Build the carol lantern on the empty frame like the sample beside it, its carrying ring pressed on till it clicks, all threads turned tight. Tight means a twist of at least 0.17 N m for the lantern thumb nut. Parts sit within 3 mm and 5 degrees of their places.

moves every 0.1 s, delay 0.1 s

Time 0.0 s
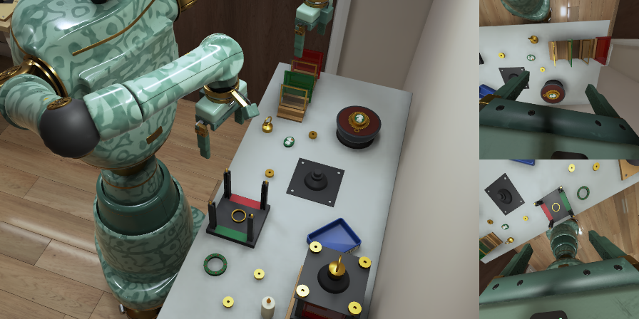C551 R495701426500600501443500418110e439644381 L550711523500600500556500583110e519669587

hold
R498503492
R497509480500499500493
R495519466500497500500 L499499500
R493529454500496500485
R492537449500496500500
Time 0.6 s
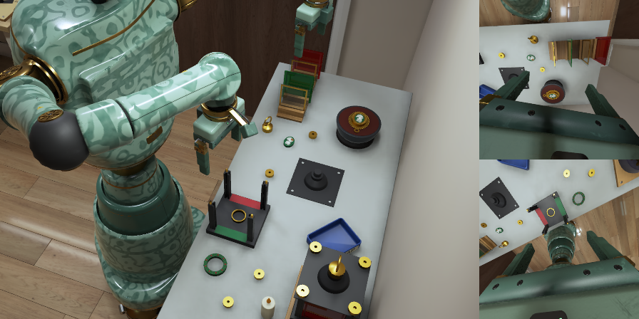C551 R494707416500600501446501416093e435647377 L550711523500600500556500583110e519669587

R492543451500496500490
R493549458499496500500
R495554466499496500495
R497559474499495500500
R498561480500495499500
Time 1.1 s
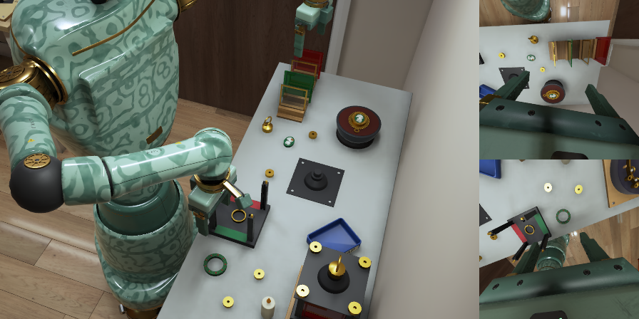C551 R490736392499600500453500412078e426664365 L550711523500600500556500583110e519669587

R498562487500496499500
R499559493499497499500
R500548498499497500500
R501532500
R501516501
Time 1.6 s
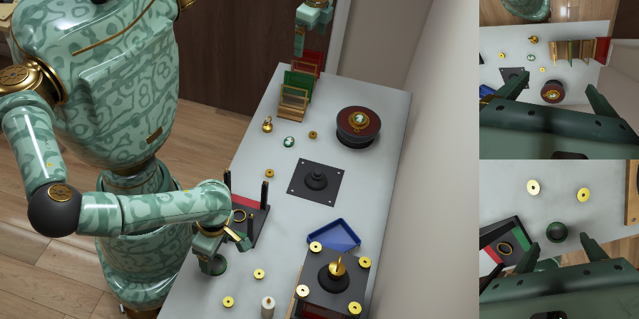C551 R489763388499600500458500409078e428677365 L550711523500600500556500583110e519669587

R500506501
hold
R500499500
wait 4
R499501501
R498512504
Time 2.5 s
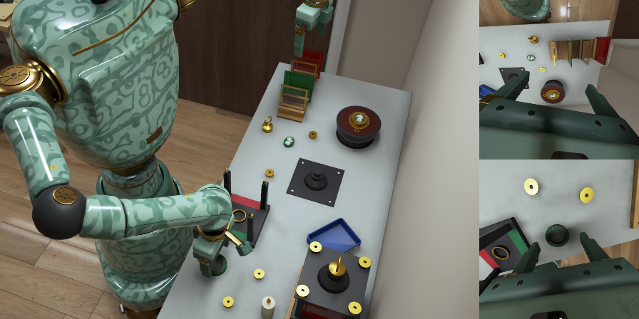C551 R490765388500600500458500409078e429680365 L550711523500600500556500583110e519669587

R498523506500500499494
R498526505
R499522503
R499513502
hold
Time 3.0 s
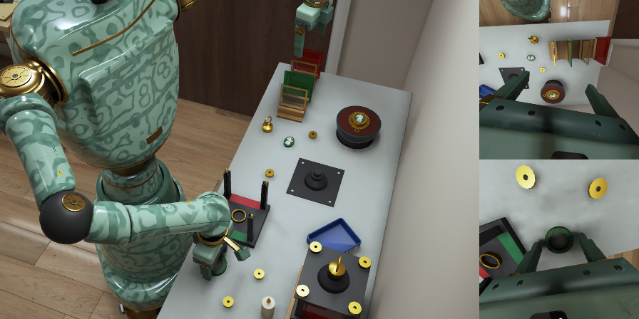C551 R489775390500600500458500409072e430686366 L550711523500600500556500583110e519669587

hold
hold
hold
R500499500500500500478
hold
hold
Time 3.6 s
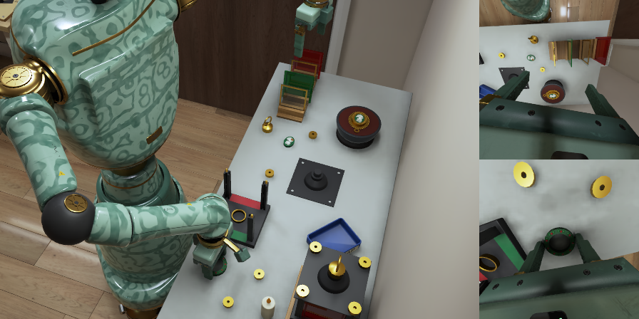C551 R489777390500600500458500409054e430687366 L550711523500600500556500583110e519669587

hold
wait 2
R499486500
R499471500
R499454500
R500444502500499501500
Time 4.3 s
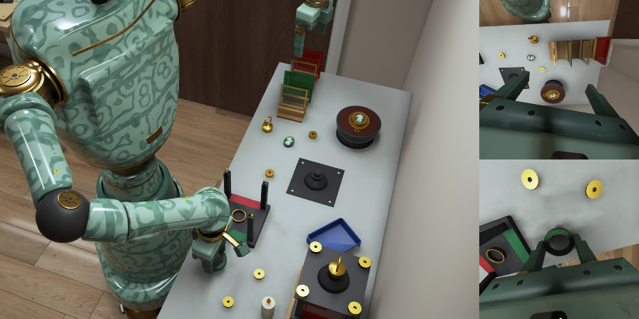C551 R489765390501600500458500409054e428680365 L550711523500600500556500583110e519669587

R502437506500498501500
R504436513501498501500
R509440524501498501500
R514448535500497500500
R520468547500497500500
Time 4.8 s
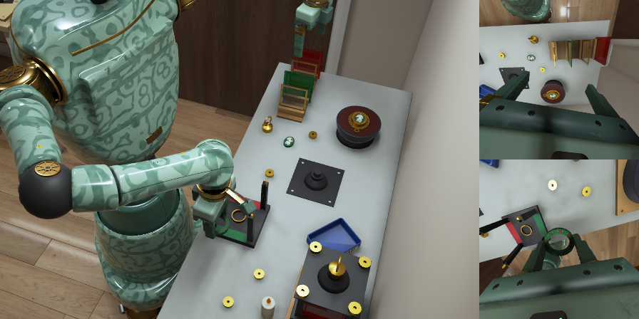C551 R493734400501600500462500408054e430662368 L550711523500600500556500583110e519669587

R523490555500498500500
R522514552500498500500
R519532542500498500500
R511545524
R504549508501499499500
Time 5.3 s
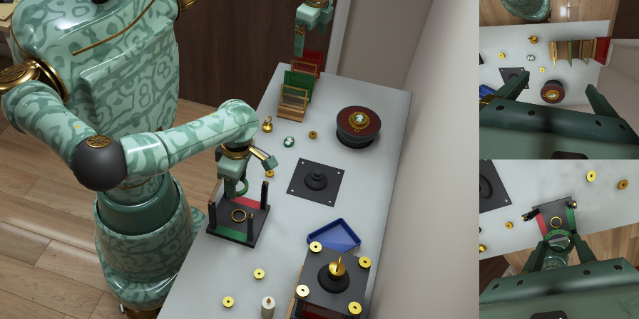C551 R503743423499600499465499406054e448667381 L550711523500600500556500583110e519669587

R500546500
R499541499
R500528500
R500515500
R500508499
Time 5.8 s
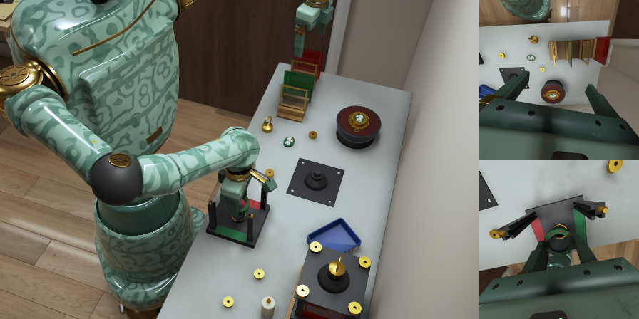C551 R503760423500600500466500406054e450678381 L550711523500600500556500583110e519669587

R499507499
R499504500
hold
hold
hold
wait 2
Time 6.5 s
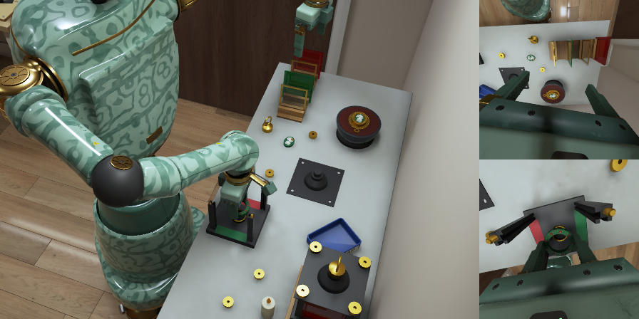C551 R503762423500600500466500406054e450679382 L550711523500600500556500583110e519669587

hold
R500507499
R500515499500500499500
R500519499
R500517500e500514501
R500514500e501513502
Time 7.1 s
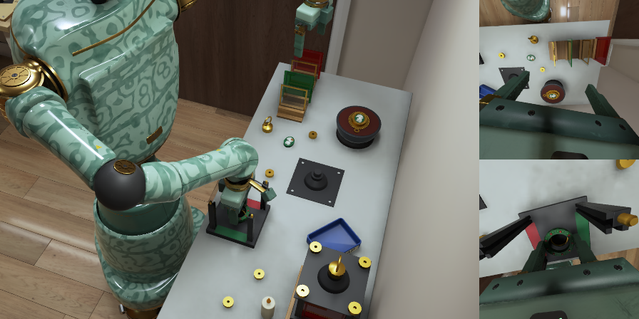C551 R503769422501600500466501406054e451684382 L550711523500600500556500583110e519669587

R500511501
R500505500
hold
hold
hold
hold
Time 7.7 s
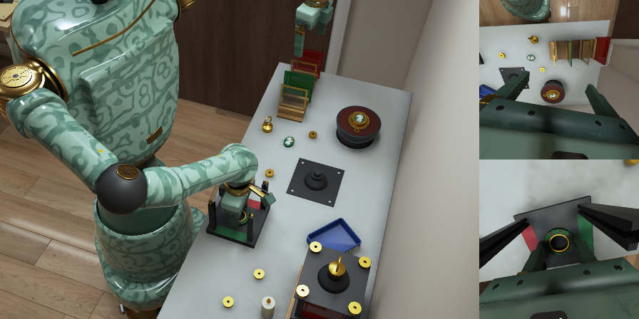C551 R503772422501600500466501406054e451687382 L550711523500600500556500583110e519669587

R500500500500500500512
hold
hold
R499499500
hold
R500499500
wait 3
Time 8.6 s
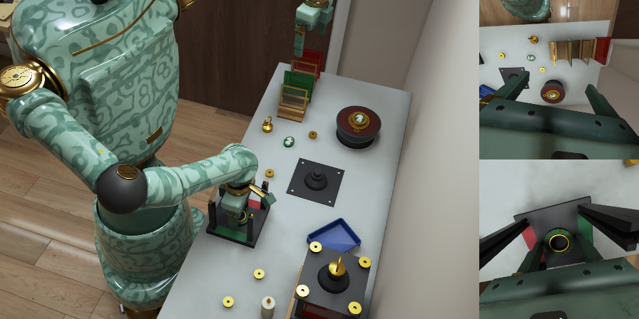C551 R503772422501600500466501406066e451687382 L550711523500600500556500583110e519669587

R499487500
R499473500
R499459501
R499451501
R499448500
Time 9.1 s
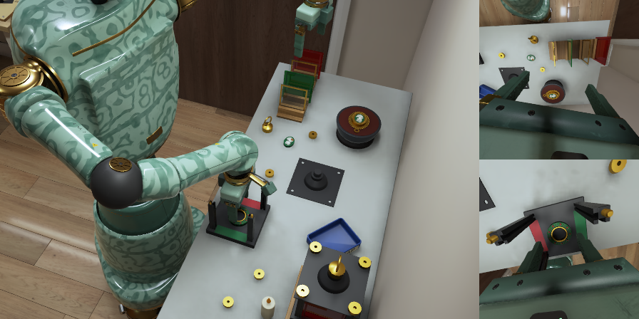C551 R503757422501600500466501406066e449676380 L550711523500600500556500583110e519669587

R499450498499500500500
R498457487498502499500
R498466473498505497493
R498480455497507495500
R498492441496509494497
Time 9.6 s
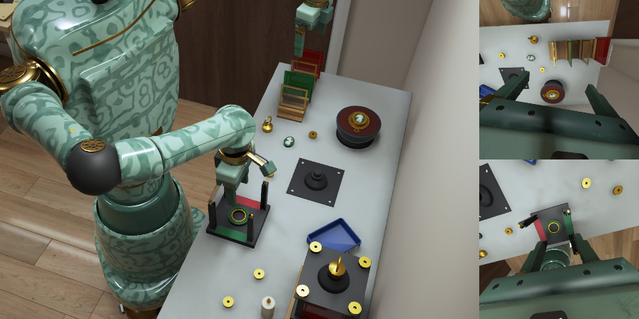C551 R503737415505600498461500408059e444664377 L550711523500600500556500583110e519669587

R498501437496509494500
R498503443496508494500
R498503458497506496500
R499502473498504497500
R500501488
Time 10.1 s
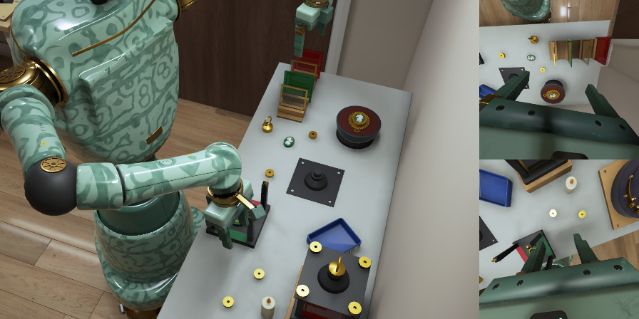C551 R502738386514599491449499414056e429664367 L550711523500600500556500583110e519669587

R500500496
hold
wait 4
R499499501
hold
hold
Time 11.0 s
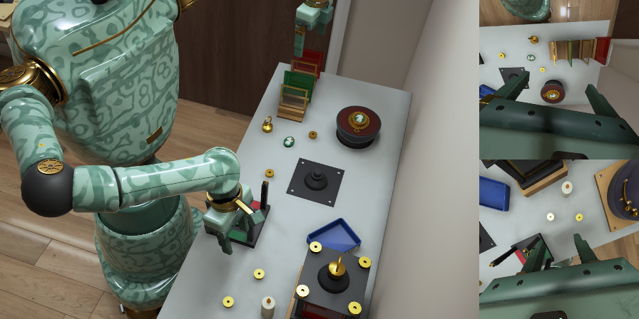C551 R502738385514598490448499414056e429664366 L550711523500600500556500583110e519669587

hold
B501496504
B503485516
B506470532
B509457546
B512449555
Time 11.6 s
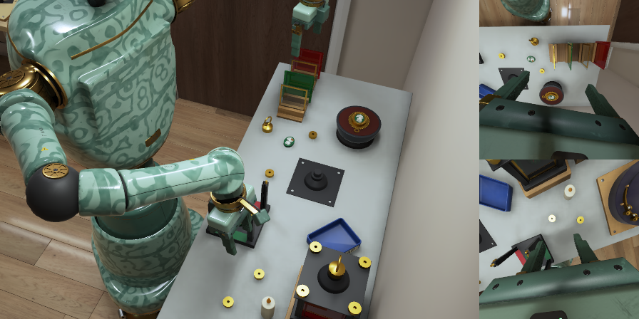C551 R505738383515598491454498411056e435664358 L545711524500600500551500586110e506669584

B513445560
B512449556
B510456548
B507468534
B503484517
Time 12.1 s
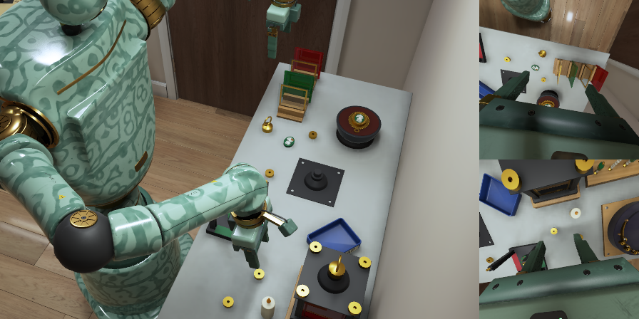C551 R516738376516598494472499404056e451664339 L527711522501600500533500594110e479669576

hold
hold
hold
hold
hold
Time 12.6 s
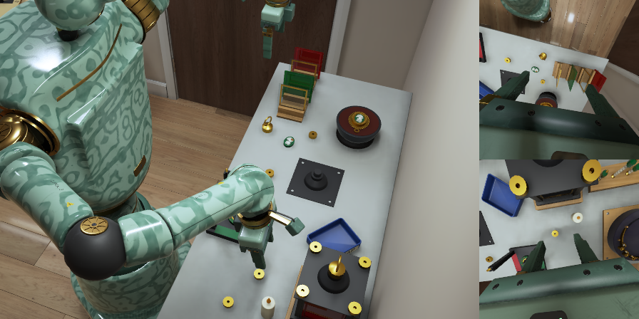C551 R518738377516598494474499403056e452664339 L526711523500600500531500595110e478669575

hold
hold
R503505487500502499500
R506512473500504497500
R509523463499505495500
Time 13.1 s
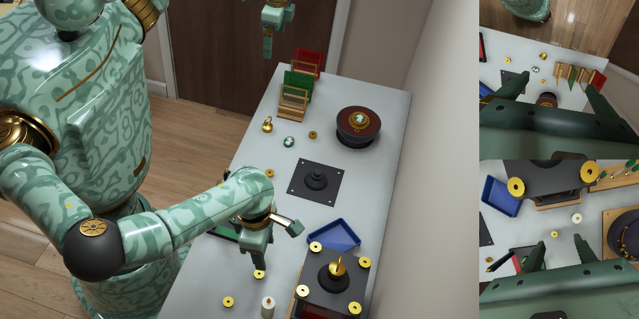C551 R518739373517598494472499404056e451666337 L526711523500600500531500595110e478669575

R510530461499505495500
R506528474500504496500
R502521490
R500511499
hold
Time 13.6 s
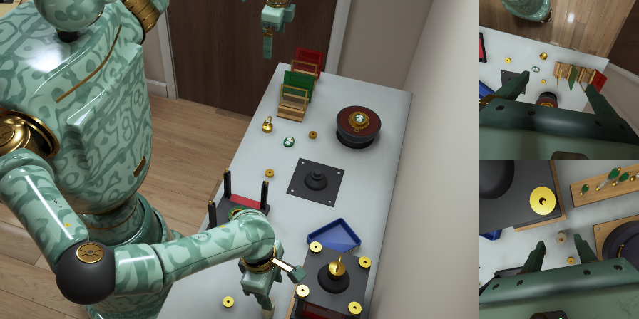C551 R522752360523597492466500406056e449674334 L526711522500600500531500595110e478669575

hold
hold
hold
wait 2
R499510501
R498522501500500500497
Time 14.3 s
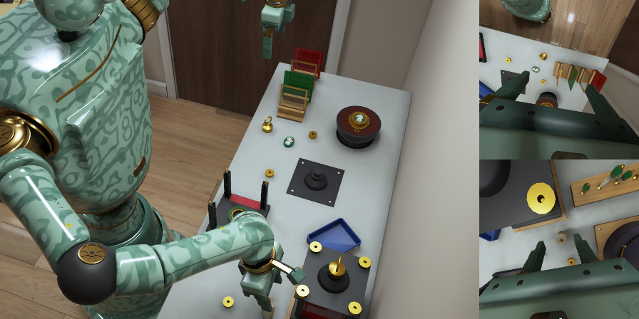C551 R522754360523597492466500406056e449675334 L526711522500600500531500595110e478669575

R497531500
R498531500499500500497
R499527500
R499519500
R499510500
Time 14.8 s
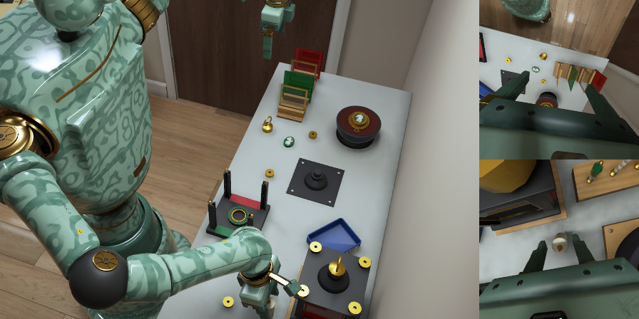C551 R521768360522597491466499406050e451683336 L526711522500600500531500595110e478669575

hold
hold
hold
R500499500501500500460
R500500500501500500460
R499500500500500500462
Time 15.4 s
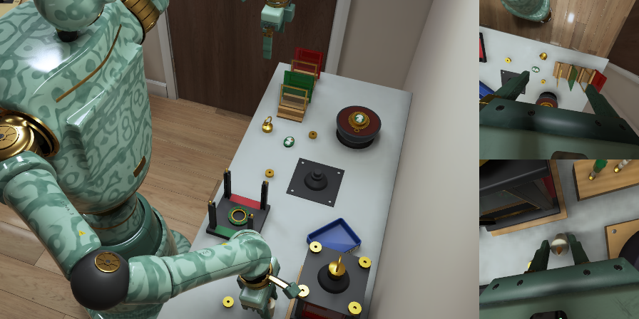C551 R521769361523597492466500406029e451683336 L526711522500600500531500595110e478669575

R499500500
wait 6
R500500499
hold
hold
hold
R499487500
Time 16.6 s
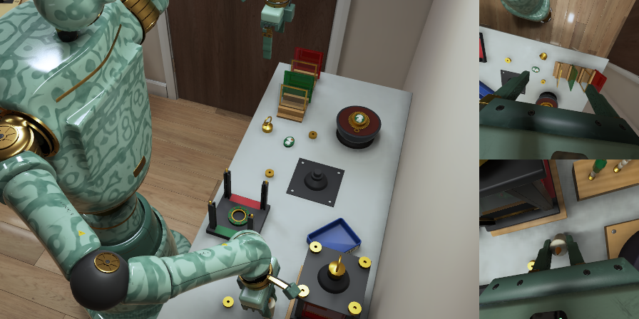C551 R521769360522597492466500406028e451683336 L526711522500600500531500595110e478669575

R499473502
R497457512
R493448522
R490448534
R487455544
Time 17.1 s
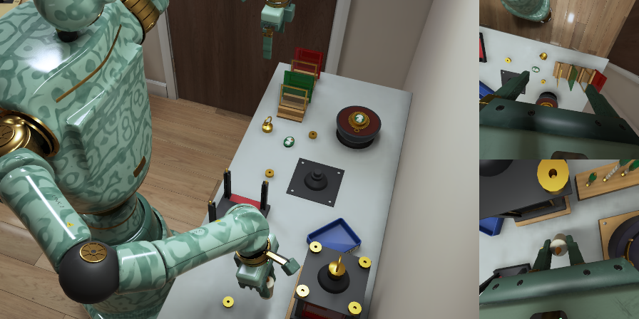C551 R518748369523597492466500406028e449670335 L526711522500600500531500595110e478669575

R486463551
R485468555
R483474557
R483478559
R483483561
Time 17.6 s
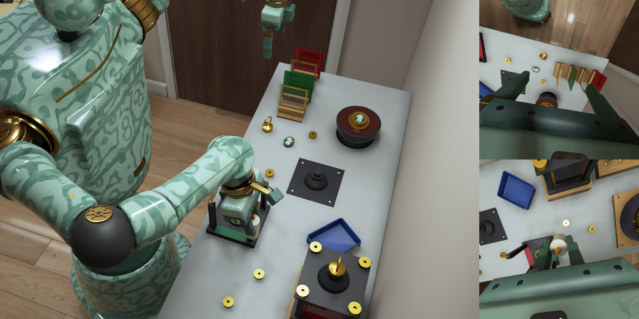C551 R510731397523597492466500406028e457660346 L526711522500600500531500595110e478669575

R483489560
R485501552
R488514542
R494530524
R498542508
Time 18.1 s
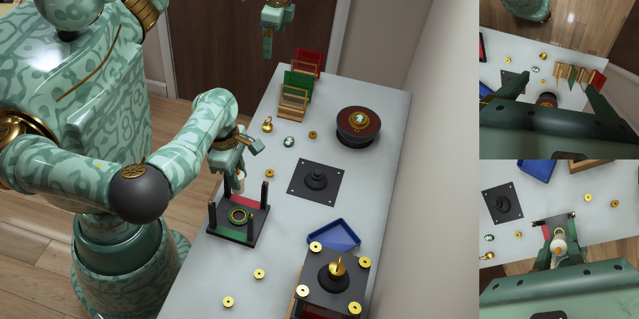C551 R503735422522597492466500406028e468661361 L526711522500600500531500595110e478669575

R500543500e507529503
R500537499e505527502
R499525500e503519502
R499515500
R500508500
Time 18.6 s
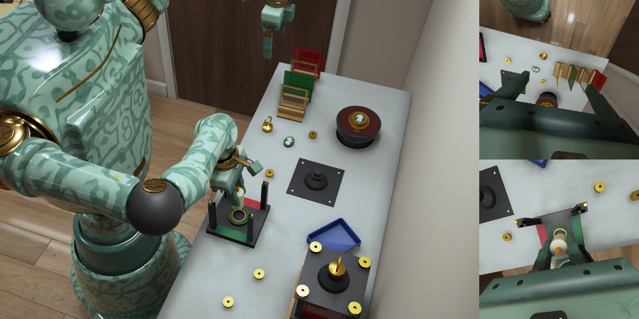C551 R503752422522597492466500406028e470672363 L526711522500600500531500595110e478669575

R500506499
hold
R499501500
hold
hold
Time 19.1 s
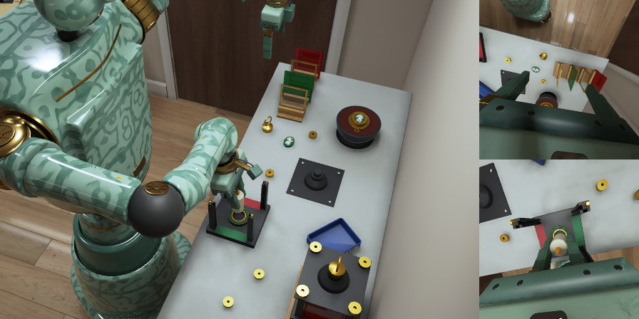C551 R503754422522597492466500406028e470673363 L526711522500600500531500595110e478669575

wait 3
R501506500
R502513500501500501500
R502517500
R501518500
R500516500
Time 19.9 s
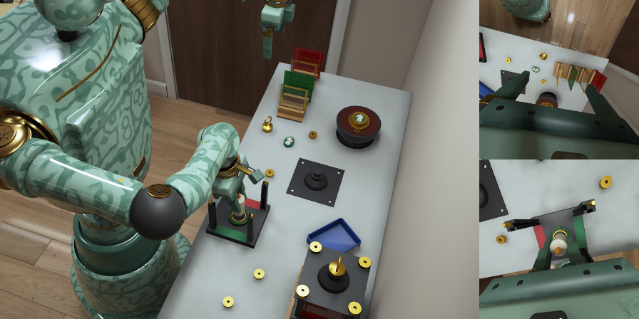C551 R504759422521597493466500406028e471677363 L526711522500600500531500595110e478669575

R500512500
R500510500
R500509500
R500507500
hold
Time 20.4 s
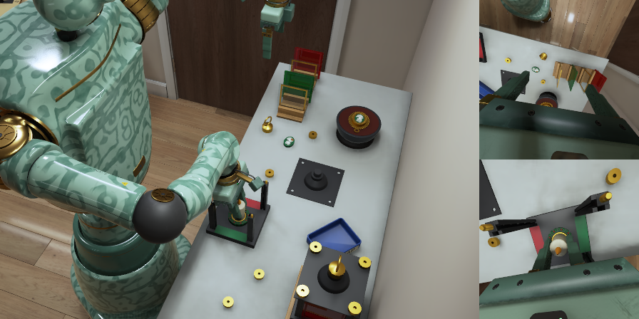C551 R504765422522597493466501406028e471681364 L526711522501600500531500595110e478669575

hold
R500502500
R500500500501500501516
hold
hold
hold
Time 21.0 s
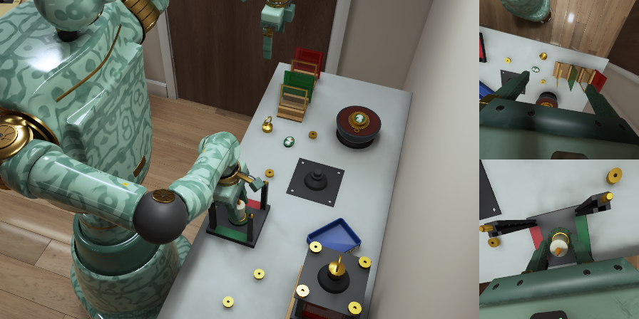C551 R504765422521597493466501406044e471681364 L526711522500600500531500595110e478669575

hold
hold
R499488500 L507503509
R499475500 L516508521500500500473
R500462500 L525514534
R499454500 L532518542500500500460
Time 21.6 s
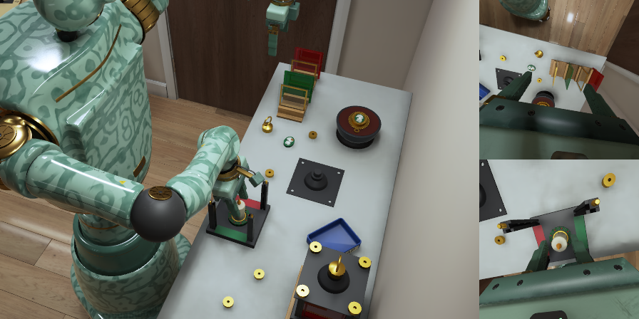C551 R504755422521597494466501406044e470674363 L532714531500600500531500595083e477671576

R498452498500501501500 L536521546500500500466
R495454494500503501500e491475489 L536522547500500499462
R487459479502508502500e483479477 L535525546
R478465463503512503500e473481463 L534528543e505501497
R472471453504514503500 L528534535
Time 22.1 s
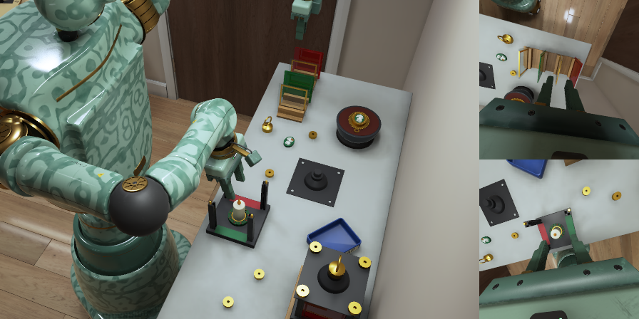C551 R499732414519598494456503410044e462661352 L550728555499600499531501595023e481673574

R469477450504514504500 L521537526
R469480449503515504500 L511532515
R469482448503515504500 L504521505
R467483447503515504500 L500510500
R467484447502515504500 L499503499
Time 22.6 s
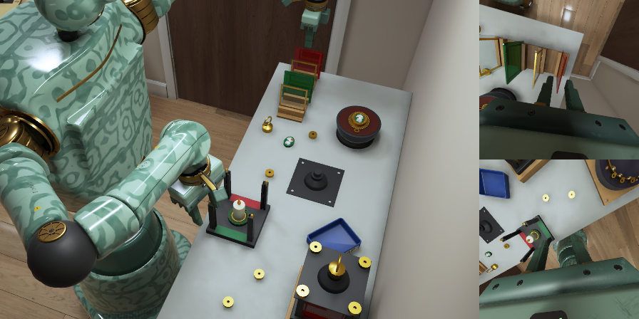C551 R483721387512599497434505425044e437657329 L556741563500600500531500595023e485675571

R468484447502515504500
R468484447502515504500
R467485447502515505500
R468486448501515505500
R469487450501514504500
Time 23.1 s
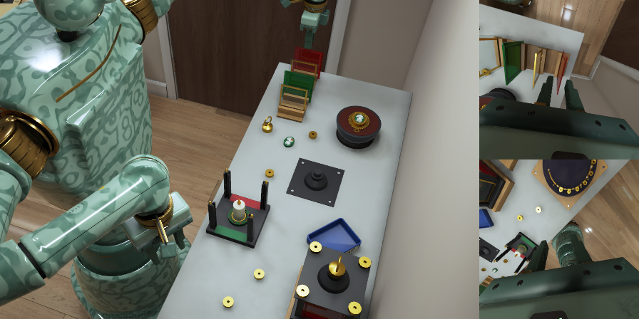C551 R469714362505600499418504443044e412660319 L556742562500600500531500595023e485675572

R472489455501513504500
R480492466500510503500
R487495478499506503500
R494498490499503502500
R498499497
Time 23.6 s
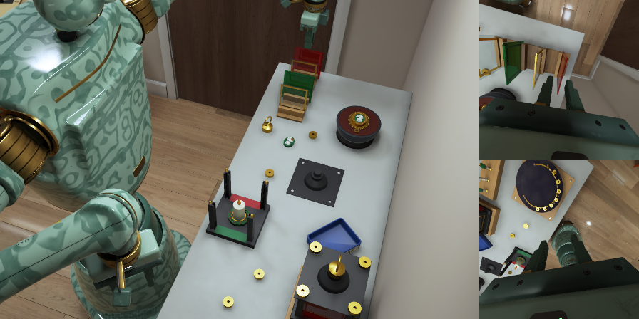C551 R458709344500600500409500458044e392666317 L556742562500600500531500595023e485675572

hold
R499500499
hold
hold
hold
L501507501501500500500
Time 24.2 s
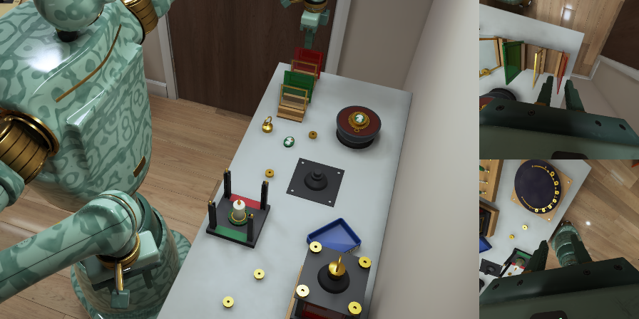C551 R458709343500600500409500458044e392667317 L556742562500600500531500595023e485675572

L501516501501499500497
L501523501
L501524501
L500521500500500500500
L500515500
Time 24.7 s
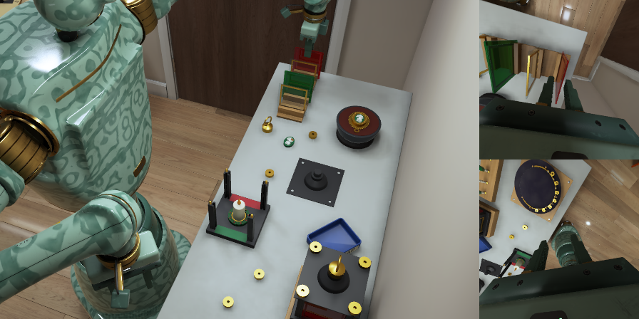C551 R458709343500600500409500458044e392667317 L556753563500600501531499595020e487678570

L500507501
hold
hold
hold
hold
L499499500500500500479
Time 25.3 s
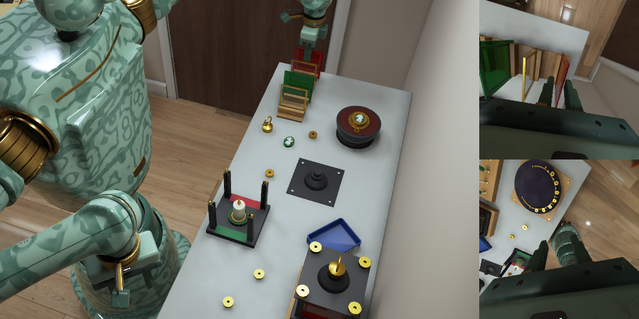C551 R458709343500600500409500458044e392667317 L556754563500600501530499595020e487679569

hold
hold
L500500500
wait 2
L500486500
L500471499
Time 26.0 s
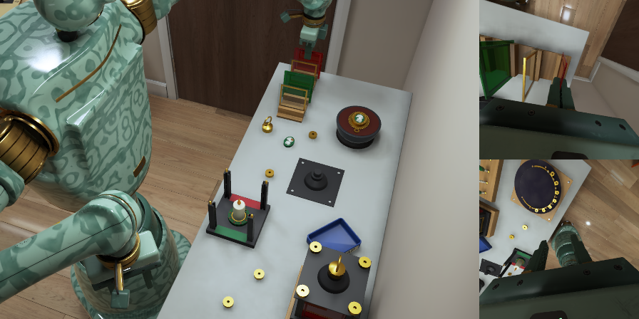C551 R458709343500600500409500458044e392667317 L556754563499600501530499595001e487678570

L499454497
L497443494
Re500501500 L495437488e495483503
L492438481e497483500
L488443470500501501500e498484499
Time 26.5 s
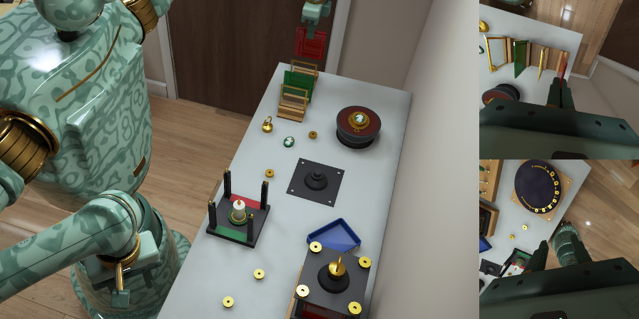C551 R458709343500600499409500458044e392667317 L555727559500600501530499595001e484671572

L484449461e499486498
L480457452e501484496
L477467447
L476475442
L475483439
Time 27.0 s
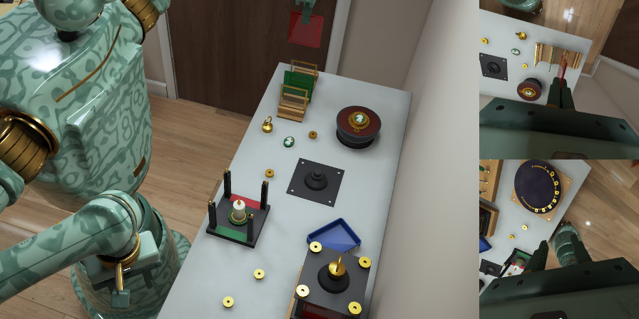C551 R458709343500600499409499458044e393667317 L547705539501600501531499595001e484665571

L474489438500501501500
L473494438
L473498437
L473501436
L474504438
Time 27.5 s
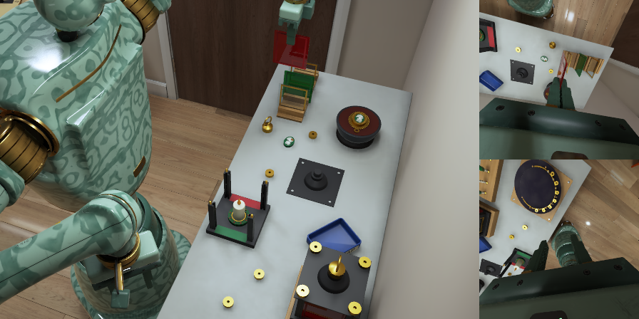C551 R458709343500600499409499458044e393667317 L534700503500600502532498595001e493654559

L474507438
L474510438e520483458
L474512437499501501500
L474513438
L474515438499501500500
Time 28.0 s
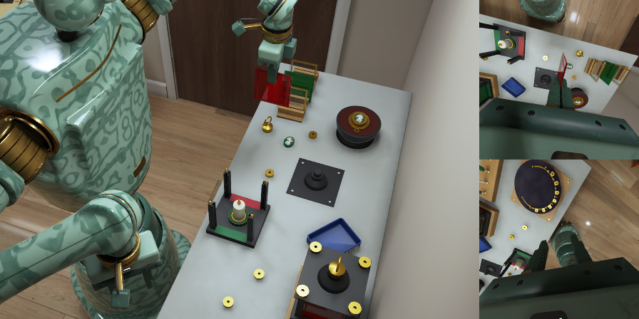C551 R458709343500600499409499458044e393667317 L521704470500600502533499594001e504646537

L474518439
L475521440
L477525445
L481528454
L488527472
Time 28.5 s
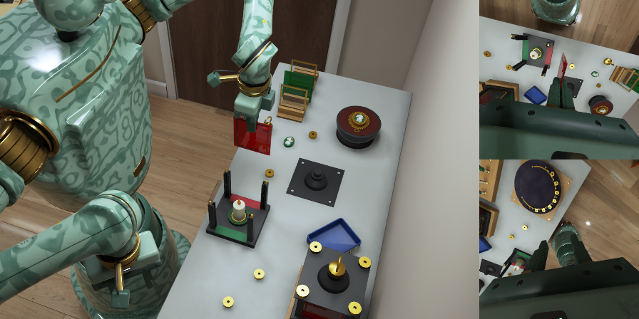C551 R458709343500600499409499458044e393667317 L509715439500600502534499594001e510647508

R500499501 L494522489
L498513498
hold
hold
hold
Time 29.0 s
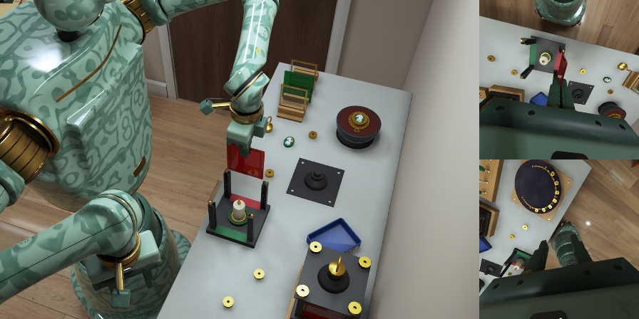C551 R458709343500600499409500458044e393667317 L507723434500600501534499594001e511650504

hold
hold
hold
L501502499499500500500
L502505499
L502507500499500500500
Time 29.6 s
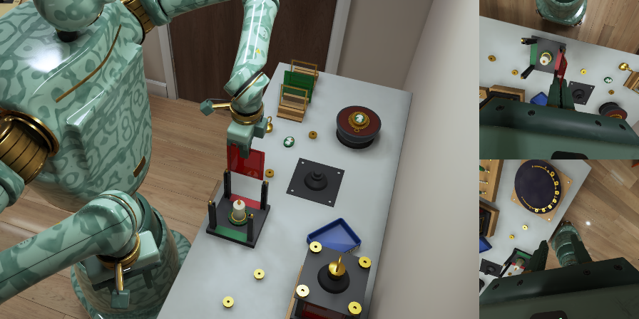C551 R458709343500600500409500458044e393667317 L507724434499600500534500594001e511651505

L500508500
L499507500
L499505500
L500503500
hold
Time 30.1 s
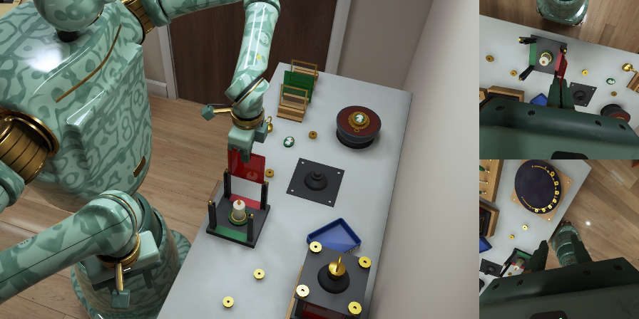C551 R458709343500600500409500458044e393667317 L508727434500600499534501594001e512653504

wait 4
L499498501
hold
hold
hold
L500508500
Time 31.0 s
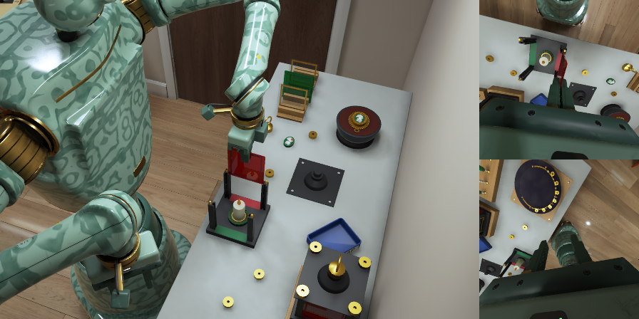C551 R458709343500600500409500458044e393667317 L508727434500600499534501594001e512653505

L499517500
L499526500
L500531500
L500534500
L499533500
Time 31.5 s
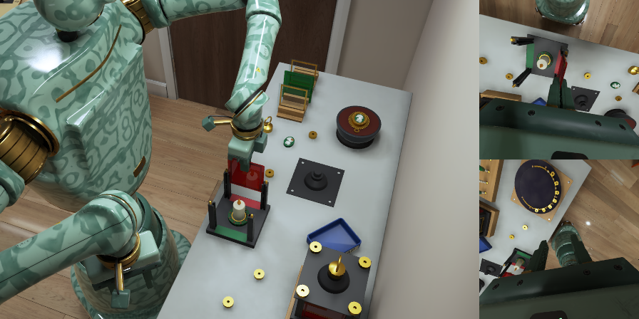C551 R458709343500600499409500458044e393667317 L508739434500600499533501594001e514662502

L499528500
L499521500
L499515500
L499511500
hold
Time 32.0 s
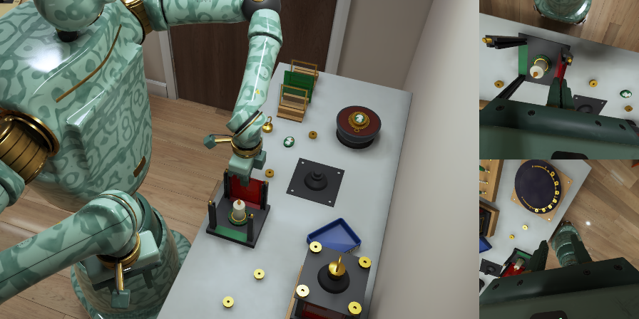C551 R458709343500600499409500458044e393667317 L508751434500600499533501594001e515668501

L499501500
hold
hold
L499500500500500500514
hold
L500499501
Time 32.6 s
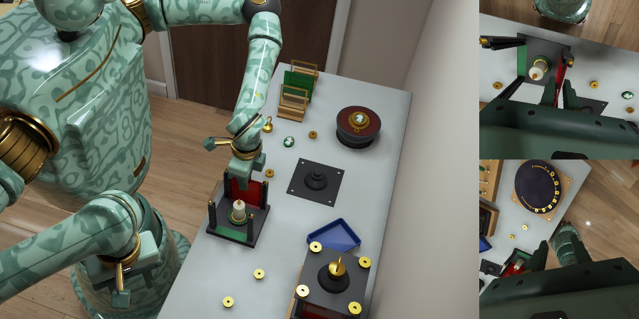C551 R458709343500600500409499458044e393667317 L507753434500600500533500594015e515669500

hold
hold
L500499500
hold
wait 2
L500487500
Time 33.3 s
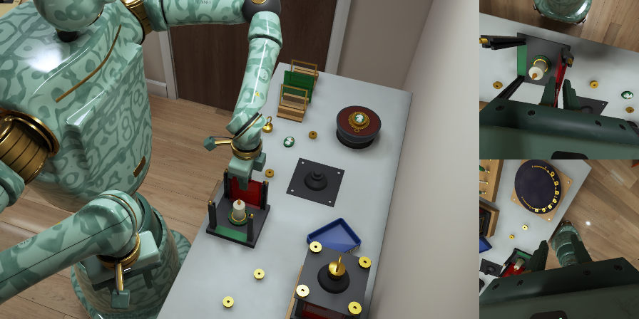C551 R458709343500600500409500458044e393667317 L508752434500600499533501594015e515669501

L500474501
L502464506
L505461514
L513466531
L519476547500499501503
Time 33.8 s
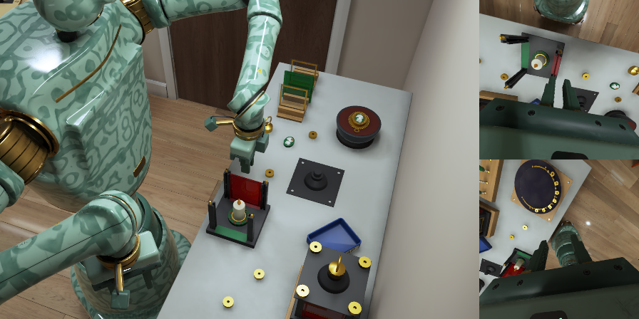C551 R458709343500600500409500458044e393667317 L510735440500600499533501594015e513658510

L523484556
L524489558501499500505
L524493559
L525495559
L525497559
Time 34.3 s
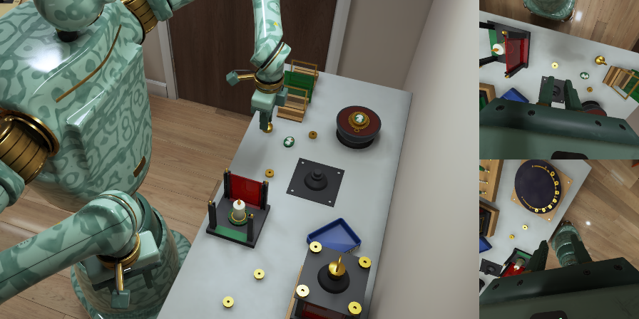C551 R458709343500600500409500458044e392667317 L523729471500600499532501595020e507658540

L526498559500499500503
L526500559
L526502560
L525505559
L525509558
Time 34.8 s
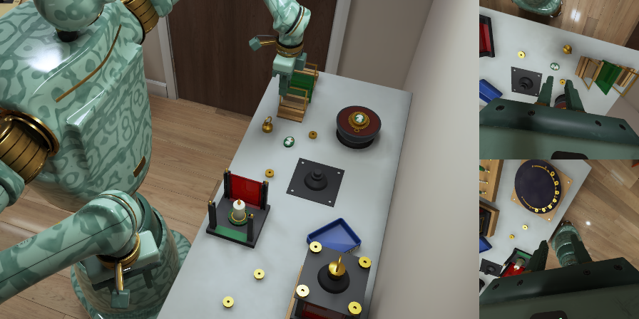C551 R458709343500600500409500458044e392667317 L536730503500600499531501595023e494666562

L521517550501499500500
L517524540
L510524523
L504519509
L500511501
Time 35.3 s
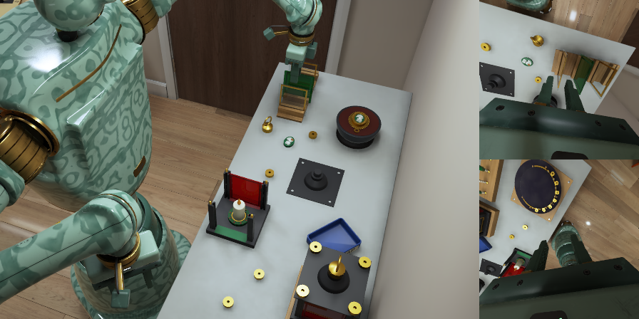C551 R458709343500600500409500458044e393667317 L543740520499600499531501595023e490672567

hold
hold
hold
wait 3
L500508501
L499517502500500500497
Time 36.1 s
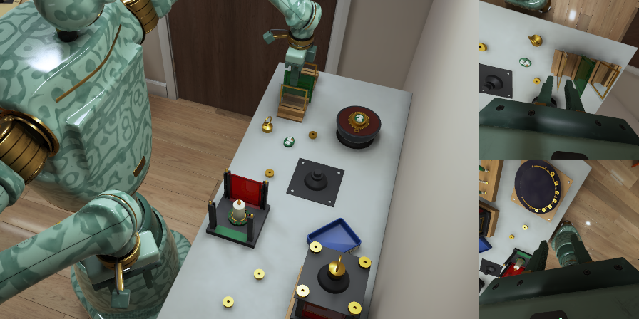C551 R458709343500600499409500458044e393667317 L543741520500600500530500595023e490673567

L499524501
L500525500
L500522500
L499515500
L499507500
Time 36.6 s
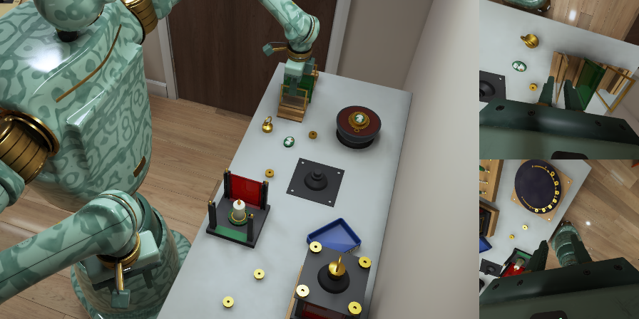C551 R458709343500600499409499458044e393667317 L543753520499600500530500595020e491676566

hold
L500500500
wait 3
L500499500500500500479
hold
hold
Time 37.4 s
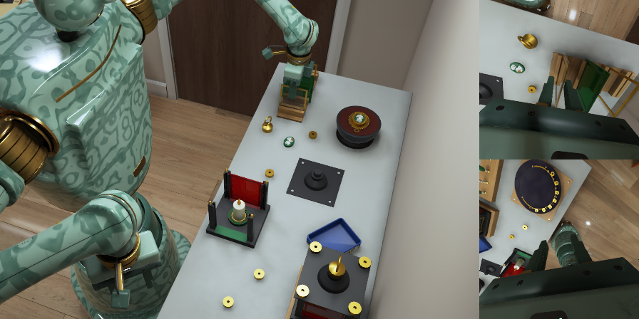C551 R458709343500600499409500458044e393667317 L543754520500600500530500595001e492676566

hold
hold
hold
L499487500
L498474498500501500500
L493466489500508500500
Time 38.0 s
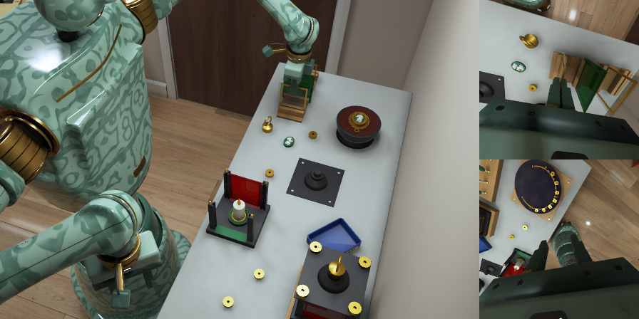C551 R458709343500600499409499458044e393667317 L543749520500600500531500595001e491675567

L486463476500516500500e502485498
L479466464500521500500
L474471455500524500500
L471476450500525501500
L470478449501525501500
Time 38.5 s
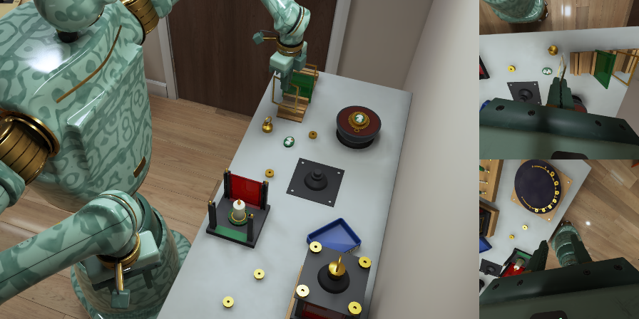C551 R458709343500600499409499458044e393667317 L532733500500600500564500577001e495668562

L470480448500525500500
L470482448500525500500
L469483447500525501500
L469483447500525501500
L469484446499525501500
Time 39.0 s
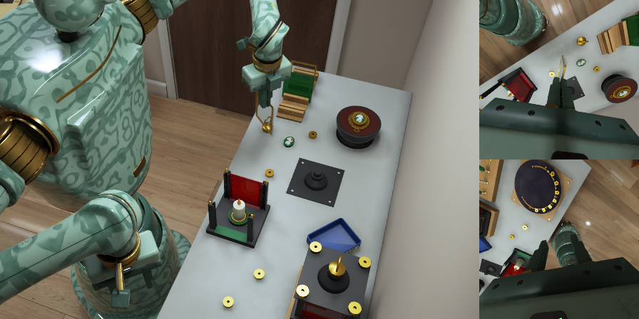C551 R458709343500600499409499458044e393667317 L517723472500600501592499540001e506659543

L469486446499525500500
L469488446500525500500
L470489446500525500500
L469491445499526501500
L469494446499525501500
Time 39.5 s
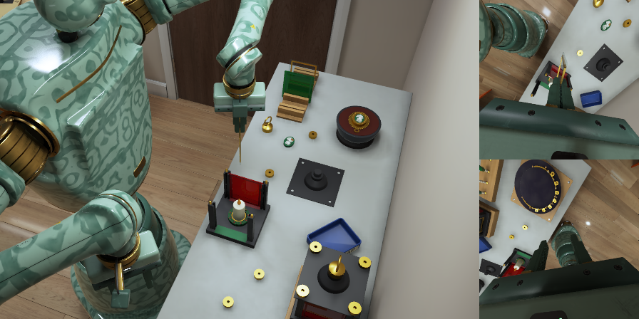C551 R458709343500600499409499458044e393667317 L501716443501600501600500495001e512653514

L472502451499523501500
L478510460499519500500
L487515476499512500500
L495516491499505500500
L499511499
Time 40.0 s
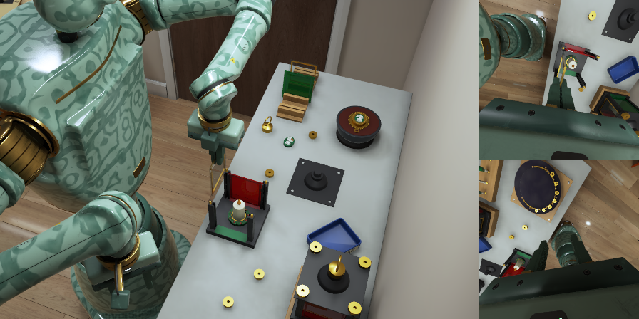C551 R458709343500600500409499458044e393667317 L492721426500600501594500467001e512658495

hold
hold
hold
hold
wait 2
L500503502
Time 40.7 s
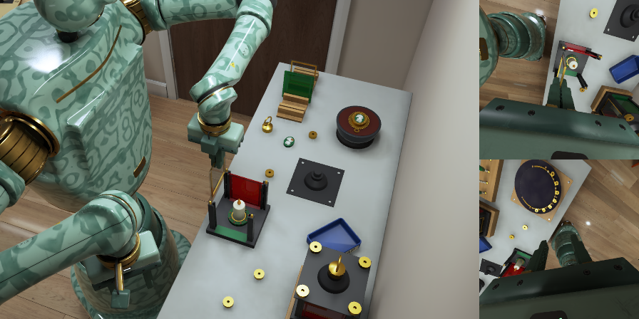C551 R458709343500600500409500458044e393667317 L492722426500600500594500467001e512659495

L501507503
L501509503
L501508501
L500507500
L499506500500501500500
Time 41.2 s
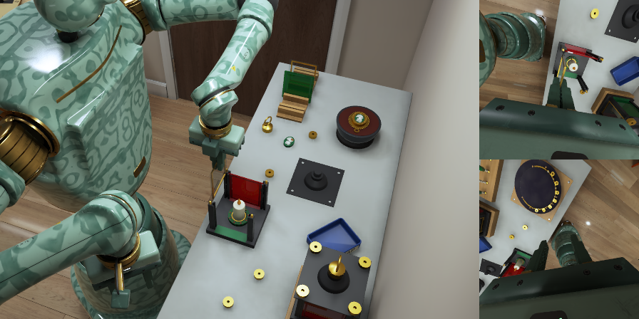C551 R458709343500600500409500458044e393667317 L492726426500600500594500467001e513661495

hold
hold
hold
L500507500
L500516500
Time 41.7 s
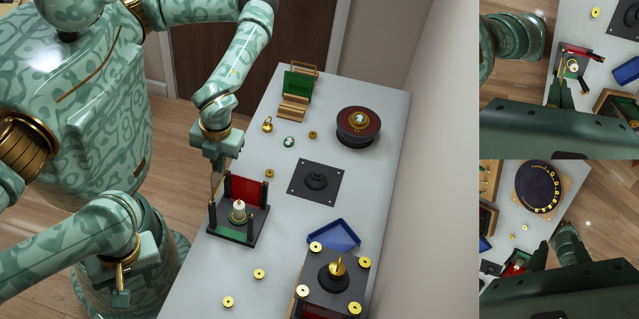C551 R458709343500600500409500458044e393667317 L492728426500600500594500466001e513663495

L500526501
L500532501
L499534500
L499534500
L499528500
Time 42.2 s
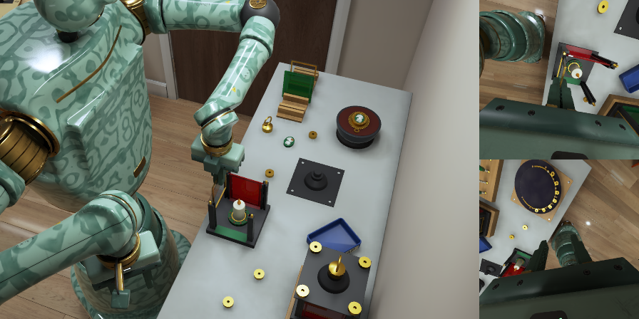C551 R458709343500600500409500458044e393667317 L492743426500600500594500466001e514674493

L500521501
L500515501
L499510500
L499505500
hold
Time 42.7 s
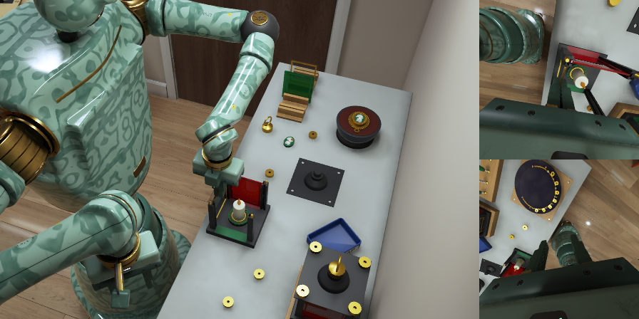C551 R458709343500600499409500458044e393667317 L492752426500600500594500467001e514679493

hold
L500501500500500501514
L500500500
L500500500500500500500
hold
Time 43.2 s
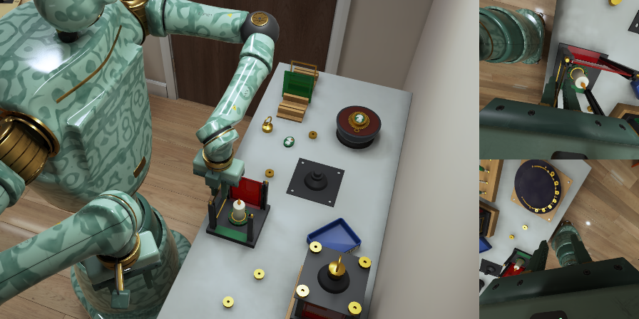C551 R458709343500600500409499458044e393667317 L492753426500600500594500467015e515680493

hold
hold
hold
L500486501
L500473502
L502465506500504500500
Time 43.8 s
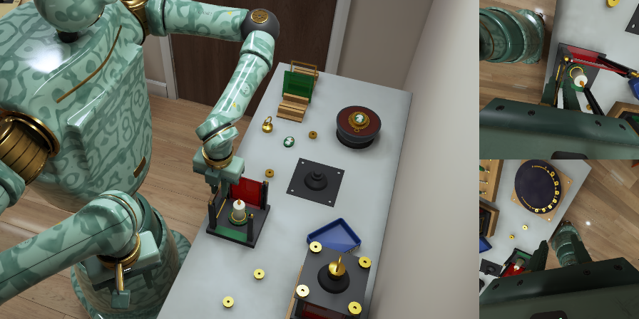C551 R458709343500600500409500458044e393667317 L492747427500600500594500467015e515676494

L506463513500508500500
L516468530500514500500
L524477546500520501503
L529485555500523501500
L530489557501523500500
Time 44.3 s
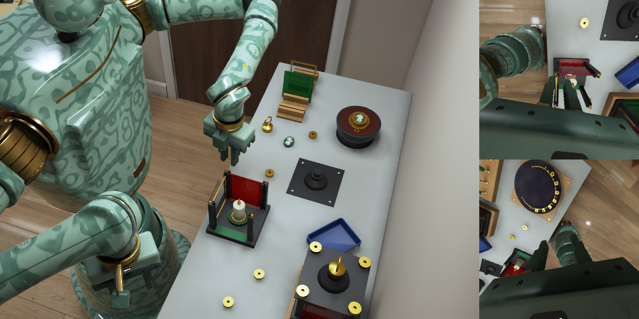C551 R458709343500600500409500458044e393667317 L500733441500600499583500445018e516669508

L529492556501522500500
L529493556501523500500
L530495558500523500500
L531497558500523500503
L531498557501523500500
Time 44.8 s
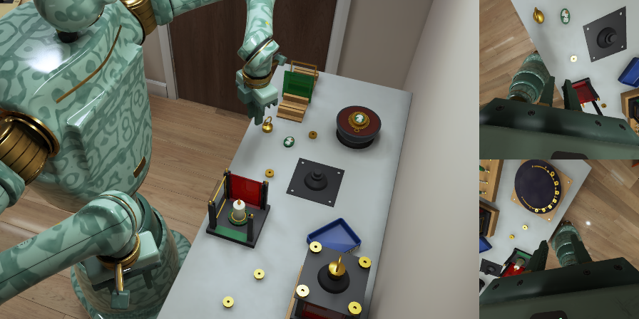C551 R458709343500600500409500458044e393667317 L517729475500600499551499414021e506674547

L531498557501523500500
L531499557501523500500
L531501557501523500500
L531502558500523499500
L531503557500522499503
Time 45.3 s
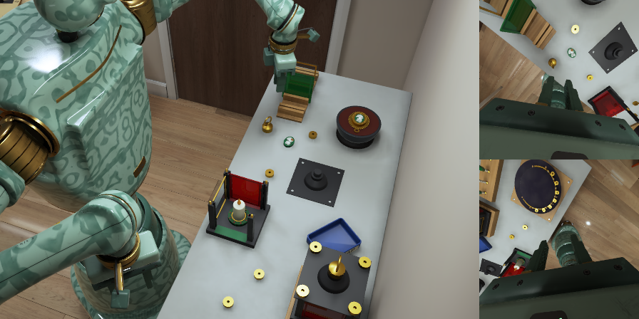C551 R458709343500600500409500458044e393667317 L533729505500600499511499401021e492678565

L531506558501522499500
L530509556501522500500
L526515549500521500500
L521521539500518499500
L512522523501511499500
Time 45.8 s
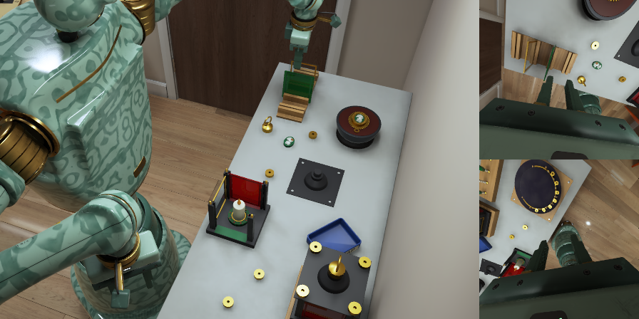C551 R458709343500600500409500458044e393667317 L546734530499600499476499403024e486680571

L505519509
L501512501
hold
hold
hold
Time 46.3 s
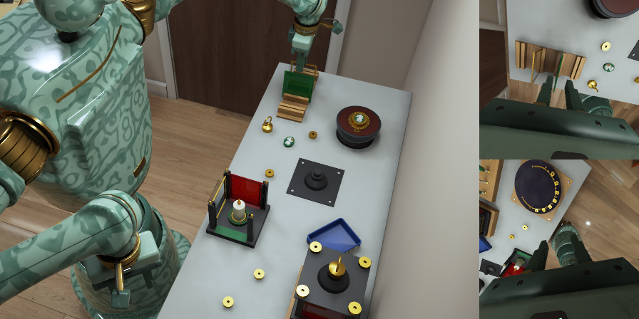C551 R458709343500600499409500458044e393667317 L548740534500600500469500405024e485683571

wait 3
L499509500
L499519501499500499497
L500525501
L500527501
L499523500
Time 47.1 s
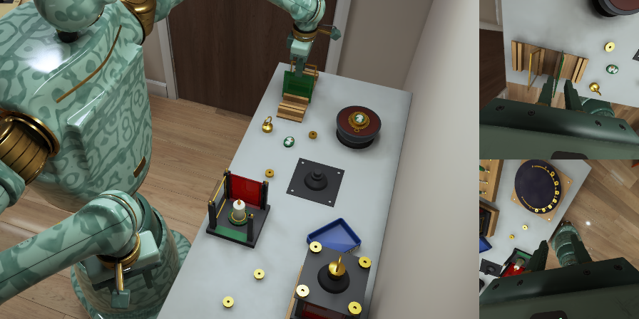C551 R458709343500600499409500458044e393667317 L548749535500600500470500405021e485685571

L499516499
L500508500
hold
hold
hold
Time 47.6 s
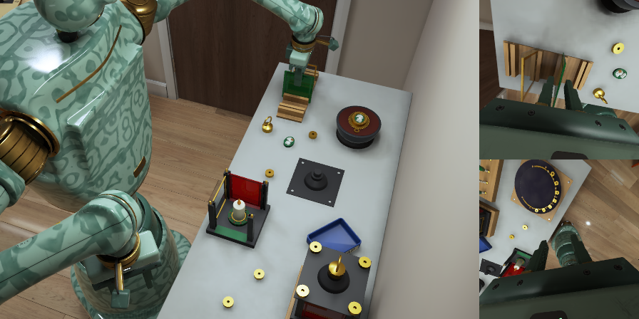C551 R458709343500600499409500458044e393667317 L548755535501600500469500405021e486686570

L499499500500500500478
hold
hold
hold
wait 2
L500488500
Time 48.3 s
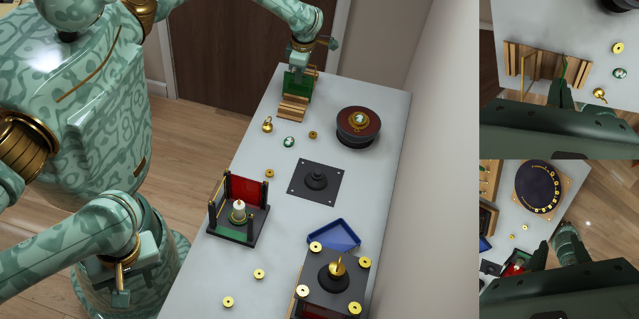C551 R458709343500600499409500458044e393667317 L547755535501600500469500405001e485686571

L499475498
L495467488
L489465475
L483468461e508490494
L479474451
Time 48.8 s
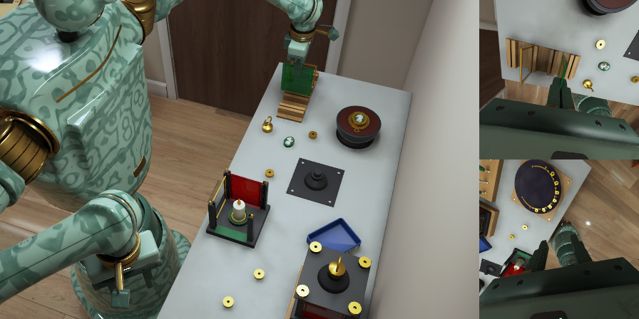C551 R458709343500600499409499458044e393667317 L544739525501600500470500405001e486682570

L477478446500501501500
L477481445
L477483445
L476484445
L476484444500501500500
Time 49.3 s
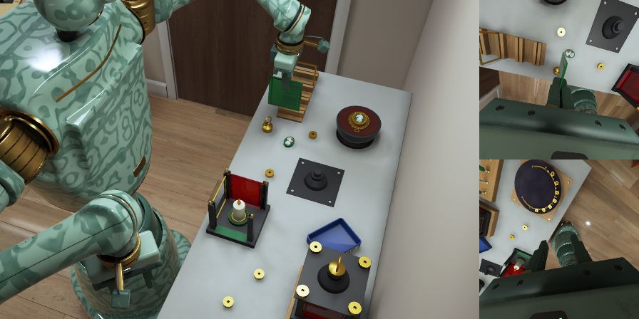C551 R458709343500600499409499458044e393667317 L532729495501600500469500405001e498680559

L476485444e526488463
L477486444e525485458
L477486445500500501500
L476487444
L476488444500500500500
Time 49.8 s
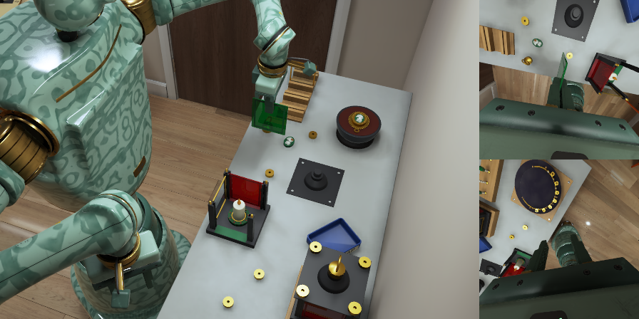C551 R458709343500600499409499458044e393667317 L522722468500600500468500405001e509674542

L477488444
L477489444500501500500
L476491443
L477492443
L477494443
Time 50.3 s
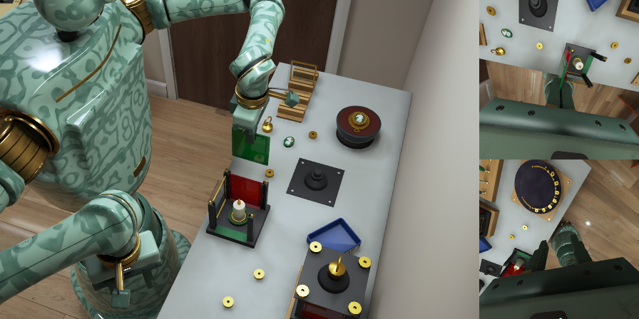C551 R458709343500600499409499458044e393667317 L508717434500600501467501406001e515665506

L477496444
L479503450
L483510459
L491515476
L498516491
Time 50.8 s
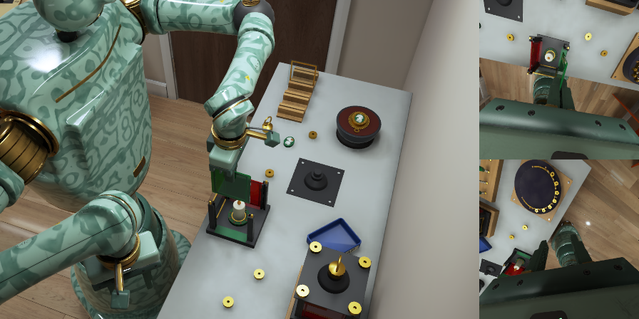C551 R458709343500600499409499458044e393667317 L499719411500600501467501406001e510666482

L500511500499501500500
hold
L500500500
L500499500499500500500
hold
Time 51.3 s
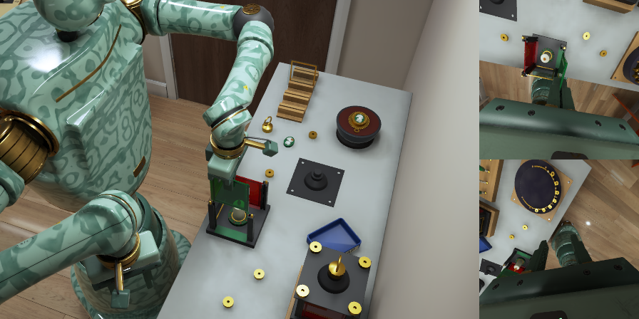C551 R458709343500600500409500458044e393667317 L499722410500600500466500406001e511668482

hold
hold
hold
L501504500
L503507501499499499500
L502509501
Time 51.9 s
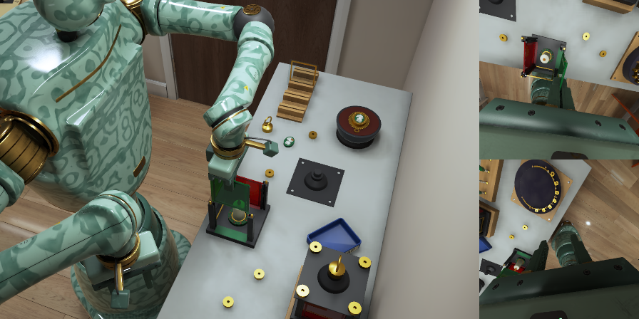C551 R458709343500600500409500458044e393667317 L499724411500600499467500406001e511670482

L501509501
L500508500
L500506500
hold
hold
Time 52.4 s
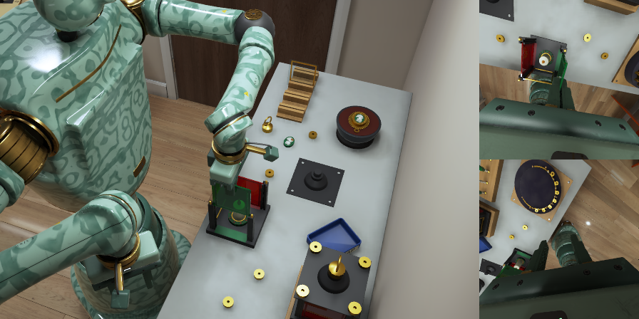C551 R458709343500600500409500458044e393667317 L500728411501600499467499406001e511672483

hold
L500507500
L500516500
L500526500
L500532501
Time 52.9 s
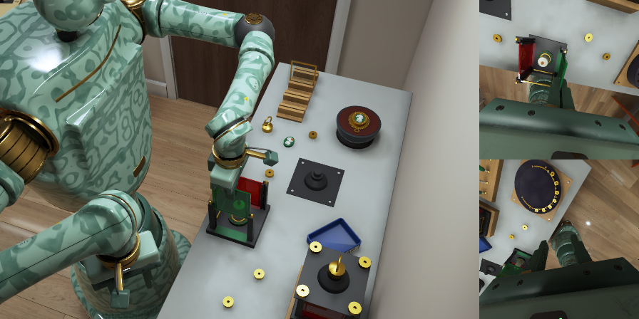C551 R458709343500600500409500458044e393667317 L500734411501600499467499406001e511677482

L500535501
L500534500
L500528500
L500521501
L500515500
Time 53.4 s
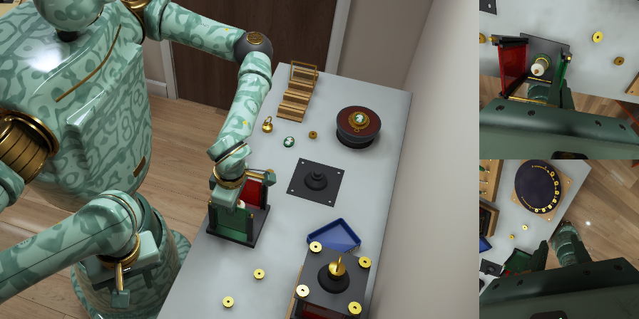C551 R458709343500600500409500458044e393667317 L500750411501600499467500405001e511688482

L500511500
hold
L500501500
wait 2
L500500501500500500514
hold
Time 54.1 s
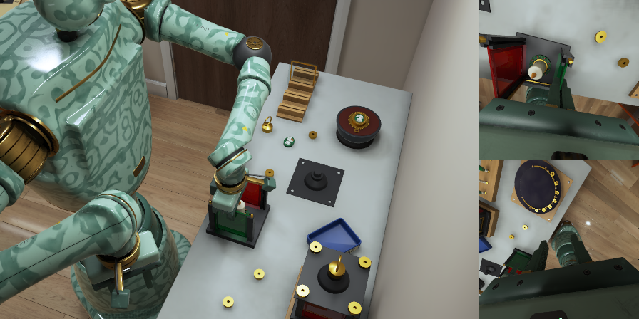C551 R458709343500600500409500458044e393667317 L500753411501600499467500405001e510690482

hold
L499499500
hold
hold
hold
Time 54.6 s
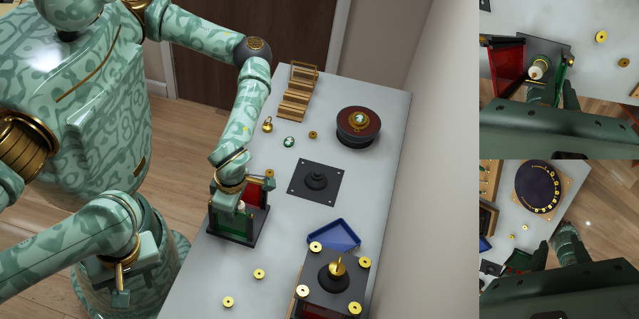C551 R458709343500600500409500458044e393667317 L500753411501600499467500405015e510690482

hold
L500487500
L500474501
L502466507
L505464515
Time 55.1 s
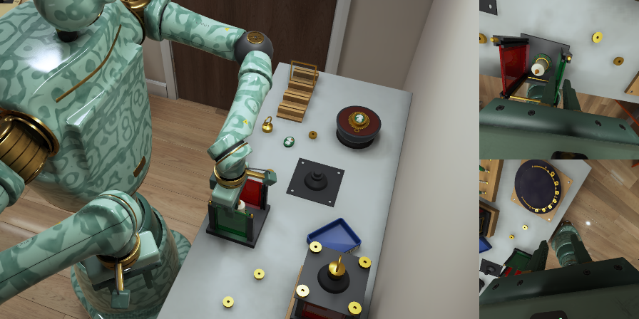C551 R458709343500600500409500458044e393667317 L500744412501600499467499406015e512683484

L513470532
L519478549
L522485558
L522489559501500501503
L523492559501499501500
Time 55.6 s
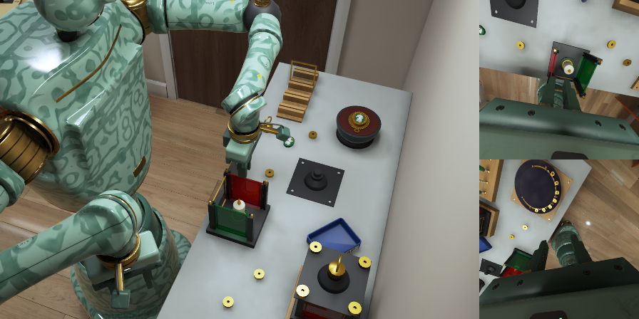C551 R458709343500600500409500458044e393667317 L508733433501600498467499406015e516677502

L523494560
L523495560
L524496561
L523497560
L523497560501500501503
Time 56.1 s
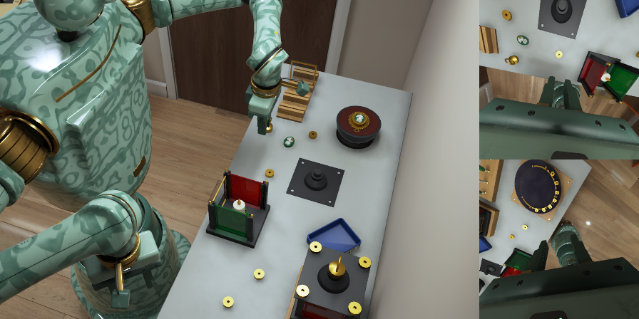C551 R458709343500600500409500458044e392667317 L522730468501600499468499405018e510676540

L524498560
L524498560501499500504
L524499560
L524500560
L523501559
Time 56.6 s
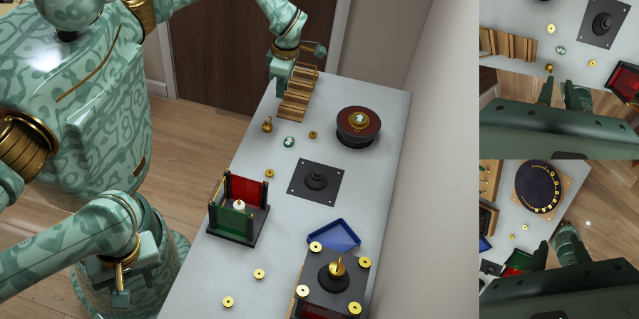C551 R458709343500600500409500458044e392667317 L534729500500600499469499405022e496678562

L524501559
L524502559
L524503559
L524505559
L523508557
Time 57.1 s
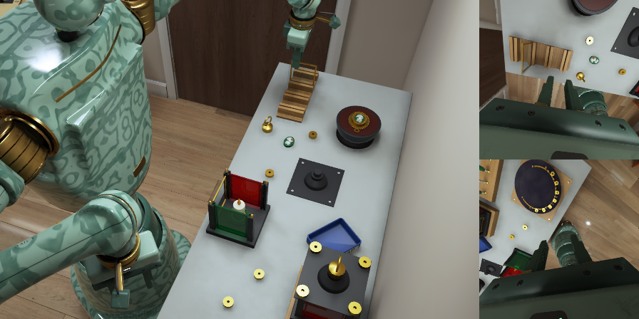C551 R458709343500600500409500458044e393667317 L546730532500600500469499405022e485680571

L520514550
L516519540
L510520522501499499500
L504518507
L500511500
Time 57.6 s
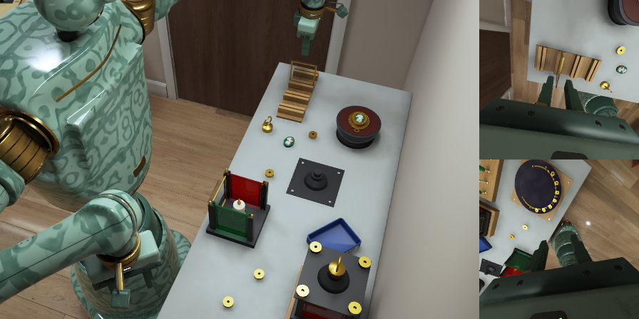C551 R458709343500600499409500458044e393667317 L552739549500600500470500405022e484682572

hold
L500500499
hold
hold
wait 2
L499508499
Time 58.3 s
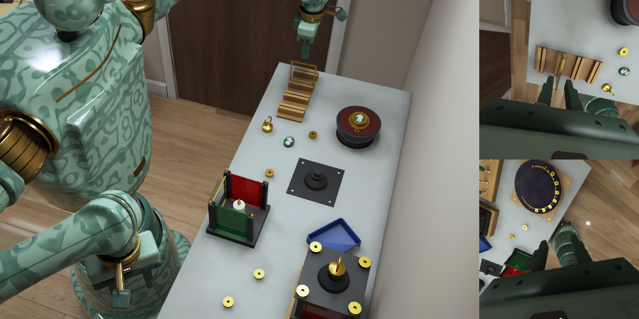C551 R458709343500600499409500458044e393667317 L552740549500600500470501405022e484682572

L499518499
L499526499
L499528500500500499497
L499523500
L499516501
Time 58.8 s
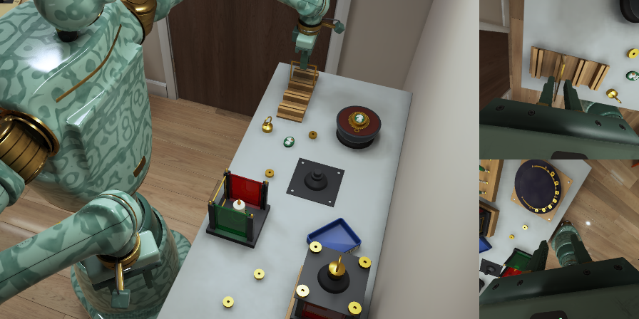C551 R458709343500600499409499458044e393667317 L552753548501600501470501405019e484685572

L499508500
hold
L500499500
hold
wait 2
L500500500500500500480
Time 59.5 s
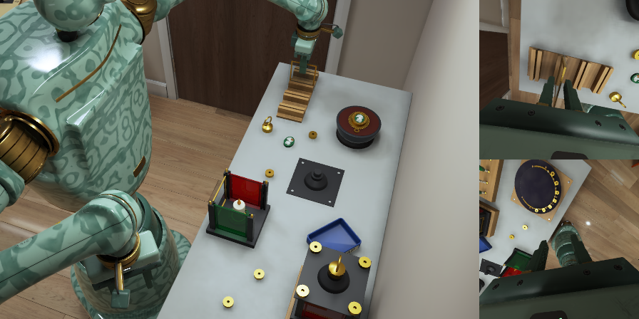C551 R458709343500600499409500458044e393667317 L552755548501600501470501405019e484686571

hold
hold
hold
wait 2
L500487500
L499474498500499500500
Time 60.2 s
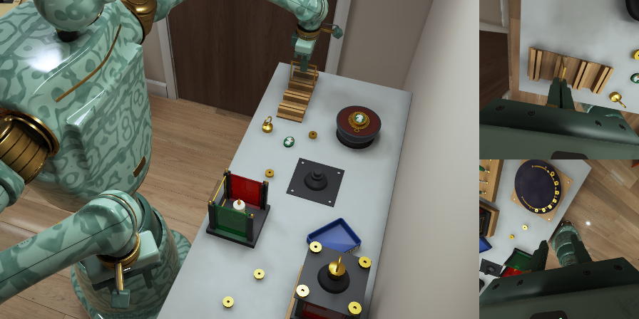C551 R458709343500600499409500458044e393667317 L552754548501600501470501405001e484685572

L495467487500494500500e499488502
L491465473500488500500
L487469459500484501500
L484474448499482501500
L482478443499481501500
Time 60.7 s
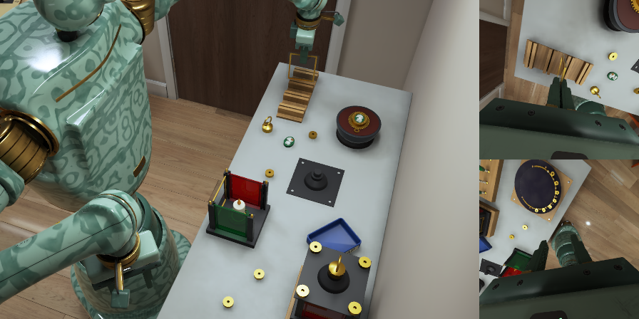C551 R458709343500600499409499458044e393667317 L548738535501600501488501401001e486681571

L481480442500480501500
L481483441500480501500
L482484441500480501500
L482484441500480501500e526487471
L482485442500480500500
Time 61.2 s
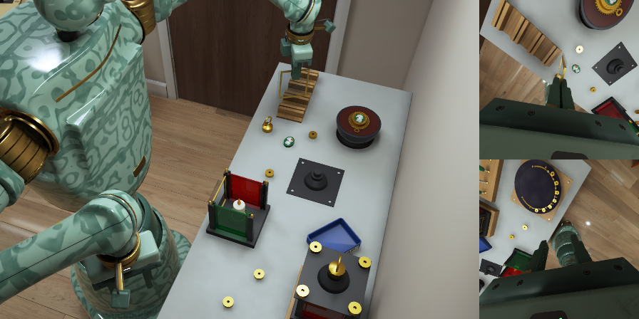C551 R458709343500600499409499458044e393667317 L540728504501600501524501403001e497677560

L481486441499480500500
L481486441499480501500
L482487442500480501500
L483488441500480500500
L482489440499480500500
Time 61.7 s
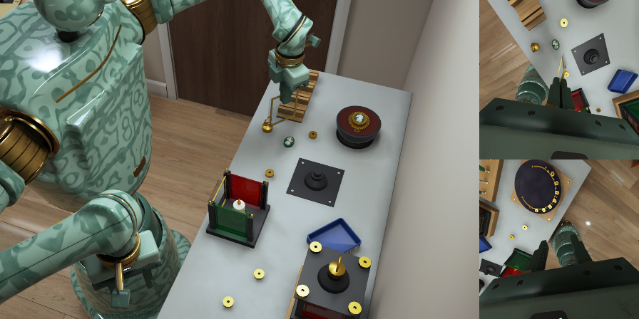C551 R458709343500600499409499458044e393667317 L531721472500600501557501418001e510668538

L482489441499480500500
L482490441499480500500
L482491441500480500500
L482493440500481500500
L483496441499481499500
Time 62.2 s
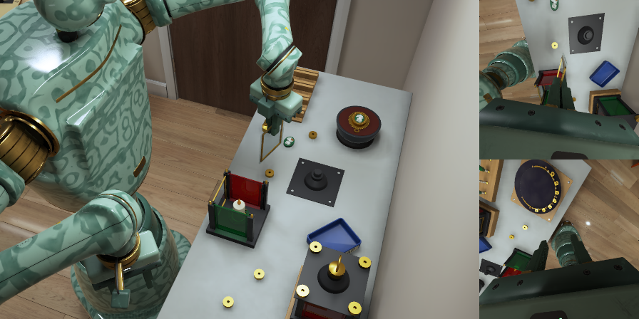C551 R458709343500600499409499458044e393667317 L523716443500600501580501441001e514660515

L485503447499482499500
L487510456499484500500
L492515474499490500500
L498515491
L501510500499499500500
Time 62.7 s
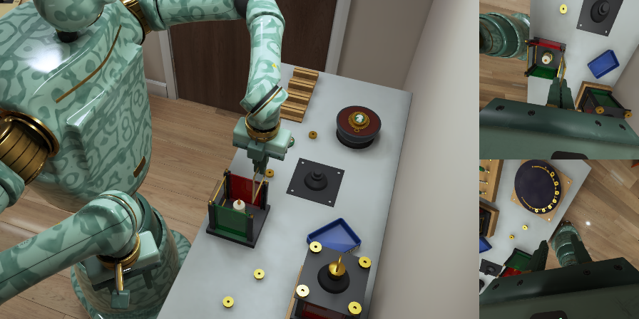C551 R458709343500600500409500458044e393667317 L515720418500600501594501466001e511659490

hold
L500500500499500500500
hold
L500500501
hold
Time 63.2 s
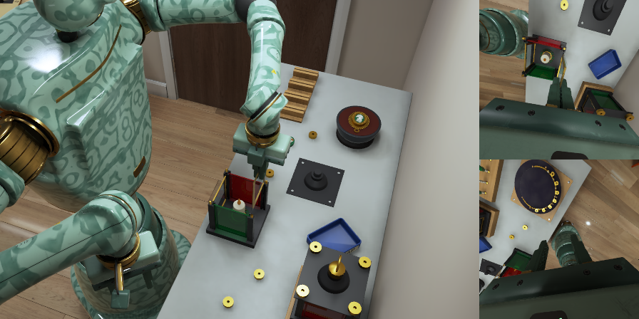C551 R458709343500600500409500458044e393667317 L515722418500600500594500467001e512660490

hold
hold
L499504501
L500508502
L500510502
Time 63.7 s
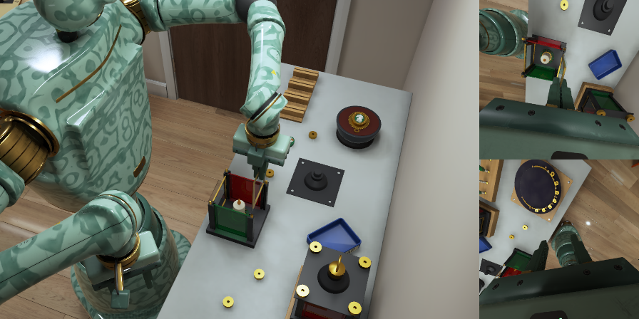C551 R458709343500600500409500458044e393667317 L515724418500600500594500467001e512661491

L500509501
L499508501
L499506501
hold
L500501500
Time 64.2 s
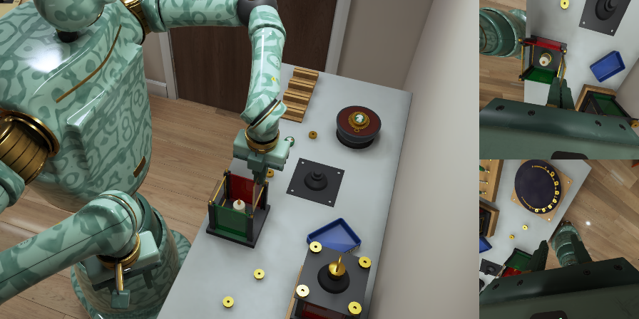C551 R458709343500600500409500458044e393667317 L515727419500600500594500467001e513663491

hold
hold
L499507500
L499516501
L499525501
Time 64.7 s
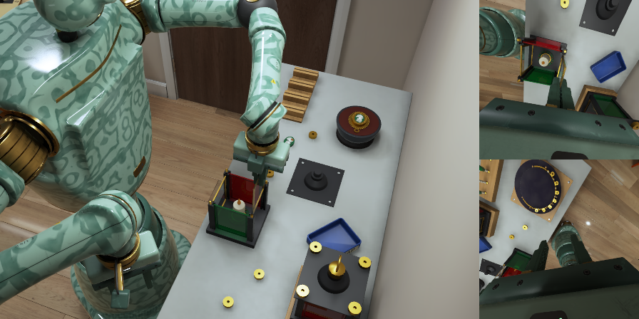C551 R458709343500600500409500458044e393667317 L515731419500600500594500467001e513666491

L500531500
L499535500e501518496
L499534501e500517495
L499528501e500516496
L499521501500500500500e500515498
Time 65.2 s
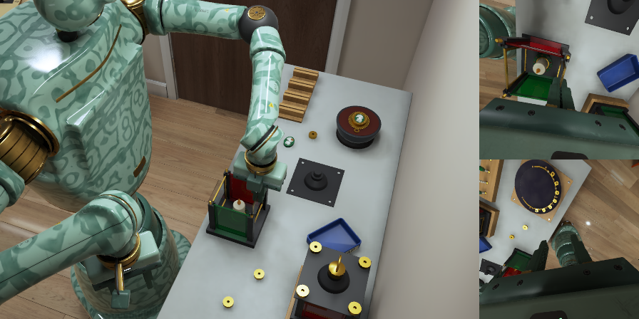C551 R458709343500600500409500458044e393667317 L515747419500600500594500467001e513673489

L499515501
L499510501
L499505501
hold
L499501501
hold
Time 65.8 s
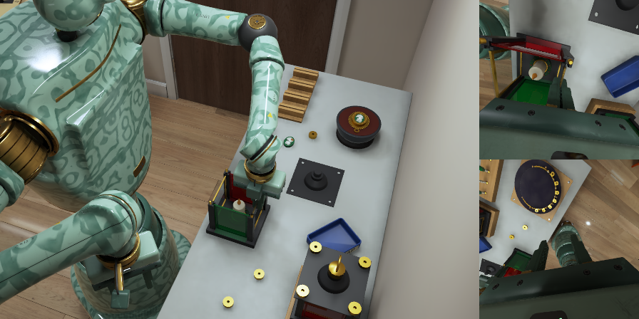C551 R458709343500600500409500458044e393667317 L515753419500600500594500467001e513678489

L499501501500500500514
L500500501
L500499500
L500497500
hold
hold
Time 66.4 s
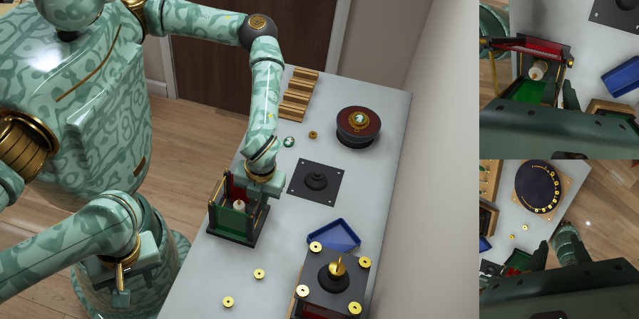C551 R458709343500600500409500458044e393667317 L515753419500600500594500467015e513678489

hold
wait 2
L500486500
L500472501
L504463505
L512462511500500500513
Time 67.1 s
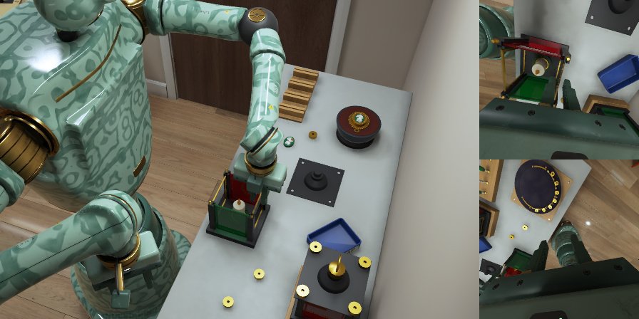C551 R458709343500600500409500458044e393667317 L516743419500600500594500467015e514672490

L528472524
L542487536500501500528
L549501543
L550509543500500500513
L548515542
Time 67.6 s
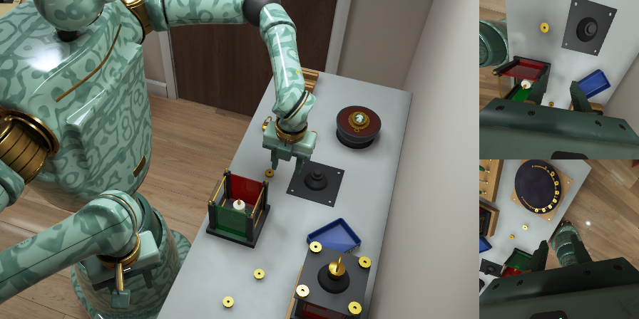C551 R458709343500600500409500458044e392667317 L537737438500600500594500466058e516672507

L547520540
L540529534
L531535526
L517532515
L505523504500501499500
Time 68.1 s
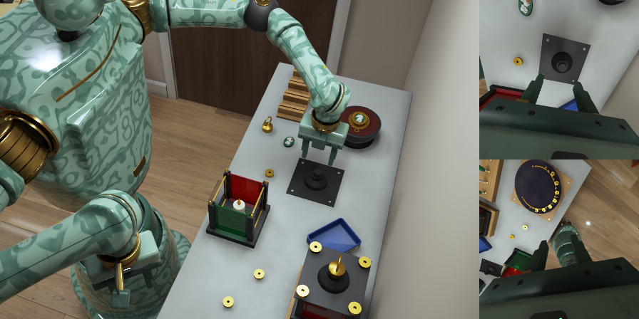C551 R458709343500600500409500458044e392667317 L555751454499600500594501466058e516681513

L500511499
L499503499
hold
hold
hold
hold
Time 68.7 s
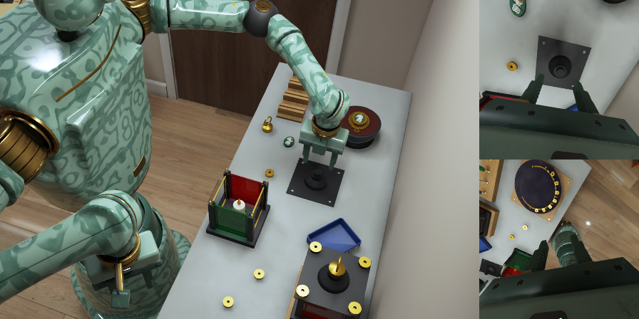C551 R458709343500600500409500458044e393667317 L555755454500600500594500466058e516685513

hold
L501508501500499500500
L502518502500499501497
L502526502500499501500e499512494
L501528501500499500500
L500524501500499499497
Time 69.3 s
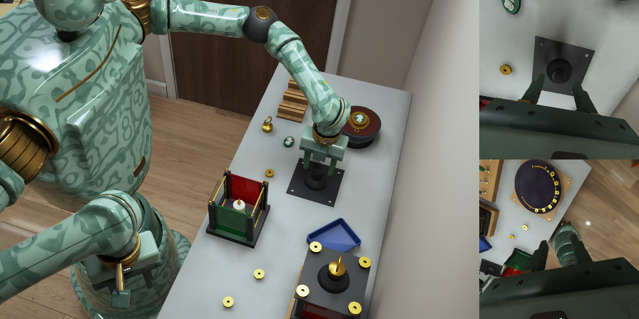C551 R458709343500600499409499458044e393667317 L556764455499600500594501467055e515688511

L500516501
L500508501
L500502500500500500500
hold
hold
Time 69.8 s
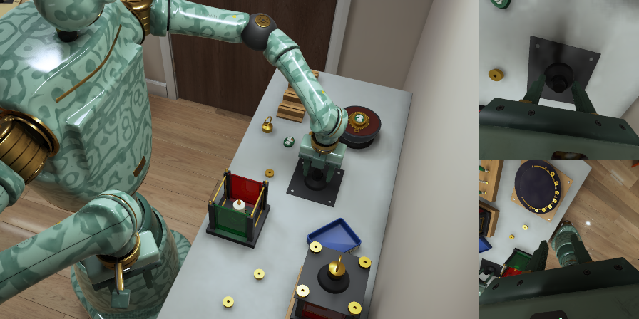C551 R458709343500600500409500458044e393667317 L556770455499600501595501468052e515692510

L499499500500500500460
L499499500500500500460
L500499500500500500462
hold
hold
hold
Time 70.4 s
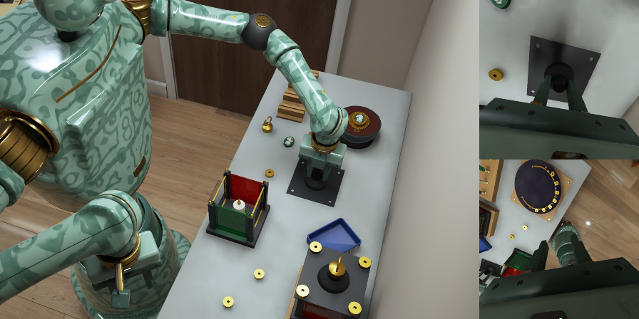C551 R458709343500600500409499458044e393667317 L556770455499600501595501468031e515692510

L499487500
L498472501
L493454501
L486444501
L477442500e501461516
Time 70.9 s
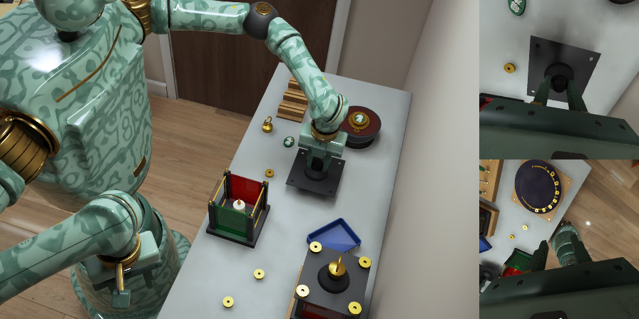C551 R458709343500600500409499458044e393667317 L554753455500600500595500468031e516683515

L468445498
L459452494
L452459489
L448467483
L447474476
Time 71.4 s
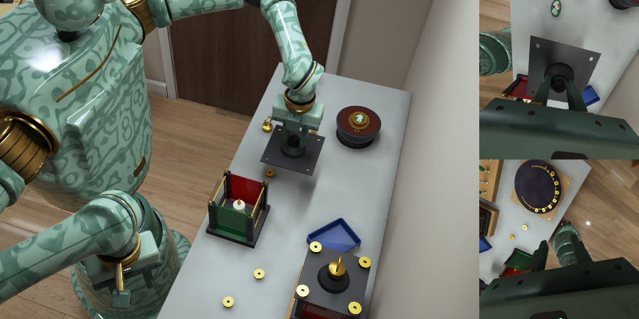C551 R458709343500600500409499458044e393667317 L532729450501600500595499467031e514665520

L448482469
L450488463
L455494456
L460500452
L468509452
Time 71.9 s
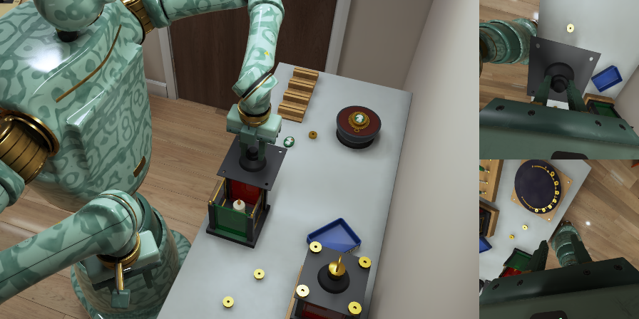C551 R458709343500600499409499458044e393667317 L508724429500600501594500467031e513658500

L476517456
L486520471
L495517488
L499510498
hold
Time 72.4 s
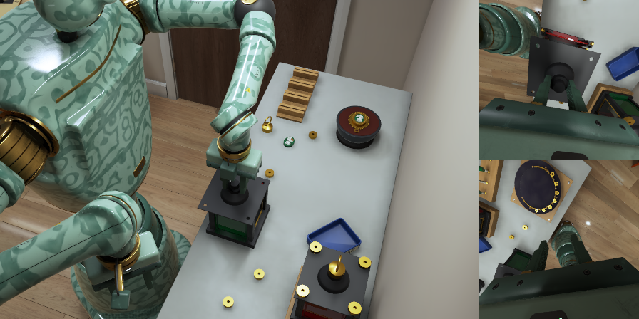C551 R458709343500600499409499458044e393667317 L501732416499600500594501467031e511663486

hold
L500499500
hold
hold
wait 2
L501500505
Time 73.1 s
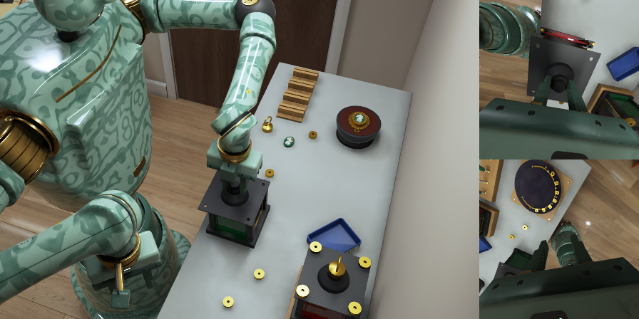C551 R458709343500600500409500458044e393667317 L501732416499600500594501467031e511663486

L503501509
L505502514
L505503516500501500500
L503506511
L501508505
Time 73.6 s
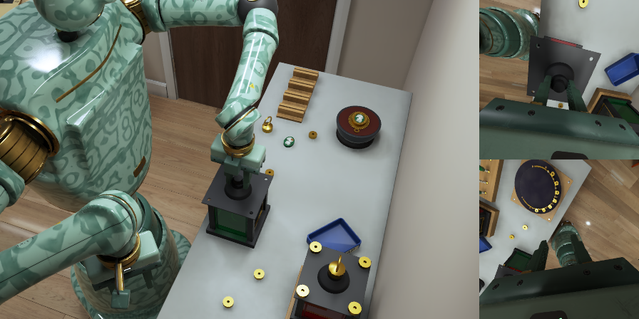C551 R458709343500600500409500458044e393667317 L503734422500600500594500466031e513664492

L500509502
L500508501
L500507501
L500505500
L500503500
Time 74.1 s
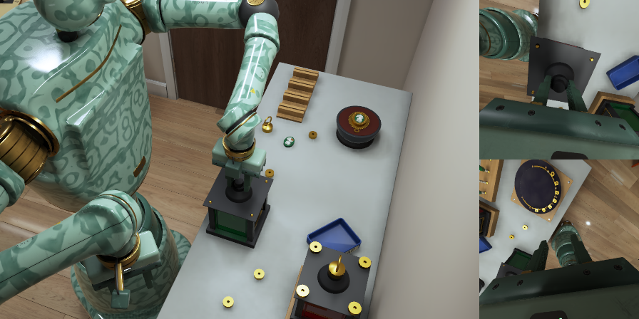C551 R458709343500600500409500458044e393667317 L504739422500600500594500466031e513667492

hold
hold
L499500500500500500515
hold
hold
L500499501
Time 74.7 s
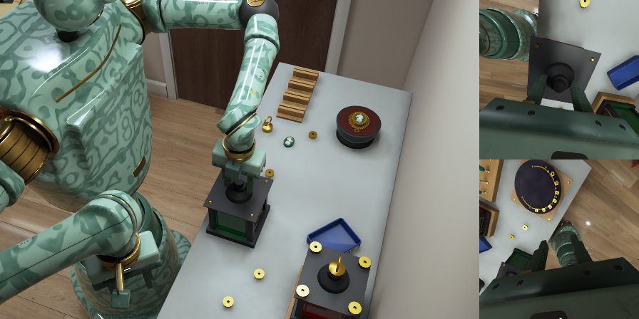C551 R458709343500600500409499458044e393667317 L504739422500600500594500466046e514667492

hold
hold
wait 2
L499487500
L501474502500498500500
L507470513500488499500
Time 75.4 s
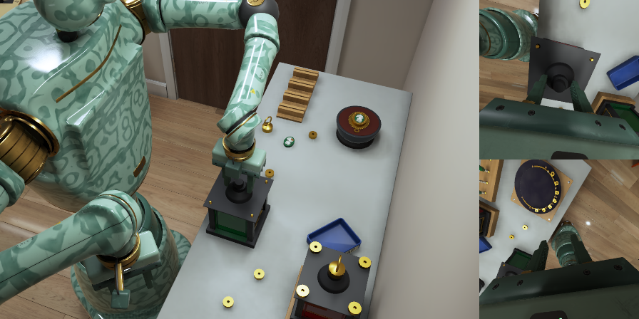C551 R458709343500600500409499458044e393667317 L504735422500600500594500467046e513664493

L514476527500477500500
L522492541500468500500
L528510550500463500500
L529524552500462500500
L527533548500462500497
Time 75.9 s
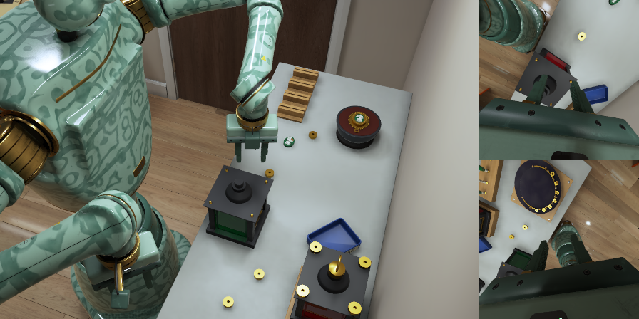C551 R458709343500600500409500458044e393667317 L514731441500600499599500517046e513659514

L523542541500463500497
L519548534501463500500
L513553524501464500500
L507551514500469500500
L502539506500481499500
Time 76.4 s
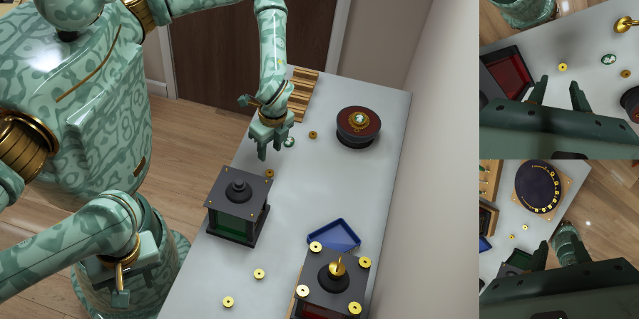C551 R458709343500600500409500458044e393667317 L524756459500600500566500575043e514671524

L501524502500493499500
L500511500
hold
L500500500500500500500
hold
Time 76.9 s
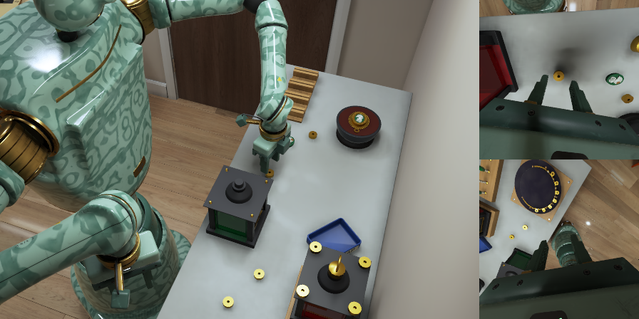C551 R458709343500600500409500458044e393667317 L525765460500600500557500582043e515675523

L499499500
L499499500
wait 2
L500511499
L500522499500500500495
L500524499
L500519499
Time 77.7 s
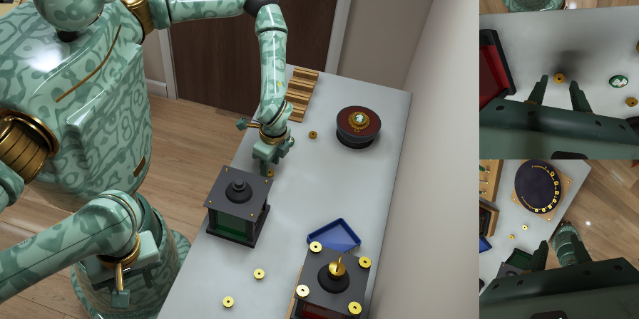C551 R458709343500600500409500458044e393667317 L525771460500600500557500583038e515679521

L500511500
hold
hold
hold
L499499500500500500462
hold
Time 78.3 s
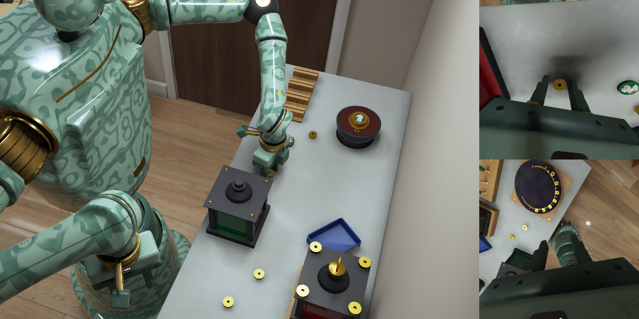C551 R458709343500600500409500458044e393667317 L525775460500600500557500582038e515681520

hold
hold
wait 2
L500488500500497500500
L499475500500493500500e500480503
L495460497500484500500e499468503
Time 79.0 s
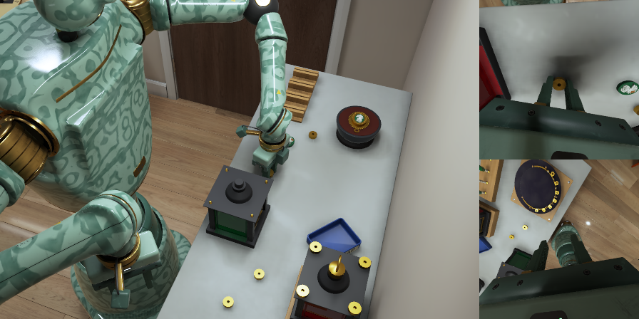C551 R458709343500600500409499458044e393667317 L525772460500600500554500584023e515677521

L490449494500475500500
L484445490500470500500
L478448486500469500500
L472451481501469500500
L467455477501470501500
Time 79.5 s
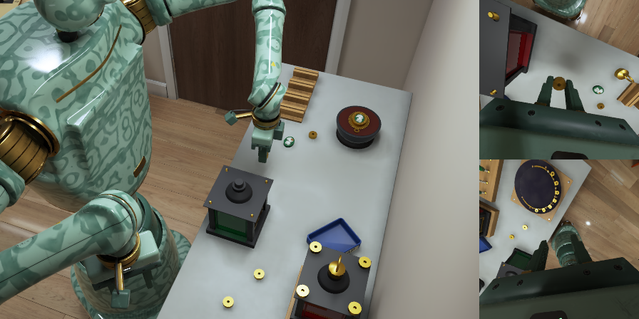C551 R458709343500600499409499458044e393667317 L517746454501600499509501600023e512656518

L463461474500469501500
L461468473500470500500
L464484476500474500500
L471499480500479500500
L483510489500486501500
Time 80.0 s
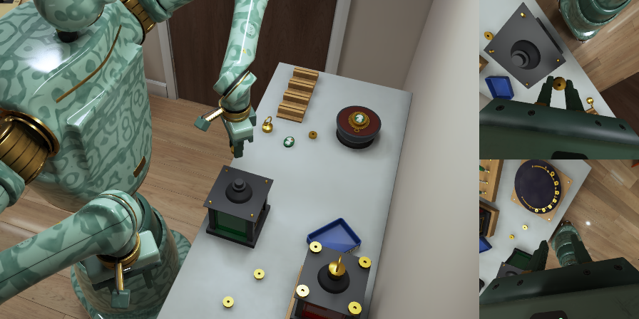C551 R458709343500600499409499458044e393667317 L498731441501600500459500591023e506639502

L494513496499493501500
L499509500
hold
hold
hold
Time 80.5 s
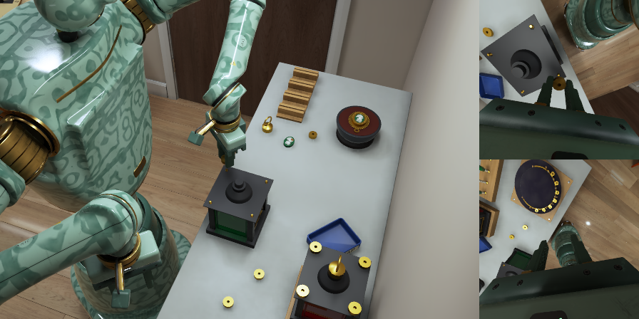C551 R458709343500600499409499458044e393667317 L496735439500600499450500587023e506641499

hold
hold
hold
L500506500
L500513500
L501516500
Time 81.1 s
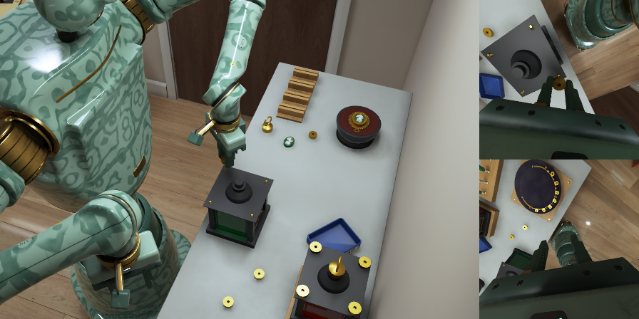C551 R458709343500600500409500458044e393667317 L496737439500600500450500587023e507642498

L500515500
L500512500
L500508500
L499504500
hold
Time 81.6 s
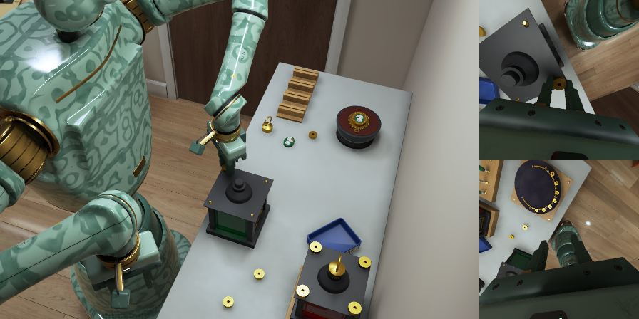C551 R458709343500600499409500458044e393667317 L496743439500600500450500587023e508645497

hold
L500501500500524500500
L499501500500548500500
L500501500500558500500
L499501499500560500500
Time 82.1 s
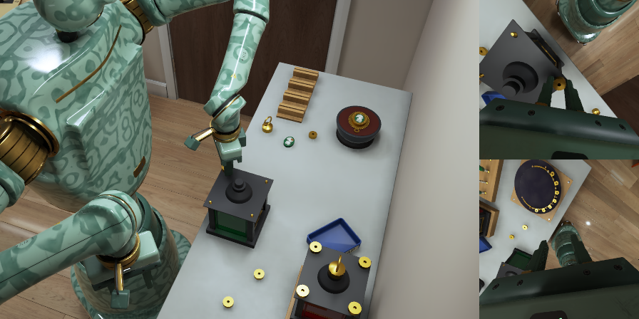C551 R458709343500600500409500458044e393667317 L496743439500600499492501600022e511651500

L499501499500559500500
L499501499500559501500
L499501499500559500500
L499501499499560500500
L499501499499560500500
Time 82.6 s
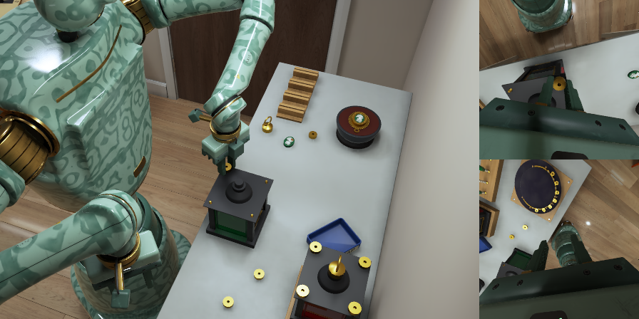C551 R458709343500600500409500458044e393667317 L496743439500600499584500554022e514661504

L499501499500560500500
L499501499500559500500
L499501499499559500500
L499501499499559500500
L499500499500560500500
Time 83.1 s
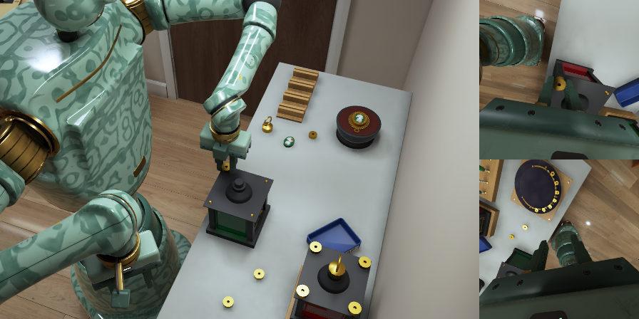C551 R458709343500600500409500458044e393667317 L496743439500600499587500451022e516670506

L499500499500560500500
L499500499499560500500
L499500498499560500500
L499500498499559500500
L499500498499559500500
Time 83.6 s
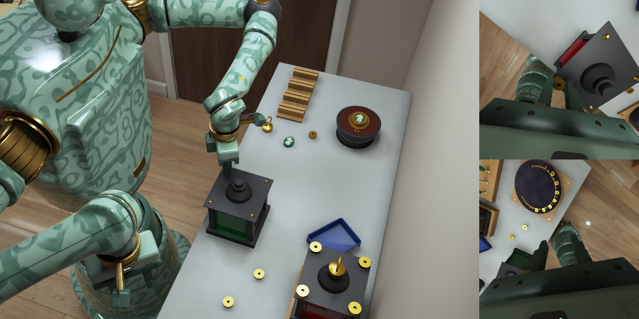C551 R458709343500600499409499458044e393667317 L496743439500600500497500400022e516679508

L498499498499560500500
L498499498499560500500
L498499498499560500500e498521501
L498499498499559500500
L498499498499559500500
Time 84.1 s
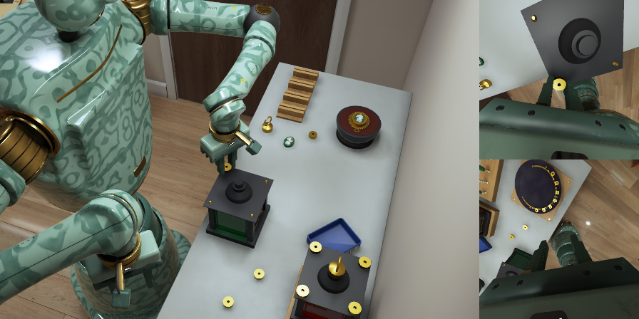C551 R458709343500600499409499458044e393667317 L496743439500600500410500456022e515689509

L498498498500560500500
L498498498500560500500
L498498498499560500500
L498498497499556500500e495521499
L498498498499536500500
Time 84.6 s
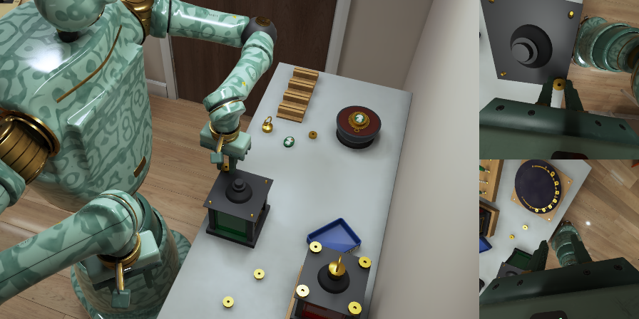C551 R458709343500600499409499458044e393667317 L496743439500600500419501558022e514698509

L498498498499514501500
hold
hold
L499498498499477500513
L499499498499454500500
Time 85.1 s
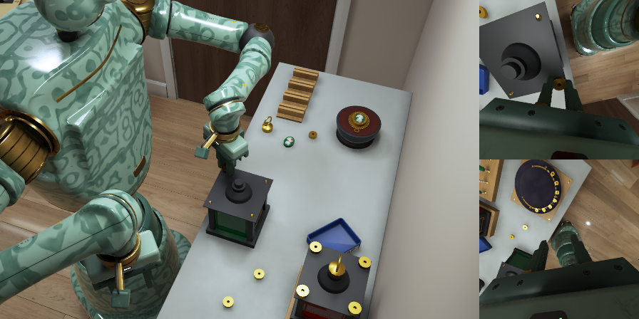C551 R458709343500600499409499458044e393667317 L496743439500600500430500572022e514698509

L499499498500444501500
L499499500500443501500
L500499501500442500500
L500499501500442500500e502485501
L500499500500443500500
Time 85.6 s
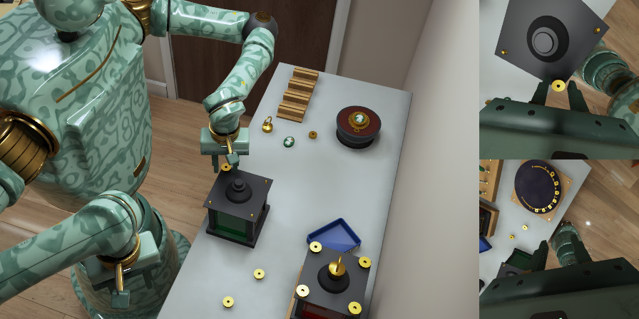C551 R458709343500600499409499458044e393667317 L496743438500600499403500476035e515688509

L500499500500443500500
L500500500500442500500
L500500501500443500500
L499499501500443500500
L499499500500443500500
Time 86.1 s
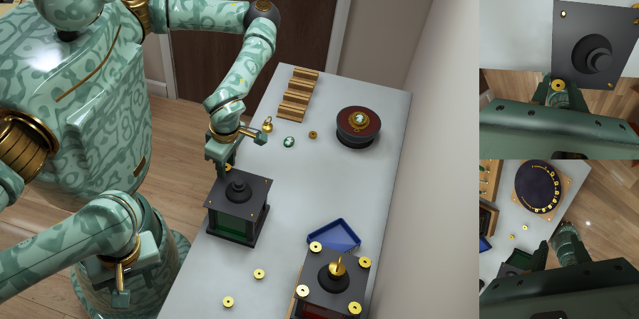C551 R458709343500600500409499458044e393667317 L496743438500600499472499404035e516679508

L500499500500443500500
L500500501500442501500
L500500501500442501500
L500499501500443500500e499485498
L500499500500442500500
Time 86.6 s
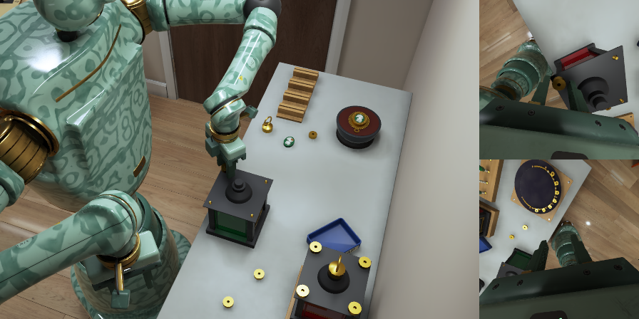C551 R458709343500600499409499458044e393667317 L496743438500600499570499429035e516670507

L500500500500443501500
L500499500500443501500
L500499501501443500500
L500500501501442500500
L500500500500443500500
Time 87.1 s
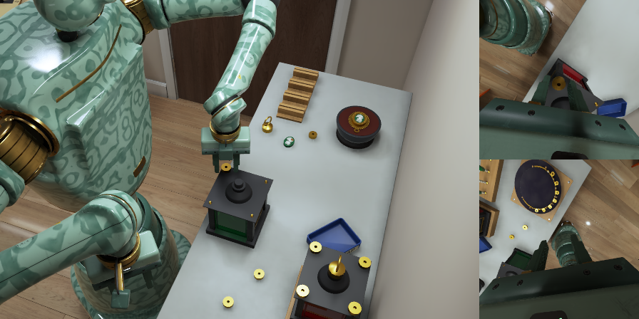C551 R458709343500600499409499458044e393667317 L496743438500600499599500516035e514663504

L499499500500443500500
L499499501500443501500
L500499501500443501500
L500499501500447500500
L500500500500466500500
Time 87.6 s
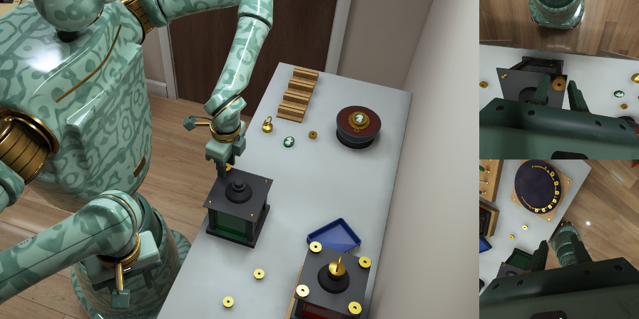C551 R458709343500600499409499458044e393667317 L496743438500600499525501597035e511651500

L500500500500487500465
hold
hold
hold
hold
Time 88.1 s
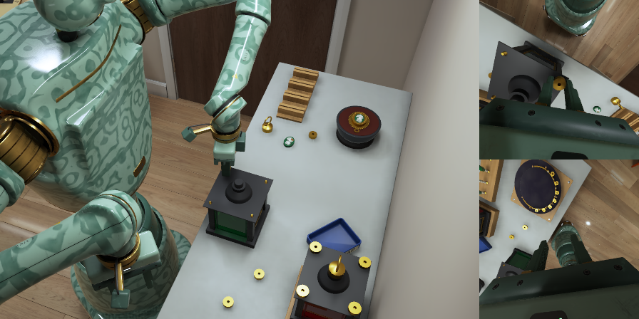C551 R458709343500600500409500458044e393667317 L496743438500600499505501600022e510650499

hold
L499499500500524500500
L499499500500547500500
L499499500499557500500
L499499500499557500500
L499499500500558500500
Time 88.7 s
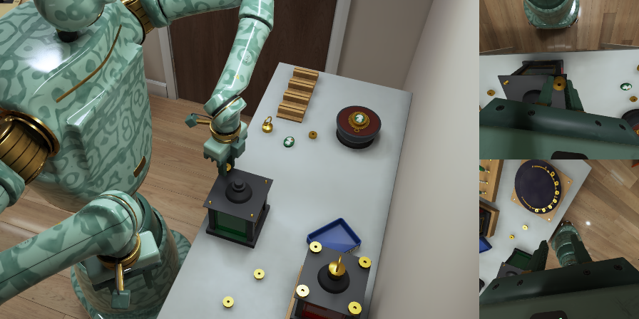C551 R458709343500600500409500458044e393667317 L496743438500600499572501569022e513657502

L499499500500557500500
L499499500499558500500
L499499500499557500500
L499499500500557500500
L499499500500557500500
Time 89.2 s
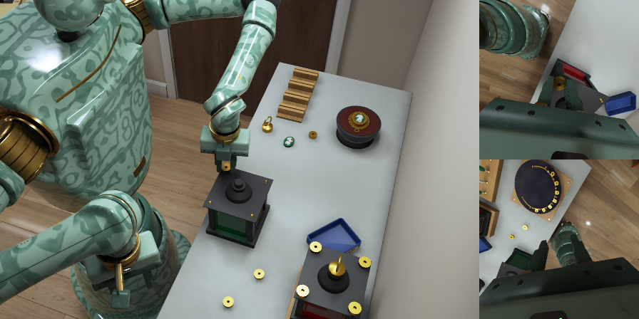C551 R458709343500600500409500458044e393667317 L496743438500600500596500471022e515667505

L499499500499557500500
L499499500499557500500
L499499500499557500500e501520504
L499499500499557500500
L499499500499558500500
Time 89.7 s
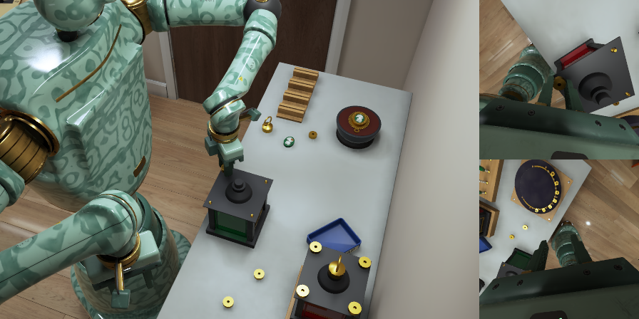C551 R458709343500600500409500458044e393667317 L496743439500600499533500405022e516675507

L499499499499558500500
L499499499499557500500
L499499499499557500500
L499499499499558500500
L499499499499558500500
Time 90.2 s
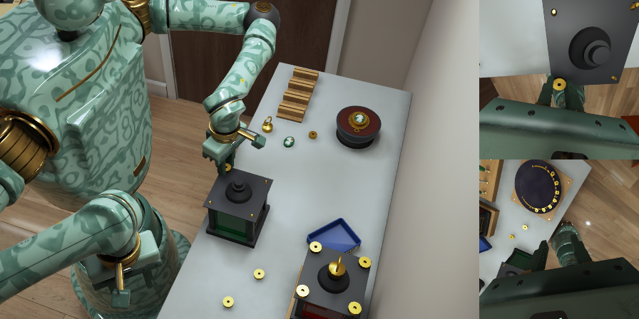C551 R458709343500600499409499458044e393667317 L496743439500600500425500433022e516685509

L499499498499557500500e498520501
L499499498499558500500
L499499498499557500500
L499499498499557500500
L499499498499558500500
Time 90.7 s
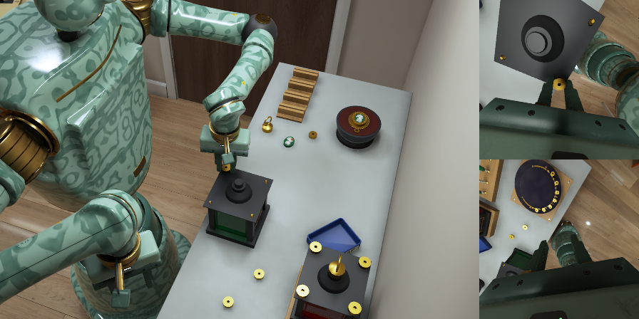C551 R458709343500600499409500458044e393667317 L496744439500600500405500532022e514694509

L498499497499553500500
L498499497499534500500
L498499498499514501500
hold
L498499498
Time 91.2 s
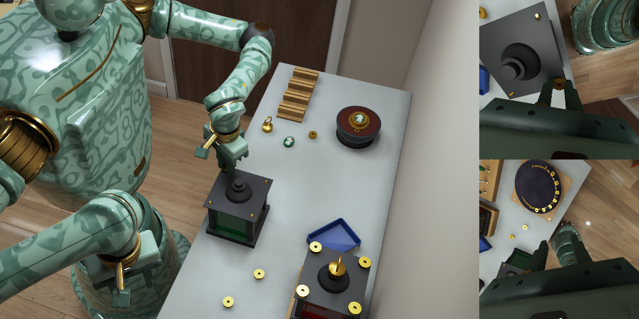C551 R458709343500600499409499458044e393667317 L496744439500600499434500575022e513699509

L499500500500500500500
hold
hold
hold
L500500500
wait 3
L500500500500496500513
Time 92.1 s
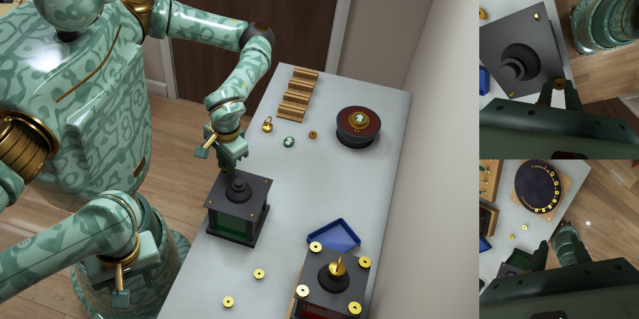C551 R458709343500600500409500458044e393667317 L496744439500600500434500575022e513699509

L499499499500476500500
L498499498500454500500
L498499498500444500500
L498500500500443501500
L499500501499443501500
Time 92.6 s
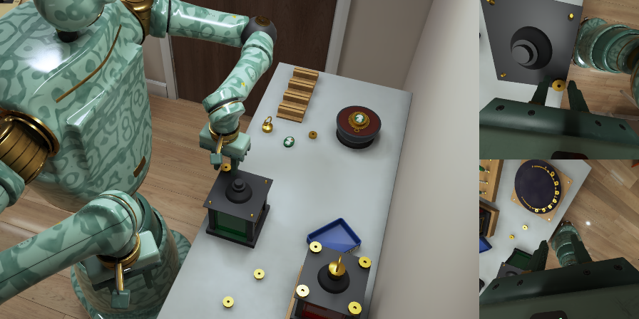C551 R458709343500600500409500458044e393667317 L496743438500600500402500519035e515691508

L500500501500442500500e502486501
L500499500500442500500
L500499500500442500500
L500499501500442500500
L500500501500443500500
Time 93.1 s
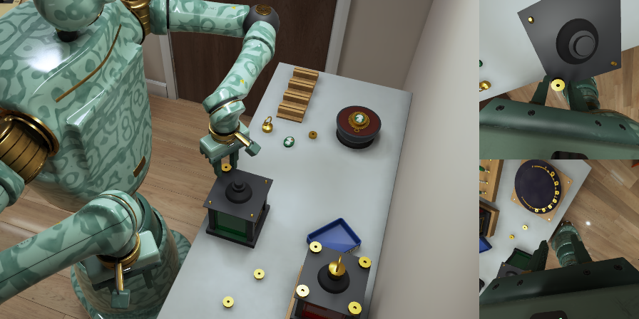C551 R458709343500600500409500458044e393667317 L496744438500600499436499423035e516682508

L499500500500444501500
L499499500500442501500
L500499500500442500500
L500499501501443500500
L500499501500443500500
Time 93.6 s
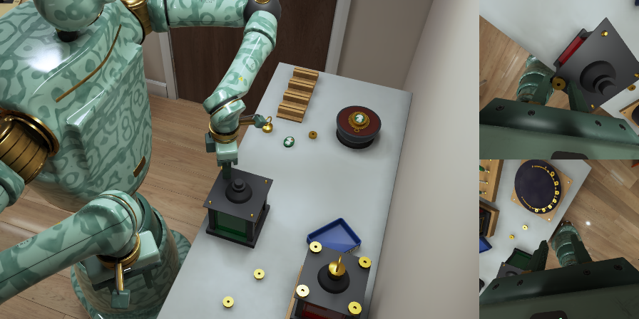C551 R458709343500600500409499458044e393667317 L496744438500600499535499406035e516673507

L500499500500443500500
L500500500500442501500
L500500501500442501500e498487497
L500500501500443500500
L500499500500443500500
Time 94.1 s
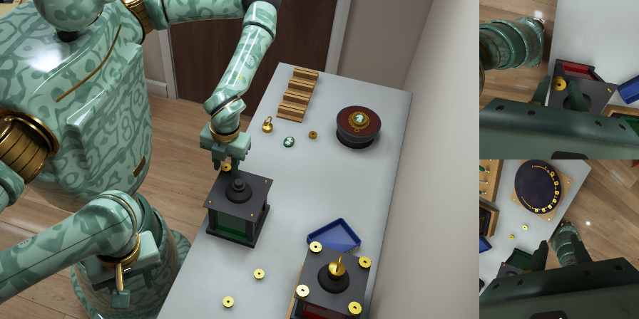C551 R458709343500600500409499458044e393667317 L496744438500600499599500484035e515665505

L500499500500443500500
L499499500500443501500
L499499501500443501500
L500500501500443501500
L500500501500442500500
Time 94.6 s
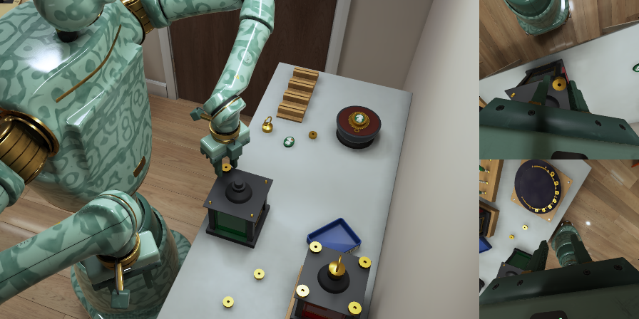C551 R458709343500600499409499458044e393667317 L496743438500600499562501578035e512655501

L500499500500447500500
L500499500500467500500
L500500501500487500465
hold
hold
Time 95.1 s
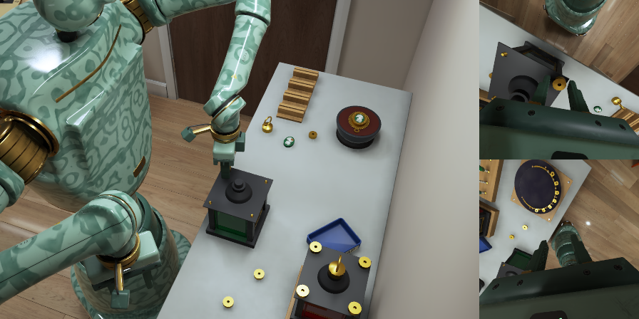C551 R458709343500600500409499458044e393667317 L496744438500600499505501600022e510650499

hold
hold
hold
L499499500500524500500
L499499500500547500500
L499499500500557500500
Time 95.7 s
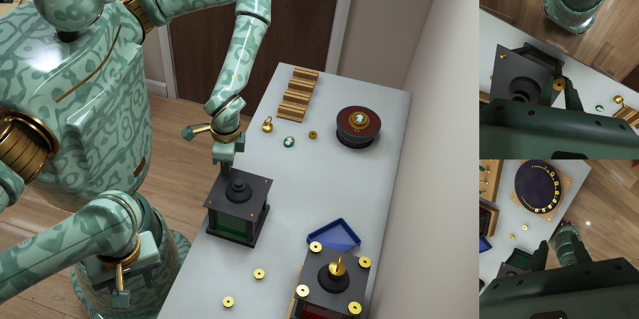C551 R458709343500600500409500458044e393667317 L496744438500600499518501598022e511651500

L499499500500557500500
L499499500500558500500
L499499500500558500500
L499499500500557500500
L499499500500557500500
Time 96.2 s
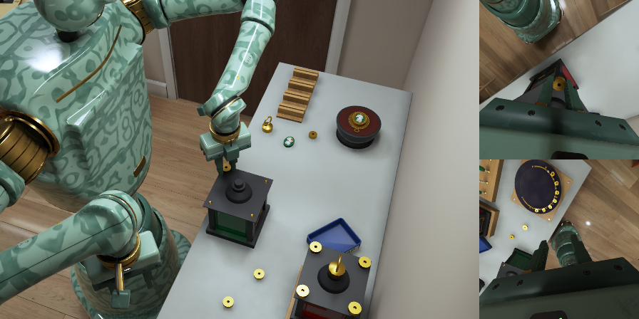C551 R458709343500600500409500458044e393667317 L496744438500600499597500523022e514663504

L499499500500558500500
L499499499500557500500
L499499499499557500500
L499499499499557500500
L499499499499557500500
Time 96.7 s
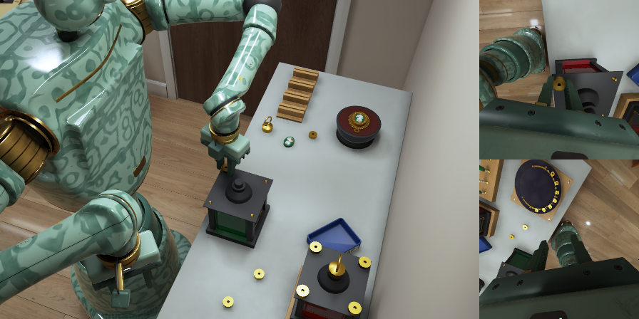C551 R458709343500600500409500458044e393667317 L496744439500600499568500427022e516672507

L499499499499557500500
L499499499499558500500
L499499499499557500500
L499499499499557500500
L499499499499558500500e499520502
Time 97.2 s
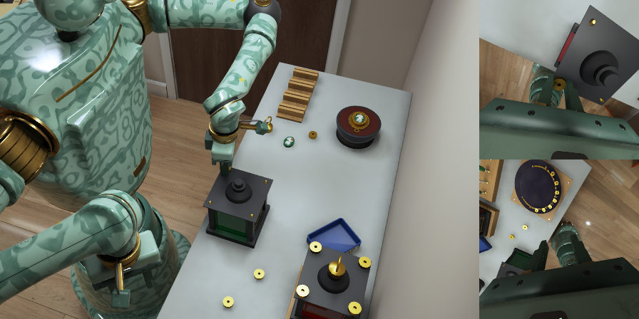C551 R458709343500600499409500458044e393667317 L496744439500600500469500405022e516681508

L499499498499557500500
L498499498499557500500
L498499498499557500500
L498499498499557500500
L498499498499557500500
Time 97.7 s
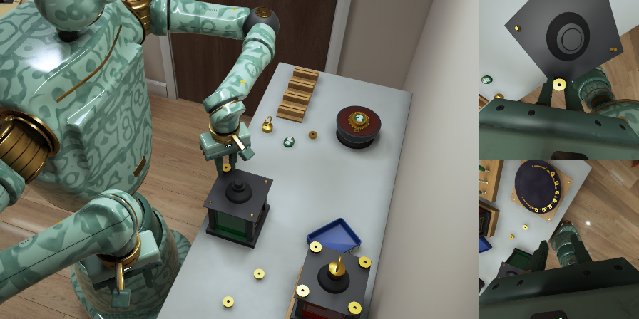C551 R458709343500600499409499458044e393667317 L496744439500600500402500479022e515690509

L498499498499558500500
L498499498499558500500e495521498
L498499498499554500500
L498499498499534500500
hold
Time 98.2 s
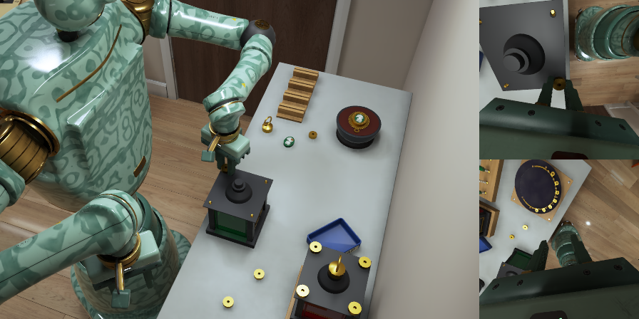C551 R458709343500600499409499458044e393667317 L496744439500600500430501571022e513698509

hold
hold
L499500500500500500500
hold
hold
hold
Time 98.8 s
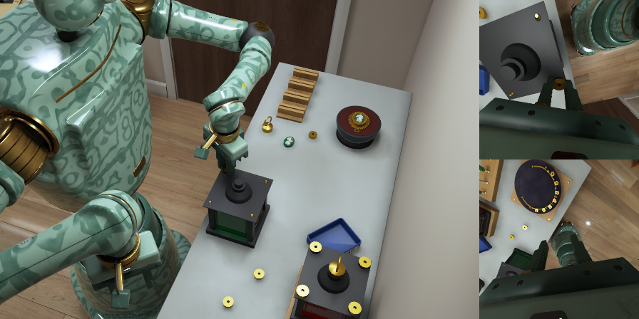C551 R458709343500600500409500458044e393667317 L496744439500600500433501575022e513699509

L498499498500476501513
L498499498499453501500
L498499498499443500500
L499500499500442500500
L499500500500442501500
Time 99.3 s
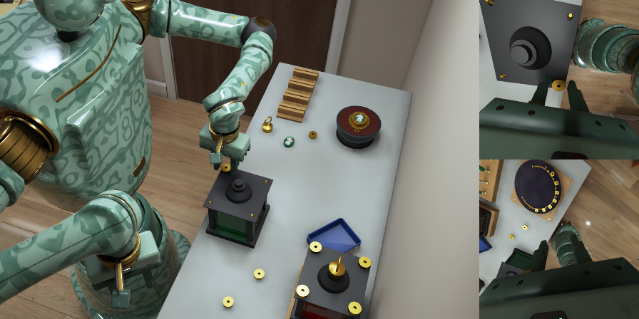C551 R458709343500600500409500458044e393667317 L496744438500600499402501519035e515691509

L499499501500443501500e502486500
L500499501500442500500
L500500500500443500500
L500500500500443501500
L500499501500442501500
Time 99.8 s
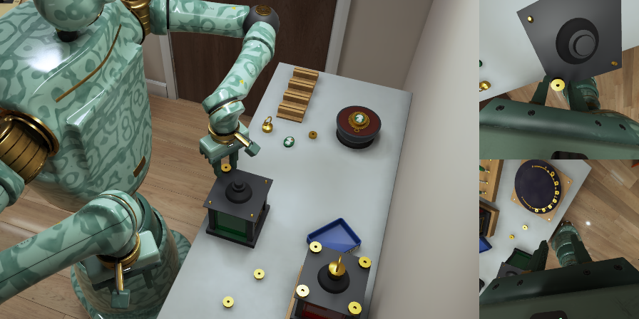C551 R458709343500600500409500458044e393667317 L496744438500600499435499424035e516683508

L500499501500443500500
L500499500501443500500
L499499500501443500500
L500499500500442500500
L500500501500443500500
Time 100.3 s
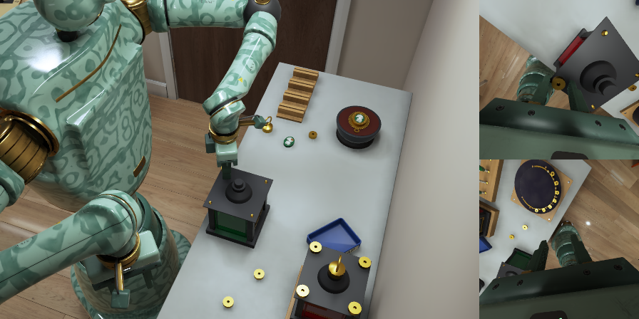C551 R458709343500600500409500458044e393667317 L495744438500600499534499406035e516673507

L500500501500442501500
L500499500500442501500
L500499500500442500500e498486496
L499500501500443500500
L500500501500443500500
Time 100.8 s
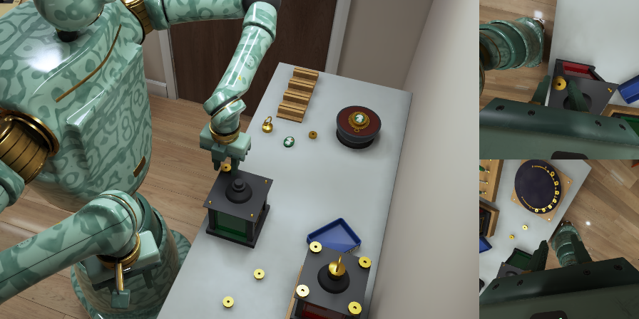C551 R458709343500600500409499458044e393667317 L496744438500600499599500484035e515665505

L500499501500443500500
L499499500500443501500
L499499500500443501500
L500500501500442501500
L500500501500442500500
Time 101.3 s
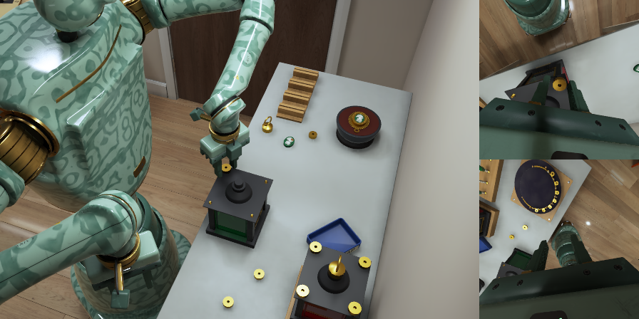C551 R458709343500600499409500458044e393667317 L495744438500600499570501571035e513657502

L500499500501447500500
L500499500500466500500
L500499500500487500465
hold
hold
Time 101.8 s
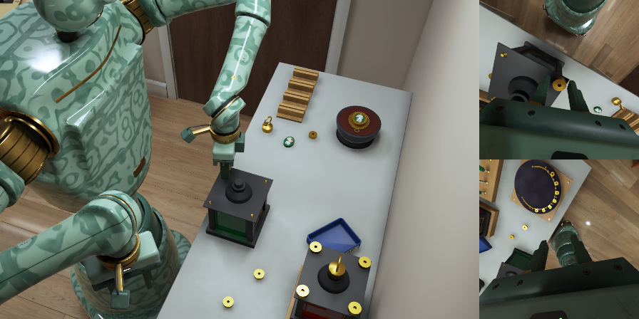C551 R458709343500600499409499458044e393667317 L496744438500600499505501600023e510650499

hold
hold
hold
L500500500500524500500
L499500500500547500500
L499500500500557500500
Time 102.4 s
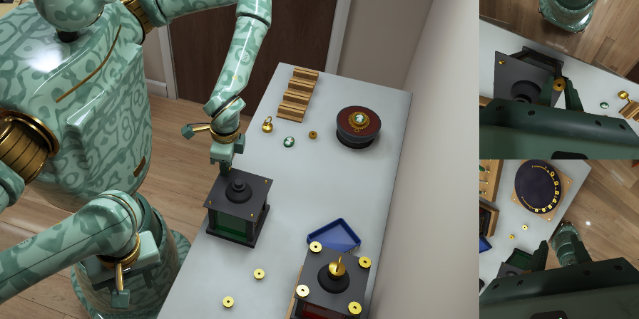C551 R458709343500600500409500458044e393667317 L496744438500600499537500593022e512654500

L499500499499558500500
L499500499499558500500
L499500499500557500500
L499500499500557500500
L499500499499557500500
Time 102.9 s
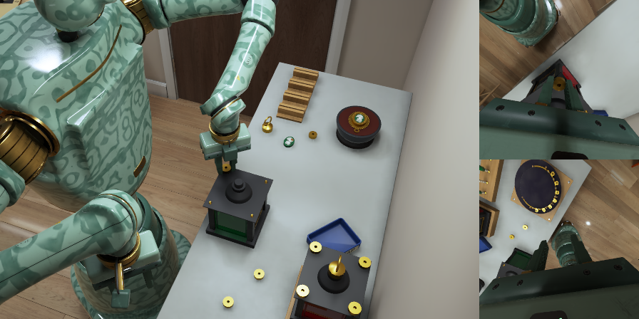C551 R458709343500600499409500458044e393667317 L496744439500600500599500514022e514663504

L499500499499558500500
L499500499500557500500
L499500499500558500500
L499500499499558500500
L499500499499558500500
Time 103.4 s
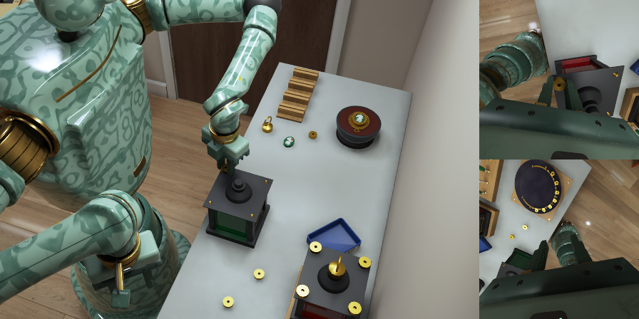C551 R458709343500600500409500458044e393667317 L496744439500600499560499420022e516672507

L499500499500558500500
L498500499500558500500
L498500498499557500500
L498500498499557500500
L498500498500557500500e499521502
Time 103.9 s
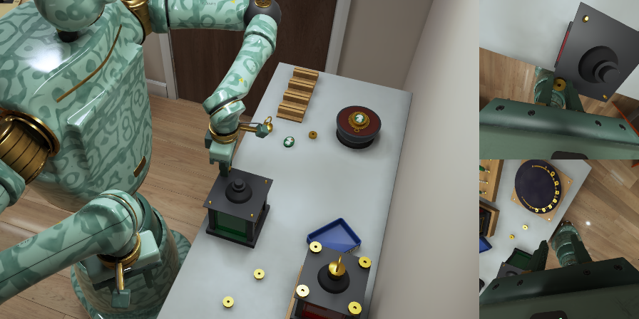C551 R458709343500600499409499458044e393667317 L496744439500600499459500409022e516681508

L498500498500557500500
L498500498499558500500
L498500498499558501500
L498500498500558501500
L498500498499558500500
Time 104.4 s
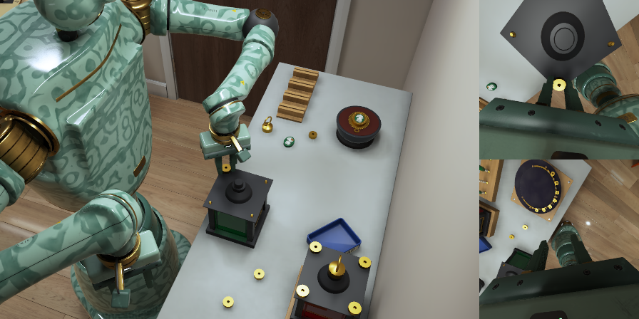C551 R458709343500600499409499458044e393667317 L496744439500600500401500490022e515690509

L498500498499558500500
L498500498499557500500
L498500498499553500500e495520498
L498499498500535500500
hold
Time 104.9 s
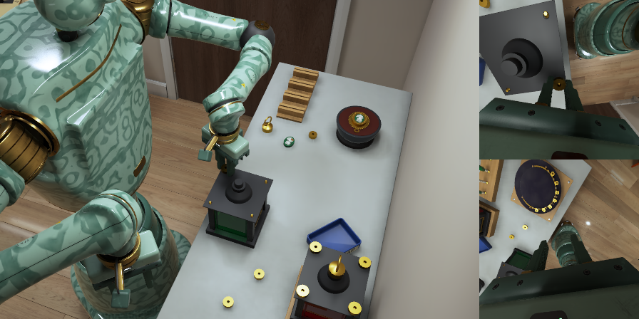C551 R458709343500600499409499458044e393667317 L496744439500600500432501573022e513698509

hold
hold
L499499500500500500500
hold
hold
hold
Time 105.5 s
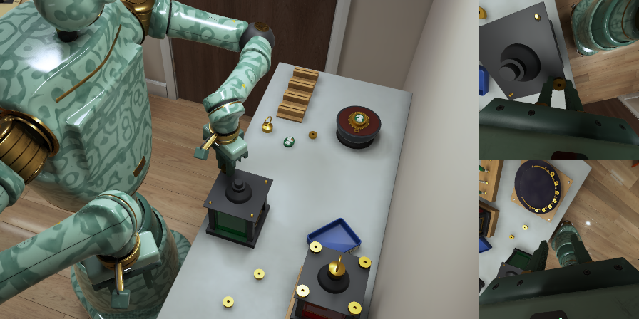C551 R458709343500600499409500458044e393667317 L496744439500600500433500574022e513698509

L500500500
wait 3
L499500499499476501513
L498500498499452501500
L498500498500442500500
L499499499500443500500
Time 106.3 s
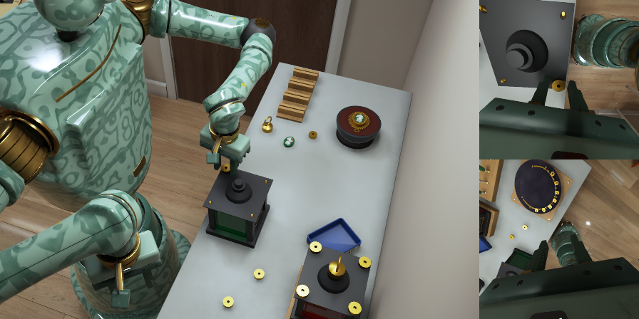C551 R458709343500600500409499458044e393667317 L495744438500600499404500528035e514694508

L500499501500442500500
L500499501500442501500
L500499501500442501500e502486500
L500499500500442500500
L500500500500441500500
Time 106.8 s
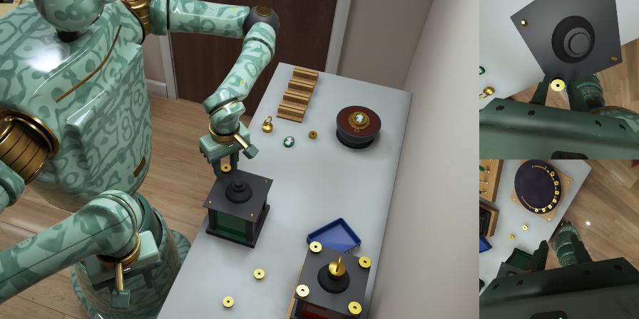C551 R458709343500600500409499458044e393667317 L496744438500600499429499429035e516685508

L500500500500442500500
L500499501500442500500
L500499501500442500500
L499499500500443501500
L499500500500442501500
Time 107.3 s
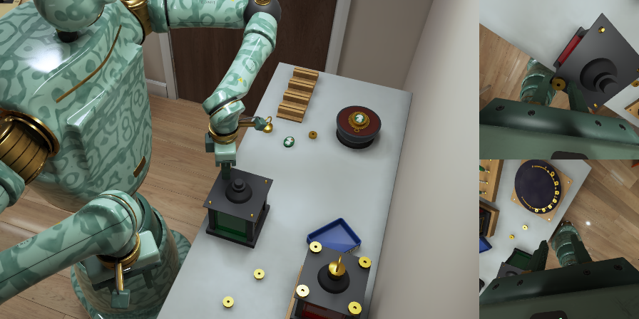C551 R458709343500600499409500458044e393667317 L496744438500600499518499402035e516677508

L500500501501442500500
L500499501501442500500
L500499500500442500500e498485496
L500499500500442500500
L500500501500442501500
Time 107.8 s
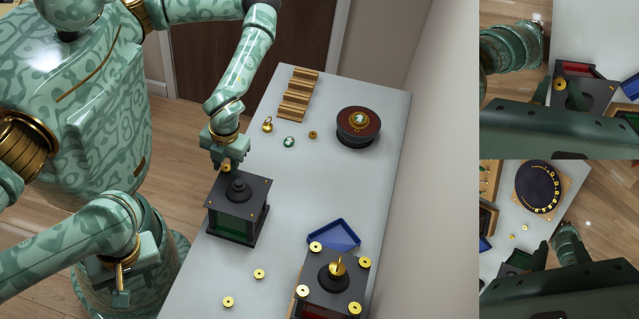C551 R458709343500600499409500458044e393667317 L496744438500600499598500479035e515666505

L500499501500442501500
L500499500500442500500
L500499500500446500500
L499500500500466500500
L499500501500487500465
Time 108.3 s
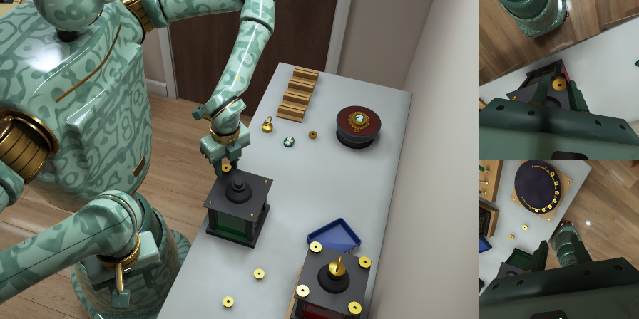C551 R458709343500600500409500458044e393667317 L496744438500600499575501566035e513658502

hold
hold
hold
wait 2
L499499500500522500500
L499499500500543500500
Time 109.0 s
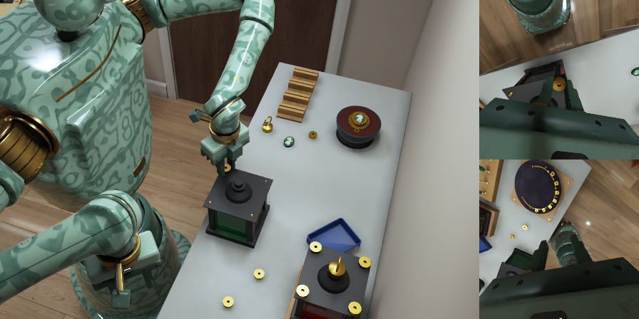C551 R458709343500600500409500458044e393667317 L496744438500600499574501567022e513658502

L499499500500553500500
L499499499500553500500
L499499499500553500500
L499499499499553500500
L499499499499553500500
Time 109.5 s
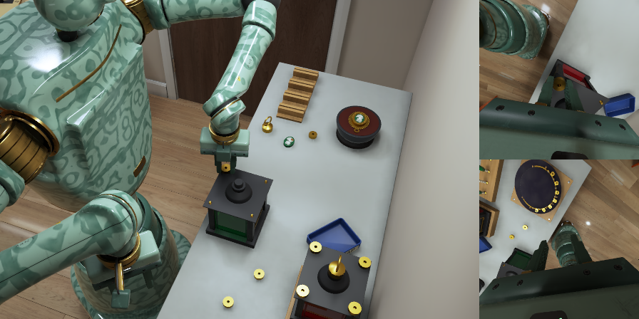C551 R458709343500600500409500458044e393667317 L496744438500600500597500475022e515667505

L499499499499552500500
L499499499500552500500
L499499499500553500500
L499499499499553500500
L499499499499551500500
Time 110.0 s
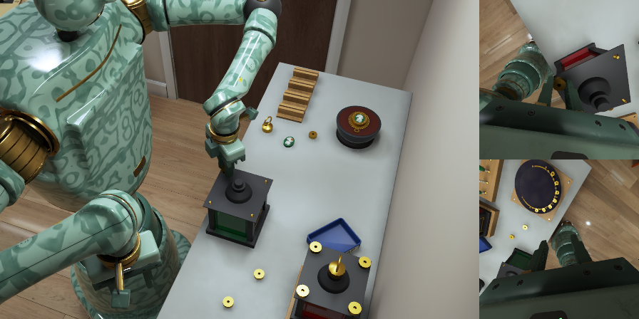C551 R458709343500600500409500458044e393667317 L496744439500600500534500406022e516675507

L499499499499542500500e500516503
L499499499499532500500
L499499499499528500500
L499499498499526500500
L499499498499520500500
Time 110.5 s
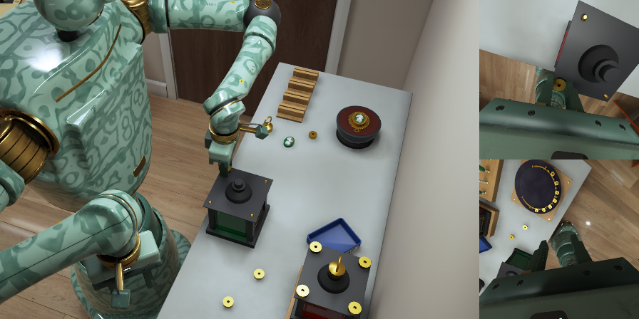C551 R458709343500600499409500458044e393667317 L496744439500600499468500405022e516681508

L499500500500499500500
hold
hold
hold
hold
L500500500500499500514
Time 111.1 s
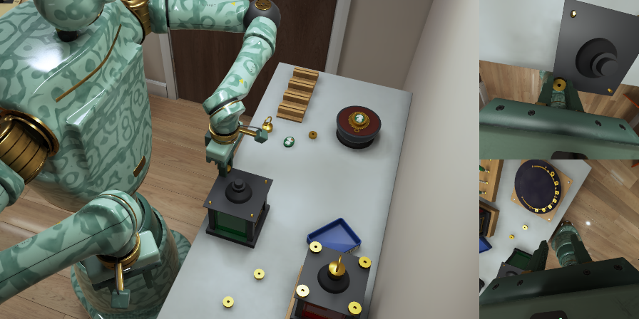C551 R458709343500600499409499458044e393667317 L496744439500600500464500407022e516681508

hold
hold
L499499500500499500500
hold
hold
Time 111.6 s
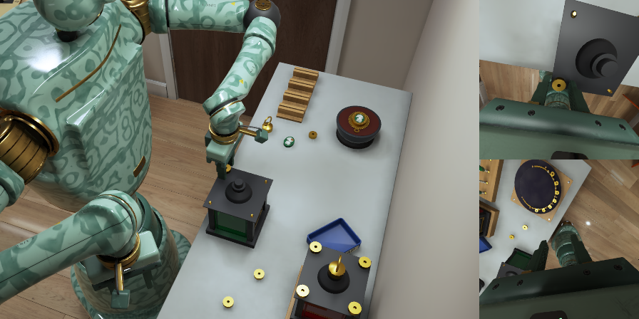C551 R458709343500600500409500458044e393667317 L496744439500600500465500407036e516681508

R508508505 L500488501
R518518510500501500500 L501476505
R529529515500502500500 L506467520
R537537520500502500500 L510464536
R540541523500502499500 L513467549
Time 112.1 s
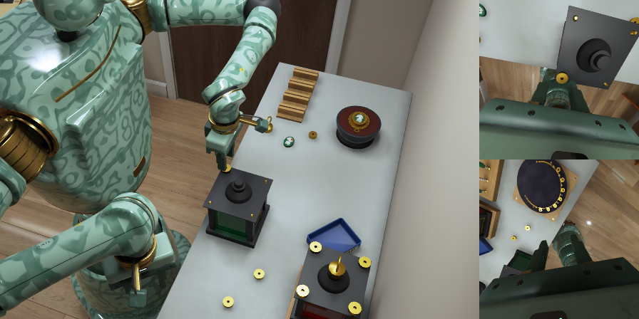C551 R467718348499600500408499460044e405665317 L497734444501600499464500407036e515672517

R541542524500502499500 L515472555
R540544523500502499500 L515476558
R539545521500502499500 L515478558501500501500
R538546520500502499500 L516480559
R535547520500502499500 L516481559
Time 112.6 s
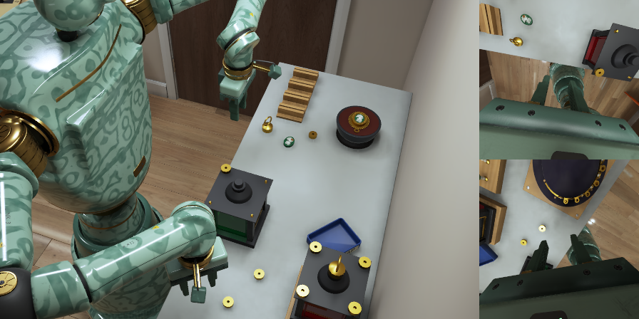C551 R486739359499600499407498463044e427670322 L504721470500600499464499407036e507667543

R528548516500502498500 L516482559
R521547511500502498500 L516483560
R511535506 L515484556
R503522502 L514485551
R500510500 L510490539
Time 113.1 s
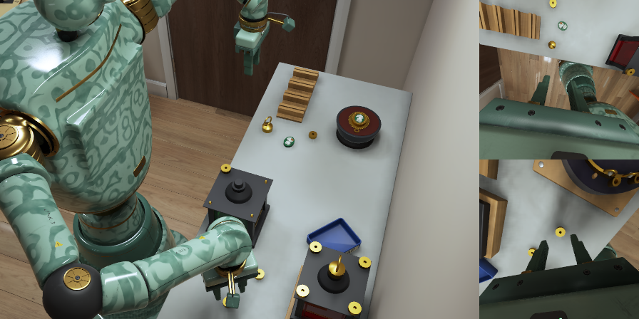C551 R499764366499600499406499466044e443684330 L513711504500600499464499407036e484670572

L506494525
R500501500 L503497512
L501499504
hold
hold
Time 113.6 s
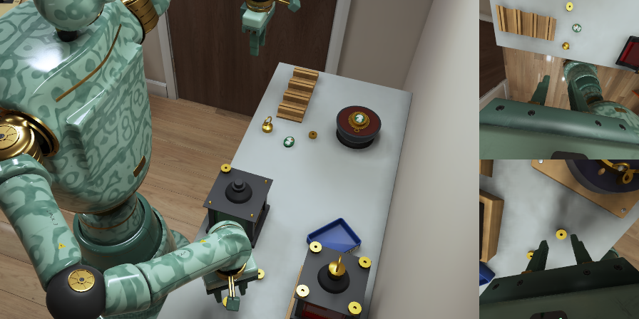C551 R499766366500600499406500466044e443684330 L515708514500600500465500406036e480671574

hold
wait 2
R498512499501500500500
R496524499501500500494
R496527500
R498522501
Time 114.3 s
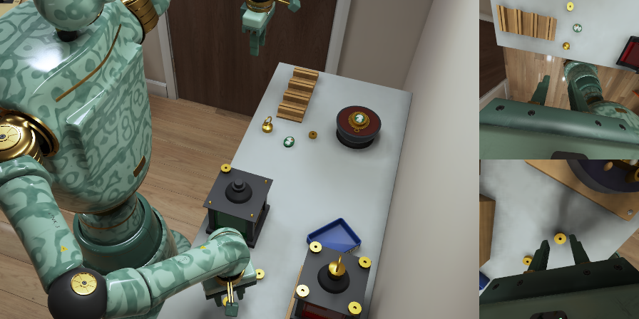C551 R498772366500600500406500466038e442687330 L515709513500600500465500407036e480671574

R499512500
hold
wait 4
R500499501
hold
hold
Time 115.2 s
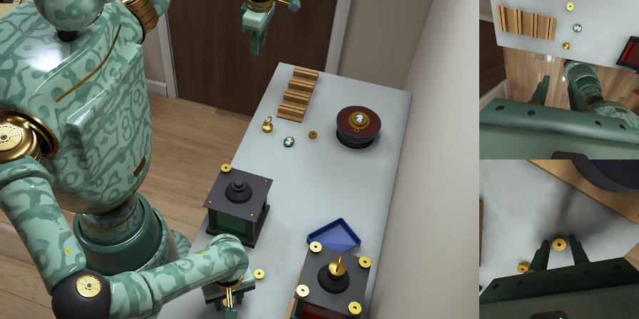C551 R497776366500600500406500466038e443690331 L515709513500600500465500406036e480671574

hold
R500499500500500500462
hold
hold
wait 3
R499486500500495500500
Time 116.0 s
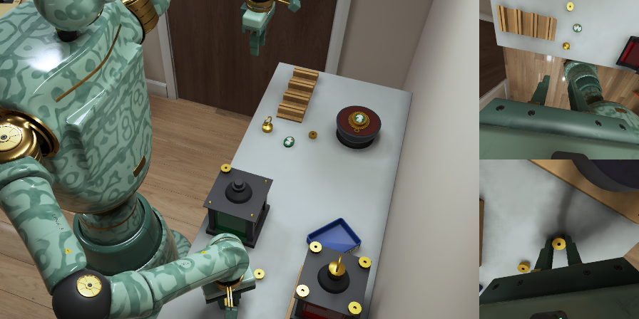C551 R498776366500600500406500466024e443690331 L515709513500600500465500406036e480671574

R499470502500487500500
R497454510500474500500
R495445519500463501500
R493443529500457501500
R491447538500455501500
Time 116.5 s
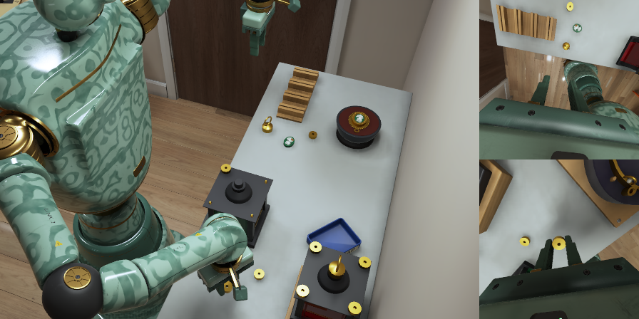C551 R496756371500600500428500430024e443675330 L515708513500600500465500406036e480671574

R489453546500455501500
R489459551500455501500
R488465555500455501500
R488470557500455500500
R488482555500458500500
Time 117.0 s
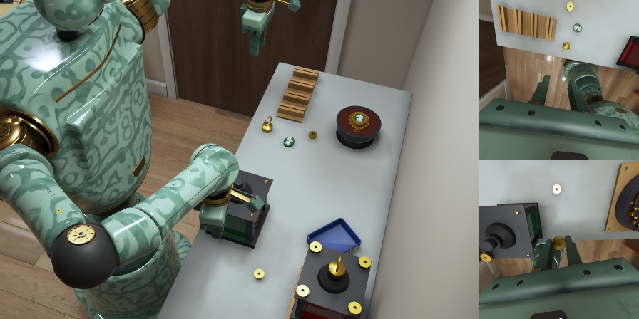C551 R491734397500600500503500400024e453660341 L515709513500600500465500406036e480671574

R489495549500464500500
R493508530501476501500
R497515512501487500500
R500512502
R499504500500499500500
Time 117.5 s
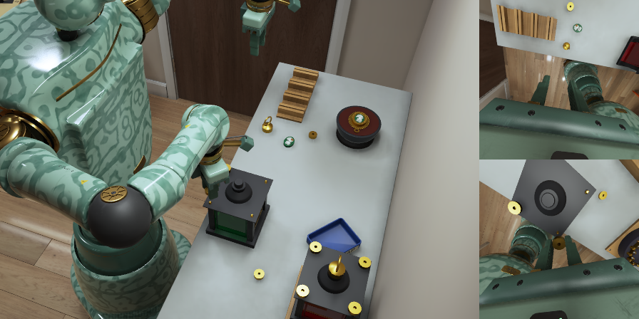C551 R487735414500600500549500413024e461660350 L515709514500600500465500407036e480671574

hold
hold
R500500500
hold
hold
hold
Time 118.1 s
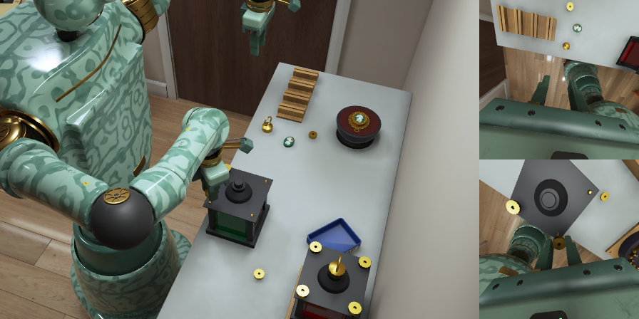C551 R487735414500600500549500413024e461660350 L515709514500600500465500406036e480671574

R499503500
R499508501501500500500
R499514501
R498516501
R499514501
R499511500
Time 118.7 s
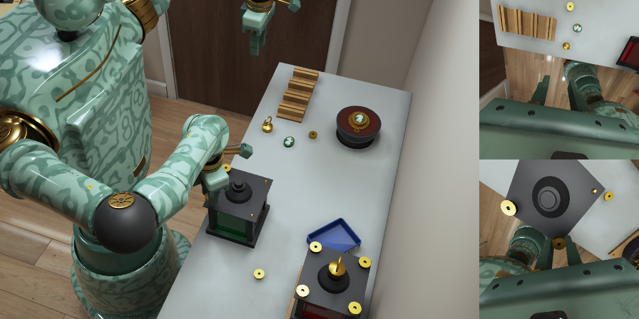C551 R487741414499600501549501413024e462665350 L515709513500600500465500406036e480671574

R499508500
R499505500
R500502500
R500501500500500501500
hold
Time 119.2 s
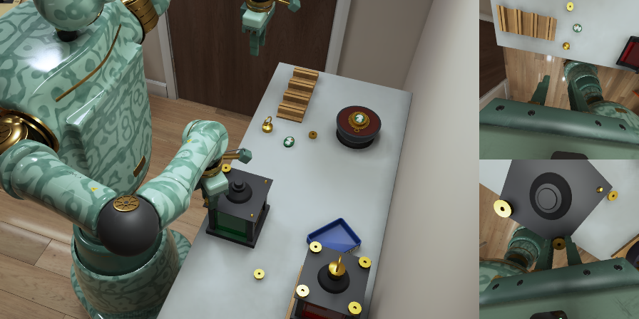C551 R486744414499600501549501413024e462666350 L515708514500600500465500406036e480671574

hold
R500501500500524500500 L500499500
R500500500500548500500
R500500500500559500500
R500500500500559500500
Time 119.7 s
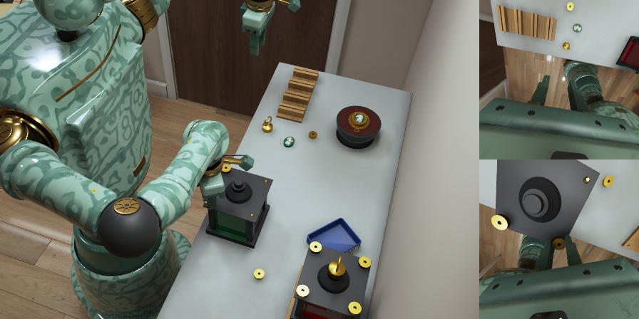C551 R486744414499600501507501400023e462669349 L515708514500600500465500406036e480671574

R500500500500560500500
R500500500500559500500
R500500501500558501500
R500500501500559501500
R500500501500559500500
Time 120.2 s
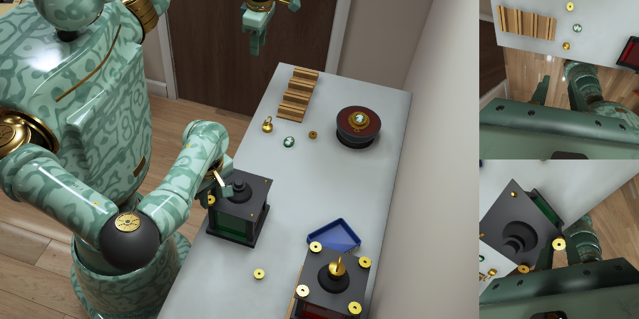C551 R486744414499600501421500439023e462674348 L515708513500600500465500407036e480671574

R500499501499559500500e499518499
R500499501500559501500
R500499501500559501500
R500499501500559500500
R501499501500559500500
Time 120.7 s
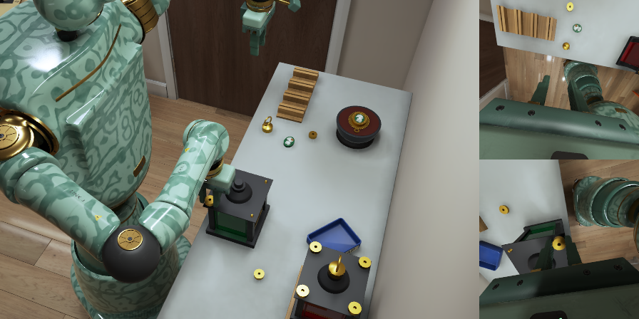C551 R486744414499600501414499551023e461685347 L515708513500600500465500407036e480671574

R501499501500559500500
R501499501500559500500
R501499501500560500500e497521502
R501499501500559500500
R501498501500558500500
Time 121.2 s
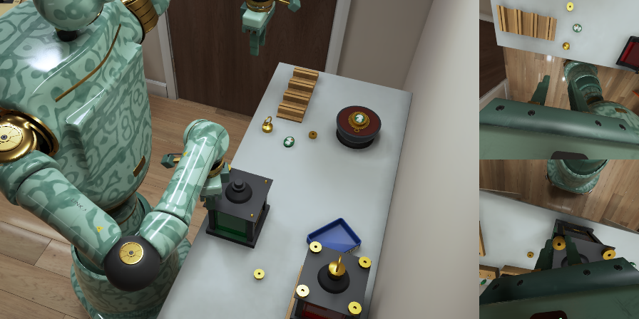C551 R486744414499600501506499600023e459694348 L515708513500600500465500407036e480671574

R500498501500558500500
R500498501500559500500e499510502
R500498501500559501500e500503501
R500498501500559501500e500499500
R500498501500559500500e501498500
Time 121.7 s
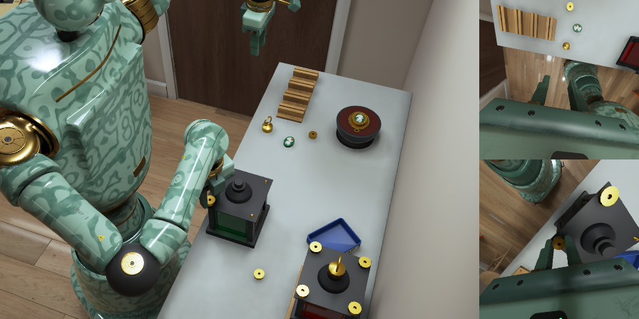C551 R486744414499600501591501542023e458699349 L515708513500600500465500406036e480671574

R500497501499558500500e501498500
R500497501499558501500e500504501
R500497501500559501500
R500497501500555500500
R500497501500534500500
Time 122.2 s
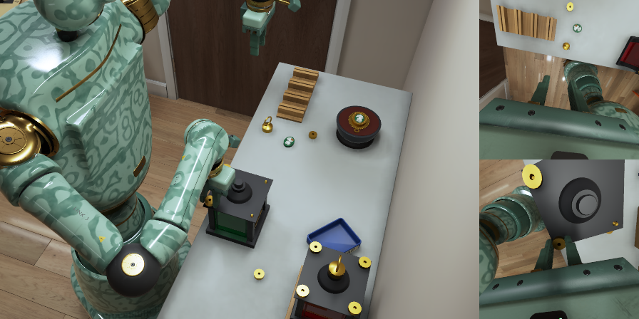C551 R486744414499600500585501448023e458702349 L515708513500600500465500406036e480671574

R500497501501513500500
hold
hold
R500498501501476500513
R500499501501452500500
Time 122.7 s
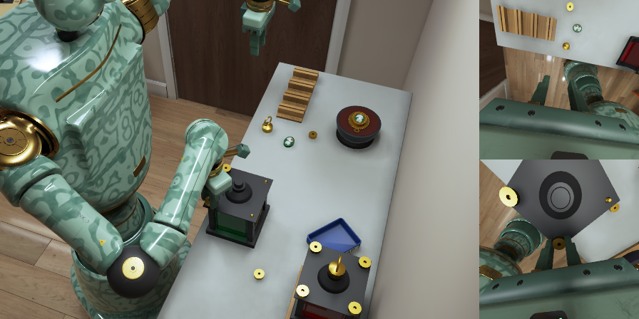C551 R487744414499600501565501424022e458704350 L515708513500600500465500407036e480671574

R500500500500442500500
R499500500500443499500
R499500500501443499500
R499500500501443500500
R500500500500442500500
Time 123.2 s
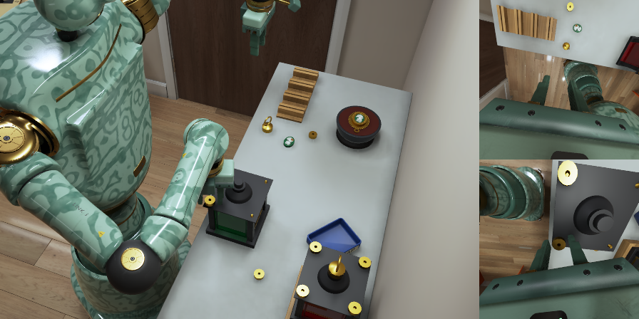C551 R487744414499600501598501522035e460693348 L515708513500600500465500406036e480671574

R500499500500443500500
R499499500501443500500
R499499499501443500500
R499500499501443499500
R500500500501443499500
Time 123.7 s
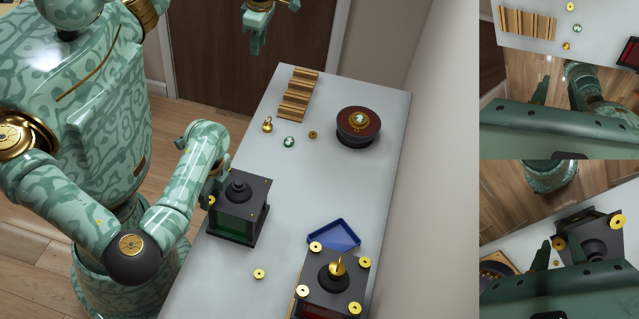C551 R487744414499600501529499596035e461683347 L515708513500600500465500406036e480671574

R500499500500443499500
R500499500500443500500
R499499500500443500500
R499500500501443500500
R500500500501443500500
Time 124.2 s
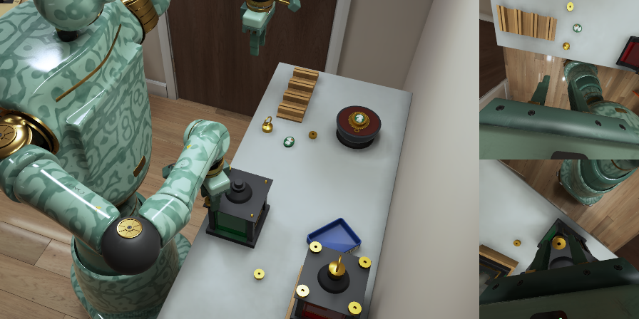C551 R487744414499600501431499572035e462674348 L515708514500600500465500406036e480671574

R500499500500443499500
R500499500500443499500
R499499500500443500500
R499500499501442500500
R500500499501442500500
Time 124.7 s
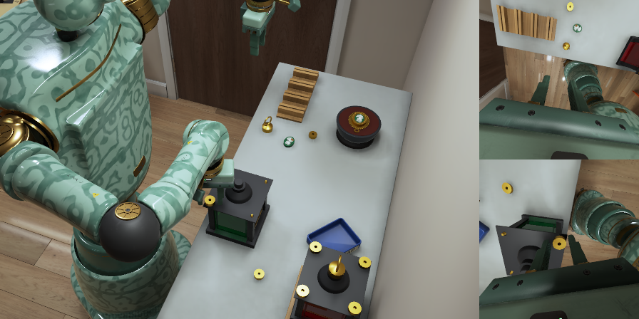C551 R487744414499600501401499486035e462668350 L515708514500600500465500406036e480671574

R500499500500443500500
R500499501500443500500
R499500500500443500500
R499500500500447500500
R500499500500466500500
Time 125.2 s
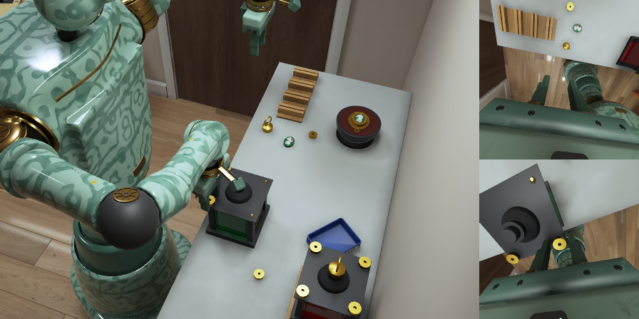C551 R487744414499600501473501404035e462661352 L515708514500600500465500406036e480671574

R500499500500487500465
hold
hold
hold
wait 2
R500500500500523500500e499508495
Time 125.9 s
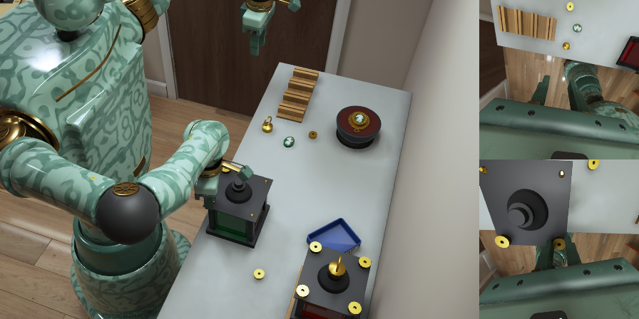C551 R487744414499600501493501400022e463661352 L515708513500600500465500407036e480671574

R500500500500547500500
R499500500500557500500
R499500500500557500500
R499500500500557500500
R499500500500558500500
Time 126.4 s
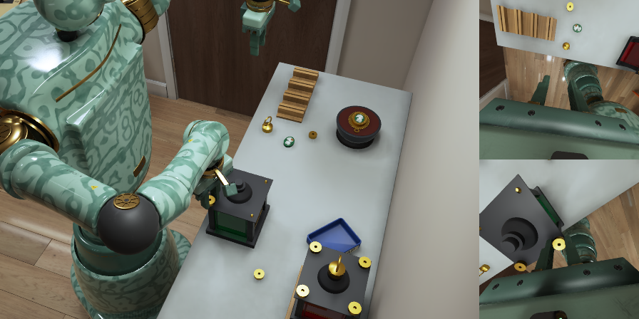C551 R487744414499600501420500440022e462667350 L515708513500600500465500406036e480671574

R499500500500558500500
R500500500500557500500
R500500501500557501500
R500500501500557501500
R500500501500557500500
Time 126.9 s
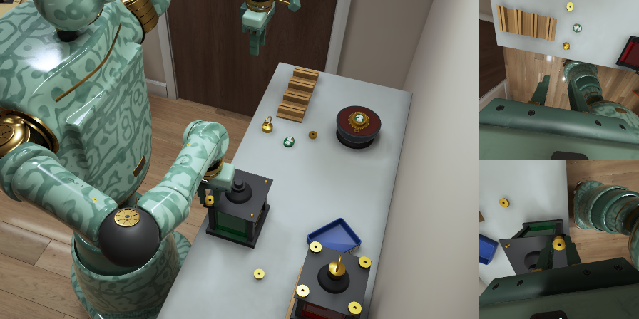C551 R486744414499600501405499530022e462672348 L515708513500600500465500407036e480671574

R500500501500557500500
R500500501500558501500
R500500501500557501500
R500500501499557500500
R500500501499557500500
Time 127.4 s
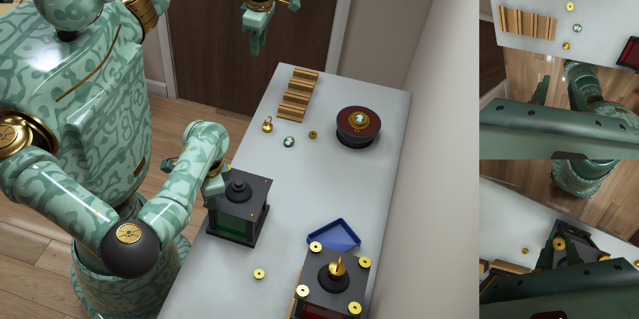C551 R486744414499600501490499600022e461681347 L515708513500600500465500406036e480671574

R500500501500557500500
R500500501500557501500e498521501
R500500501500558501500
R500500501500558500500
R500500501500557500500
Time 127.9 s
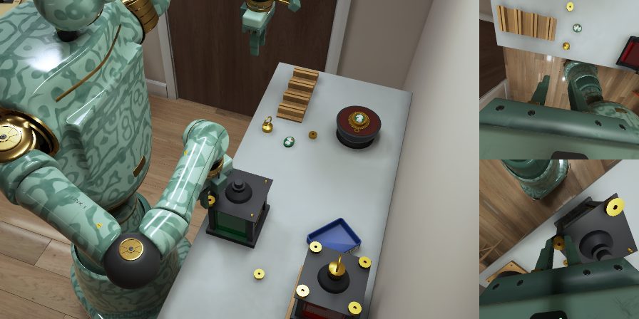C551 R486744414499600501582500557022e460691347 L515708513500600500465500406036e480671574

R500500501500557501500
R500500501500557501500
R500500501500557501500
R500500501500557501500
R500499501500554501500
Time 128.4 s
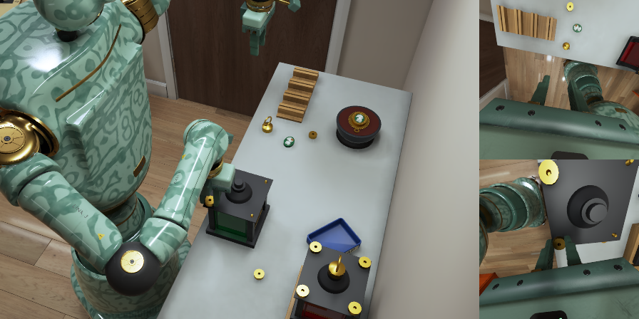C551 R487744414499600501594501467022e459699349 L515708513500600500465500406036e480671574

R499499501500533501500
R499499501501513501500
hold
hold
R499499501501476500513
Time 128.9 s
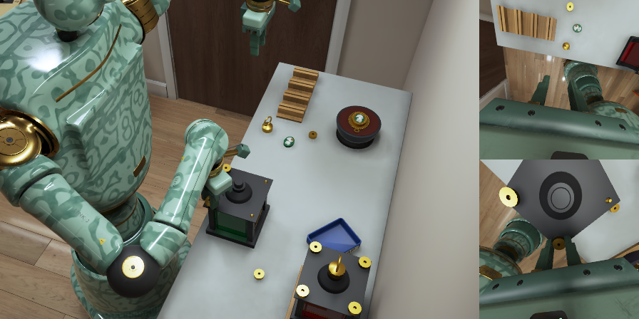C551 R487744414499600501565501424022e458703350 L515708513500600500465500406036e480671574

R499500501501452500500
R500500500501443500500
R500499500500443500500
R500499500501443499500
R499499500501443499500
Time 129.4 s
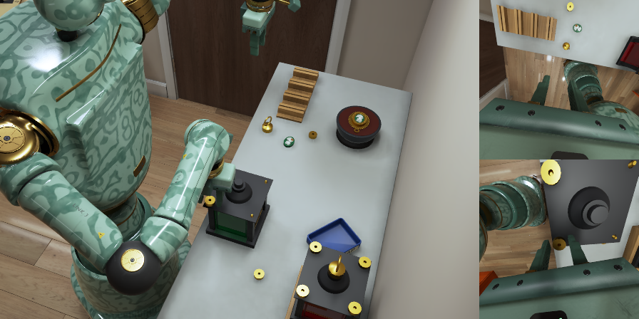C551 R487744415499600501600501500035e460694348 L515708513500600500465500406036e480671574

R499499499501443499500e502485499
R500499500500443500500
R500500500500443500500
R500500500500443499500
R499500500501443499500
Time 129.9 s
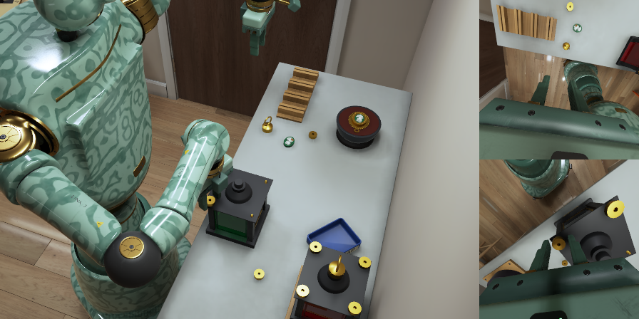C551 R486744414499600501548500588035e461685347 L515708514500600500465500406036e480671574

R499499500501443500500
R499499499500443500500
R500499500500443500500
R500500500501443500500
R500500500501443500500
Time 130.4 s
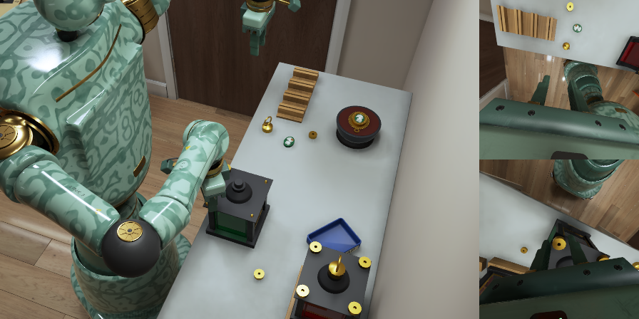C551 R486744414499600501448499585035e462676348 L515708514500600500465500406036e480671574

R500499500501442499500
R500499500500443499500
R499500500500444500500
R499500500500443500500
R500499500501443500500
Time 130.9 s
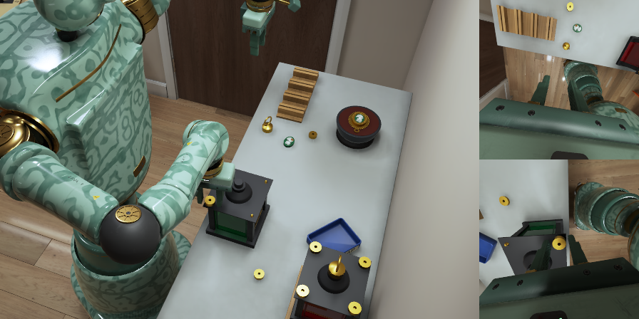C551 R486744415499600501400499497035e462668350 L515708514500600500465500406036e480671574

R500499500501443500500
R499499499500443500500
R499500500500443500500
R500500500500443500500
R500500500500446500500
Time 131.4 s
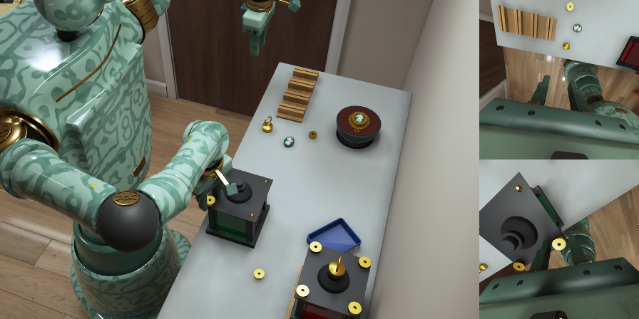C551 R486744414499600501454500411035e463662352 L515708514500600500465500406036e480671574

R500499500500466500500
R499499500500488500465
hold
R500500500501500500500
hold
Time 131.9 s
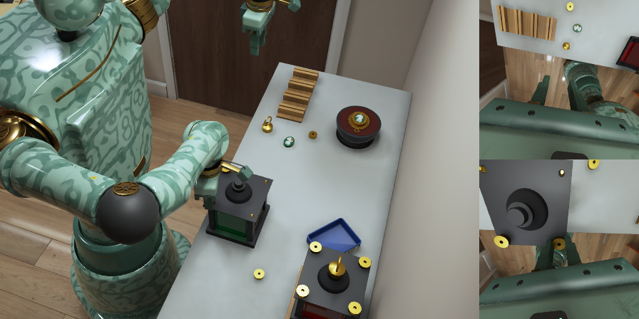C551 R486744414499600501493501400022e463661352 L515708513500600500465500407036e480671574

hold
hold
R500500500500524500500
R500500500500547500500
R500500500499557500500e500514495
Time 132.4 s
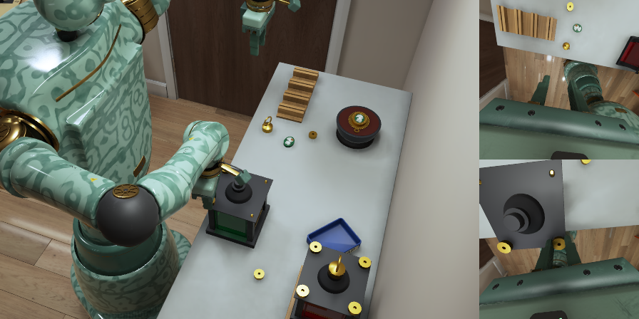C551 R486744414499600501460501408022e462662352 L515708514500600500465500407036e480671574

R500500500499557500500
R500500500500558500500
R500500500500558500500
R500499500500557500500
R500499500500557501500
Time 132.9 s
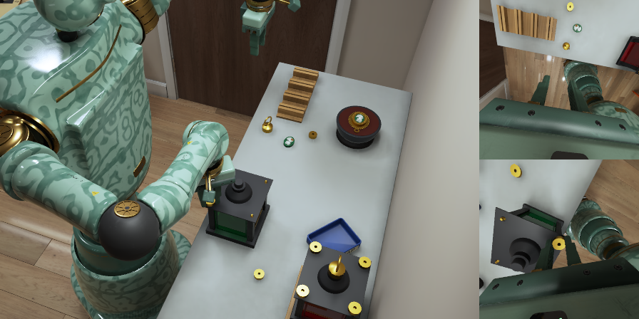C551 R486744414499600501401499489022e462669349 L515708514500600500465500406036e480672574

R500499500500557501500
R500499500500557500500
R500499500499558500500
R500499501499558501500
R500499501500557501500
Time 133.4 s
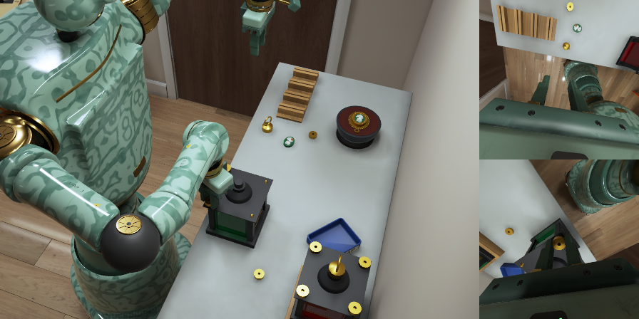C551 R486744414499600501442499581022e462676348 L515708513500600500465500406036e480672574

R500499501500557500500
R500499501500557500500
R500499501500557500500
R500499501500558500500
R500499501500557500500
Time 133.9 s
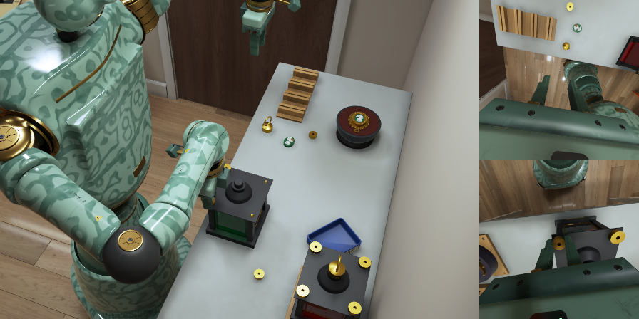C551 R486745414499600501542499591022e461685347 L515708513500600500465500407036e480672574

R500499501500558501500
R500499501500557501500e497521502
R500499501500557501500
R500499501500557501500
R499499501500557501500
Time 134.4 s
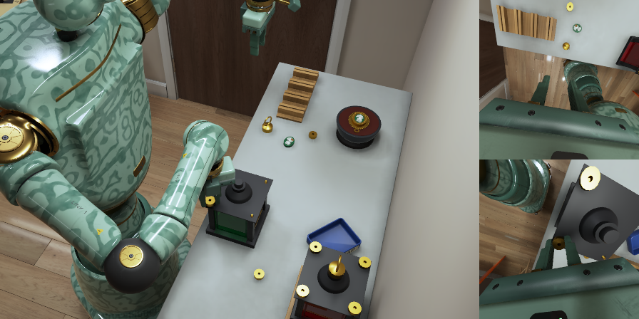C551 R486745414499600501600501508022e459695348 L515708513500600500465500407036e480671574

R499499501500557501500
R499499501500556501500
R499499502500553501500
R499499502500534501500
hold
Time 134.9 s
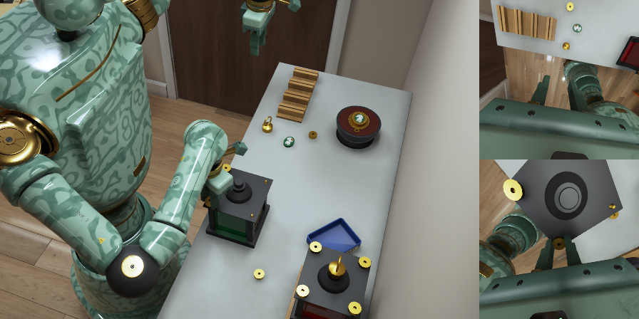C551 R486745414500600501567501426022e458703350 L515708513500600500465500407036e480671574

hold
hold
R500499500500500500500
hold
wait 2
R499499501501476500513
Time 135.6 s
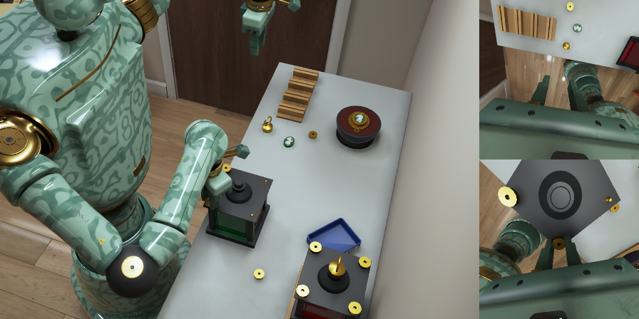C551 R486745414500600501565501424022e458703350 L515708513500600500465500406036e480671574

R499499502501452500500
R500499501500442500500
R500500500500442500500
R499500500500443500500
R499500500501443499500
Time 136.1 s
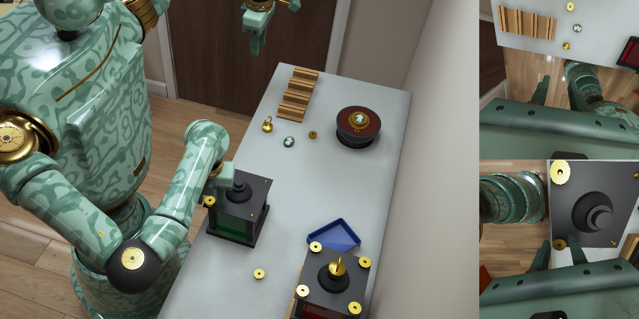C551 R486745415499600501599501512035e460694348 L515708514500600500465500406036e480671574

R500499500501443499500
R500499500500443500500
R500499500500443500500
R500499500501444500500
R499500499501444499500
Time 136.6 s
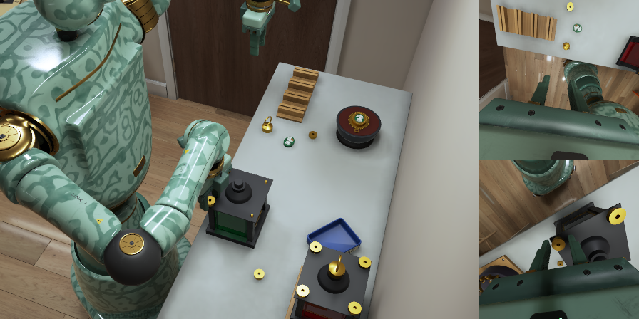C551 R487745415498600501539500592035e461684347 L515708514500600500465500406036e480671574

R499500499501443499500
R500499500500443500500
R500499500500443500500
R500499500501442499500
R499500500501443499500
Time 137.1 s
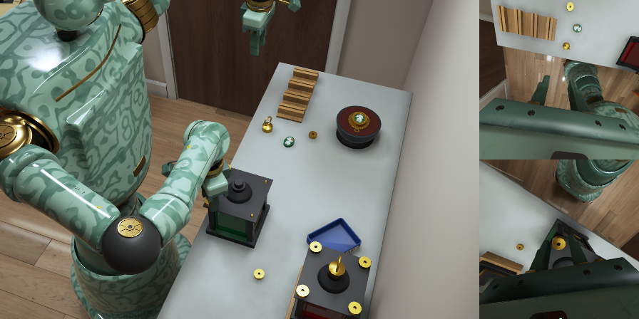C551 R487745415499600501439498579035e462675348 L515708514500600500465500406036e480671574

R499500500500443500500
R500499500500443500500
R500499500500443500500
R500499500501442500500
R499500500501443500500
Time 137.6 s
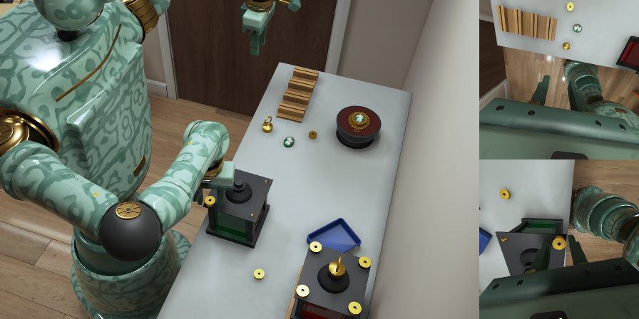C551 R486745415499600501401499485035e462668350 L515708514500600500465500406036e480671574

R499500500500443500500
R500499500500443499500
R500499500501443500500
R499500500501442500500
R499500499500446500500
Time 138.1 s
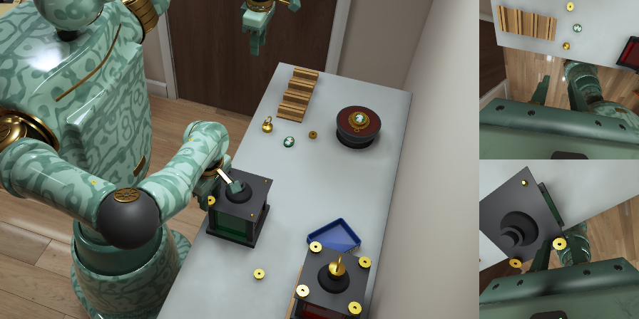C551 R486745415499600501454501411035e462663352 L515708514500600500465500406036e480671574

R500499500500466500500
R500499500500488500465
hold
hold
hold
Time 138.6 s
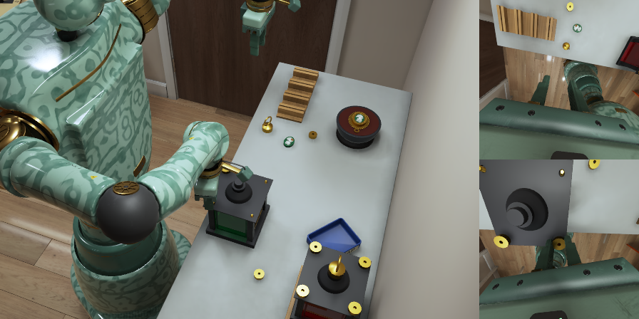C551 R486745414499600501493501400022e463660353 L515708513500600500465500406036e480671574

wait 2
R500500500500523500500
R500500501500547500500e500511496
R500500501499557500500
R500500501500557500500
R500500501500557500500
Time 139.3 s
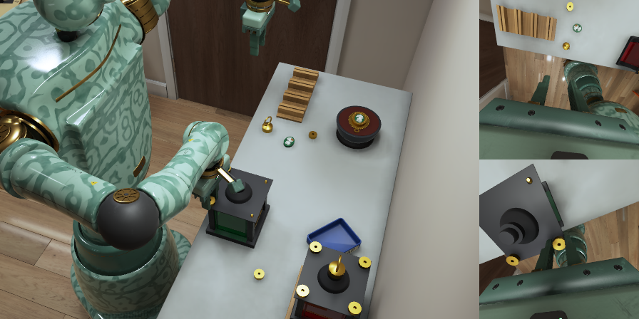C551 R486745414499600501443500418022e463664351 L515708513500600500465500407036e480671574

R500500501500558500500
R500500501500558500500
R500500501500558501500
R500500501500557501500
R500500501500557501500
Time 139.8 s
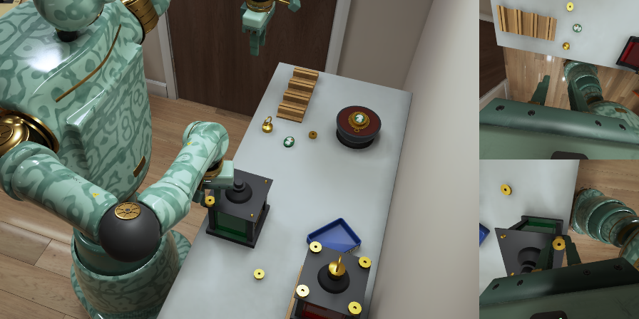C551 R486745414499600501402499520022e462671349 L515708513500600500465500406036e480671574

R500500501500558500500
R500500501500557500500
R500500501500558501500e498519497
R500499501500558501500
R500499501500557500500
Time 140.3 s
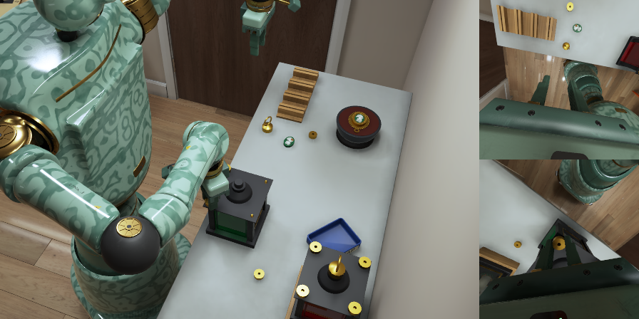C551 R486745414499600501460499592022e462677348 L515708513500600500465500407036e480671574

R500499501500557500500
R500499501500557500500
R500499501500558501500
R500499501500557501500
R500499501500557501500
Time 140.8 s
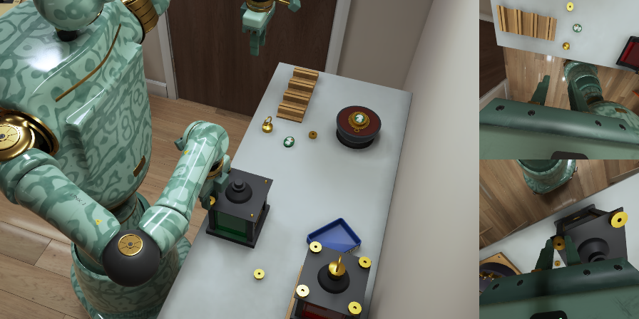C551 R486745414499600501560500580022e460686347 L515708513500600500465500407036e480671574

R500499501500558501500
R500499501499558501500
R500499501499557501500
R500499502500557501500
R500499502500557501500
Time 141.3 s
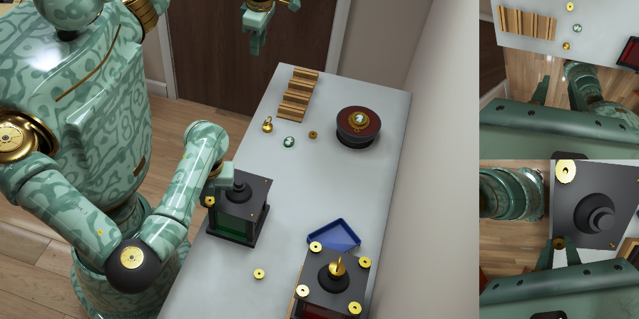C551 R486745414499600500597501477022e459697348 L515708513500600500465500406036e480671574

R499499502500553501500
R499499502501534500500
R499499502501513500500
hold
hold
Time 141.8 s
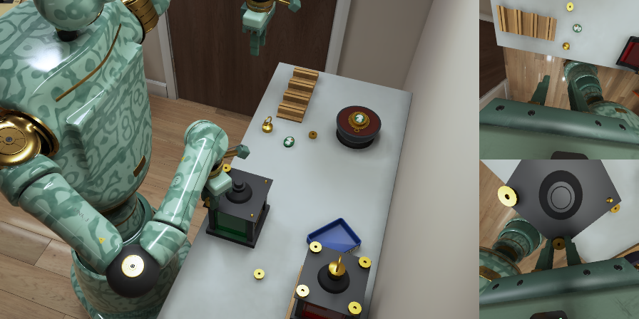C551 R486745414499600501565501424022e458702349 L515708513500600500465500406036e480671574

R499499500500500500500
hold
hold
hold
R500499501501475500513
R500499502501451500500
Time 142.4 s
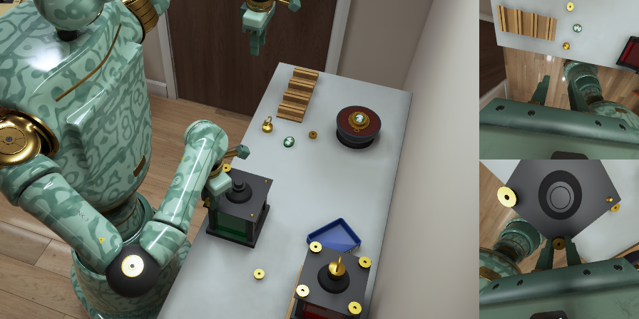C551 R486745414499600501568501426022e458701349 L515708513500600500465500406036e480671574

R500499501500442500500
R499500500500442499500
R499500500501442499500
R499499500501442500500
R500499500500442500500
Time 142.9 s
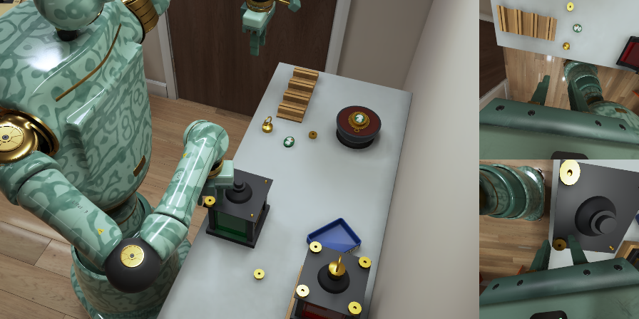C551 R486745415499600501597501523035e460690348 L515708513500600500465500407036e480671574

R500500500500442499500
R500500500501442499500
R500499499501442500500
R500499499500442500500
R499499500500442500500
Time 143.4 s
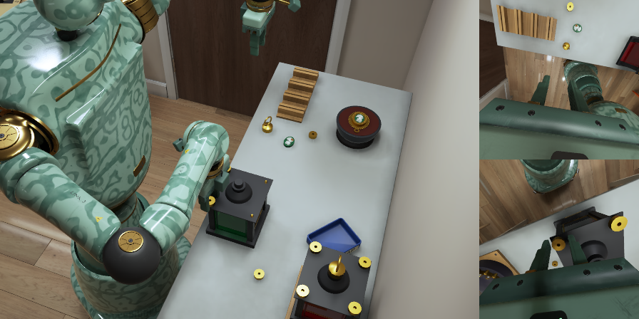C551 R487745414499600501526499596035e461681348 L515708513500600500465500407036e480671574

R499499501501442500500
R500499500501442499500
R500500500501442499500
R499500500500442500500
R500500500500442500500
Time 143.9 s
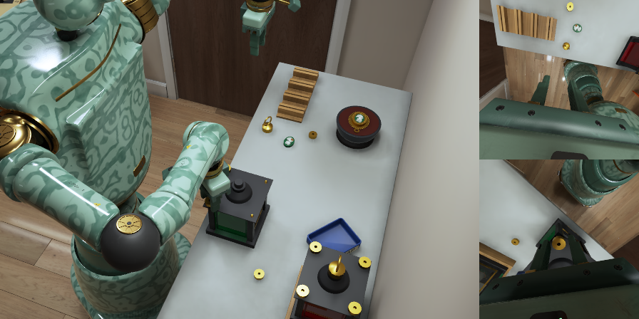C551 R486745415499600501428498569035e462673349 L515708513500600500465500407036e480671574

R500499500500442500500
R500499500501442500500
R499499500501442500500
R500500500501442500500
R500500500500446500500
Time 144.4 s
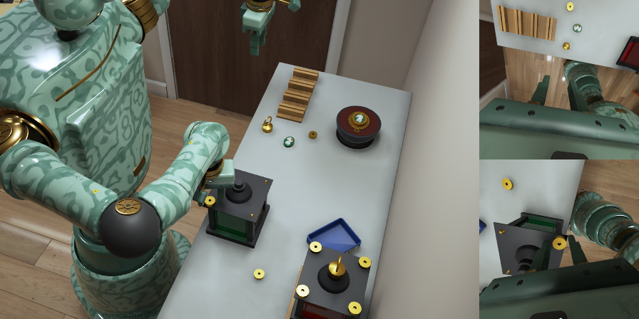C551 R486745415499600501405499470035e463666351 L515708513500600500465500407036e480671574

R499500499500466500500
R499499500500487500465
hold
hold
hold
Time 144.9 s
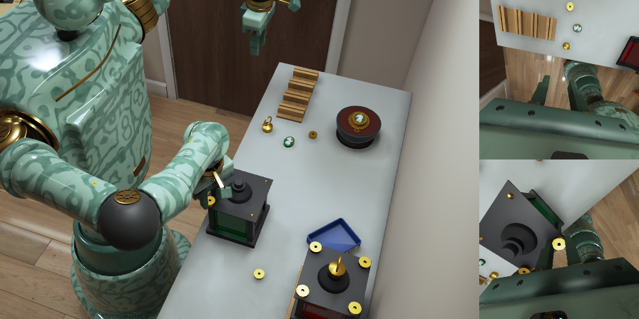C551 R486745414499600501425499434022e463664352 L515708513500600500465500407036e480671574

hold
hold
R500499500500522500500
R500499500500544500500
R500499500500552500500
R500499500500552500500
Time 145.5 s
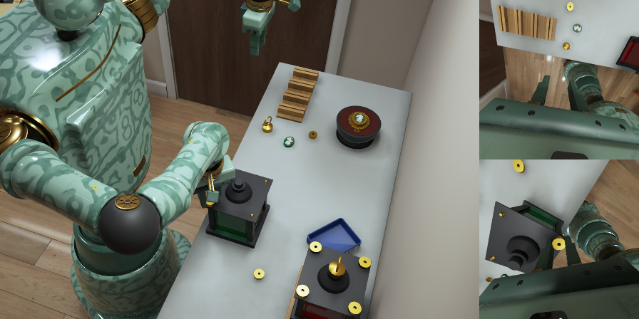C551 R486745414499600501402499479022e462667350 L515708513500600500465500406036e480671574

R500499500499552500500
R500499500499553500500e500515498
R500499500500553500500
R500499501500553500500
R500499501500553500500
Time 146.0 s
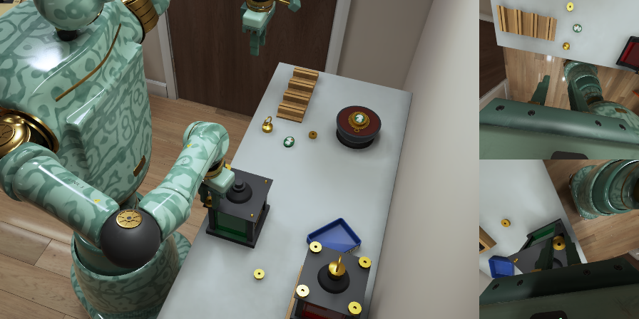C551 R487745414499600501427499568022e462674348 L515708513500600500465500406036e480671574

R500499501500553501500
R500499501500553501500
R500499501500551500500
R500499501500542500500
R499499501500532500500
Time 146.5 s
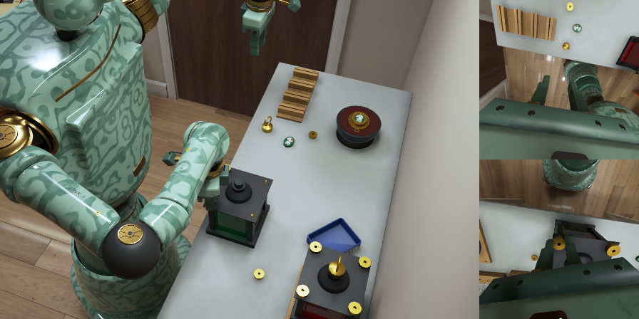C551 R487745414499600501509499600022e461681348 L515708513500600500465500407036e480671574

R499499501500528500500
R499499501500526500500
R500499501500520500500
R499499500500494500500
hold
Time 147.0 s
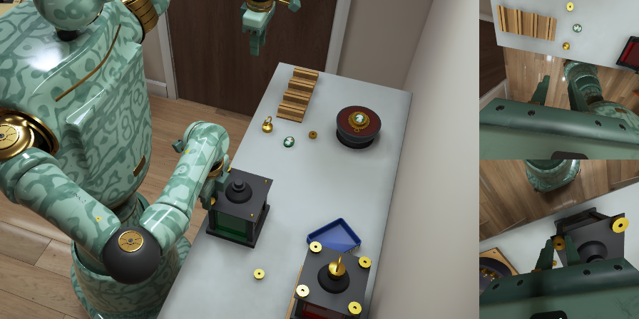C551 R487745414499600501538500592022e461683347 L515708513500600500465500406036e480671574

hold
hold
hold
R499499500500498500514
hold
hold
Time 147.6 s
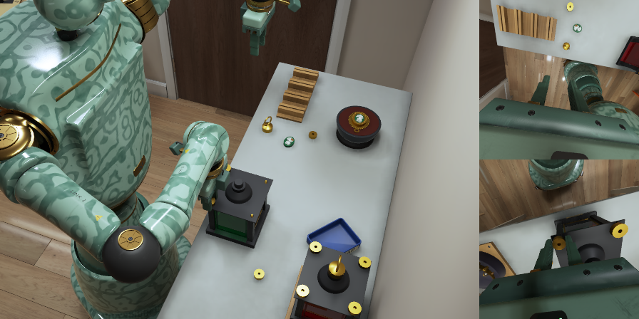C551 R487745414499600501533500594036e461682347 L515708514500600500465500406036e480671574

R500500500
R500500500500500500500
hold
hold
R499488500 L504504498500491500500
R498476496 L510510496500481500500
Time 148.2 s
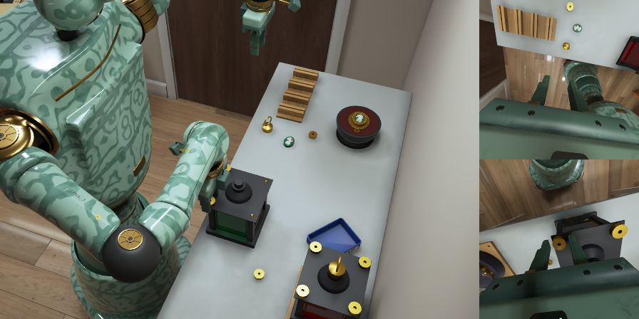C551 R486743414499600501533500594036e461681347 L516709513500600500469500405036e481671574

R492467482 L517517493500469500500
R485464466 L521522491500461500500
R480467453 L523523489500457499500
R477472447 L523524489500455499503
R476476445 L523524490500455499500
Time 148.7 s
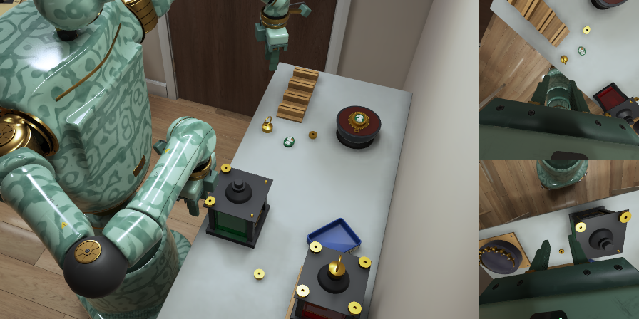C551 R479727396500600501533499594036e445671332 L527720509500600500537500407037e487672569

R476478444 L523524490500456499503
R476480443 L523524490500456500500e515501486
R476481443 L523525490500455500500e515501485
R475482443 L523525490501455499500e515502484
R475483444 L523525491501456499500e514503484
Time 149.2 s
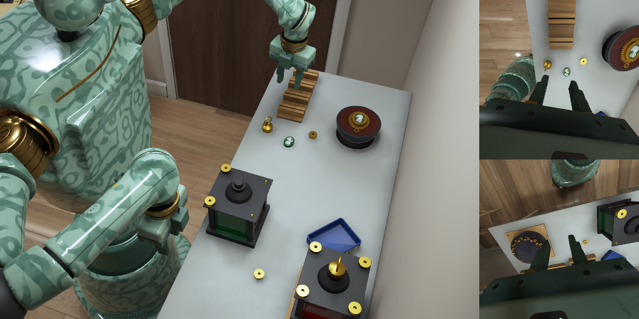C551 R467716366500600501533499594036e413667318 L539734504499600500593501464040e496674561

R477484447499500500500 L522525491500456499500e513503484
R479486452 L522526491500456499503
R484490463 L521527491500456499500
R490494476 L520527492500456499500
R496497488 L520528492500456499500
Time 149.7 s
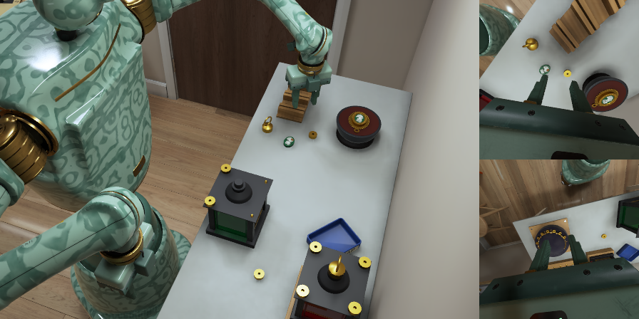C551 R458710344500600501533499594036e393670317 L551748499500600501590500543043e503677551

L518529493500456499500
L514529494500459499500
R499499500 L509527496500464499500
L505524498499477499500e504507491
L502518500499491499500
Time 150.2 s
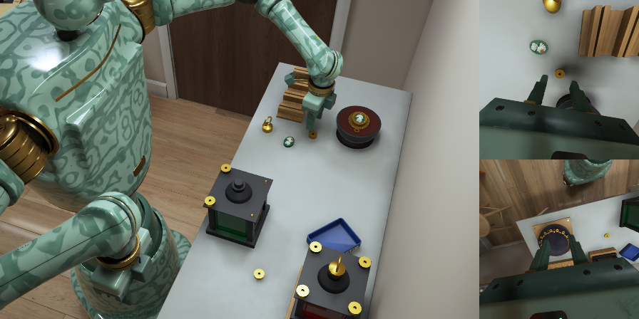C551 R458709343500600500533500594036e393670317 L557763496500600500545500589043e508682543

L500510501
L499503500
hold
hold
hold
hold
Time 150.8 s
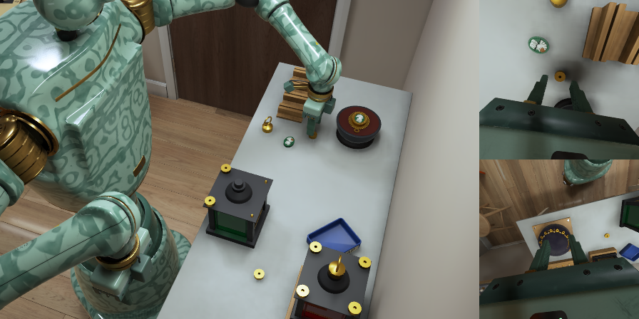C551 R458709343500600500533500594036e393670317 L557766497500600500543500590043e508683542

hold
L501510501
L501520501500500500494
L501523501
L501518500500500500500
L500510500
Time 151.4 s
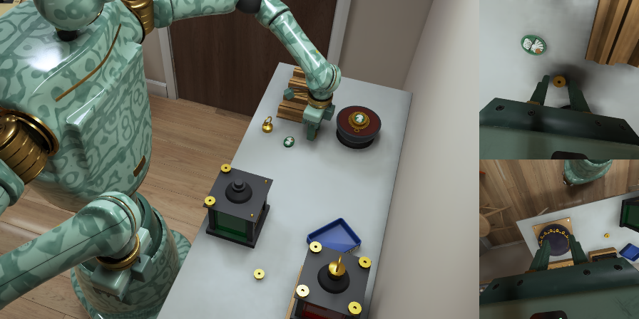C551 R458709343500600500533500594036e393670317 L558775497500600500543500590037e509688540

L499503500
hold
hold
L500500500500500500462
hold
hold
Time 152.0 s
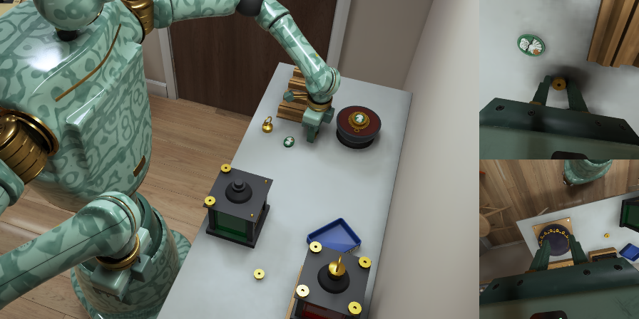C551 R458709343500600500533500594036e393670317 L558776497500600500544500590024e509688540

hold
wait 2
L499488499500498500500
L496476495500494500500
L489465484500486500500
L482460472500479500500
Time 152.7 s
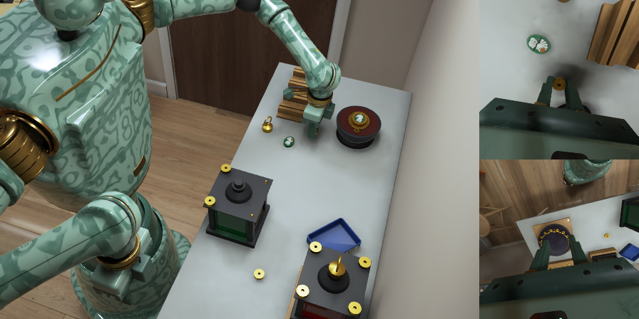C551 R458709343500600500533500594036e393670317 L556767494500600500534500594023e509683541

L477461462500476501500e506472488
L474465458500475501500
R500500500 L473467456500475501500
L472469456500475501500
L472470455500475501500
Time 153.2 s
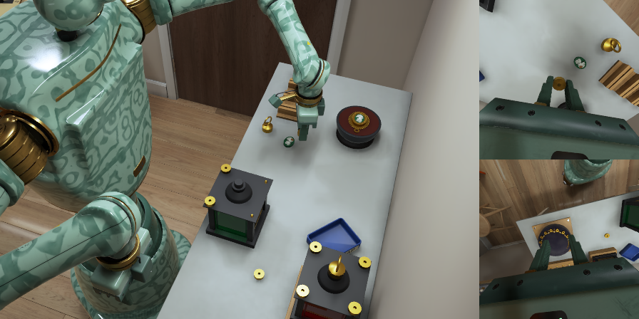C551 R458709343500600500533500594036e393670317 L543748472500600500489500599023e512669533

L473472454500475500500
L472474454500474500500
L472475454500474500500
L472477453500475500500
L472481453500476500500
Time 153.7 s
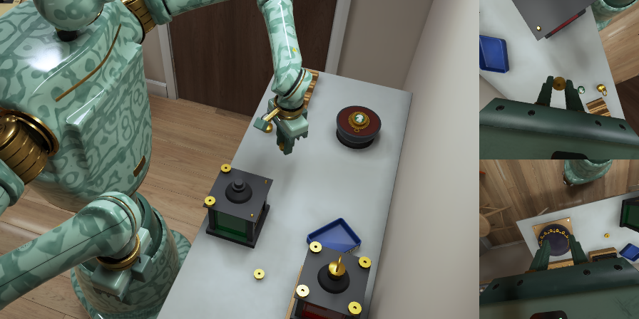C551 R458709343500600500533500594036e393670317 L529734446500600501446500584023e513656513

L474489456500477500500
L478498463499480500500
L486508478499487500500
L495513492499494500500
L499509499
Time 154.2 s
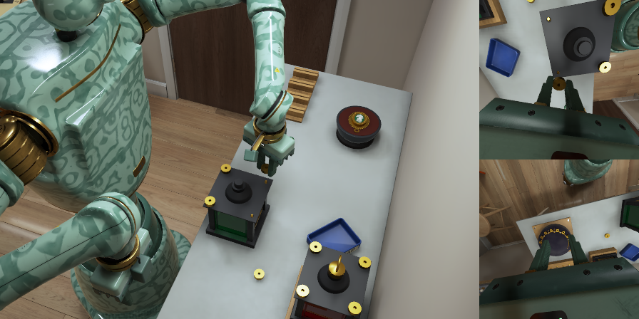C551 R458710343500600500533500594036e393670317 L520735430500600500424499565023e511652497

L500503501
hold
hold
hold
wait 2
L500505500
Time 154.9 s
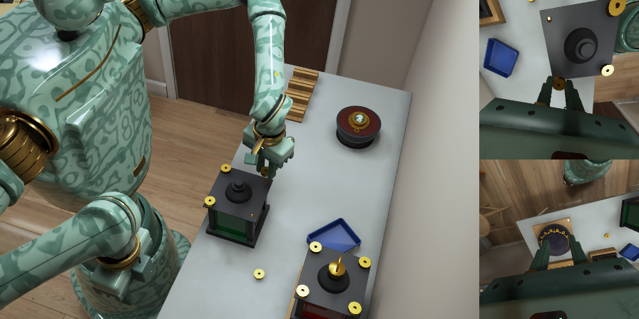C551 R458710343500600500533500594036e393670317 L520736430500600500424500565023e511653497

L501511499499500499500
L502514499
L501514500
L500512501
L499508500
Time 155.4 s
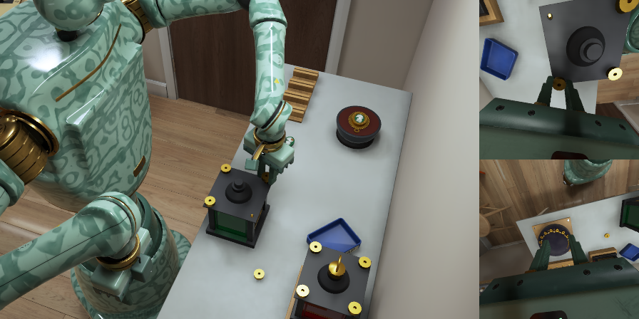C551 R458710343500600500533500594036e393670317 L520742430500600499424501565023e512657496

hold
hold
hold
L499501499500524500500
L499501499500548500500
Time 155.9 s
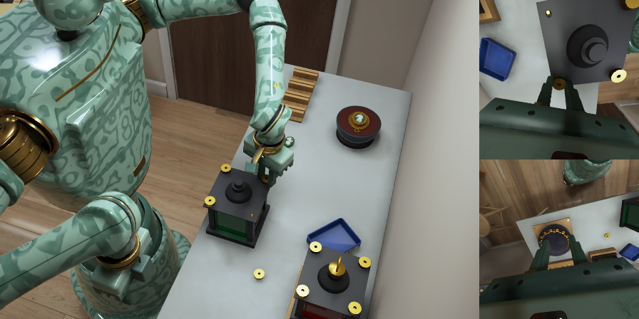C551 R458709343500600500533500594036e393670317 L520743430501600500432501573023e512658496

L499501499500559500500
L499501499500560500500
L499501499500559500500
L498501499500560500500
L498501499500560500500
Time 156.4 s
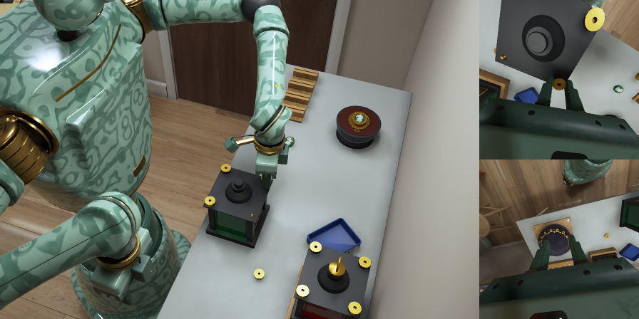C551 R458709343500600500533500594036e393670317 L520743430501600499533501595023e515668500

L498500499500559500500
L498500499501560500500
L498500500501560500500
L499500500500560500500
L499500500500560500500
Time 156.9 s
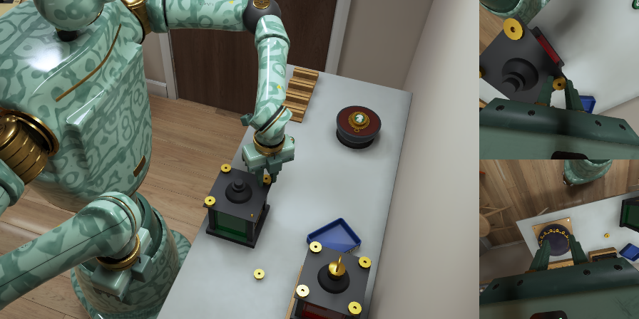C551 R458710343500600500533500594036e393670317 L520743430500600499599500516023e516677502

L499500500500560499500
L499500499500560499500
L499500499500560499500
L499500499500559499500
L500500499500559500500
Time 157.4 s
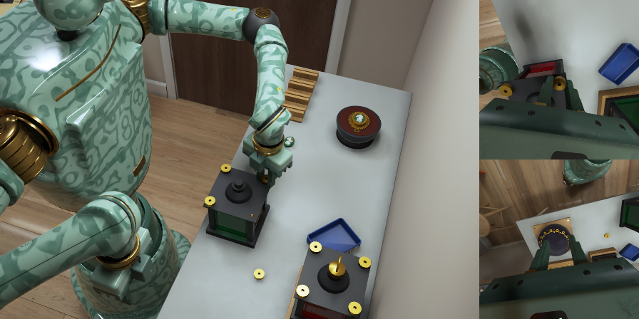C551 R458709343500600500533500594036e393670317 L520743430500600500559500419023e515685503

L500499499500559500500
L500499499499559500500
L500499498499559499500
L500499498500559499500
L500498498500559500500
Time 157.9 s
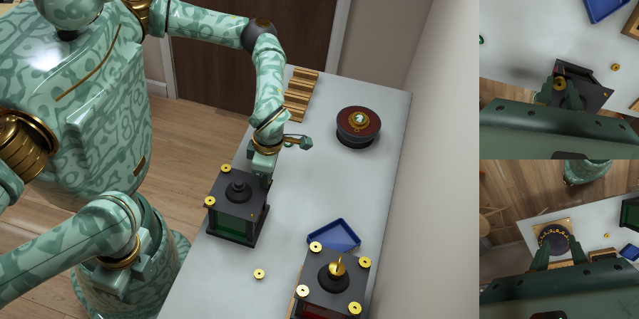C551 R458709344500600500533500594036e393670317 L520744431500600500457500410023e514693503

L500498497499559500500
L500498497499559499500
L499498498499559499500
L499497498500559499500
L499497498500560499500
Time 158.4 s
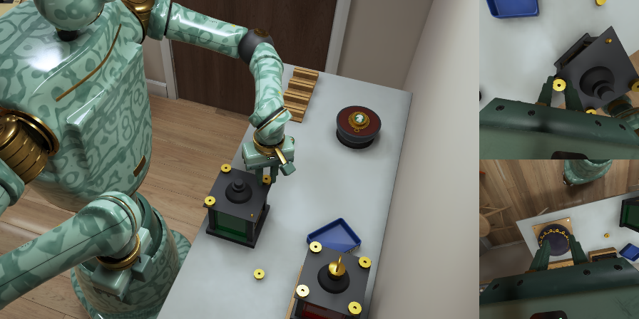C551 R458709343500600500533500594036e393670317 L520744431500600500400500497022e512700502

L499497498499555500500
L499497498499535500500
hold
L499497498499502500500
hold
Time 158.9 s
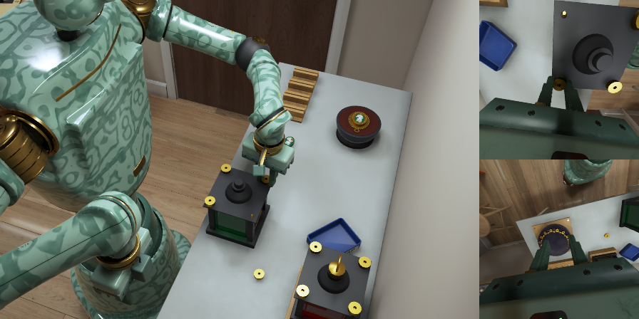C551 R458709343500600500533500594036e393670317 L520744431500600500412500547022e511704501

hold
L499499500500500500500
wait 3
L499499498499476500513
L499498498499452500500
L499498498499442500500
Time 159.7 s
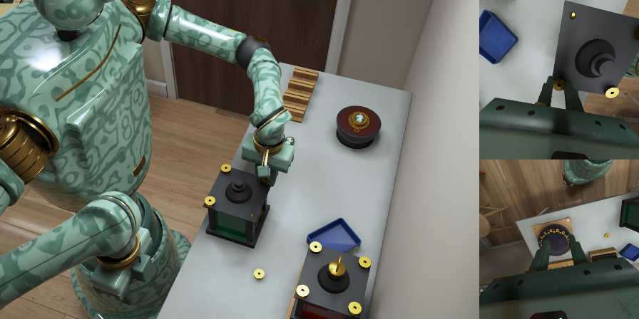C551 R458709343500600500533500594036e393670317 L520744430500600499404500527034e511703501

L500499499500442500500
L500499500500443501500
L500499501500443501500
L499499501500443500500
L499500501500443500500e502489502
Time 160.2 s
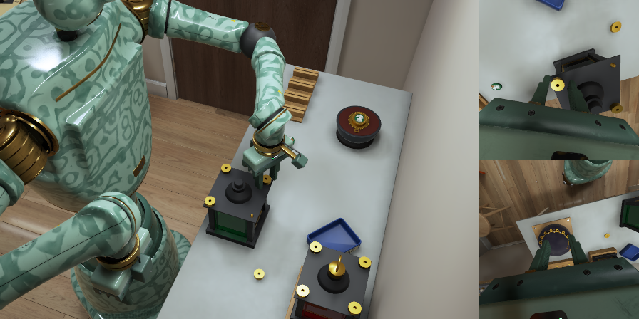C551 R458710343500600500533500594036e393670317 L520743430500600499438500422035e514692502

L500500501499443500500
L500500501499442500500
L500499501500443501500
L500499500500442501500
L500499500500442500500
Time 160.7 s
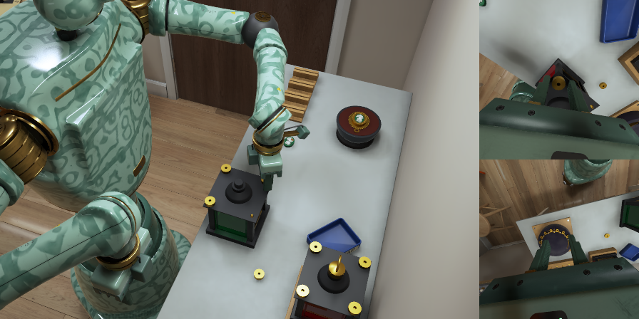C551 R458710343500600500533500594036e393670317 L520743430500600499537499407035e515685503

L500499500500442500500
L499499501500443501500
L500500501500443501500
L500500501500443500500
L500499500500442500500
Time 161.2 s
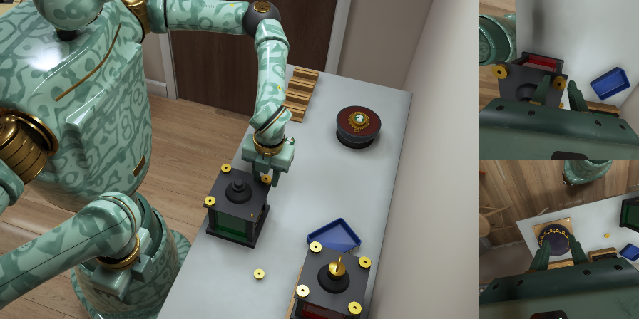C551 R458710343500600500533500594036e393670317 L520743430500600499599500487035e516677502

L499499500499442500500
L499500501499442500500
L500500501500443501500
L500499500500444501500
L500499500500443500500
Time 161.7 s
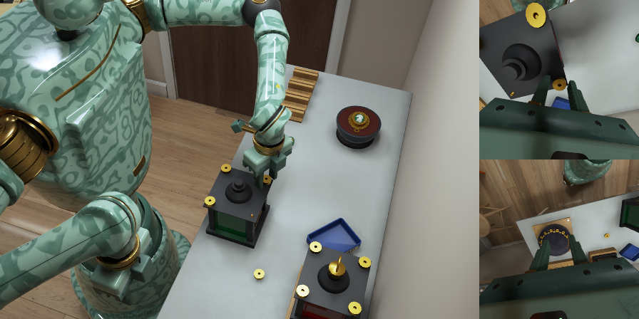C551 R458710343500600500533500594036e393670317 L520743430500600499560501580035e515669500

L499499501500443500500
L500499501500443500500
L500500501499446500500
L500500500499466500500
L500499500500487500465
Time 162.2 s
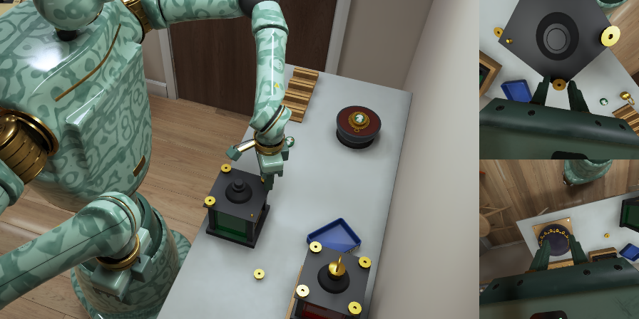C551 R458710343500600500533500594036e393670317 L520743430501600499472501596035e513661497

hold
hold
hold
hold
hold
L499500500500524500500
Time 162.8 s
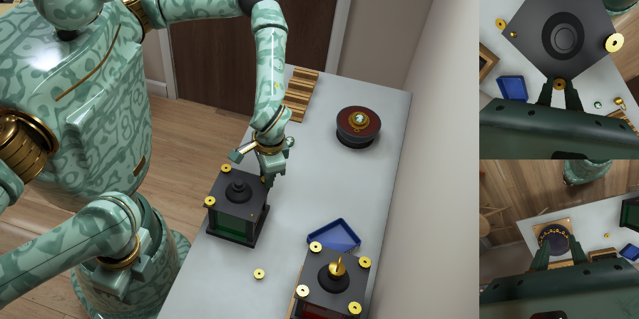C551 R458709343500600500533500594036e393670317 L520743430501600499471501596022e513661497

L499499499500548500500
L499499499500557500500
L499499499500557500500
L499499499500557500500
L499499499500558500500
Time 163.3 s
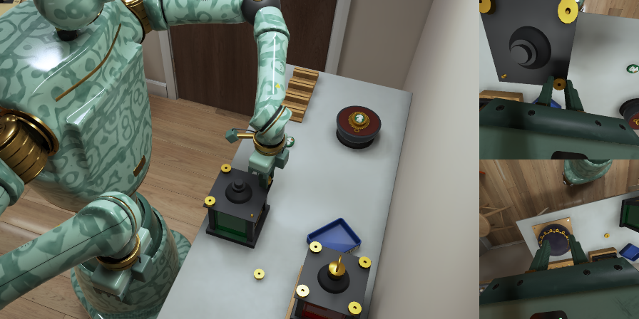C551 R458709343500600500533500594036e393670317 L520743430500600499561500579022e515669500

L498499499500559500500
L498499499500557500500
L498499499500557500500
L498499499500558500500
L499499499500558499500
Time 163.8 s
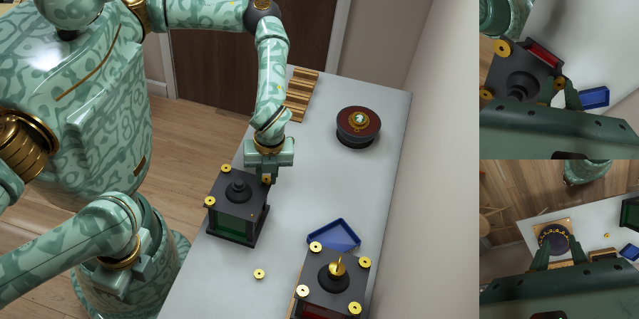C551 R458709343500600500533500594036e393670317 L520743430500600499599500485022e516678502

L499499499500558499500
L499499499500558499500
L499499499500558500500
L499499498500558500500
L499499498499558499500
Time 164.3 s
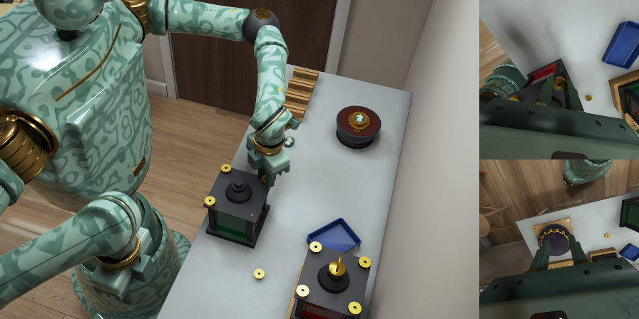C551 R458709343500600500533500594036e393670317 L520743430500600500536500407022e515686503

L499499498499558499500
L499499498500558500500
L499499498500558500500
L499499498499559499500
L499499498499558499500
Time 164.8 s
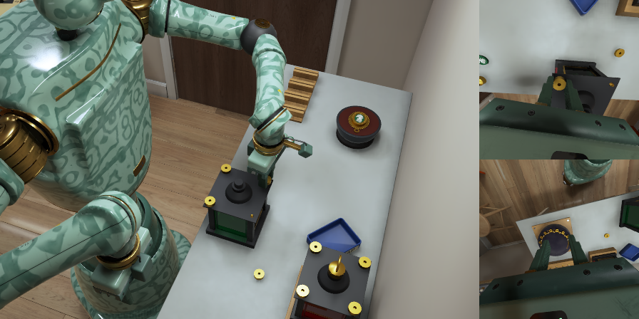C551 R458709343500600500533500594036e393670317 L520744431500600500436500423022e514693503

L499499497500558500500
L498499497500558500500
L498499497499558500500
L498499497499558500500
L498499497499554500500e494517496
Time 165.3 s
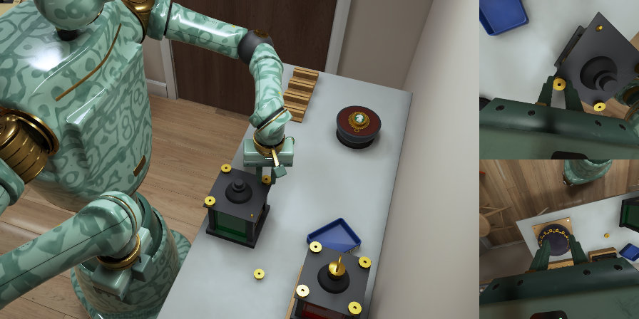C551 R458709343500600500533500594036e393670317 L520744431500600500400500508022e513699502

L498499497499535500500
hold
hold
hold
L499499500500500500500
hold
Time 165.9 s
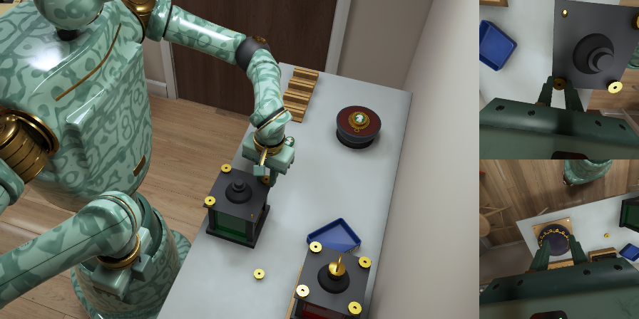C551 R458709343500600500533500594036e393670317 L521744431500600500412500547022e511703501

hold
hold
L499499500
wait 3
L499499499499477500513
L498499497499453500500
L498499497499443500500
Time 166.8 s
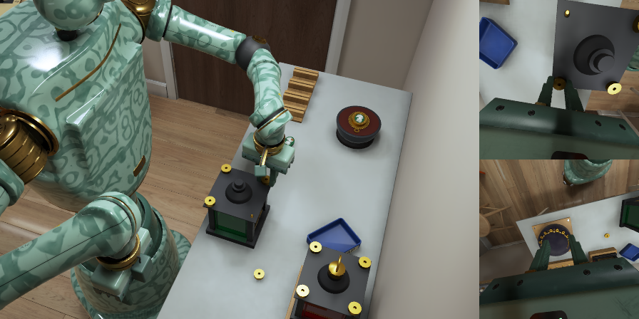C551 R458709343500600500533500594036e393670317 L520744430500600499403500526034e512701501

L499499500500443500500
L500499501500442500500
L500499501499442501500
L500500501499443501500
L500500501500443500500e502489501
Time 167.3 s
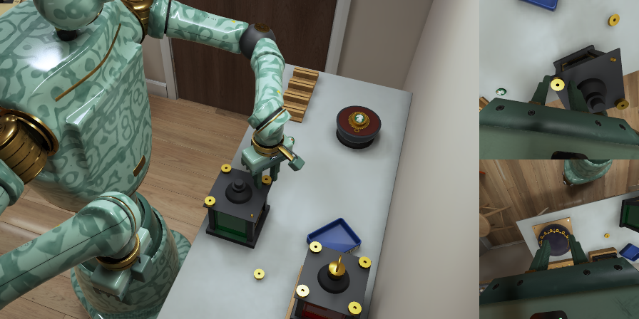C551 R458710343500600500533500594036e393670317 L520744430500600499430499428035e514693503

L500500500500443500500
L499499500500443501500
L500499501500443501500
L500499501500443500500
L500500501500443500500
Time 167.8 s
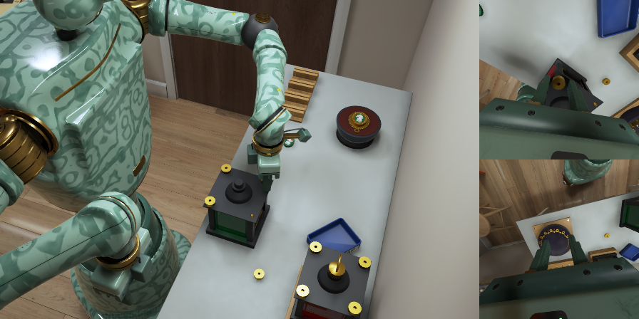C551 R458710343500600500533500594036e393669317 L520744430500600499527499404035e515685503

L499500501500442500500
L500499500500442501500
L500499500499443501500
L500500500499443500500
L499500501500442500500
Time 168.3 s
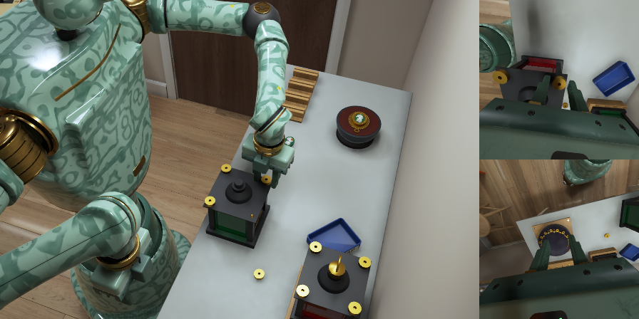C551 R458710343500600500533500594036e393669317 L520744430500600499597500477035e516677502

L499499501500443501500
L500499501500443501500
L500499500500443500500
L500499500500443500500
L500499501500443500500
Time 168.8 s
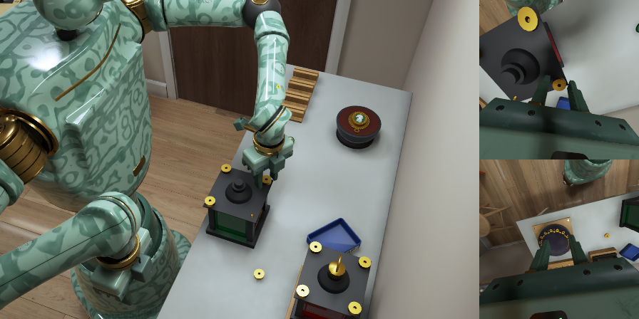C551 R458710343500600500533500594036e393669317 L520744430501600499568500573035e515669500

L500500501500443500500
L499500501499442501500
L500499500499447500500
L500499500500466500500
L500499500500488500465
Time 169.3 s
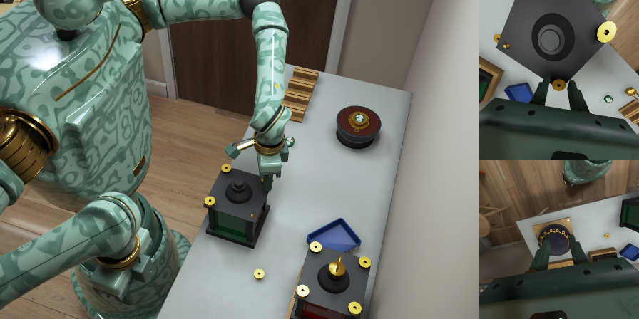C551 R458710343500600500533500594036e393669317 L520743430501600499475501597035e513661497

hold
hold
hold
hold
hold
L499500500500523500500
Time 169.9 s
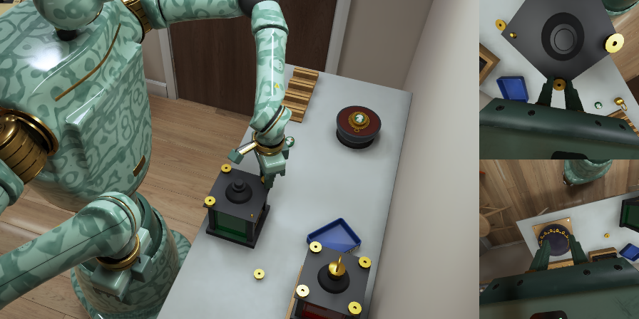C551 R458710343500600500533500594036e393669317 L520744430500600499471501596022e513661497

L499500500500547500500
L499500500500557500500
L499500500500558500500
L499500500500558500500
L499500500500558500500
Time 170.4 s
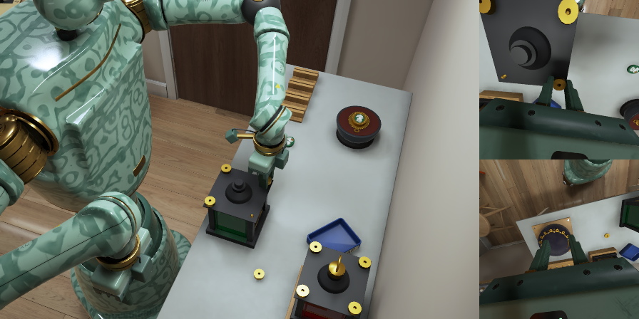C551 R458710343500600500533500594036e393669317 L520744430500600499562501578022e515670500

L499500500500557500500
L499500500500557500500
L499500500500557499500
L499500499500557499500
L498500499500557499500
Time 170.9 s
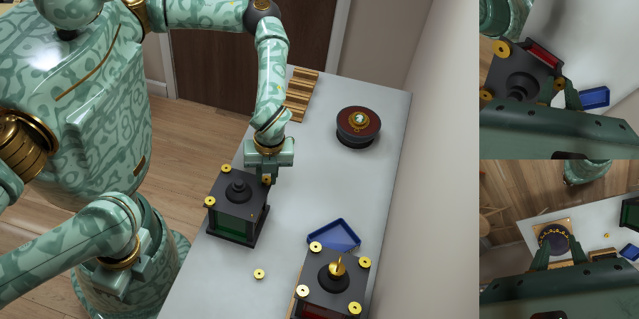C551 R458709343500600500533500594036e393669317 L520744430500600499599500484022e516678502

L498499499500557499500
L498499499500558500500
L498499499500558500500
L498499499500558500500
L498499499500558500500
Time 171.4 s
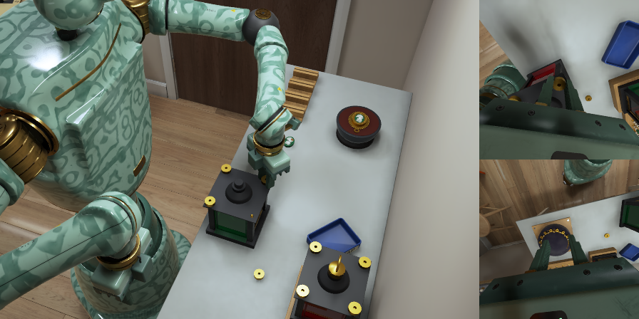C551 R458709343500600500533500594036e393669317 L520744430500600499535499406022e515686503

L498499499500557499500
L498499499500558499500
L498499498500558500500
L498499498500557500500
L498499498500558500500
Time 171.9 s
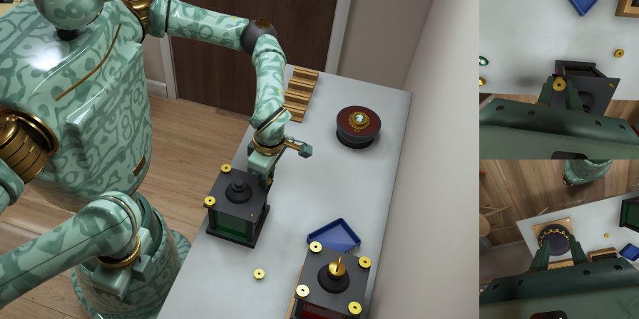C551 R458709343500600500533500594036e393669317 L520744430500600499436500423022e514694502

L498499498500558500500
L498499498500558500500
L498499498500558500500
L498499498500557499500
L498499498500554499500
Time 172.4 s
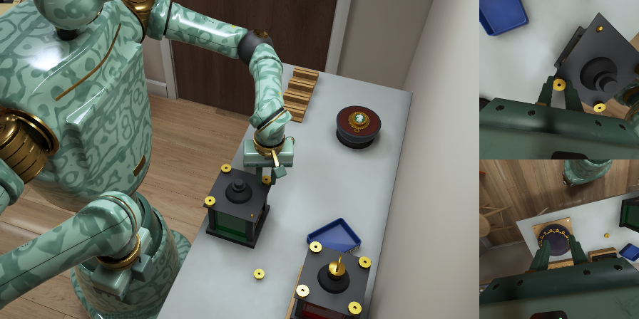C551 R458709343500600500533500594036e393669317 L520744431500600500402500519022e512701501

L498499498499534500500
L498499498499513500500
hold
hold
L499499500500500500500
hold
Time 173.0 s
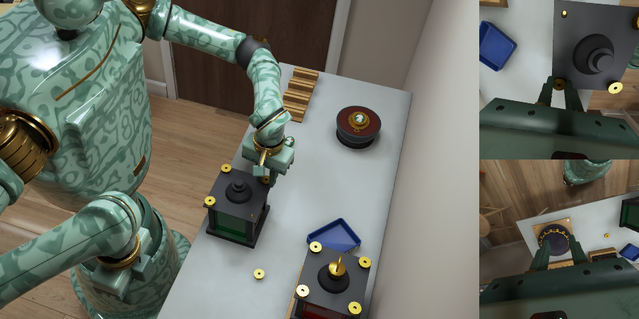C551 R458709343500600500533500594036e393669317 L520744431500600500412500548022e511703501

hold
hold
L499499500500500500500
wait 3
L499499499499476500513
L498499498499452500500
L499499499500443500500
L500500500500443501500
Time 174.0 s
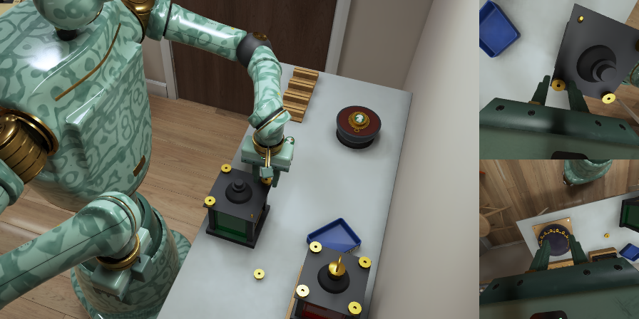C551 R458709343500600500533500594036e393669317 L520744430501600499400501505035e513698502

L500500501499442501500
L499499501499443500500
L500499500500443500500
L500499500500443501500
L500499500500443501500
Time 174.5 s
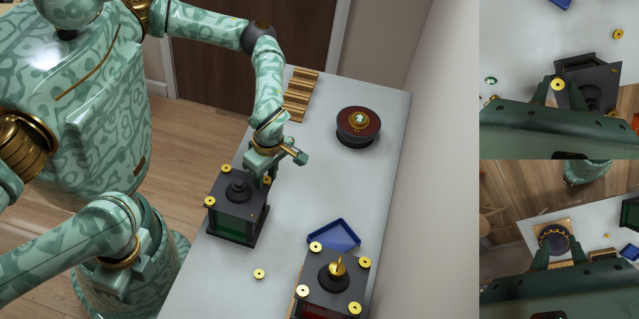C551 R458709343500600500533500594036e393669317 L520744430500600499446500416035e515690502

L500500501500443500500e502489501
L500500501500443500500
L499499501500442500500
L500499501500443500500
L500499500499442501500
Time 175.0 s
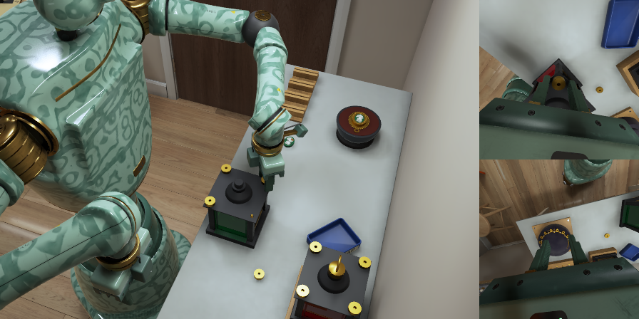C551 R458710343500600500533500594036e393670317 L520744430501600499547499412035e515683502

L500499500499443501500
L500500501500442500500
L499500501500443500500
L499499500500443501500
L500499500500443501500
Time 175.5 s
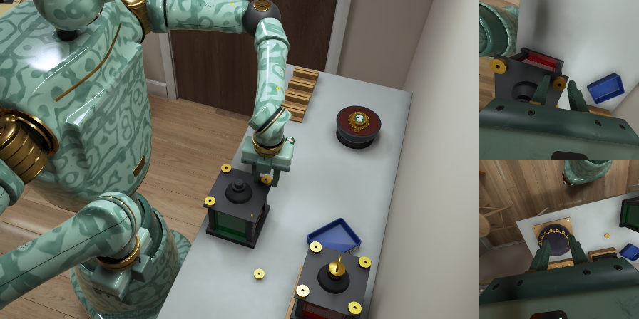C551 R458710343500600500533500594036e393670317 L520744430501600499599499487035e516677502

L500499501500443500500
L499499501500443500500
L499499500499442500500
L500500500499443500500
L500500501500443501500
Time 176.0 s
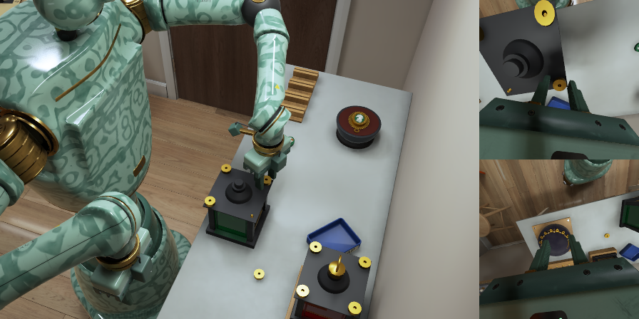C551 R458710343500600500533500594036e393670317 L520744430501600499551500586035e515667499

L500499501500443501500
L500499500500446500500
L500499500500466500500
L500499501500488500465
L500500501
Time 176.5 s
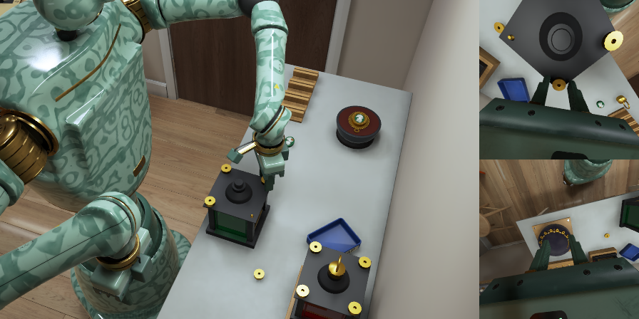C551 R458710343500600500533500594036e393670317 L520744430500600499471501596035e513660497

hold
hold
hold
hold
L500500500500523500500
L500500500500547500500
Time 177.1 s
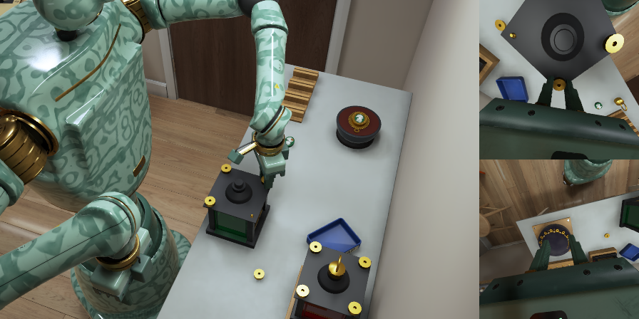C551 R458710343500600500533500594036e393670317 L520744430500600499483501599022e513662497

L499500500500557500500
L499500500500557500500
L499500500500557500500
L499500500500557500500
L499500500500557500500
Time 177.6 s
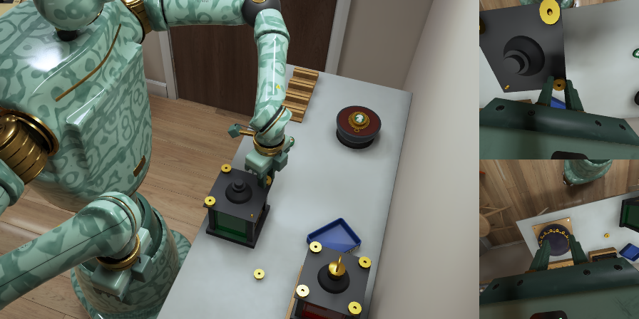C551 R458709343500600500533500594036e393670317 L520744430500600499577500564022e515671501

L499500500500558500500
L499500500500557500500
L499500499500557500500
L499500499500557500500
L499500499499558500500
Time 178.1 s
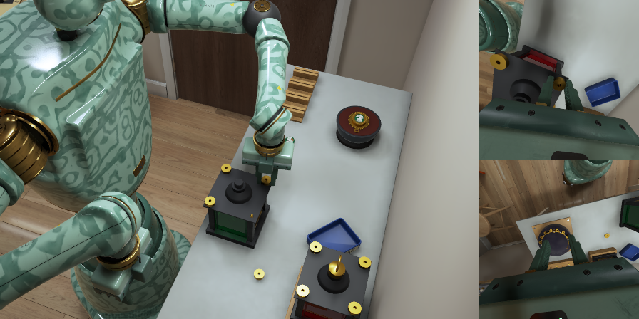C551 R458709343500600500533500594036e393670317 L520744430500600500593500464022e516680502

L499500499499558500500
L499500499500558499500
L499500499500558499500
L499500499500557500500
L499500499500557500500
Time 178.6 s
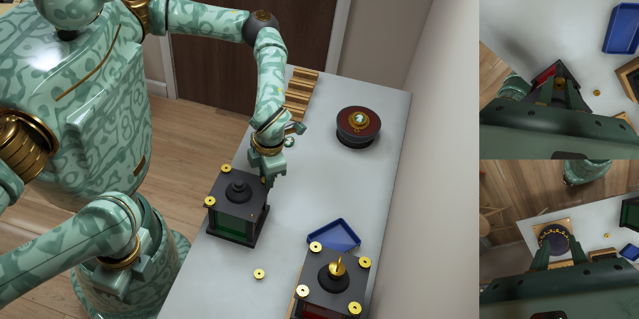C551 R458709343500600500533500594036e393670317 L521744430500600500515500401022e515687503

L499500498500558500500
L499500498500558500500
L499499498500557500500
L499499498500557500500
L498499498499557499500
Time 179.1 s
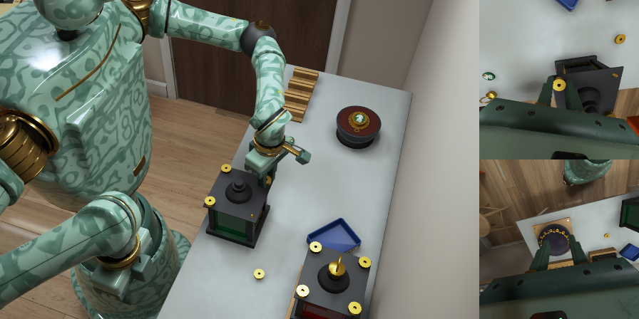C551 R458709343500600500533500594036e393670317 L520744430500600500421500439022e514695502

L498499498499557499500
L498499498500557500500
L498499498500558500500
L498499498500554500500
L498499498500534500500
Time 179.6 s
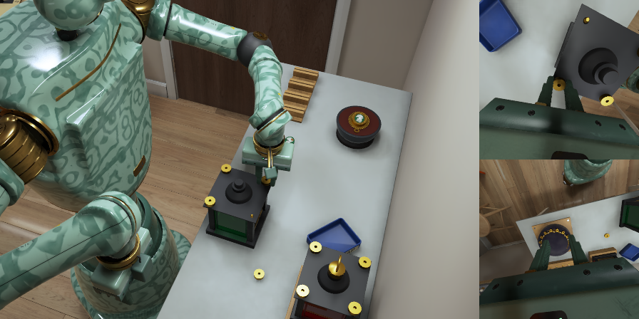C551 R458709343500600500533500594036e393670317 L520744430500600500407500537022e512702501

hold
L499499498499502500500
hold
hold
L500500500500500500500
hold
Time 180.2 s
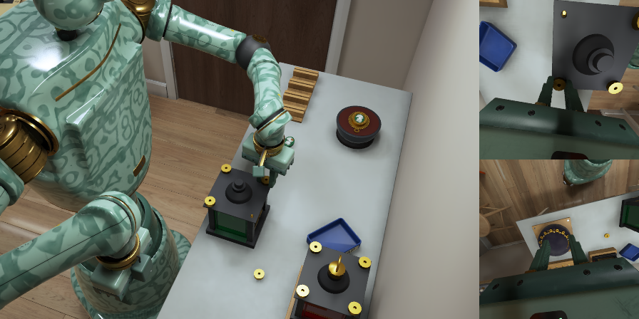C551 R458709343500600500533500594036e393670317 L520744430500600500412500548022e511703501

hold
hold
L500500500500500500500
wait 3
L500500500500496500513
L499499499499475500500
L499499498499454500500
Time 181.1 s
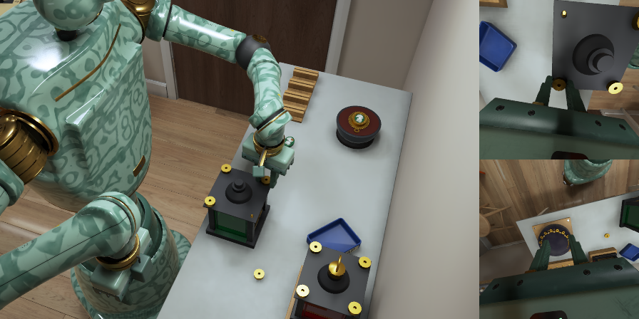C551 R458710343500600500533500594036e393670317 L520744430500600500409500542035e512702501

L499499499500444500500
L499500500500442501500
L499500501499441501500
L500499501499441500500
L500499501500442500500
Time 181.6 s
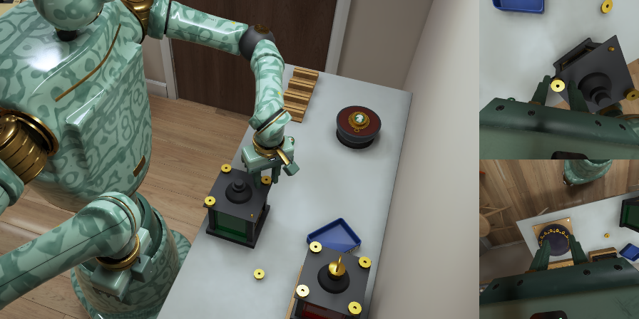C551 R458710343500600500533500594036e393670317 L520744430500600499417499444035e514693503

L500499500500442501500
L500500500500442501500
L500500501500442500500
L499500501500442500500e501489500
L499499501500442501500
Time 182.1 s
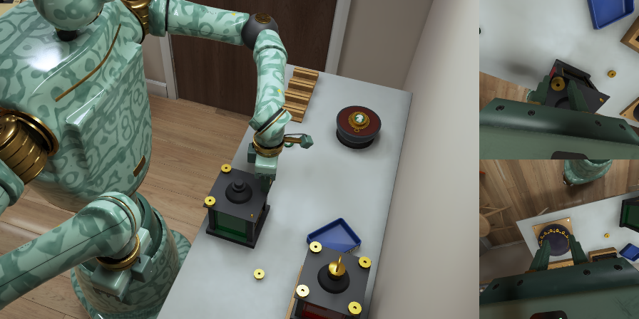C551 R458710343500600500533500594036e393669317 L520744430501600499510499401035e515686503

L499499500500442501500
L500499500500442500500
L500500500500442500500
L500500501499442500500
L500499501499442500500
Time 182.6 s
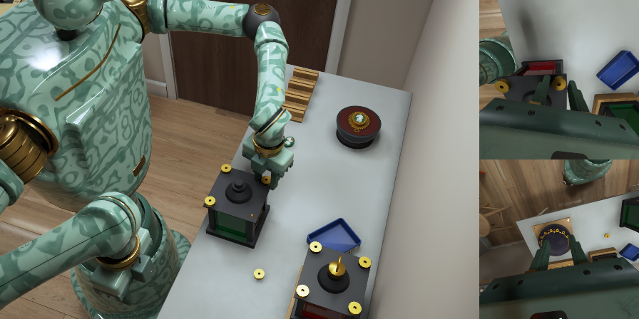C551 R458710343500600500533500594036e393669317 L520744430500600499592499461035e516678502

L500499501500442501500
L499499500500443501500
L500499500500442500500
L500499500500441500500
L500500501500445501500
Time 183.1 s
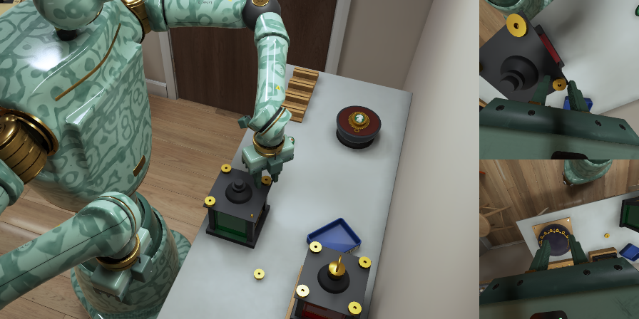C551 R458710343500600500533500594036e393669317 L520744430501600499579500562035e515670500

L500500501499465500500
L499499500500488500465
L499499500500499500500
hold
hold
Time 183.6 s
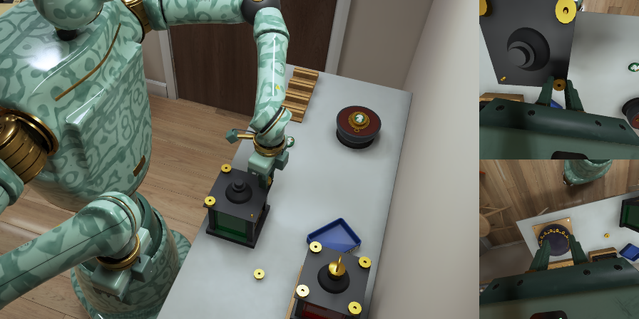C551 R458710343500600500533500594036e393669317 L520744430500600499547500588022e515667499

hold
hold
L499499500500521500500
L499499500500543500500
L499499500500553500500
L499499500500554500500
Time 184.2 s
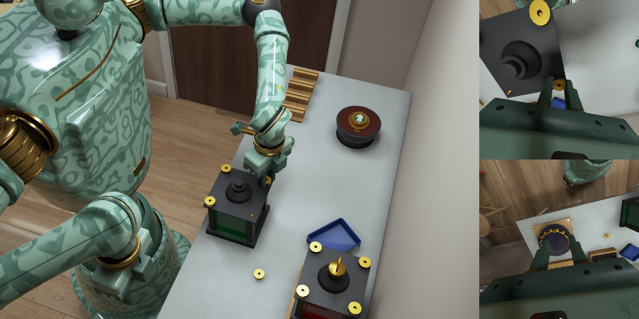C551 R458710343500600500533500594036e393669317 L520744430500600499584500555022e515672501

L499499500500553500500
L499499499500552500500
L499499499500552499500
L499499499500553499500
L499499499500553499500
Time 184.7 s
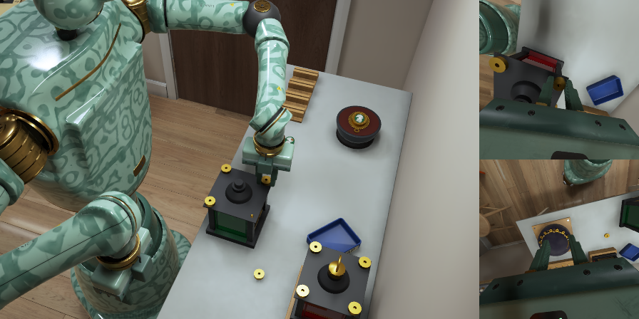C551 R458709343500600500533500594036e393669317 L520744430500600499592500462022e516680502

L499499499500553499500
L499499499500553499500
L499499499500551500500
L499499499500542500500
L499499499500532500500
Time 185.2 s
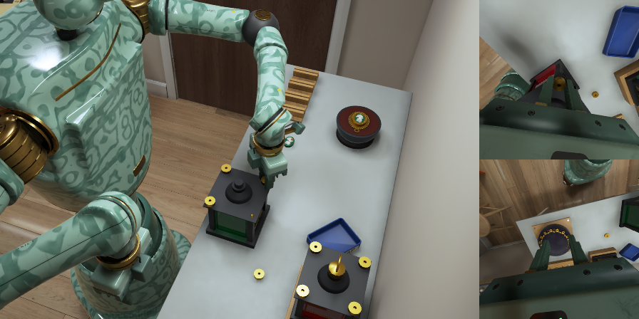C551 R458709343500600500533500594036e393669317 L520744430500600500527500404022e515686503

L499499499499528500500
L499499499499526500500
L500500500500499500500
hold
hold
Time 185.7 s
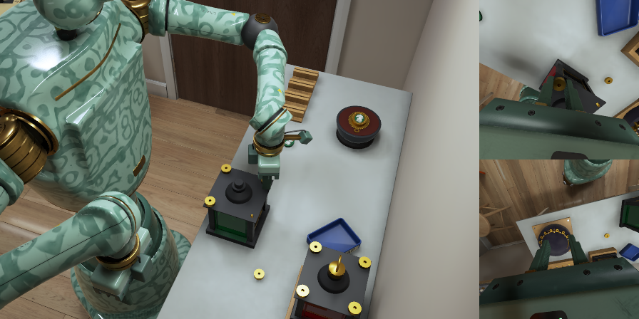C551 R458709343500600500533500594036e393669317 L520744430500600499506499400022e515688503

hold
hold
L499500500500499500514
hold
hold
L500499500500499500500
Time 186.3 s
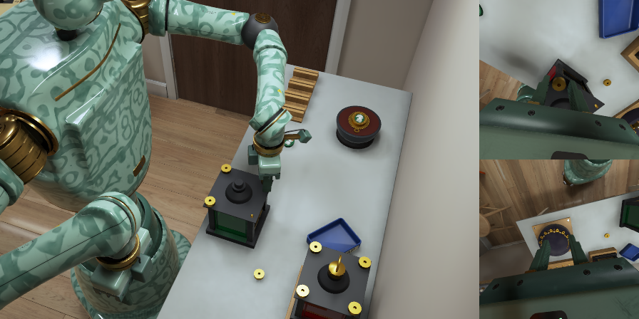C551 R458710343500600500533500594036e393669317 L520745430500600500507500400036e515688503

hold
hold
R509506507500493500500 L499487502
R521514515500485500500 L499474506
R533523523500477500500 L499466524
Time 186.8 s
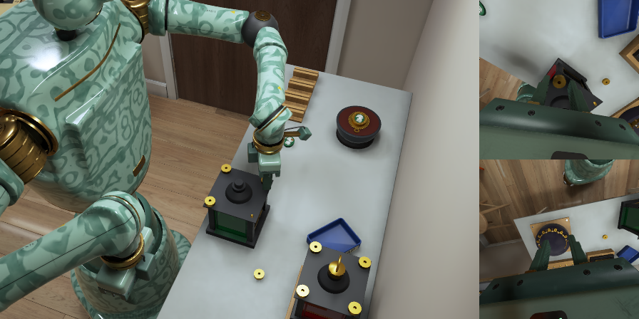C551 R462712346500600500523500597036e398669317 L520739431500600499508499400036e515684504

R542530529500471500503 L498464543
R547533533500467500500 L497467556
R547534534500466499500 L497473562
R546534533500466499500 L496477564501500501500
R546535532500466499504 L496479565
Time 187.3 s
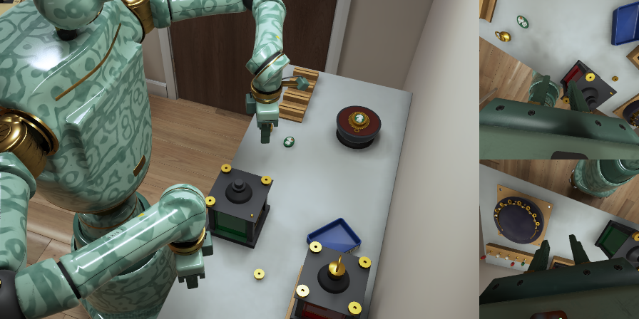C551 R486730362499600500466500594039e427670322 L518723459501600499508499400036e512673532

R545536532501467499500 L496481564
R545537532501467499500 L496482565
R544538531500467499500 L496482565
R542540529500467499500 L496483565
R536543525500468498500 L496484563
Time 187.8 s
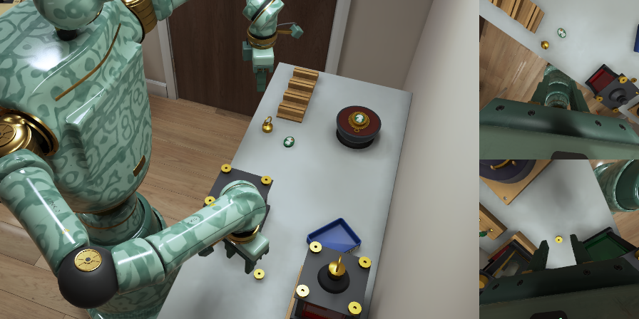C551 R509750379498600500418499558043e453678338 L516713493501600499508499400036e495671562

R528543519500472498500 L496486558
R516535510500482499500 L497489543
R506524503 L498493528
R501512500 L499496513
R499504499
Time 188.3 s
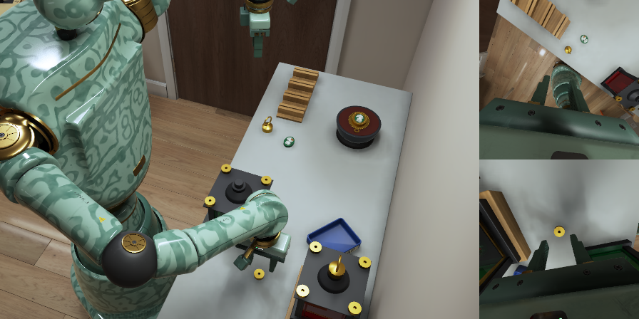C551 R516766384499600500406499533043e460687347 L515709513500600500508500400036e480672574

L500500501
hold
hold
hold
hold
R499512499
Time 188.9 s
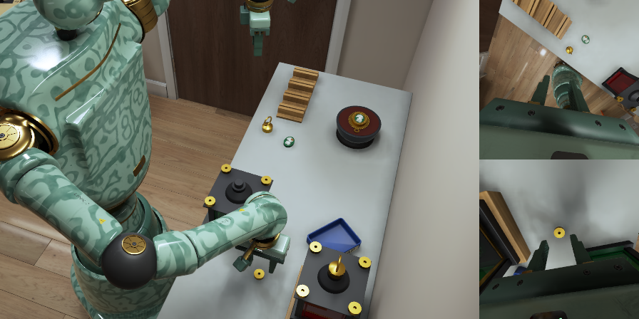C551 R516766384500600500406500533043e460687347 L515709514500600500508500400036e480672574

R498523498500499500495
R498526498
R499520499
R499512500
hold
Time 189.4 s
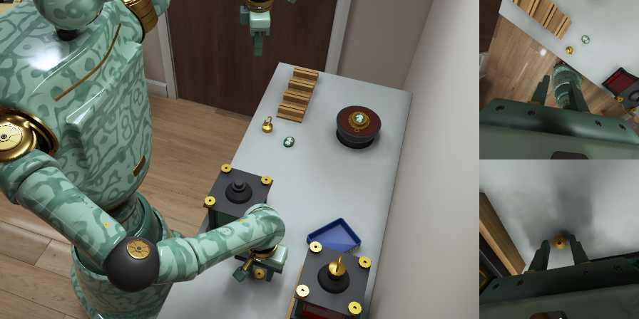C551 R516777383500600500405500533038e460693348 L515709514500600500508500400036e480672574

hold
hold
R499500500500500499462
hold
hold
R500499500
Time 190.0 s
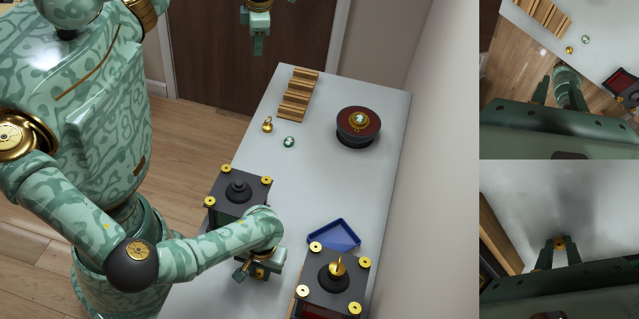C551 R516777383500600500405500533024e459693348 L515709514500600500508500400036e480672574

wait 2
R499488500500495500500
R499476500500488500500
R499465501500476500500
R499459501500465501500
R499455503500458501500
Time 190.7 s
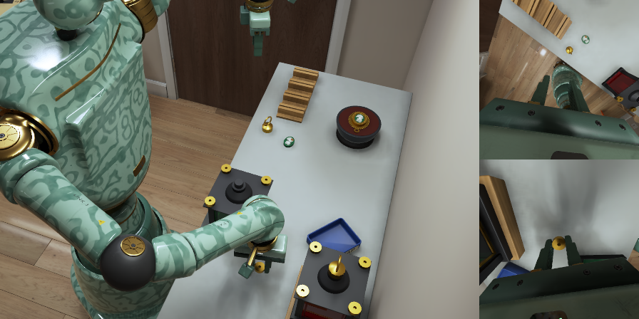C551 R515764384501600500400501500024e459684345 L515709514500600500508500400036e480672574

R498455505500456501500
R497455507500457500500
R497456510500457500500
R497457514499457500500
R496460520499457501500
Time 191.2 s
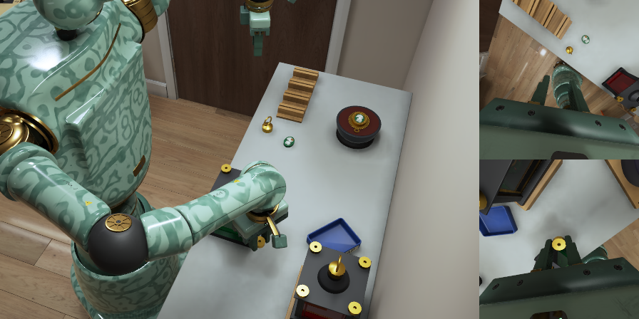C551 R515740388501600500431501428024e459667346 L515709513500600500508500400036e480672574

R495466528500456501500
R494474533500456500500
R494493532500459500500
R495510527500464500500
R497518516500475500500
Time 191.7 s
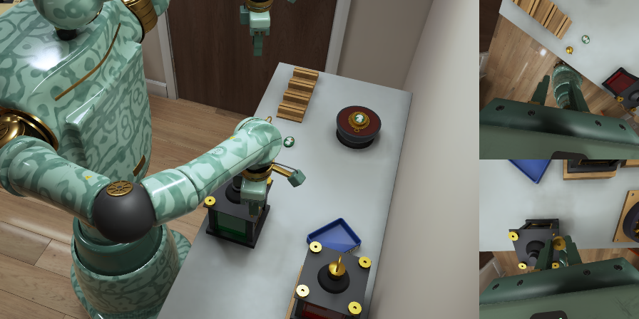C551 R512732404500600500500500400024e463660353 L515709514500600500508500400036e480672574

R499516506500487500500
R499510501500495500500
hold
hold
hold
hold
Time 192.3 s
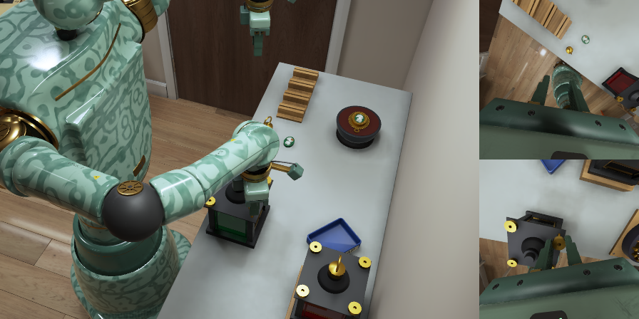C551 R512736405500600500512500401024e464662354 L515709514500600500508500400036e480672574

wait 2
R499506500
R498513500500500501500
R497516501
R498516500
R499513500
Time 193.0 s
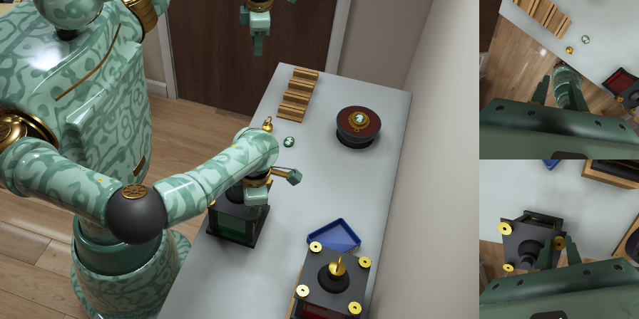C551 R511742405499600500512500401024e465665355 L515709514500600500508500400036e480672574

R500509500501500500500
hold
R500501500
hold
hold
R500501500500523500500
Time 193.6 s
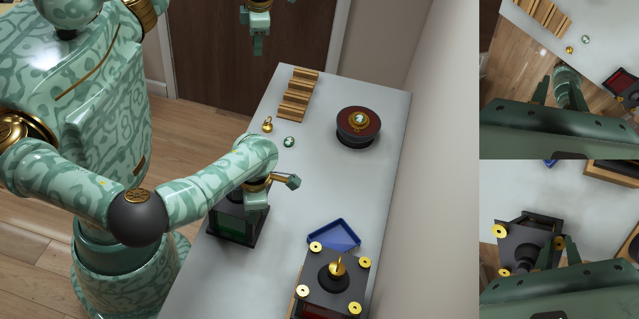C551 R511745405499600501512501401024e465667354 L515709514500600500508500400036e480672574

R500500501500546500500
R500500501500557500500
R500500501500558500500
R500500501500556500500
R500500501499556500500
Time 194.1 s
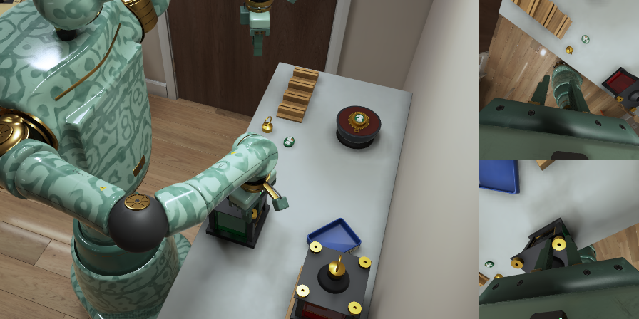C551 R511745405499600501425500433024e465670353 L515709513500600500508500400036e480672574

R500500501499556500500
R500500501500557500500e499512497
R500500501500557501500
R500500501500557501500
R500500501500556500500
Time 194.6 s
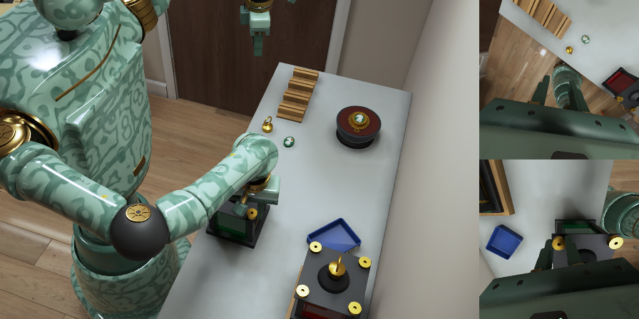C551 R511745405499600500405499531024e465675353 L515709513500600500508500400036e480672574

R500500501500557500500
R500500501500557500500
R500500501500557500500
R500500501500557500500
R500500501500557500500e499515500
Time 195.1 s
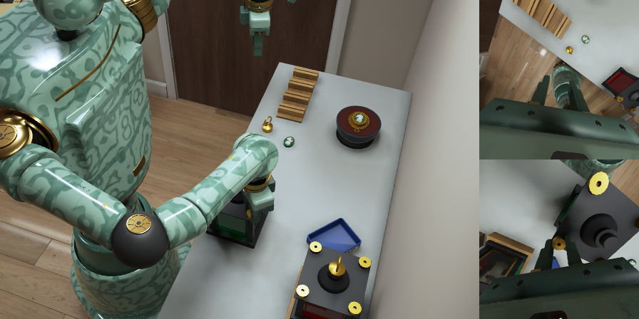C551 R511745405500600500479499598024e464680352 L515709513500600500508500400036e480672574

R500499501500557501500
R500499501500557501500
R500499501500556500500
R500499501500556500500
R499499501500557500500
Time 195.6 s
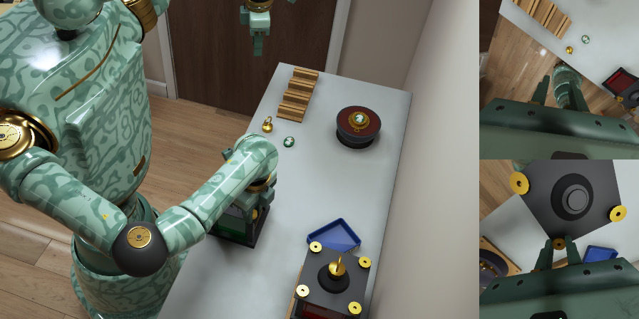C551 R511745405499600501574500567024e463688352 L515709513500600500508500400036e480672574

R499498501500557500500
R499498501500556501500
R499498501500556501500e499516504
R499498501500556501500e500512504
R500498501500557501500
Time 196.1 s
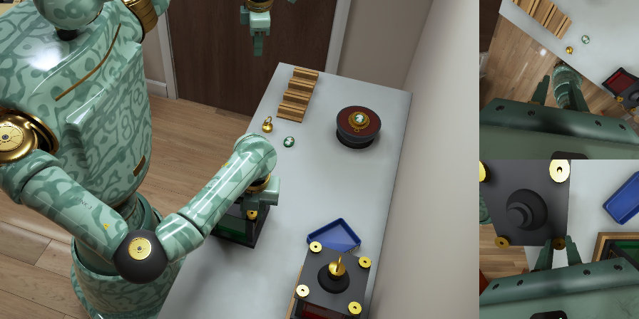C551 R511745405500600501595500470024e462695352 L515709514500600500508500400036e480672574

R500497501500557501500
R500497501500554501500
R500497501500534500500
R500497501501513500500
hold
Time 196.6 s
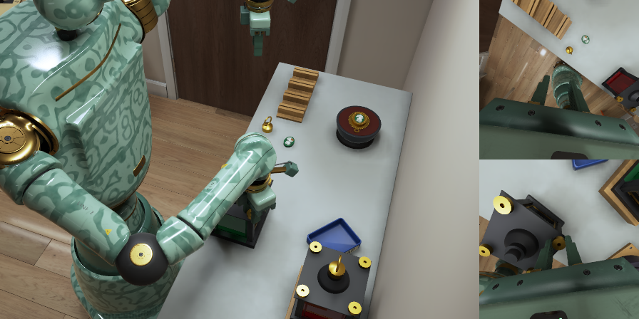C551 R511745405499600500551501414024e462699354 L515709513500600500508500400036e480672574

hold
R499499500500500500500
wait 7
R499499500500496500511
R500499501501476500500
R501498501501455500500
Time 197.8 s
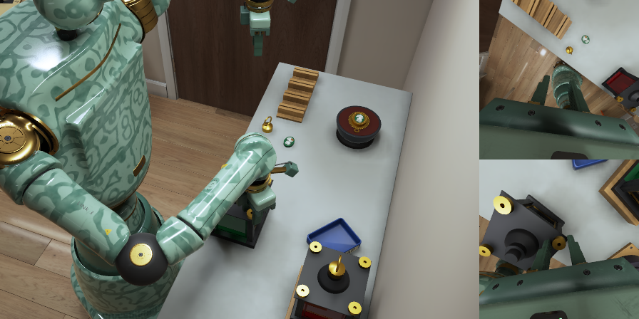C551 R511745405499600501562501422035e462698354 L515709514500600500508500400036e480672574

R500498501500444499500
R500499500500443499500
R499499500500443500500
R500499500501443500500
R500499500501442500500
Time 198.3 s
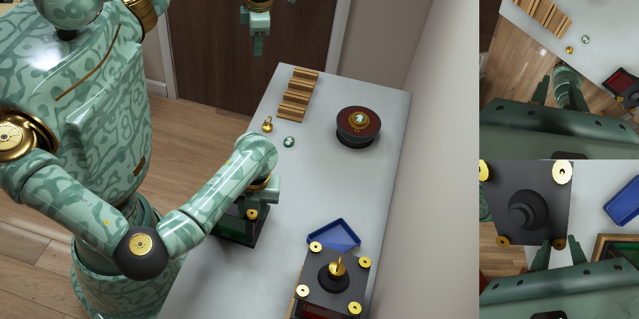C551 R511744405499600501599501514035e463690352 L515709514500600500508500400036e480672574

R500499500500442499500
R499499500500443499500
R499499500501442500500
R500500500501443500500
R500500500500443499500
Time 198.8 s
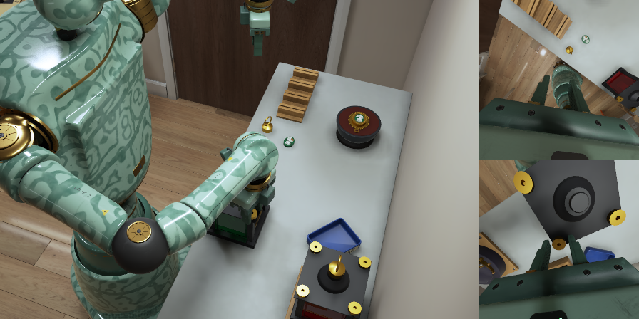C551 R511744405499600501545500589035e464684352 L515709514500600500508500400036e480672574

R499499500500443499500e501492501
R499499500501443500500
R499500500501444500500
R500499500500443500500
R500499500500443500500
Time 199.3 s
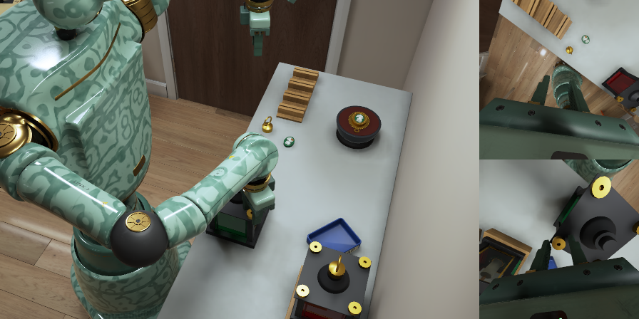C551 R511744405499600501437499577035e464677352 L515709513500600500508500400036e480672574

R500499500501443500500
R499500500501443500500
R499499500500443499500
R499500500500443499500
R500499500501442500500
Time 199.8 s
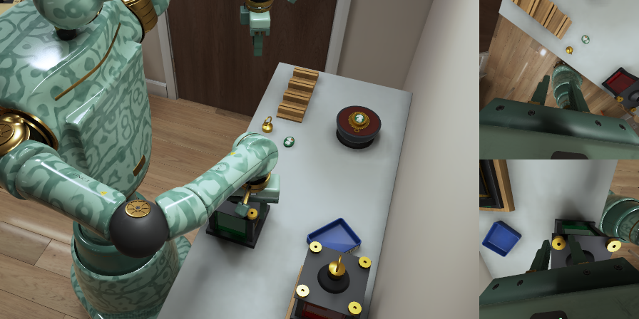C551 R511744405500600500400500493035e465672353 L515709513500600500508500400036e480672574

R500499500501443500500
R500499499500443500500
R499500500500443500500
R500500500500447500500
R500500500500466500500
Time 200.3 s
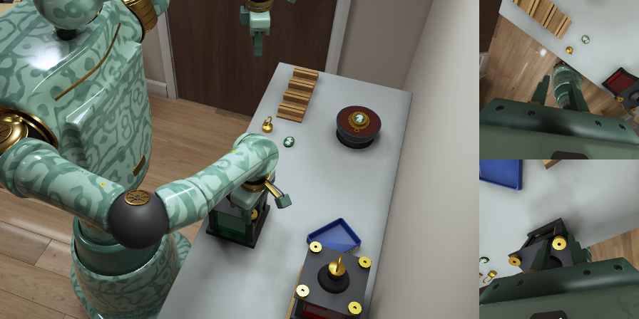C551 R511744405499600501465500406035e465667355 L515709514500600500508500400036e480672574

R499499500500488500465
R500499500
R500499500500500500500
hold
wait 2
R500499500500523500500
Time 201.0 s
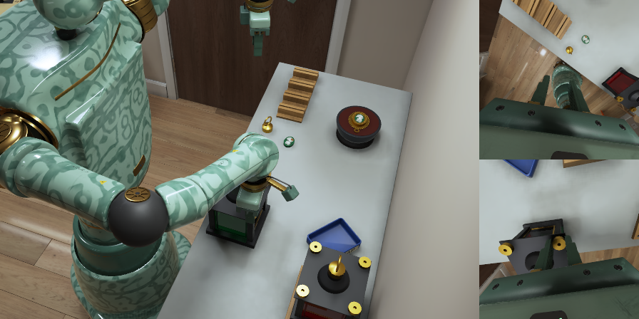C551 R511745405499600501475500403024e465667355 L515709514500600500508500400036e480672574

R500499501500547500500e499507497
R500499501500557500500
R500499500500557500500
R500499500499558500500
R500499500499558500500
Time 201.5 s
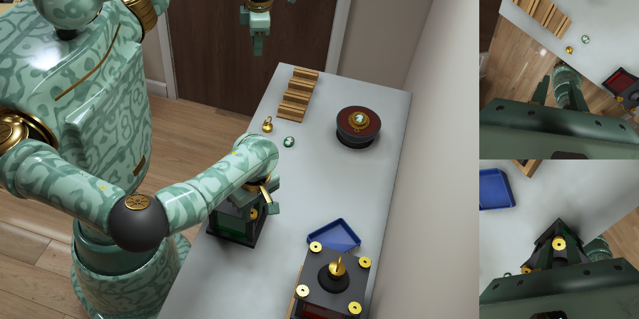C551 R511745405499600501411500455024e465670353 L515709514500600500508500400036e480672574

R500499501500558500500
R500499501500557500500e499512497
R500499501500557500500
R500499501500557500500
R500499501500557501500
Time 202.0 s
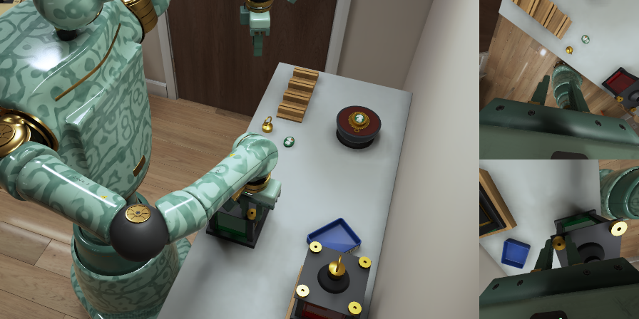C551 R511745405500600501417499556024e464676352 L515709513500600500508500400036e480672574

R500499501500558501500
R500499501500558500500
R500499501500558500500
R500499501500557500500
R500499501500558500500
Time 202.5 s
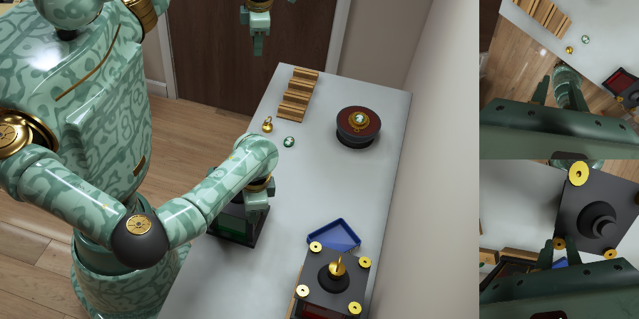C551 R511745405499600501508499600024e464681352 L515709513500600500508500400036e480672574

R500499501500557500500
R500499501500557500500e499516501
R500499501500557501500
R500499501500558501500
R500499501500558501500
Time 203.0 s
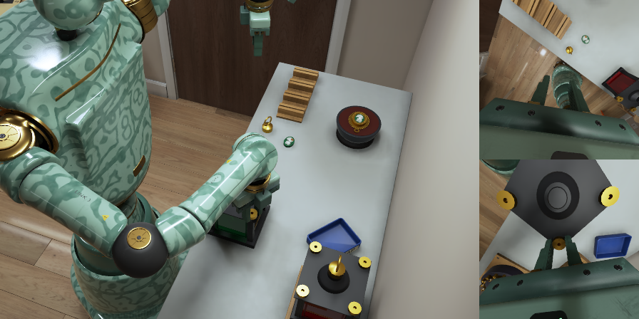C551 R511745405499600501591500542024e463689352 L515709513500600500508500400036e480672574

R500499501500557501500
R500499501500557501500
R500499501500557501500
R500499501500557501500
R500499501500553501500
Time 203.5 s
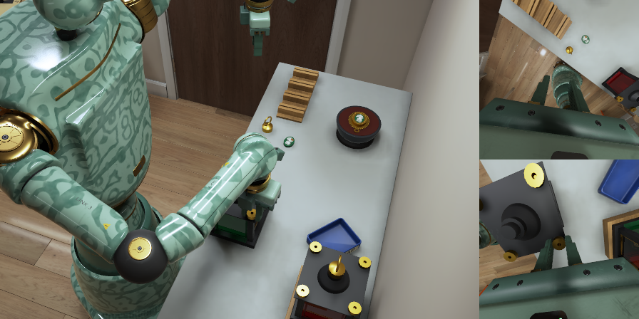C551 R511745405500600501581501441024e462696353 L515709513500600500508500400036e480672574

R500499501500534501500
hold
hold
hold
R500499501501476500511
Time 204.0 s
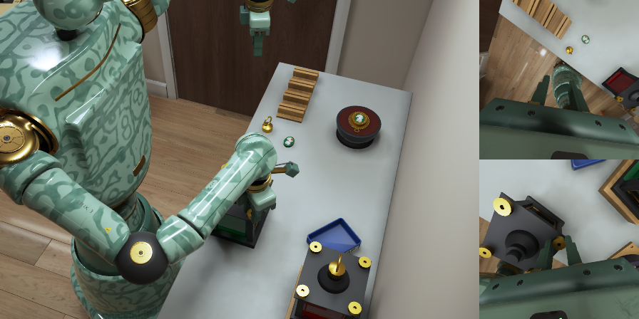C551 R511745405499600500551501414024e462698354 L515709513500600500508500400036e480672574

R500499501501453500500
R499499501501443500500e501488497
R499500500501442499500
R499500500500442499500
R499499500500443500500
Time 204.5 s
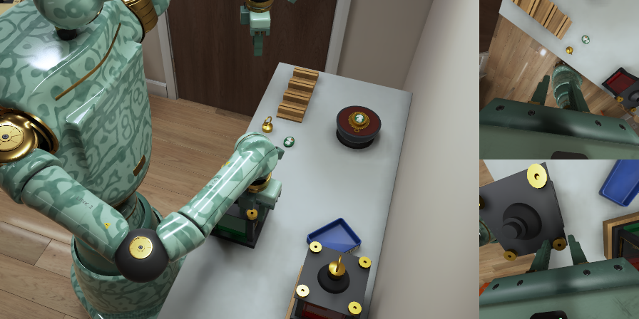C551 R511745405499600501599501483035e463691352 L515709514500600500508500400036e480672574

R500499500500443500500
R500500500501443500500
R499500500501443500500
R499499500500443499500
R500499500500443499500
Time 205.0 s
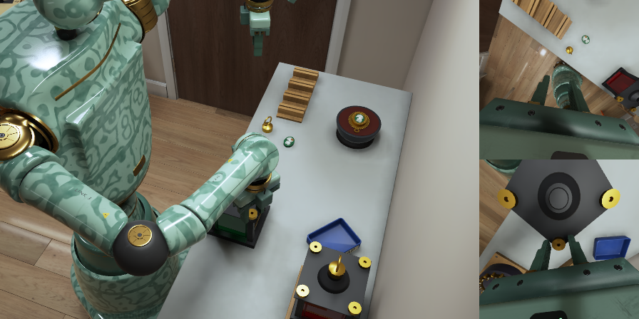C551 R511745405499600501563500577035e464684352 L515709513500600500508500400036e480672574

R500499500501443500500
R500499500501443500500
R500499500501443499500
R499500500500442499500e501492501
R499500500500443500500
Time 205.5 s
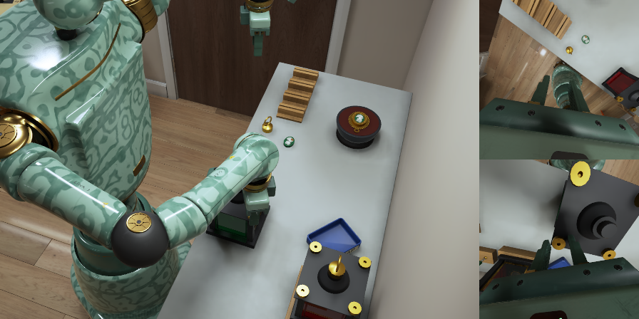C551 R511745405499600501464499593035e464677352 L515709514500600500508500400036e480672574

R499499500500442500500
R500499500501443500500
R499500500501443500500
R500499500500442500500
R500499500500442499500
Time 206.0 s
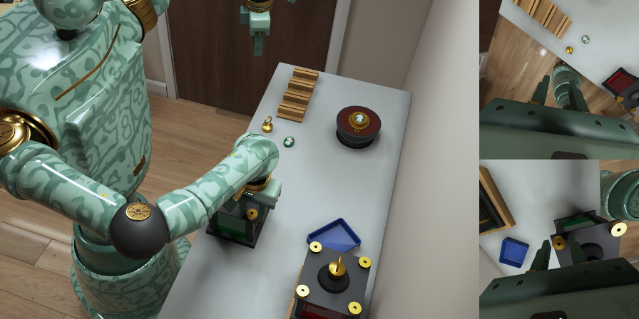C551 R511745405499600501401499514035e465672353 L515709514500600500508500400036e480672574

R500499500501443500500
R499500500501443500500
R500500500500443500500
R499500500500443500500
R500499500500446500500
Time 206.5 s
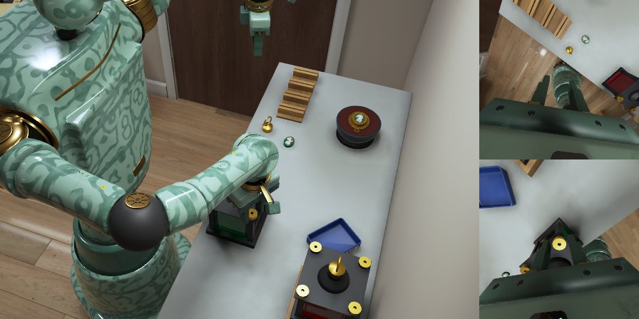C551 R511745405499600501439500421035e465668355 L515709513500600500508500400036e480672574

R499499499500466500500
R500499500500488500465
hold
hold
hold
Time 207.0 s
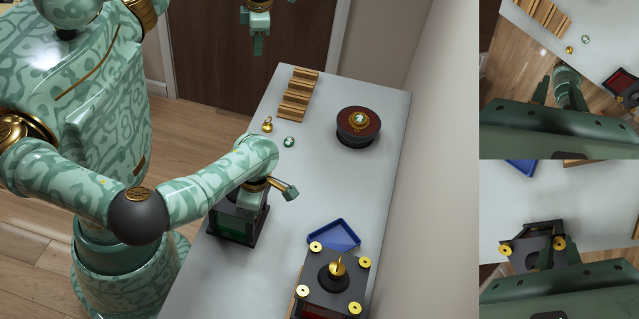C551 R511745405499600500476500403024e465667355 L515709513500600500508500400036e480672574

hold
hold
R500500500500524500500
R500500501500547500500e499510496
R500500501500557500500
R500500501500557500500
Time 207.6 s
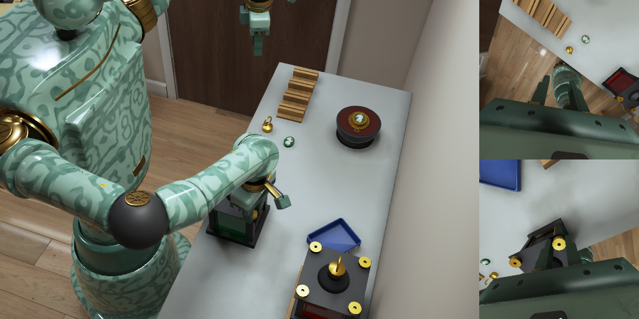C551 R511745405499600501429500429024e465669354 L515709513500600500508500400036e480672574

R500500501500558500500
R500500501500558500500
R500500501499557500500
R500500501500558501500
R500500501500558501500
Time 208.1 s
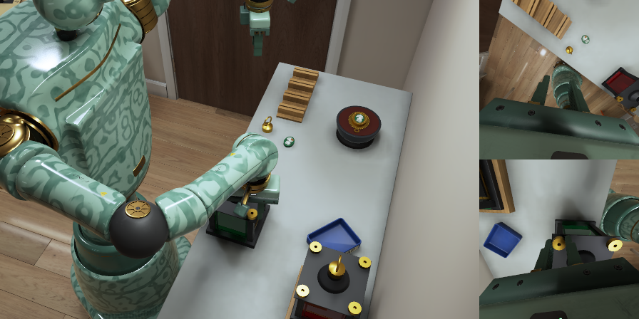C551 R511745405499600500404499527024e465673353 L515709513500600500508500400036e480672574

R500500501500558500500
R500500501500558500500
R500500501500557500500
R500500501500557500500
R500500501500558500500
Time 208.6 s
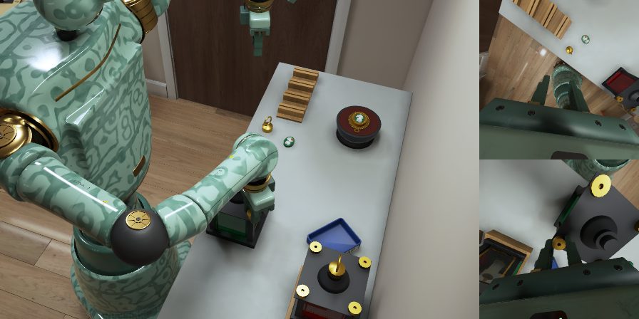C551 R511745405499600501476499597024e464678352 L515709513500600500508500400036e480672574

R500500501500558501500e499515500
R500500501500557501500
R500500501500558500500
R500500501499558500500
R500500501499558500500
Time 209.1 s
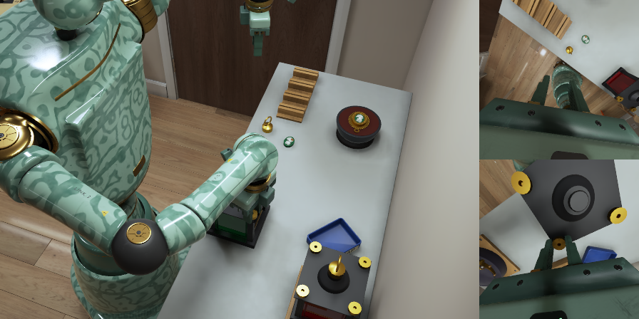C551 R511745405499600501573500568024e464685352 L515709513500600500508500400036e480672574

R500500501500558501500
R500500501500558501500
R500500501500558501500
R500500501500558501500e498518503
R500500501500557501500
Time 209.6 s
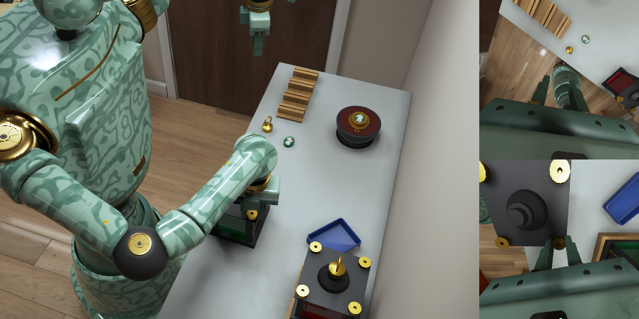C551 R511745405499600500595501470024e463693352 L515709513500600500508500400036e480672574

R500500501500558501500
R500500501500554501500
R500500501500535500500
R500500501501513500500
hold
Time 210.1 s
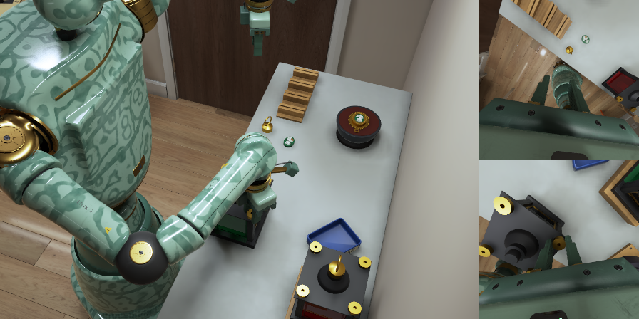C551 R511745405499600500551501414024e462698354 L515709513500600500508500400036e480672574

hold
R500500501501476500511
R500500501501453500500
R499499500500444500500
R499499500500443499500
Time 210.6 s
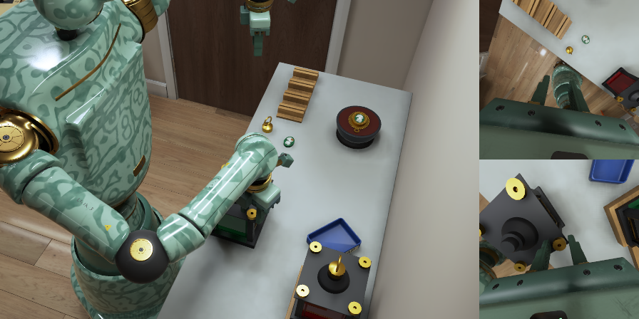C551 R511745405499600500588501453035e463694353 L515709514500600500508500400036e480672574

R499499500501443500500
R499500500501442500500
R500500500501443500500
R500499500500443499500
R500499500500443499500
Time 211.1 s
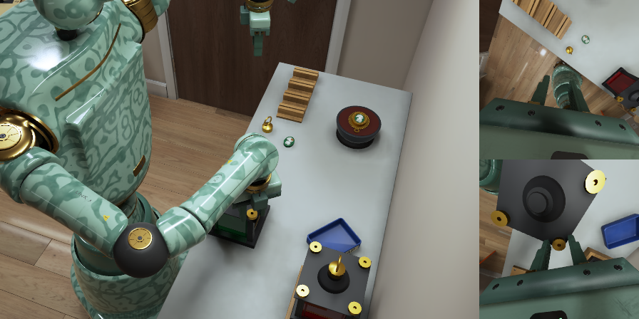C551 R511745405499600501584500554035e464686352 L515709514500600500508500400036e480672574

R499499500500443500500e501491500
R499499500501442500500
R500500500501443500500
R500499500500443499500
R499499500500442499500
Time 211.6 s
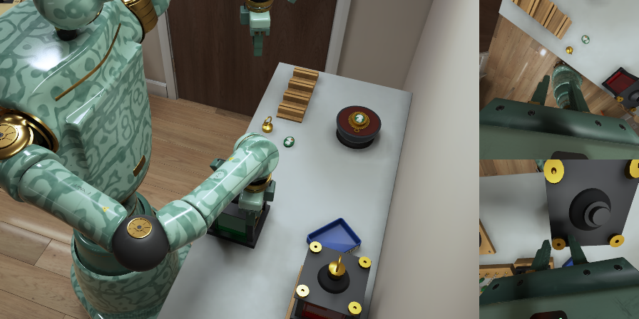C551 R511745405499600501505499600035e464682352 L515709513500600500508500400036e480672574

R499500500501443500500
R500500500501443500500
R500499500500442500500
R499499500500443500500
R499499500500443500500
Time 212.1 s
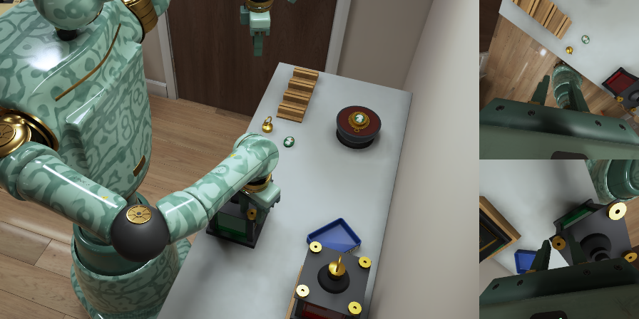C551 R511745406499600500410499544035e465674353 L515709514500600500508500400036e480672574

R499500500501443500500
R500499500501443500500
R500500500501442500500
R500500500500443500500
R500499500500443499500
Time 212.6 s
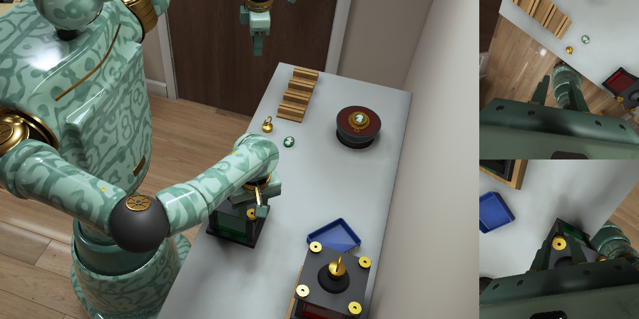C551 R511745406499600501417499444035e465669354 L515709514500600500508500400036e480672574

R499499499500443500500
R499499499501446500500
R500500500501466500500
R500500500500487500465
hold
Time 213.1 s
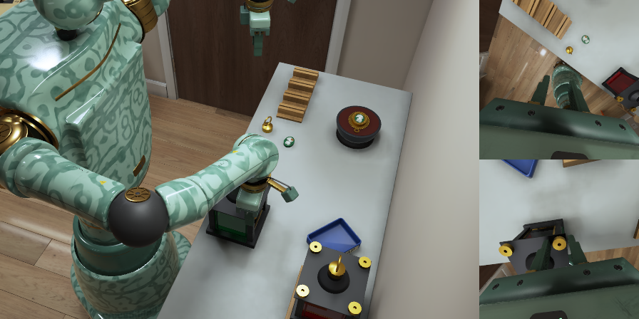C551 R511745405499600501475501403035e465667355 L515709514500600500508500400036e480672574

hold
hold
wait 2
R500499501500523500500
R500499501500547500500
R500499501500558500500e499511496
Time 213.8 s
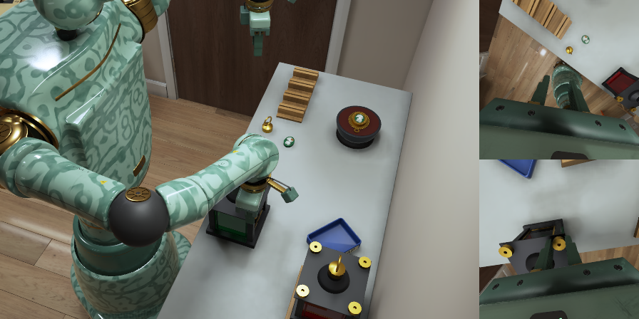C551 R511745405499600501454500411024e465668355 L515709513500600500508500400036e480672574

R500499501499558500500
R500499501499558500500
R500499501500557500500
R500499501500557500500
R500499501500558500500
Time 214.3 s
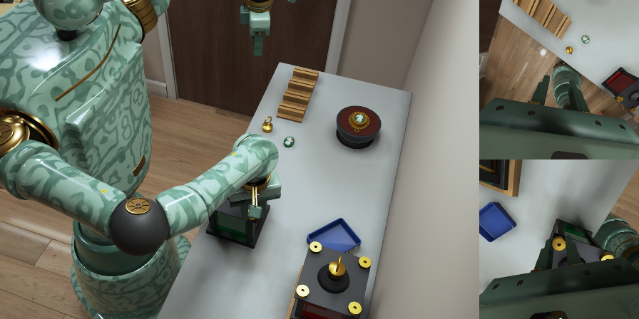C551 R511745405499600500400499496024e465673353 L515709513500600500508500400036e480672574

R500499501500558500500
R500499501500558500500
R500499501500557500500
R500499501500558500500
R500499501500557500500
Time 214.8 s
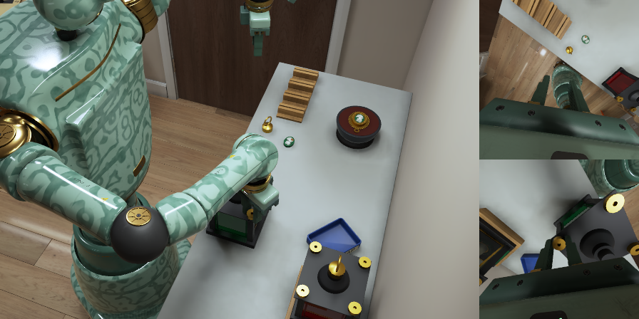C551 R511745405499600500448499585024e464677352 L515709513500600500508500400036e480672574

R500499501500557500500
R500499501500557500500
R500499501500558501500e499515500
R500499501500557501500
R500499501500558500500
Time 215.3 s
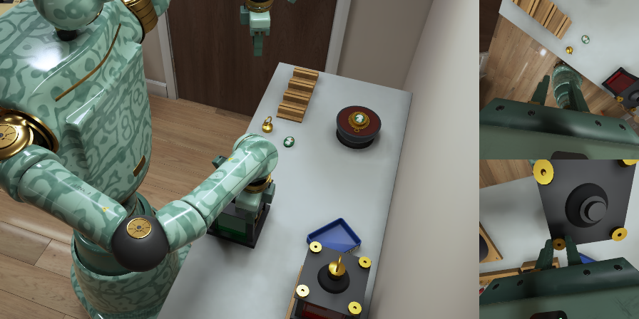C551 R511745405499600501549500587024e464684352 L515709513500600500508500400036e480672574

R500499501500557500500
R500499501500557500500
R500499501500557501500
R500499501500558501500
R500499501499558501500
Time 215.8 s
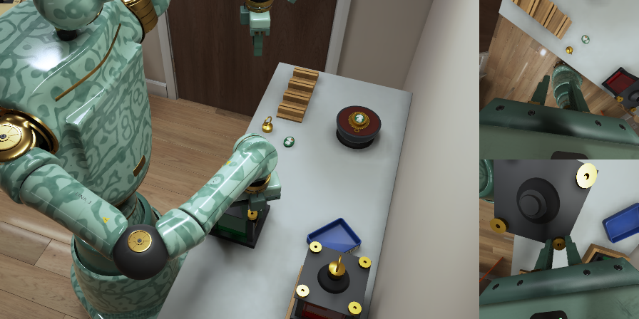C551 R511745405499600501600501501024e463691352 L515709513500600500508500400036e480672574

R500499501500557501500
R500499501500558500500
R500499501500554500500e498518505
R499499501500534500500
hold
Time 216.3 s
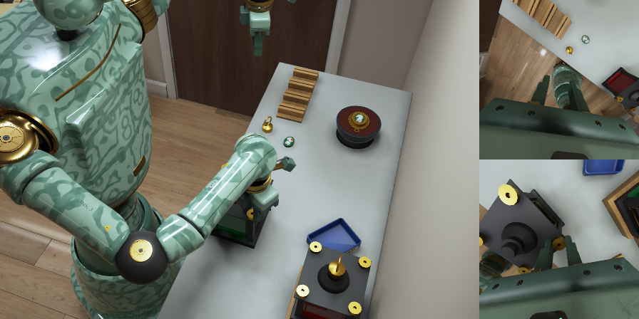C551 R511745405499600500555500416024e462698354 L515709513500600500508500400036e480672574

R500499501501502500500
hold
hold
R500499501500476500511
R499499501501452500500
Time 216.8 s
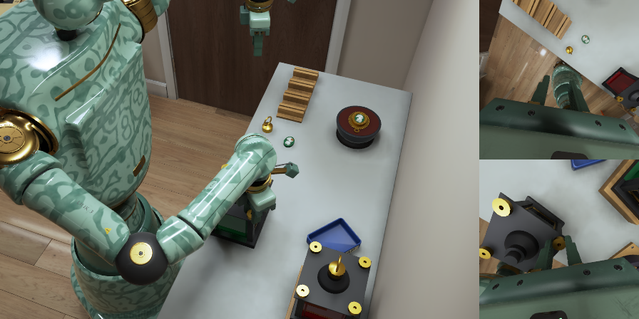C551 R511745405499600500554501416024e462697354 L515709513500600500508500400036e480672574

R499499501501442500500
R500500500500441500500
R500500500500442499500
R500499500501442499500
R499499500501442500500
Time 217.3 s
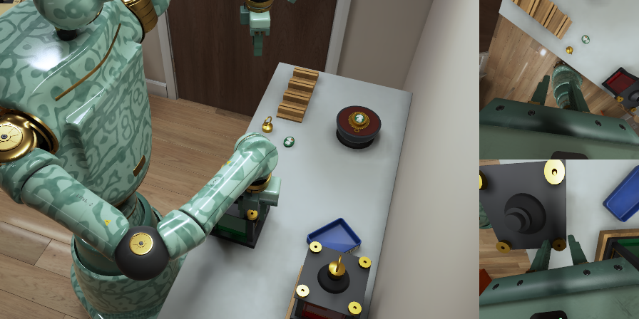C551 R511745406499600500600501505035e463689352 L515709514500600500508500400036e480672574

R499499500500442500500
R500499500500442499500
R500499500500442500500
R499500500500442500500
R499499500501442500500
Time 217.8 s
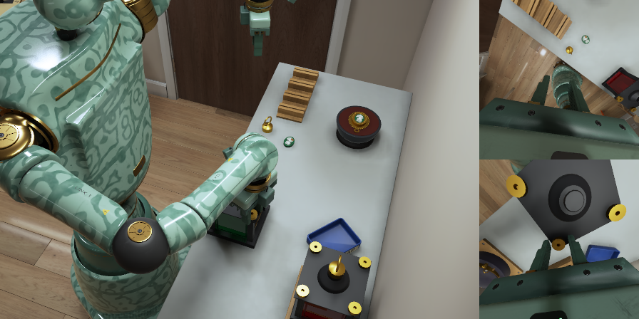C551 R511745406499600500543500590035e464681352 L515709514500600500508500400036e480672574

R500499500501442500500
R500499499501442500500
R499500500501442499500
R499500500500442499500
R500499500500443500500e501493502
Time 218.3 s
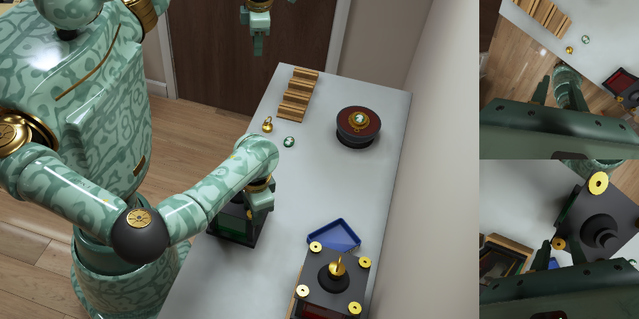C551 R511745406499600501442499581035e465675353 L515709514500600500508500400036e480672574

R500499500500442500500
R499500500501441500500
R499500500501441500500
R500499500500442500500
R500499500500446500500
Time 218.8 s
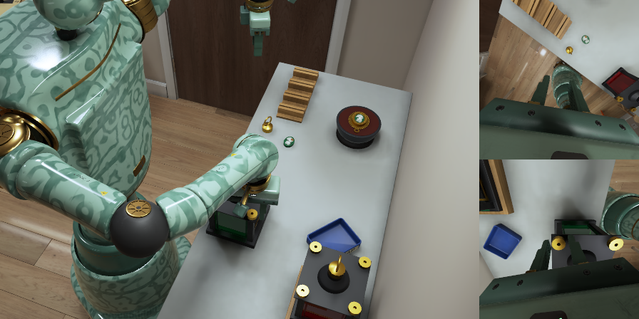C551 R511745405499600501400499498035e465672353 L515709514500600500508500400036e480672574

R500499500500466500500
R499500500500487500465
hold
R500500500
hold
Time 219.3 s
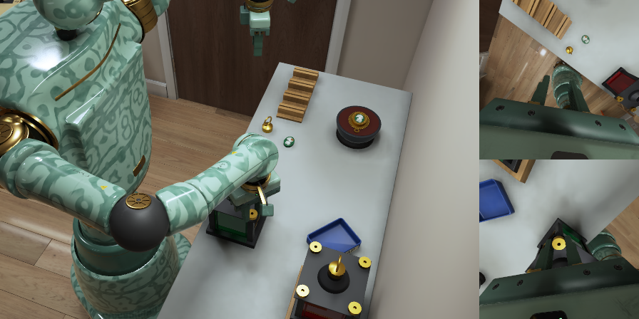C551 R511745405499600500414499449023e465670354 L515709513500600500508500400036e480672574

hold
hold
R500500500500523500500
R500500500500547500500
R500499500500557500500
R500499500500558500500
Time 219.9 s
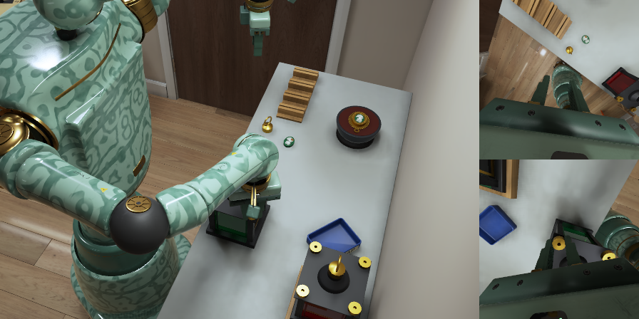C551 R511745405499600501400499501022e465672353 L515709514500600500508500400036e480672574

R500499500500557500500
R500499500500557500500
R500499500500558500500e499513498
R500499500500558501500
R500499500500558501500
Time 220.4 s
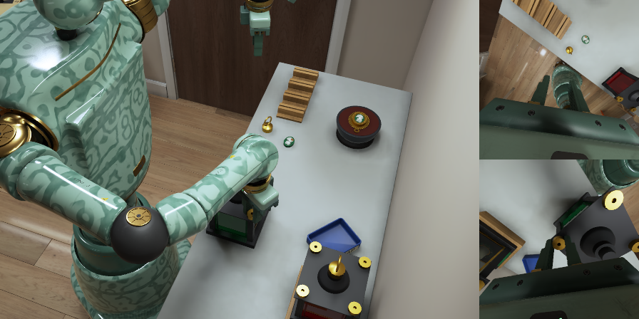C551 R511745405499600501452499588022e464677352 L515709514500600500508500400036e480672574

R500499500500557500500
R500499500500557500500
R500499500500556501500
R500499500500545501500
R500499500500533500500
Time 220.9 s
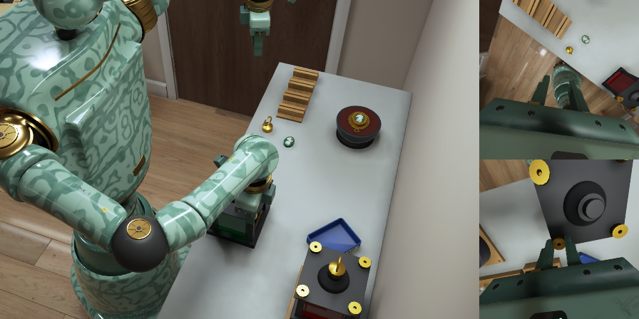C551 R511745405499600501547500588022e464683352 L515709514500600500508500400036e480672574

R500499500499528500500
R500499500499527500500
R500499500499526500500
R500499500500526500500
R500499500500526500500
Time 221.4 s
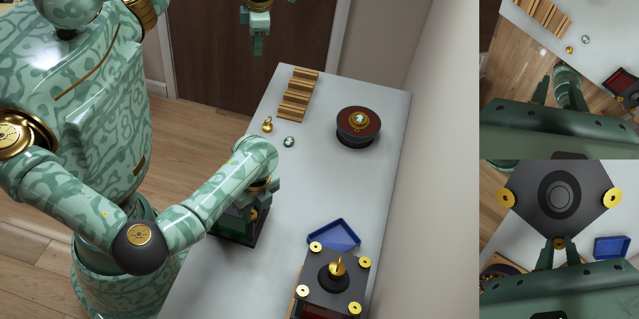C551 R511745405499600501584500555022e463686352 L515709514500600500508500400036e480672574

R500499500500527500500
R500499500500527500500
R500499500500526500500
R500499500500527501500
R500500500500500500500
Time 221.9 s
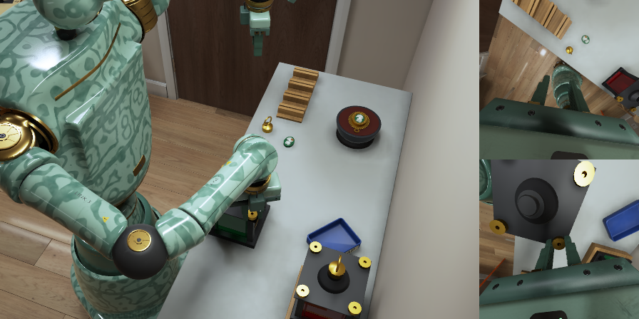C551 R511745405499600501599500515022e463688352 L515709514500600500508500400036e480672574

hold
hold
hold
hold
R500500500500498500514
hold
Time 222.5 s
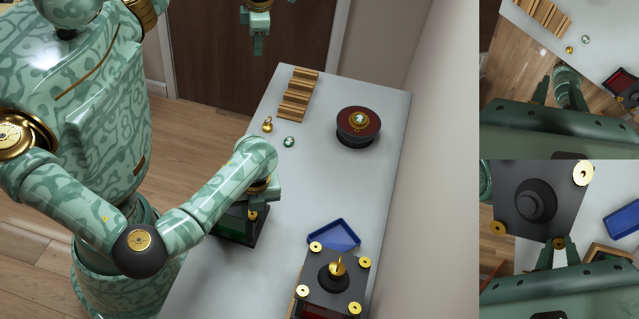C551 R511745405499600501598500518027e463688352 L515709514500600500508500400036e480672574

hold
R499499500
hold
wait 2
R499487500 L503512496500494500500
R496474496 L506526492500487500496
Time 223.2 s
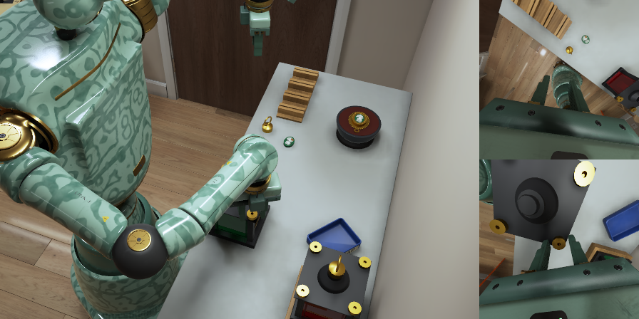C551 R511745405499600501598501520036e463687351 L515709513500600500509500400036e481672574

R485466483 L509542488500480500500
R472465469 L511554485500475500496
R463468459 L512559484500472499500
R459473455 L511560485500472499500
R458477453499500500500 L509559488500473499500
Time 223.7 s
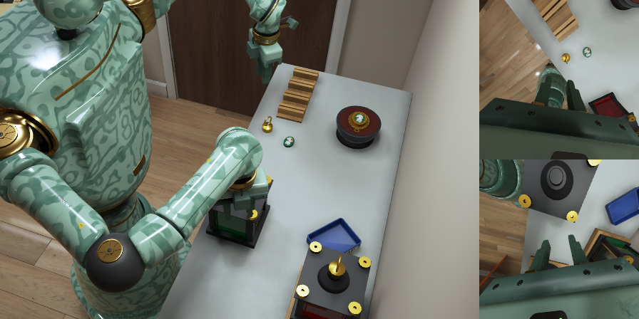C551 R499728391500600501598500520036e449677335 L521735507500600501549501413028e488679569

R458479453 L506554492499476499500
R456480452 L503540496499485499500
R455481452 L500525499500494499500
R456482451 L499511500
R457483452
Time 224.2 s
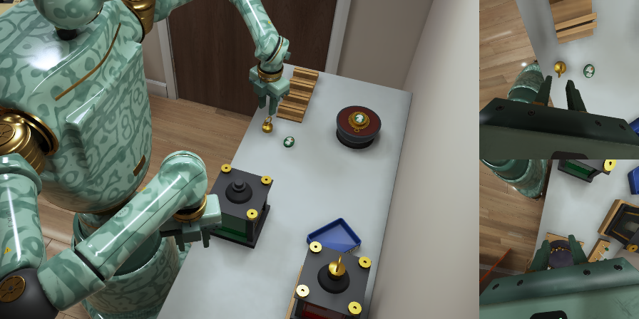C551 R477717366501600501598499520036e419672319 L523757504500600501571501430028e490686566

R458484454 L500500500
R461486458
R471489468
R481493479
R491497490
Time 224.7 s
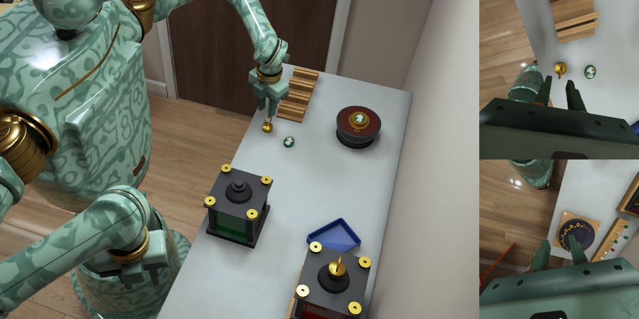C551 R460710346501600501598499520036e396671317 L523757504500600501571500430028e490686566

hold
hold
hold
hold
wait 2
L502507501
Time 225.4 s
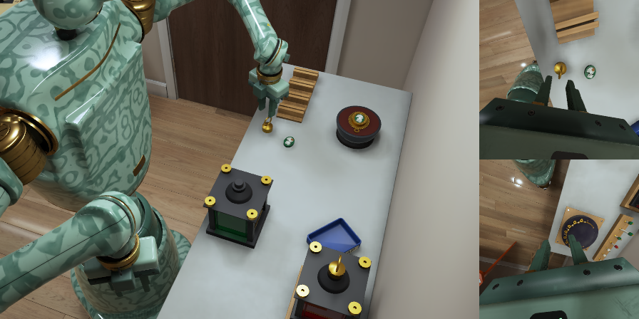C551 R458710343500600500598500520036e393672317 L523757504500600501571500430028e490686566

L503516502499500500497
L503523502e502505497
L502526501
L501521501500500500500
L499515500
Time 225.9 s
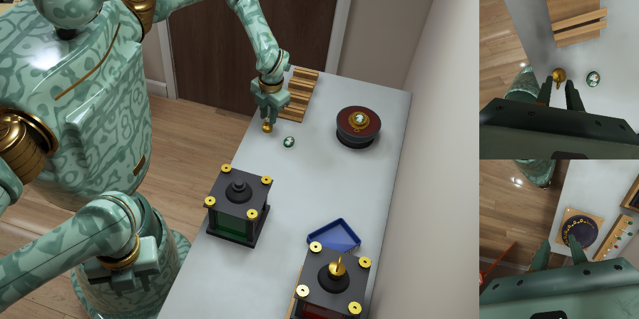C551 R458710343500600500598500520036e393672317 L525768504500600500571500430025e492689564

L499507500
hold
hold
hold
L500500500500500500475
hold
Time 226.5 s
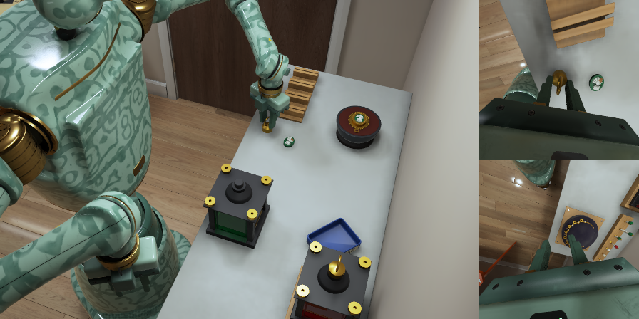C551 R458710343500600500598500520036e393672317 L524770504500600500571500430023e492690564

hold
hold
hold
hold
L499487498500499500500
L497473493500497500500
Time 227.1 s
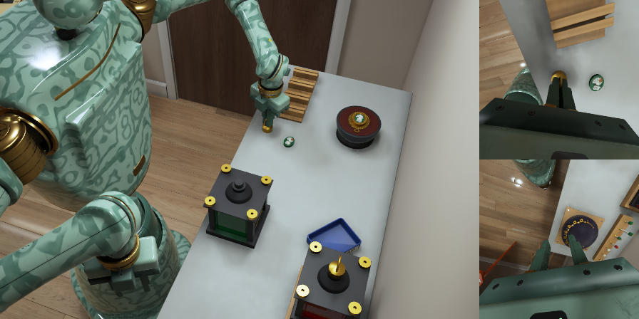C551 R458710343500600500598500520036e393672317 L524770504500600500571500430003e492689564

L493462478500495500500
L489457463500493500500
L487457453501493500500
L486460448501492501500
L485464447500492501500e529480459
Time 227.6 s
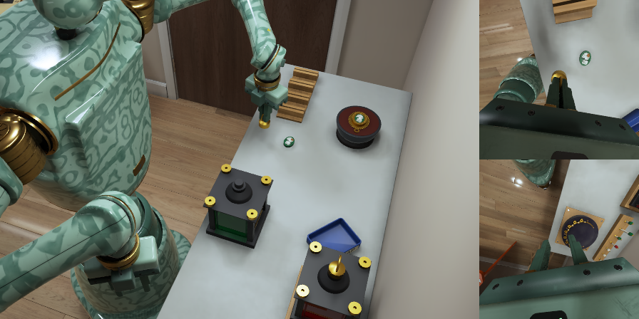C551 R458710344500600500598500520036e393672317 L520749487501600500578500438003e501683554

L485466447500492500500
L485467447500492500500
L485468445500492500500
L485469444500492500500
L485470443499492500500
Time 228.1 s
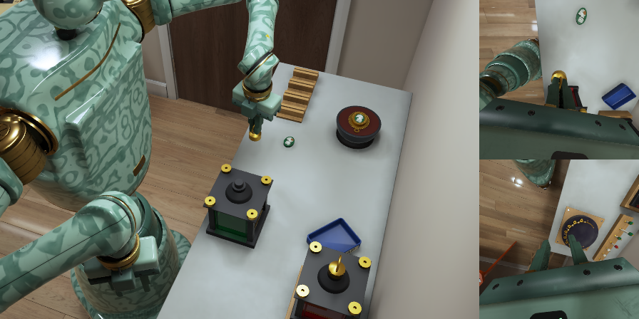C551 R458710344500600500598500520036e393672317 L513733461500600500586500449003e512673533

L484472443499492500500
L484476443499492500500
L485483445499492500500
L487492451499493499500
L492504469499496499500
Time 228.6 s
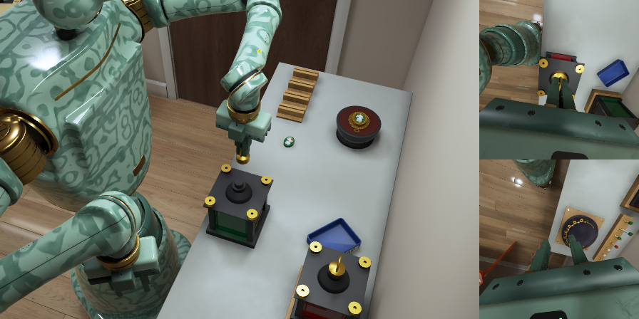C551 R458710343500600500598500520036e393672317 L504719428500600501593501463003e513659497

L497512487499498500500
L500511498
hold
hold
hold
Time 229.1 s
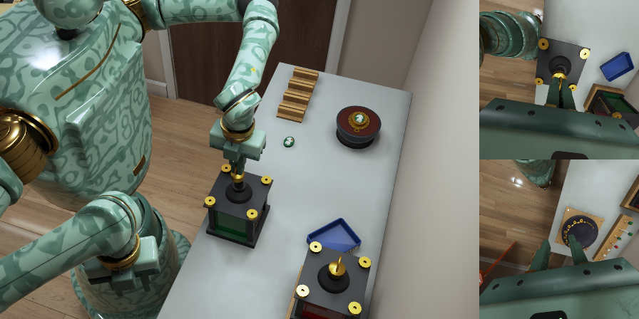C551 R458710344500600500598500520036e393672317 L503723422500600500594500466003e513662494

hold
hold
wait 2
L501505501498499500500
L502510502497498500500
L502512502
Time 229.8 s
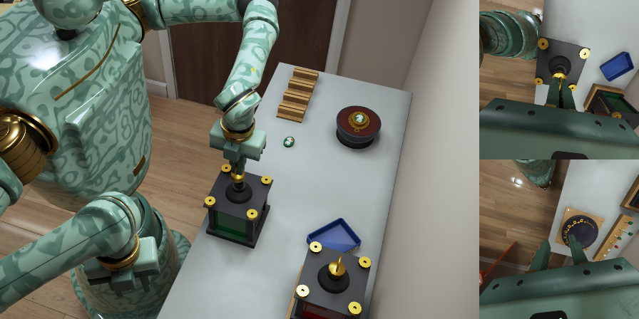C551 R458710343500600500598500520036e393672317 L504724422500600498594500467003e513664495

L500512501499500501500
L500511500
L499509500
hold
hold
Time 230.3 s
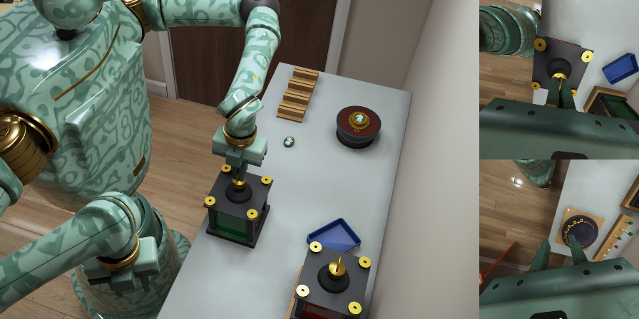C551 R458710343500600500598500520036e393672317 L504730422499600497595500468003e514667495

hold
L500503501
L500506501
L500509500
L500513500
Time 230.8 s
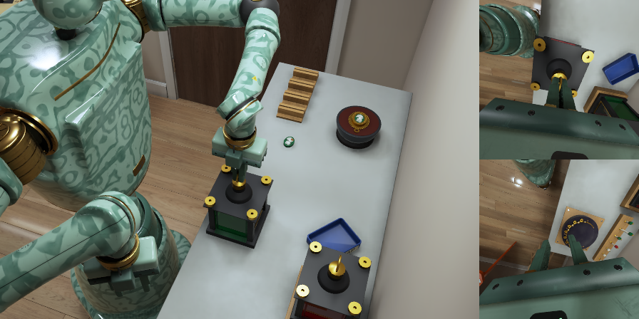C551 R458709344500600500598500520036e393672317 L504731422499600497595499468003e514668495

L500516501
R501500499 L500517501
L500518501
L500516501
L500514501
L500510501
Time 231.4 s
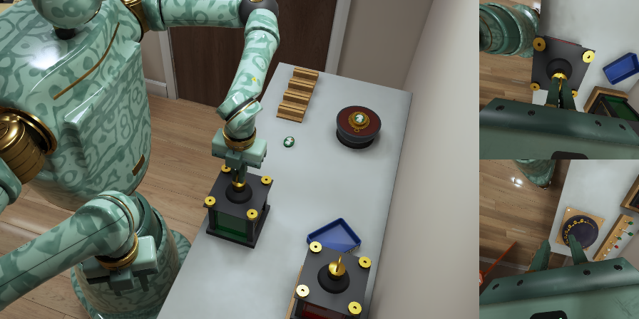C551 R457709344500600500598500520036e393672317 L504731422499600496595499468004e514668495

L500506501
L500501501
L500499501
L500497501
hold
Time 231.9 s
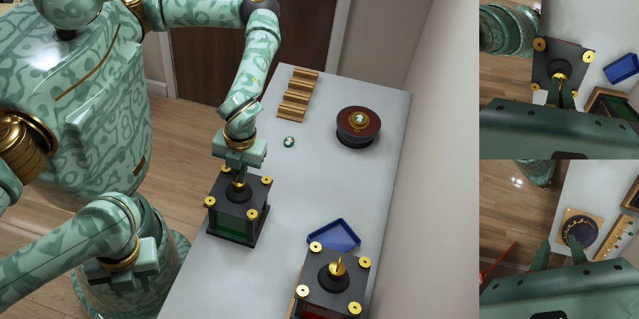C551 R458709343500600500598500520036e393672317 L504731422499600496595500468003e514668496

hold
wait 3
L500498501500500499520
L500499501
L500500501501500500500
L500501501
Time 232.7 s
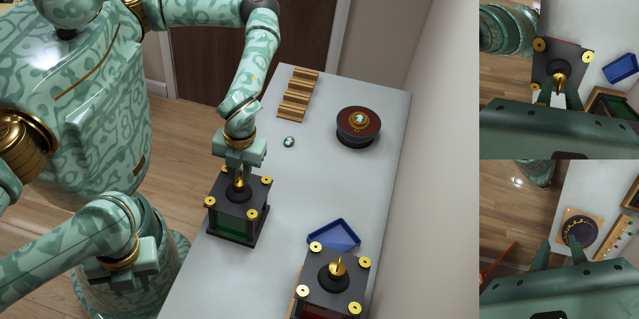C551 R458709343500600500598500520036e393672317 L504731422500600496595499468023e514668496

hold
hold
hold
hold
L499489500
L499477500500500500504
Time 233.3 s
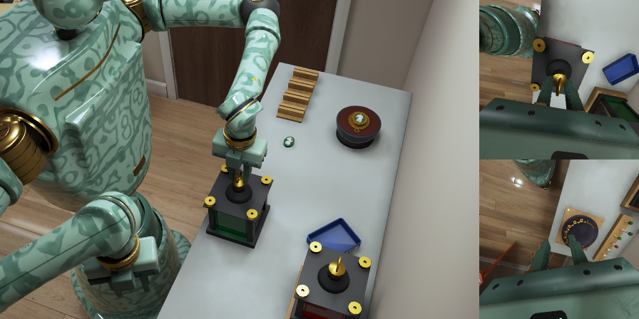C551 R458710343500600500598500520036e393672317 L504730422499600497595500468023e514667496

L498463503
L495455507500499500538
L489450514
L483451522500500500523
L481456526
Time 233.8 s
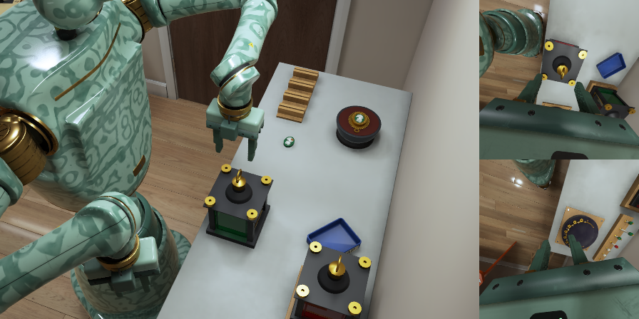C551 R458710343500600500598500520036e393672317 L500707428500600496595499468080e511651502

L481462525
L486473519
L491484512
L496492506
hold
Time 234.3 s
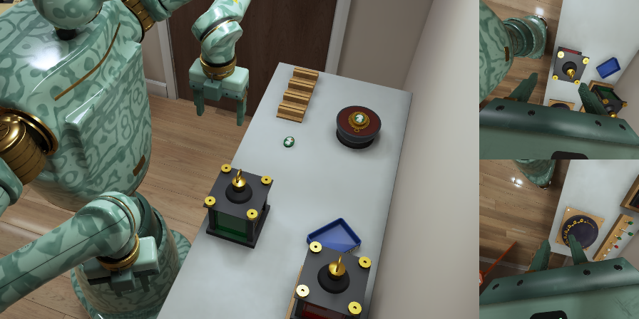C551 R458710343500600500598500520036e393672317 L493694436500600496595499468080e507642509

hold
hold
L499500500
hold
hold
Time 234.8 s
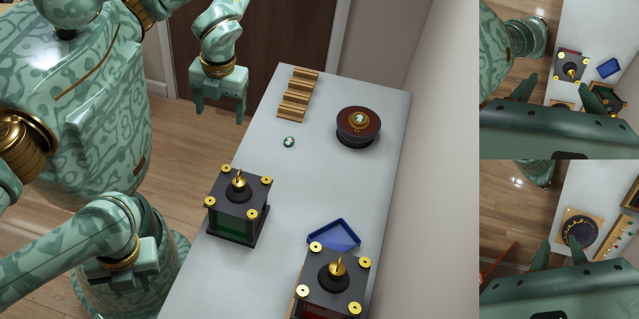C551 R458710343500600500598500520036e393672317 L493694436500600496595499468080e507641509

hold
hold
hold
hold
hold
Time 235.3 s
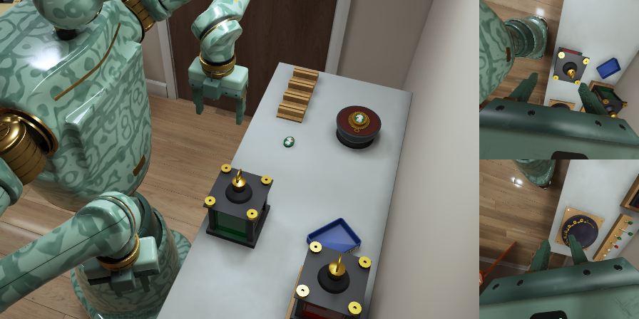C551 R458710343500600500598500520036e393672317 L493694436500600496595499468080e507641509

done
